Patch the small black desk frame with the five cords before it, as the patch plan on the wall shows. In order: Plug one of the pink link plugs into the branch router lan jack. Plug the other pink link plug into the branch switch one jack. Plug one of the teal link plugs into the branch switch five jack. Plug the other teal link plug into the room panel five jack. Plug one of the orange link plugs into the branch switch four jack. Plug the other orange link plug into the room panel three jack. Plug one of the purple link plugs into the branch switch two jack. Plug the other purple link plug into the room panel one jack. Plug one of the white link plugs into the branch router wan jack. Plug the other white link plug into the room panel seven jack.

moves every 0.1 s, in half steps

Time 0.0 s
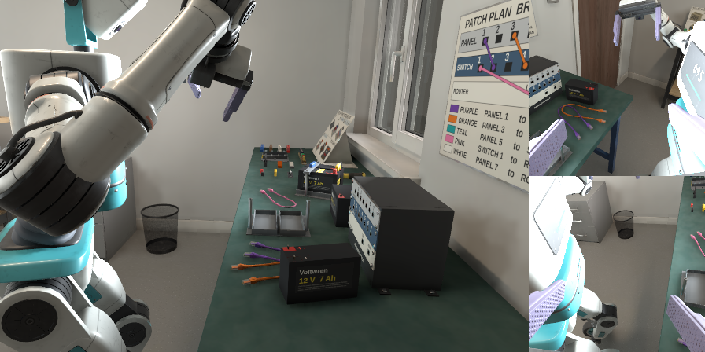C515 R466514425466556575594528521128e449528337 L436509519539539417416479450128e362539589

hold
B500500502
B500500509
B500500518
B500500526
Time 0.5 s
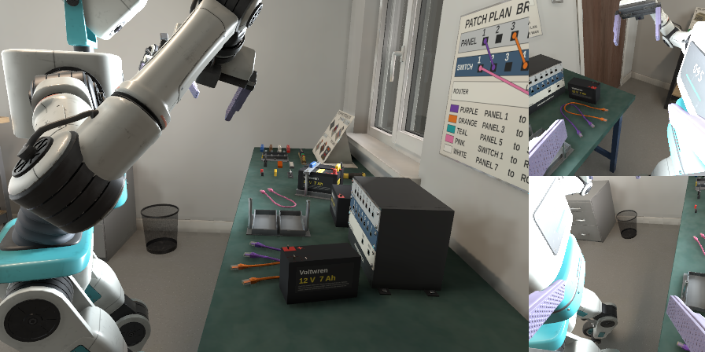C515 R466514427464556575593528524128e452528339 L434509520542539418417479448128e358539589

B500500534
B500500542
R500500502 B500500550
L498500502 B500500557
B500500563
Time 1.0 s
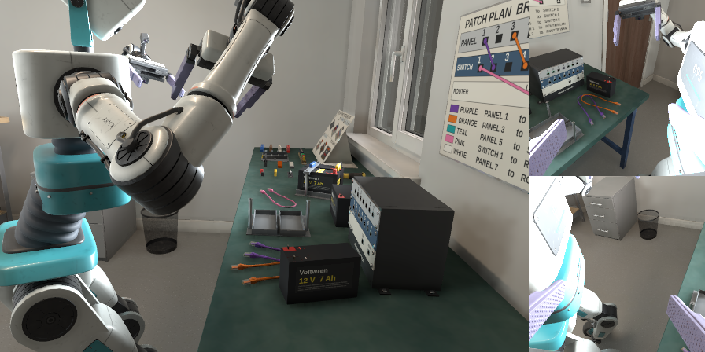C515 R470514445451556566587528541128e471527352 L420509529557539428429479433128e336539583

B500500568
B500500573
B500500576
B500500579
R500500502 B500500581
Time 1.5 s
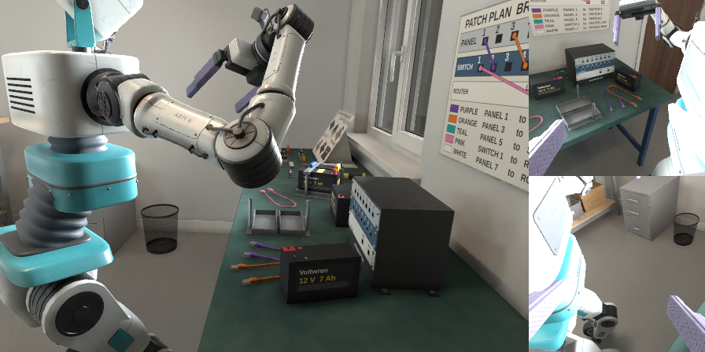C515 R470514470434556549572528564128e496527381 L398509537575539447451479416128e303540565

B500500582
B500500582
B500500581
B500500579
B500500576
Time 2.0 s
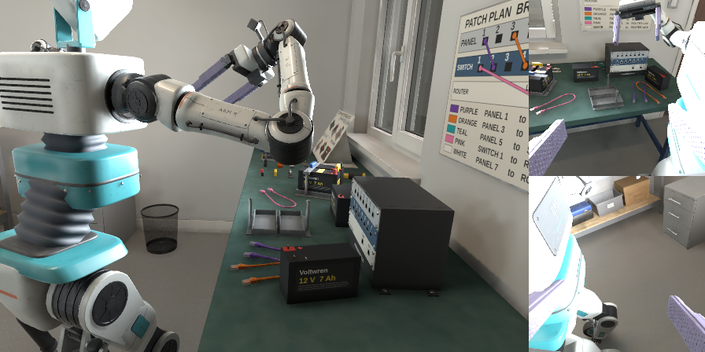C515 R461514497422556527549528583128e514527419 L373509539587539472479479405128e274540536

B500500572
B500500567
B500500562
B500500556
R502500498 B500500549
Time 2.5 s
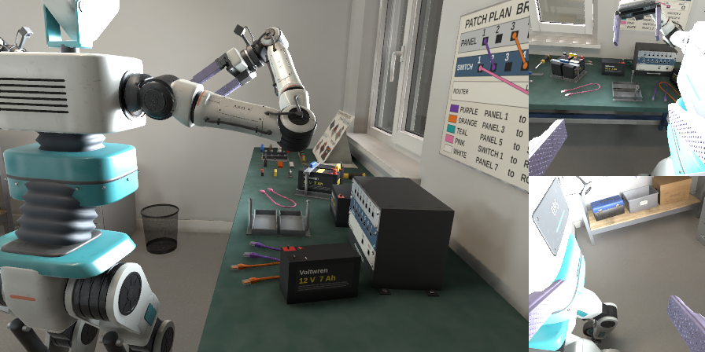C515 R450514514418556508528528592128e519527453 L354509534592539493502479402128e257540507

B500500541
B500500533
L502500500 B500500525
B500500517
B500500508
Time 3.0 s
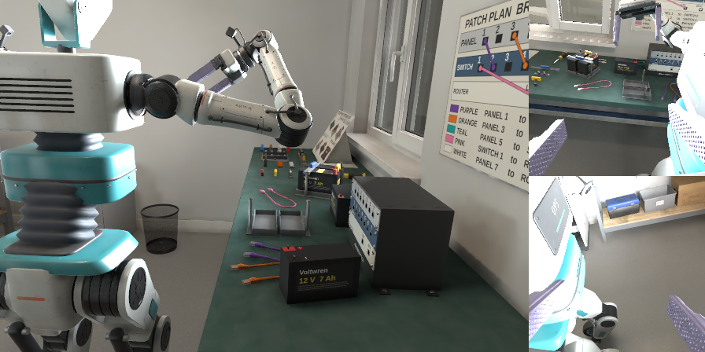C515 R444514521417556500519528594128e518527469 L346509531592539502511479403128e252539493

B505500502
B516500500
B530500500
B543500500
B553500500
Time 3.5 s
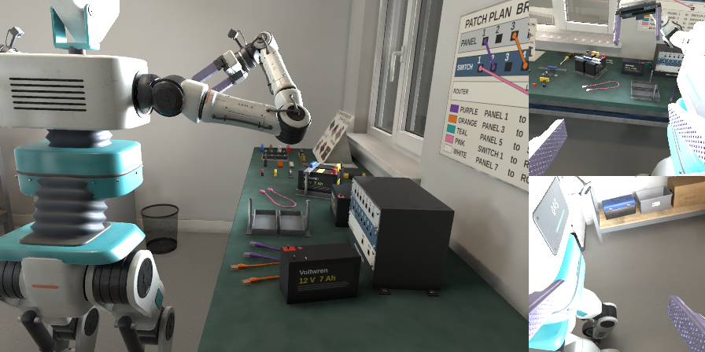C515 R444514535417556500519528594128e518528481 L347509545592539503512479403128e253539504

B559500500
B560500500
B557500500
B551500500
B541500500
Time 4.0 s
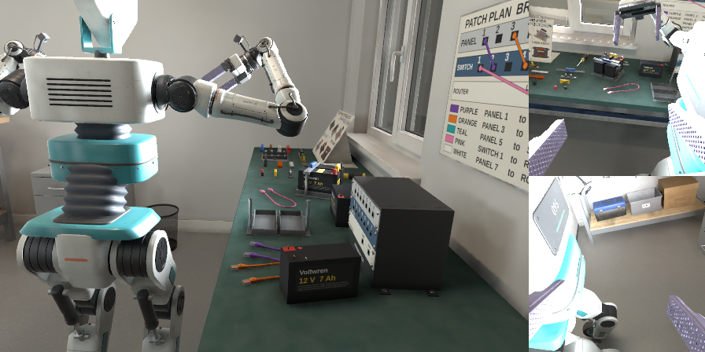C515 R446514566417556500519528594128e520527512 L348509577592539502511479403128e254539535

B529500500
R501498496 B514500500
B503500497
B498500491
B499500482
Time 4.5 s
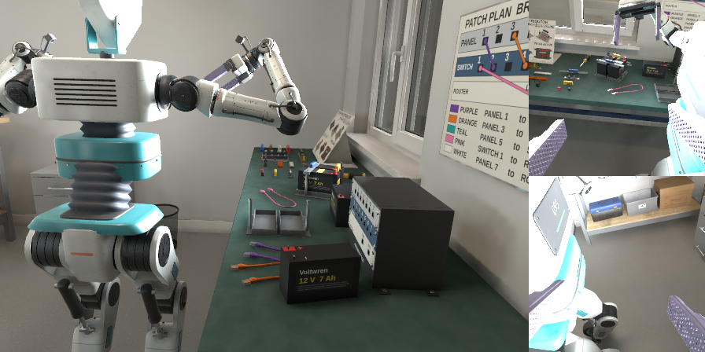C515 R447514570417556501520528594128e520527519 L350509582592539501510479403128e255539544

B500500473
R502500500 L502500502 B501500464
L502500500 B501500456
B500500448
B500500442
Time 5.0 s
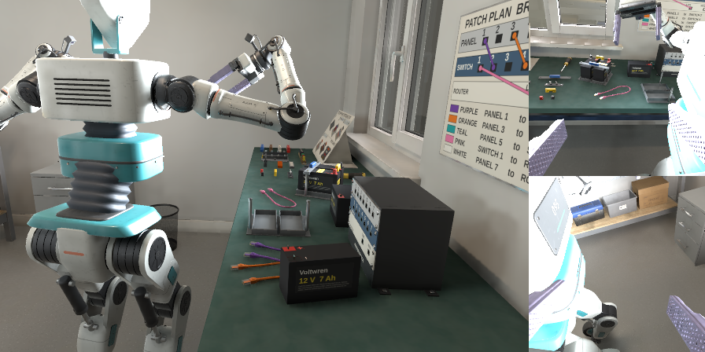C515 R457514559419556514535528589128e520528499 L362509587591539486494479402128e261539562

B500500436
B500500430
L502500500 B500500425
R500500498 B500500422
B500500421
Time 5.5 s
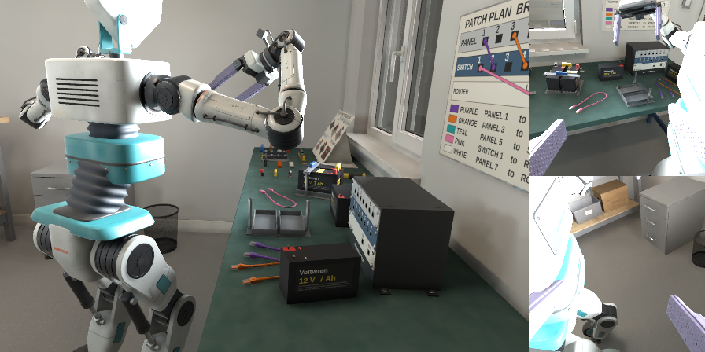C515 R468514537426556536558528576128e513528462 L385509589583539461467479408128e281539593

B500500419
B500500418
B500500419
B500500421
B500500424
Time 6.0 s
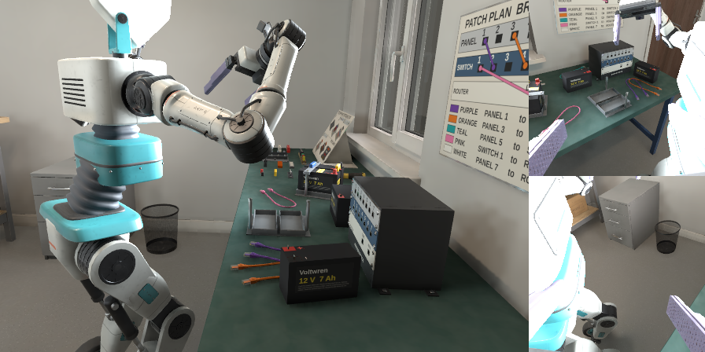C515 R473514510440556557579528555128e494528425 L410509585568540438441479422128e311539620

B500500427
B500500432
B500500437
B500500444
B500500451
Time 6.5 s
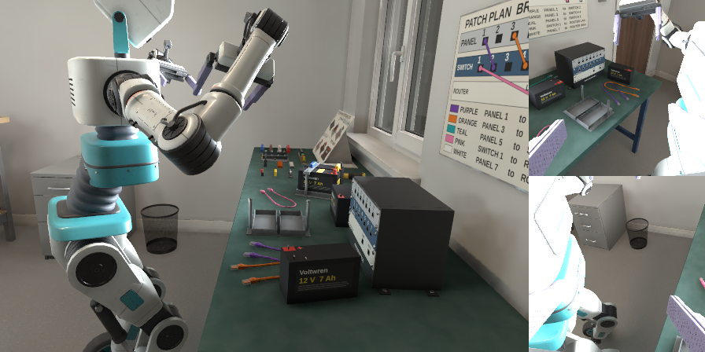C515 R471514488456556570590528535128e470528400 L428509576551540424424479438128e342539634

B500500459
B500500467
R500500502 L498500502 B500500475
B500500484
R500500502
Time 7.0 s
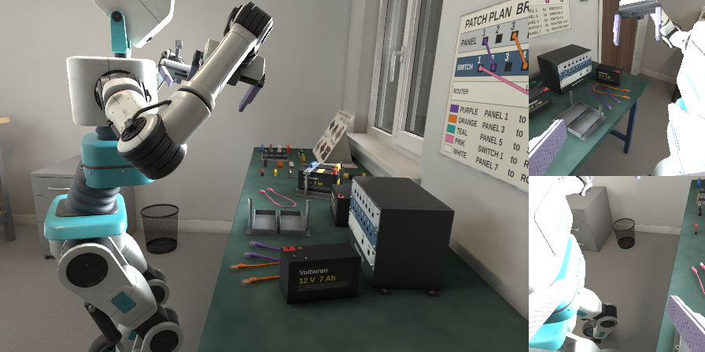C515 R469514480463556574593528526128e457528391 L434509572544539419419479446128e357539638

hold
hold
hold
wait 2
Re505510505
Re512518512
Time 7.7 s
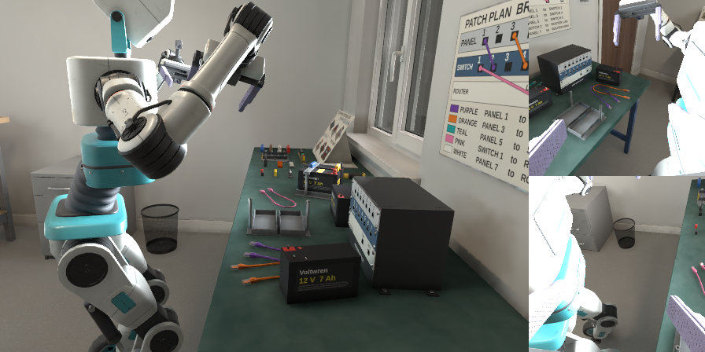C515 R469514480462556574592528526128e457528391 L434509572544539419419479446128e357539638

R500500500500500500460e514520514
R506510511500500498460e511510510
R514524529498500498460e508496503
R523538546499498496500e505478497
R529548561499498494460e507466495
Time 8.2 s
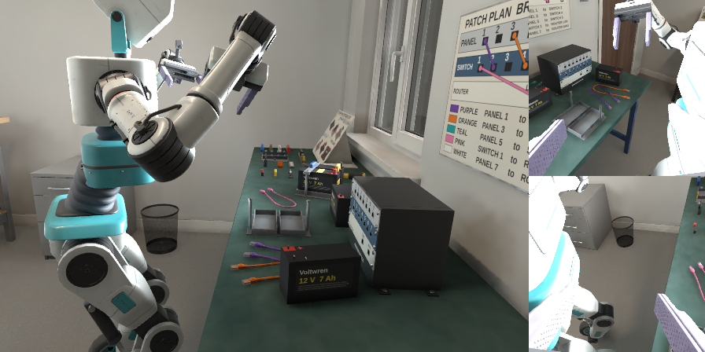C515 R472519486463557573593527527088e460528393 L434509572544539419419479446128e357539638

R534558568499498492460e526490514
R539564575499500492464e546532542
R541564582499500492500
R541566584499498492500
R539566583499498492500
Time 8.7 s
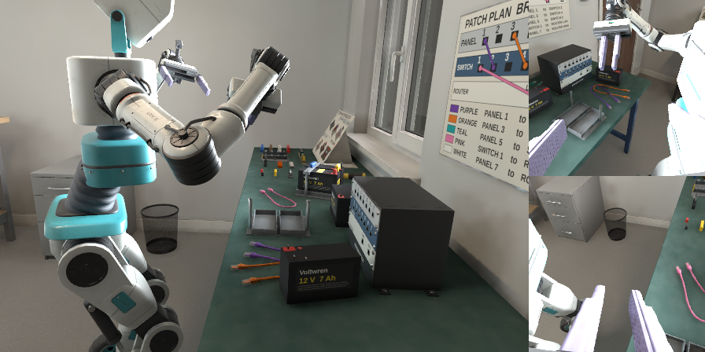C515 R481534504465561571594521528032e472535404 L434509572544540419419479446128e357539638

R541566584499500492500e539536561
R541568582500500490500
R540568581500500490500
R539566583499500492500
R541566584499500492500
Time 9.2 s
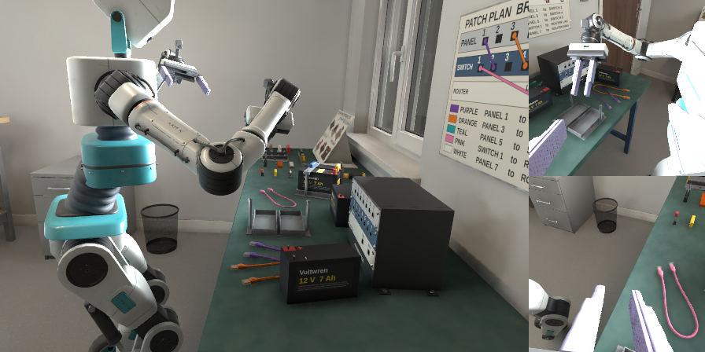C515 R491552526468564570594515530032e481544423 L434509572544540419419479446128e357539638

R541568582500500490500
R541568582500500490500
R540566581499500492500
R539566583499500492500
R541566584500500490500
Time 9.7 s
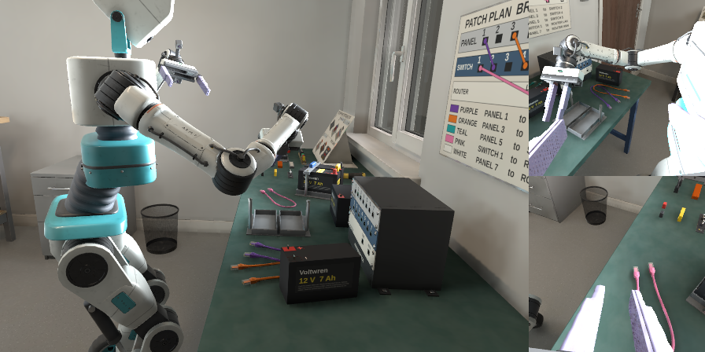C515 R502570547471567568595508531032e485550443 L434509572544540419419479446128e357539638

R541568584498500489500
R540566579497500491500
R535560572499500492500
R531550562
R523538546501502494500
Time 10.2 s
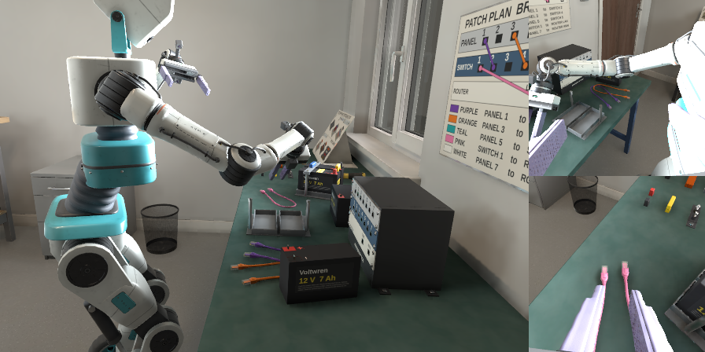C515 R513589569475570567594502533032e486551464 L434509572544540419419479446128e357539638

R513524531
R504510513
hold
hold
hold
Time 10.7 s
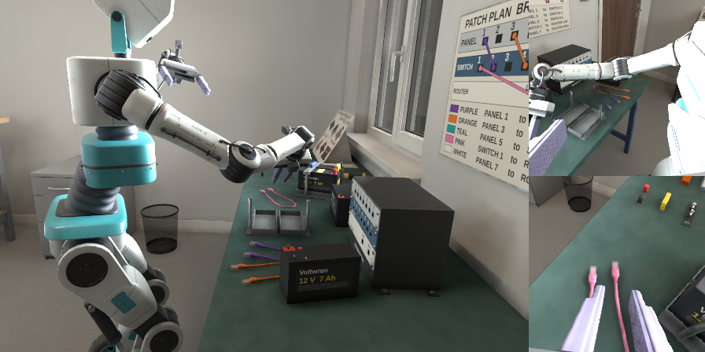C515 R515592573477570567595500532032e486551467 L434509572544539419419479446128e357539638

R493510517
R486520536
R479530553498502500500
R476534561
R477536557
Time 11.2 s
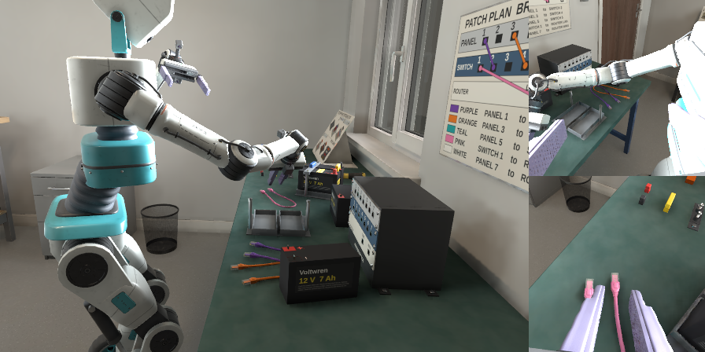C515 R511598584478571567595500531032e484551476 L434509572544539419419479446128e357539638

R482534546
R489528533
R492520523
R498510512
R499502504
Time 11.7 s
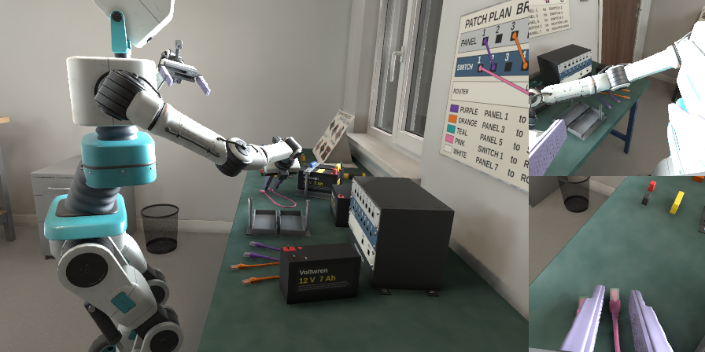C515 R508604592478571567595500531032e480551485 L434509572544539419419479446128e357539638

hold
hold
hold
R500500498
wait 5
R500500498
hold
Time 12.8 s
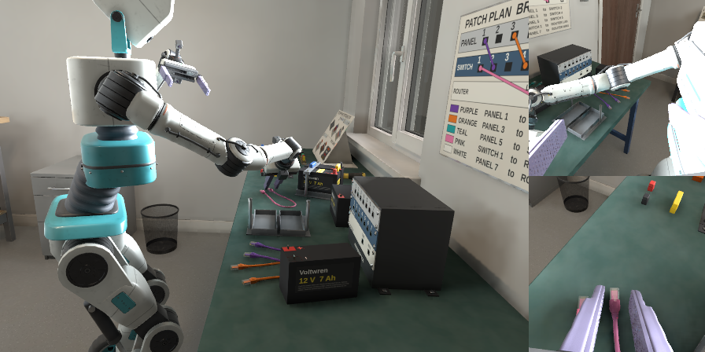C515 R508604592478571567595500531032e481551484 L434509572544539419419479446128e357539638

hold
hold
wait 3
R500510502
R500520502
R498516500
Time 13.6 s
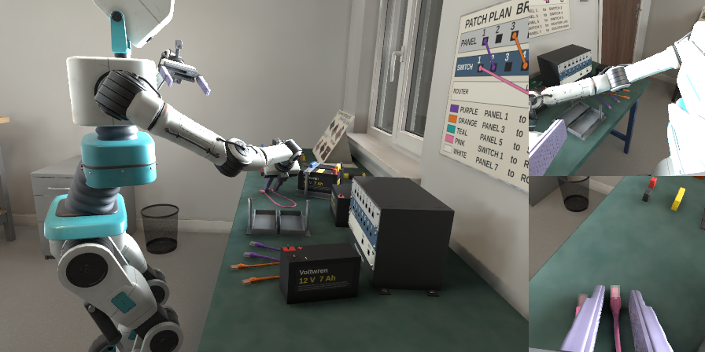C515 R508606592478571567595500531032e480552485 L434509572544539419419479446128e357539638

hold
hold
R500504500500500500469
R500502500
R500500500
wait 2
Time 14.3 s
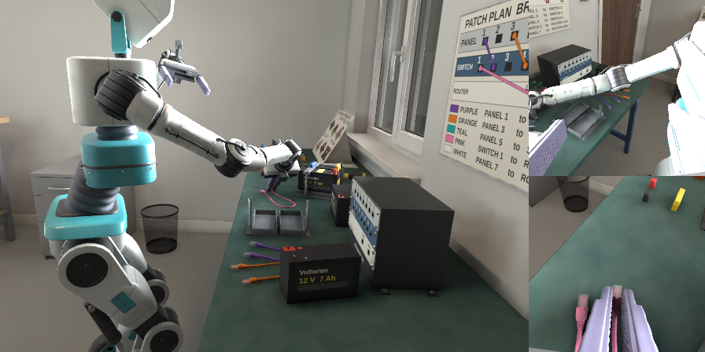C515 R508606592478571567595500531012e480552485 L434509572544539419419479446128e357539638

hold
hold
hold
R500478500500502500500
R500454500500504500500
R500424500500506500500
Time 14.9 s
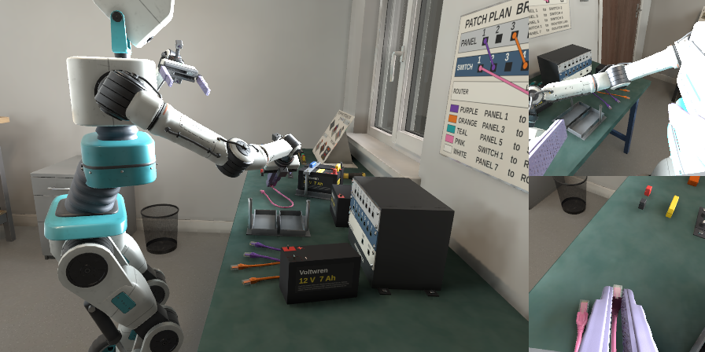C515 R508601592479571568596500530012e481551483 L434509572544539419419479446128e357539638

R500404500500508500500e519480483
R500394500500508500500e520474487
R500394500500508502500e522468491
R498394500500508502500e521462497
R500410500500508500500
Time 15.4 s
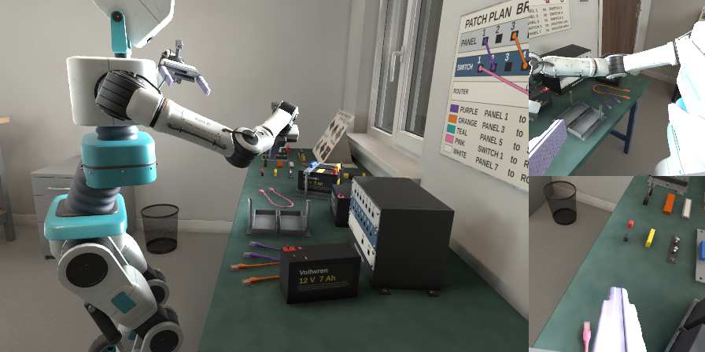C515 R508571592485571569598500521000e487544479 L434509572544539419419479446128e357539638

R500452500
hold
hold
R503518492500498500530
R505538483500496500500
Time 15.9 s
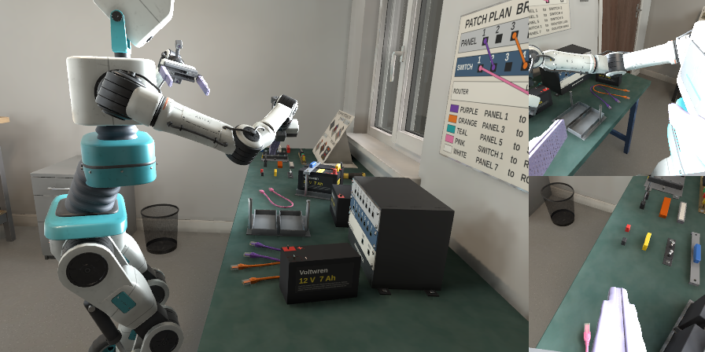C515 R508569591486571569598500520000e488542479 L434509572544539419419479446128e357539638

R511564471500492500500
R514582464500488500500
R512584461500488500500
R509574467500490500500
R508556475500492500500
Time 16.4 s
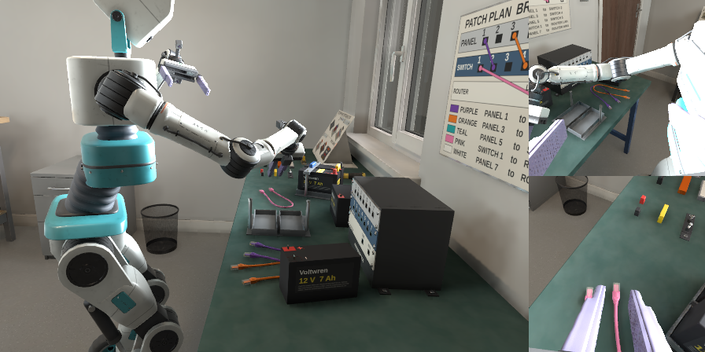C515 R511590581479571567595500530030e486549473 L434509572544539419419479446128e357539638

R507538483
R504520490500498500500
hold
hold
hold
R495516517500504500503
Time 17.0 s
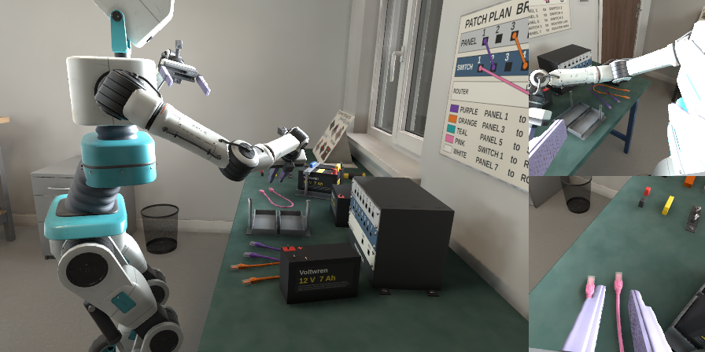C515 R512594580478571567595500532030e485551472 L434509572544539419419479446128e357539638

R490534535500510500500
R489546545500512500500
R489544545500510500500
R492538537
R494526527
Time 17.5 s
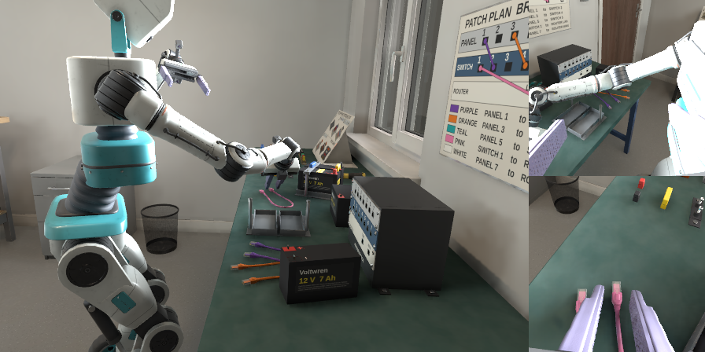C515 R509603589482571569597500524033e481553481 L434509572544539419419479446128e357539638

R498514514500502500500
hold
hold
hold
R500500500500500500467
hold
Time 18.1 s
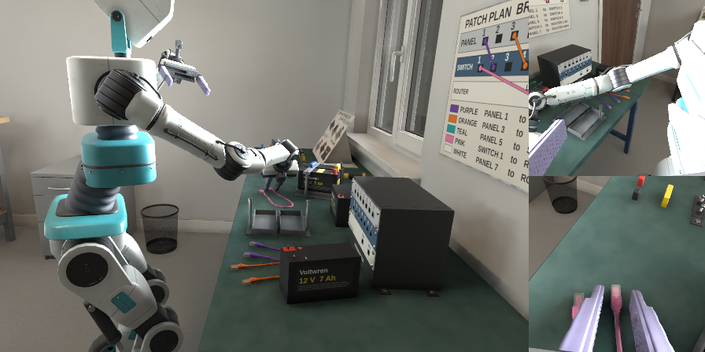C515 R509606592483571569597500524033e480554482 L434509572544539419419479446128e357539638

hold
hold
hold
hold
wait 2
R500478500500502500500
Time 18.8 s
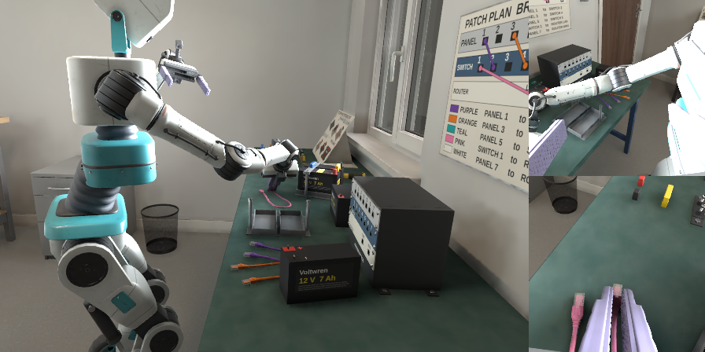C515 R509605592483571569597501523012e480554482 L434509572544539419419479446128e357539638

R500454500500504500500
R500426498500506500500
R500406500500506500500e518478487
R500394500500508500500e520472491
R500392502500508500500e521466495
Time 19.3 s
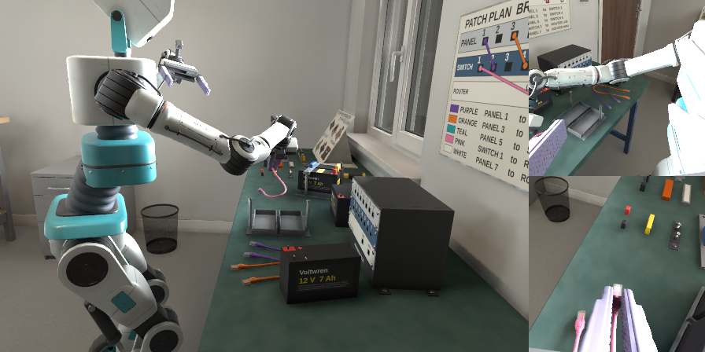C515 R509582592488571570599500517012e484549478 L434509572544539419419479446128e357539638

R500392500500508500500
R500392500500508500500
R500392500500508500500
R500394498500510502500
R504396488500512502500
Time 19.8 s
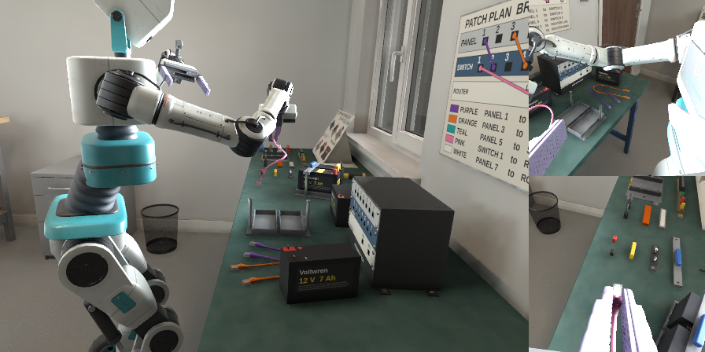C515 R509553592494571570600500508012e490536479 L434509572544539419419479446128e357539638

R508400475500516500500
R514414452500522500500
R520432428500526500500e516484452
R527458409500530500500
R530482400498532502500
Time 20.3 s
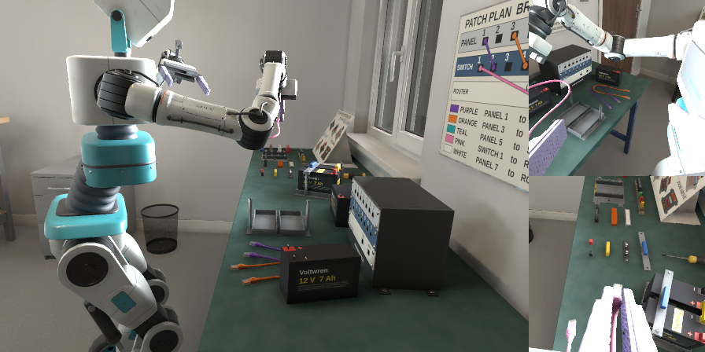C515 R514534574511571570599500484012e494530468 L434509572544539419419479446128e357539638

R531496396498532502500
R531500394498532502500
R532502392498532502500
R532502392498532500500
R531504394498532500500
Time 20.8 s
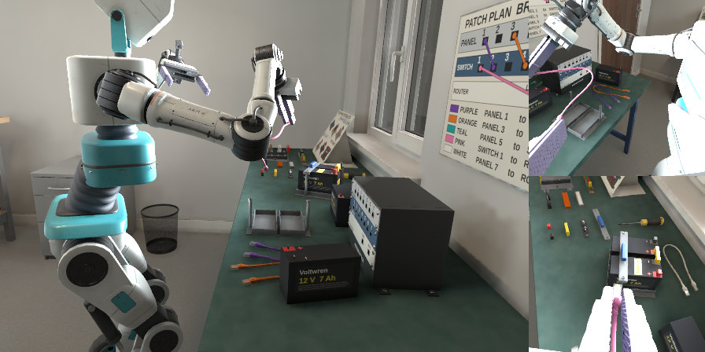C515 R522534544532571563589500455012e494531445 L434509572544539419419479446128e357539638

R531502394498532502500
R532502392498532502500e479502428
R532500392498532502500
R532500392498534502500
R532500392498534500500
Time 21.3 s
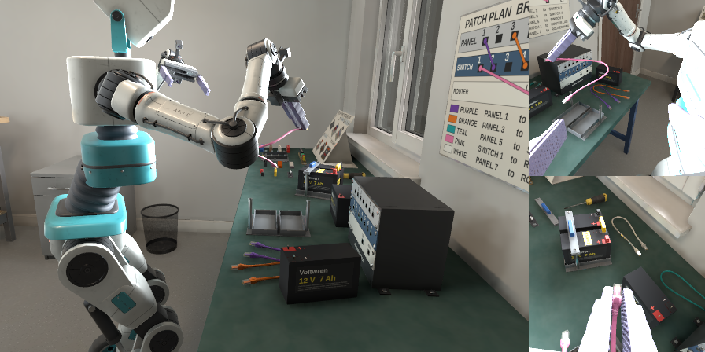C515 R530534518547572551573500432012e487531424 L434509572544539419419479446128e357539638

R532502392500534500500
R532500392500534502500
R532500392498532502500
R532500390498532502500
R532500390498534500500
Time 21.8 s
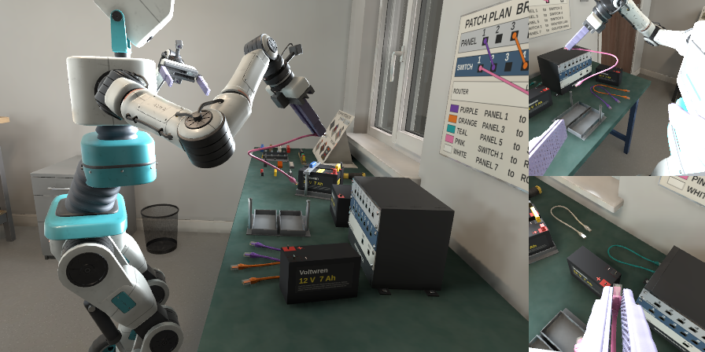C515 R539534485561572532546500411012e476526406 L434509572544539419419479446128e357539638

R532500392500534500500
R534504392500534500500
R532512392500532502500
R528532401498530502500
R524554415498526500500
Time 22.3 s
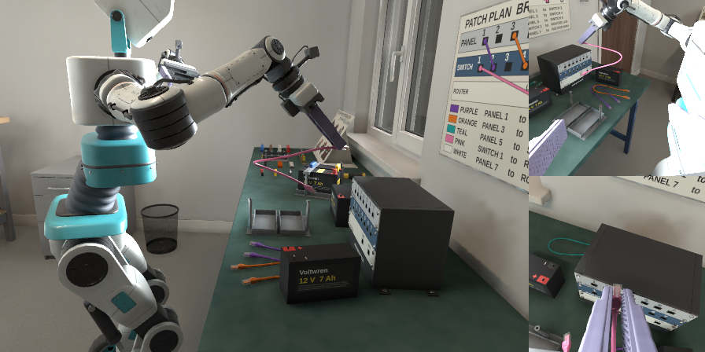C515 R547537459567573514521500402012e462516392 L434509572544539419419479446128e357539638

R518578436500516500500
R509594459500508500500
R504602476500504500500
R502606486
R502606488
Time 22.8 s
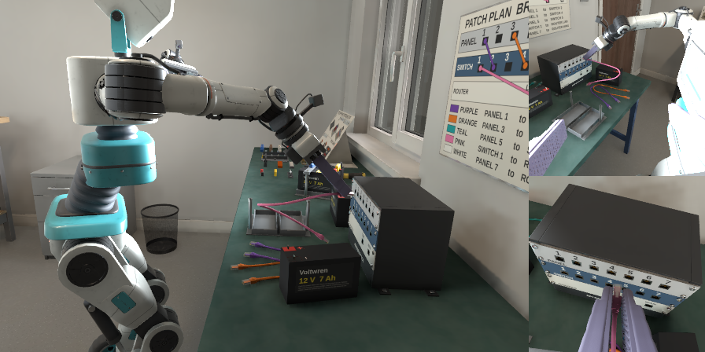C515 R549566448568573508512500401012e453506387 L434509572544539419419479446128e357539638

R502606488
R502598488
R502586490
R501566494
R501544496
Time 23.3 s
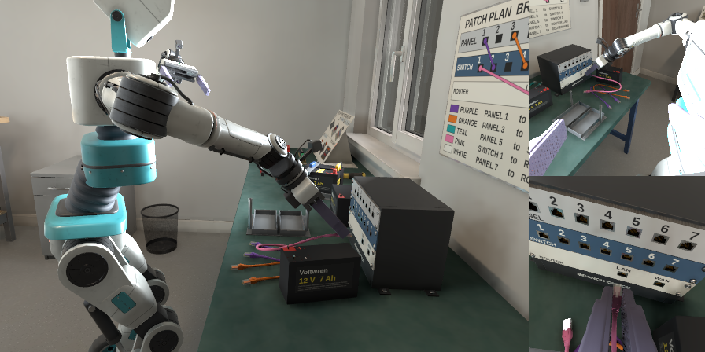C515 R550588445568573508512500401012e456512388 L434509572544539419419479446128e357539638

R498522498
hold
hold
hold
hold
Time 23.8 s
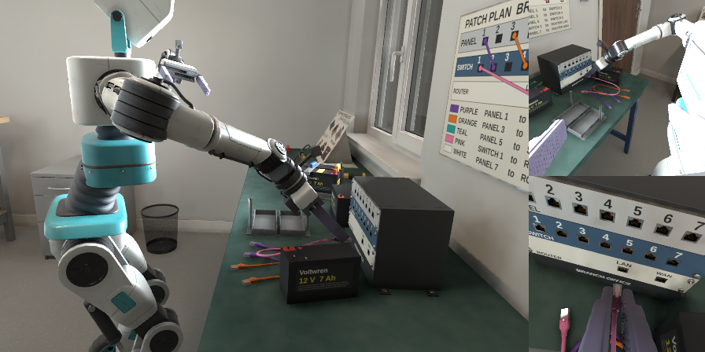C515 R550590445568573508512500401012e456513388 L434509572544539419419479446128e357539638

R514502500501500492500
R528504501502502486500
R528506501502502486500
R522504500500502488500
R514502500
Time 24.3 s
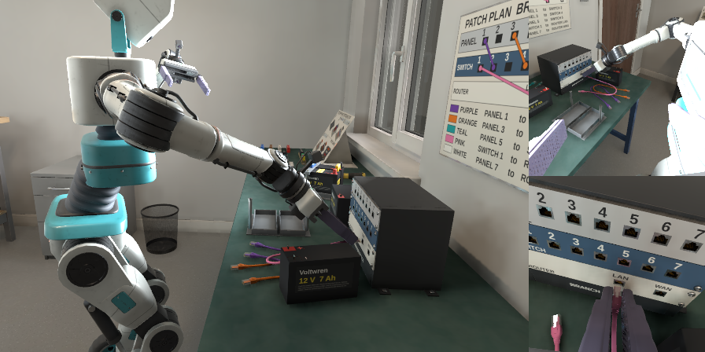C515 R556591445575566508511500401012e457517389 L434509572544539419419479446128e357539638

R508502499501500496500
R506502501500500498500
hold
R504504501500500502500
R504504499497500504500
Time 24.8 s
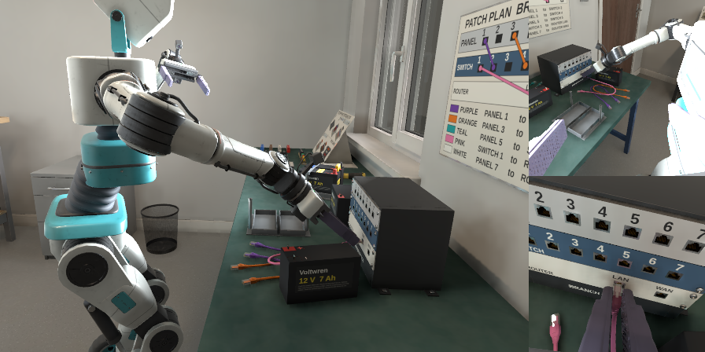C515 R556592445575566508511500401012e458519390 L434509572544539419419479446128e357539638

R504504499495500505500
R502502498495500507500
R503502496493502507500
R503502494492502509500
R505502495494500511500
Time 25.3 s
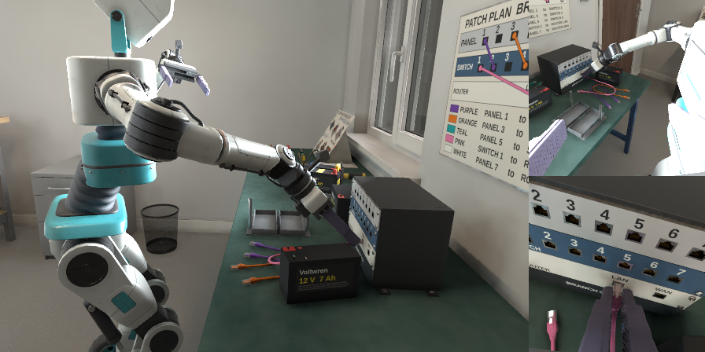C515 R557592445570572504511495401012e459521391 L434509572544539419419479446128e357539638

R505498493496500514500
R505498493502504514500
R505496495508508515500
R505494497508514513500
R508494499507520505500
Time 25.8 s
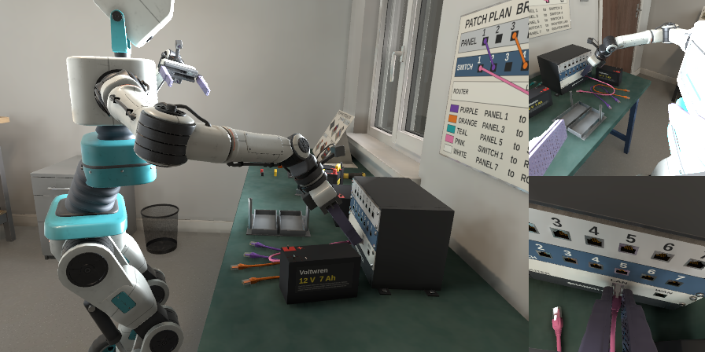C515 R557592445560580504505501400012e461524393 L434509572544539419419479446128e357539638

R512494500502518488500
R512494500496514473500
R512492500496508485500
R510492500499502504500
hold
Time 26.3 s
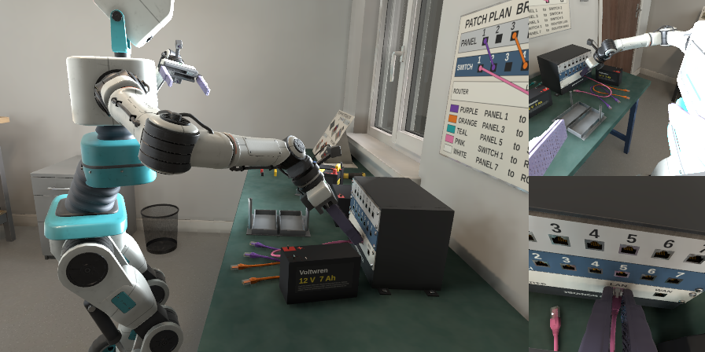C515 R558591445565576498497500400012e463527394 L434509572544539419419479446128e357539638

R508492499
hold
hold
hold
R504496501500500498510
R500498500500500500506
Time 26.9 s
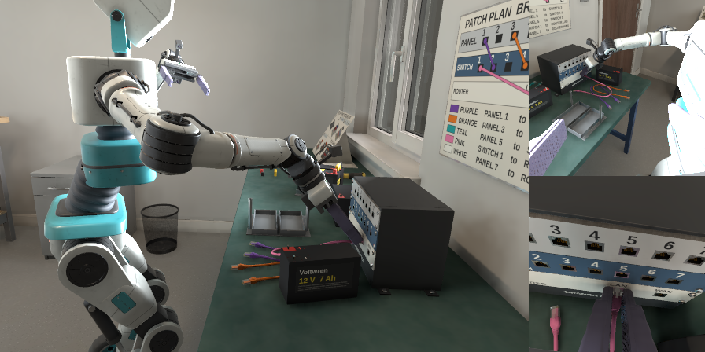C515 R559591445564577497497499400015e463527395 L434509572544539419419479446128e357539638

R492502501
R484508499
R482510499500498500500
R484508499
R486506500502498502500
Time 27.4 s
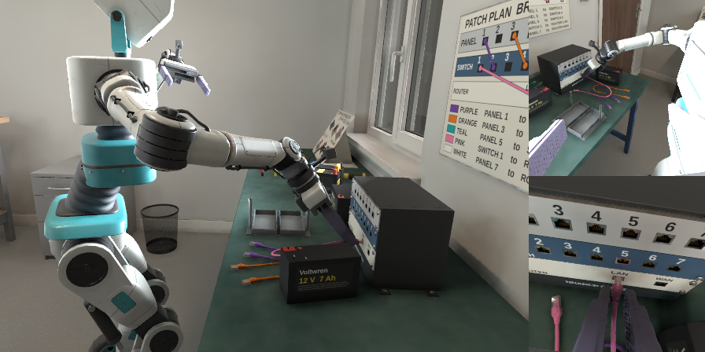C515 R555593445563577498497499400018e462526393 L434509572544539419419479446128e357539638

R486508502
R486508502
R490506500
R496502499
R498500500
hold
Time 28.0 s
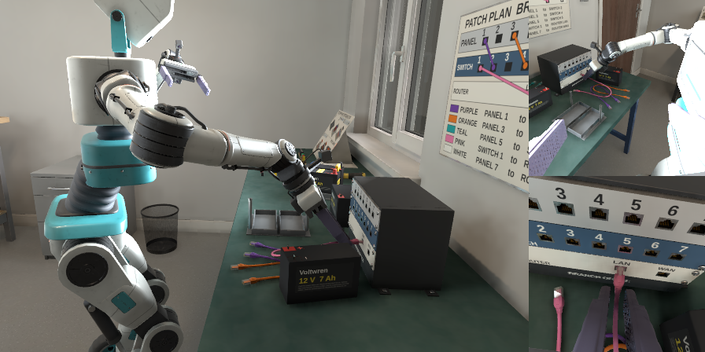C515 R552594445563578499498500400018e460524392 L434509572544539419419479446128e357539638

hold
R500500500500500500482
hold
hold
hold
hold
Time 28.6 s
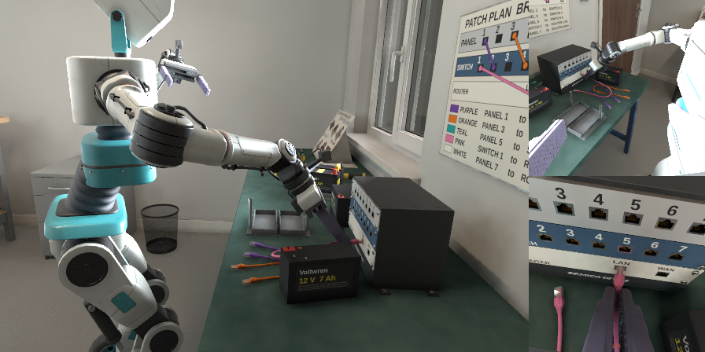C515 R552594445563578499498500400008e460524392 L434509572544539419419479446128e357539638

hold
R502500500
R510498502
R518496501
R526492500
R533492499
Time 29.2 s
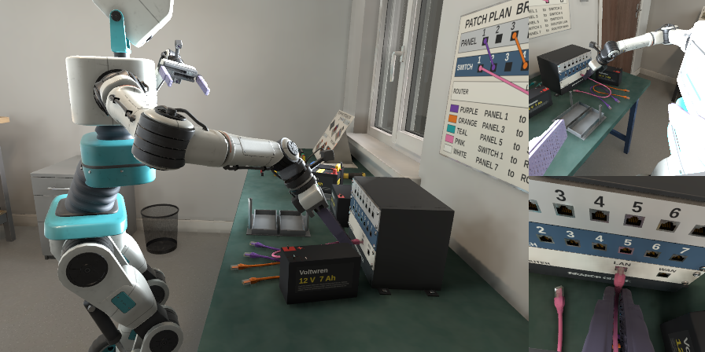C515 R553594445561579499498500400008e461525393 L434509572544539419418479446128e357539638

R535492500
R536490500
R533490499
hold
hold
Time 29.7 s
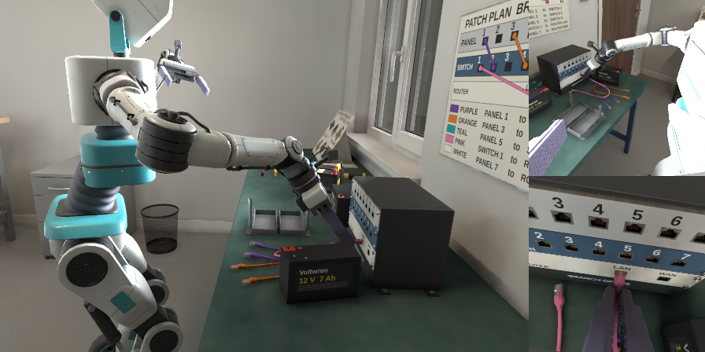C515 R554594446560580498498500400008e462527394 L434509572544539419418479446128e357539638

hold
R520492499
R511494498
R502496498
R498498500
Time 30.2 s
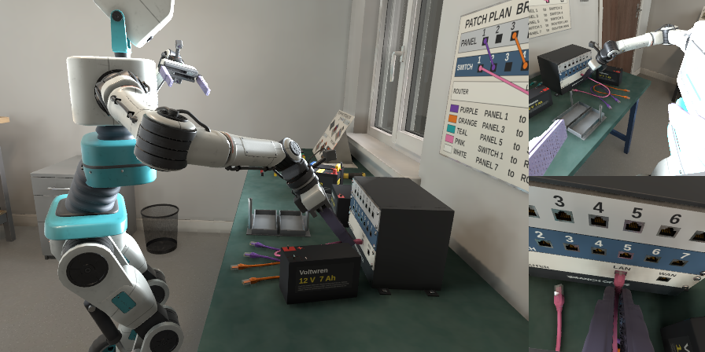C515 R554594445562578499498500400008e461525393 L434509572544539419419479446128e357539638

R496500499
hold
hold
R500500500
hold
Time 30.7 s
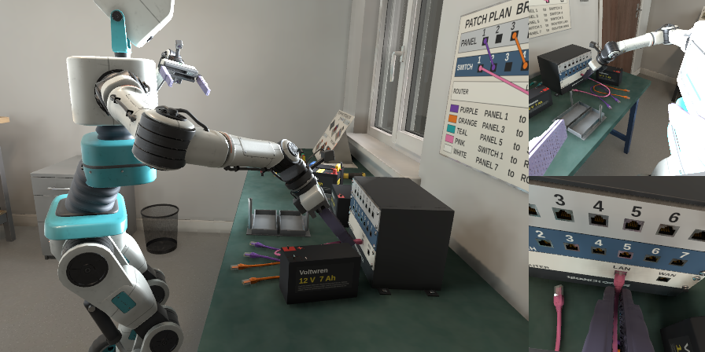C515 R554594445563578499498500400008e461525393 L434509572544539419419479446128e357539638

hold
hold
R498500500500500500511
hold
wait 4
R496494499
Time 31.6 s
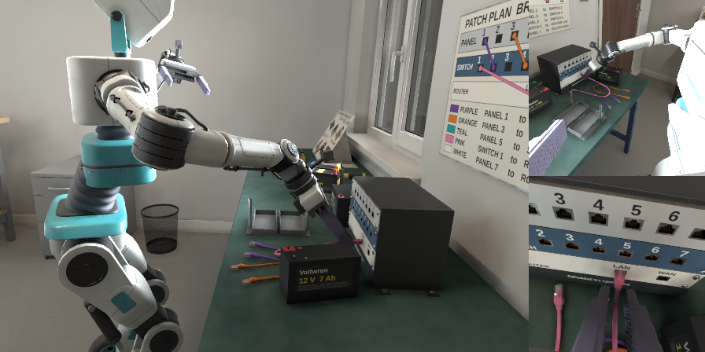C515 R554594445563578499498500400019e461525393 L434509572544539419419479446128e357539638

R484482499
R471468503498498500500
R463458516496492499500
R467460531492486497500
R484480546489478494500
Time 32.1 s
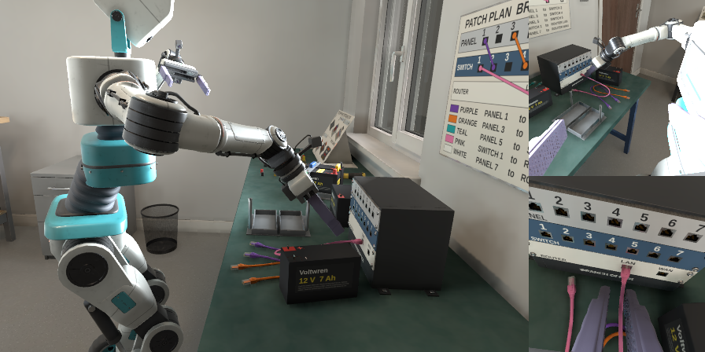C515 R546586449564577500504497400019e459519390 L434509572544539419419479446128e357539638

R501502559487474492500
R506516562487472492500
R505524558487474490500
R503536545489478490500
R503546531493484495500
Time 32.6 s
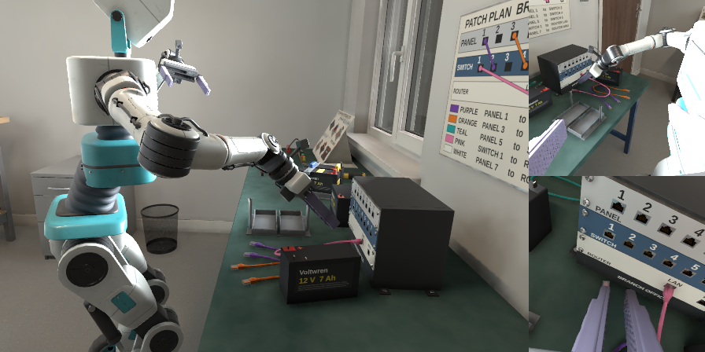C515 R547590464569572507526484405019e463530395 L434509572544539419419479446128e357539638

R501542516498492498500
R501530504500498498500
hold
R500504500
hold
hold
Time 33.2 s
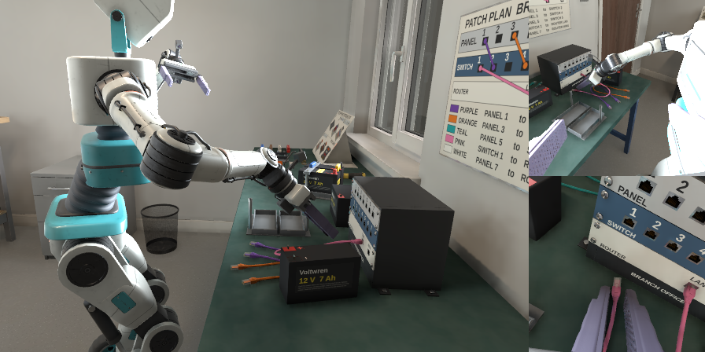C515 R547597466570571509529482406019e463534397 L434509572544539419419479446128e357539638

R510510502500500500504
R522522504
R528528504498500500500
R530528503
R524522504
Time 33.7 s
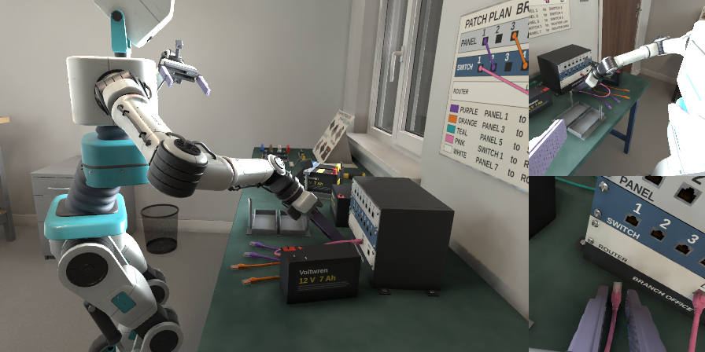C515 R552602466570571508529482406023e465539400 L434509572544539419419479446128e357539638

R518516503
R510508502
R502504500
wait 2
R500500500500500500477
hold
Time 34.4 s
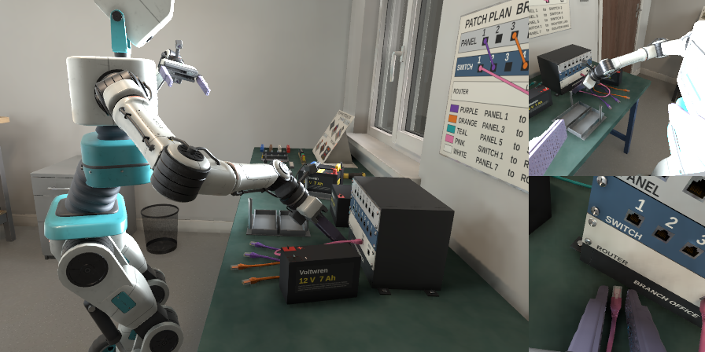C515 R555605467570571508529481406023e465541402 L434509572544539419419479446128e357539638

hold
hold
hold
hold
R500496500
R498484500504502501500
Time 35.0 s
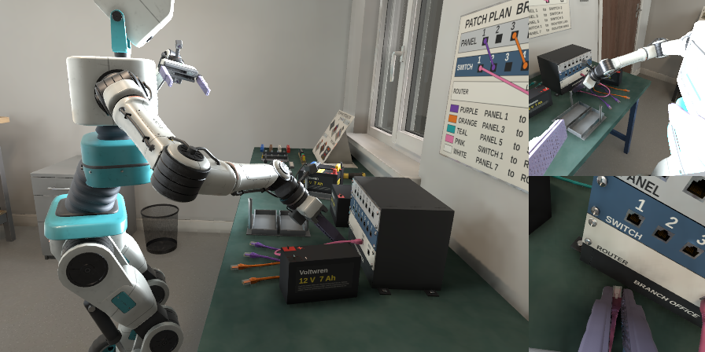C515 R555605467570571508529481406012e465541402 L434509572544539419419479446128e357539638

R496466499506504501500
R492446501510508502500
R490428500514510502500
R490420500516512503500
R487422504516512503500
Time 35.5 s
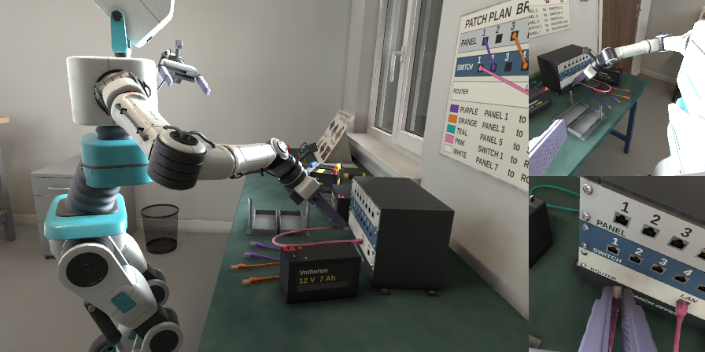C515 R553589467570571510522492403012e464534398 L434509572544539419419479446128e357539638

R484434514518512501500
R480448523516512501500e504486499
R479470527512510500500
R484490524508508501500
R492500513504504501500
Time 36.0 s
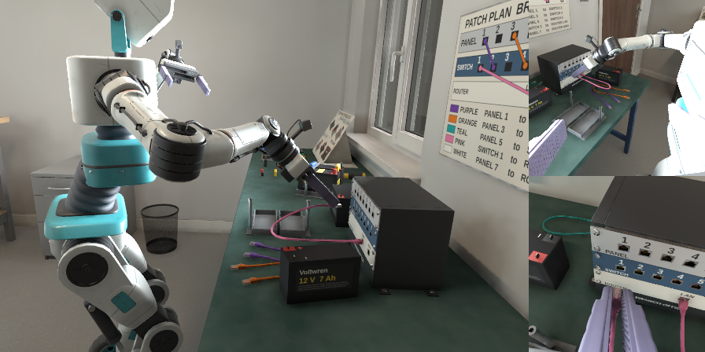C515 R548578472570570512512505401012e465532398 L434509572544539419419479446128e357539638

R497498506
hold
R500500500
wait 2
R502502500
hold
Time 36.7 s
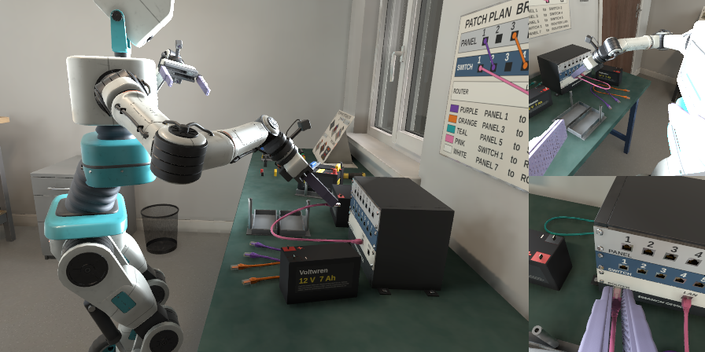C515 R548578473571570512512505401012e466532398 L434509572544539419419479446128e357539638

hold
hold
R520504501499500492500
R538508500498500486500
R540508500498500486500
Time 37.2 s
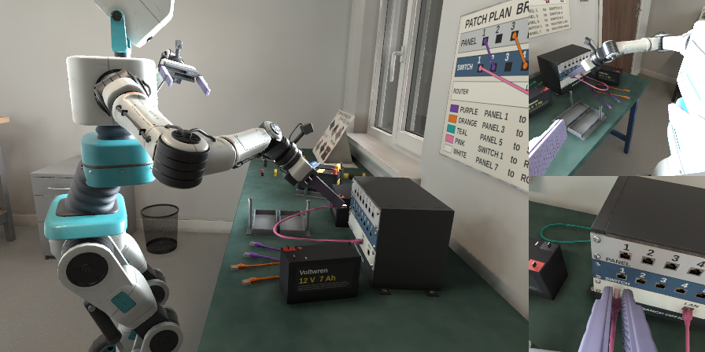C515 R553579473575565511512503401012e466535399 L434509572544539419419479446128e357539638

R532504501500500488500
R520502499
R510502500
R506502501
R504502501
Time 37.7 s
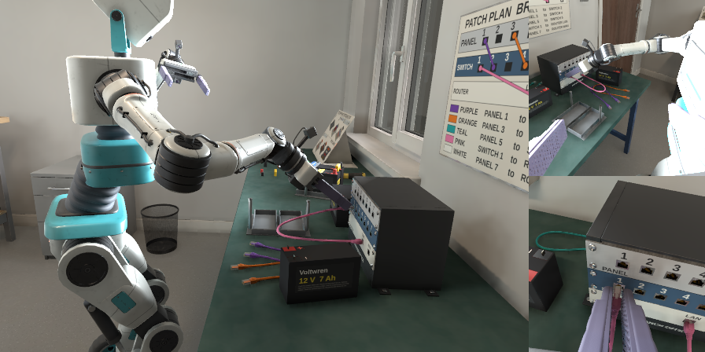C515 R557580473577562512512503401012e466537401 L434509572544539419419479446128e357539638

R504504501498500500500
R504506499498500502500
R504504499495500505500
R504502499495500507500
R505504497493502507500
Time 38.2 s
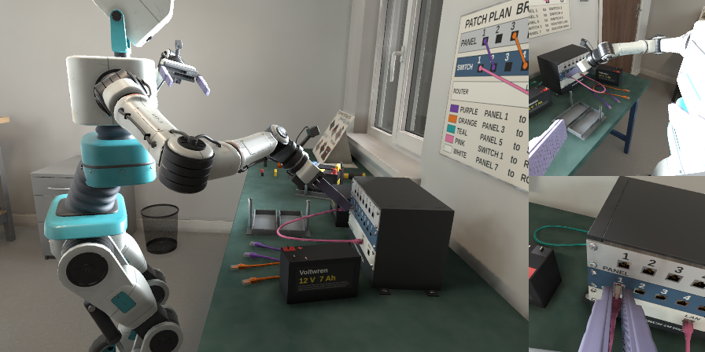C515 R557580473575566510513500401012e468537402 L434509572544539419419479446128e357539638

R507504495492502509500
R507502493492500513500
R508500491496500514500
R507500493502504514500
R505498495508508515500
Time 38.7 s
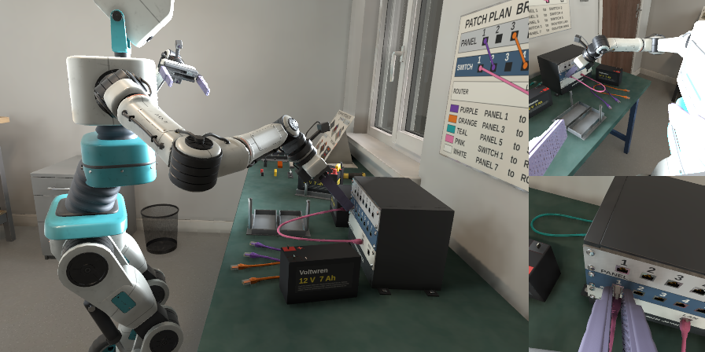C515 R558580473566575508512500401012e471538405 L434509572544539419419479446128e357539638

R509496497510514512500
R511494498507520505500
R512494500502520488500
R514494500496514473500
R512494500497508483500
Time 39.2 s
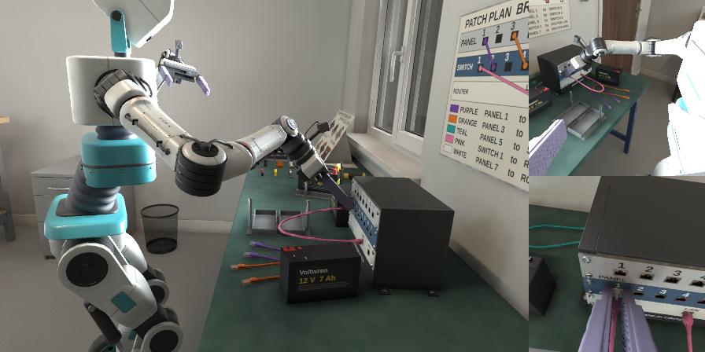C515 R559580473571571501499502400012e473541409 L434509572544539419418479446128e357539638

R512494500499502504500
hold
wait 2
R506498501500500498510
R500502500500500500506
R494508499500500502500
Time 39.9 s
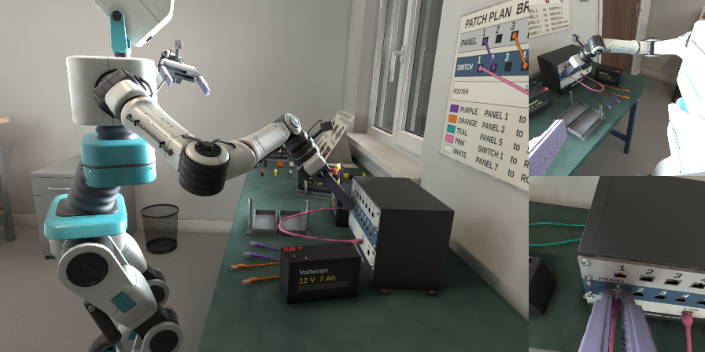C515 R559580473567574500498502400015e474541410 L434509572544539419419479446128e357539638

R486514500498500502500
R484516501
R488512500498500502500
R494506499
hold
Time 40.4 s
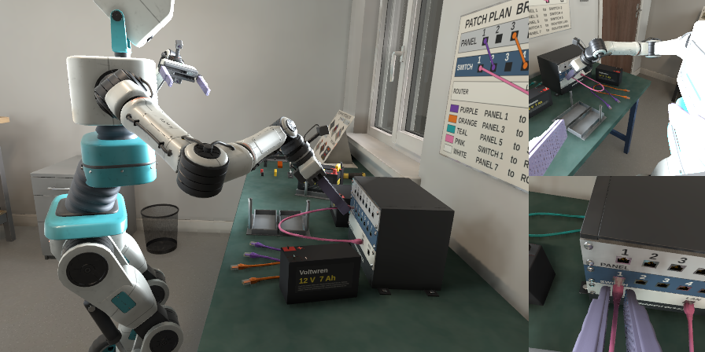C515 R556583473566575499498500400018e473542410 L434509572544539419419479446128e357539638

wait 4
R500498502
hold
hold
hold
R500500500500500500482
hold
hold
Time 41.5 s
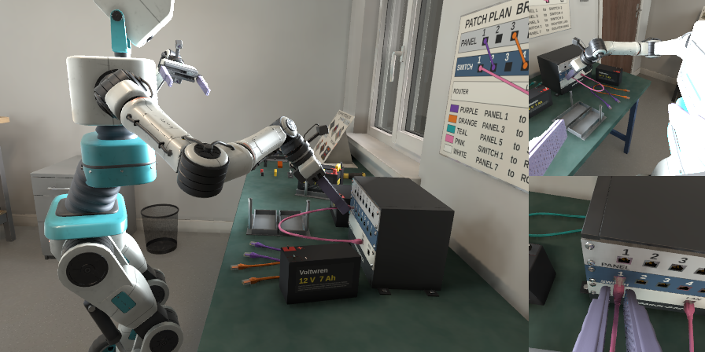C515 R556583473566575499498500400018e473542410 L434509572544539419419479446128e357539638

hold
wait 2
R506500499
R516498499
R527498498
R531496497
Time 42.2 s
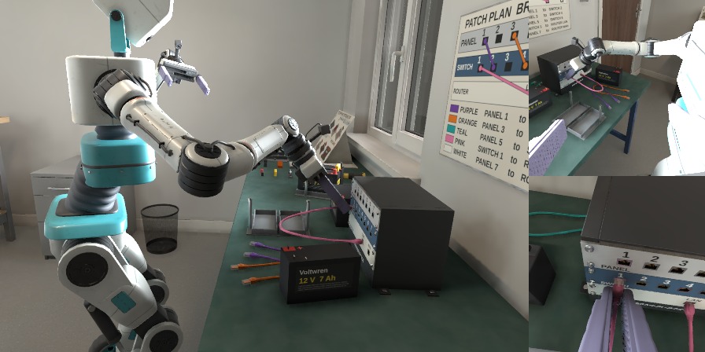C515 R557583473565576499499500400012e474542411 L434509572544539419418479446128e357539638

R533496495
R535496496
R529496497
R514498498
R504498501
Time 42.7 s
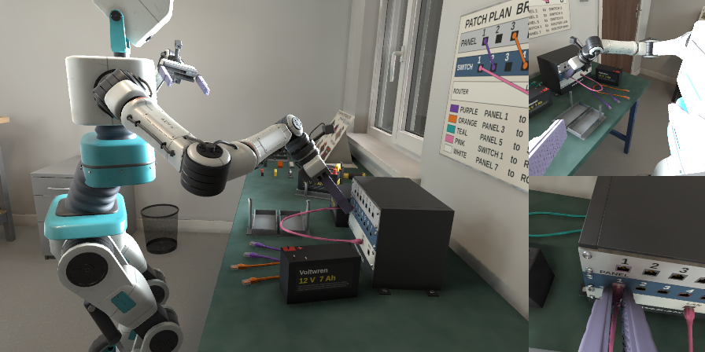C515 R558583473564577499499500400012e475542412 L434509572544539419419479446128e357539638

R498500502
R496500501
R496500501500500498500
hold
hold
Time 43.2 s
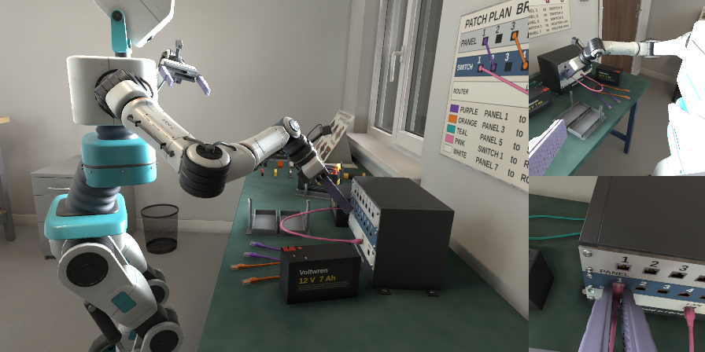C515 R559583473566575499498500400012e474542411 L435509572544539419419479446128e357539638

R500500500
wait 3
R498500500500500500510
R498500500500500500507
hold
hold
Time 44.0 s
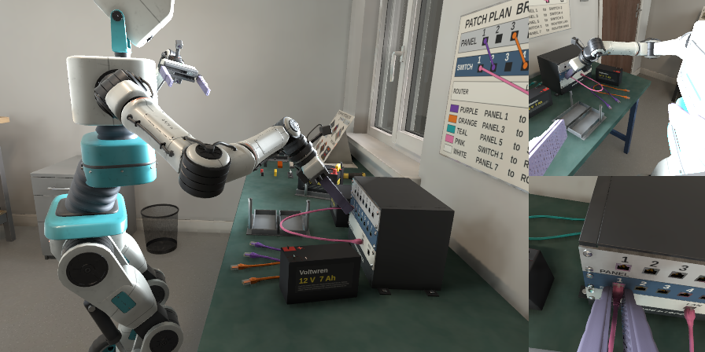C515 R559583473566575499499500400013e474542411 L434509572544539419419479446128e357539638

hold
hold
R496494499
R482482501
R465464502
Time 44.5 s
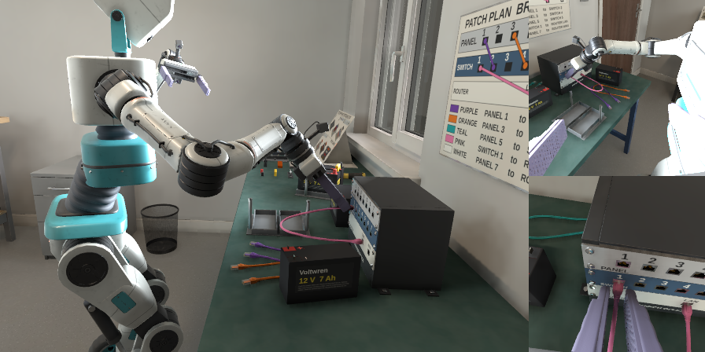C515 R555580473566575499499500400019e474541410 L434509572544539419419479446128e357539638

R451446502500498500500
R441432501500496500500
R435426504500490500500
R434424508500488500500
R435424514500486500500
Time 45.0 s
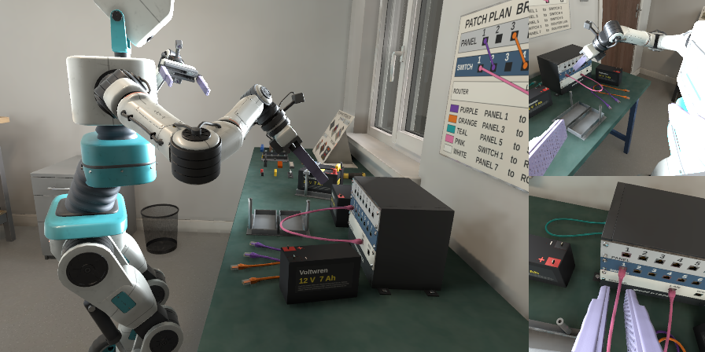C515 R539561475567574504506500400019e472534404 L434509572544539419418479446128e357539638

R439426516500486500500
R446434518500488500500
R457446517500490502500
R469462515500492502500
R480476509
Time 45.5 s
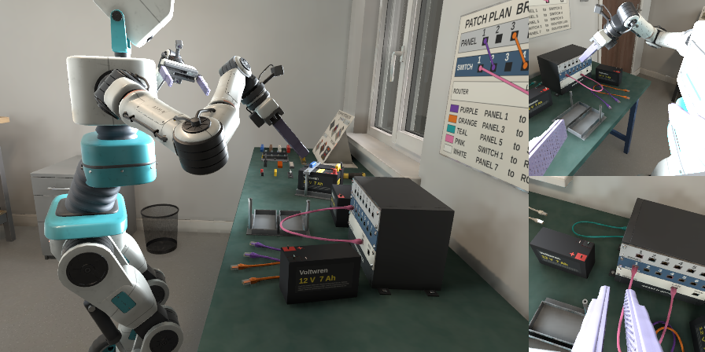C515 R527547479566574510516500401019e474529405 L434509572544539419419479446128e357539638

R491488503500498500500
R498496502
hold
hold
B500500499
B500500492
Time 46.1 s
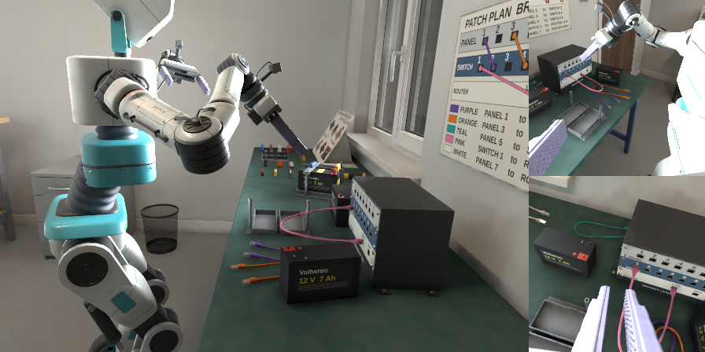C515 R526546479566574511516500401019e474529405 L435509572543539419418479446128e357539638

B500500481
R500500498 B500500468
B500500458
R500500498 L500500498 B500500448
R500500498 B500500440
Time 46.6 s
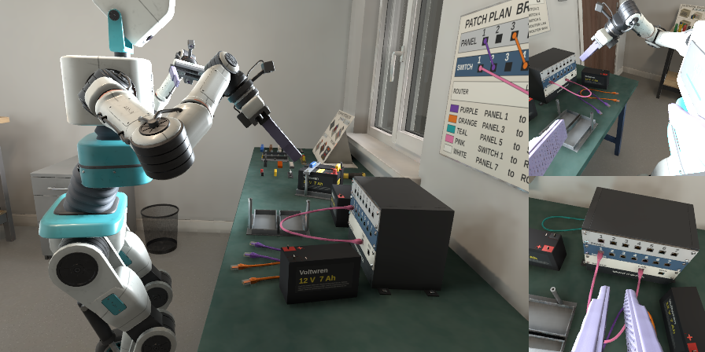C515 R520546458567574501501500400019e460529394 L444509563531539413411479459128e374539640

B500500433
B500500428
R498500500 L502500500 B500500424
B500500422
R500500498 B500500422
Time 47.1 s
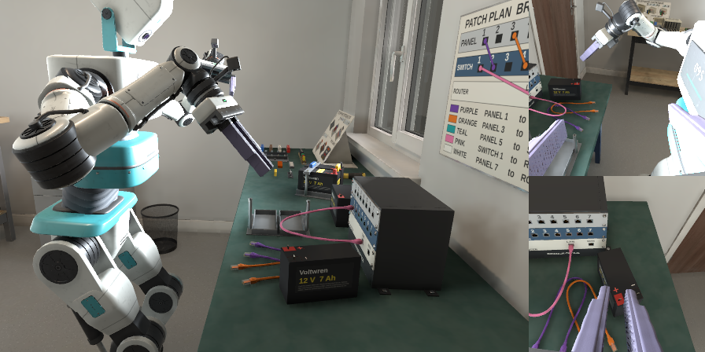C515 R501546421565574482473500404019e426529377 L457509544505540408403479486128e411539638

B500500424
R500500500 B500500427
B500500432
B500500439
B500500447
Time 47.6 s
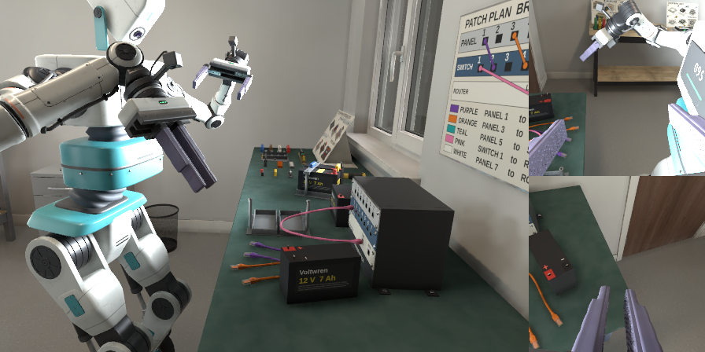C515 R475546394558574466449500414019e390529370 L464509524482540410403479511128e445539626

B500500456
R502500500 B500500467
L500500502 B500500478
R502500502 B500500489
R502500502 B504500492
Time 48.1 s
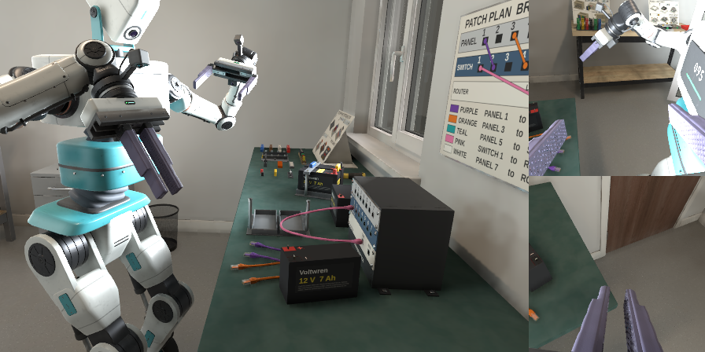C515 R465546386554574461441500419019e375529370 L465509516473540412404479520128e458539618

B513500482
B525499465
R501502496 B535498449
B543498439
L500500498 B546498433
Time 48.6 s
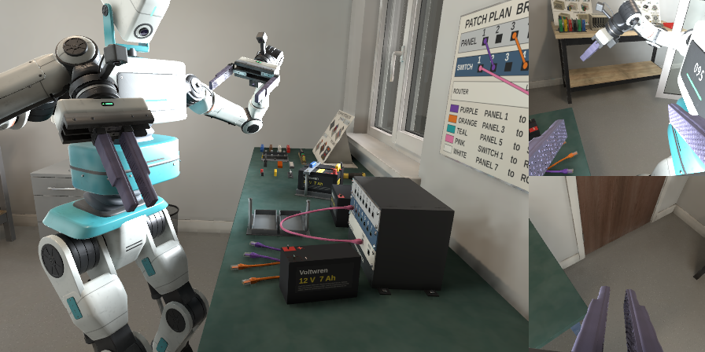C515 R458545367547574452429500430019e369529367 L481509495459539418409479535128e486539600

R500502500 L500500498 B546497432
B543497436
B538498445
B529499458
B518499474
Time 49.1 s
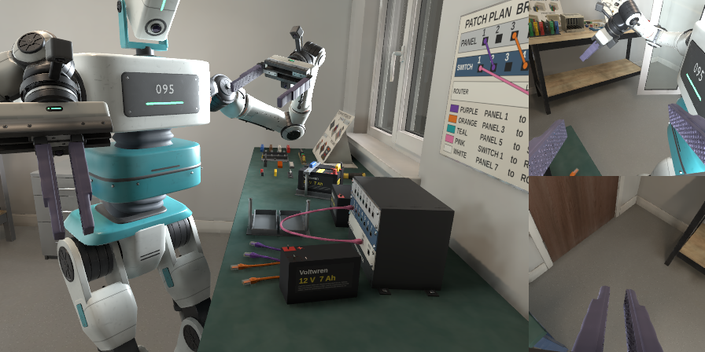C515 R447546346537574444416500445019e358529364 L495510467443540428418479553128e524539566

R500498502 L497498504 B506500490
R502498502
hold
L502500500
hold
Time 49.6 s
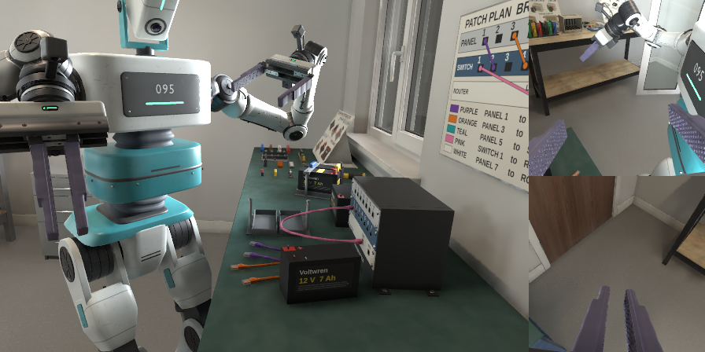C515 R446546345536574443415500447019e357529364 L495509466443539428418479554128e526539563

hold
L504502503500500500460
L519510509500498498460
L540520517503494496460
L564534529503492494500
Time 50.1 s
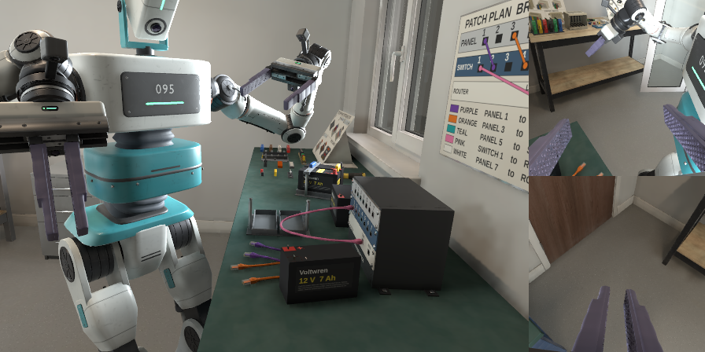C515 R446546345536574443415500447019e357529364 L501512468445541427417480551105e525541563

L583544538505490493460
L593548541505488493460
L594550544506488491460
L594550544508488491466
L597550542508486491500e484498522
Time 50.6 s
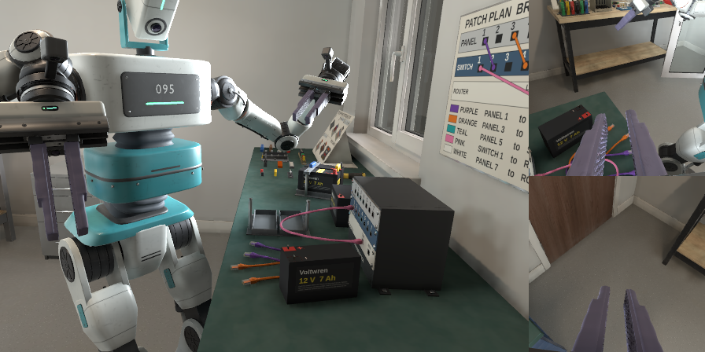C515 R446546345536574443415500447019e357529364 L526525479456547424410484541024e519549565

L597550542508486491500e487484530
L596550544508488491500e488472535
L597550542508488491500e493470529
L597552540508486491500e497476518
L595556538509486491500
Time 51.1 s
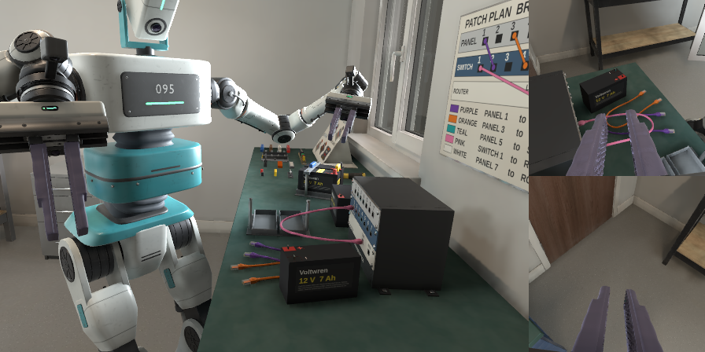C515 R446546345536574443415500447019e357529364 L552539491469554422405488529024e517543572

L594558535509486491500
L592562531508484491500
L591566525508484491500
L590572519509484491500
L589578514509484493500
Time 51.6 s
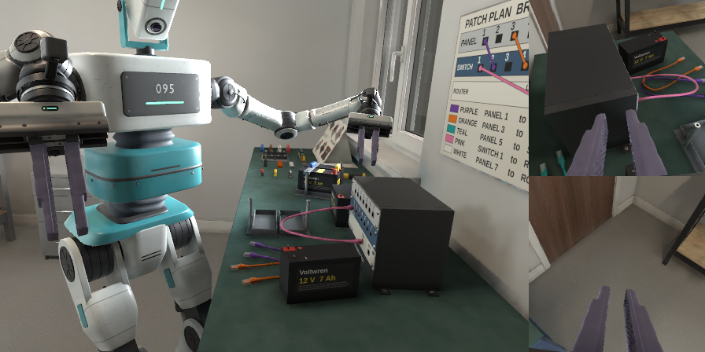C515 R446546345536574443415500447019e357529364 L574555497482561423402493517024e519540571

L586582510509486493500
L582584505509486491500
L579586501509484491500
L576586496507484493500
L570582495507486493500
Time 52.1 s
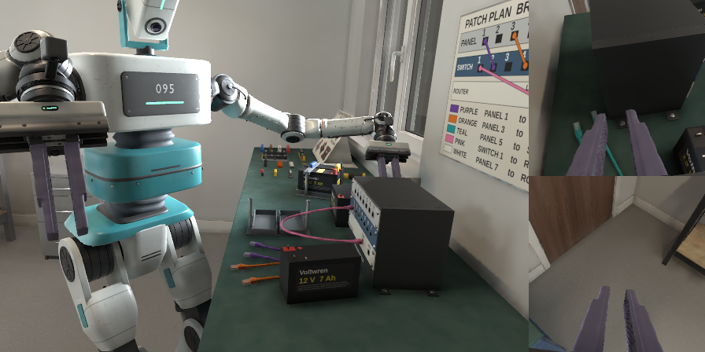C515 R446546345536574443415500447019e357529364 L595578499494567426400497505024e526541562

L563574496509486495500
L549556496507488495500
L535538496
L519518497503496496500
hold
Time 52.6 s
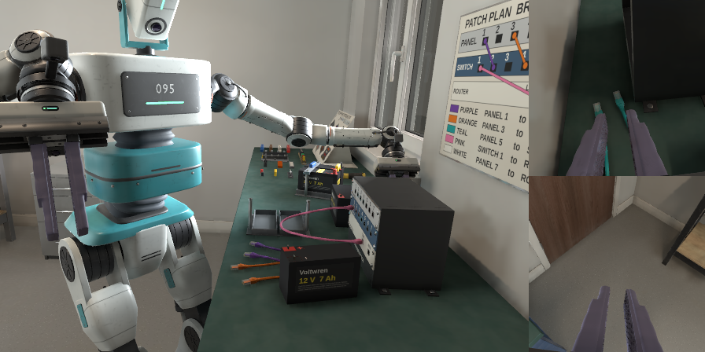C515 R446546345536574443415500447019e357529364 L607592498502571429400500497024e530543552

L502500500
hold
hold
L499512484
L499524469500498500500
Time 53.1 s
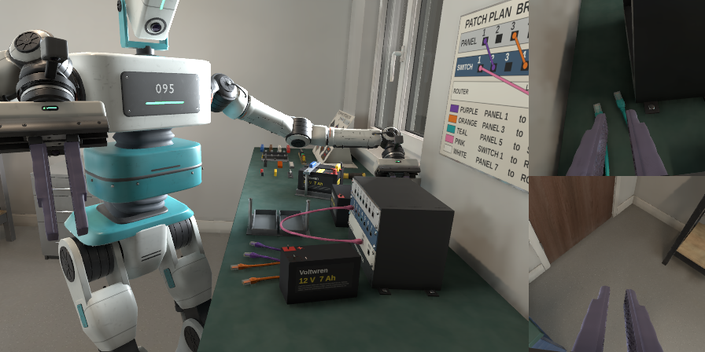C515 R446546345536574443415500447019e357529364 L607593497503571429400500496024e530543552

L497538455500496502500
L498544449
L498542449500498500500
L501536458
L501528470500498500500
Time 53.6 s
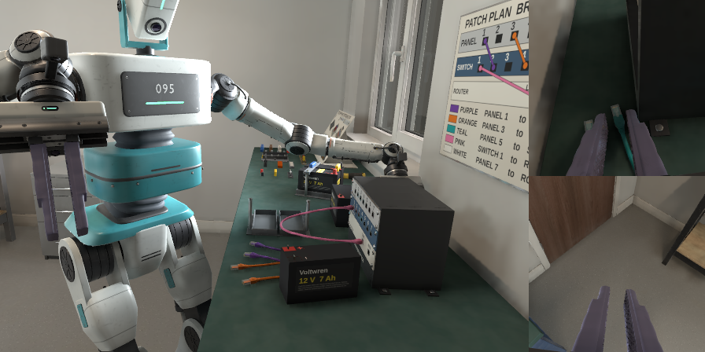C515 R446546345536574443415500447019e357529364 L606604484504571429400499494024e530548545

L501520480
L502510490
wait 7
L500502500500500500476
L500504500
hold
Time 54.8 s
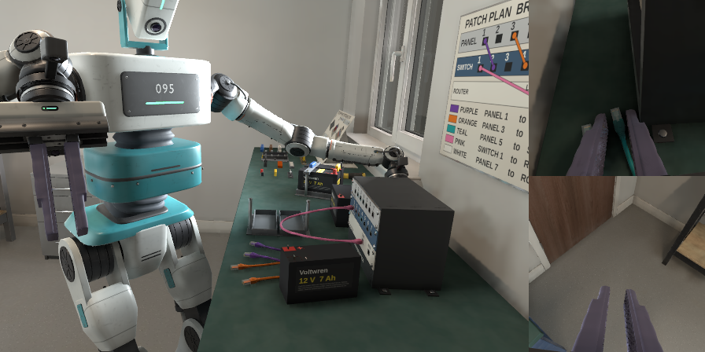C515 R446546345536574443415500447019e357529364 L606606482504570429400500494024e530549543

hold
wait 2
L498504498
hold
hold
L498482500e497502506
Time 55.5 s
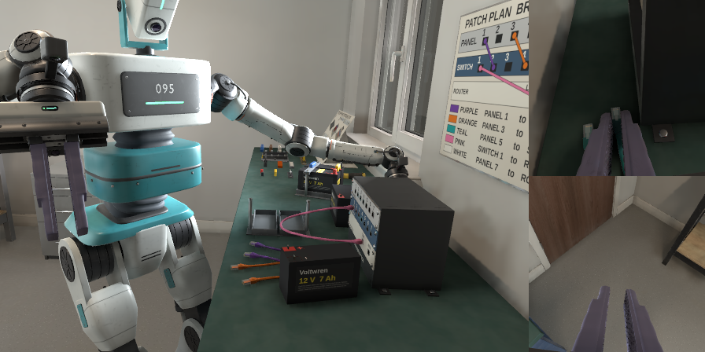C515 R446546345536574443415500447019e357529364 L606606482504571429400500493012e530549543

L498454500500498500500e495500519
L502422502500496500500
L502404502500496500500
L502394500500496500500
L500392500500496500500
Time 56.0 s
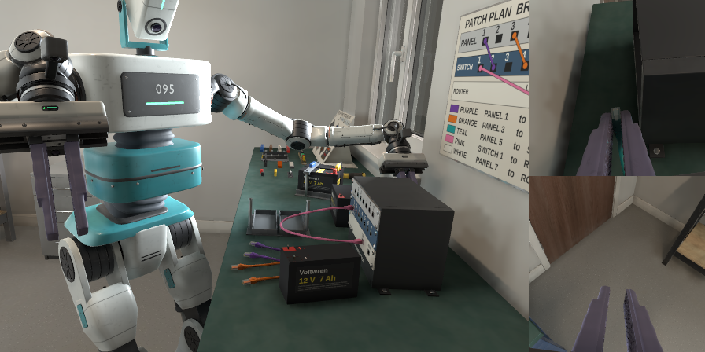C515 R446546345536574443415500447019e357529364 L607582482508571430401500490012e530545550

L500392502
L502392502498496500500
L502394502e514468498
L500394502500496502500
L502394500500496502500
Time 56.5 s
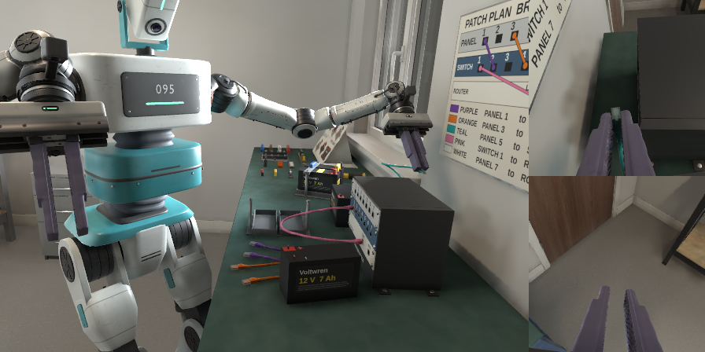C515 R446546345536574443415500447019e357529364 L607556483509571430401500486012e534535552

L502392502500496500500
L500392502500494500500
L494396497500492500500
L480404489502484500500
L465414480504474501500
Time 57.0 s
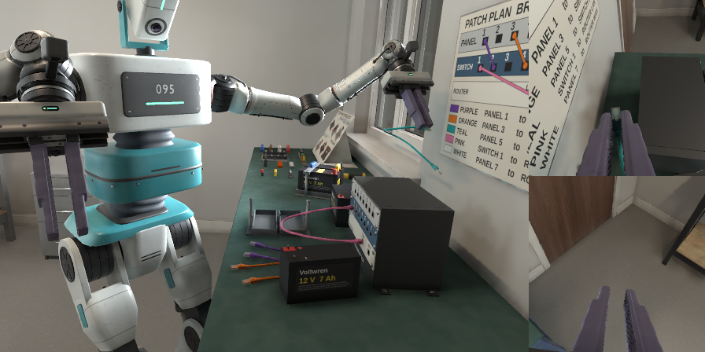C515 R446546345536574443415500447019e357529364 L605528482515571432402500478012e538524549

L453434476504468501500e496498510
L446458471504466503500e494506511
L442478468504466503500e494506511
L440488468504464503500
L440496468503464505500
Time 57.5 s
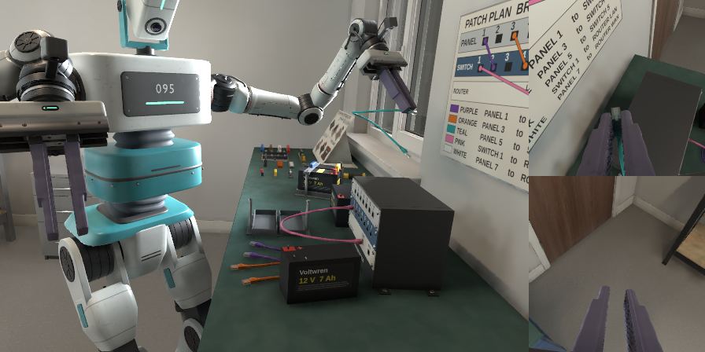C515 R446546345536574443415500447019e357529364 L589516474537575445417501445012e537524551

L441500466503464505500e506494489
L441502466503464505500e511476482
L439502466503464507500e514470474
L440502468503464507500e516468464
L440502468503464507500e516460452
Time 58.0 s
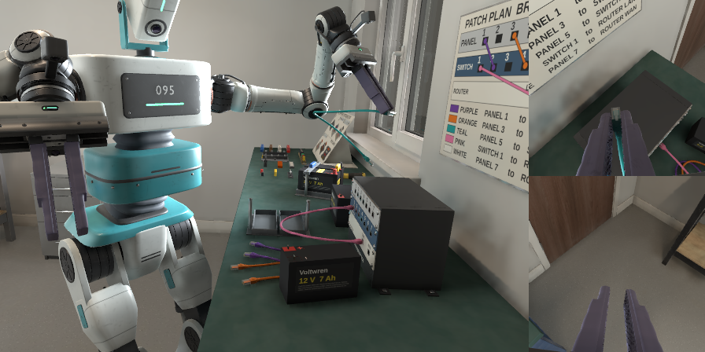C515 R446546345536574443415500447019e358530363 L573517465550578463440500420012e540518545

Re496496501 L440502468503464507500e515458444
Re498502500 L439502466501464506500e513448443
L441504466501464506500e506430448
L441506466501464506500e499414455
L442520468501464504500e493418454
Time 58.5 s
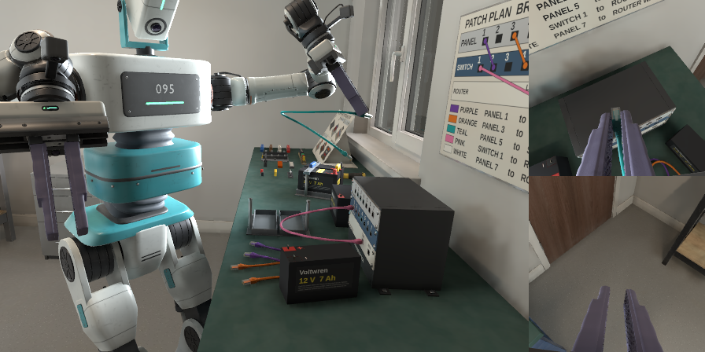C515 R446546345536574443415500447019e357529364 L556518456557581483471500404012e542501531

L446534469501464504500e490432448
L454556470500466502500e490450448
L462578474498468500500e490464450
L477594480499476496500e492476462
L492602487499484494500e493484470
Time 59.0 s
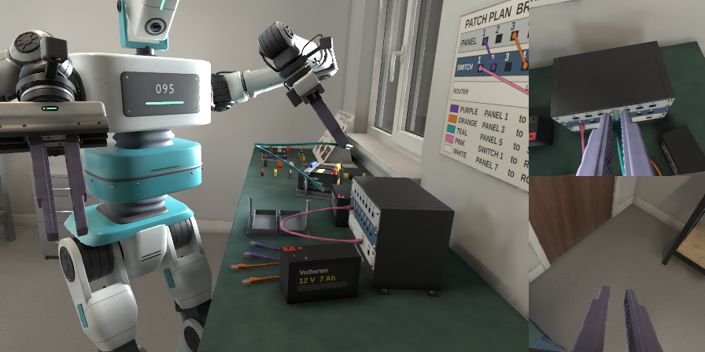C515 R446546345536574443415500447019e357529364 L547537449561579499498501400012e539488517

L500604490499490494500e492486472
L502606490501490494500e496498463
L502604490501490494500e500524451
L502604490501490494500e504544450
L501596492501492494500e503546456
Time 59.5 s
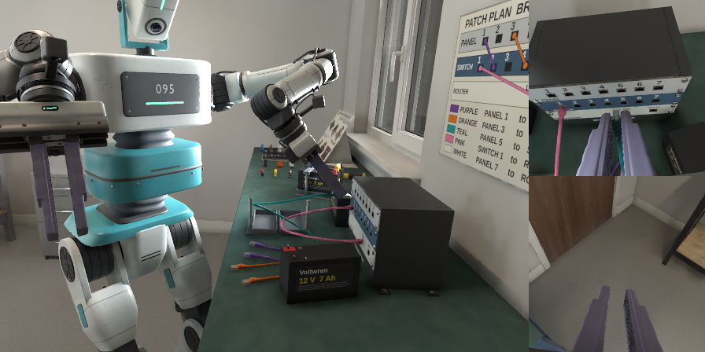C515 R446546345536574443415500447019e357529364 L547563447565576506507501400012e539491506

L501584494499494494500
L501564494499494494500
L501544496
L500522498
L498508500500500500500
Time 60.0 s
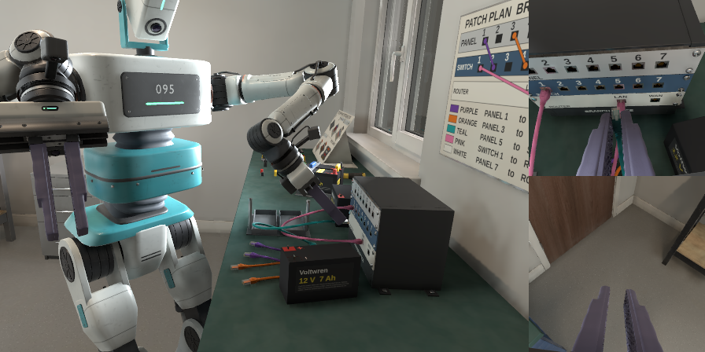C515 R446546345536574443415500447019e357529364 L547579445568573508512501401012e538500498

hold
L500498500
hold
hold
hold
L500498498
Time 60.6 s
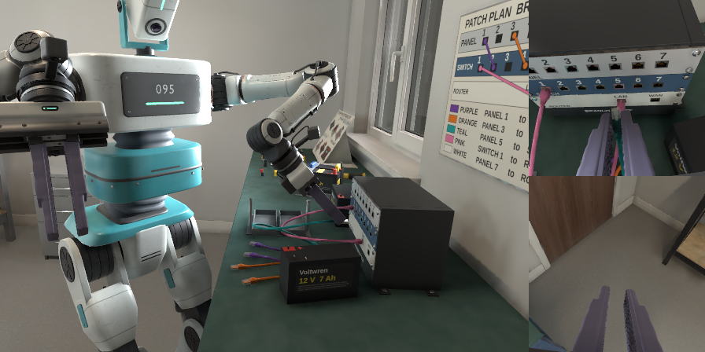C515 R446546345536574443415500447019e357529364 L547579445568573509512501401012e538500498

hold
L500498500
hold
hold
L520504499501500494500
L539506498502500486500
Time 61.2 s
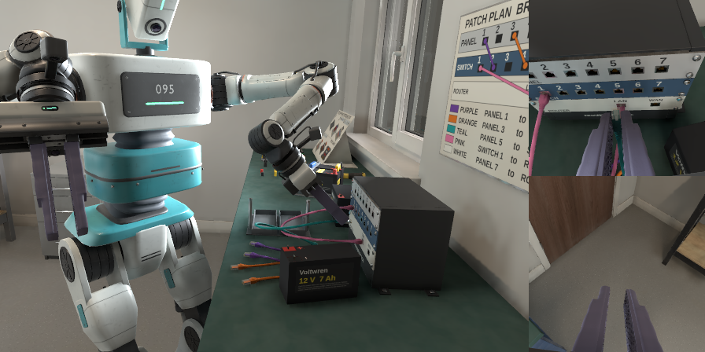C515 R446546345536574443415500447019e357529364 L549579445569572509512501401012e538500498

L539506498500500486500
L533504499500500488500
L520502499
L510502500500500498500
L504502501
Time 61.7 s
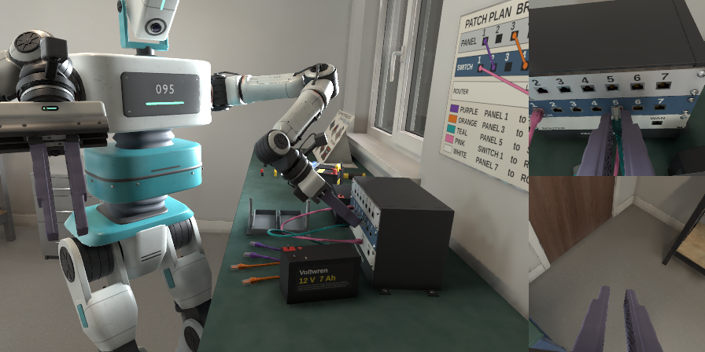C515 R446546345536574443415500447019e357529364 L556580445575566509512500401012e538502497

L502504500
L504506501
L504504501497500504500
L504504501495500505500
L502504500493500507500
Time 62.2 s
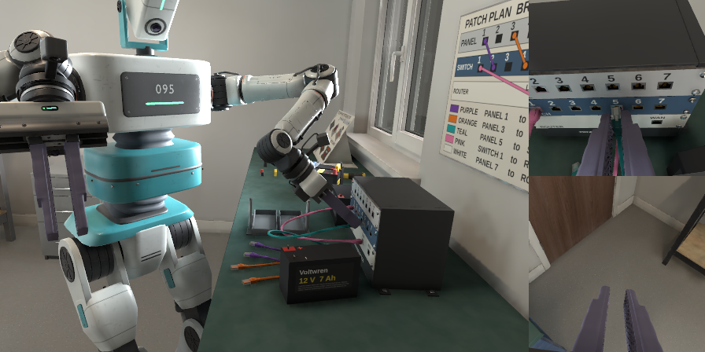C515 R446546345536574443415500447019e357529364 L556580445573568508512498401012e539502499

L502504498493500507500
L503502496492500509500
L505502495494500513500
L505500495496500514500
L505498497502504514500
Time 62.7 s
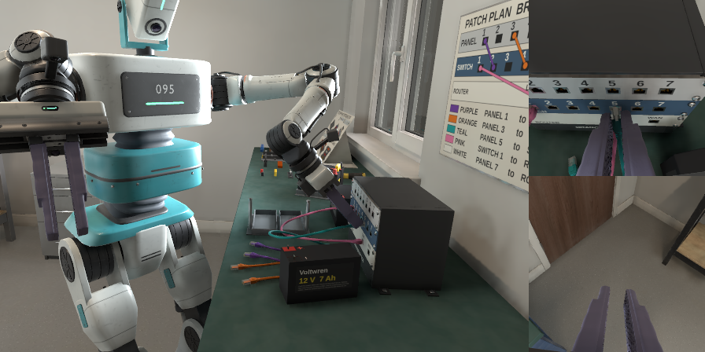C515 R446546345536574443415500447019e357529364 L557581444567574505513495401012e540501504

L504496499507508517500
L506494501510514514500
L508494503509518506500e501482518
L512494504504518486500
L514494504498512473500
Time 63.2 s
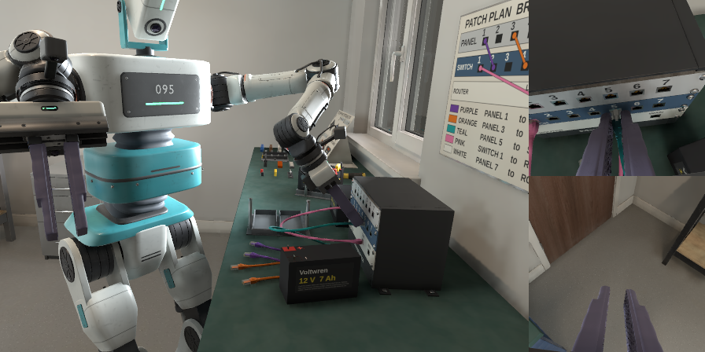C515 R446546345536574443415500447019e357529364 L558580445562578502501502400012e541498509

L514496504496506485500
L512496502498502502500
L512496502499498506500
hold
hold
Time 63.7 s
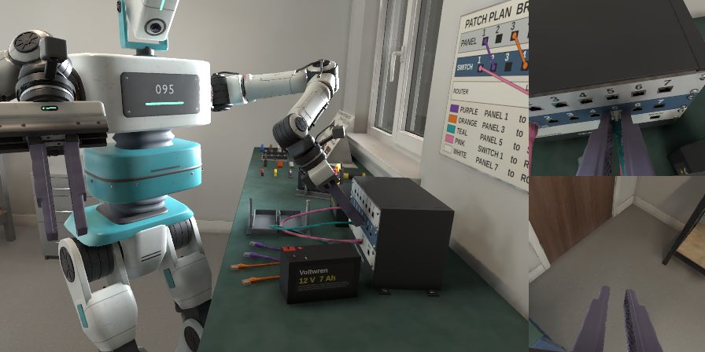C515 R446546345536574443415500447019e357529364 L558580445563577498498500400012e541499511

hold
L506498501500500498510
L500500500500500500506
L494506501
L490512500502500500500
L488514500
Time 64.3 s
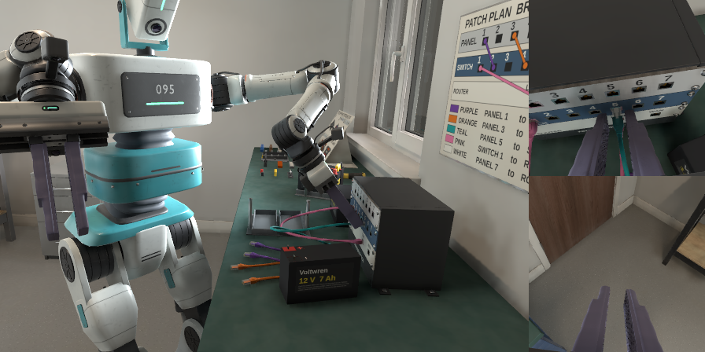C515 R446546345536574443415500447019e357529364 L557581445563578499498500400017e541499510

L490510500
hold
L498502500
hold
hold
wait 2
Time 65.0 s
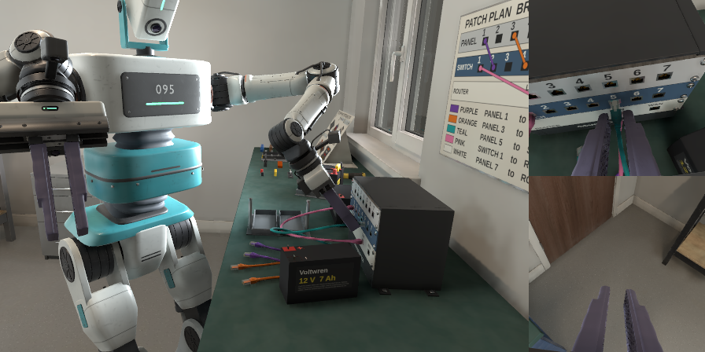C515 R446546345536574443415500447019e357529364 L556582445563578499498500400018e541500509

L500500500500500500482
hold
hold
hold
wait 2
L506498501
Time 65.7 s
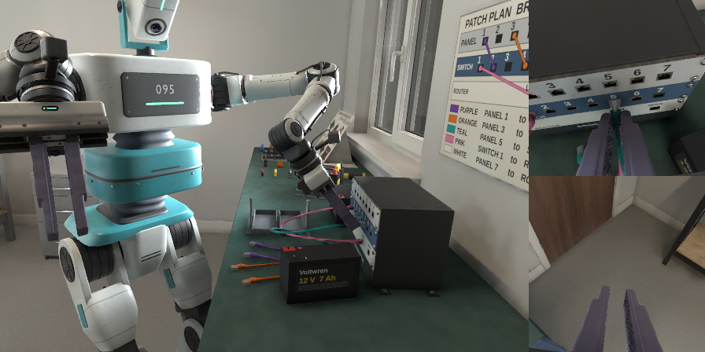C515 R446546345536574443415500447019e357529364 L555582445563578499498500400012e541500509

L516496501
L526494502
L530494505
L533494507
L537494508
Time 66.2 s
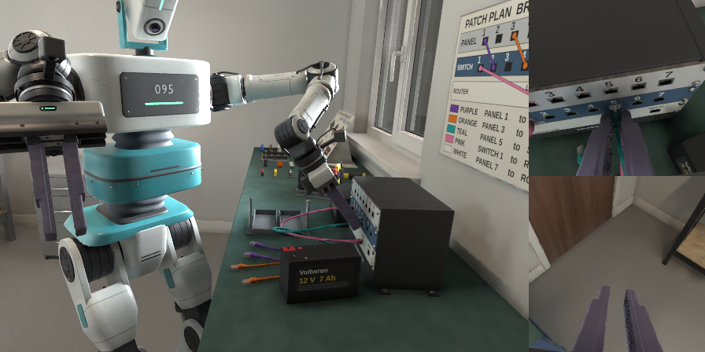C515 R445546345536574443415500447019e357529364 L557582445560580498496500400012e541500512

L529494507
L512496504
L502498500
L496498499
L494500499
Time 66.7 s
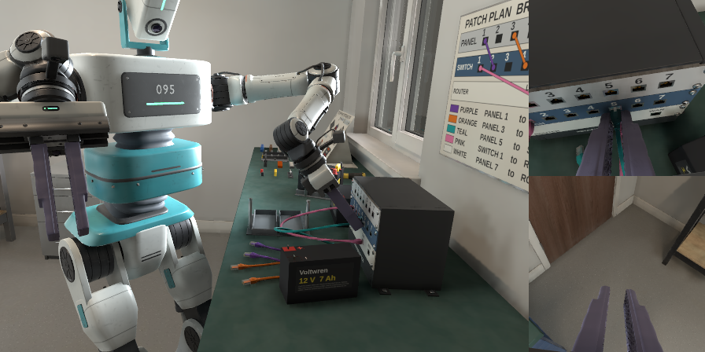C515 R446546345536574443415500447019e358529364 L558582445563578499498500400012e541500511

L494498499500498500500
hold
hold
L500500500
hold
hold
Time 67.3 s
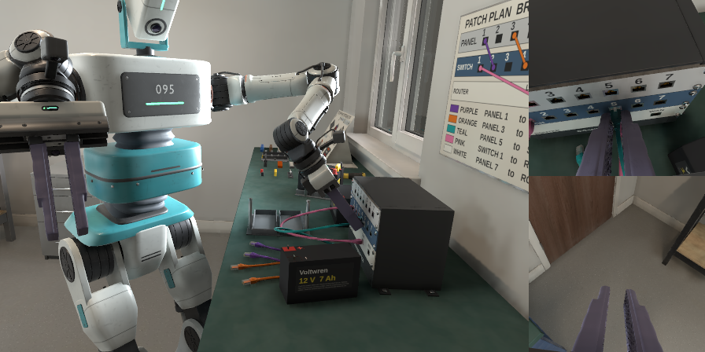C515 R446546345536574443415500447019e357529364 L558582445562578499499500400012e541500510

hold
L498500500500500500510
L498500500500500500507
hold
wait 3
L500498500
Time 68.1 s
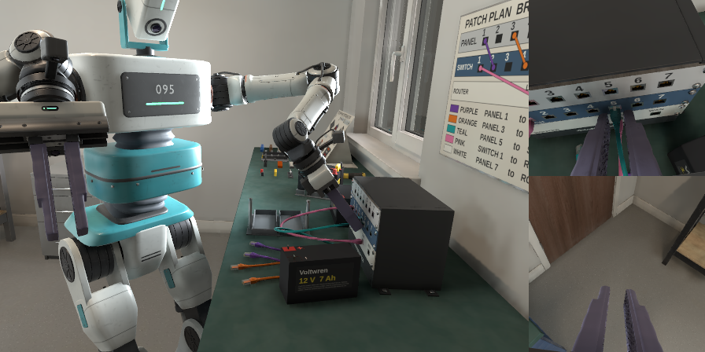C515 R446546345536574443415500447019e357529364 L557582445562578499499500400019e541500510

L488486500
L471470501
L460460512497496504500
L457458526492488511500
L470474538487480516500
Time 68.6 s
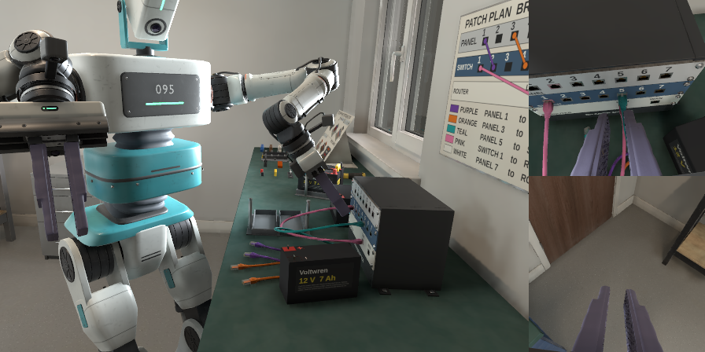C515 R446546345536574443415500447019e357529364 L549574449558581499504496400019e541497513

L482494546483478519500
L490510549480476521500
L492520549480476521500
L493544543483480518500e499520571
L494570536486484512500
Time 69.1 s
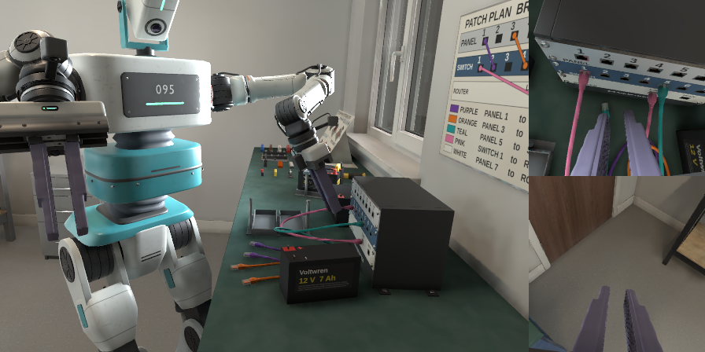C515 R446546345536574443415500447019e357529364 L546580461544590495526482405019e542501532

L496584522491490507500
L499584508
L500568500
L500548498
L498526500
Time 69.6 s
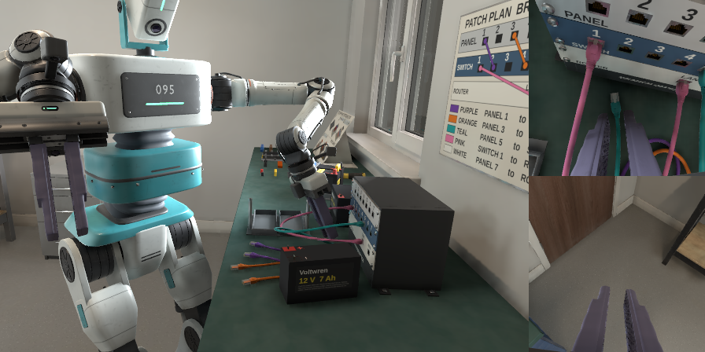C515 R446546345536574443415500447019e357529364 L546598463542590494530480407019e543510533

hold
L500500500
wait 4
L502500500
hold
hold
hold
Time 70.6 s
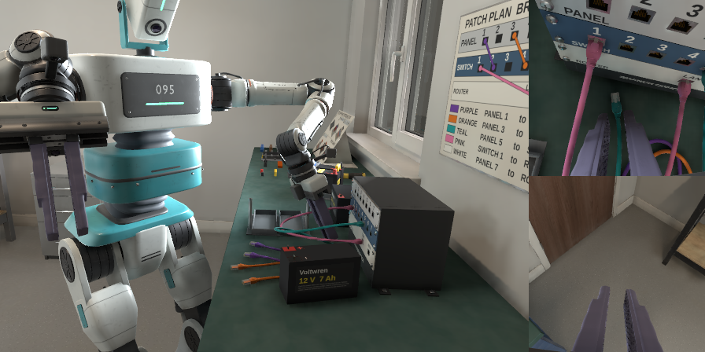C515 R446546345536574443415500447019e357529364 L546599463542590494530480407019e543511533

L507516497500500502504
L515532496501502504500e501506494
L516534499e501504494
L512526498
L506516499
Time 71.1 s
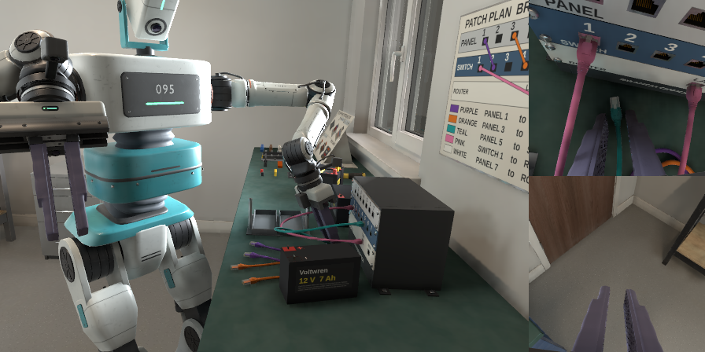C515 R446546345536574443415500447019e357529364 L549605462540591494529481406023e543512532

hold
hold
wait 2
L500500500500500500477
hold
hold
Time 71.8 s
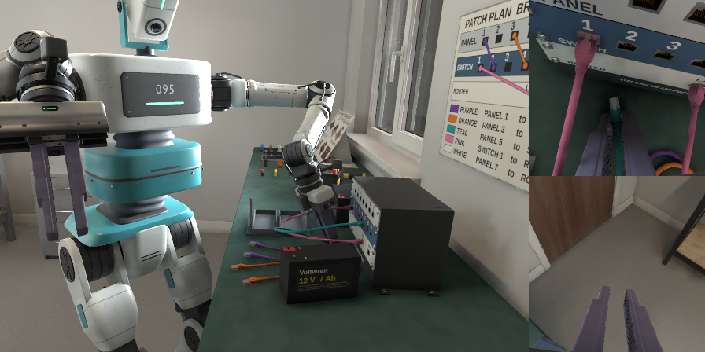C515 R446546345536574443415500447019e357529364 L550606462540591494529481406013e543512532

hold
hold
hold
L498490500502500500500
L496474499505500497500
L494454499508502491500
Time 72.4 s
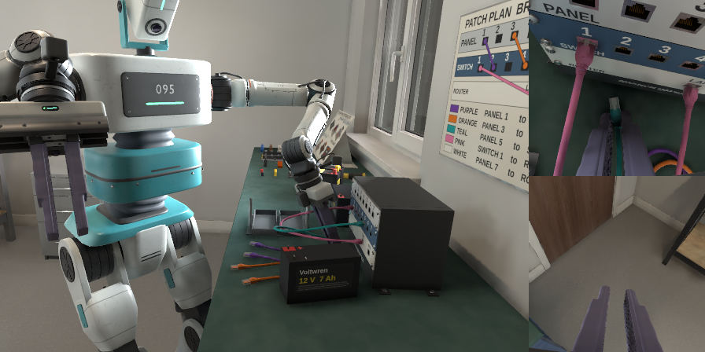C515 R446546345536574443415500447019e357529364 L549602462542591496529482406012e543511531

L490434500510504487500
L490420500514506486500
L488414500514506486500e499456469
L486414498515506484500e498450465
L486414496515506484500
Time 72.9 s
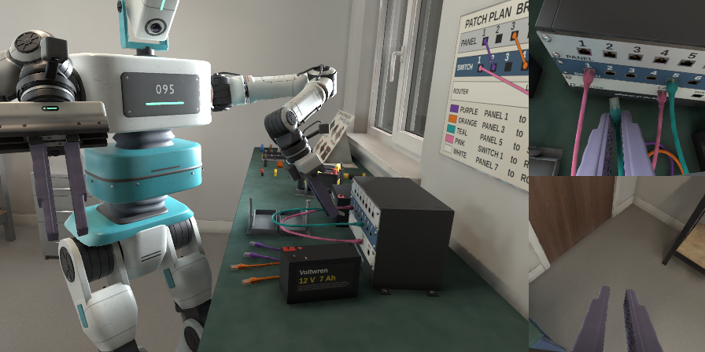C515 R446546345536574443415500447019e357529364 L546582462553585502522489403012e543502525

L487426482515506482500
L483444457515508480500
L481468440515508480500
L484486435511506484500
L487500445508506489500e476490421
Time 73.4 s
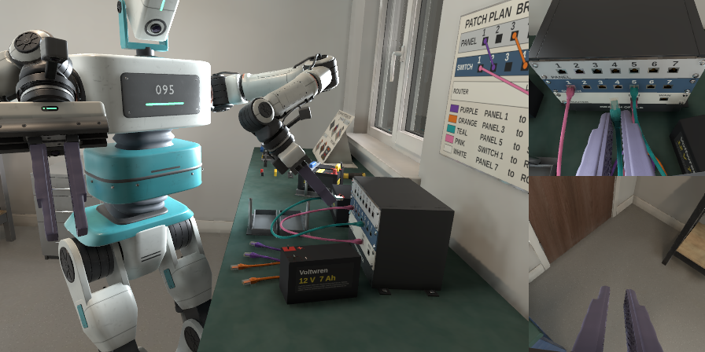C515 R446546345536574443415500447019e358529363 L541569449567573509514500401012e539495502

L490504460505506493500e475476441
L494502475e481478465
L498500488
hold
hold
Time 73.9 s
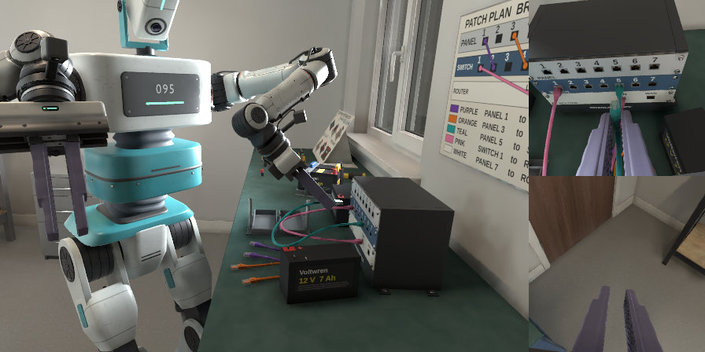C515 R446546345536574443415500447019e357529364 L540570445569571509512501401012e535492494

hold
L520504501501500494500
L542506501502500490500
L549506500500500490500
L545506499500500490500
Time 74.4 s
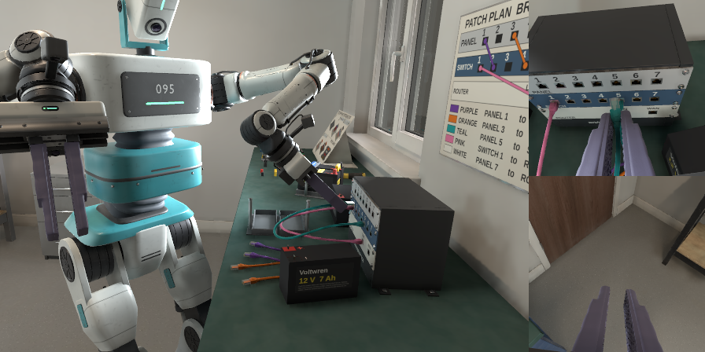C515 R446546345536574443415500447019e357529364 L548571445574567510512501401012e535493495

L538504500502502490500
L531504499501502492500
L520502499
L510502500
L504502501
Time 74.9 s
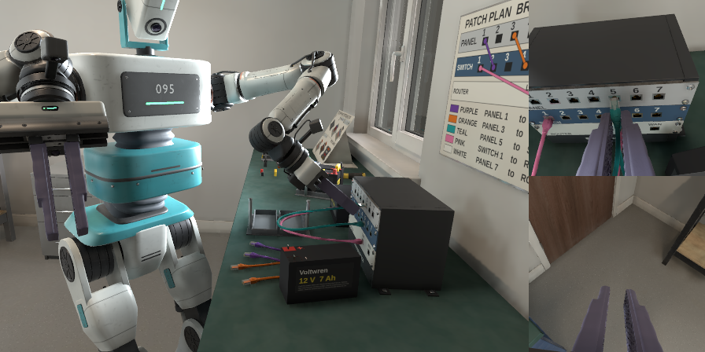C515 R446546345536574443415500447019e357529364 L554572445577563509511501401012e536494496

L502502500
L502504500498498502500
L502504500497498504500
L502504500495500505500
L500504500495502507500
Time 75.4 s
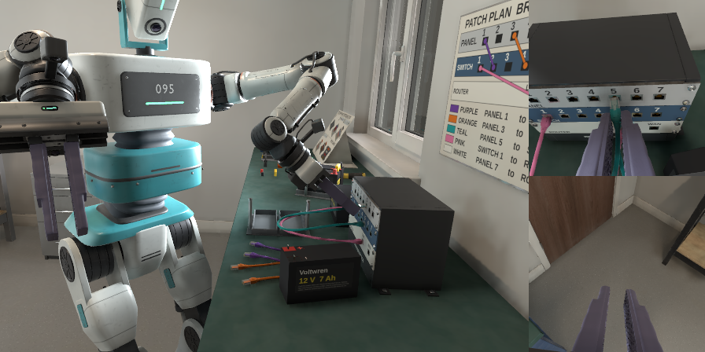C515 R446546345536574443415500447019e357529364 L555572445575565508512498401012e537494497

L500504498494500509500
L501502494492500511500
L503502494494500513500
L503498494496502514500
L503496496502504514500
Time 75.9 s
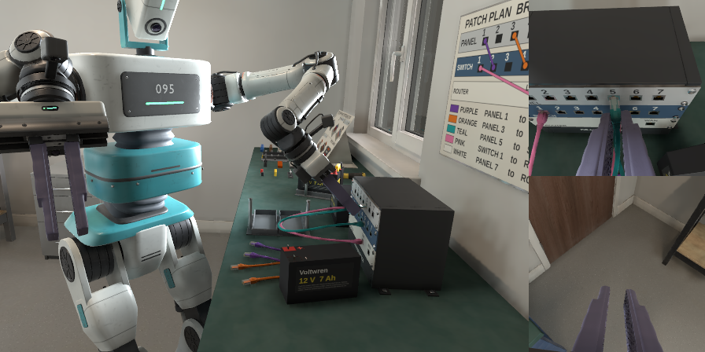C515 R446546345536574443415500447019e357529364 L555572444567574505512496401012e538494503

L502494498508506515500
L504492501510514514500
L508492503509520506500
L512494504502518486500
L514496504496512473500e498494498
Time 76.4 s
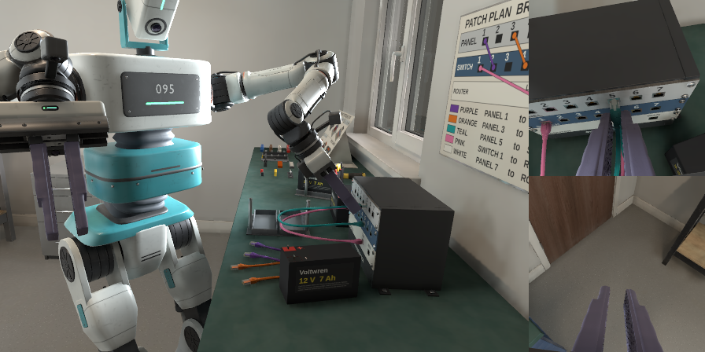C515 R446546345536574443415500447019e357529364 L556572445566575501500502400012e539492508

L512494504496506485500
L510492502497502504500
hold
hold
hold
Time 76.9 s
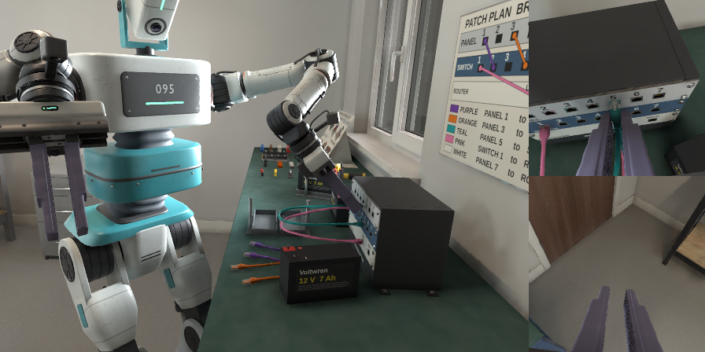C515 R446546345536574443415500447019e357529364 L556572445566576498497500400012e540492510

L514494500500498500500
L520496501500498502500
L526496504
L532496505
L535494508501498496500
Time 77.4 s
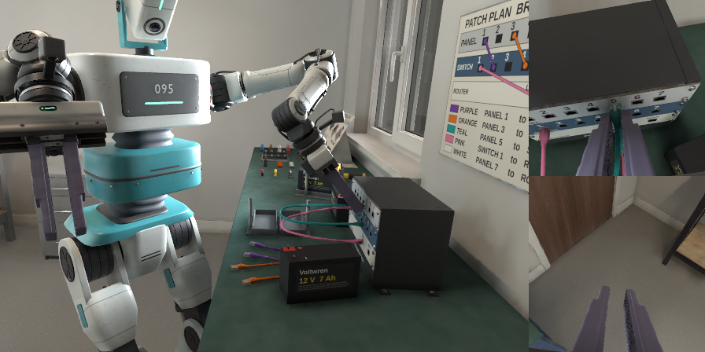C515 R445546345536574443415500447019e357529364 L557571445563578498497500400012e540492512

L537494508
L523496506
L506498501
L498498500
L494498499
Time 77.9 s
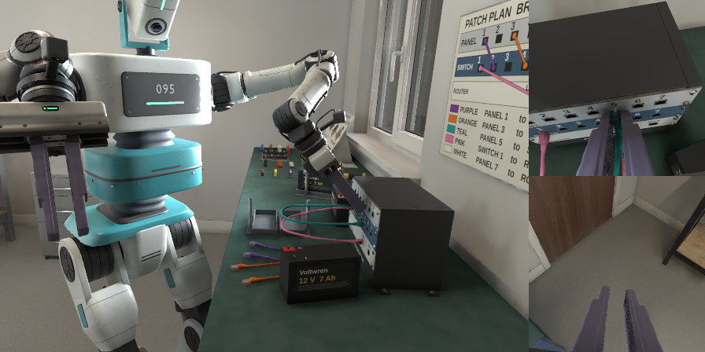C515 R446546345536574443415500447019e357529364 L558571445564577499498500400012e540492512

hold
L494498501
hold
hold
L498498500
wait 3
L500500500
hold
hold
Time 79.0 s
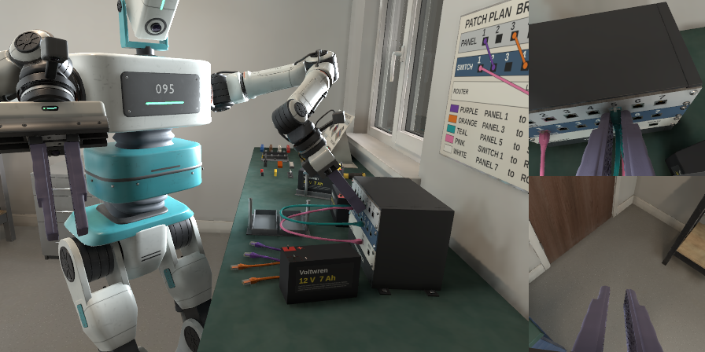C515 R446546345536574443415500447019e357529364 L558571445564576499498500400012e540492511

hold
L500500500500500500510
L500500500500500500507
hold
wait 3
L496496499
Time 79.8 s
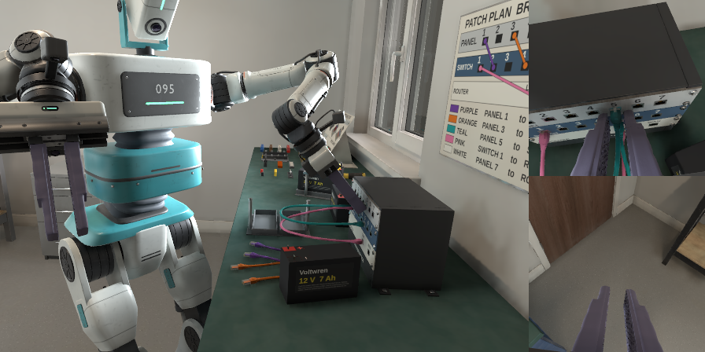C515 R446546345536574443415500447019e357529364 L558571445565576499498500400019e540492511

L480480501
L464462500500502500500
L452448498500514502500
L445446499501528504500
L446462497503542507500
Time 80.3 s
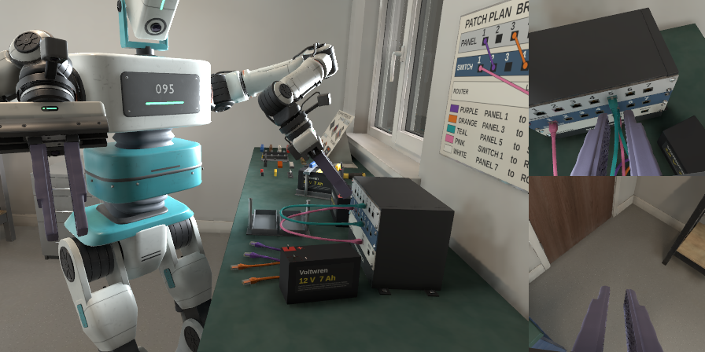C515 R446546345536574443415500447019e357529364 L548561445563577492487500401019e539487514

L448482496503554509500
L448492494504558511500e501498569
L448496494504558511500e497500566
L446498493505560509500
L444498495507560509500
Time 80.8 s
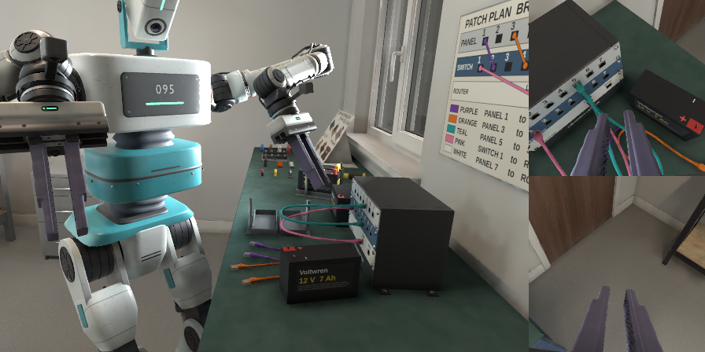C515 R446546345536574443415500447019e357529364 L534558444545583466438501421019e539487531

L444500495509560508500
L444502493509560508500
L446504493509560508500e496506528
L450506494509560506500
L454510495510560504500
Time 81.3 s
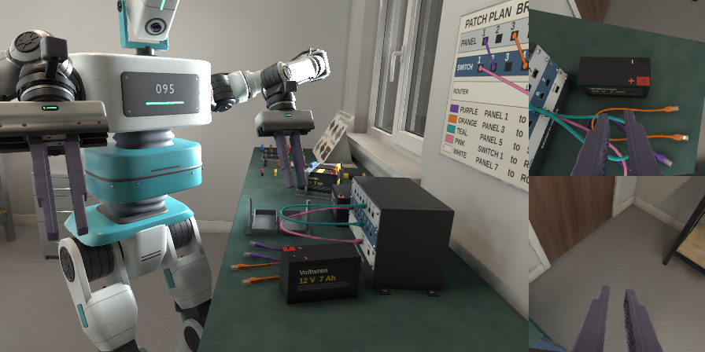C515 R446546345536574443415500447019e357529364 L520558442519588456408501461019e538489540

L454514495510560502500
L458518495510560502500
L462522498510560500500
L466526497510560500500e506504473
L468528497511560498500
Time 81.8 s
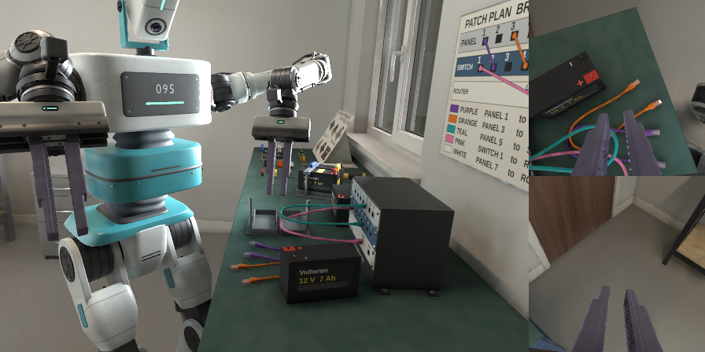C515 R446546345536574443415500447019e357529364 L509563442494592461401501516019e540492537

L472534498511560496500
L476538498509560495500
L478540496509560495500
L482544497507560493500
L484548499507560493500e504516448
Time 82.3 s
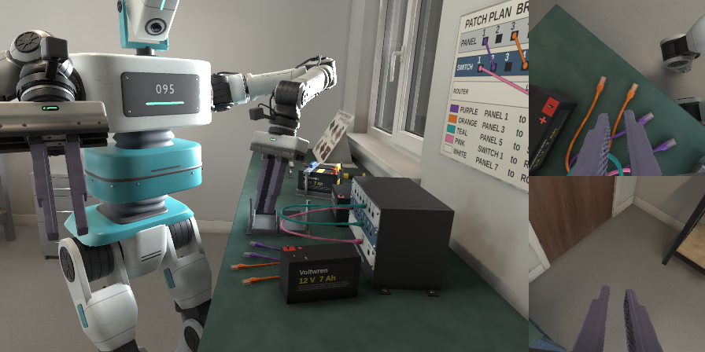C515 R446546345536574443415500447019e357529364 L501574441479596479429500571019e542496524

L488550500505558493500e500514447
L492548499505554493500
L492544499503548492500
L494534499501538492500
L498522502501524494500
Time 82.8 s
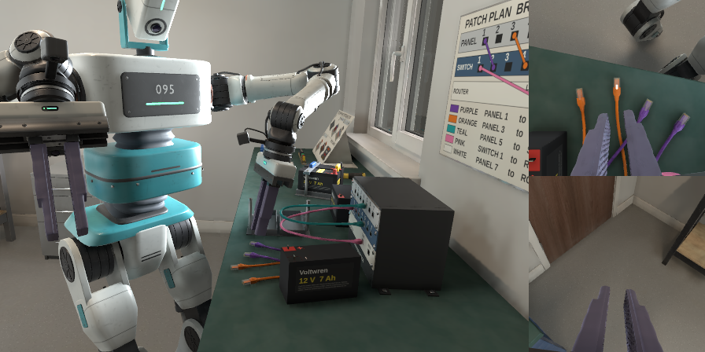C515 R446546345536574443415500447019e357529364 L499586440479597493467500594019e541500511

L500510500500512498500
hold
L500500500
hold
L498502500500500500507
L490516496500502500500
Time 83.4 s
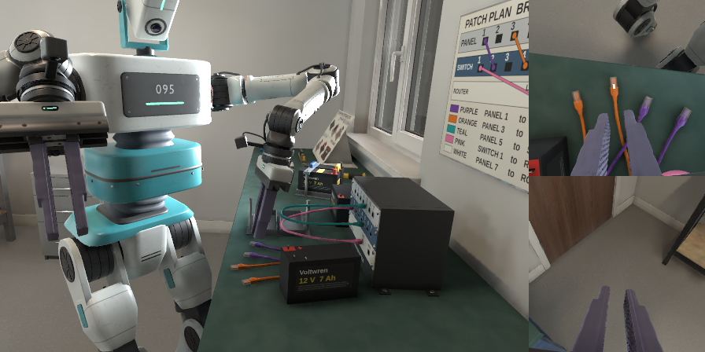C515 R446546345536574443415500447019e357529364 L499588440480598495475500597019e541501510

L483536493500504500500
L477552492500506500500
L475560492500508500500
L477558494
L483548495500504500500e496520477
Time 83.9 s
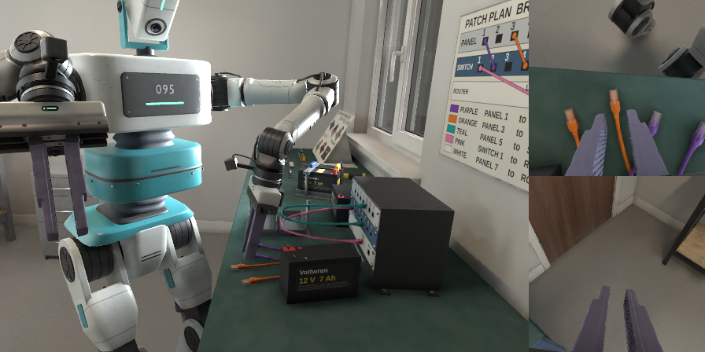C515 R446546345536574443415500447019e357529364 L493601439480598496480500598026e540508503

L488536498e495512481
L492526499
L496514499
hold
hold
L502500500500500500474
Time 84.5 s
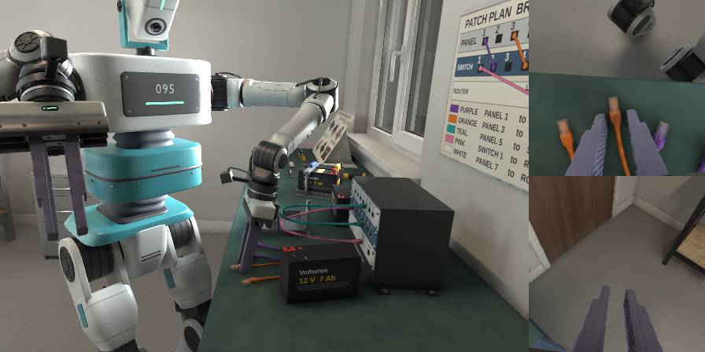C515 R446546345536574443415500447019e357529364 L491607438480598496481500598026e540510500

hold
hold
hold
hold
hold
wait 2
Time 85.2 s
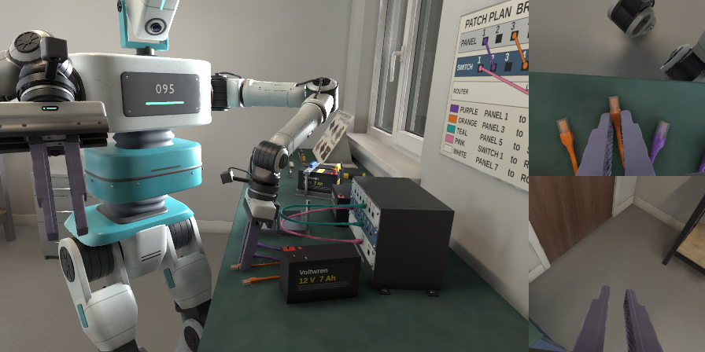C515 R446546345536574443415500447019e357529364 L491607438480598496481500598012e540510500

L486498498
L470496495500498500500
L455496491
L443494489500496500500
L437492490500492500500
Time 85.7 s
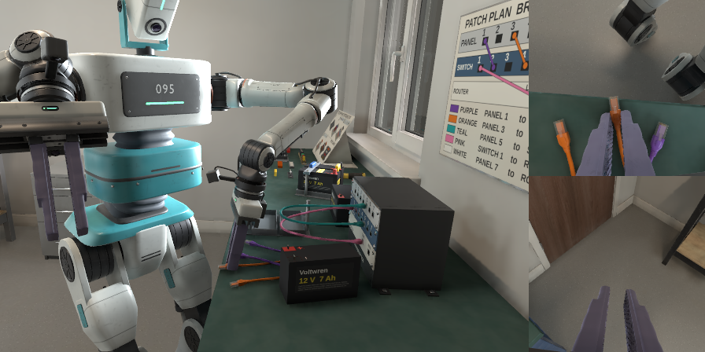C515 R446546345536574443415500447019e357529364 L482606437480598496479500598012e538510494

L435490487498490500500
L435488486498480502500
L439486486500472502500
L445486487500468500500
L451486488500464500500
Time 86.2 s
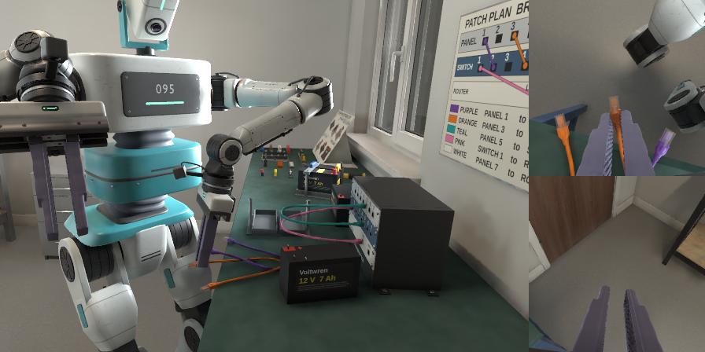C515 R446546345536574443415500447019e357529364 L467604434481598492462500593012e532510483

L455482489500462502500e479490468
L459476487500464502500
L465462490498464502500
L475450492498466502500
L486440498497470504500
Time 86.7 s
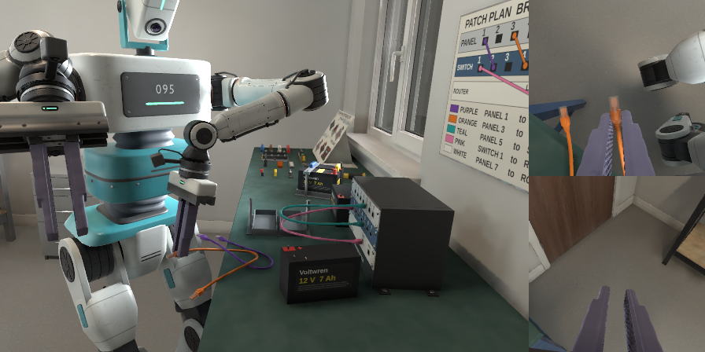C515 R446546345536574443415500447019e357529364 L455595431484598484431501573012e528506477

L494436499497476504500
L498434500497478504500
L500434500497480504500
L500440500498482502500
L500448500498484502500
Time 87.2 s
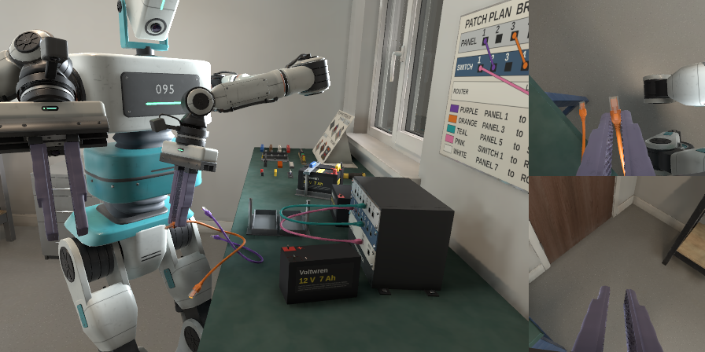C515 R446546345536574443415500447019e357529364 L455577430485596478418500557012e529497481

L500460500498488502500e498468510
L500472500498492502500e495478505
L500486500
hold
hold
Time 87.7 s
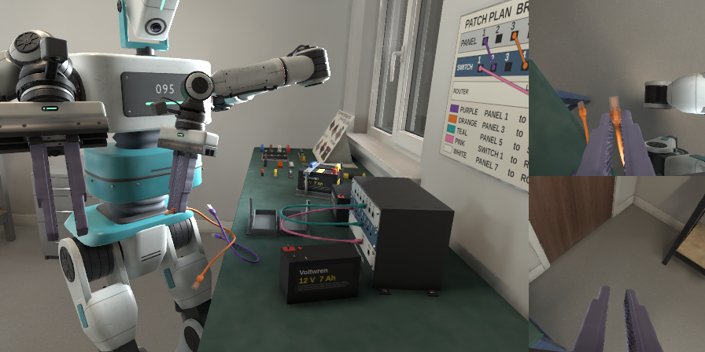C515 R446546345536574443415500447019e357529364 L455570430486596476414500552012e529492483

hold
hold
hold
L498502498
hold
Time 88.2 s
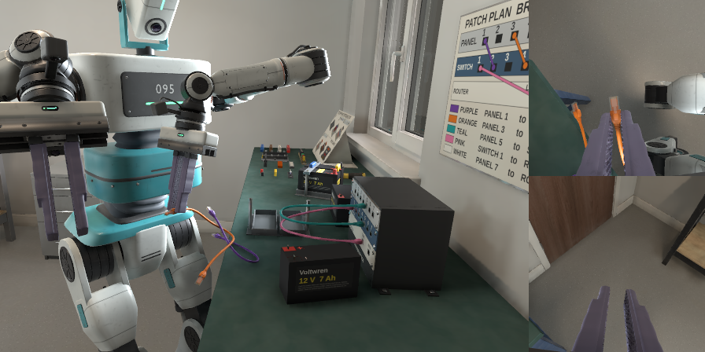C515 R446546345536574443415500447019e357529364 L455571430486596476414500552012e529492482

hold
hold
hold
hold
hold
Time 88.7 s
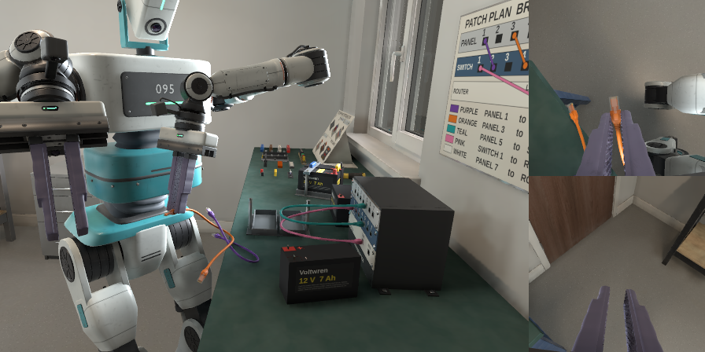C515 R446546345536574443415500447019e357529364 L454571430486596476414500552012e529492482

hold
hold
hold
hold
hold
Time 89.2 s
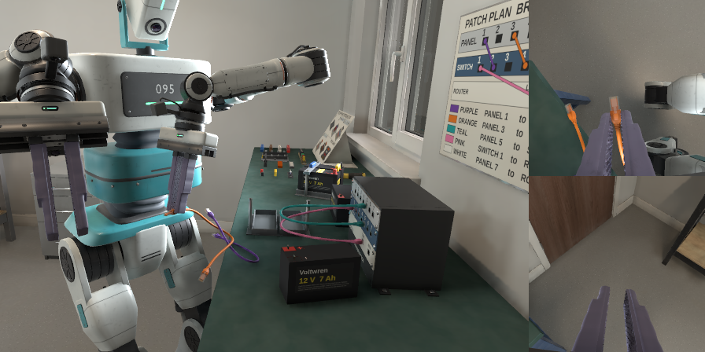C515 R446546345536574443415500447019e357529364 L454571430486596476414500552012e529492482

hold
hold
hold
hold
hold
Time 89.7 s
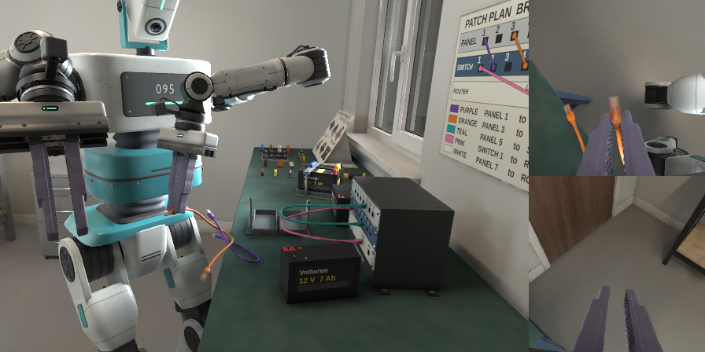C515 R446546345536574443415500447019e357529364 L454571430486596476414500552012e529492482

hold
hold
hold
hold
hold
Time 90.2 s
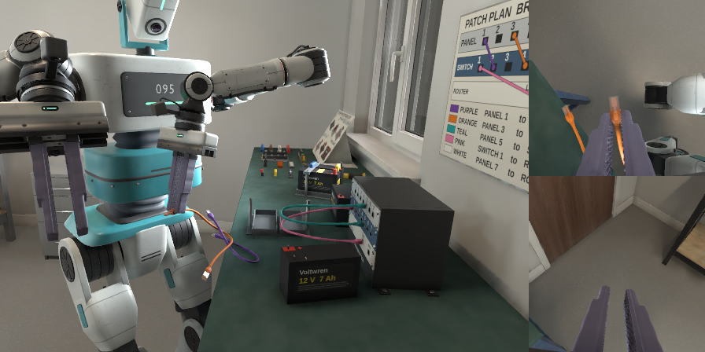C515 R446546345536574443415500447019e357529364 L454571430486596476414500552012e529492482

hold
hold
hold
hold
hold
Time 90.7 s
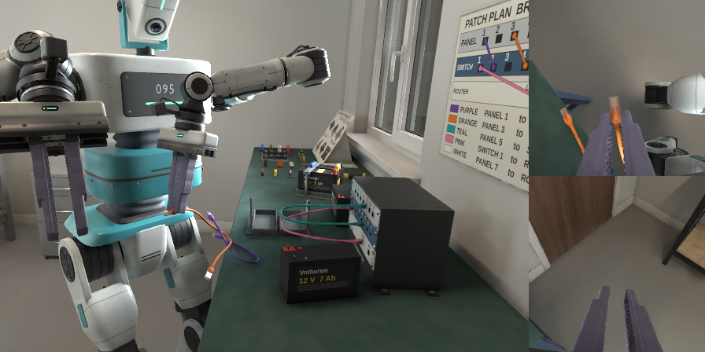C515 R446546345536574443415500447019e357529364 L454571430486596476414500552012e529492482

hold
hold
hold
hold
hold
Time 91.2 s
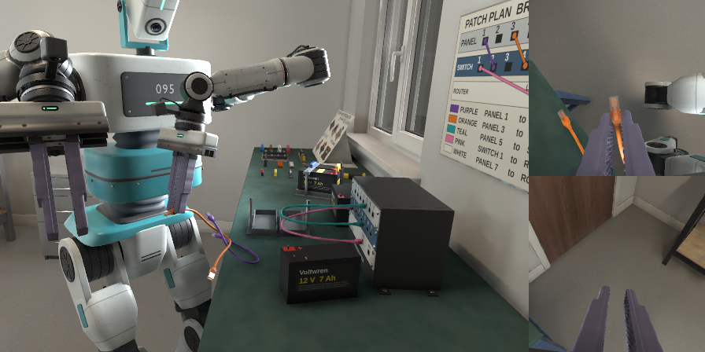C515 R446546345536574443415500447019e357529364 L454571430486596476414500552012e529492482

hold
hold
hold
hold
hold
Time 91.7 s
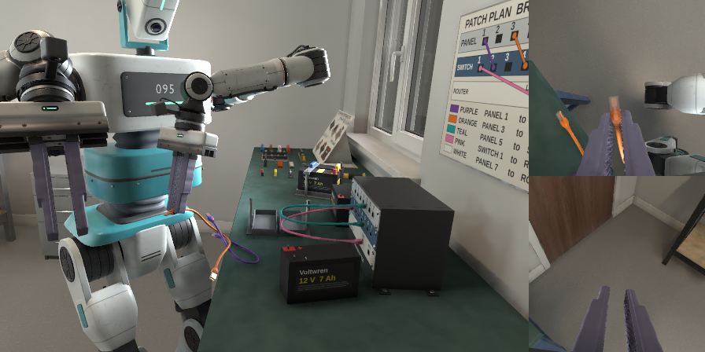C515 R446546345536574443415500447019e357529364 L454571430486596476414500552012e529492482

hold
hold
hold
L507500497502498500500
L516500490
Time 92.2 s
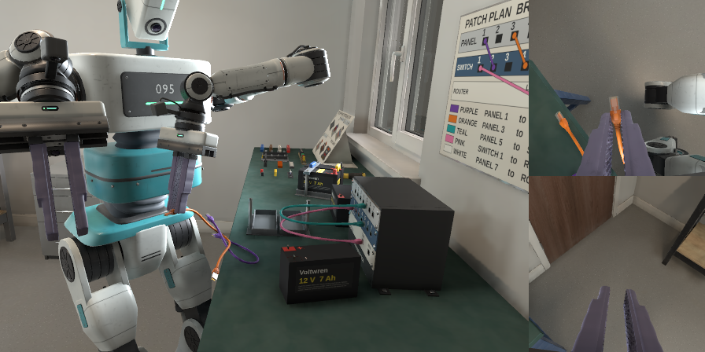C515 R446546345536574443415500447019e357529364 L455571430486596476414500551012e529493482

L527500484
L535500481500498500500
L538500478
L540500476500498498500
L540502476500498498500
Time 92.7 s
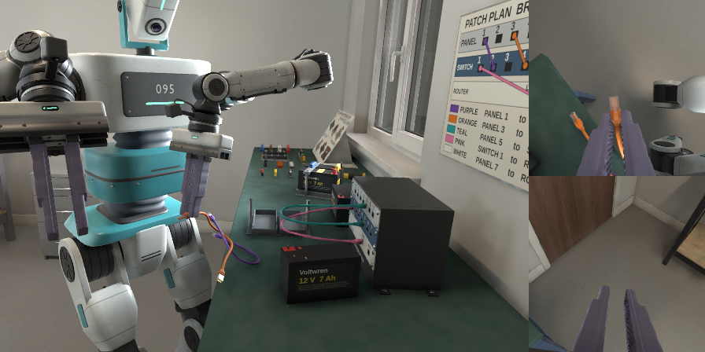C515 R446546345536574443415500447019e357529364 L463571425486596476413500550012e532495486

L538502478
L536500479498498500500
L531500483
L522500487500498498500
L516500490
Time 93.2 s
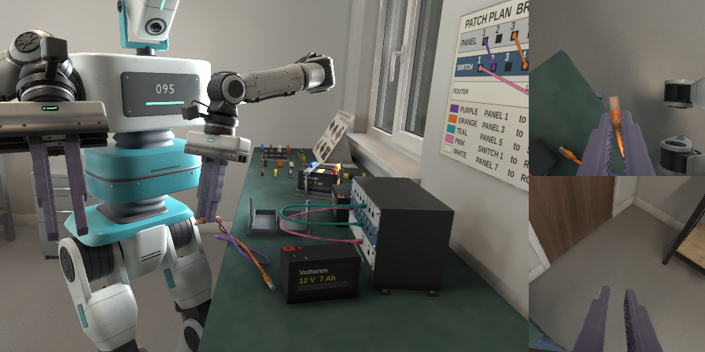C515 R446546345536574443415500447019e357529364 L472571420487596476413500549012e534496489

hold
L502500498
hold
hold
hold
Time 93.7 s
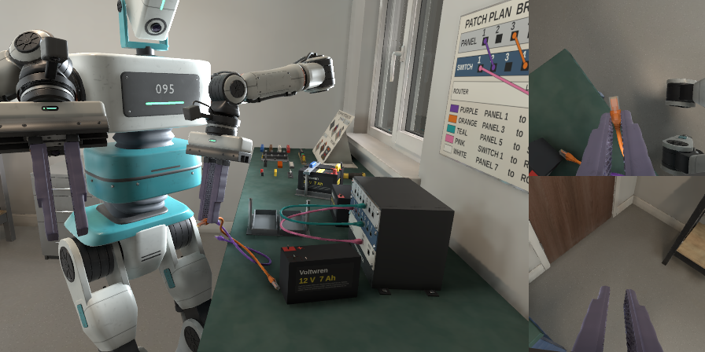C515 R446546345536574443415500447019e357529364 L474571419487596476413501548012e534496489

L496510499500496500500
L492520497500494500500
L488534496502492500500
L487544494502490500500e491512478
L487548494502488500500
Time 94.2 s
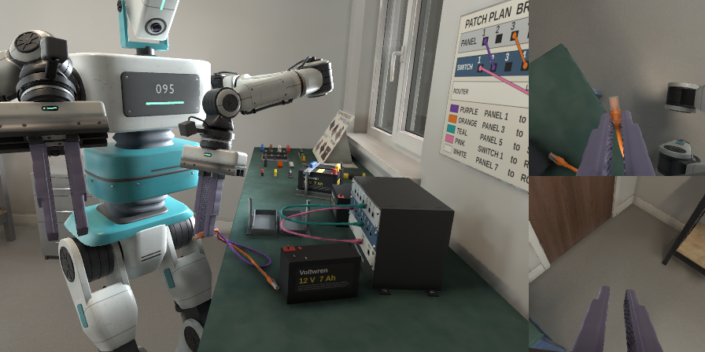C515 R446546345536574443415500447019e357529364 L471579417489597476409500542012e532499485

L485548493502486498500
L485550493502486498500
L485550493502488498500
L485548493500488500500
L485548493500486500500
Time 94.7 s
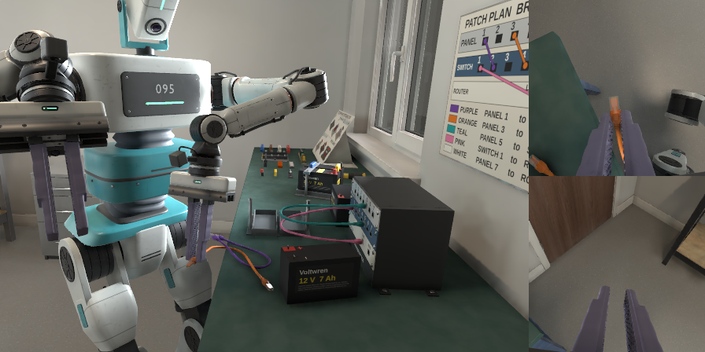C515 R446546345536574443415500447019e357529364 L467591416492597477405500532012e528505478

L485550495502486500500
L486550498502486500500
L488550498500484500500
L488550500500482500500
L488550502498480500500e484526483
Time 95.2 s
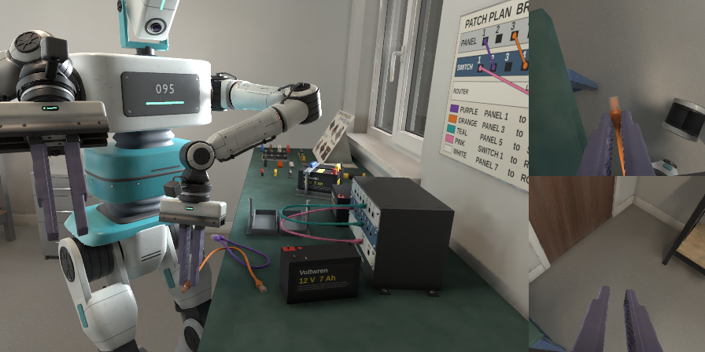C515 R446546345536574443415500447019e357529364 L464605415496597477401500517012e524514472

L489548508498478500500e484528485
L489538518498474500500
L489528531498468500500
L488516535500468500500
L488506535500472500500
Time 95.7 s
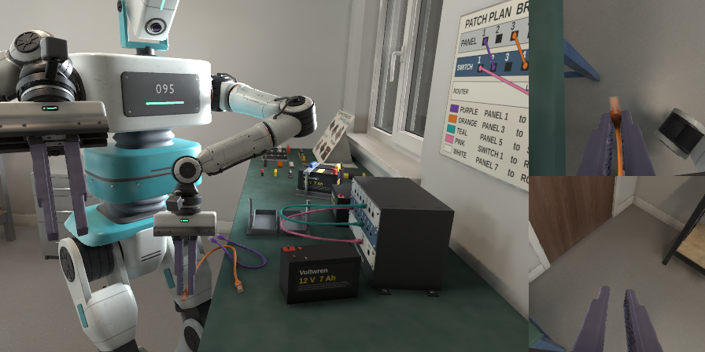C515 R446546345536574443415500447019e357529364 L460615422503597476401500489012e521522470

L494500527500478500500
L495500519500484500500
L498500510
hold
hold
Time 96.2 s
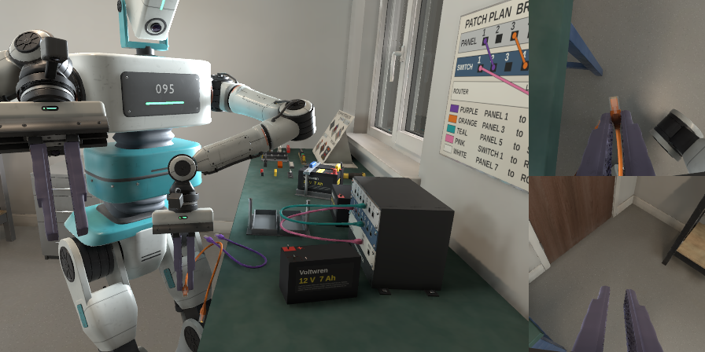C515 R446546345536574443415500447019e357529364 L459615426505597476402500479012e521524470

L500500500
hold
hold
hold
hold
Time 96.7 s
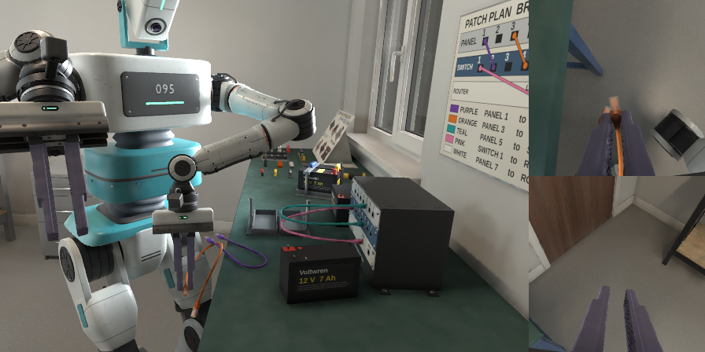C515 R446546345536574443415500447019e357529364 L459615426505597476402500479012e521524470

hold
hold
hold
hold
hold
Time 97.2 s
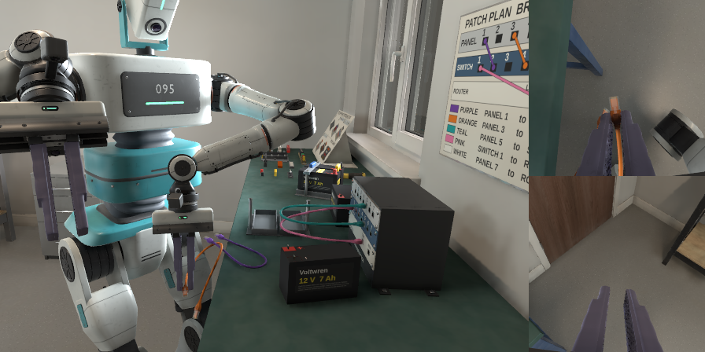C515 R446546345536574443415500447019e357529364 L459615426505597476402500479012e521524470

L500500500500498500500
hold
R502502502500496500481
R509508508498486500500
R520518513496474497500
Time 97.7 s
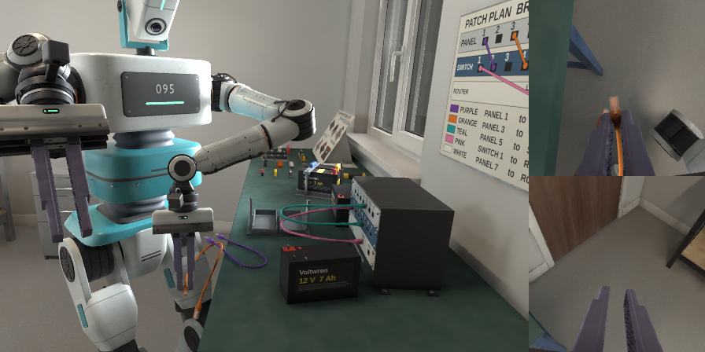C515 R447547346540574445419500441013e355529364 L459615426505597476402500479012e521524470

R531528521497460495500
R540534529495450495500
R544536531495444493500
R543538533495442493500
R544538531497442491500
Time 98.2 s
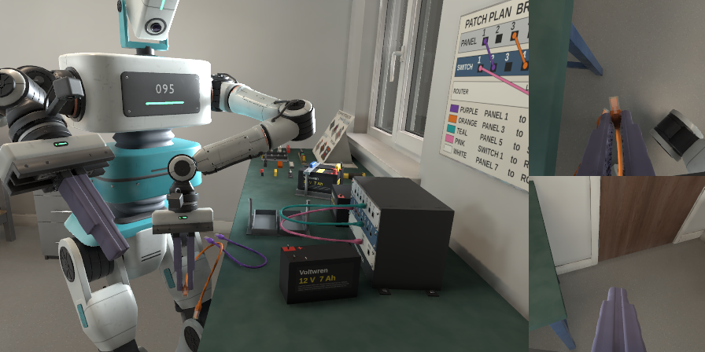C515 R457556353562570465451500413000e341521370 L459615426505597476402500479012e521524470

R543540533497442491500
R543540533497442491500
R543538537499442492500
R542540541501442492500
R541540545500442490500
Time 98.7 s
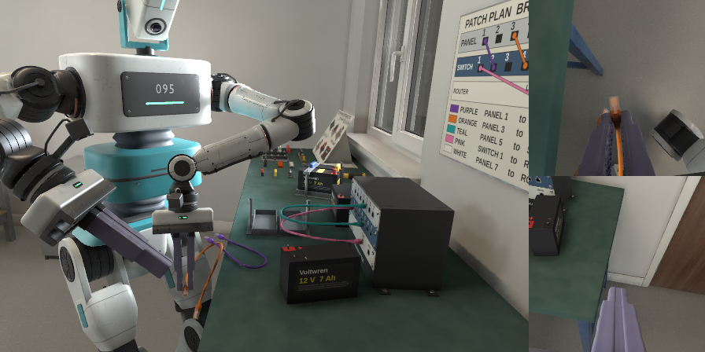C515 R470568364577563507508501400000e342526371 L459615426505597476402500479012e521524470

R538542553500442490500
R536542563502442490500
R535542574504442490500
R533542582504442490500
R532542588503444492500
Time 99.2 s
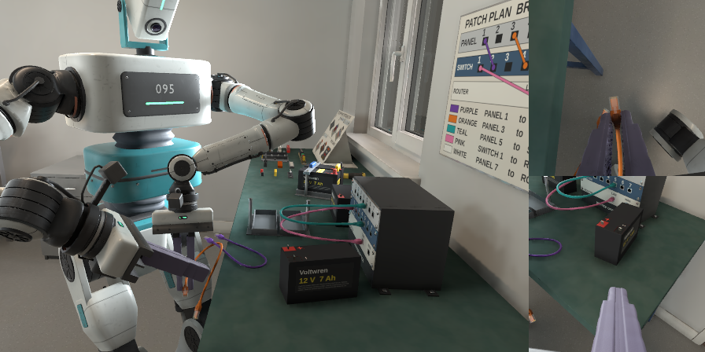C515 R480579383567555549558500419000e359546370 L459615426505597476402500479012e521524470

R529544594505444493500
R529544594507444493500
R530544592507446493500
R530542592507448495500
R529540594507456497500
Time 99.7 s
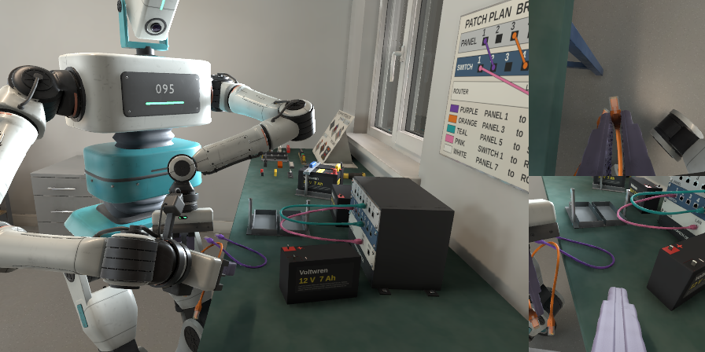C515 R488591408537547580591500458000e387559373 L459615426505597476402500479012e521524470

R529534594505468497500
R526528591502482498500
R523522585500492500500
R520518574
R515512555
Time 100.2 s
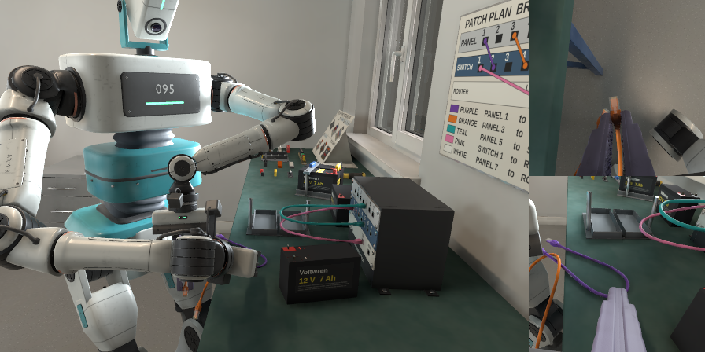C515 R494597431527546585595500470000e401564381 L459615426505597476402500479012e521524470

R508508536
R503504517
hold
hold
hold
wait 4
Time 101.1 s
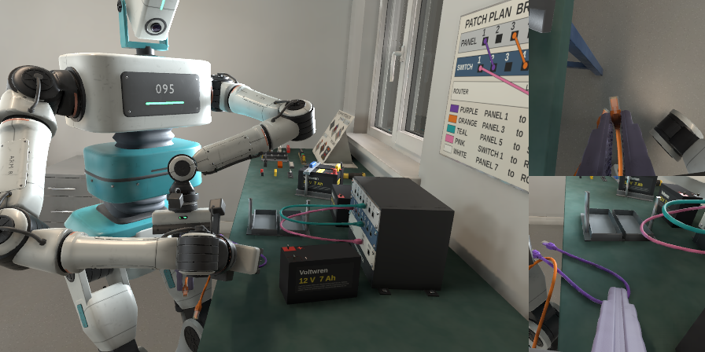C515 R495598434527546585595500469000e402566382 L459615426505597476402500479012e521524470

R500502510
R503504521
R507506534
R510508540
R509518534
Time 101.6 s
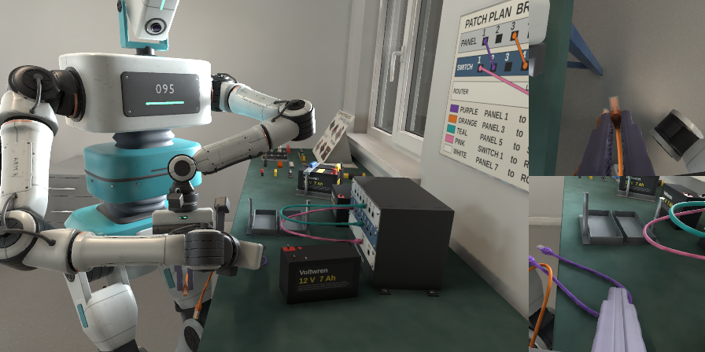C515 R497600442527546585595500470000e403567384 L459615426505597476402500479012e521524470

R506528523
R504526513
R501518506
R500512500
hold
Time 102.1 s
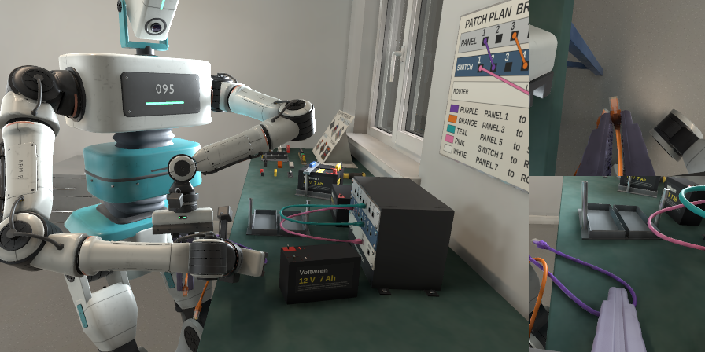C515 R498605444527545585595500469000e404569387 L459615426505597476402500479012e521524470

R500500500
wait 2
L495500505
L488500512
L480498521500498500500
L475498528
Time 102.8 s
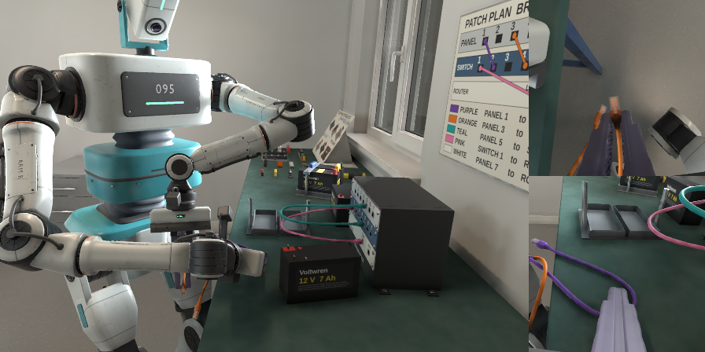C515 R498605444527546585595500469000e404569387 L457614428505597476402500478012e520525470

L473498532502496500500e488502488
L471498532502494500500e484504485
L472498526502486500500
L472498520500478500500
L478498511500476500500
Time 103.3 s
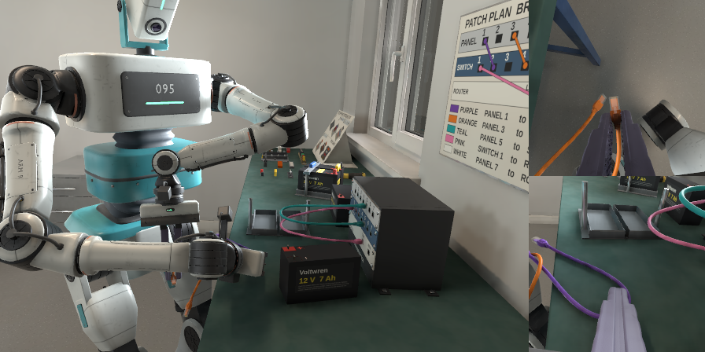C515 R498605444527546585595500469000e404569387 L450614435507597477405500468012e515528466

L485498504500478500500
L492498501500484500500
L496500501500490500500
L498500500
hold
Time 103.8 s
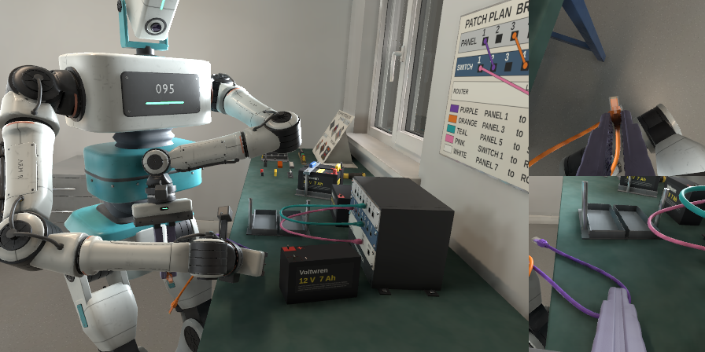C515 R498605444527546585595500469000e404569387 L447614436510597478410500456012e512531464

hold
hold
hold
hold
R504500488500508500500
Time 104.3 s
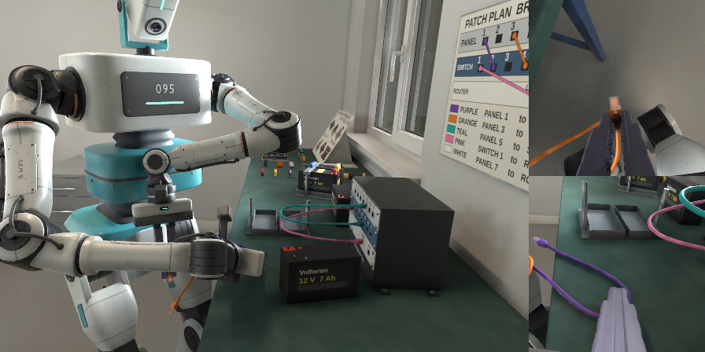C515 R498605444528546585595500469000e404569387 L447614436510597478410500456012e512531464

R508500477500516500500
R512500461498522500500
R516500450498526502500
R516500442498524502500
R512500441498518502500
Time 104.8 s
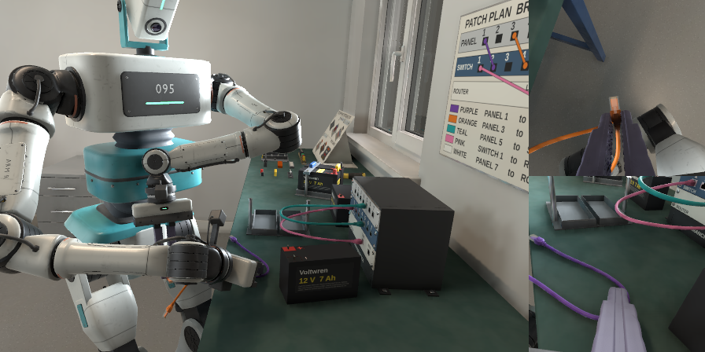C515 R501605433543547577587500451000e397569384 L447614436510597478410500456012e512531464

R507500442498512502500
R505500444496506501500
R502500448
R503500454498502500500
R501500466
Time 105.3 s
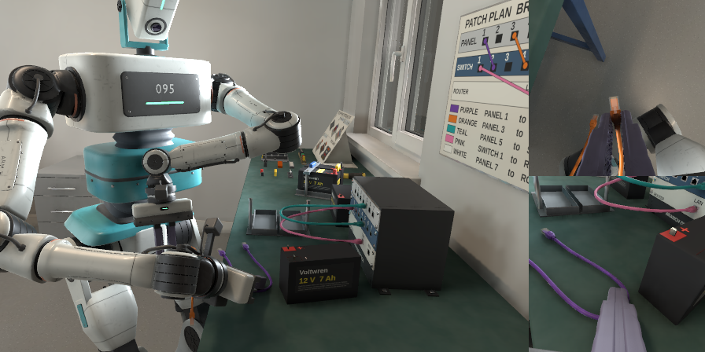C515 R502605418547549573584500446000e396566381 L447614436510597478410500456012e512531464

R502500476498502502500
R502500488
hold
hold
hold
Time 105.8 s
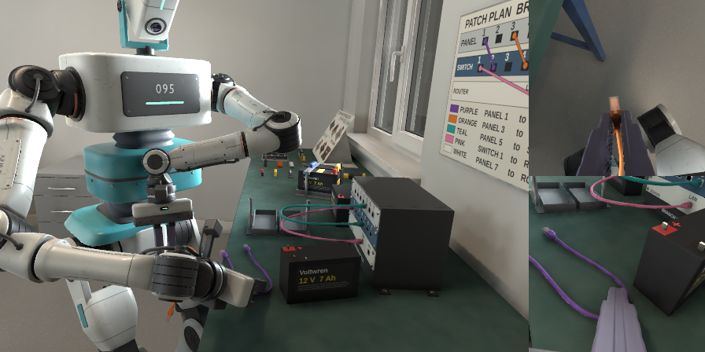C515 R502605415547550572584500445000e397565380 L447614436510597478410500456012e512531464

hold
hold
hold
hold
hold
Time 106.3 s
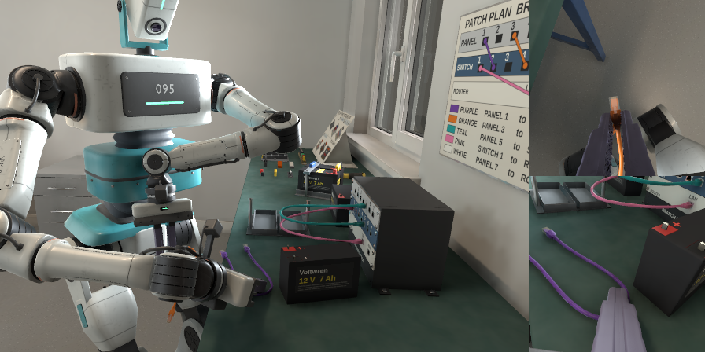C515 R502605415547550572584500445000e396565380 L447614436510597478410500456012e512531464

hold
hold
hold
hold
hold
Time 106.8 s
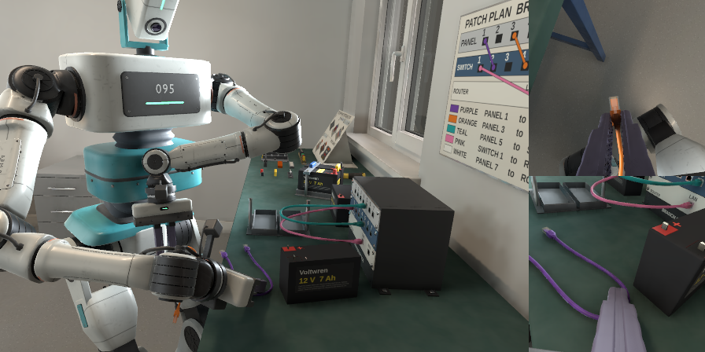C515 R502605416547550572584500445000e396565380 L447614436510597478410500456012e512531464

hold
hold
R500502500
hold
hold
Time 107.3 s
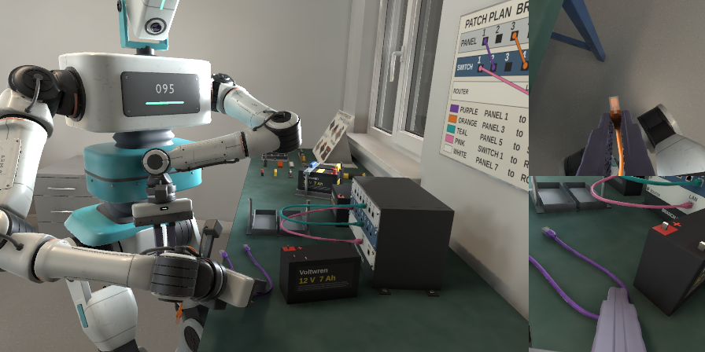C515 R502605415547550572584500445000e397565380 L447614436510597478410500456012e512531464

hold
hold
hold
hold
R491500494 L513492484502504500500
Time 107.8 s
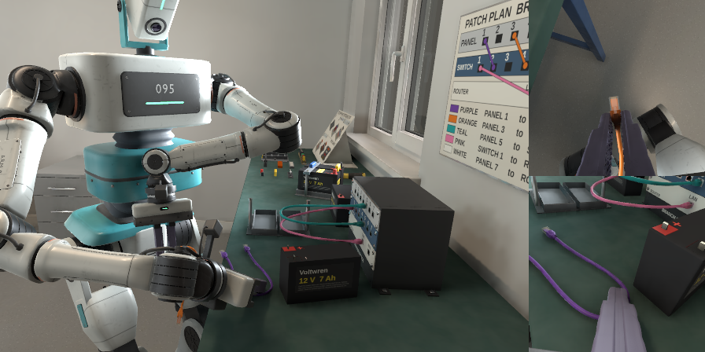C515 R502605415547550572584500445000e396565380 L447613436510597479410500457012e512531464

R480500487 L526480464502510500500
R465500476498500502500 L540464444504516503500
R454500468 L547446435504518503500
R449500465498500502500 L537420447504512501500
R451502466 L523400469502506500500
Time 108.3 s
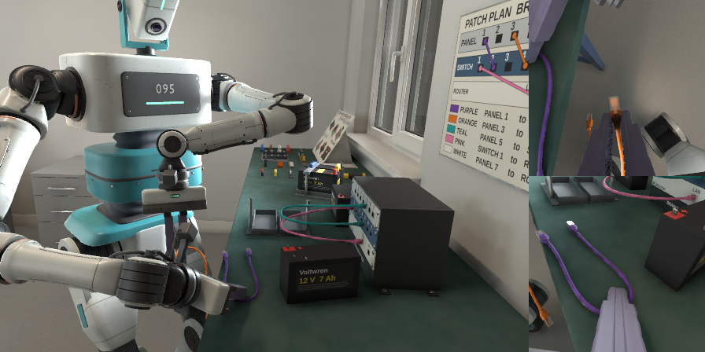C515 R492605409547552571584500445000e388564377 L457601423507598481406500467012e519520467

R458502469498500502500 L513390484502502500500
R467498476e485494493 L509388491e505432505
R480480489e485492492 L509388491504500501500
R493458493500500502500 L509388493
R494442485495498503500 L516388499500494500500
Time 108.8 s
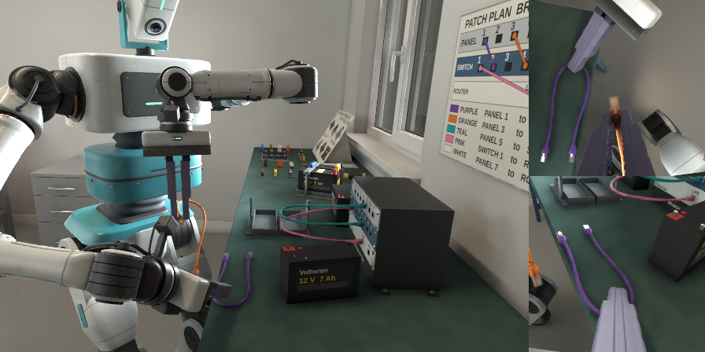C515 R485601404546553571584500445000e381561375 L460570420505598482405500468012e521503469

R491434470491496505500 L526390504498488498500
R485438453489494508500 L537394512496482497500
R481448442486494510500 L545398520494476497500
R481456442484494510500 L556404527493472495500
R482460448485494508500 L564410533491468492500
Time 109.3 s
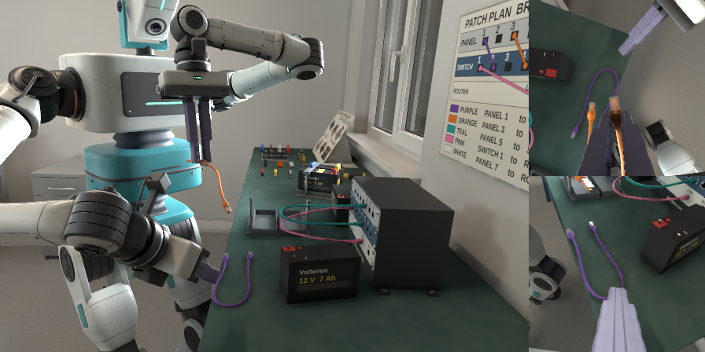C515 R480584390538565565586500450000e382550367 L472539424513597478414500449012e525488479

R486470459489494506500 L571422536489466492500e515432571
R490480472493496505500 L579436537491464492500e516438579
R496490487 L589454541491464491500e515452583
L597472542493464491500e517466586
L602486543493464491500
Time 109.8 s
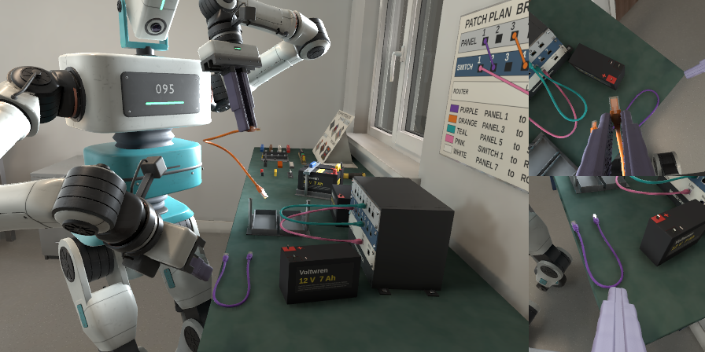C515 R479580385535569563588500452000e384546365 L496526435527593477436500423012e530474501

L606494544494464489500
L610500544494464487500
L610500544494464487500e508498574
L610502544496464487500e503494569
L606504544496466487500e507508556
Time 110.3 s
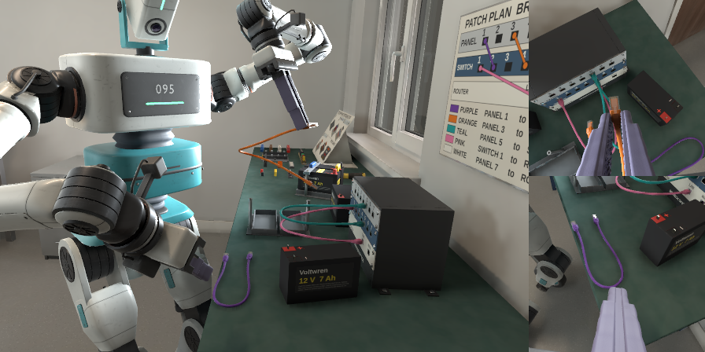C515 R479580385535569563587500452000e384546365 L526526447544588483465500406012e534475521

L601526539496468487500e513526543
L590552533496472487500e515536531
L564580520496480487500e516540517
L537600510498490488500
L518610501498496489500
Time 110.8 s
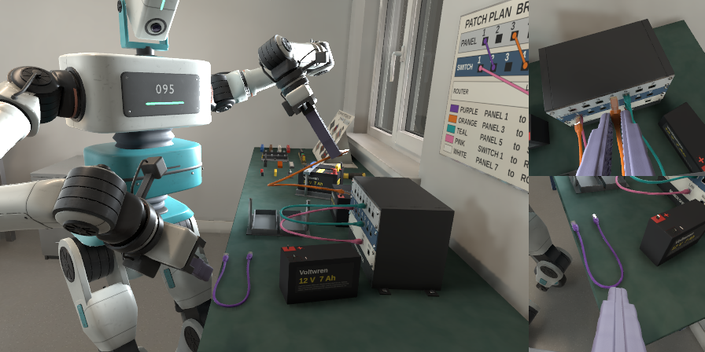C515 R479581385535569563587500452000e384546365 L544545453556582490483500401012e538485527

L509612497497500491500
L505614497497502493500e513546480
L505612497497502493500
L505602497497502493500
L503592496499500494500
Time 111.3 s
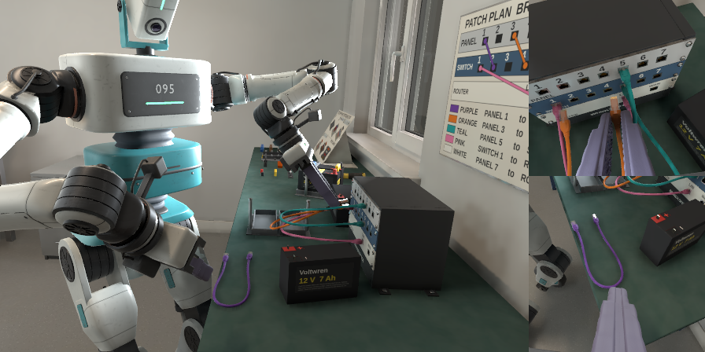C515 R479581385535569563587500452000e384546365 L545575452562578488483499402012e542498522

L502570498499500496500
L502548498
L502524500
L500508500
L500500500500500498500
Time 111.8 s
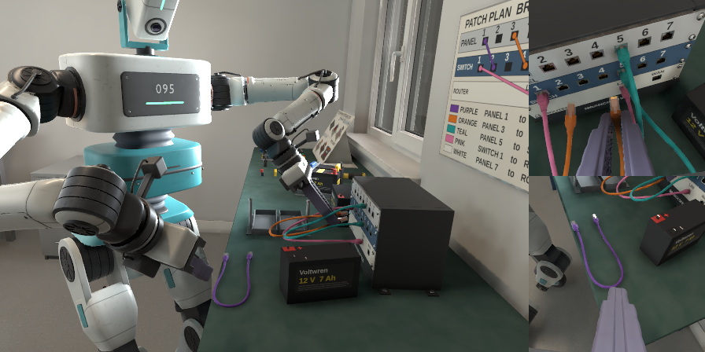C515 R479581385535569563587500452000e384546365 L546583452563577488482498402012e543505519

hold
L500500500500500500500
hold
hold
hold
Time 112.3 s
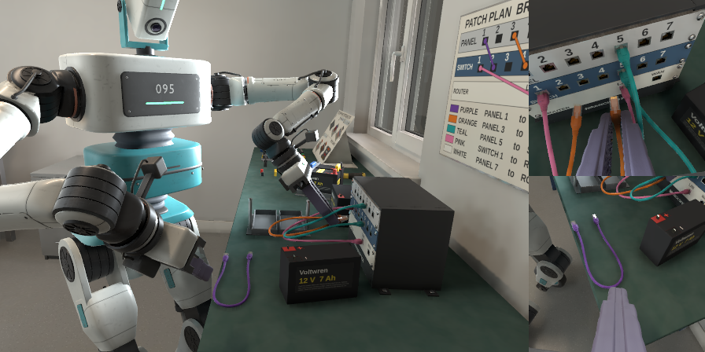C515 R479581385535569563588500452000e384546365 L546583452563577488482498402012e543505519

hold
hold
hold
hold
hold
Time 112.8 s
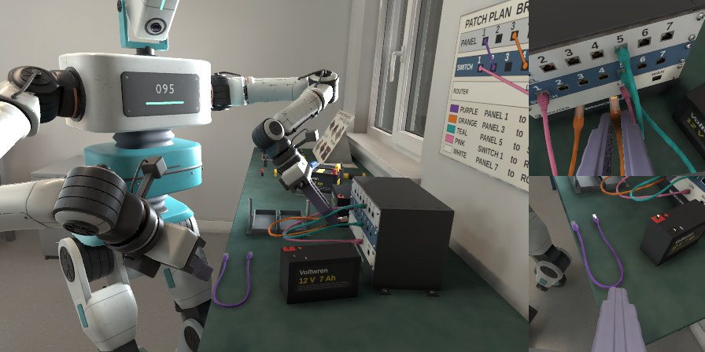C515 R479581385535569563588500452000e384546365 L546583452563577488482498402012e543505519

hold
hold
hold
hold
hold
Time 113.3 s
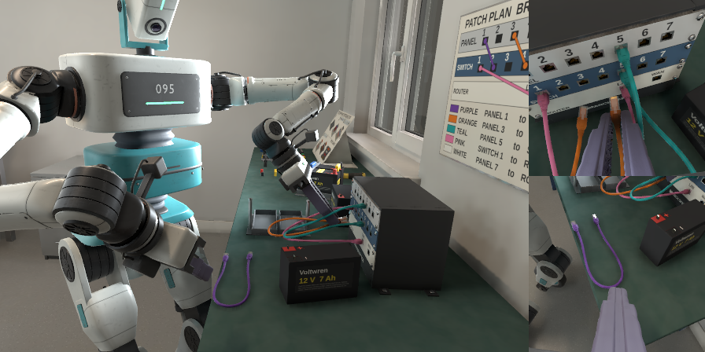C515 R479581385535569563588500452000e384546365 L546583452563577488482498402012e543505519

hold
hold
hold
hold
hold
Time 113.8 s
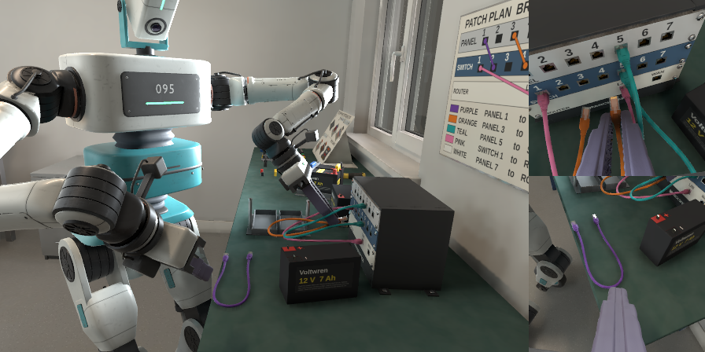C515 R479581385535569563588500452000e384546365 L546583452563577488482498402012e543505519

hold
hold
hold
hold
hold
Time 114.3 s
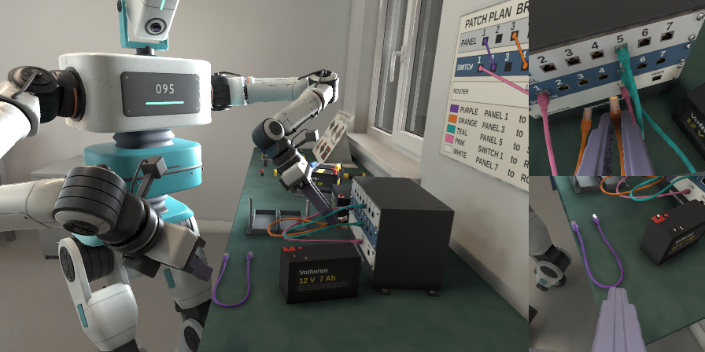C515 R479581385535569563588500452000e384546365 L546583452563577488482498402012e543505519

hold
hold
hold
hold
hold
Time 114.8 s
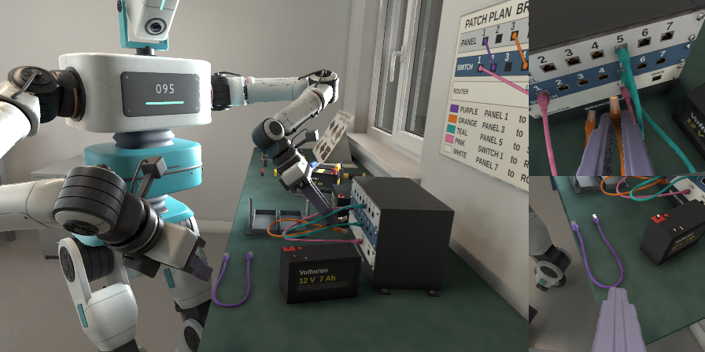C515 R479581385535569563588500452000e384546365 L546583452563577488482498402012e543505519

hold
hold
hold
hold
hold
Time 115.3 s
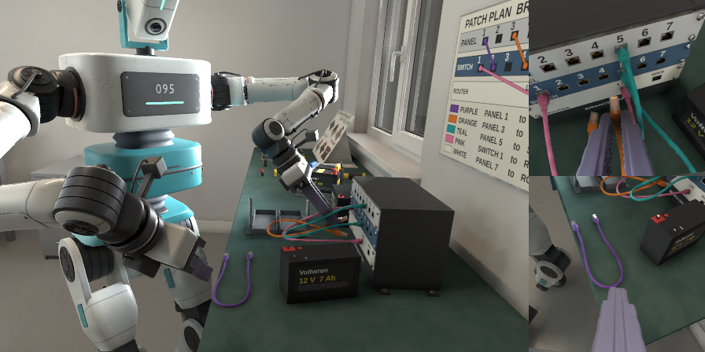C515 R479581385535569563588500452000e384546365 L546583452563577488482498402012e543505519

hold
hold
hold
hold
hold
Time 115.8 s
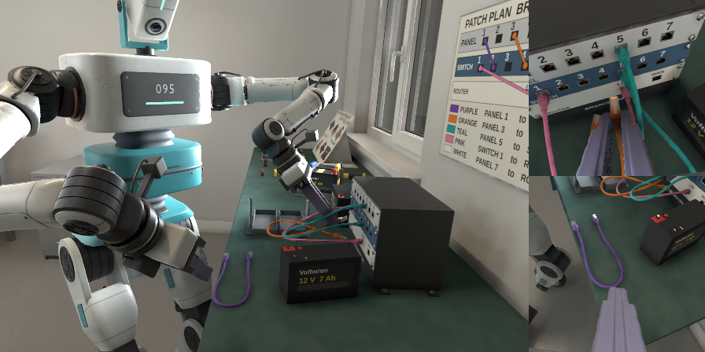C515 R479581385535569563588500452000e384546365 L546583452563577488482498402012e543505519

hold
hold
hold
hold
hold
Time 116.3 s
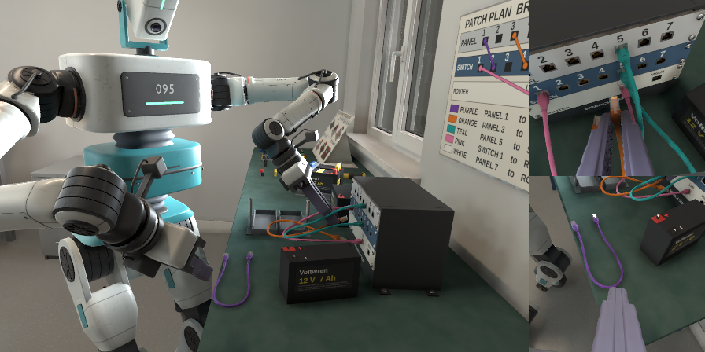C515 R479581385535569563588500452000e384546365 L546583452563577488482498402012e543505519

hold
L510498502503500517500
L518496503505498531500
L522494502504498537500
L518494503503500533500
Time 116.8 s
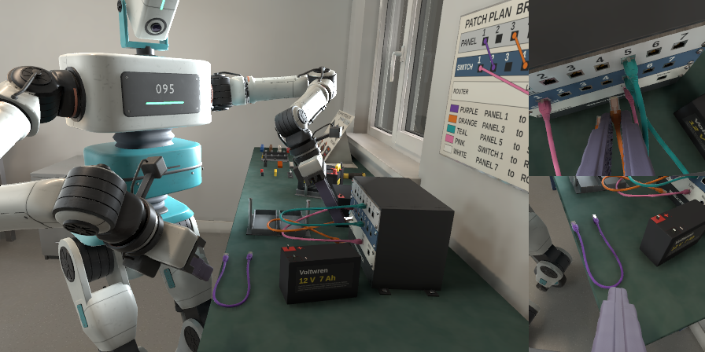C515 R479581385535569563588500452000e384546365 L549583453545589491484498401012e543503526

L514494500501500529500
L512494502502498523500
L508496501502500512500
hold
L500500500500500500500
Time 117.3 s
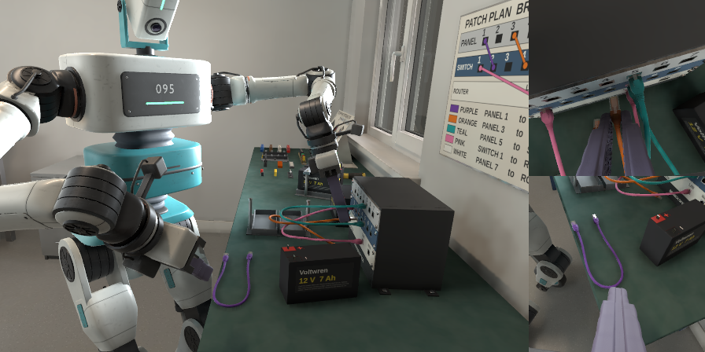C515 R479581385535569563587500452000e384546365 L552582453533594492484497401012e542502530

hold
hold
L504500501503500507500
L510498500506500513500
L512500500504500511500
L508502501
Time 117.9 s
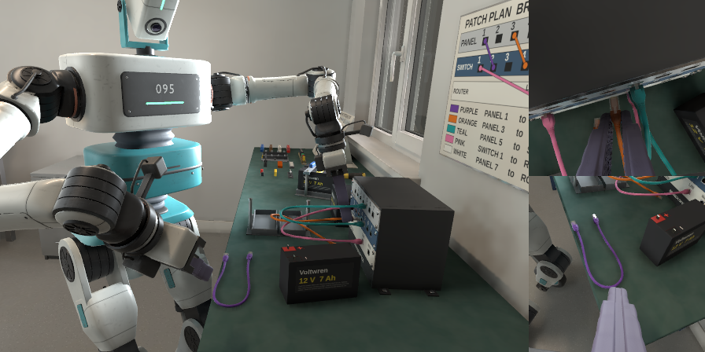C515 R479581385535569563587500452000e384546365 L553581453526596495484499401012e542502530

L504502501
L502504500
L502504500502498500500
L502504500504498503500
L502504500503500505500
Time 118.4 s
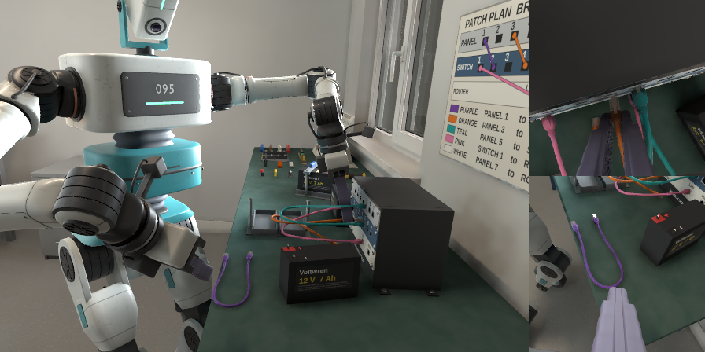C515 R479581385535569563588500452000e384546365 L554582453526597496485500401012e543503529

L502506502505500507500
L501504504507500509500
L503504507508500511500
R500500500 L503500507508500511500
L503498507504500513500
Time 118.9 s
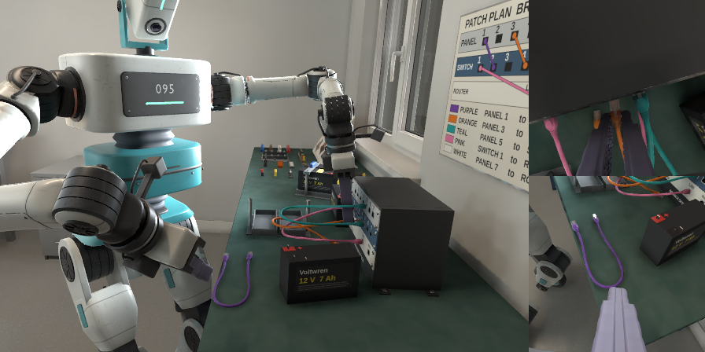C515 R479581385535569563587500452000e384546365 L554582453517599502484505401012e543503526

L503496507498498514500
L505494505493492515500
L508494501492484513500
L511494498493480505500
L512496498498482488500
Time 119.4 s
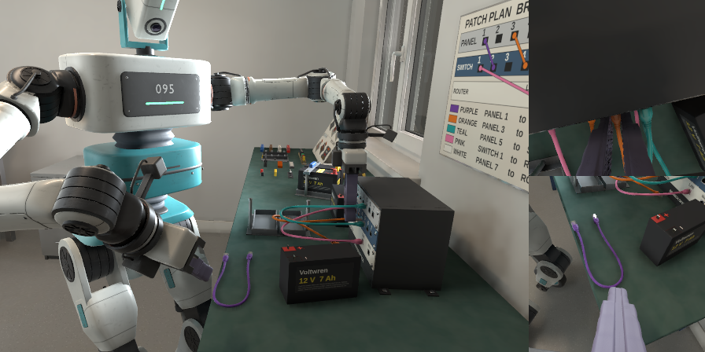C515 R479581385535569563587500452000e384546365 L554581453505600497491497400012e543504529

L512496498504486474500
L512496498505492485500
L512492500502496502500
hold
hold
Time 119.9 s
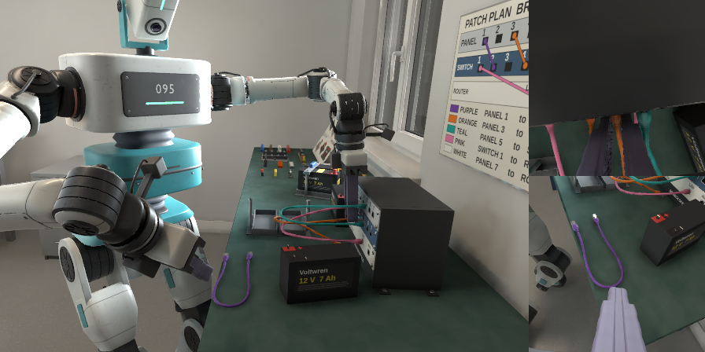C515 R479581385535569563588500452000e384546365 L555581452510599499498500400012e543503527

hold
hold
L516498501500498490500
L522498502499498484500
L526498504
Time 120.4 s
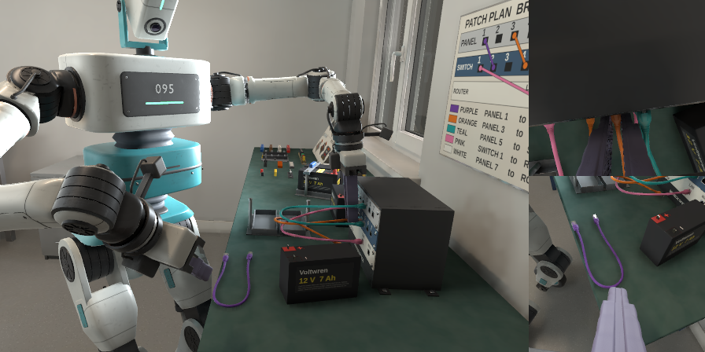C515 R478580385535569563587500452000e384546365 L556581452514599499498499400012e543503527

L532496505
L537496508
L537496508
L521498505
L508498501e499488494
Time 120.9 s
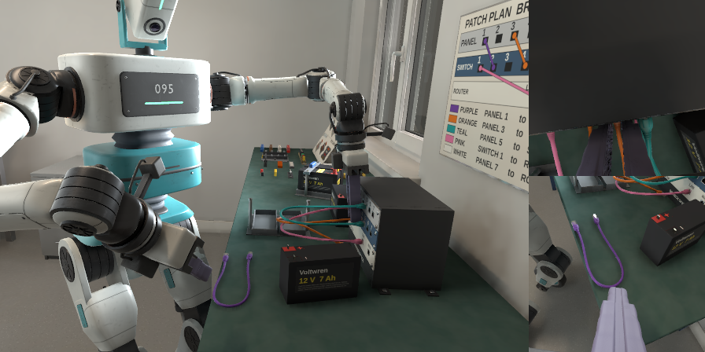C515 R478581385535569563587500452000e384546365 L557581452514599498498499400012e543504528

L500500500e499490492
L496500499
hold
hold
L496500501502500500510
L493496503502500500507
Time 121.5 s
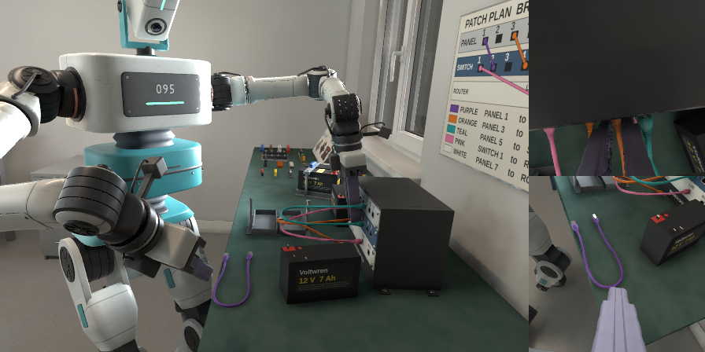C515 R479581385535569563588500452000e384546365 L557581452518598499499499400012e543502527

L489484504
L481466507500500498500
L466452513499500494500
L447442528498500488500
L444480546497498479500
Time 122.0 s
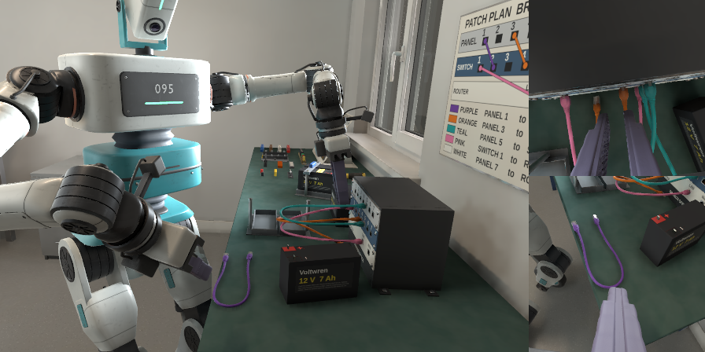C515 R478580385535569563588500452000e384545365 L549573457524597497499497400019e542500532

L453524551498496477500
L473554542497496481500
L496570528498498489500
L514574514e501524504
L521566507
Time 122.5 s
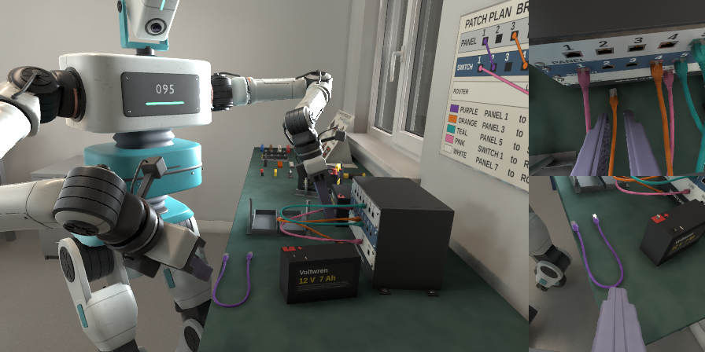C515 R479581385535569563587500452000e384546365 L547589465535593495501495400019e541505539

L518548503500500500500
L512534502
L506518499
hold
L500500500
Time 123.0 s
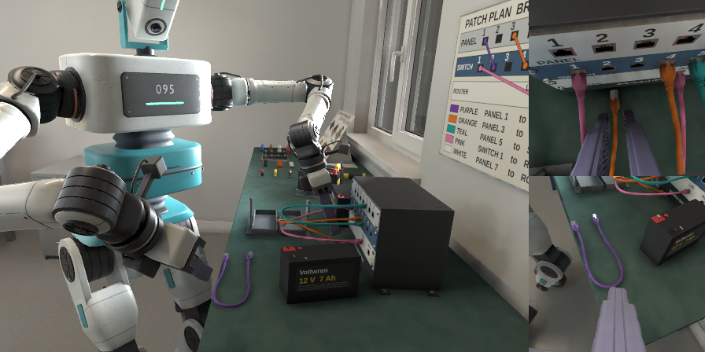C515 R479581385535569563588500452000e384546365 L549595465535593495501495400019e542508538

hold
hold
hold
L504512501494500497504
L510524502488500496500
L514536504486500496500
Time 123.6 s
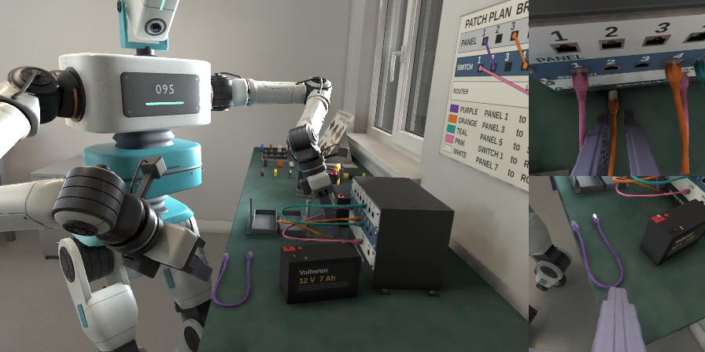C515 R479581385535569563587500452000e384546365 L550599466537592490501489401019e541510540

L516542503488500496500
L516538501492500497500
L512528498
L506516499
hold
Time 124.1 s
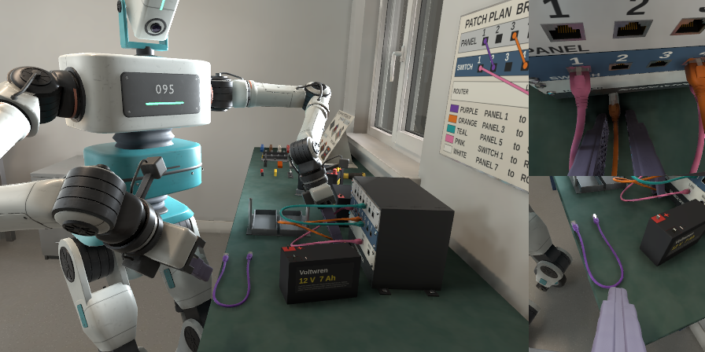C515 R478581385535569563587500452000e384546365 L553606465539591487501485401022e541514542

L502502500
hold
L502502500498502502500
L506500501496504501500
L512500502494504499500
hold
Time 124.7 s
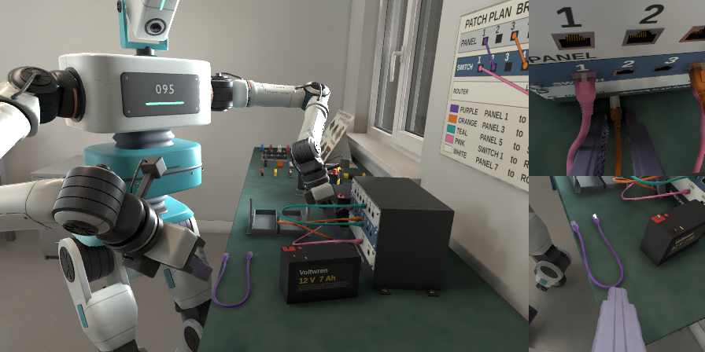C515 R478581385535569563588500452000e384546365 L554606466539591484499483402023e540514544

hold
hold
L506500499
hold
L506500499
Le500494500
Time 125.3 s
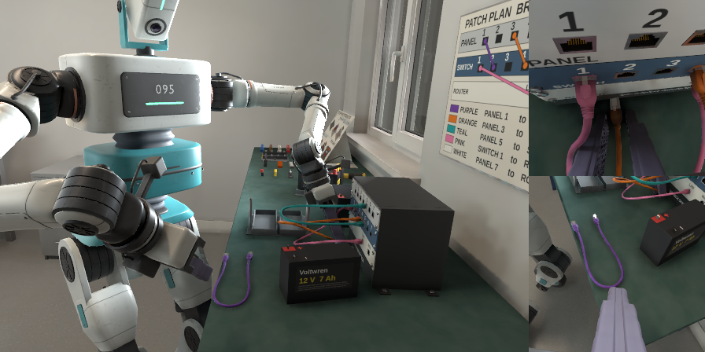C515 R479581385535569563588500452000e384546365 L555606466539591483499482402023e540514545

hold
hold
L502500498500502502500
L502500498500502502477
hold
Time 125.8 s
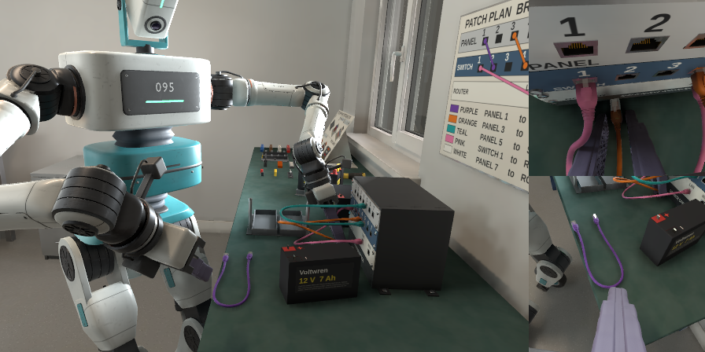C515 R478581385535569563588500452000e384545365 L555606466538591483499482402023e540513545

hold
hold
hold
hold
L500498498
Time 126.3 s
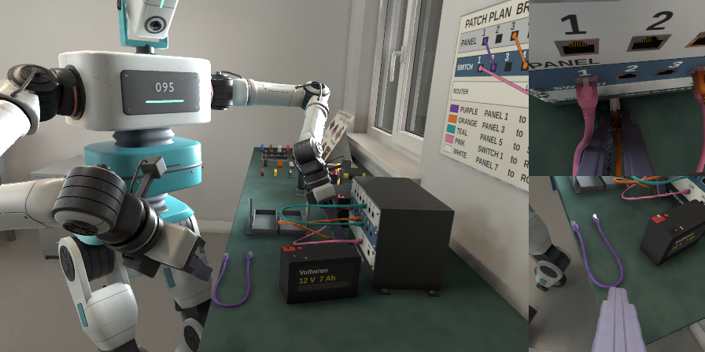C515 R479581385535569563588500452000e384545365 L555606466538591483499482402012e540513545

L492490499
L484480497500500498500
L481462495505496493500
L477444492510494487500
Re500500498 L475426494513490482500e514470441
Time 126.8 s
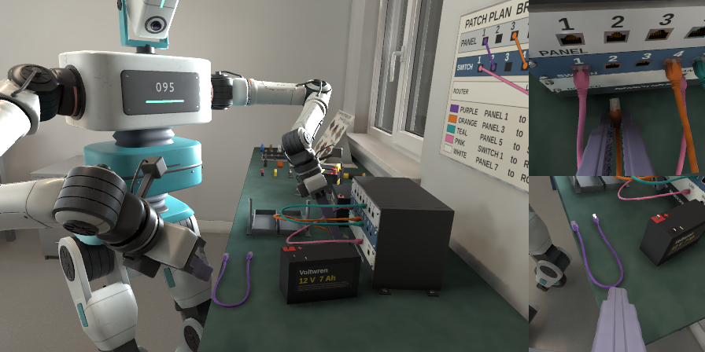C515 R479581385535569563588500452000e384545365 L550596465545589489501487401012e541511541

L475416494518488477500
L475412494520488475500
L475414492520490477500
L476422488520490477500e496462400
L475436482518492479500e486454396
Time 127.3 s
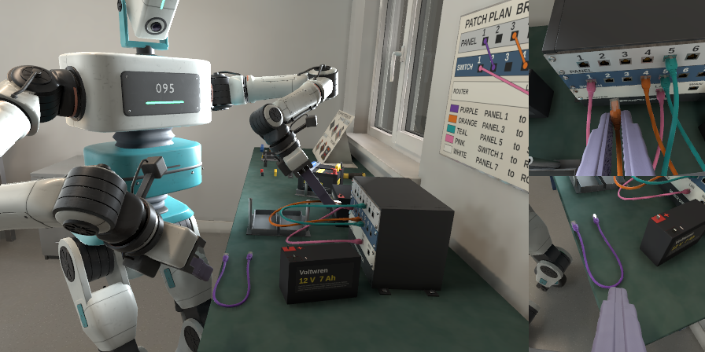C515 R479581385535569563588500452000e384545365 L544576463562578506508501400012e543502518

L480458476515494484500e480452410
L485476477510496489500e481460432
L494490487e487476466
L499498496e495494491
hold
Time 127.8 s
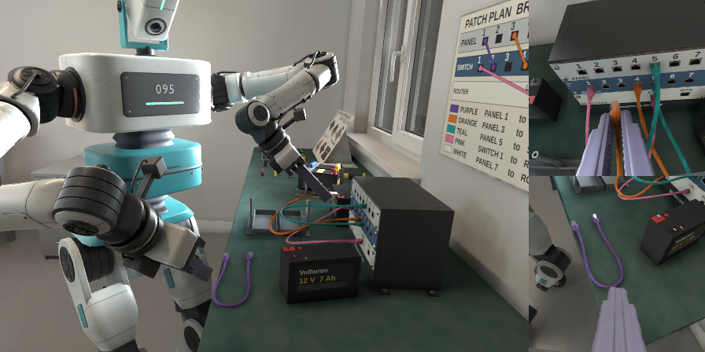C515 R479581385535569563588500452000e384545365 L541569459569571514512508401012e539493504

hold
L520504499499500496500e499490504
L542506501497500491500e499490508
L549506500498500489500
L545506499498500489500
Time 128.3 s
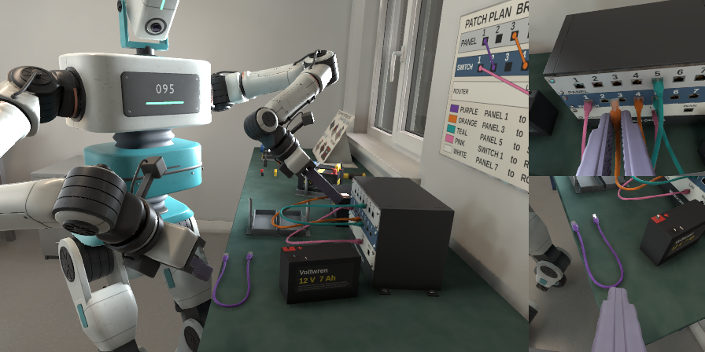C515 R479581385535569563588500452000e384545365 L549571459573567513513506401012e539493505

L537504498497500491500
L531502499499500492500
L520502501
L510502500
L504502501498500500500
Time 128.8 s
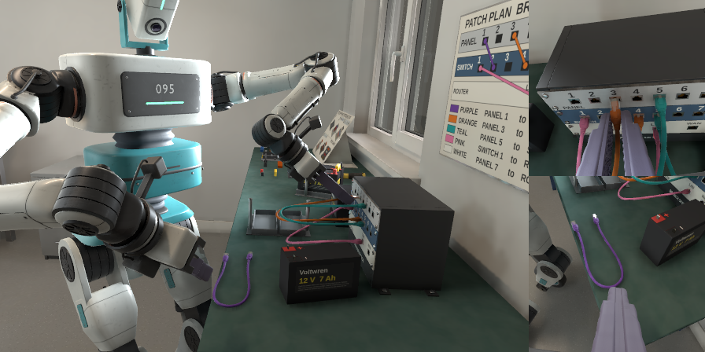C515 R479581385535569563587500452000e384545365 L555571459576564513513505401012e539494506

L502504500
L500504500498500502500
L500504500497500504500
L500504500497500506500
L500502498495500507500
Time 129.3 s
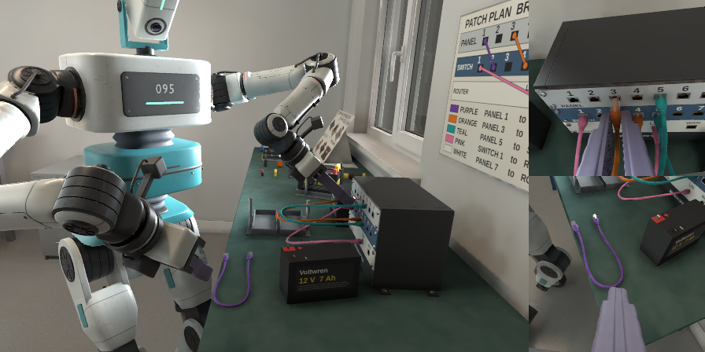C515 R479581385535569563588500452000e384545365 L555572459574566511513502401012e540494508

L501502496492500509500
L501500494492502511500
L501498494488502510500
L503496494488500512500
L503496494500502512500
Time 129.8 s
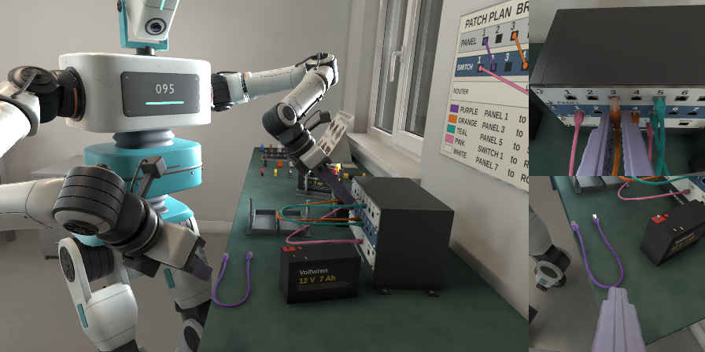C515 R479580385535569563588500452000e384545365 L555572458567574506513496401012e541494516

L503496496514504512500
L502496498522506512500
L502496498523510510500
L504496499515512507500
L506494501508514503500
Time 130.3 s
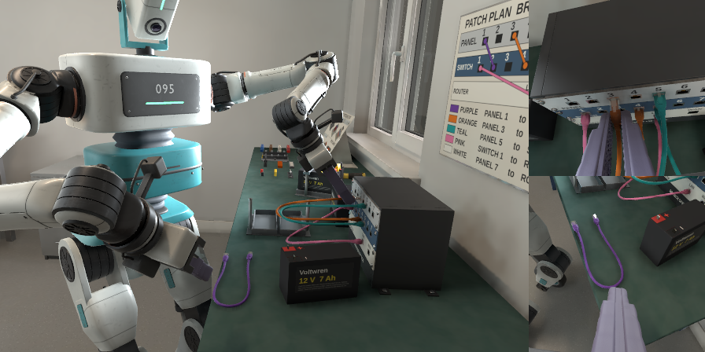C515 R478581385535569563588500452000e384545365 L555571459559579515506513401012e540492514

L508494503498516502500
L512494504486516496500e500494549
L512496504484510483500
L514498502490502472500
L512496502497498483500
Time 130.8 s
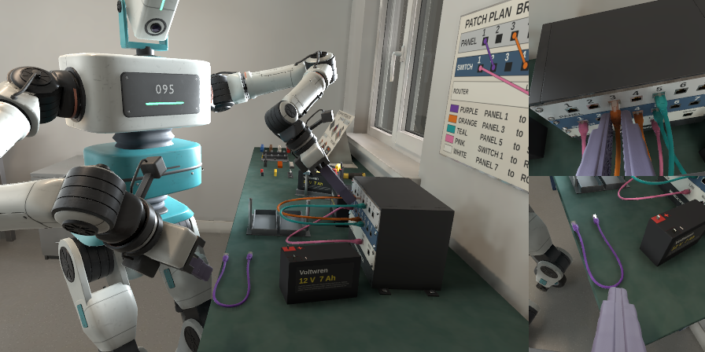C515 R478581385535569563587500452000e384545365 L556571459568573502498505400012e541492521

L510494500500498502500
L510494500499498506500
hold
hold
hold
L516496503500500500500
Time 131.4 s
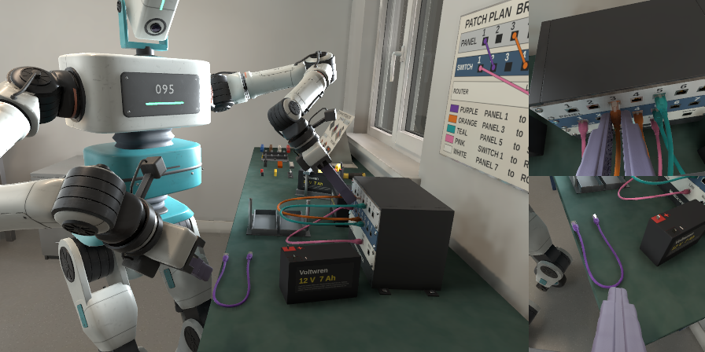C515 R478581385535569563587500452000e384545365 L556571459565576502498504400012e541492522

L522496502500500502500
L528496504500498500500
L532496505
L535494508
L537494508
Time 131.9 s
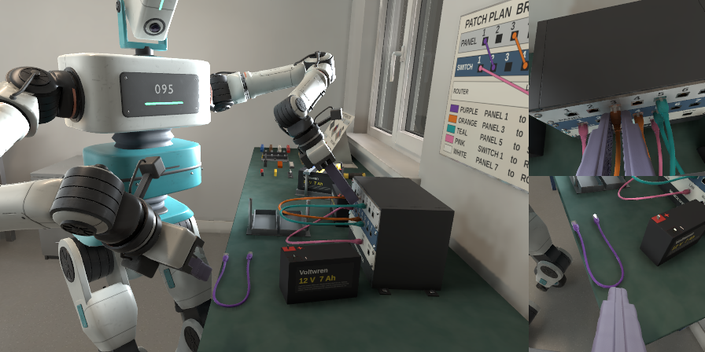C515 R478580385535569563587500452000e384545365 L557571459561579501496504400012e541492525

L525496506
L508498501
L498498500
L494498499
hold
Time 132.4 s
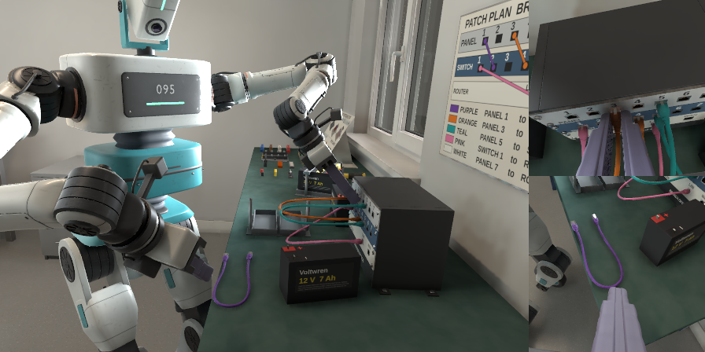C515 R479581385535569563588500452000e384545365 L558571459564577502498504400012e541493524

hold
L498498500
hold
hold
hold
L500500500
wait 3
R500500502500500500532 L500500500500500500510
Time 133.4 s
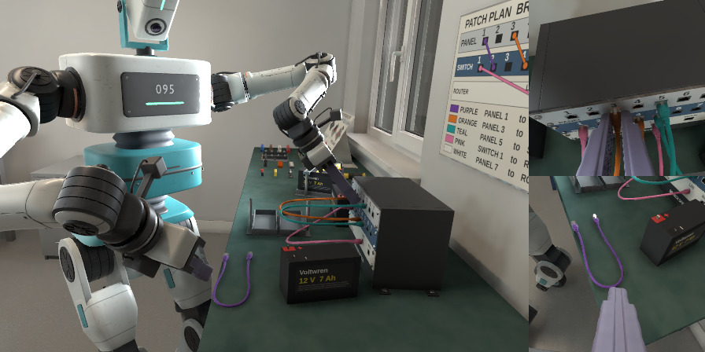C515 R479581385535569563588500452000e384545365 L558571459564577502498504400012e541493523

R503504517498498500500 L500500500500500500507
R509508534498494502500 L496496499
R515512557496488501500 L482482499
R518514574496486501500 L465462500500502502500
R519514582493486503500 L459444518499504506500
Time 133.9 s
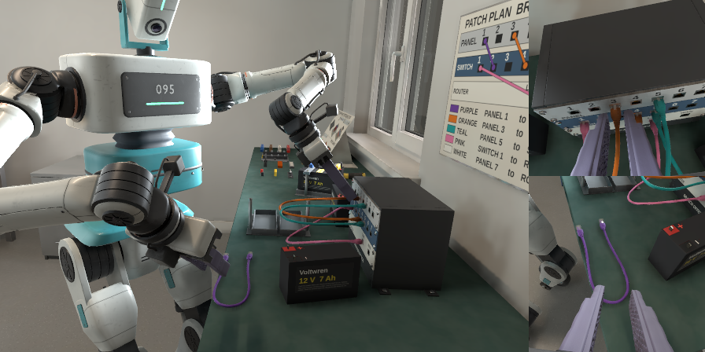C515 R482583396530571564591500458032e389547366 L555567459563577501498504400019e540491524

R521516582493484503500 L463438541500506512500
R521514582496484501500 L477442567498508522500
R521514582496486501500 L492452586498512528500
R521516584494486501500 L501464595499514528500
R519516582494484501500 L506474600502512527500
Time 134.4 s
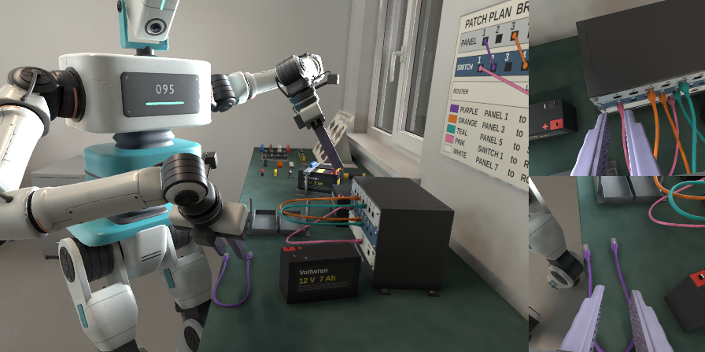C515 R487587419519575563596500472032e401551370 L550553478547588495488501401019e534493554

R518516574496486501500 L512486601502512523500
R518514566496488501500 L518496602503512519500
R514510551496490501500 L522506605503510517500
R509506534498494500500 L524512603504508515500
R503502517 L523512595504508513500
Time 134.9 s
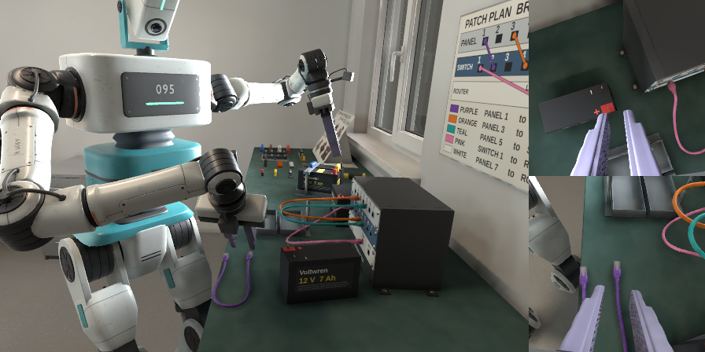C515 R492591435511578562598500482032e412552375 L555552505530595492477499403019e518513580

L519510582505508509500e459548530
R500500500500500500500 L516508563505506507500e473536518
L511506542503504505500
L506504523
L503502507502500500500
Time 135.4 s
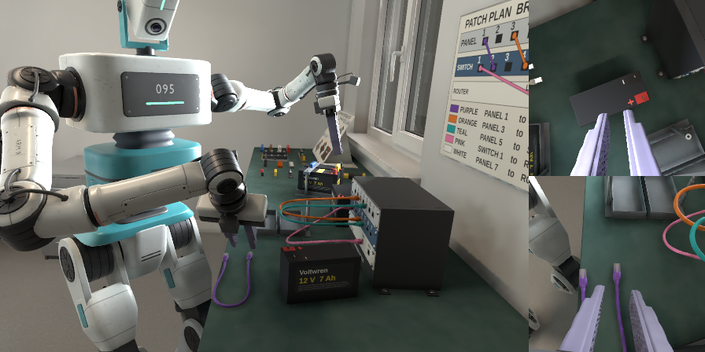C515 R492591435511578562598500482032e412553375 L558554520523597493472499404019e511521585

L500500500
hold
R500502502500500500496
R502512514
R505526529
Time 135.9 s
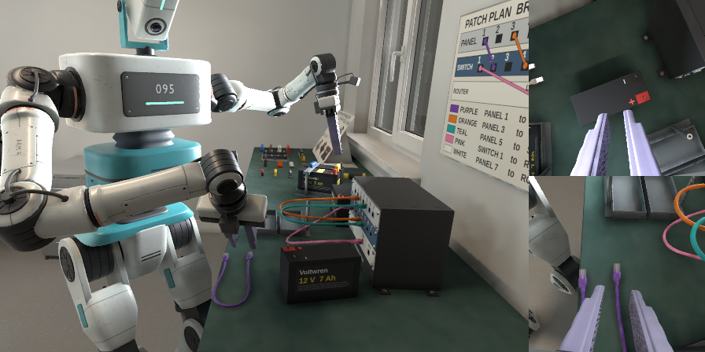C515 R492592437511578562598500482032e413553376 L558554521523597493473500404019e511521585

R507540544
R508548552
R508546550
R506540539
R504532527
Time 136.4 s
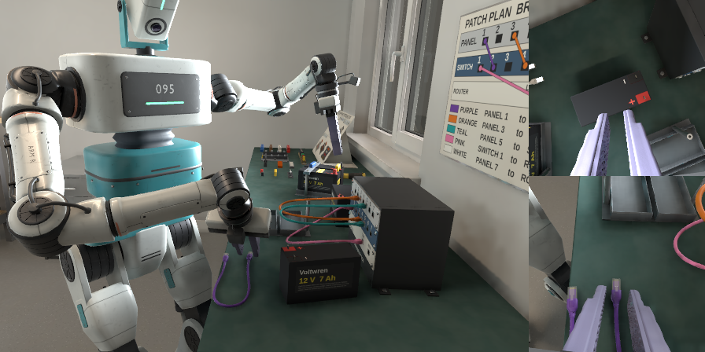C515 R494602448511578562598500482028e416559382 L558554521523597493473500404019e511521585

R503522519
R503510509
hold
R500500500
hold
R500500500500500500472
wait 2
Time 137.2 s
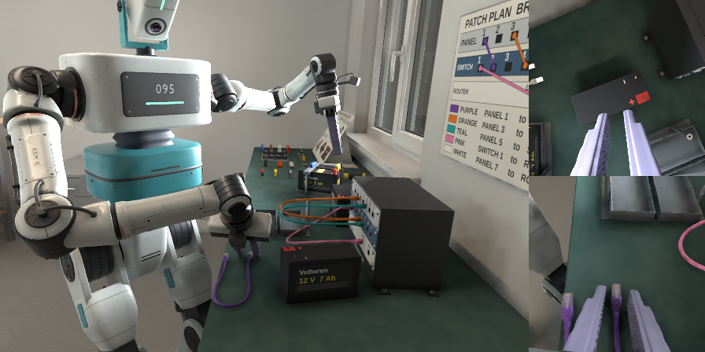C515 R494606451511578562598500482028e416560384 L558554521523597493473500404019e511521585

hold
hold
hold
hold
hold
R500480498500504500500
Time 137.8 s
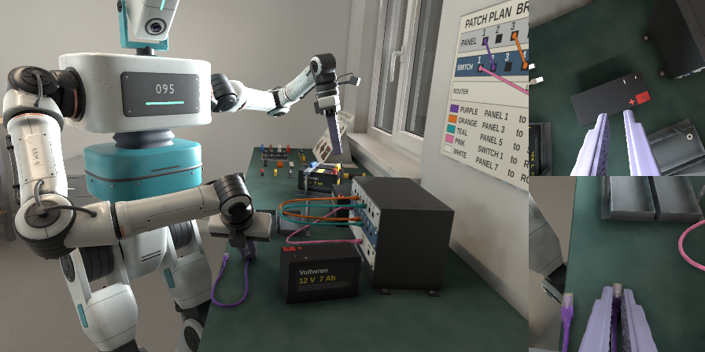C515 R494606451511578562598500482012e416560384 L558554521523597493473500404019e511521585

R501454494500510500500
R502426490500514500500
R502406488500516500500
R502398488500518500500
R502396486500520500500e505470479
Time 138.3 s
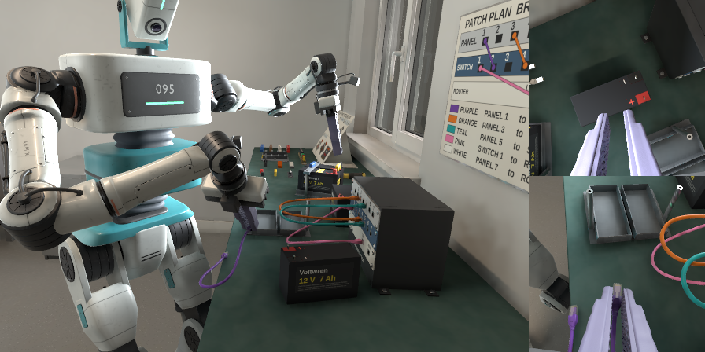C515 R495586449520578559595499469012e416554378 L558554521523597493473500404019e511521585

R503396482500526500500
R505398479500530502500
R506404477500534502500
R508410477500536502500
R508418475500538500500
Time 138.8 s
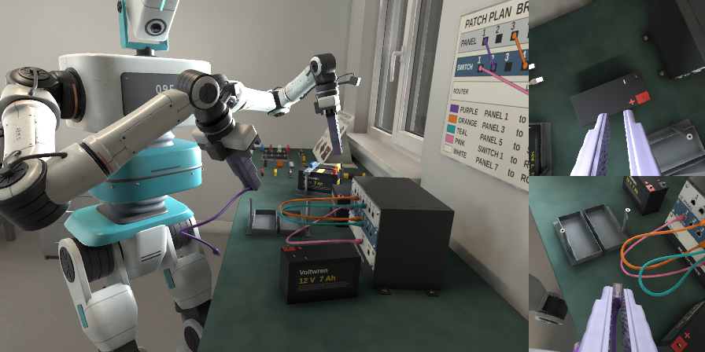C515 R496559443535579551582500443012e418543372 L558554521523597493473500404019e511521585

R508426475500538500500
R506434475500538502500
R508438475500538502500
R508438475498538502500
R508440475498538502500
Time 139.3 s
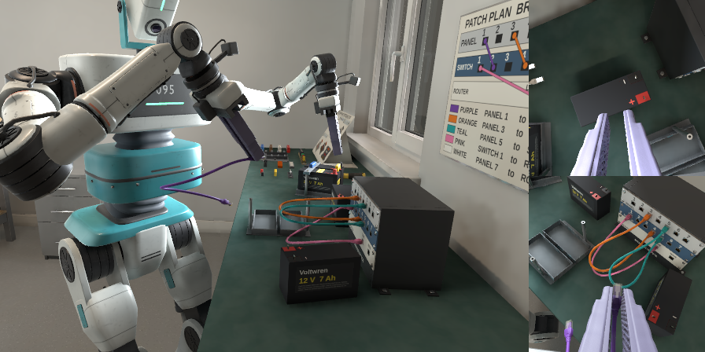C515 R498539435551580532554500416012e421530369 L558554521523597493473500404019e511521585

R508440475500538502500
R508442475500536502500
R506446477500534502500
R505452481500532502500
R505464485500524502500
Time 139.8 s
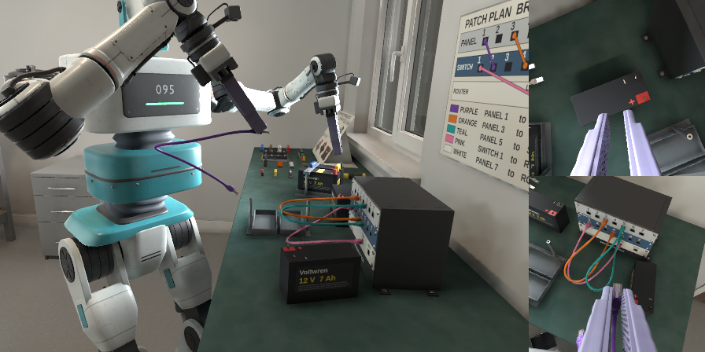C515 R500524429557581514524500403012e427516370 L558554521523597493473500404019e511521585

R504476488500516500500
R503488494500508500500
hold
R500500500
hold
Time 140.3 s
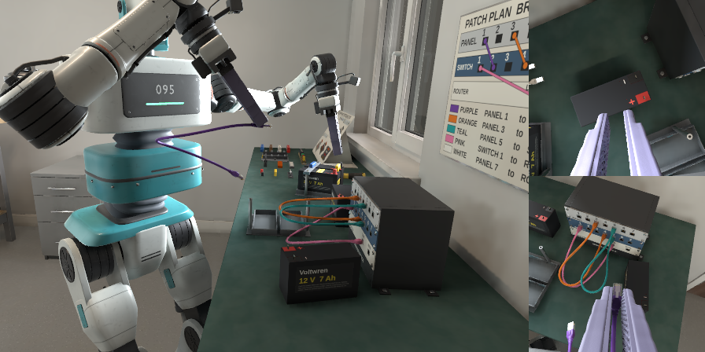C515 R500522428558581511519500402012e428512370 L558554521523597493473500404019e511521585

hold
hold
hold
hold
hold
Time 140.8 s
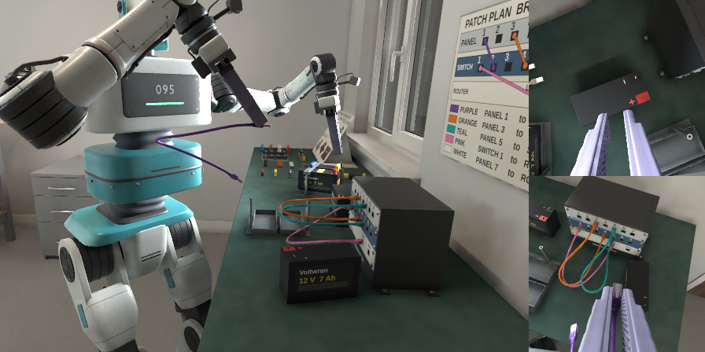C515 R500522428558581511519500402012e428512370 L558554521523597493473500404019e511521585

hold
hold
hold
hold
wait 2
B500500504
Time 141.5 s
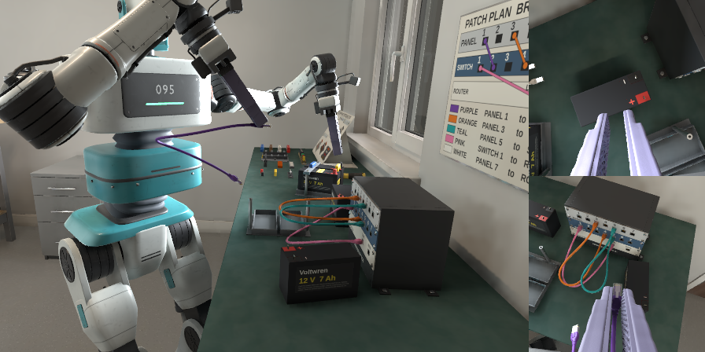C515 R500522428558581511519500402012e428512370 L558554521523597493473500404019e511521585

B500500514
B500500527
R502500502 L502500502 B500500540
L499500504 B500500551
B500500560
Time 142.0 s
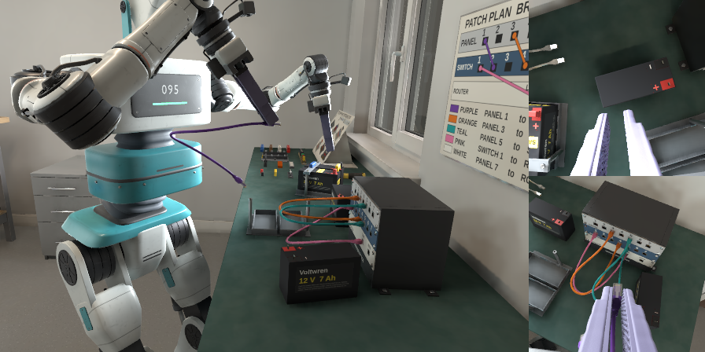C515 R507522438556581518530500405012e441512373 L554554537524597496484500401019e499521596

R500500502 B500500568
L500500502 B500500573
B500500575
B500500574
B500500571
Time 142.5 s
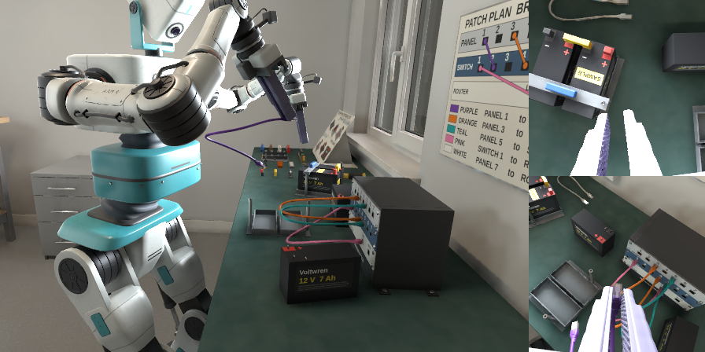C515 R516522465549581532555500416012e471512384 L535554573524597503511500401019e466522614

B500500565
B500500557
L500500498 B500500548
B500500536
L502500498 B500500523
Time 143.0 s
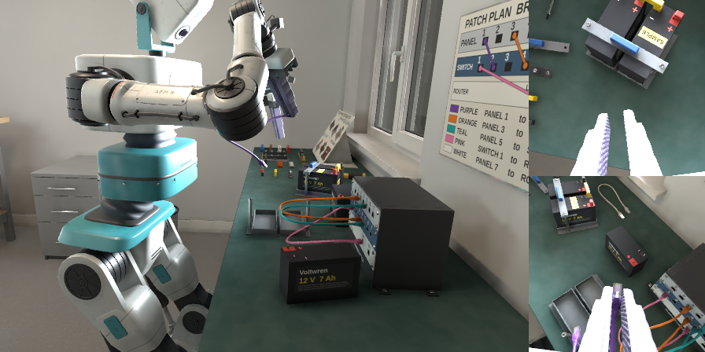C515 R519522486542581542571500429012e491512397 L515554595523597507531500405019e440522622

R500500498 B500500510
R501500496 L502500498
hold
hold
hold
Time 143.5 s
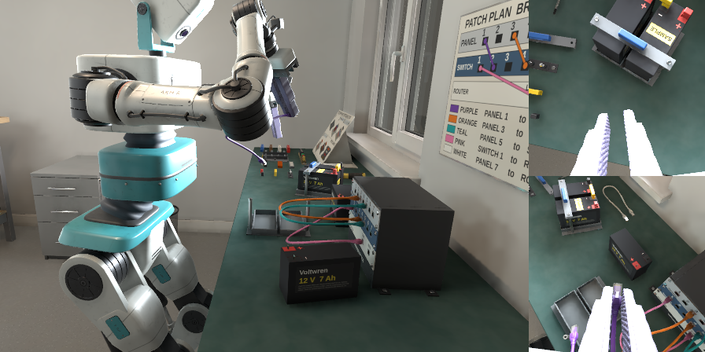C515 R519522487541581542572500430012e492512398 L514554596523597508533500405019e438521622

hold
hold
hold
R507502495500508500500
R518502491500516500500e496480489
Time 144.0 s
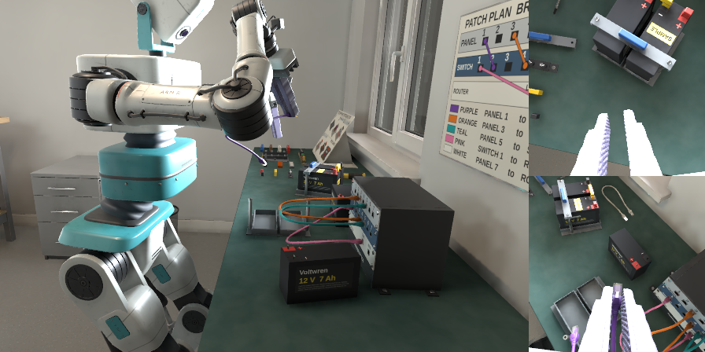C515 R519522487541581542571500430012e492512398 L514554596523597508533500405019e438521622

R527504486500524500500e494472485
R533506481500532500500e497476493
R538508478500536498500e500482502
R540508478500536498500e499476504
R540508478500536500500e498468502
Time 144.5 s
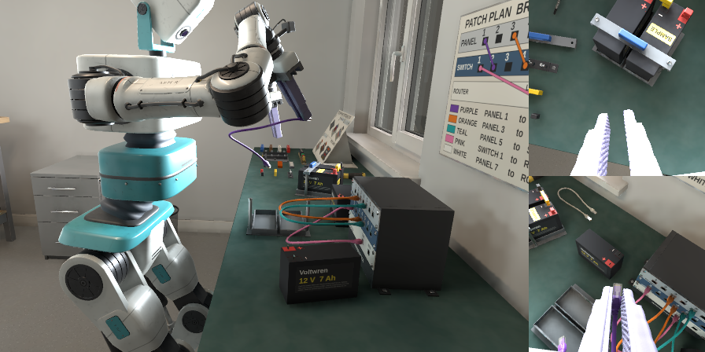C515 R528524482552580528547500412012e492506397 L514554596523597508533500405019e438521622

R538508478500536500500e501476508
R538510480500536498500e504484515
R538516480500536498500e502478514
R540524480500536498500e500476512
R540530480500536498500e503488517
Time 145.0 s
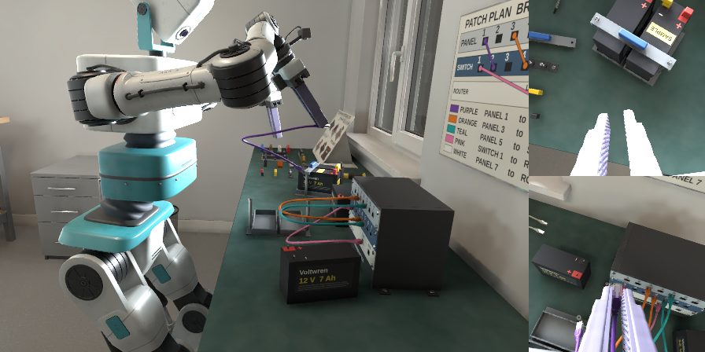C515 R539528476559580509514500401012e492499400 L514554596523597508533500405019e438521622

R540546480500536498500
R537564482500534498500
R528580488500524498500
R519590495499514496500
R512596498499508496500
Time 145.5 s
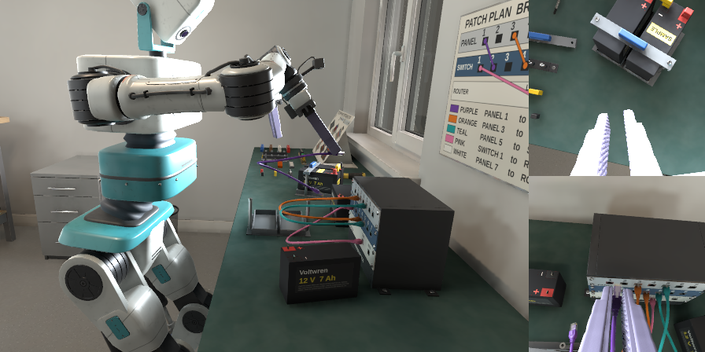C515 R548546472561579493488500401012e494507404 L514554596523597508533500405019e438521622

R506596499
R502596498500500498500
R500594498501496496500
R497584491500488498500
R496568485500480498500
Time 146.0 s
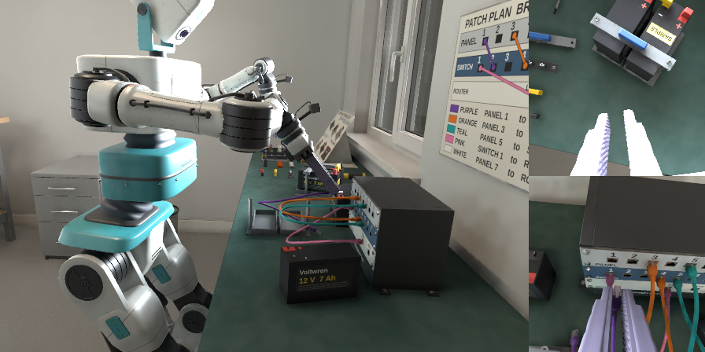C515 R549570472563577493489500401012e493520401 L514554596523597508533500405019e438521622

R495544479500474498500
R495524479500474500500
R497510483500478502500
R496508489500484500500
R497504493
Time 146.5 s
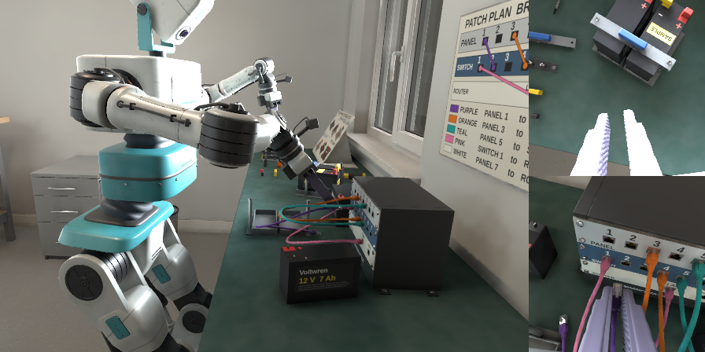C515 R547579467564576507511500401012e487523389 L514554596523597508533500405019e438521622

R500502498500498500500
R500500500
hold
hold
hold
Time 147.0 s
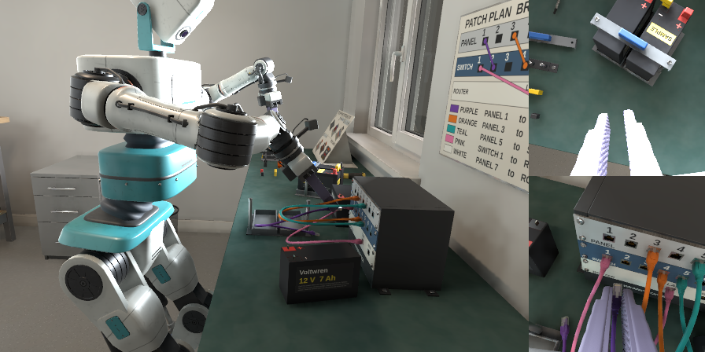C515 R547579466564576508512500401012e487523388 L514554596523597508533500405019e438521622

hold
R502500498
hold
hold
hold
R520502499500500498500
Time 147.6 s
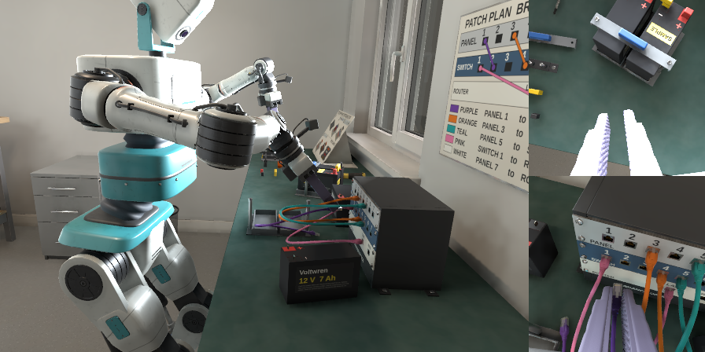C515 R548579466564576508512500401012e487523388 L514554596523597508533500405019e438521622

R539506498501502494500e503496505
R543506499501502492500e503502507
R536502500e503504507
R522504500501500496500
R512502498
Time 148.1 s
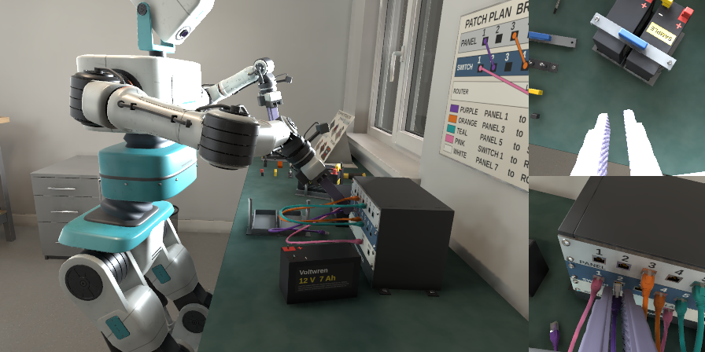C515 R556580466568573507511500401012e488524390 L514554596523597508533500405019e438521622

R506502499
R504504499
R504504499500500502500
R504506499497500504500
R504504499495500505500
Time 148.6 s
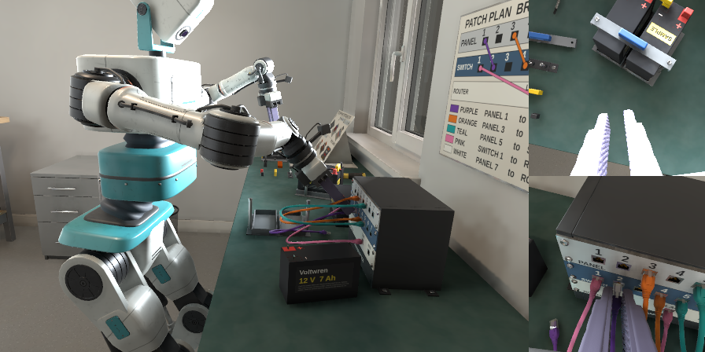C515 R557581466567574506511499401012e488524390 L514554596523597508533500405019e438521622

R502504498495500507500
R503504496494500509500
R505504495492500509500
R506504491492500511500
R506502491496502514500
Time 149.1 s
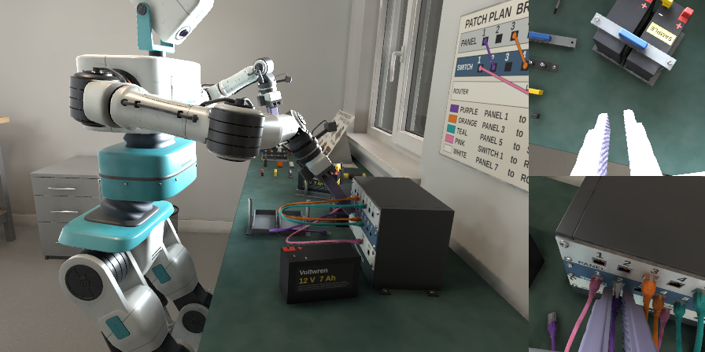C515 R557581466560580502512494401012e490521394 L513554597523597508533500405019e438521622

R506500491501504516500
R507498493507506517500
R509496495510514514500
R511496496507520505500
R512496498502518488500
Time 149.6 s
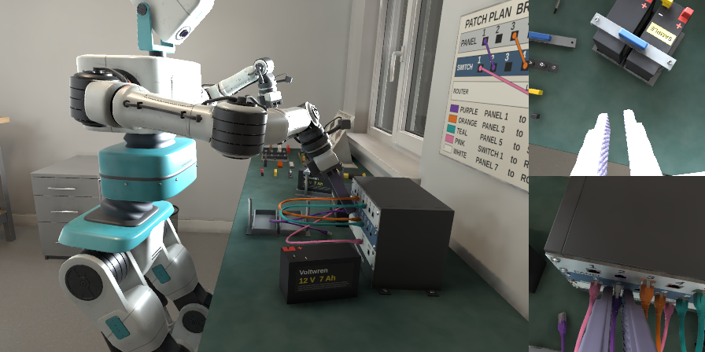C515 R558580466551586503504502400012e491521396 L514554597523597508533500405019e438521622

R514496498496514475500
R514496498496510485500
R512494498498504502500
R509494497499500506500
R509494497
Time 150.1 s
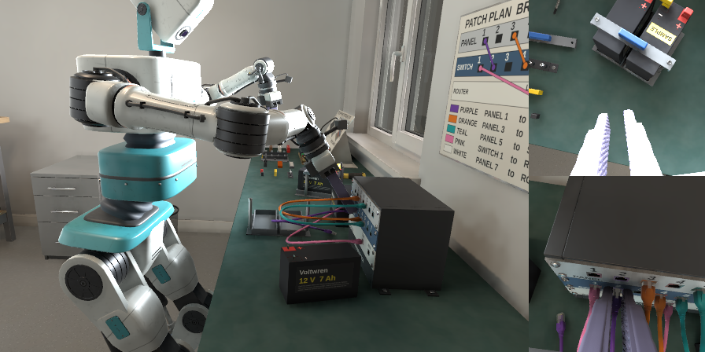C515 R559580466555584498498499400012e492521398 L514554596523597508533500405019e438521622

hold
hold
hold
R504496499500502498510
R500500498500500500506
R492502499500500498500
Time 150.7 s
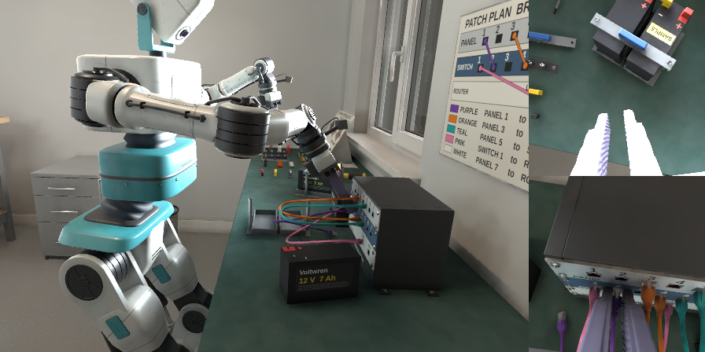C515 R559580466555584498498499400012e492521398 L514554597523597508533500405019e438521622

R484506499501500496500e497496491
R478510500501500496500e496500489
R482508501
R484508501500500498500
R484506499500500498500
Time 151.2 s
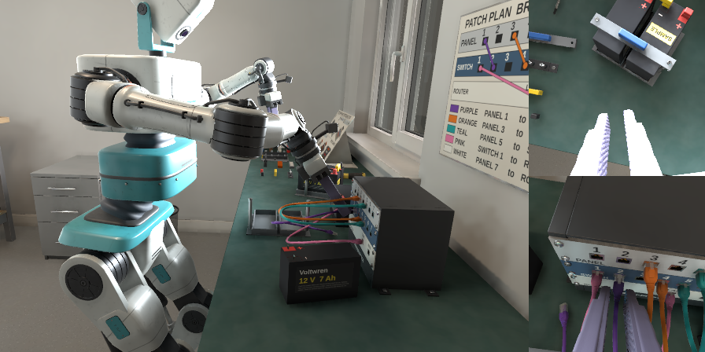C515 R555582466557582499498500400018e491521396 L514554596523597508533500405019e438521622

R486506500500498498500
R490506500500500498500
R494504499500500498500
R498500500
hold
hold
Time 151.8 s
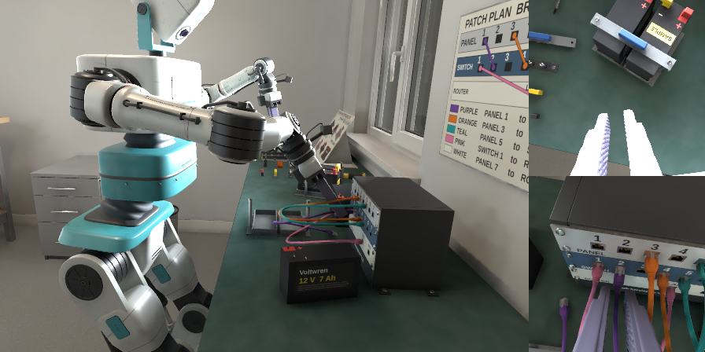C515 R553583466559581499499500400018e490522395 L514554596523597508533500405019e438521622

hold
R500500500500500500482
hold
hold
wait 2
R508496499
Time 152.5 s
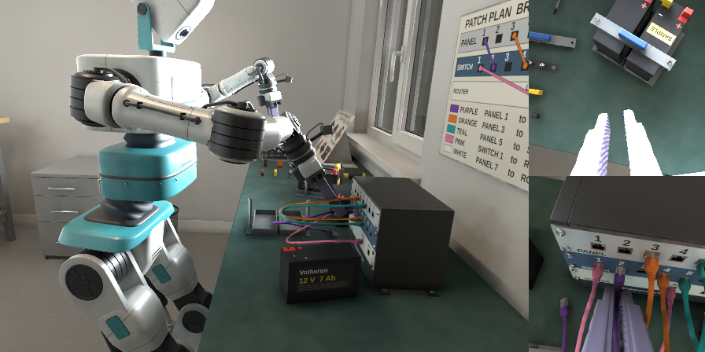C515 R553583466559581499499500400008e490522395 L514554596523597508533500405019e438521622

R519494497
R527492496
R531492495
R535492494
R534492491
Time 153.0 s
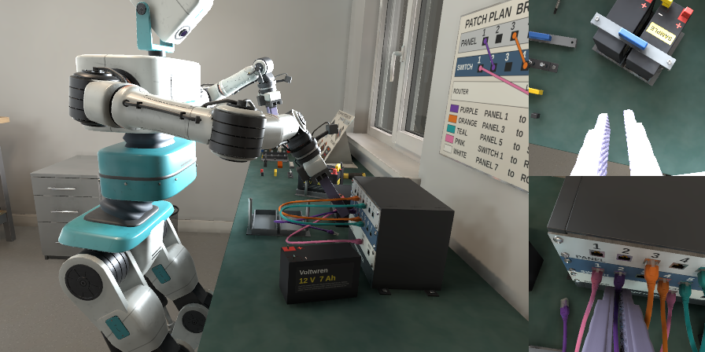C515 R554583466556583500499500400008e491522396 L513554596523597508533500405019e438521622

R519492495
R509494497
R500496500
R496498499
hold
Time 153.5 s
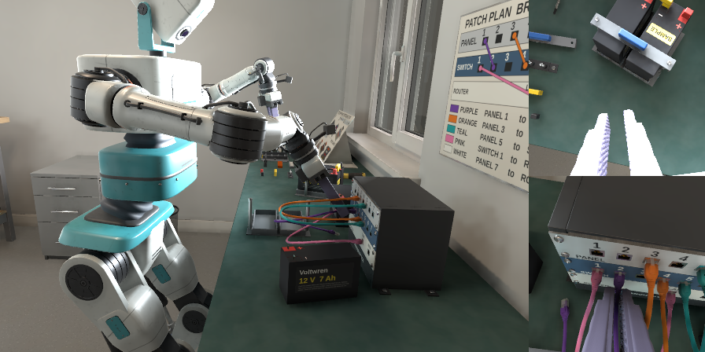C515 R554583466559581499499500400008e491523396 L514554596523597508533500405019e438521622

hold
R500500500
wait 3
R498500500500500500511
hold
hold
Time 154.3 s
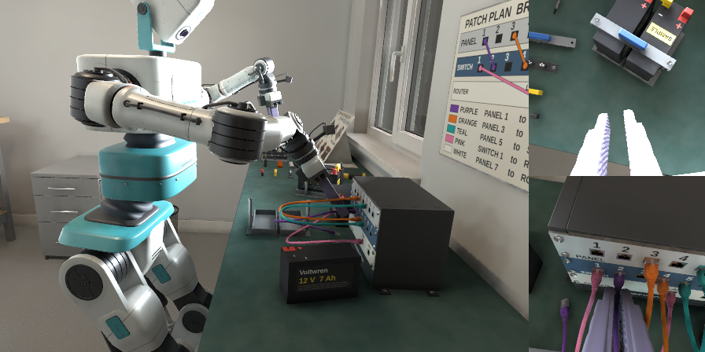C515 R554583466559581499499500400011e491523396 L514554596523597508533500405019e438521622

hold
R498498500
R488486500
R474468500
R466458511495494503500
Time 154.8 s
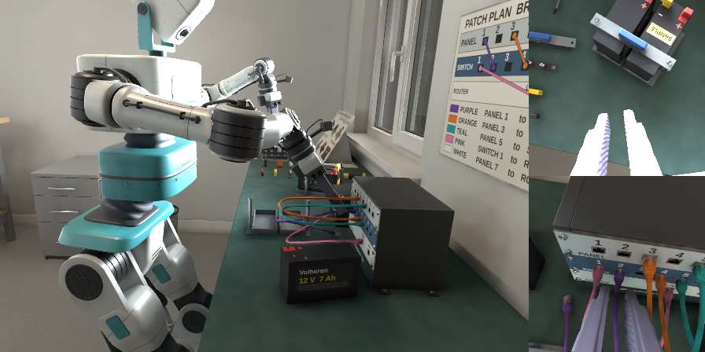C515 R551580466559581500499500400019e490521395 L514554596523597508533500405019e438521622

R465456527491484507500
R477472543486476510500
R490494549484472512500
R498510550484470514500
R500518551482470511500
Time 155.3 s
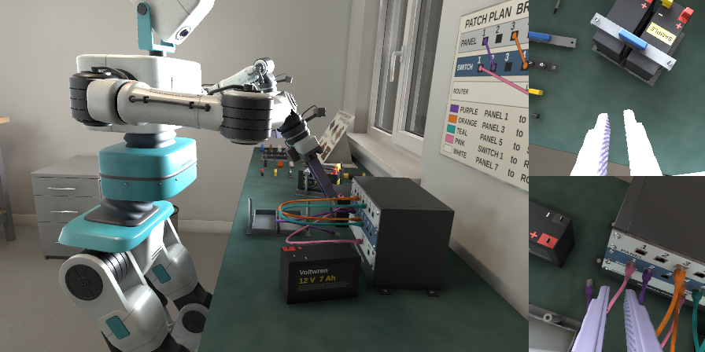C515 R546574476552585501518490402019e494516403 L514554596523597508533500405019e438521622

R501540547484472510500
R500566538487478506500
R500584522491486503500
R500586510
R500570502
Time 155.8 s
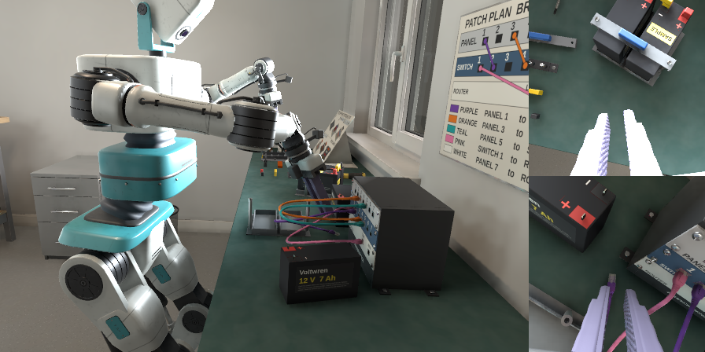C515 R547592485546589500538480409019e496522413 L514554596523597508533500405019e438521622

R498550500
R500526500
hold
R500500500
hold
R500500500500500500504
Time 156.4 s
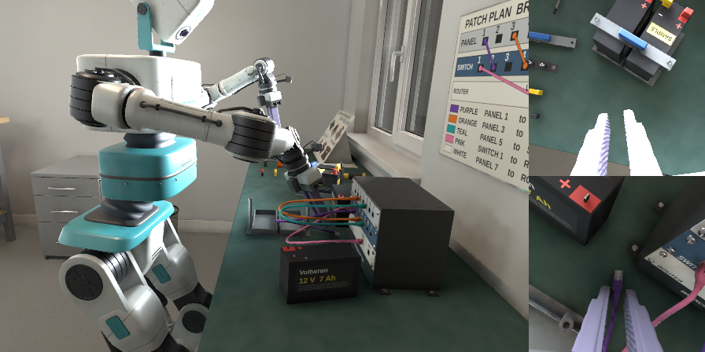C515 R546599485546589500538480409019e495526414 L514554596523597508533500405019e438521622

R506512499500500502500
R512526500499498504500
R514532500
R514528500
R508516499
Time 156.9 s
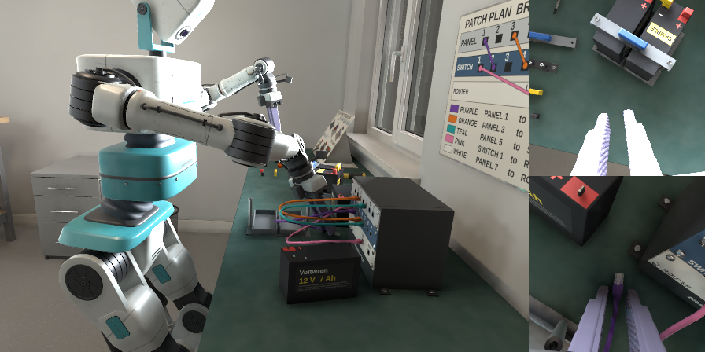C515 R549605485545589500539481410023e495529416 L514554596523597508533500405019e438521622

R502506498
R500500500500500500500
hold
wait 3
R502500502
hold
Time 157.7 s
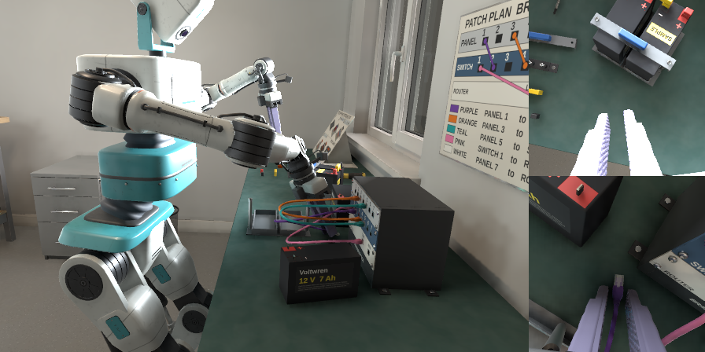C515 R550606485545589500539481410023e495529416 L514554596523597508533500405019e438521622

hold
hold
R500500500500500500477
hold
R502500500
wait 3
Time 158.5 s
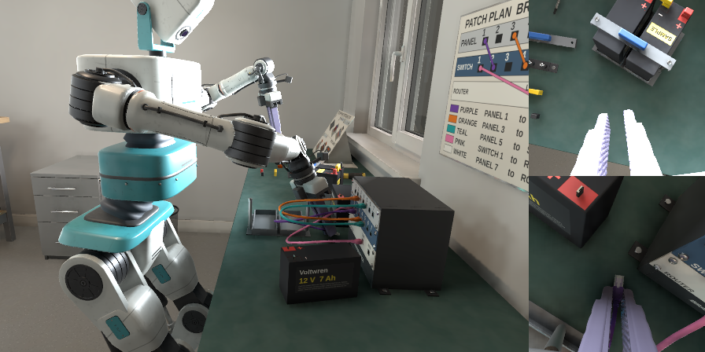C515 R550606485545589500539481410012e495529416 L514554596523597508533500405019e438521622

R498496500
R496484499
R494470497
R490456496
R490442496504504499500e503466480
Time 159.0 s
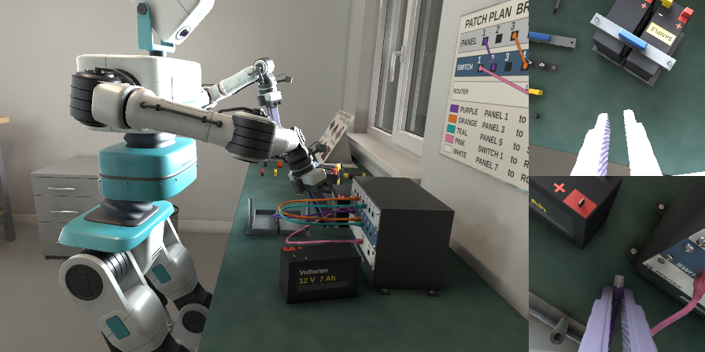C515 R549600485545589500539481410012e495526414 L514554596523597508533500405019e438521622

R490430496513508494500
R488420496518512489500
R488416496521516485500
R487418494523516485500
R486426484523516483500
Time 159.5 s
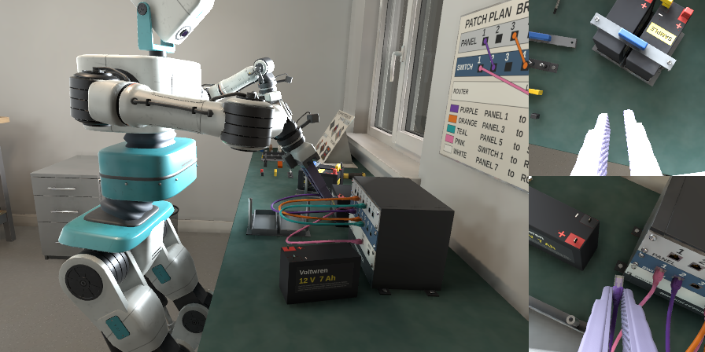C515 R545578484555583509527493404012e494519404 L514554596523597508533500405019e438521622

R486442471521518483500
R486464461519518485500
R485482457514514486500
R488494464510510489500
R492500474507506495500
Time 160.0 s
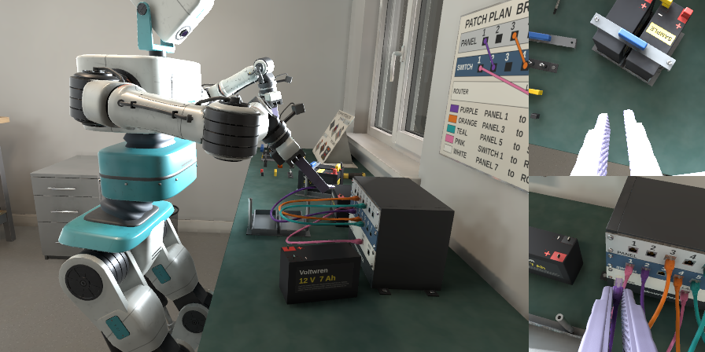C515 R541569474568572514513507401012e489520391 L514554596523597508533500405019e438521622

R498502488502504498500
hold
hold
hold
hold
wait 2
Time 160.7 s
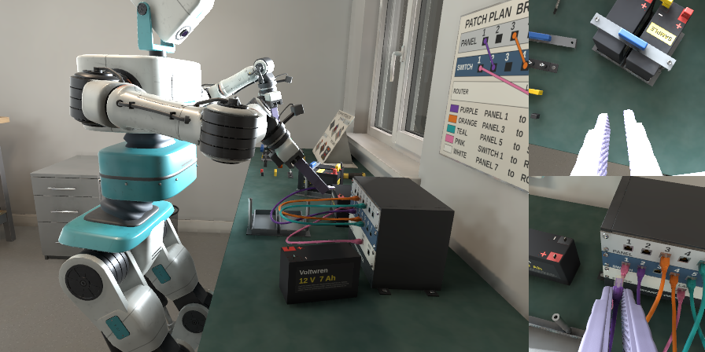C515 R541569473568572513512507401012e488521389 L514554596523597508533500405019e438521622

R520504499499500496500e502498502
R541506498498498489500e501500504
R547506499496498487500e503502507
R542504501498500489500
R536504500497500491500
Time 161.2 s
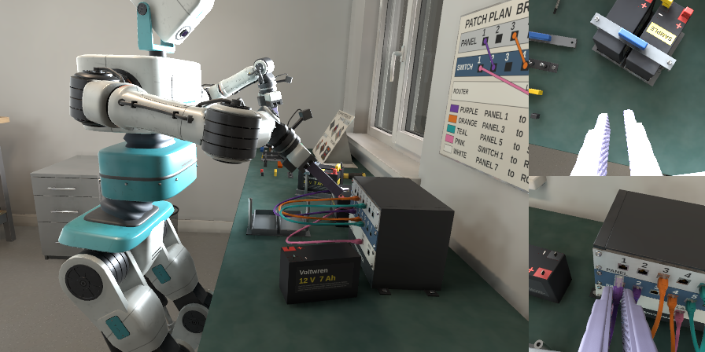C515 R550570473573567512512504401012e488521391 L514554596523597508533500405019e438521622

R530504501497500491500
R520502499
R510500500
R504502501
hold
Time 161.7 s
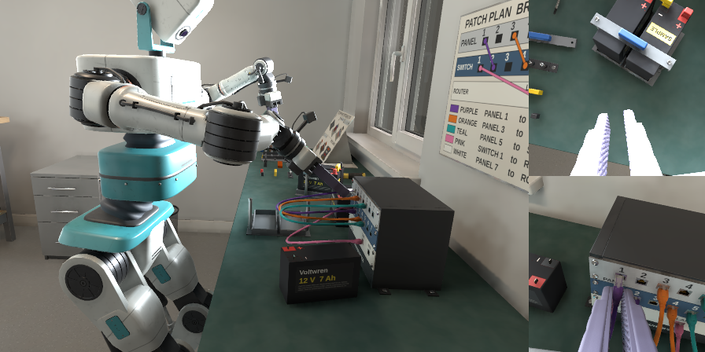C515 R555571473576564511513502401012e489522392 L513554596523597508533500405019e438521622

R504504499500500502500
R502506498497500504500
R502504498495500505500
R502502498495500507500
R503502496492500509500
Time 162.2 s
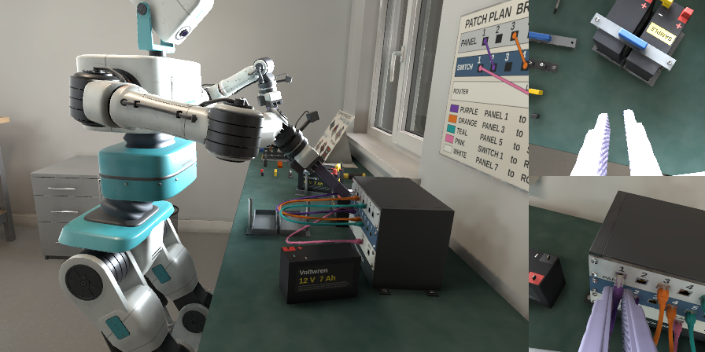C515 R555572473573568510513500401012e490521393 L514554596523597508533500405019e438521622

R503502494492500509500
R503500492494500511500
R506500491496502514500
R505498493502504514500
R503496494508508515500
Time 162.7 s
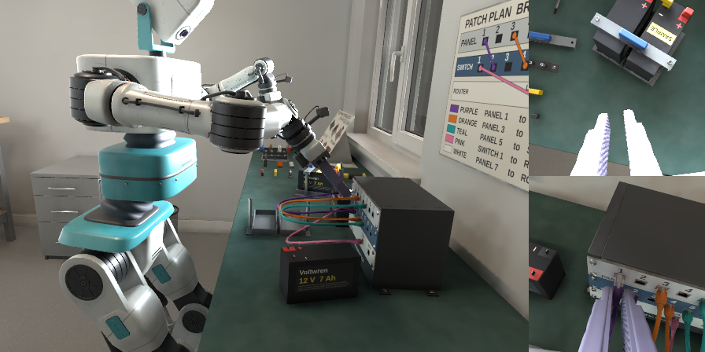C515 R555571472564576508513500401012e491518395 L514554597523597508533500405019e438521622

R507494497510514514500
R510494500509520506500
R512496500502520488500
R516496501496516473500
R514496500496510485500e507498519
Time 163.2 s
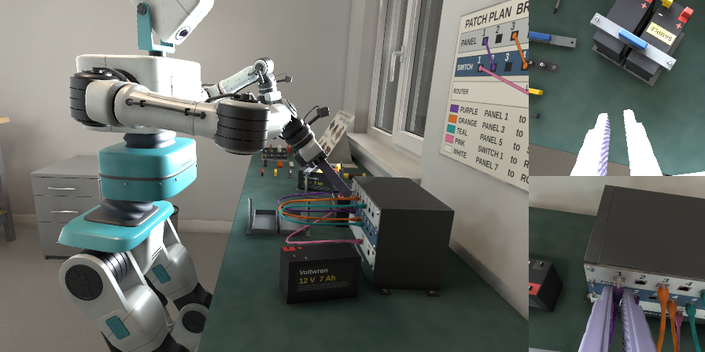C515 R556571473567574502500503400012e492519399 L513554596523597508533500405019e438521622

R512492500500504502500e505484509
R511492498499500506500e502490502
R508492499500500500500e500500500
Re500500500
hold
R508494499
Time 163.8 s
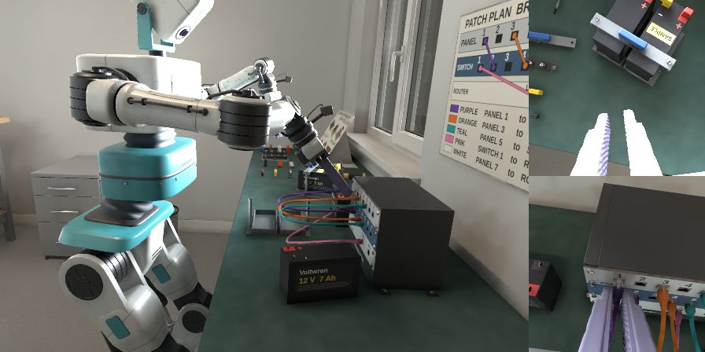C515 R557571473564577501499502400012e493518400 L514554596523597508533500405019e438521622

R514494498500500498500
R521496497500500502500
R527496496
R532494493
R536494492
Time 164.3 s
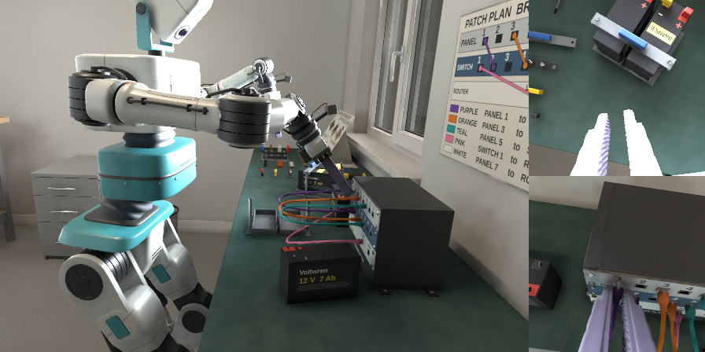C515 R558571473562579501499502400012e493517401 L513554596523597508533500405019e438521622

R536494492501502494500
R519496495
R507496497
R498498500
R494498501
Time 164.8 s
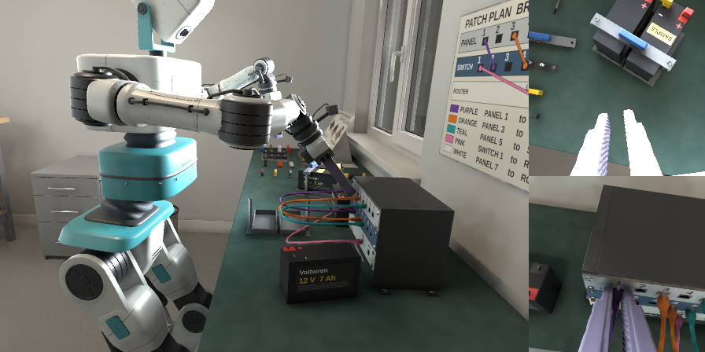C515 R559571473563578501499502400012e493518401 L514554596523597508533500405019e438521622

hold
hold
R498498500
hold
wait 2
R500500500
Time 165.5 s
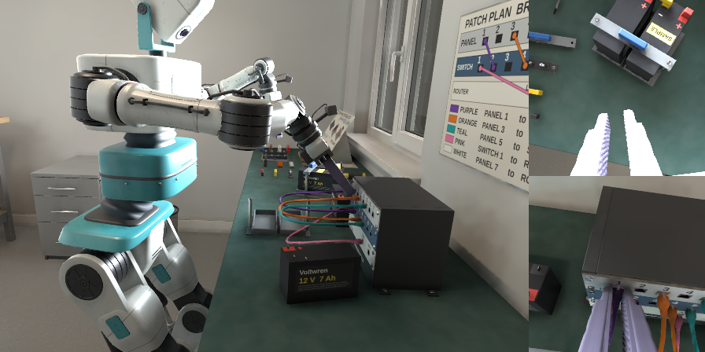C515 R559571473563577501499502400012e493518401 L514554596523597508533500405019e438521622

hold
hold
hold
R500500500500500500510
R500500500500500500507
hold
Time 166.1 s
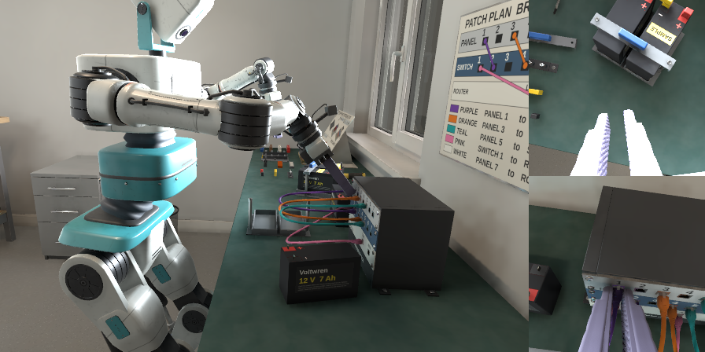C515 R559571473563577501499502400021e493518401 L514554596523597508533500405019e438521622

hold
hold
R488488500
R472472499
R455452491
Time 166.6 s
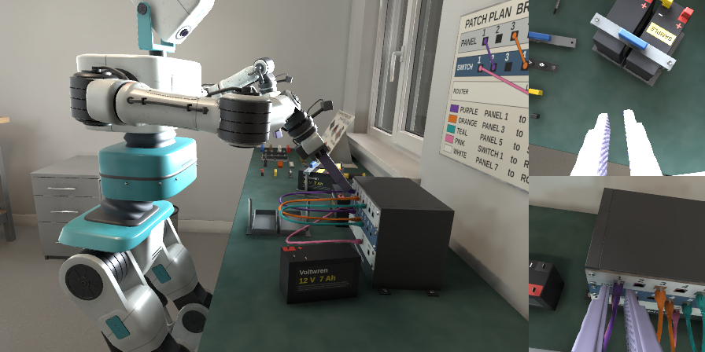C515 R555567473563577501499503400019e493517400 L514554596523597508533500405019e438521622

R441436478
R436436457
R438446431498500500500
R443456416
R444460410498502500500
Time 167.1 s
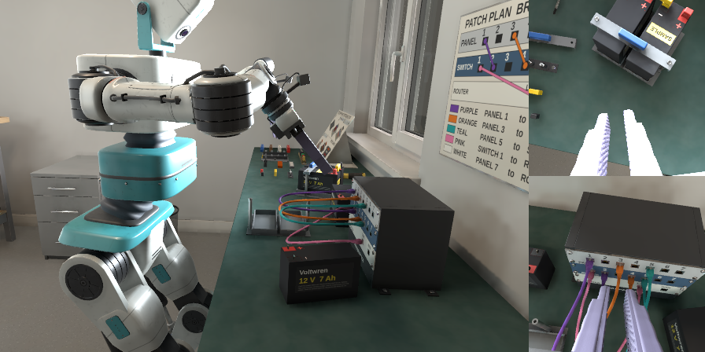C515 R538552457564577501499502400019e486510385 L514554596523597508533500405019e438521622

R447466414e445478426
R452468423496500501500
R462474437
R473482453
R484490473
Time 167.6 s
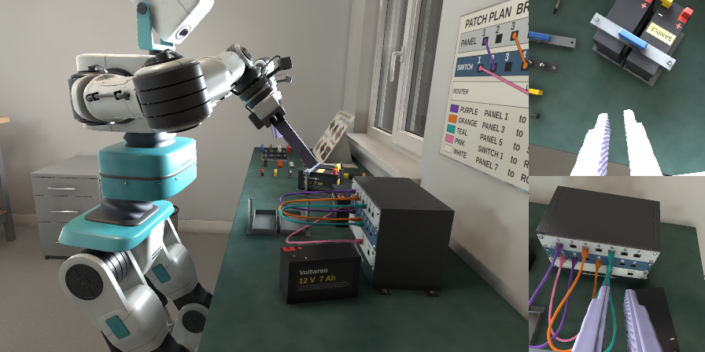C515 R528545440564577500499501400019e472506368 L514554596523597508533500405019e438521622

hold
hold
hold
B500500496
B500500486
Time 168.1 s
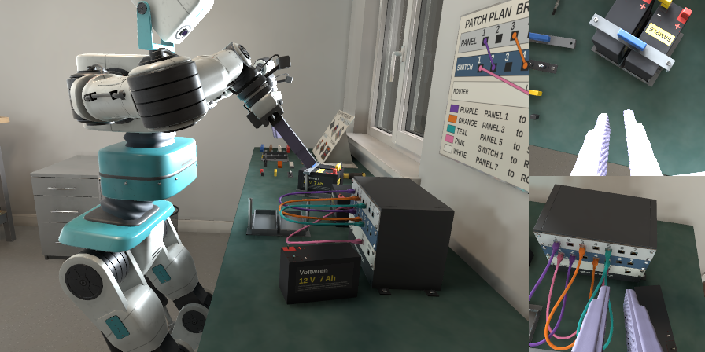C515 R527544439564577499498500400019e471506367 L515554596523597508532500405019e438521622

R500500498 B500500473
L502500498 B500500460
R498500498 B500500448
R498500498 L500500498 B500500439
L500500498 B500500432
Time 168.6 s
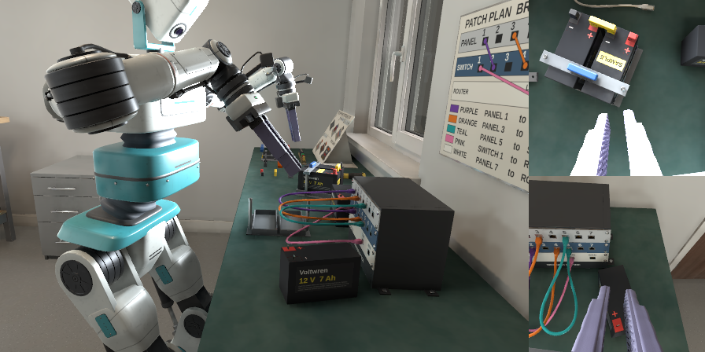C515 R516544419563577487480500402019e450506360 L533554576524597503514500401019e460521617

B500500427
B500500425
B500500426
B500500430
B500500436
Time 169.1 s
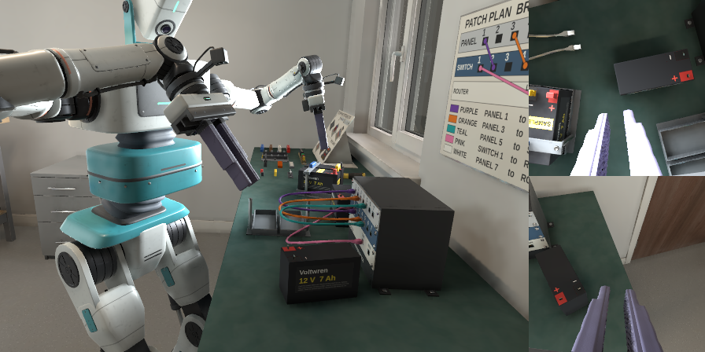C515 R494544394557577471454500411019e414506355 L553554540524597497487500401019e494521600

B500500444
B500500454
B500500466
L500500502 B500500479
R502500500
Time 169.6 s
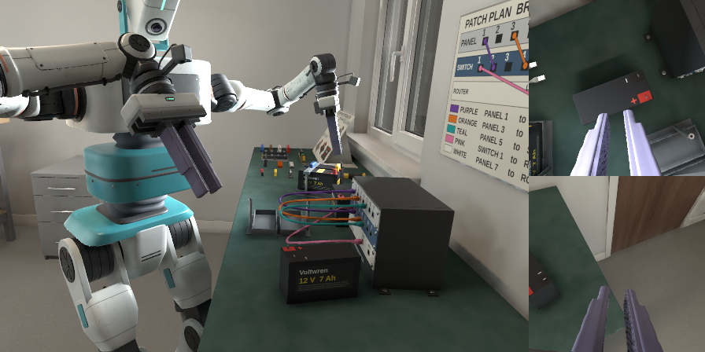C515 R480544385552577463442500418019e393506357 L558554521523597494473500404019e511521586

R504500503 L499500504
R502500502 L500500502
hold
hold
hold
hold
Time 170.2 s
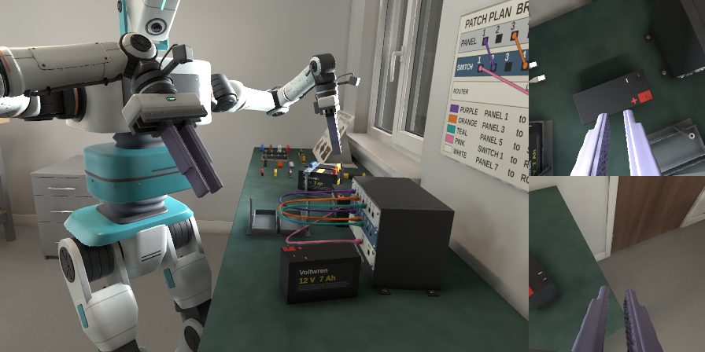C515 R481544385552577463442500418019e394506357 L558554522523597494473500404019e510521586

L507502507500508500507
L514506514502516500500
L520510524502524502500
L528510529504532503500
L531510533504536503500
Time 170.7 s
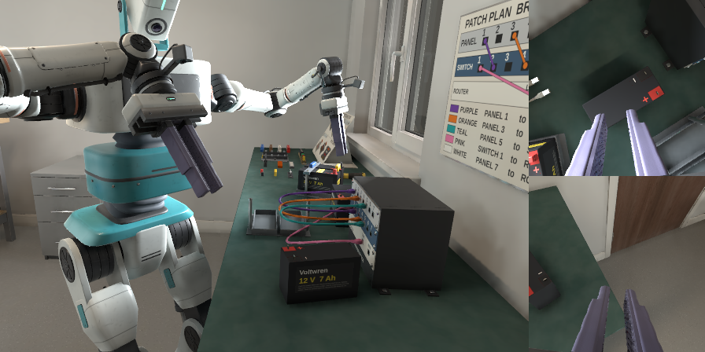C515 R481544385552577463442500418019e394506357 L564556527520598491454501411026e508522587

L531512533504536501500
L531512533504536501500
L533512534504536501500
L533512532504536501500e502504498
L531512533504536499500
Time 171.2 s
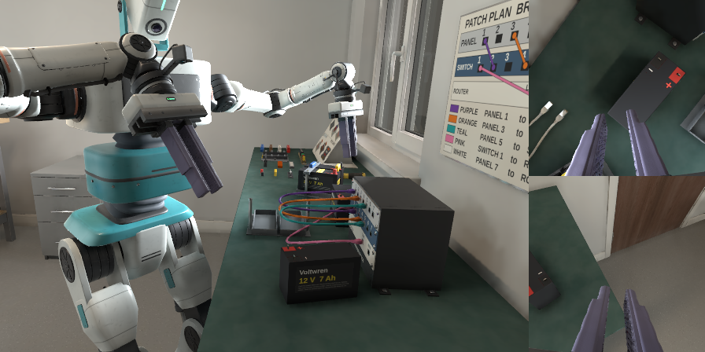C515 R481545385552577463442500418019e394506357 L572560536515598488427503432026e508523587

L531512533504538499500
L531512533504538499500
L533512532506536499500
L533512534506536499500
L531512533504536499500
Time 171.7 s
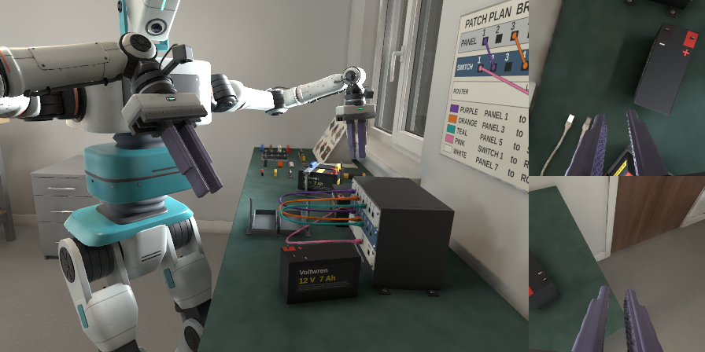C515 R481544385552577463442500418019e394506357 L581563545511599487408505461026e510520586

L533512534504536499500
L535514536505538497500
L536520538505538497500
L542528543505536497500
L545536548505534497500
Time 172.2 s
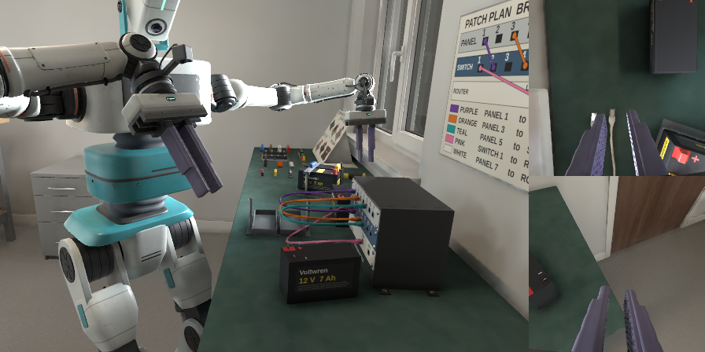C515 R481544385552577463442500418019e394506357 L591569556508599487400507495026e514516584

L550552555505532497500
L554562557505526497500
L550564555505518497500
L543558547505514495500
L533544536503510494500
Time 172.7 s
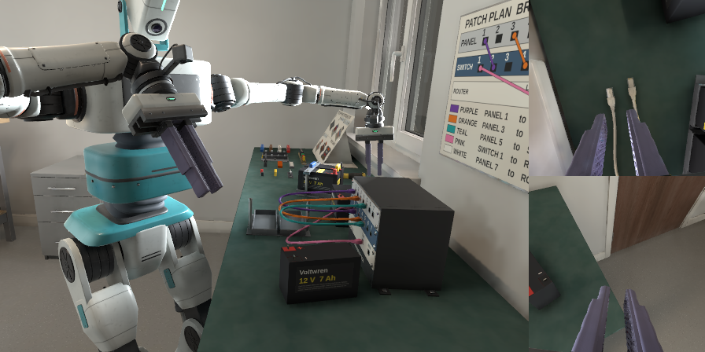C515 R481544385552577463442500418019e394506357 L603583569508599489401509514026e523511576

L522530524503506496500
L512516512
hold
hold
hold
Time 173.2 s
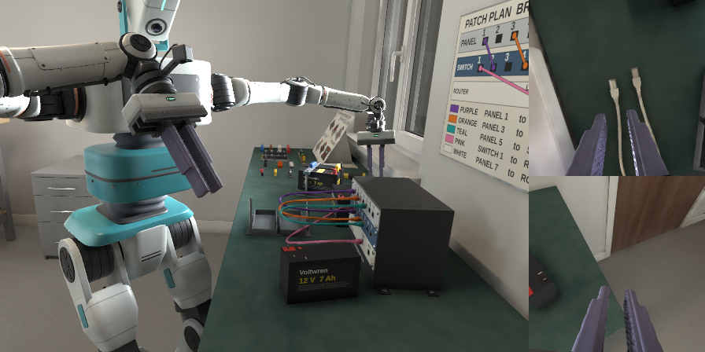C515 R481544385552577463442500418019e394506357 L606587572509599490402510517026e526510572

hold
L501518496500498500500
L502536490
L503554484500496500500
L505562483500494500500
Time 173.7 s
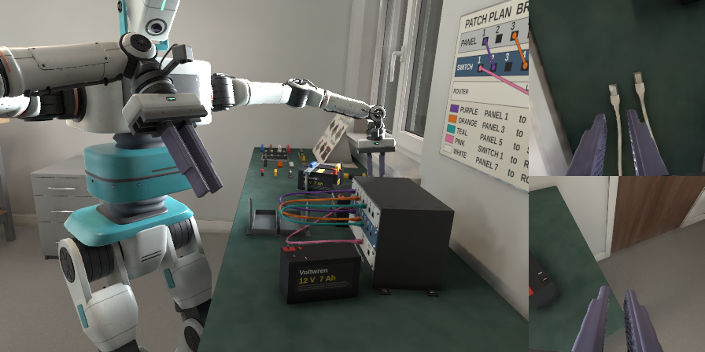C515 R481544385552577463442500418019e394506357 L607596570509599490402510514026e527511570

L505558485
L504550490500498500500
L503538494
L503526496
L502514498
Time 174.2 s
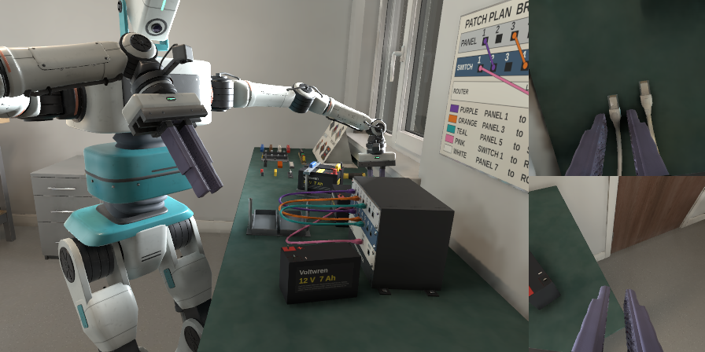C515 R481544385552577463442500418019e394506357 L607607568509599490401510513026e531515565

hold
L500500500500498500497
L500500500500498500497
hold
hold
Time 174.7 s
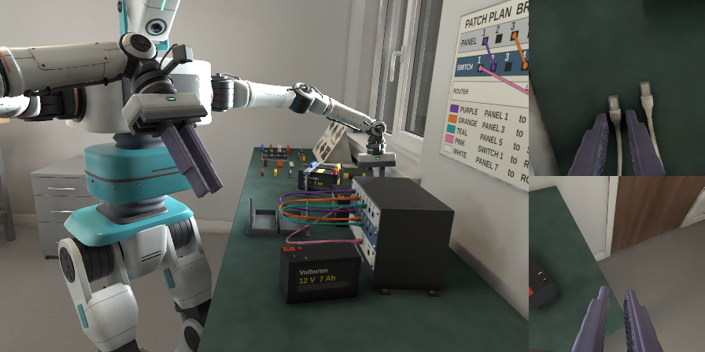C515 R481544385552577463442500418019e394506357 L607607567509599490401510512023e531515565

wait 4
L500502500
L500504500
L500506500
hold
hold
L500504500498500500477
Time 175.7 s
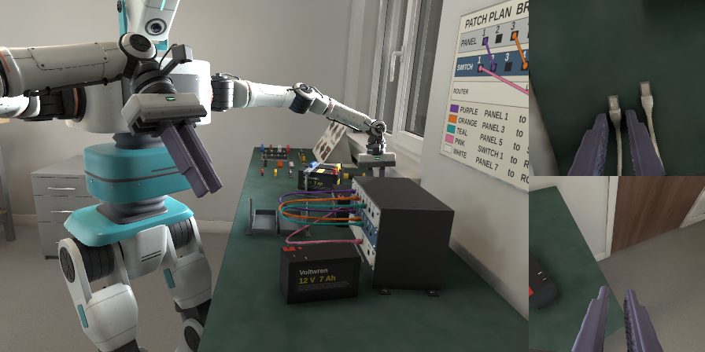C515 R481544385552577463442500418019e394506357 L607607567509599491401510512023e531515564

L500502498
hold
hold
hold
L500500500
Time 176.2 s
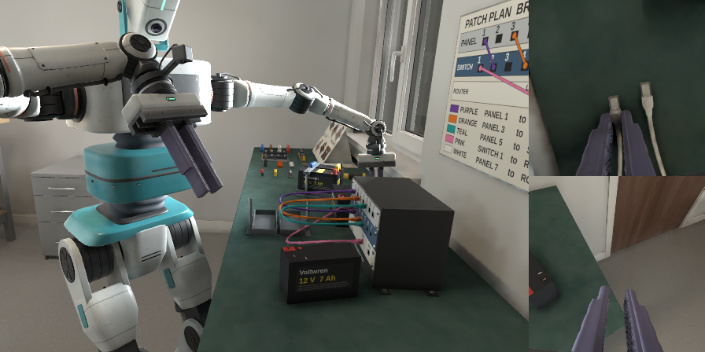C515 R481544385552577463442500418019e394506357 L608607567509599490401510512012e531515565

hold
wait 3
L499478494
L496454487
L493426481500500502500
L494406477
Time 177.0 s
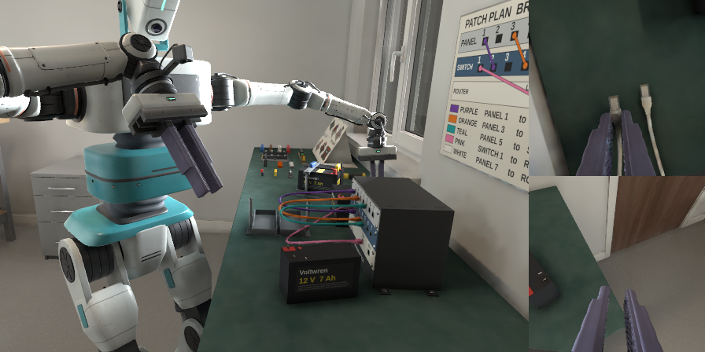C515 R481544385552577463442500418019e394506357 L607601565509599490401510512012e528512569

L492394472497500504500
L491394470
L489396466497496504500
L488396460497494506500
L487398455495494505500
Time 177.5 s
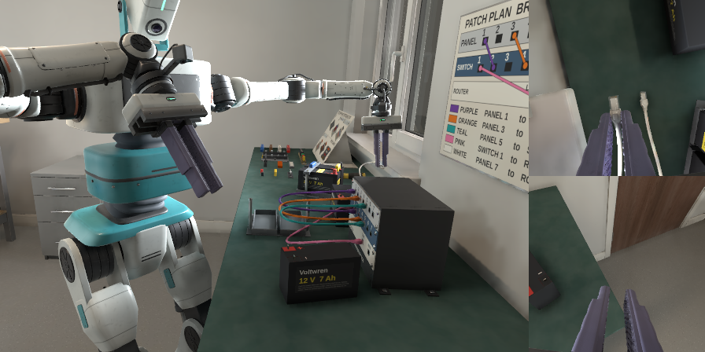C515 R481544385552577463442500418019e394506357 L604569556507599487401508509012e525508573

L486400451495492505500
L484402451495490507500
L484402449495488507500
L480404446493486507500
L475410441493484505500
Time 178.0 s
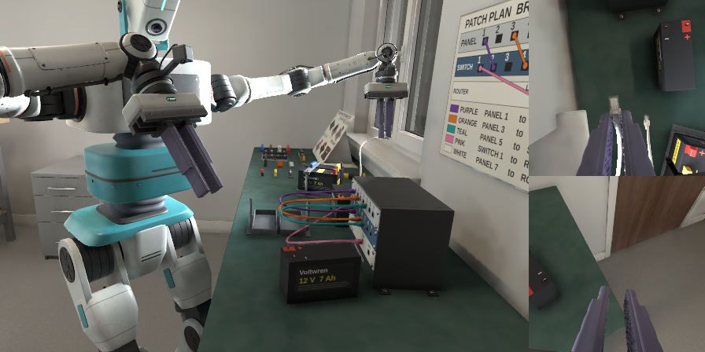C515 R481544385552577463442500418019e394506357 L600542543503598483400503498012e528501568

L464420433491480505500
L451434425491476505500
L440454421491470503500
L434470418492466501500e482508525
L428484419492466501500
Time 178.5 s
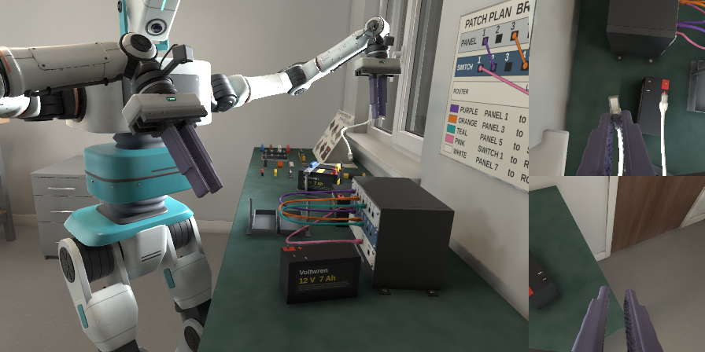C515 R481545385552577463442500418019e394506357 L586526523507597477404501473012e526500570

L426492419492466501500
L426496419492464499500
L426496417492464499500
L429496416492464499500
L435496414492464499500
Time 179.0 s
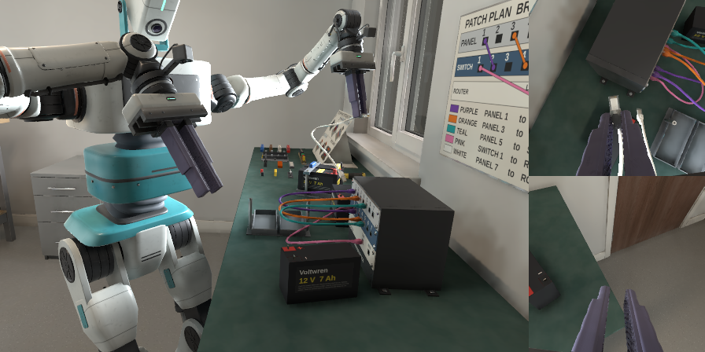C515 R481544385552577463442500418019e394506357 L566524501518595476418501443012e525502572

L441498412494464499500
L450502409494464499500e521454459
L458502406496464497500
L464502407496464497500
L471506404496464499500
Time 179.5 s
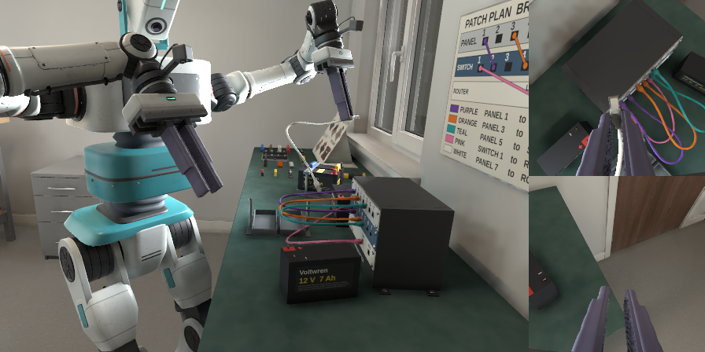C515 R481544385552577463442500418019e394506357 L554524479528594480439501421012e531489559

L479506403496462499500
L483506402498462498500e513442397
L483506402498464498500e503444391
L483504402498464498500
L485506402496464497500
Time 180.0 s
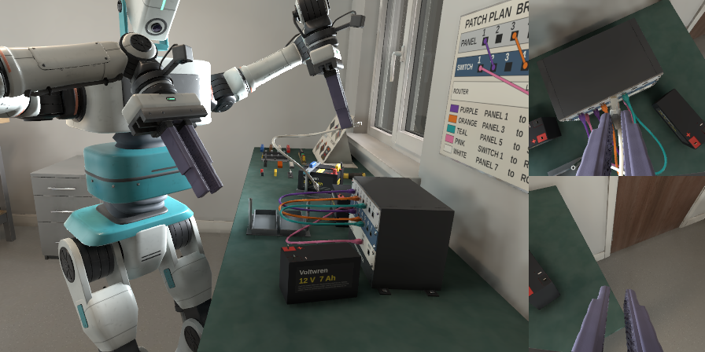C515 R481544385552577463442500418019e394506357 L548525450535593491473501404012e533475530

L486506409496468497500
L486504421498472498500
L491502442498478498500
L495502459498484500500
L497502479
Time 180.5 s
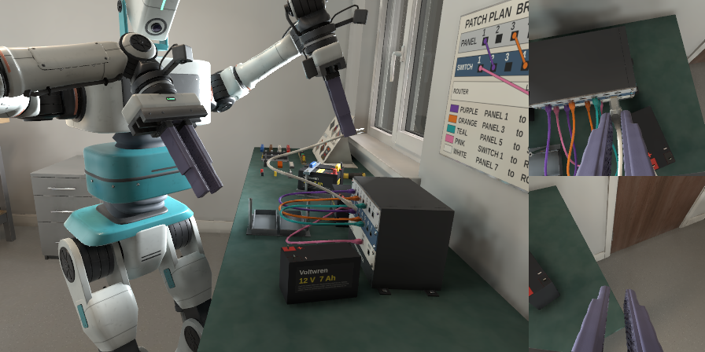C515 R481544385552577463442500418019e394506357 L545527431537593499498500400012e529471506

hold
hold
L500498500500500500500
hold
L500500500
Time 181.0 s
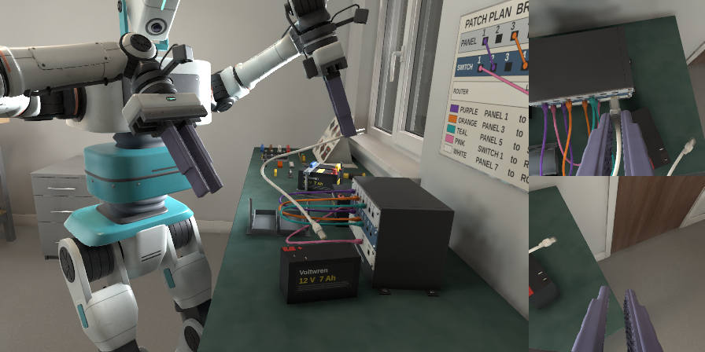C515 R481544385552577463442500418019e394506357 L544527430537593499498500400012e529471505

hold
hold
hold
hold
hold
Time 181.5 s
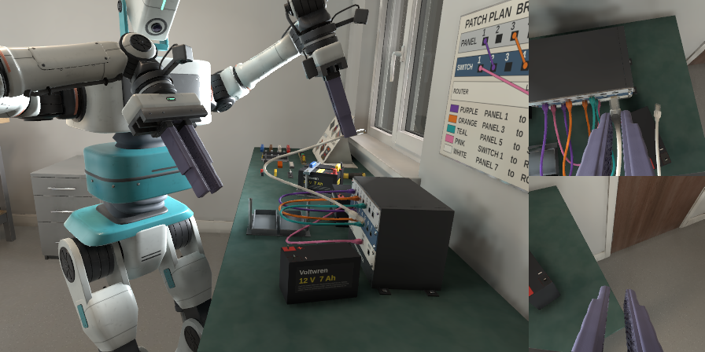C515 R481544385552577463442500418019e394506357 L544527430537593499498500400012e529471505

hold
hold
hold
hold
hold
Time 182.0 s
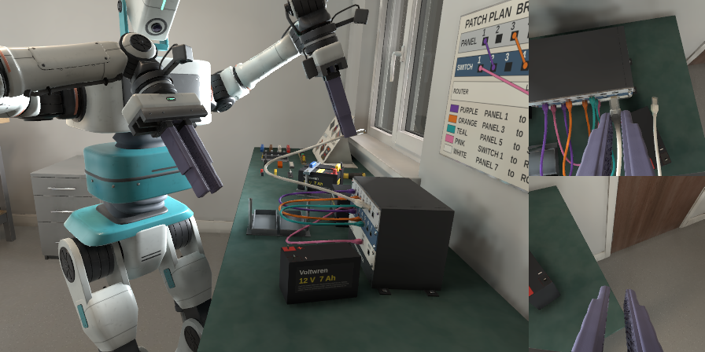C515 R481544385552577463442500418019e394506357 L544527430537593499498500400012e529471505

hold
hold
hold
hold
hold
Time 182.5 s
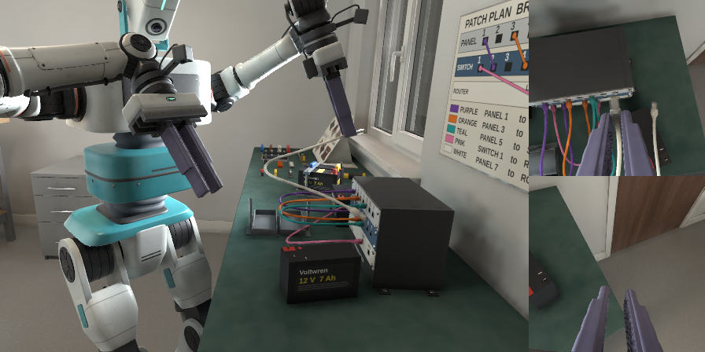C515 R481544385552577463442500418019e394506357 L544527430537593499498500400012e529471505

hold
hold
hold
hold
hold
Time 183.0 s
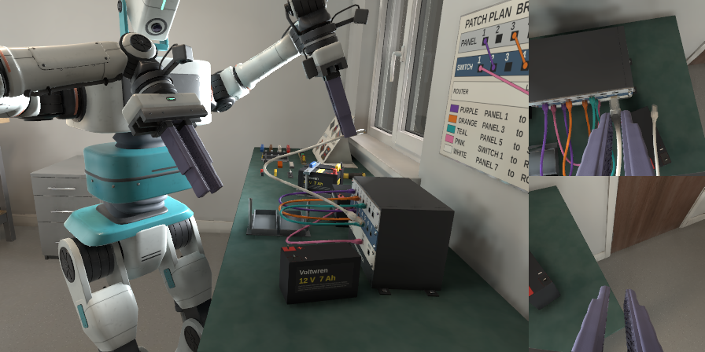C515 R481544385552577463442500418019e394506357 L544527430537593499498500400012e529471505

hold
hold
hold
hold
hold
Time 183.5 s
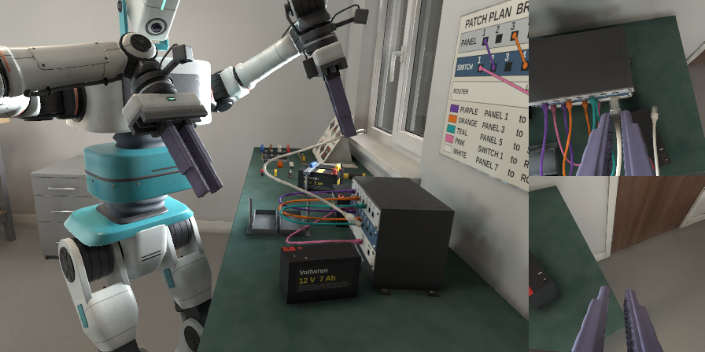C515 R481544385552577463442500418019e394506357 L544527430537593499498500400012e529471505

hold
hold
hold
hold
hold
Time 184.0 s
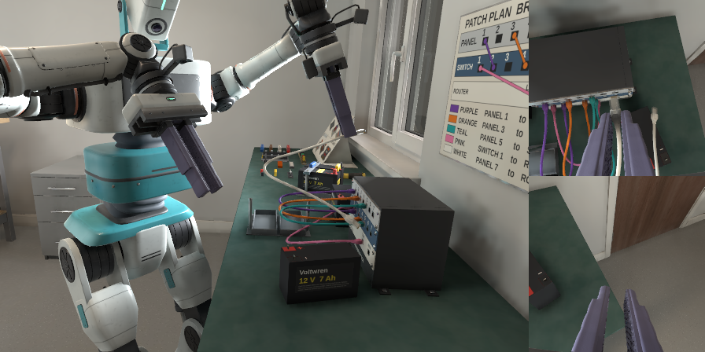C515 R481544385552577463442500418019e394506357 L544527430537593499498500400012e529471505

hold
hold
hold
hold
hold
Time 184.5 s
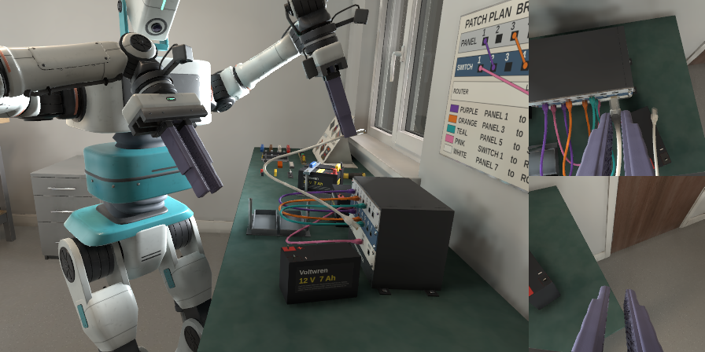C515 R481544385552577463442500418019e394506357 L544527430537593499498500400012e529471505

hold
hold
hold
hold
hold
hold
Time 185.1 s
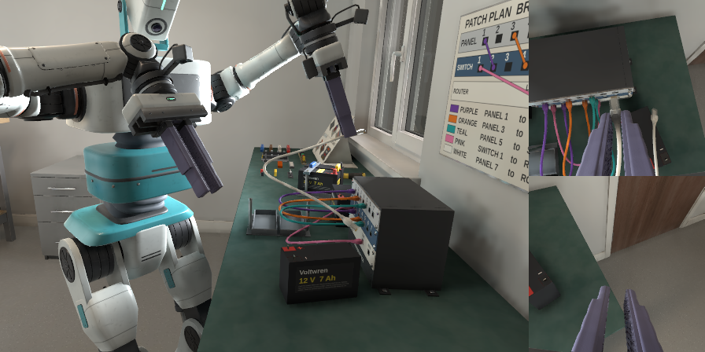C515 R481544385552577463442500418019e394506357 L544527430537593499498500400012e529471505

L500516500500500498500
L502538500501498496500
L504562501501498494500
L504576503501498492500
L504584503501496492500
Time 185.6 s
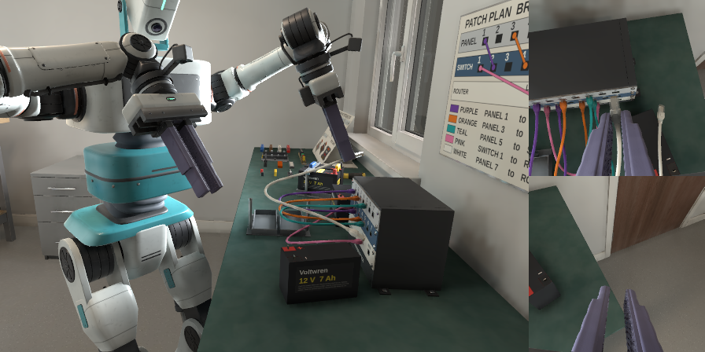C515 R481544385552577463442500418019e394506357 L545541431542591501500501400012e531475504

L504586501501496492500e509526483
L504588501501496492500e507526481
L504588501501498492500e506530477
L506586503501498492500
L504584503501498492500
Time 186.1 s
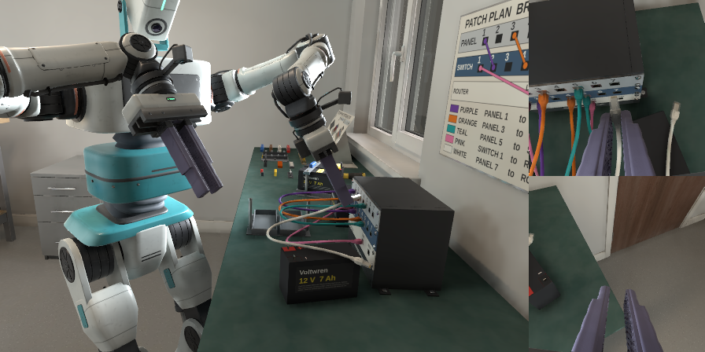C515 R481545385552577463442500418019e394506357 L546565431549587504503502400012e533483498

L504578501501498492500
L502570500501498494500
L502552500501498496500
L502536500501498496500
L502518500
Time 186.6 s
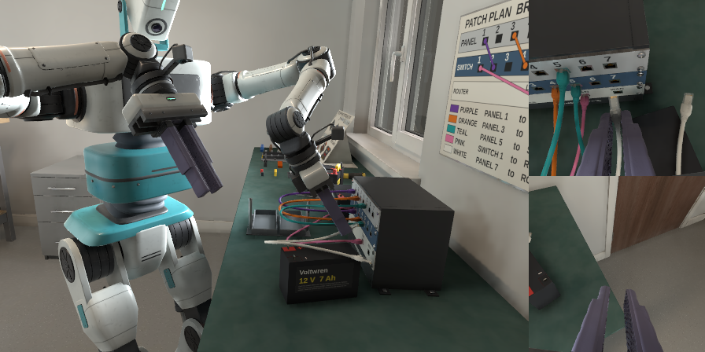C515 R481544385552577463442500418019e394506357 L547580431553585506505503400012e534491492

hold
hold
hold
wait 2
L500498502
hold
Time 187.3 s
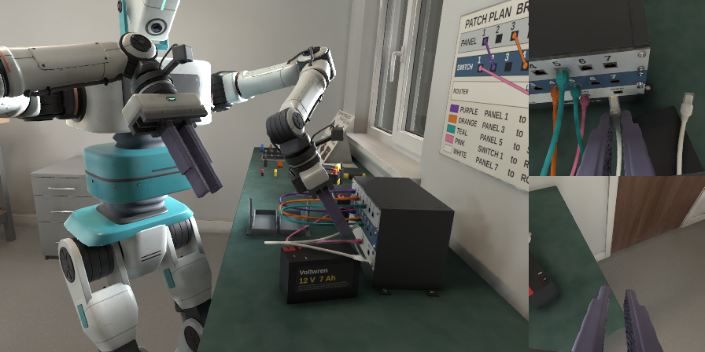C515 R481544385552577463442500418019e394506357 L547580431553585505505503400012e534492492

hold
hold
L504500499501500508500
L506502499499498516500
L510504500496496526500
L514506500495494534500
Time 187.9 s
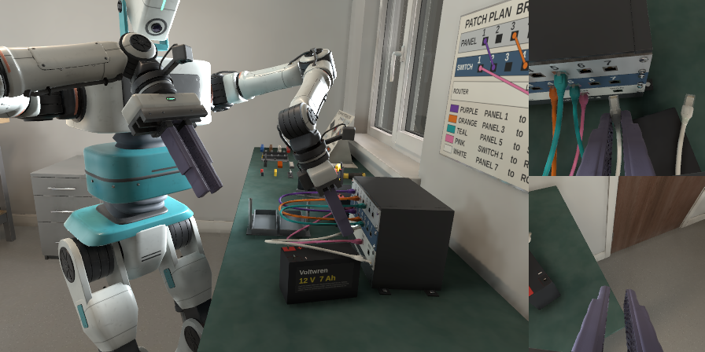C515 R481544385552577463442500418019e394506357 L548580431543590506507503400012e535493496

L516508499494494538500
L514512498494494538500
L512522500496496528500
L508534499497496518500
L504538499499496508500
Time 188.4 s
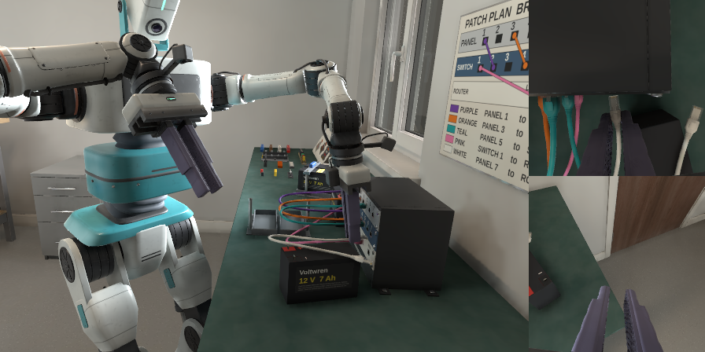C515 R481544385552577463442500418019e394506357 L552584431517599503511502401012e539500502

L502534498
L500526498
L500518500500500500500
L502508500
hold
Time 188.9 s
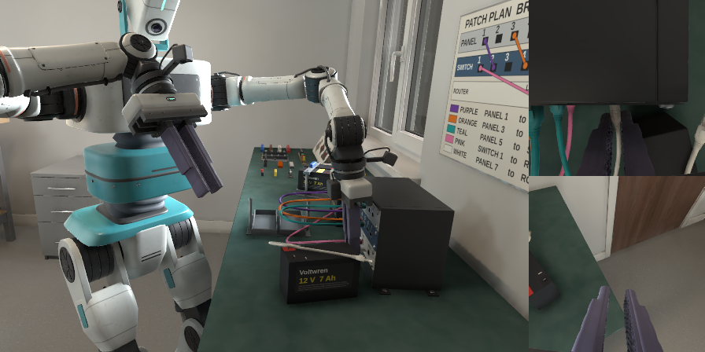C515 R481544385552577463442500418019e394506357 L552591431514599503512502401012e539503501

L500500500
hold
hold
L500504498
L502506498500498498500e497494493
L504506499
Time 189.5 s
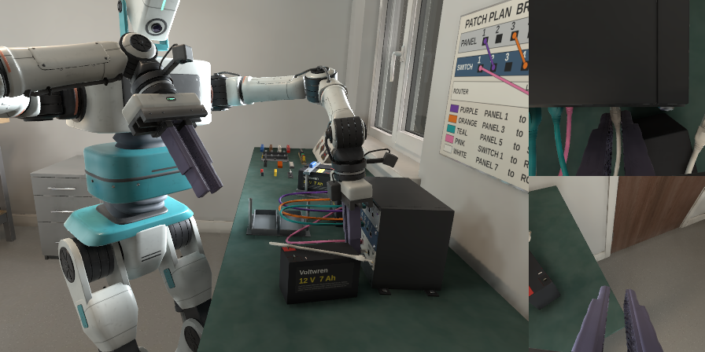C515 R481544385552577463442500418019e394506357 L552592431514599503512502401012e539503500

L504502499500500498500
L504502501
L504504501
L502504500498500502500
L502504500497500504500
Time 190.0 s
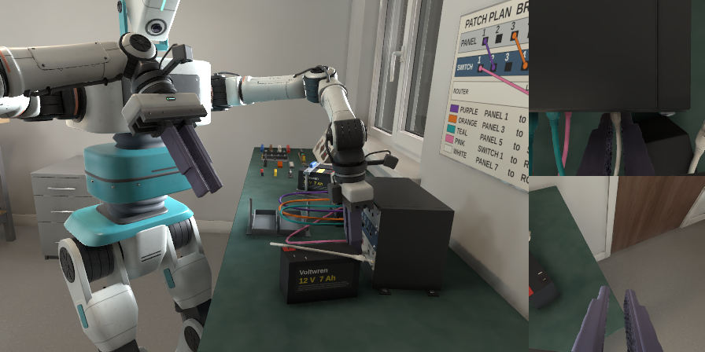C515 R481544385552577463442500418019e394506357 L553593430515599503512501401012e539503500

L502504500495500503500
L502504500495500505500
L502504498492500509500
L503502496492500511500
L503500494494500513500
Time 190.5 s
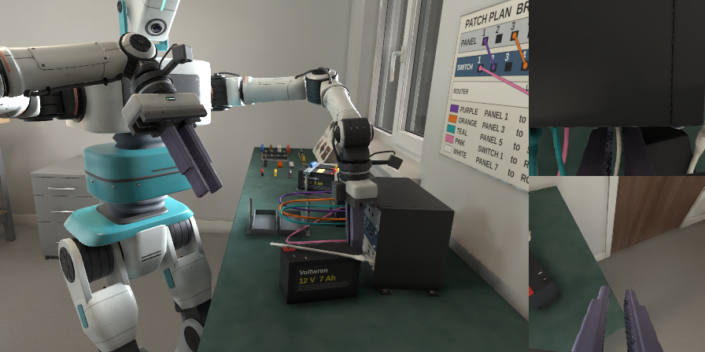C515 R481544385552577463442500418019e394506357 L553593430508600498512497401012e540504503

L505500495496500514500
L505498495502502511500
L504496499509506509500
L504492501509514506500
L507492505508520499500
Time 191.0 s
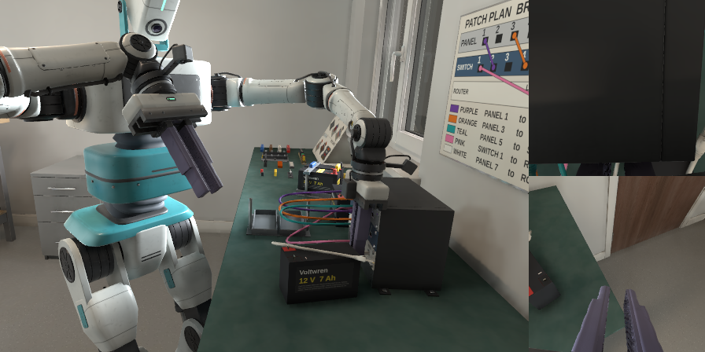C515 R481545385552577463442500418019e394506357 L554593430497600502508503400012e539507500

L511492506502518488500
L513494506495512481500
L512494504495506491500
L512492502499502506500
hold
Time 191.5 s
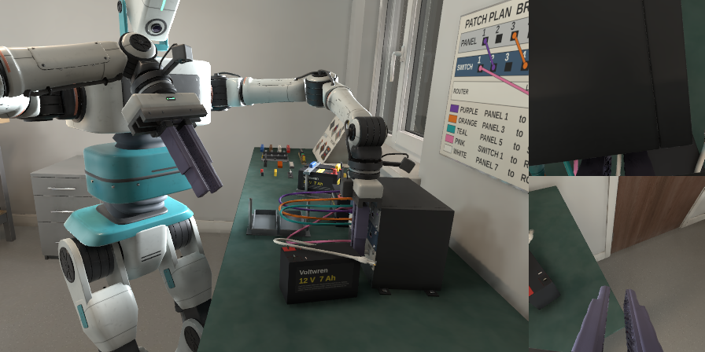C515 R481544385552577463442500418019e394506357 L555592431500600502498502400012e540506502

L508494501500498500500
hold
hold
L516498503500500488500
L522500502499500480500
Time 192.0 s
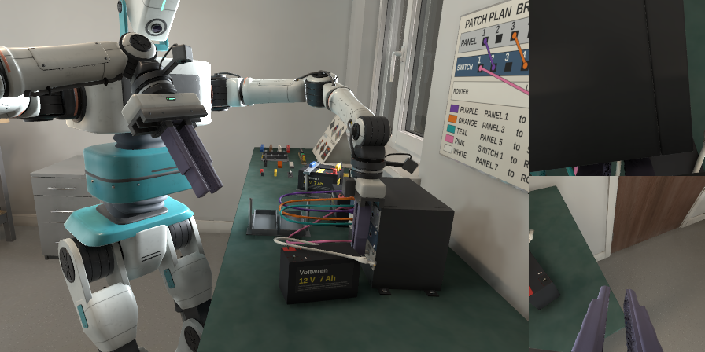C515 R481544385552577463442500418019e394506357 L555592431501600501498501400012e540506502

L528500504
L531498507499498492500
L537498508
L539496508501498492500
L525498506
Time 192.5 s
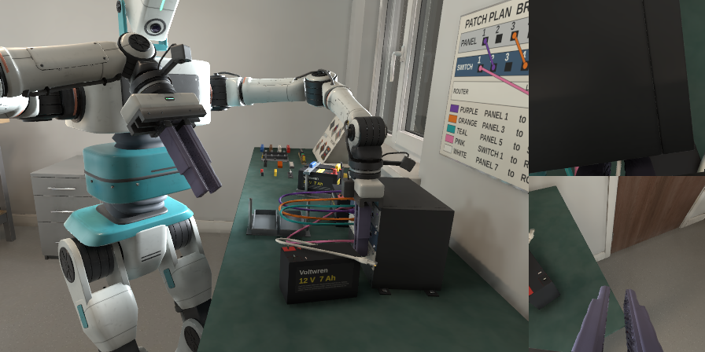C515 R481544385553577463442500418019e394506357 L557592431504600501497501400012e540506502

L508500501
L500500500
L496500499
hold
L496500501
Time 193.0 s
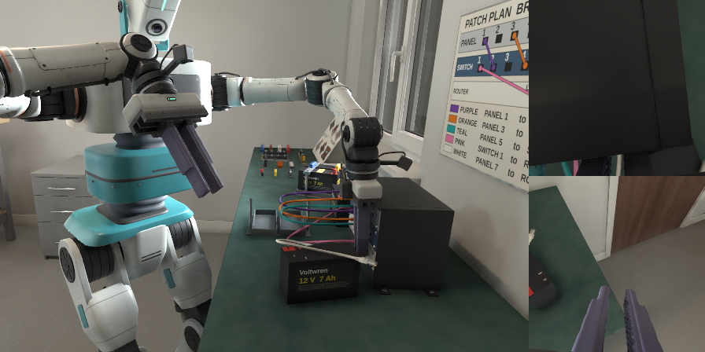C515 R481545385552577463442500418019e394506357 L557592431509600501498501400012e540505502

hold
hold
L496500501500500500510
L496500501500500500507
hold
hold
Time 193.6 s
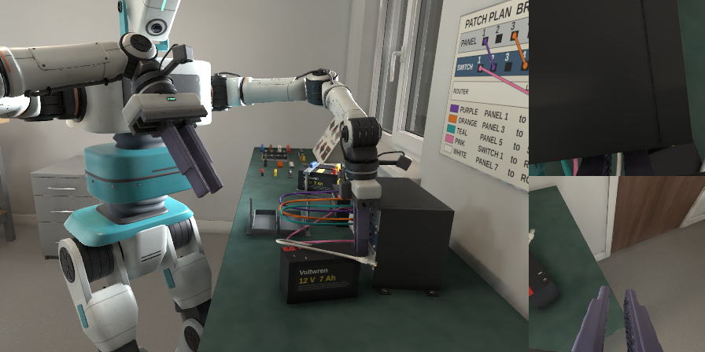C515 R481545385552577463442500418019e394506357 L557592431509600501498501400012e540505502

hold
L498498500
L498490500
L496476499
L494454499
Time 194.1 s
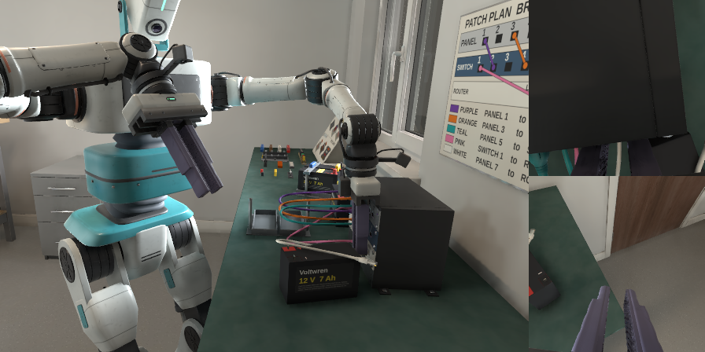C515 R481544385552577463442500418019e394506357 L556590431509600501498501400019e540504503

L492432499
L489426490500506500500
L486434473500516498500
L483454457501526494500
L484476447499530494500
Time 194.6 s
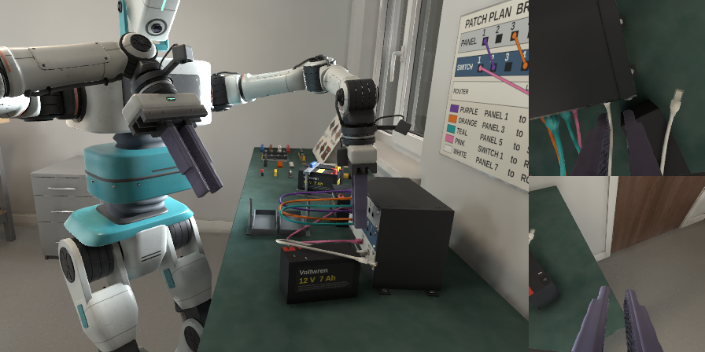C515 R481544385552577463442500418019e394506357 L553573426511599500487501401019e538496500

L485492443497532493500e484492459
L487498443497534493500
L487498445497532493500
L488498451495528493500
L490506462497522495500
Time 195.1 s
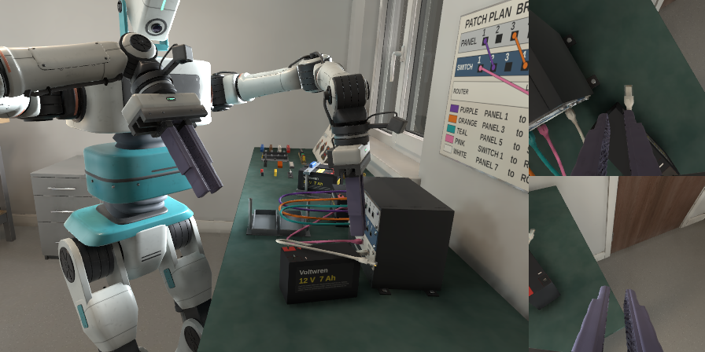C515 R481544385552577463442500418019e394506357 L549572411516598493459500409019e534496490

L494516477498514498500
L498518489
hold
L500502500498500500500
hold
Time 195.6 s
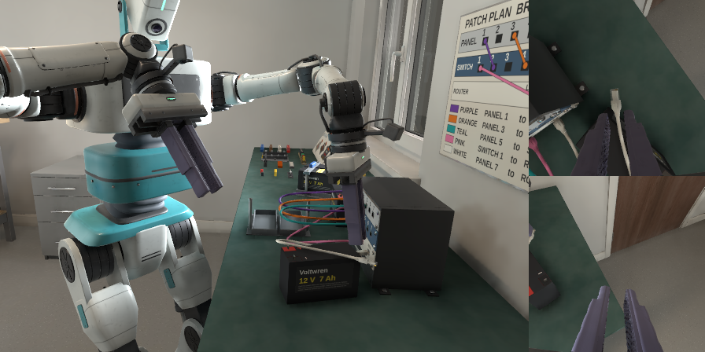C515 R481544385552577463442500418019e394506357 L548575408517598491453500412019e533497488

hold
L502504500494504499500
L504508499488508498500
L508514499482510497500
L509518497476512498500
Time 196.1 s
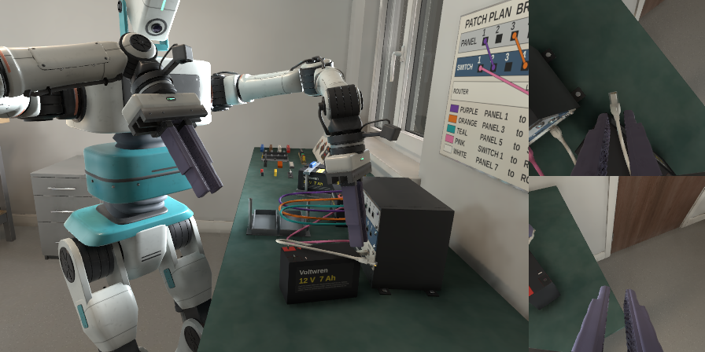C515 R481544385552577463442500418019e394506357 L549576408517597482449494414019e536498494

L509520495474514498500
L507522495476512500500
L507522493480510501500
L505522493486506500500
L503518492
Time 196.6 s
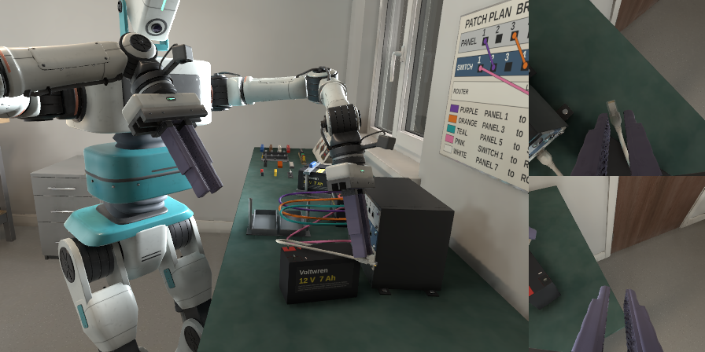C515 R481544385552577463442500418019e394506357 L551582406515591462441477423019e540504505

L503514494
L503508496
hold
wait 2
L500500500500500500481
hold
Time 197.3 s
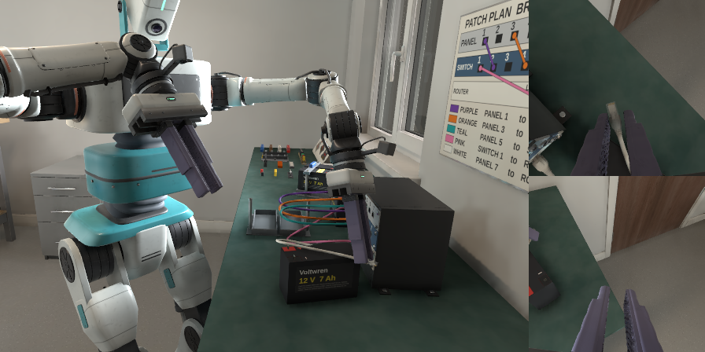C515 R481544385552577463442500418019e394506357 L551584406515591462441477423019e540505505

hold
hold
hold
hold
L498492502
L496478501
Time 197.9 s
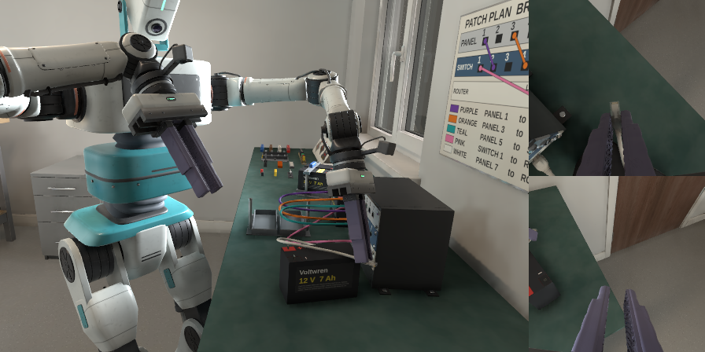C515 R481544385552577463442500418019e394506357 L551584406515591462441477423012e540505505

L493460507500496498500
L489444516501488494500
L485444528502476486500
L483460540505462481500
L482480548508452477500e484454473
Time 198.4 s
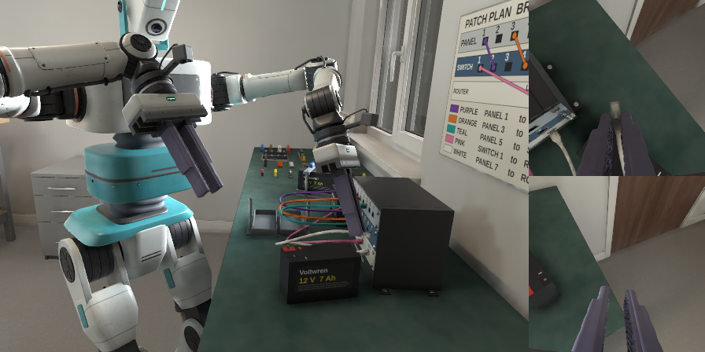C515 R481544385552577463442500418019e394506357 L548572410527590465450482415012e539496507

L484492550510450475500
L486498550514450476500
L486502550516450478500
L486502546515452480500
L487502542515458482500
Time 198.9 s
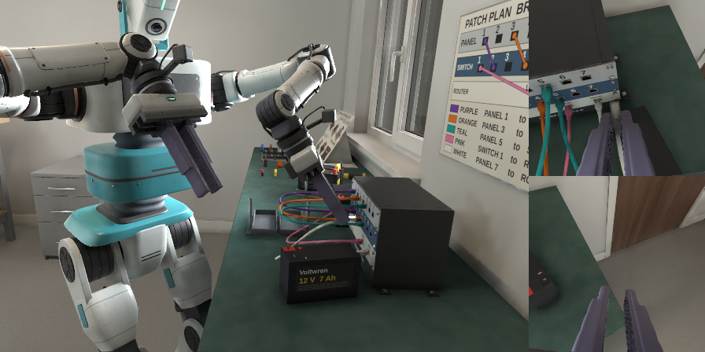C515 R481545385552577463442500418019e394506357 L544570424556582494491499400012e533490492

L488502537514466486500
L492500527511476492500
L495500515507486497500
L497502506502494498500
hold
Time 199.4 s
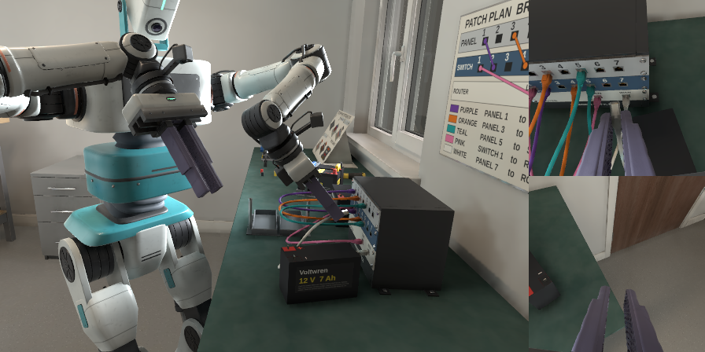C515 R481544385552577463442500418019e394506357 L542571431563576516515508401012e529491484

hold
hold
L520500499495500515500
L539498498492500527500
L547498499489502531500
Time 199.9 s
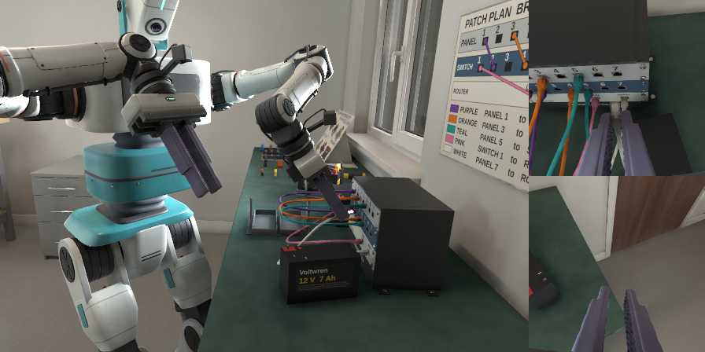C515 R481544385552577463442500418019e394506357 L546571431555582514515507401012e532491489

L541498498490502527500
L533498499492502523500
L527498498493502519500
L518500501
L510500500
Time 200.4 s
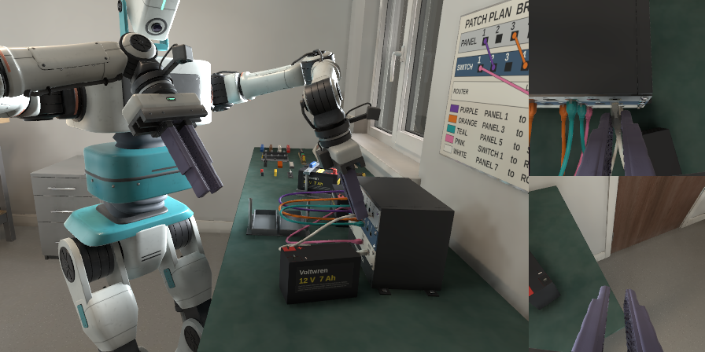C515 R481544385552577463442500418019e394506357 L555570431538592507512502401012e537493499

L504502499500500500500
L502504500
L502504500500500502500
L502506500497500504500
L502508500495498505500
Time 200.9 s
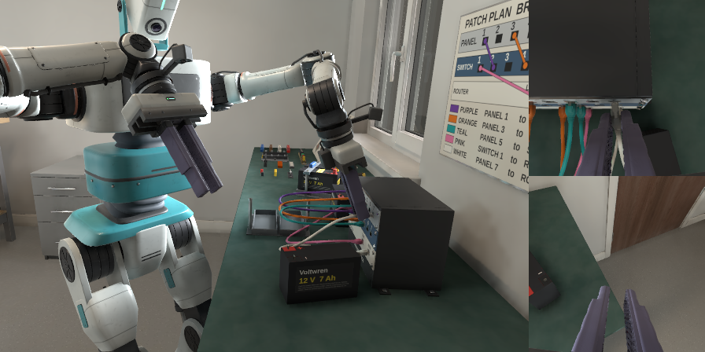C515 R481544385552577463442500418019e394506357 L555570431537593506512502401012e537494500

L502508500495500507500
L502506498494500509500
L503504496492500511500e505500519
L503502496488500512500
L503500494488500512500
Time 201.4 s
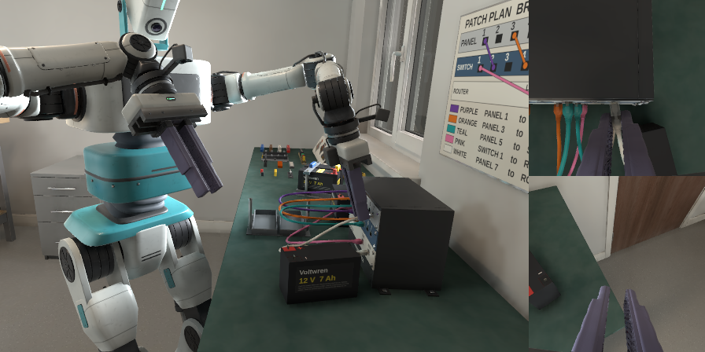C515 R481544385552577463442500418019e394506357 L555571430529596500513496401012e539494505

L505498497500502512500
L505498497514504512500
L503498496522506512500
L502496498523508510500
L504494499515512507500
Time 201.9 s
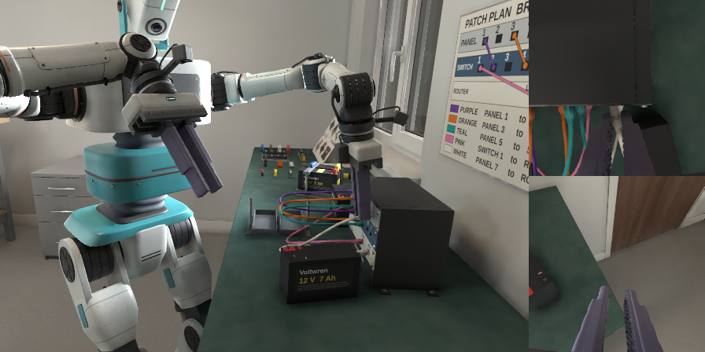C515 R481544385552577463442500418019e394506357 L555571430517598511510509401012e537496497

L504494501508514503500
L508494503496516499500
L512494504486516496500
L512496504484510483500
L512496502488502472500
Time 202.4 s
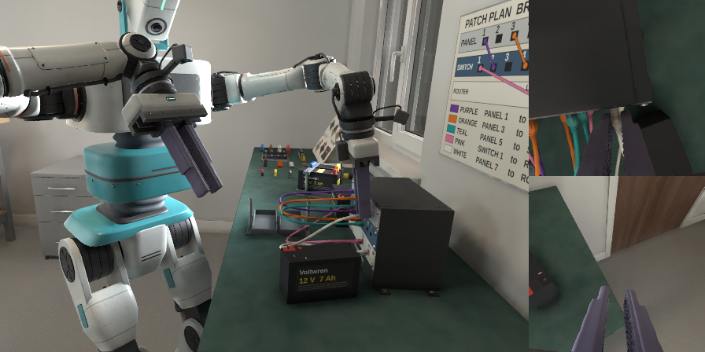C515 R481544385552577463442500418019e394506357 L556570431520598504498505400012e538495503

L512496502494498485500
L512494502497498504500
L512496502499500506500
L508496501
hold
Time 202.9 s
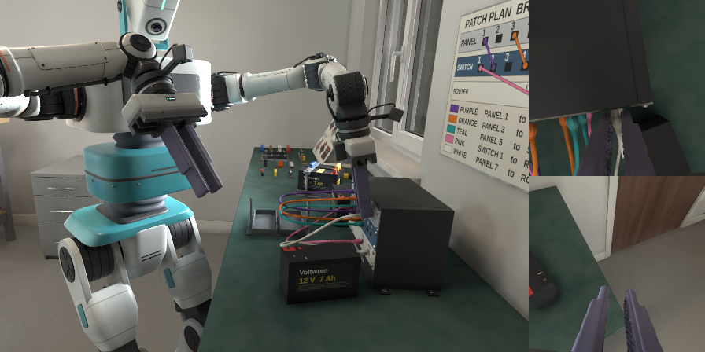C515 R481544385552577463442500418019e394506357 L557570431523597502498502400012e539495505

hold
L504498501500500500510
L500500500500500500506
L492502501498500500500
L482504499
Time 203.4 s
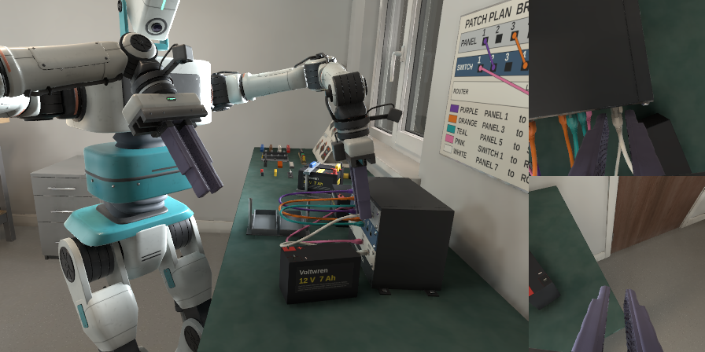C515 R481544385552577463442500418019e394506357 L556570431522598501498501400022e539495505

L480504499498500502500
L482502499
L484504499
L488502500
L492502501500498502500
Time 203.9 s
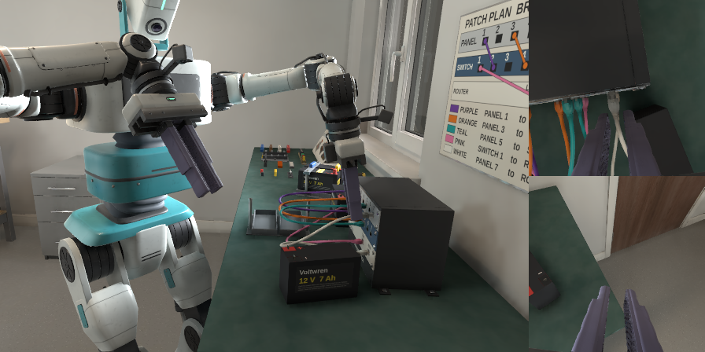C515 R481544385552577463442500418019e394506357 L552571431522598500498500400018e539495506

hold
L500500500500500500500
hold
L500500500500500500482
hold
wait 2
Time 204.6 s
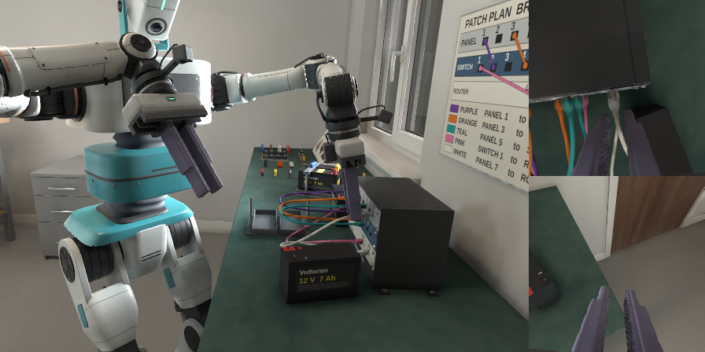C515 R481544385552577463442500418019e394506357 L551571431521598500499500400018e539495506

hold
hold
L502500500
L510496502
L520494503
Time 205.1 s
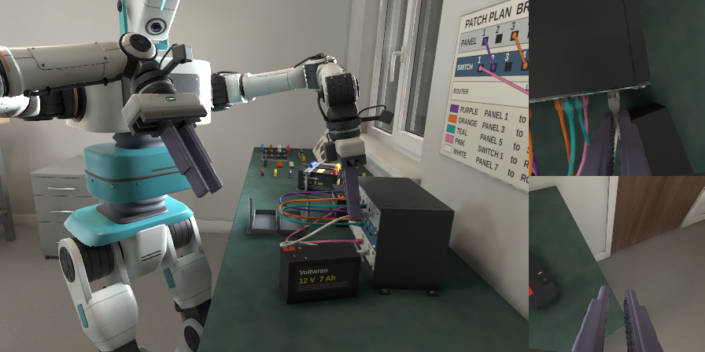C515 R481544385552577463442500418019e394506357 L551571431520598500498500400008e539495506

L526494504498500498500
L532494505
L535494508
L537494508
L522496504
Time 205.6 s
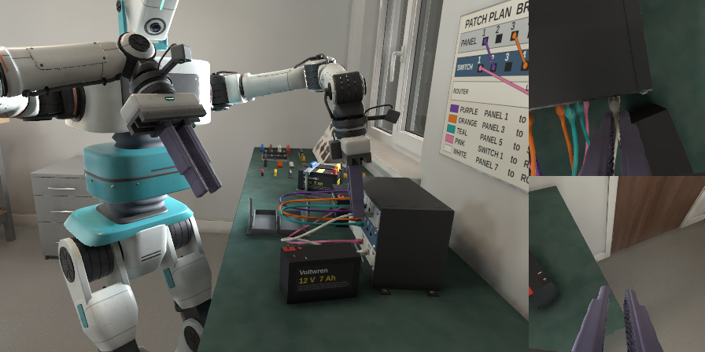C515 R481544385553577463442500418019e393506357 L553570431517598499497499400008e540496507

L508498499
L500500498
L496500497
L496500499
L496500499
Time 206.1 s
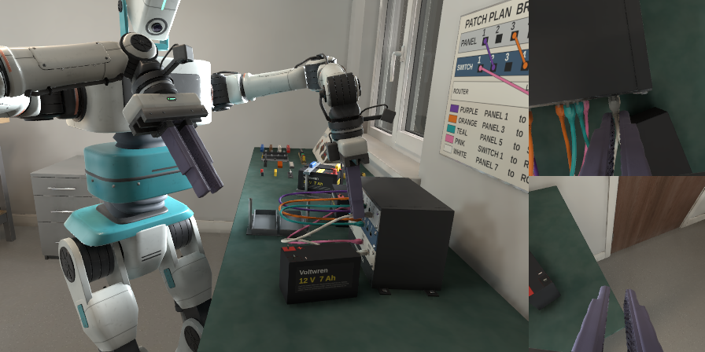C515 R481544385552577463442500418019e394506357 L553571431521598499498500400008e539496506

hold
hold
L496500499500500500524
hold
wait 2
L498500500
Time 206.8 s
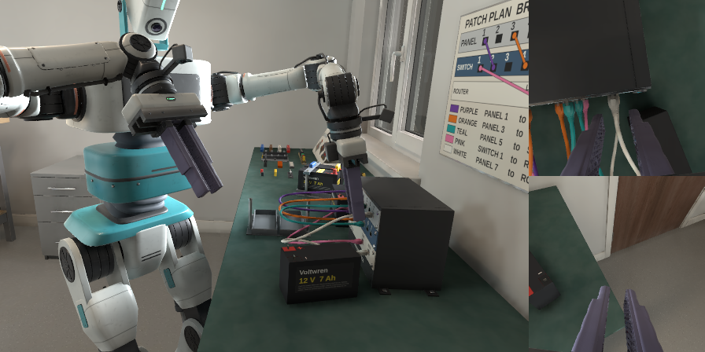C515 R481544385552577463442500418019e394506357 L553571431522598499498500400032e539495506

hold
L498490500
L494472499
L488448500500500498500e492468501
L484424501501500494500
L482408501500500486500
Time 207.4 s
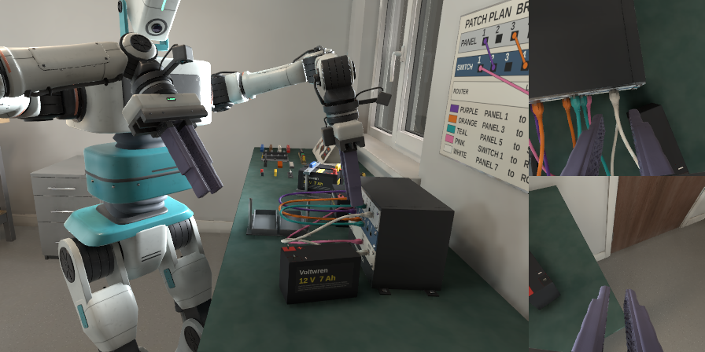C515 R481545385552577463442500418019e394506357 L550560431524597499498500400032e538490507

L482406499500500474500
L482408499501500468500
L482408499501500466500
L484412501499500467500
L486422502499500469500
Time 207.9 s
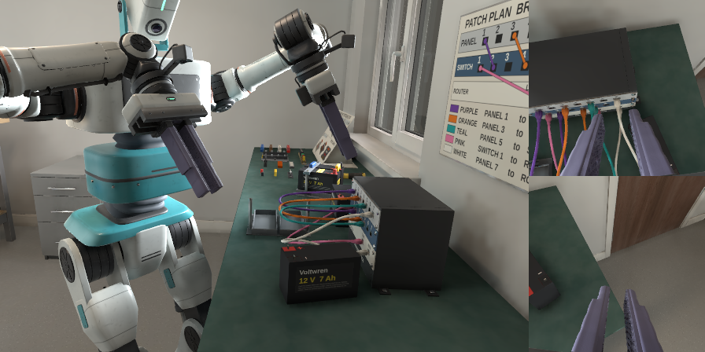C515 R481544385552577463442500418019e394506357 L545535431550587499498500400032e531475505

L490438500500500476500
L492456499501500484500
L496474499502500490500
L498488500
L500498500e494492499
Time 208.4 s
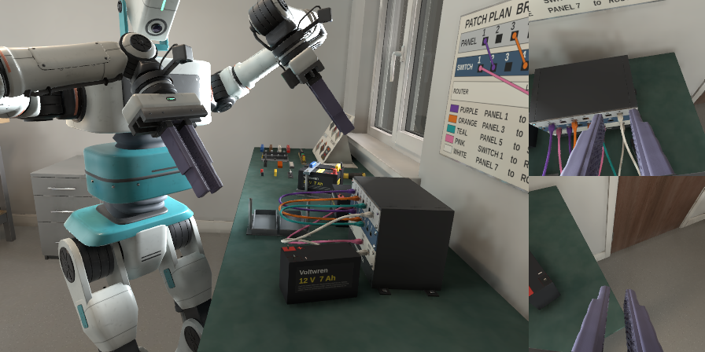C515 R481544385552577463442500418019e394506357 L543524431562579499498500400032e527469503

hold
hold
hold
L500500500
hold
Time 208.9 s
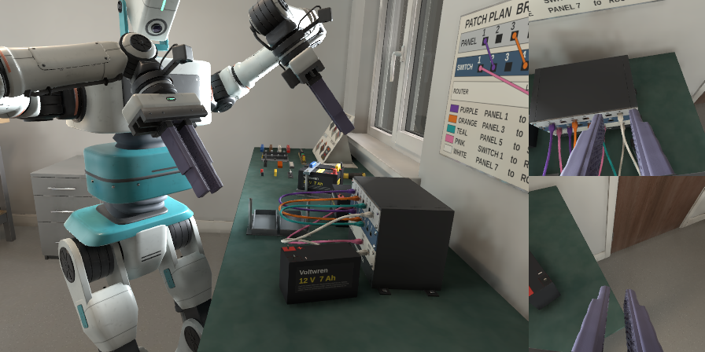C515 R481544385552577463442500418019e394506357 L543524431562579499498500400032e527469503

hold
hold
hold
hold
hold
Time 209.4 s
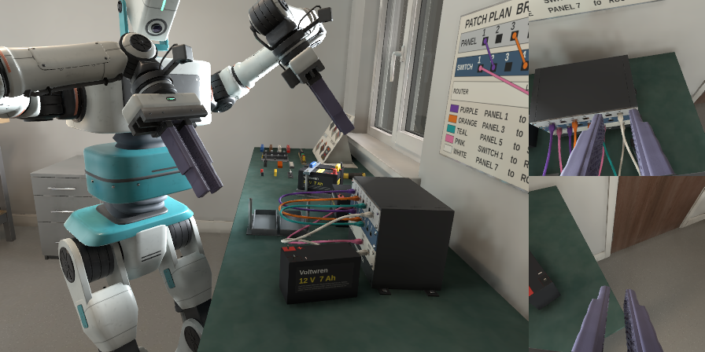C515 R481544385552577463442500418019e394506357 L543524431561579499498500400032e527469503

done
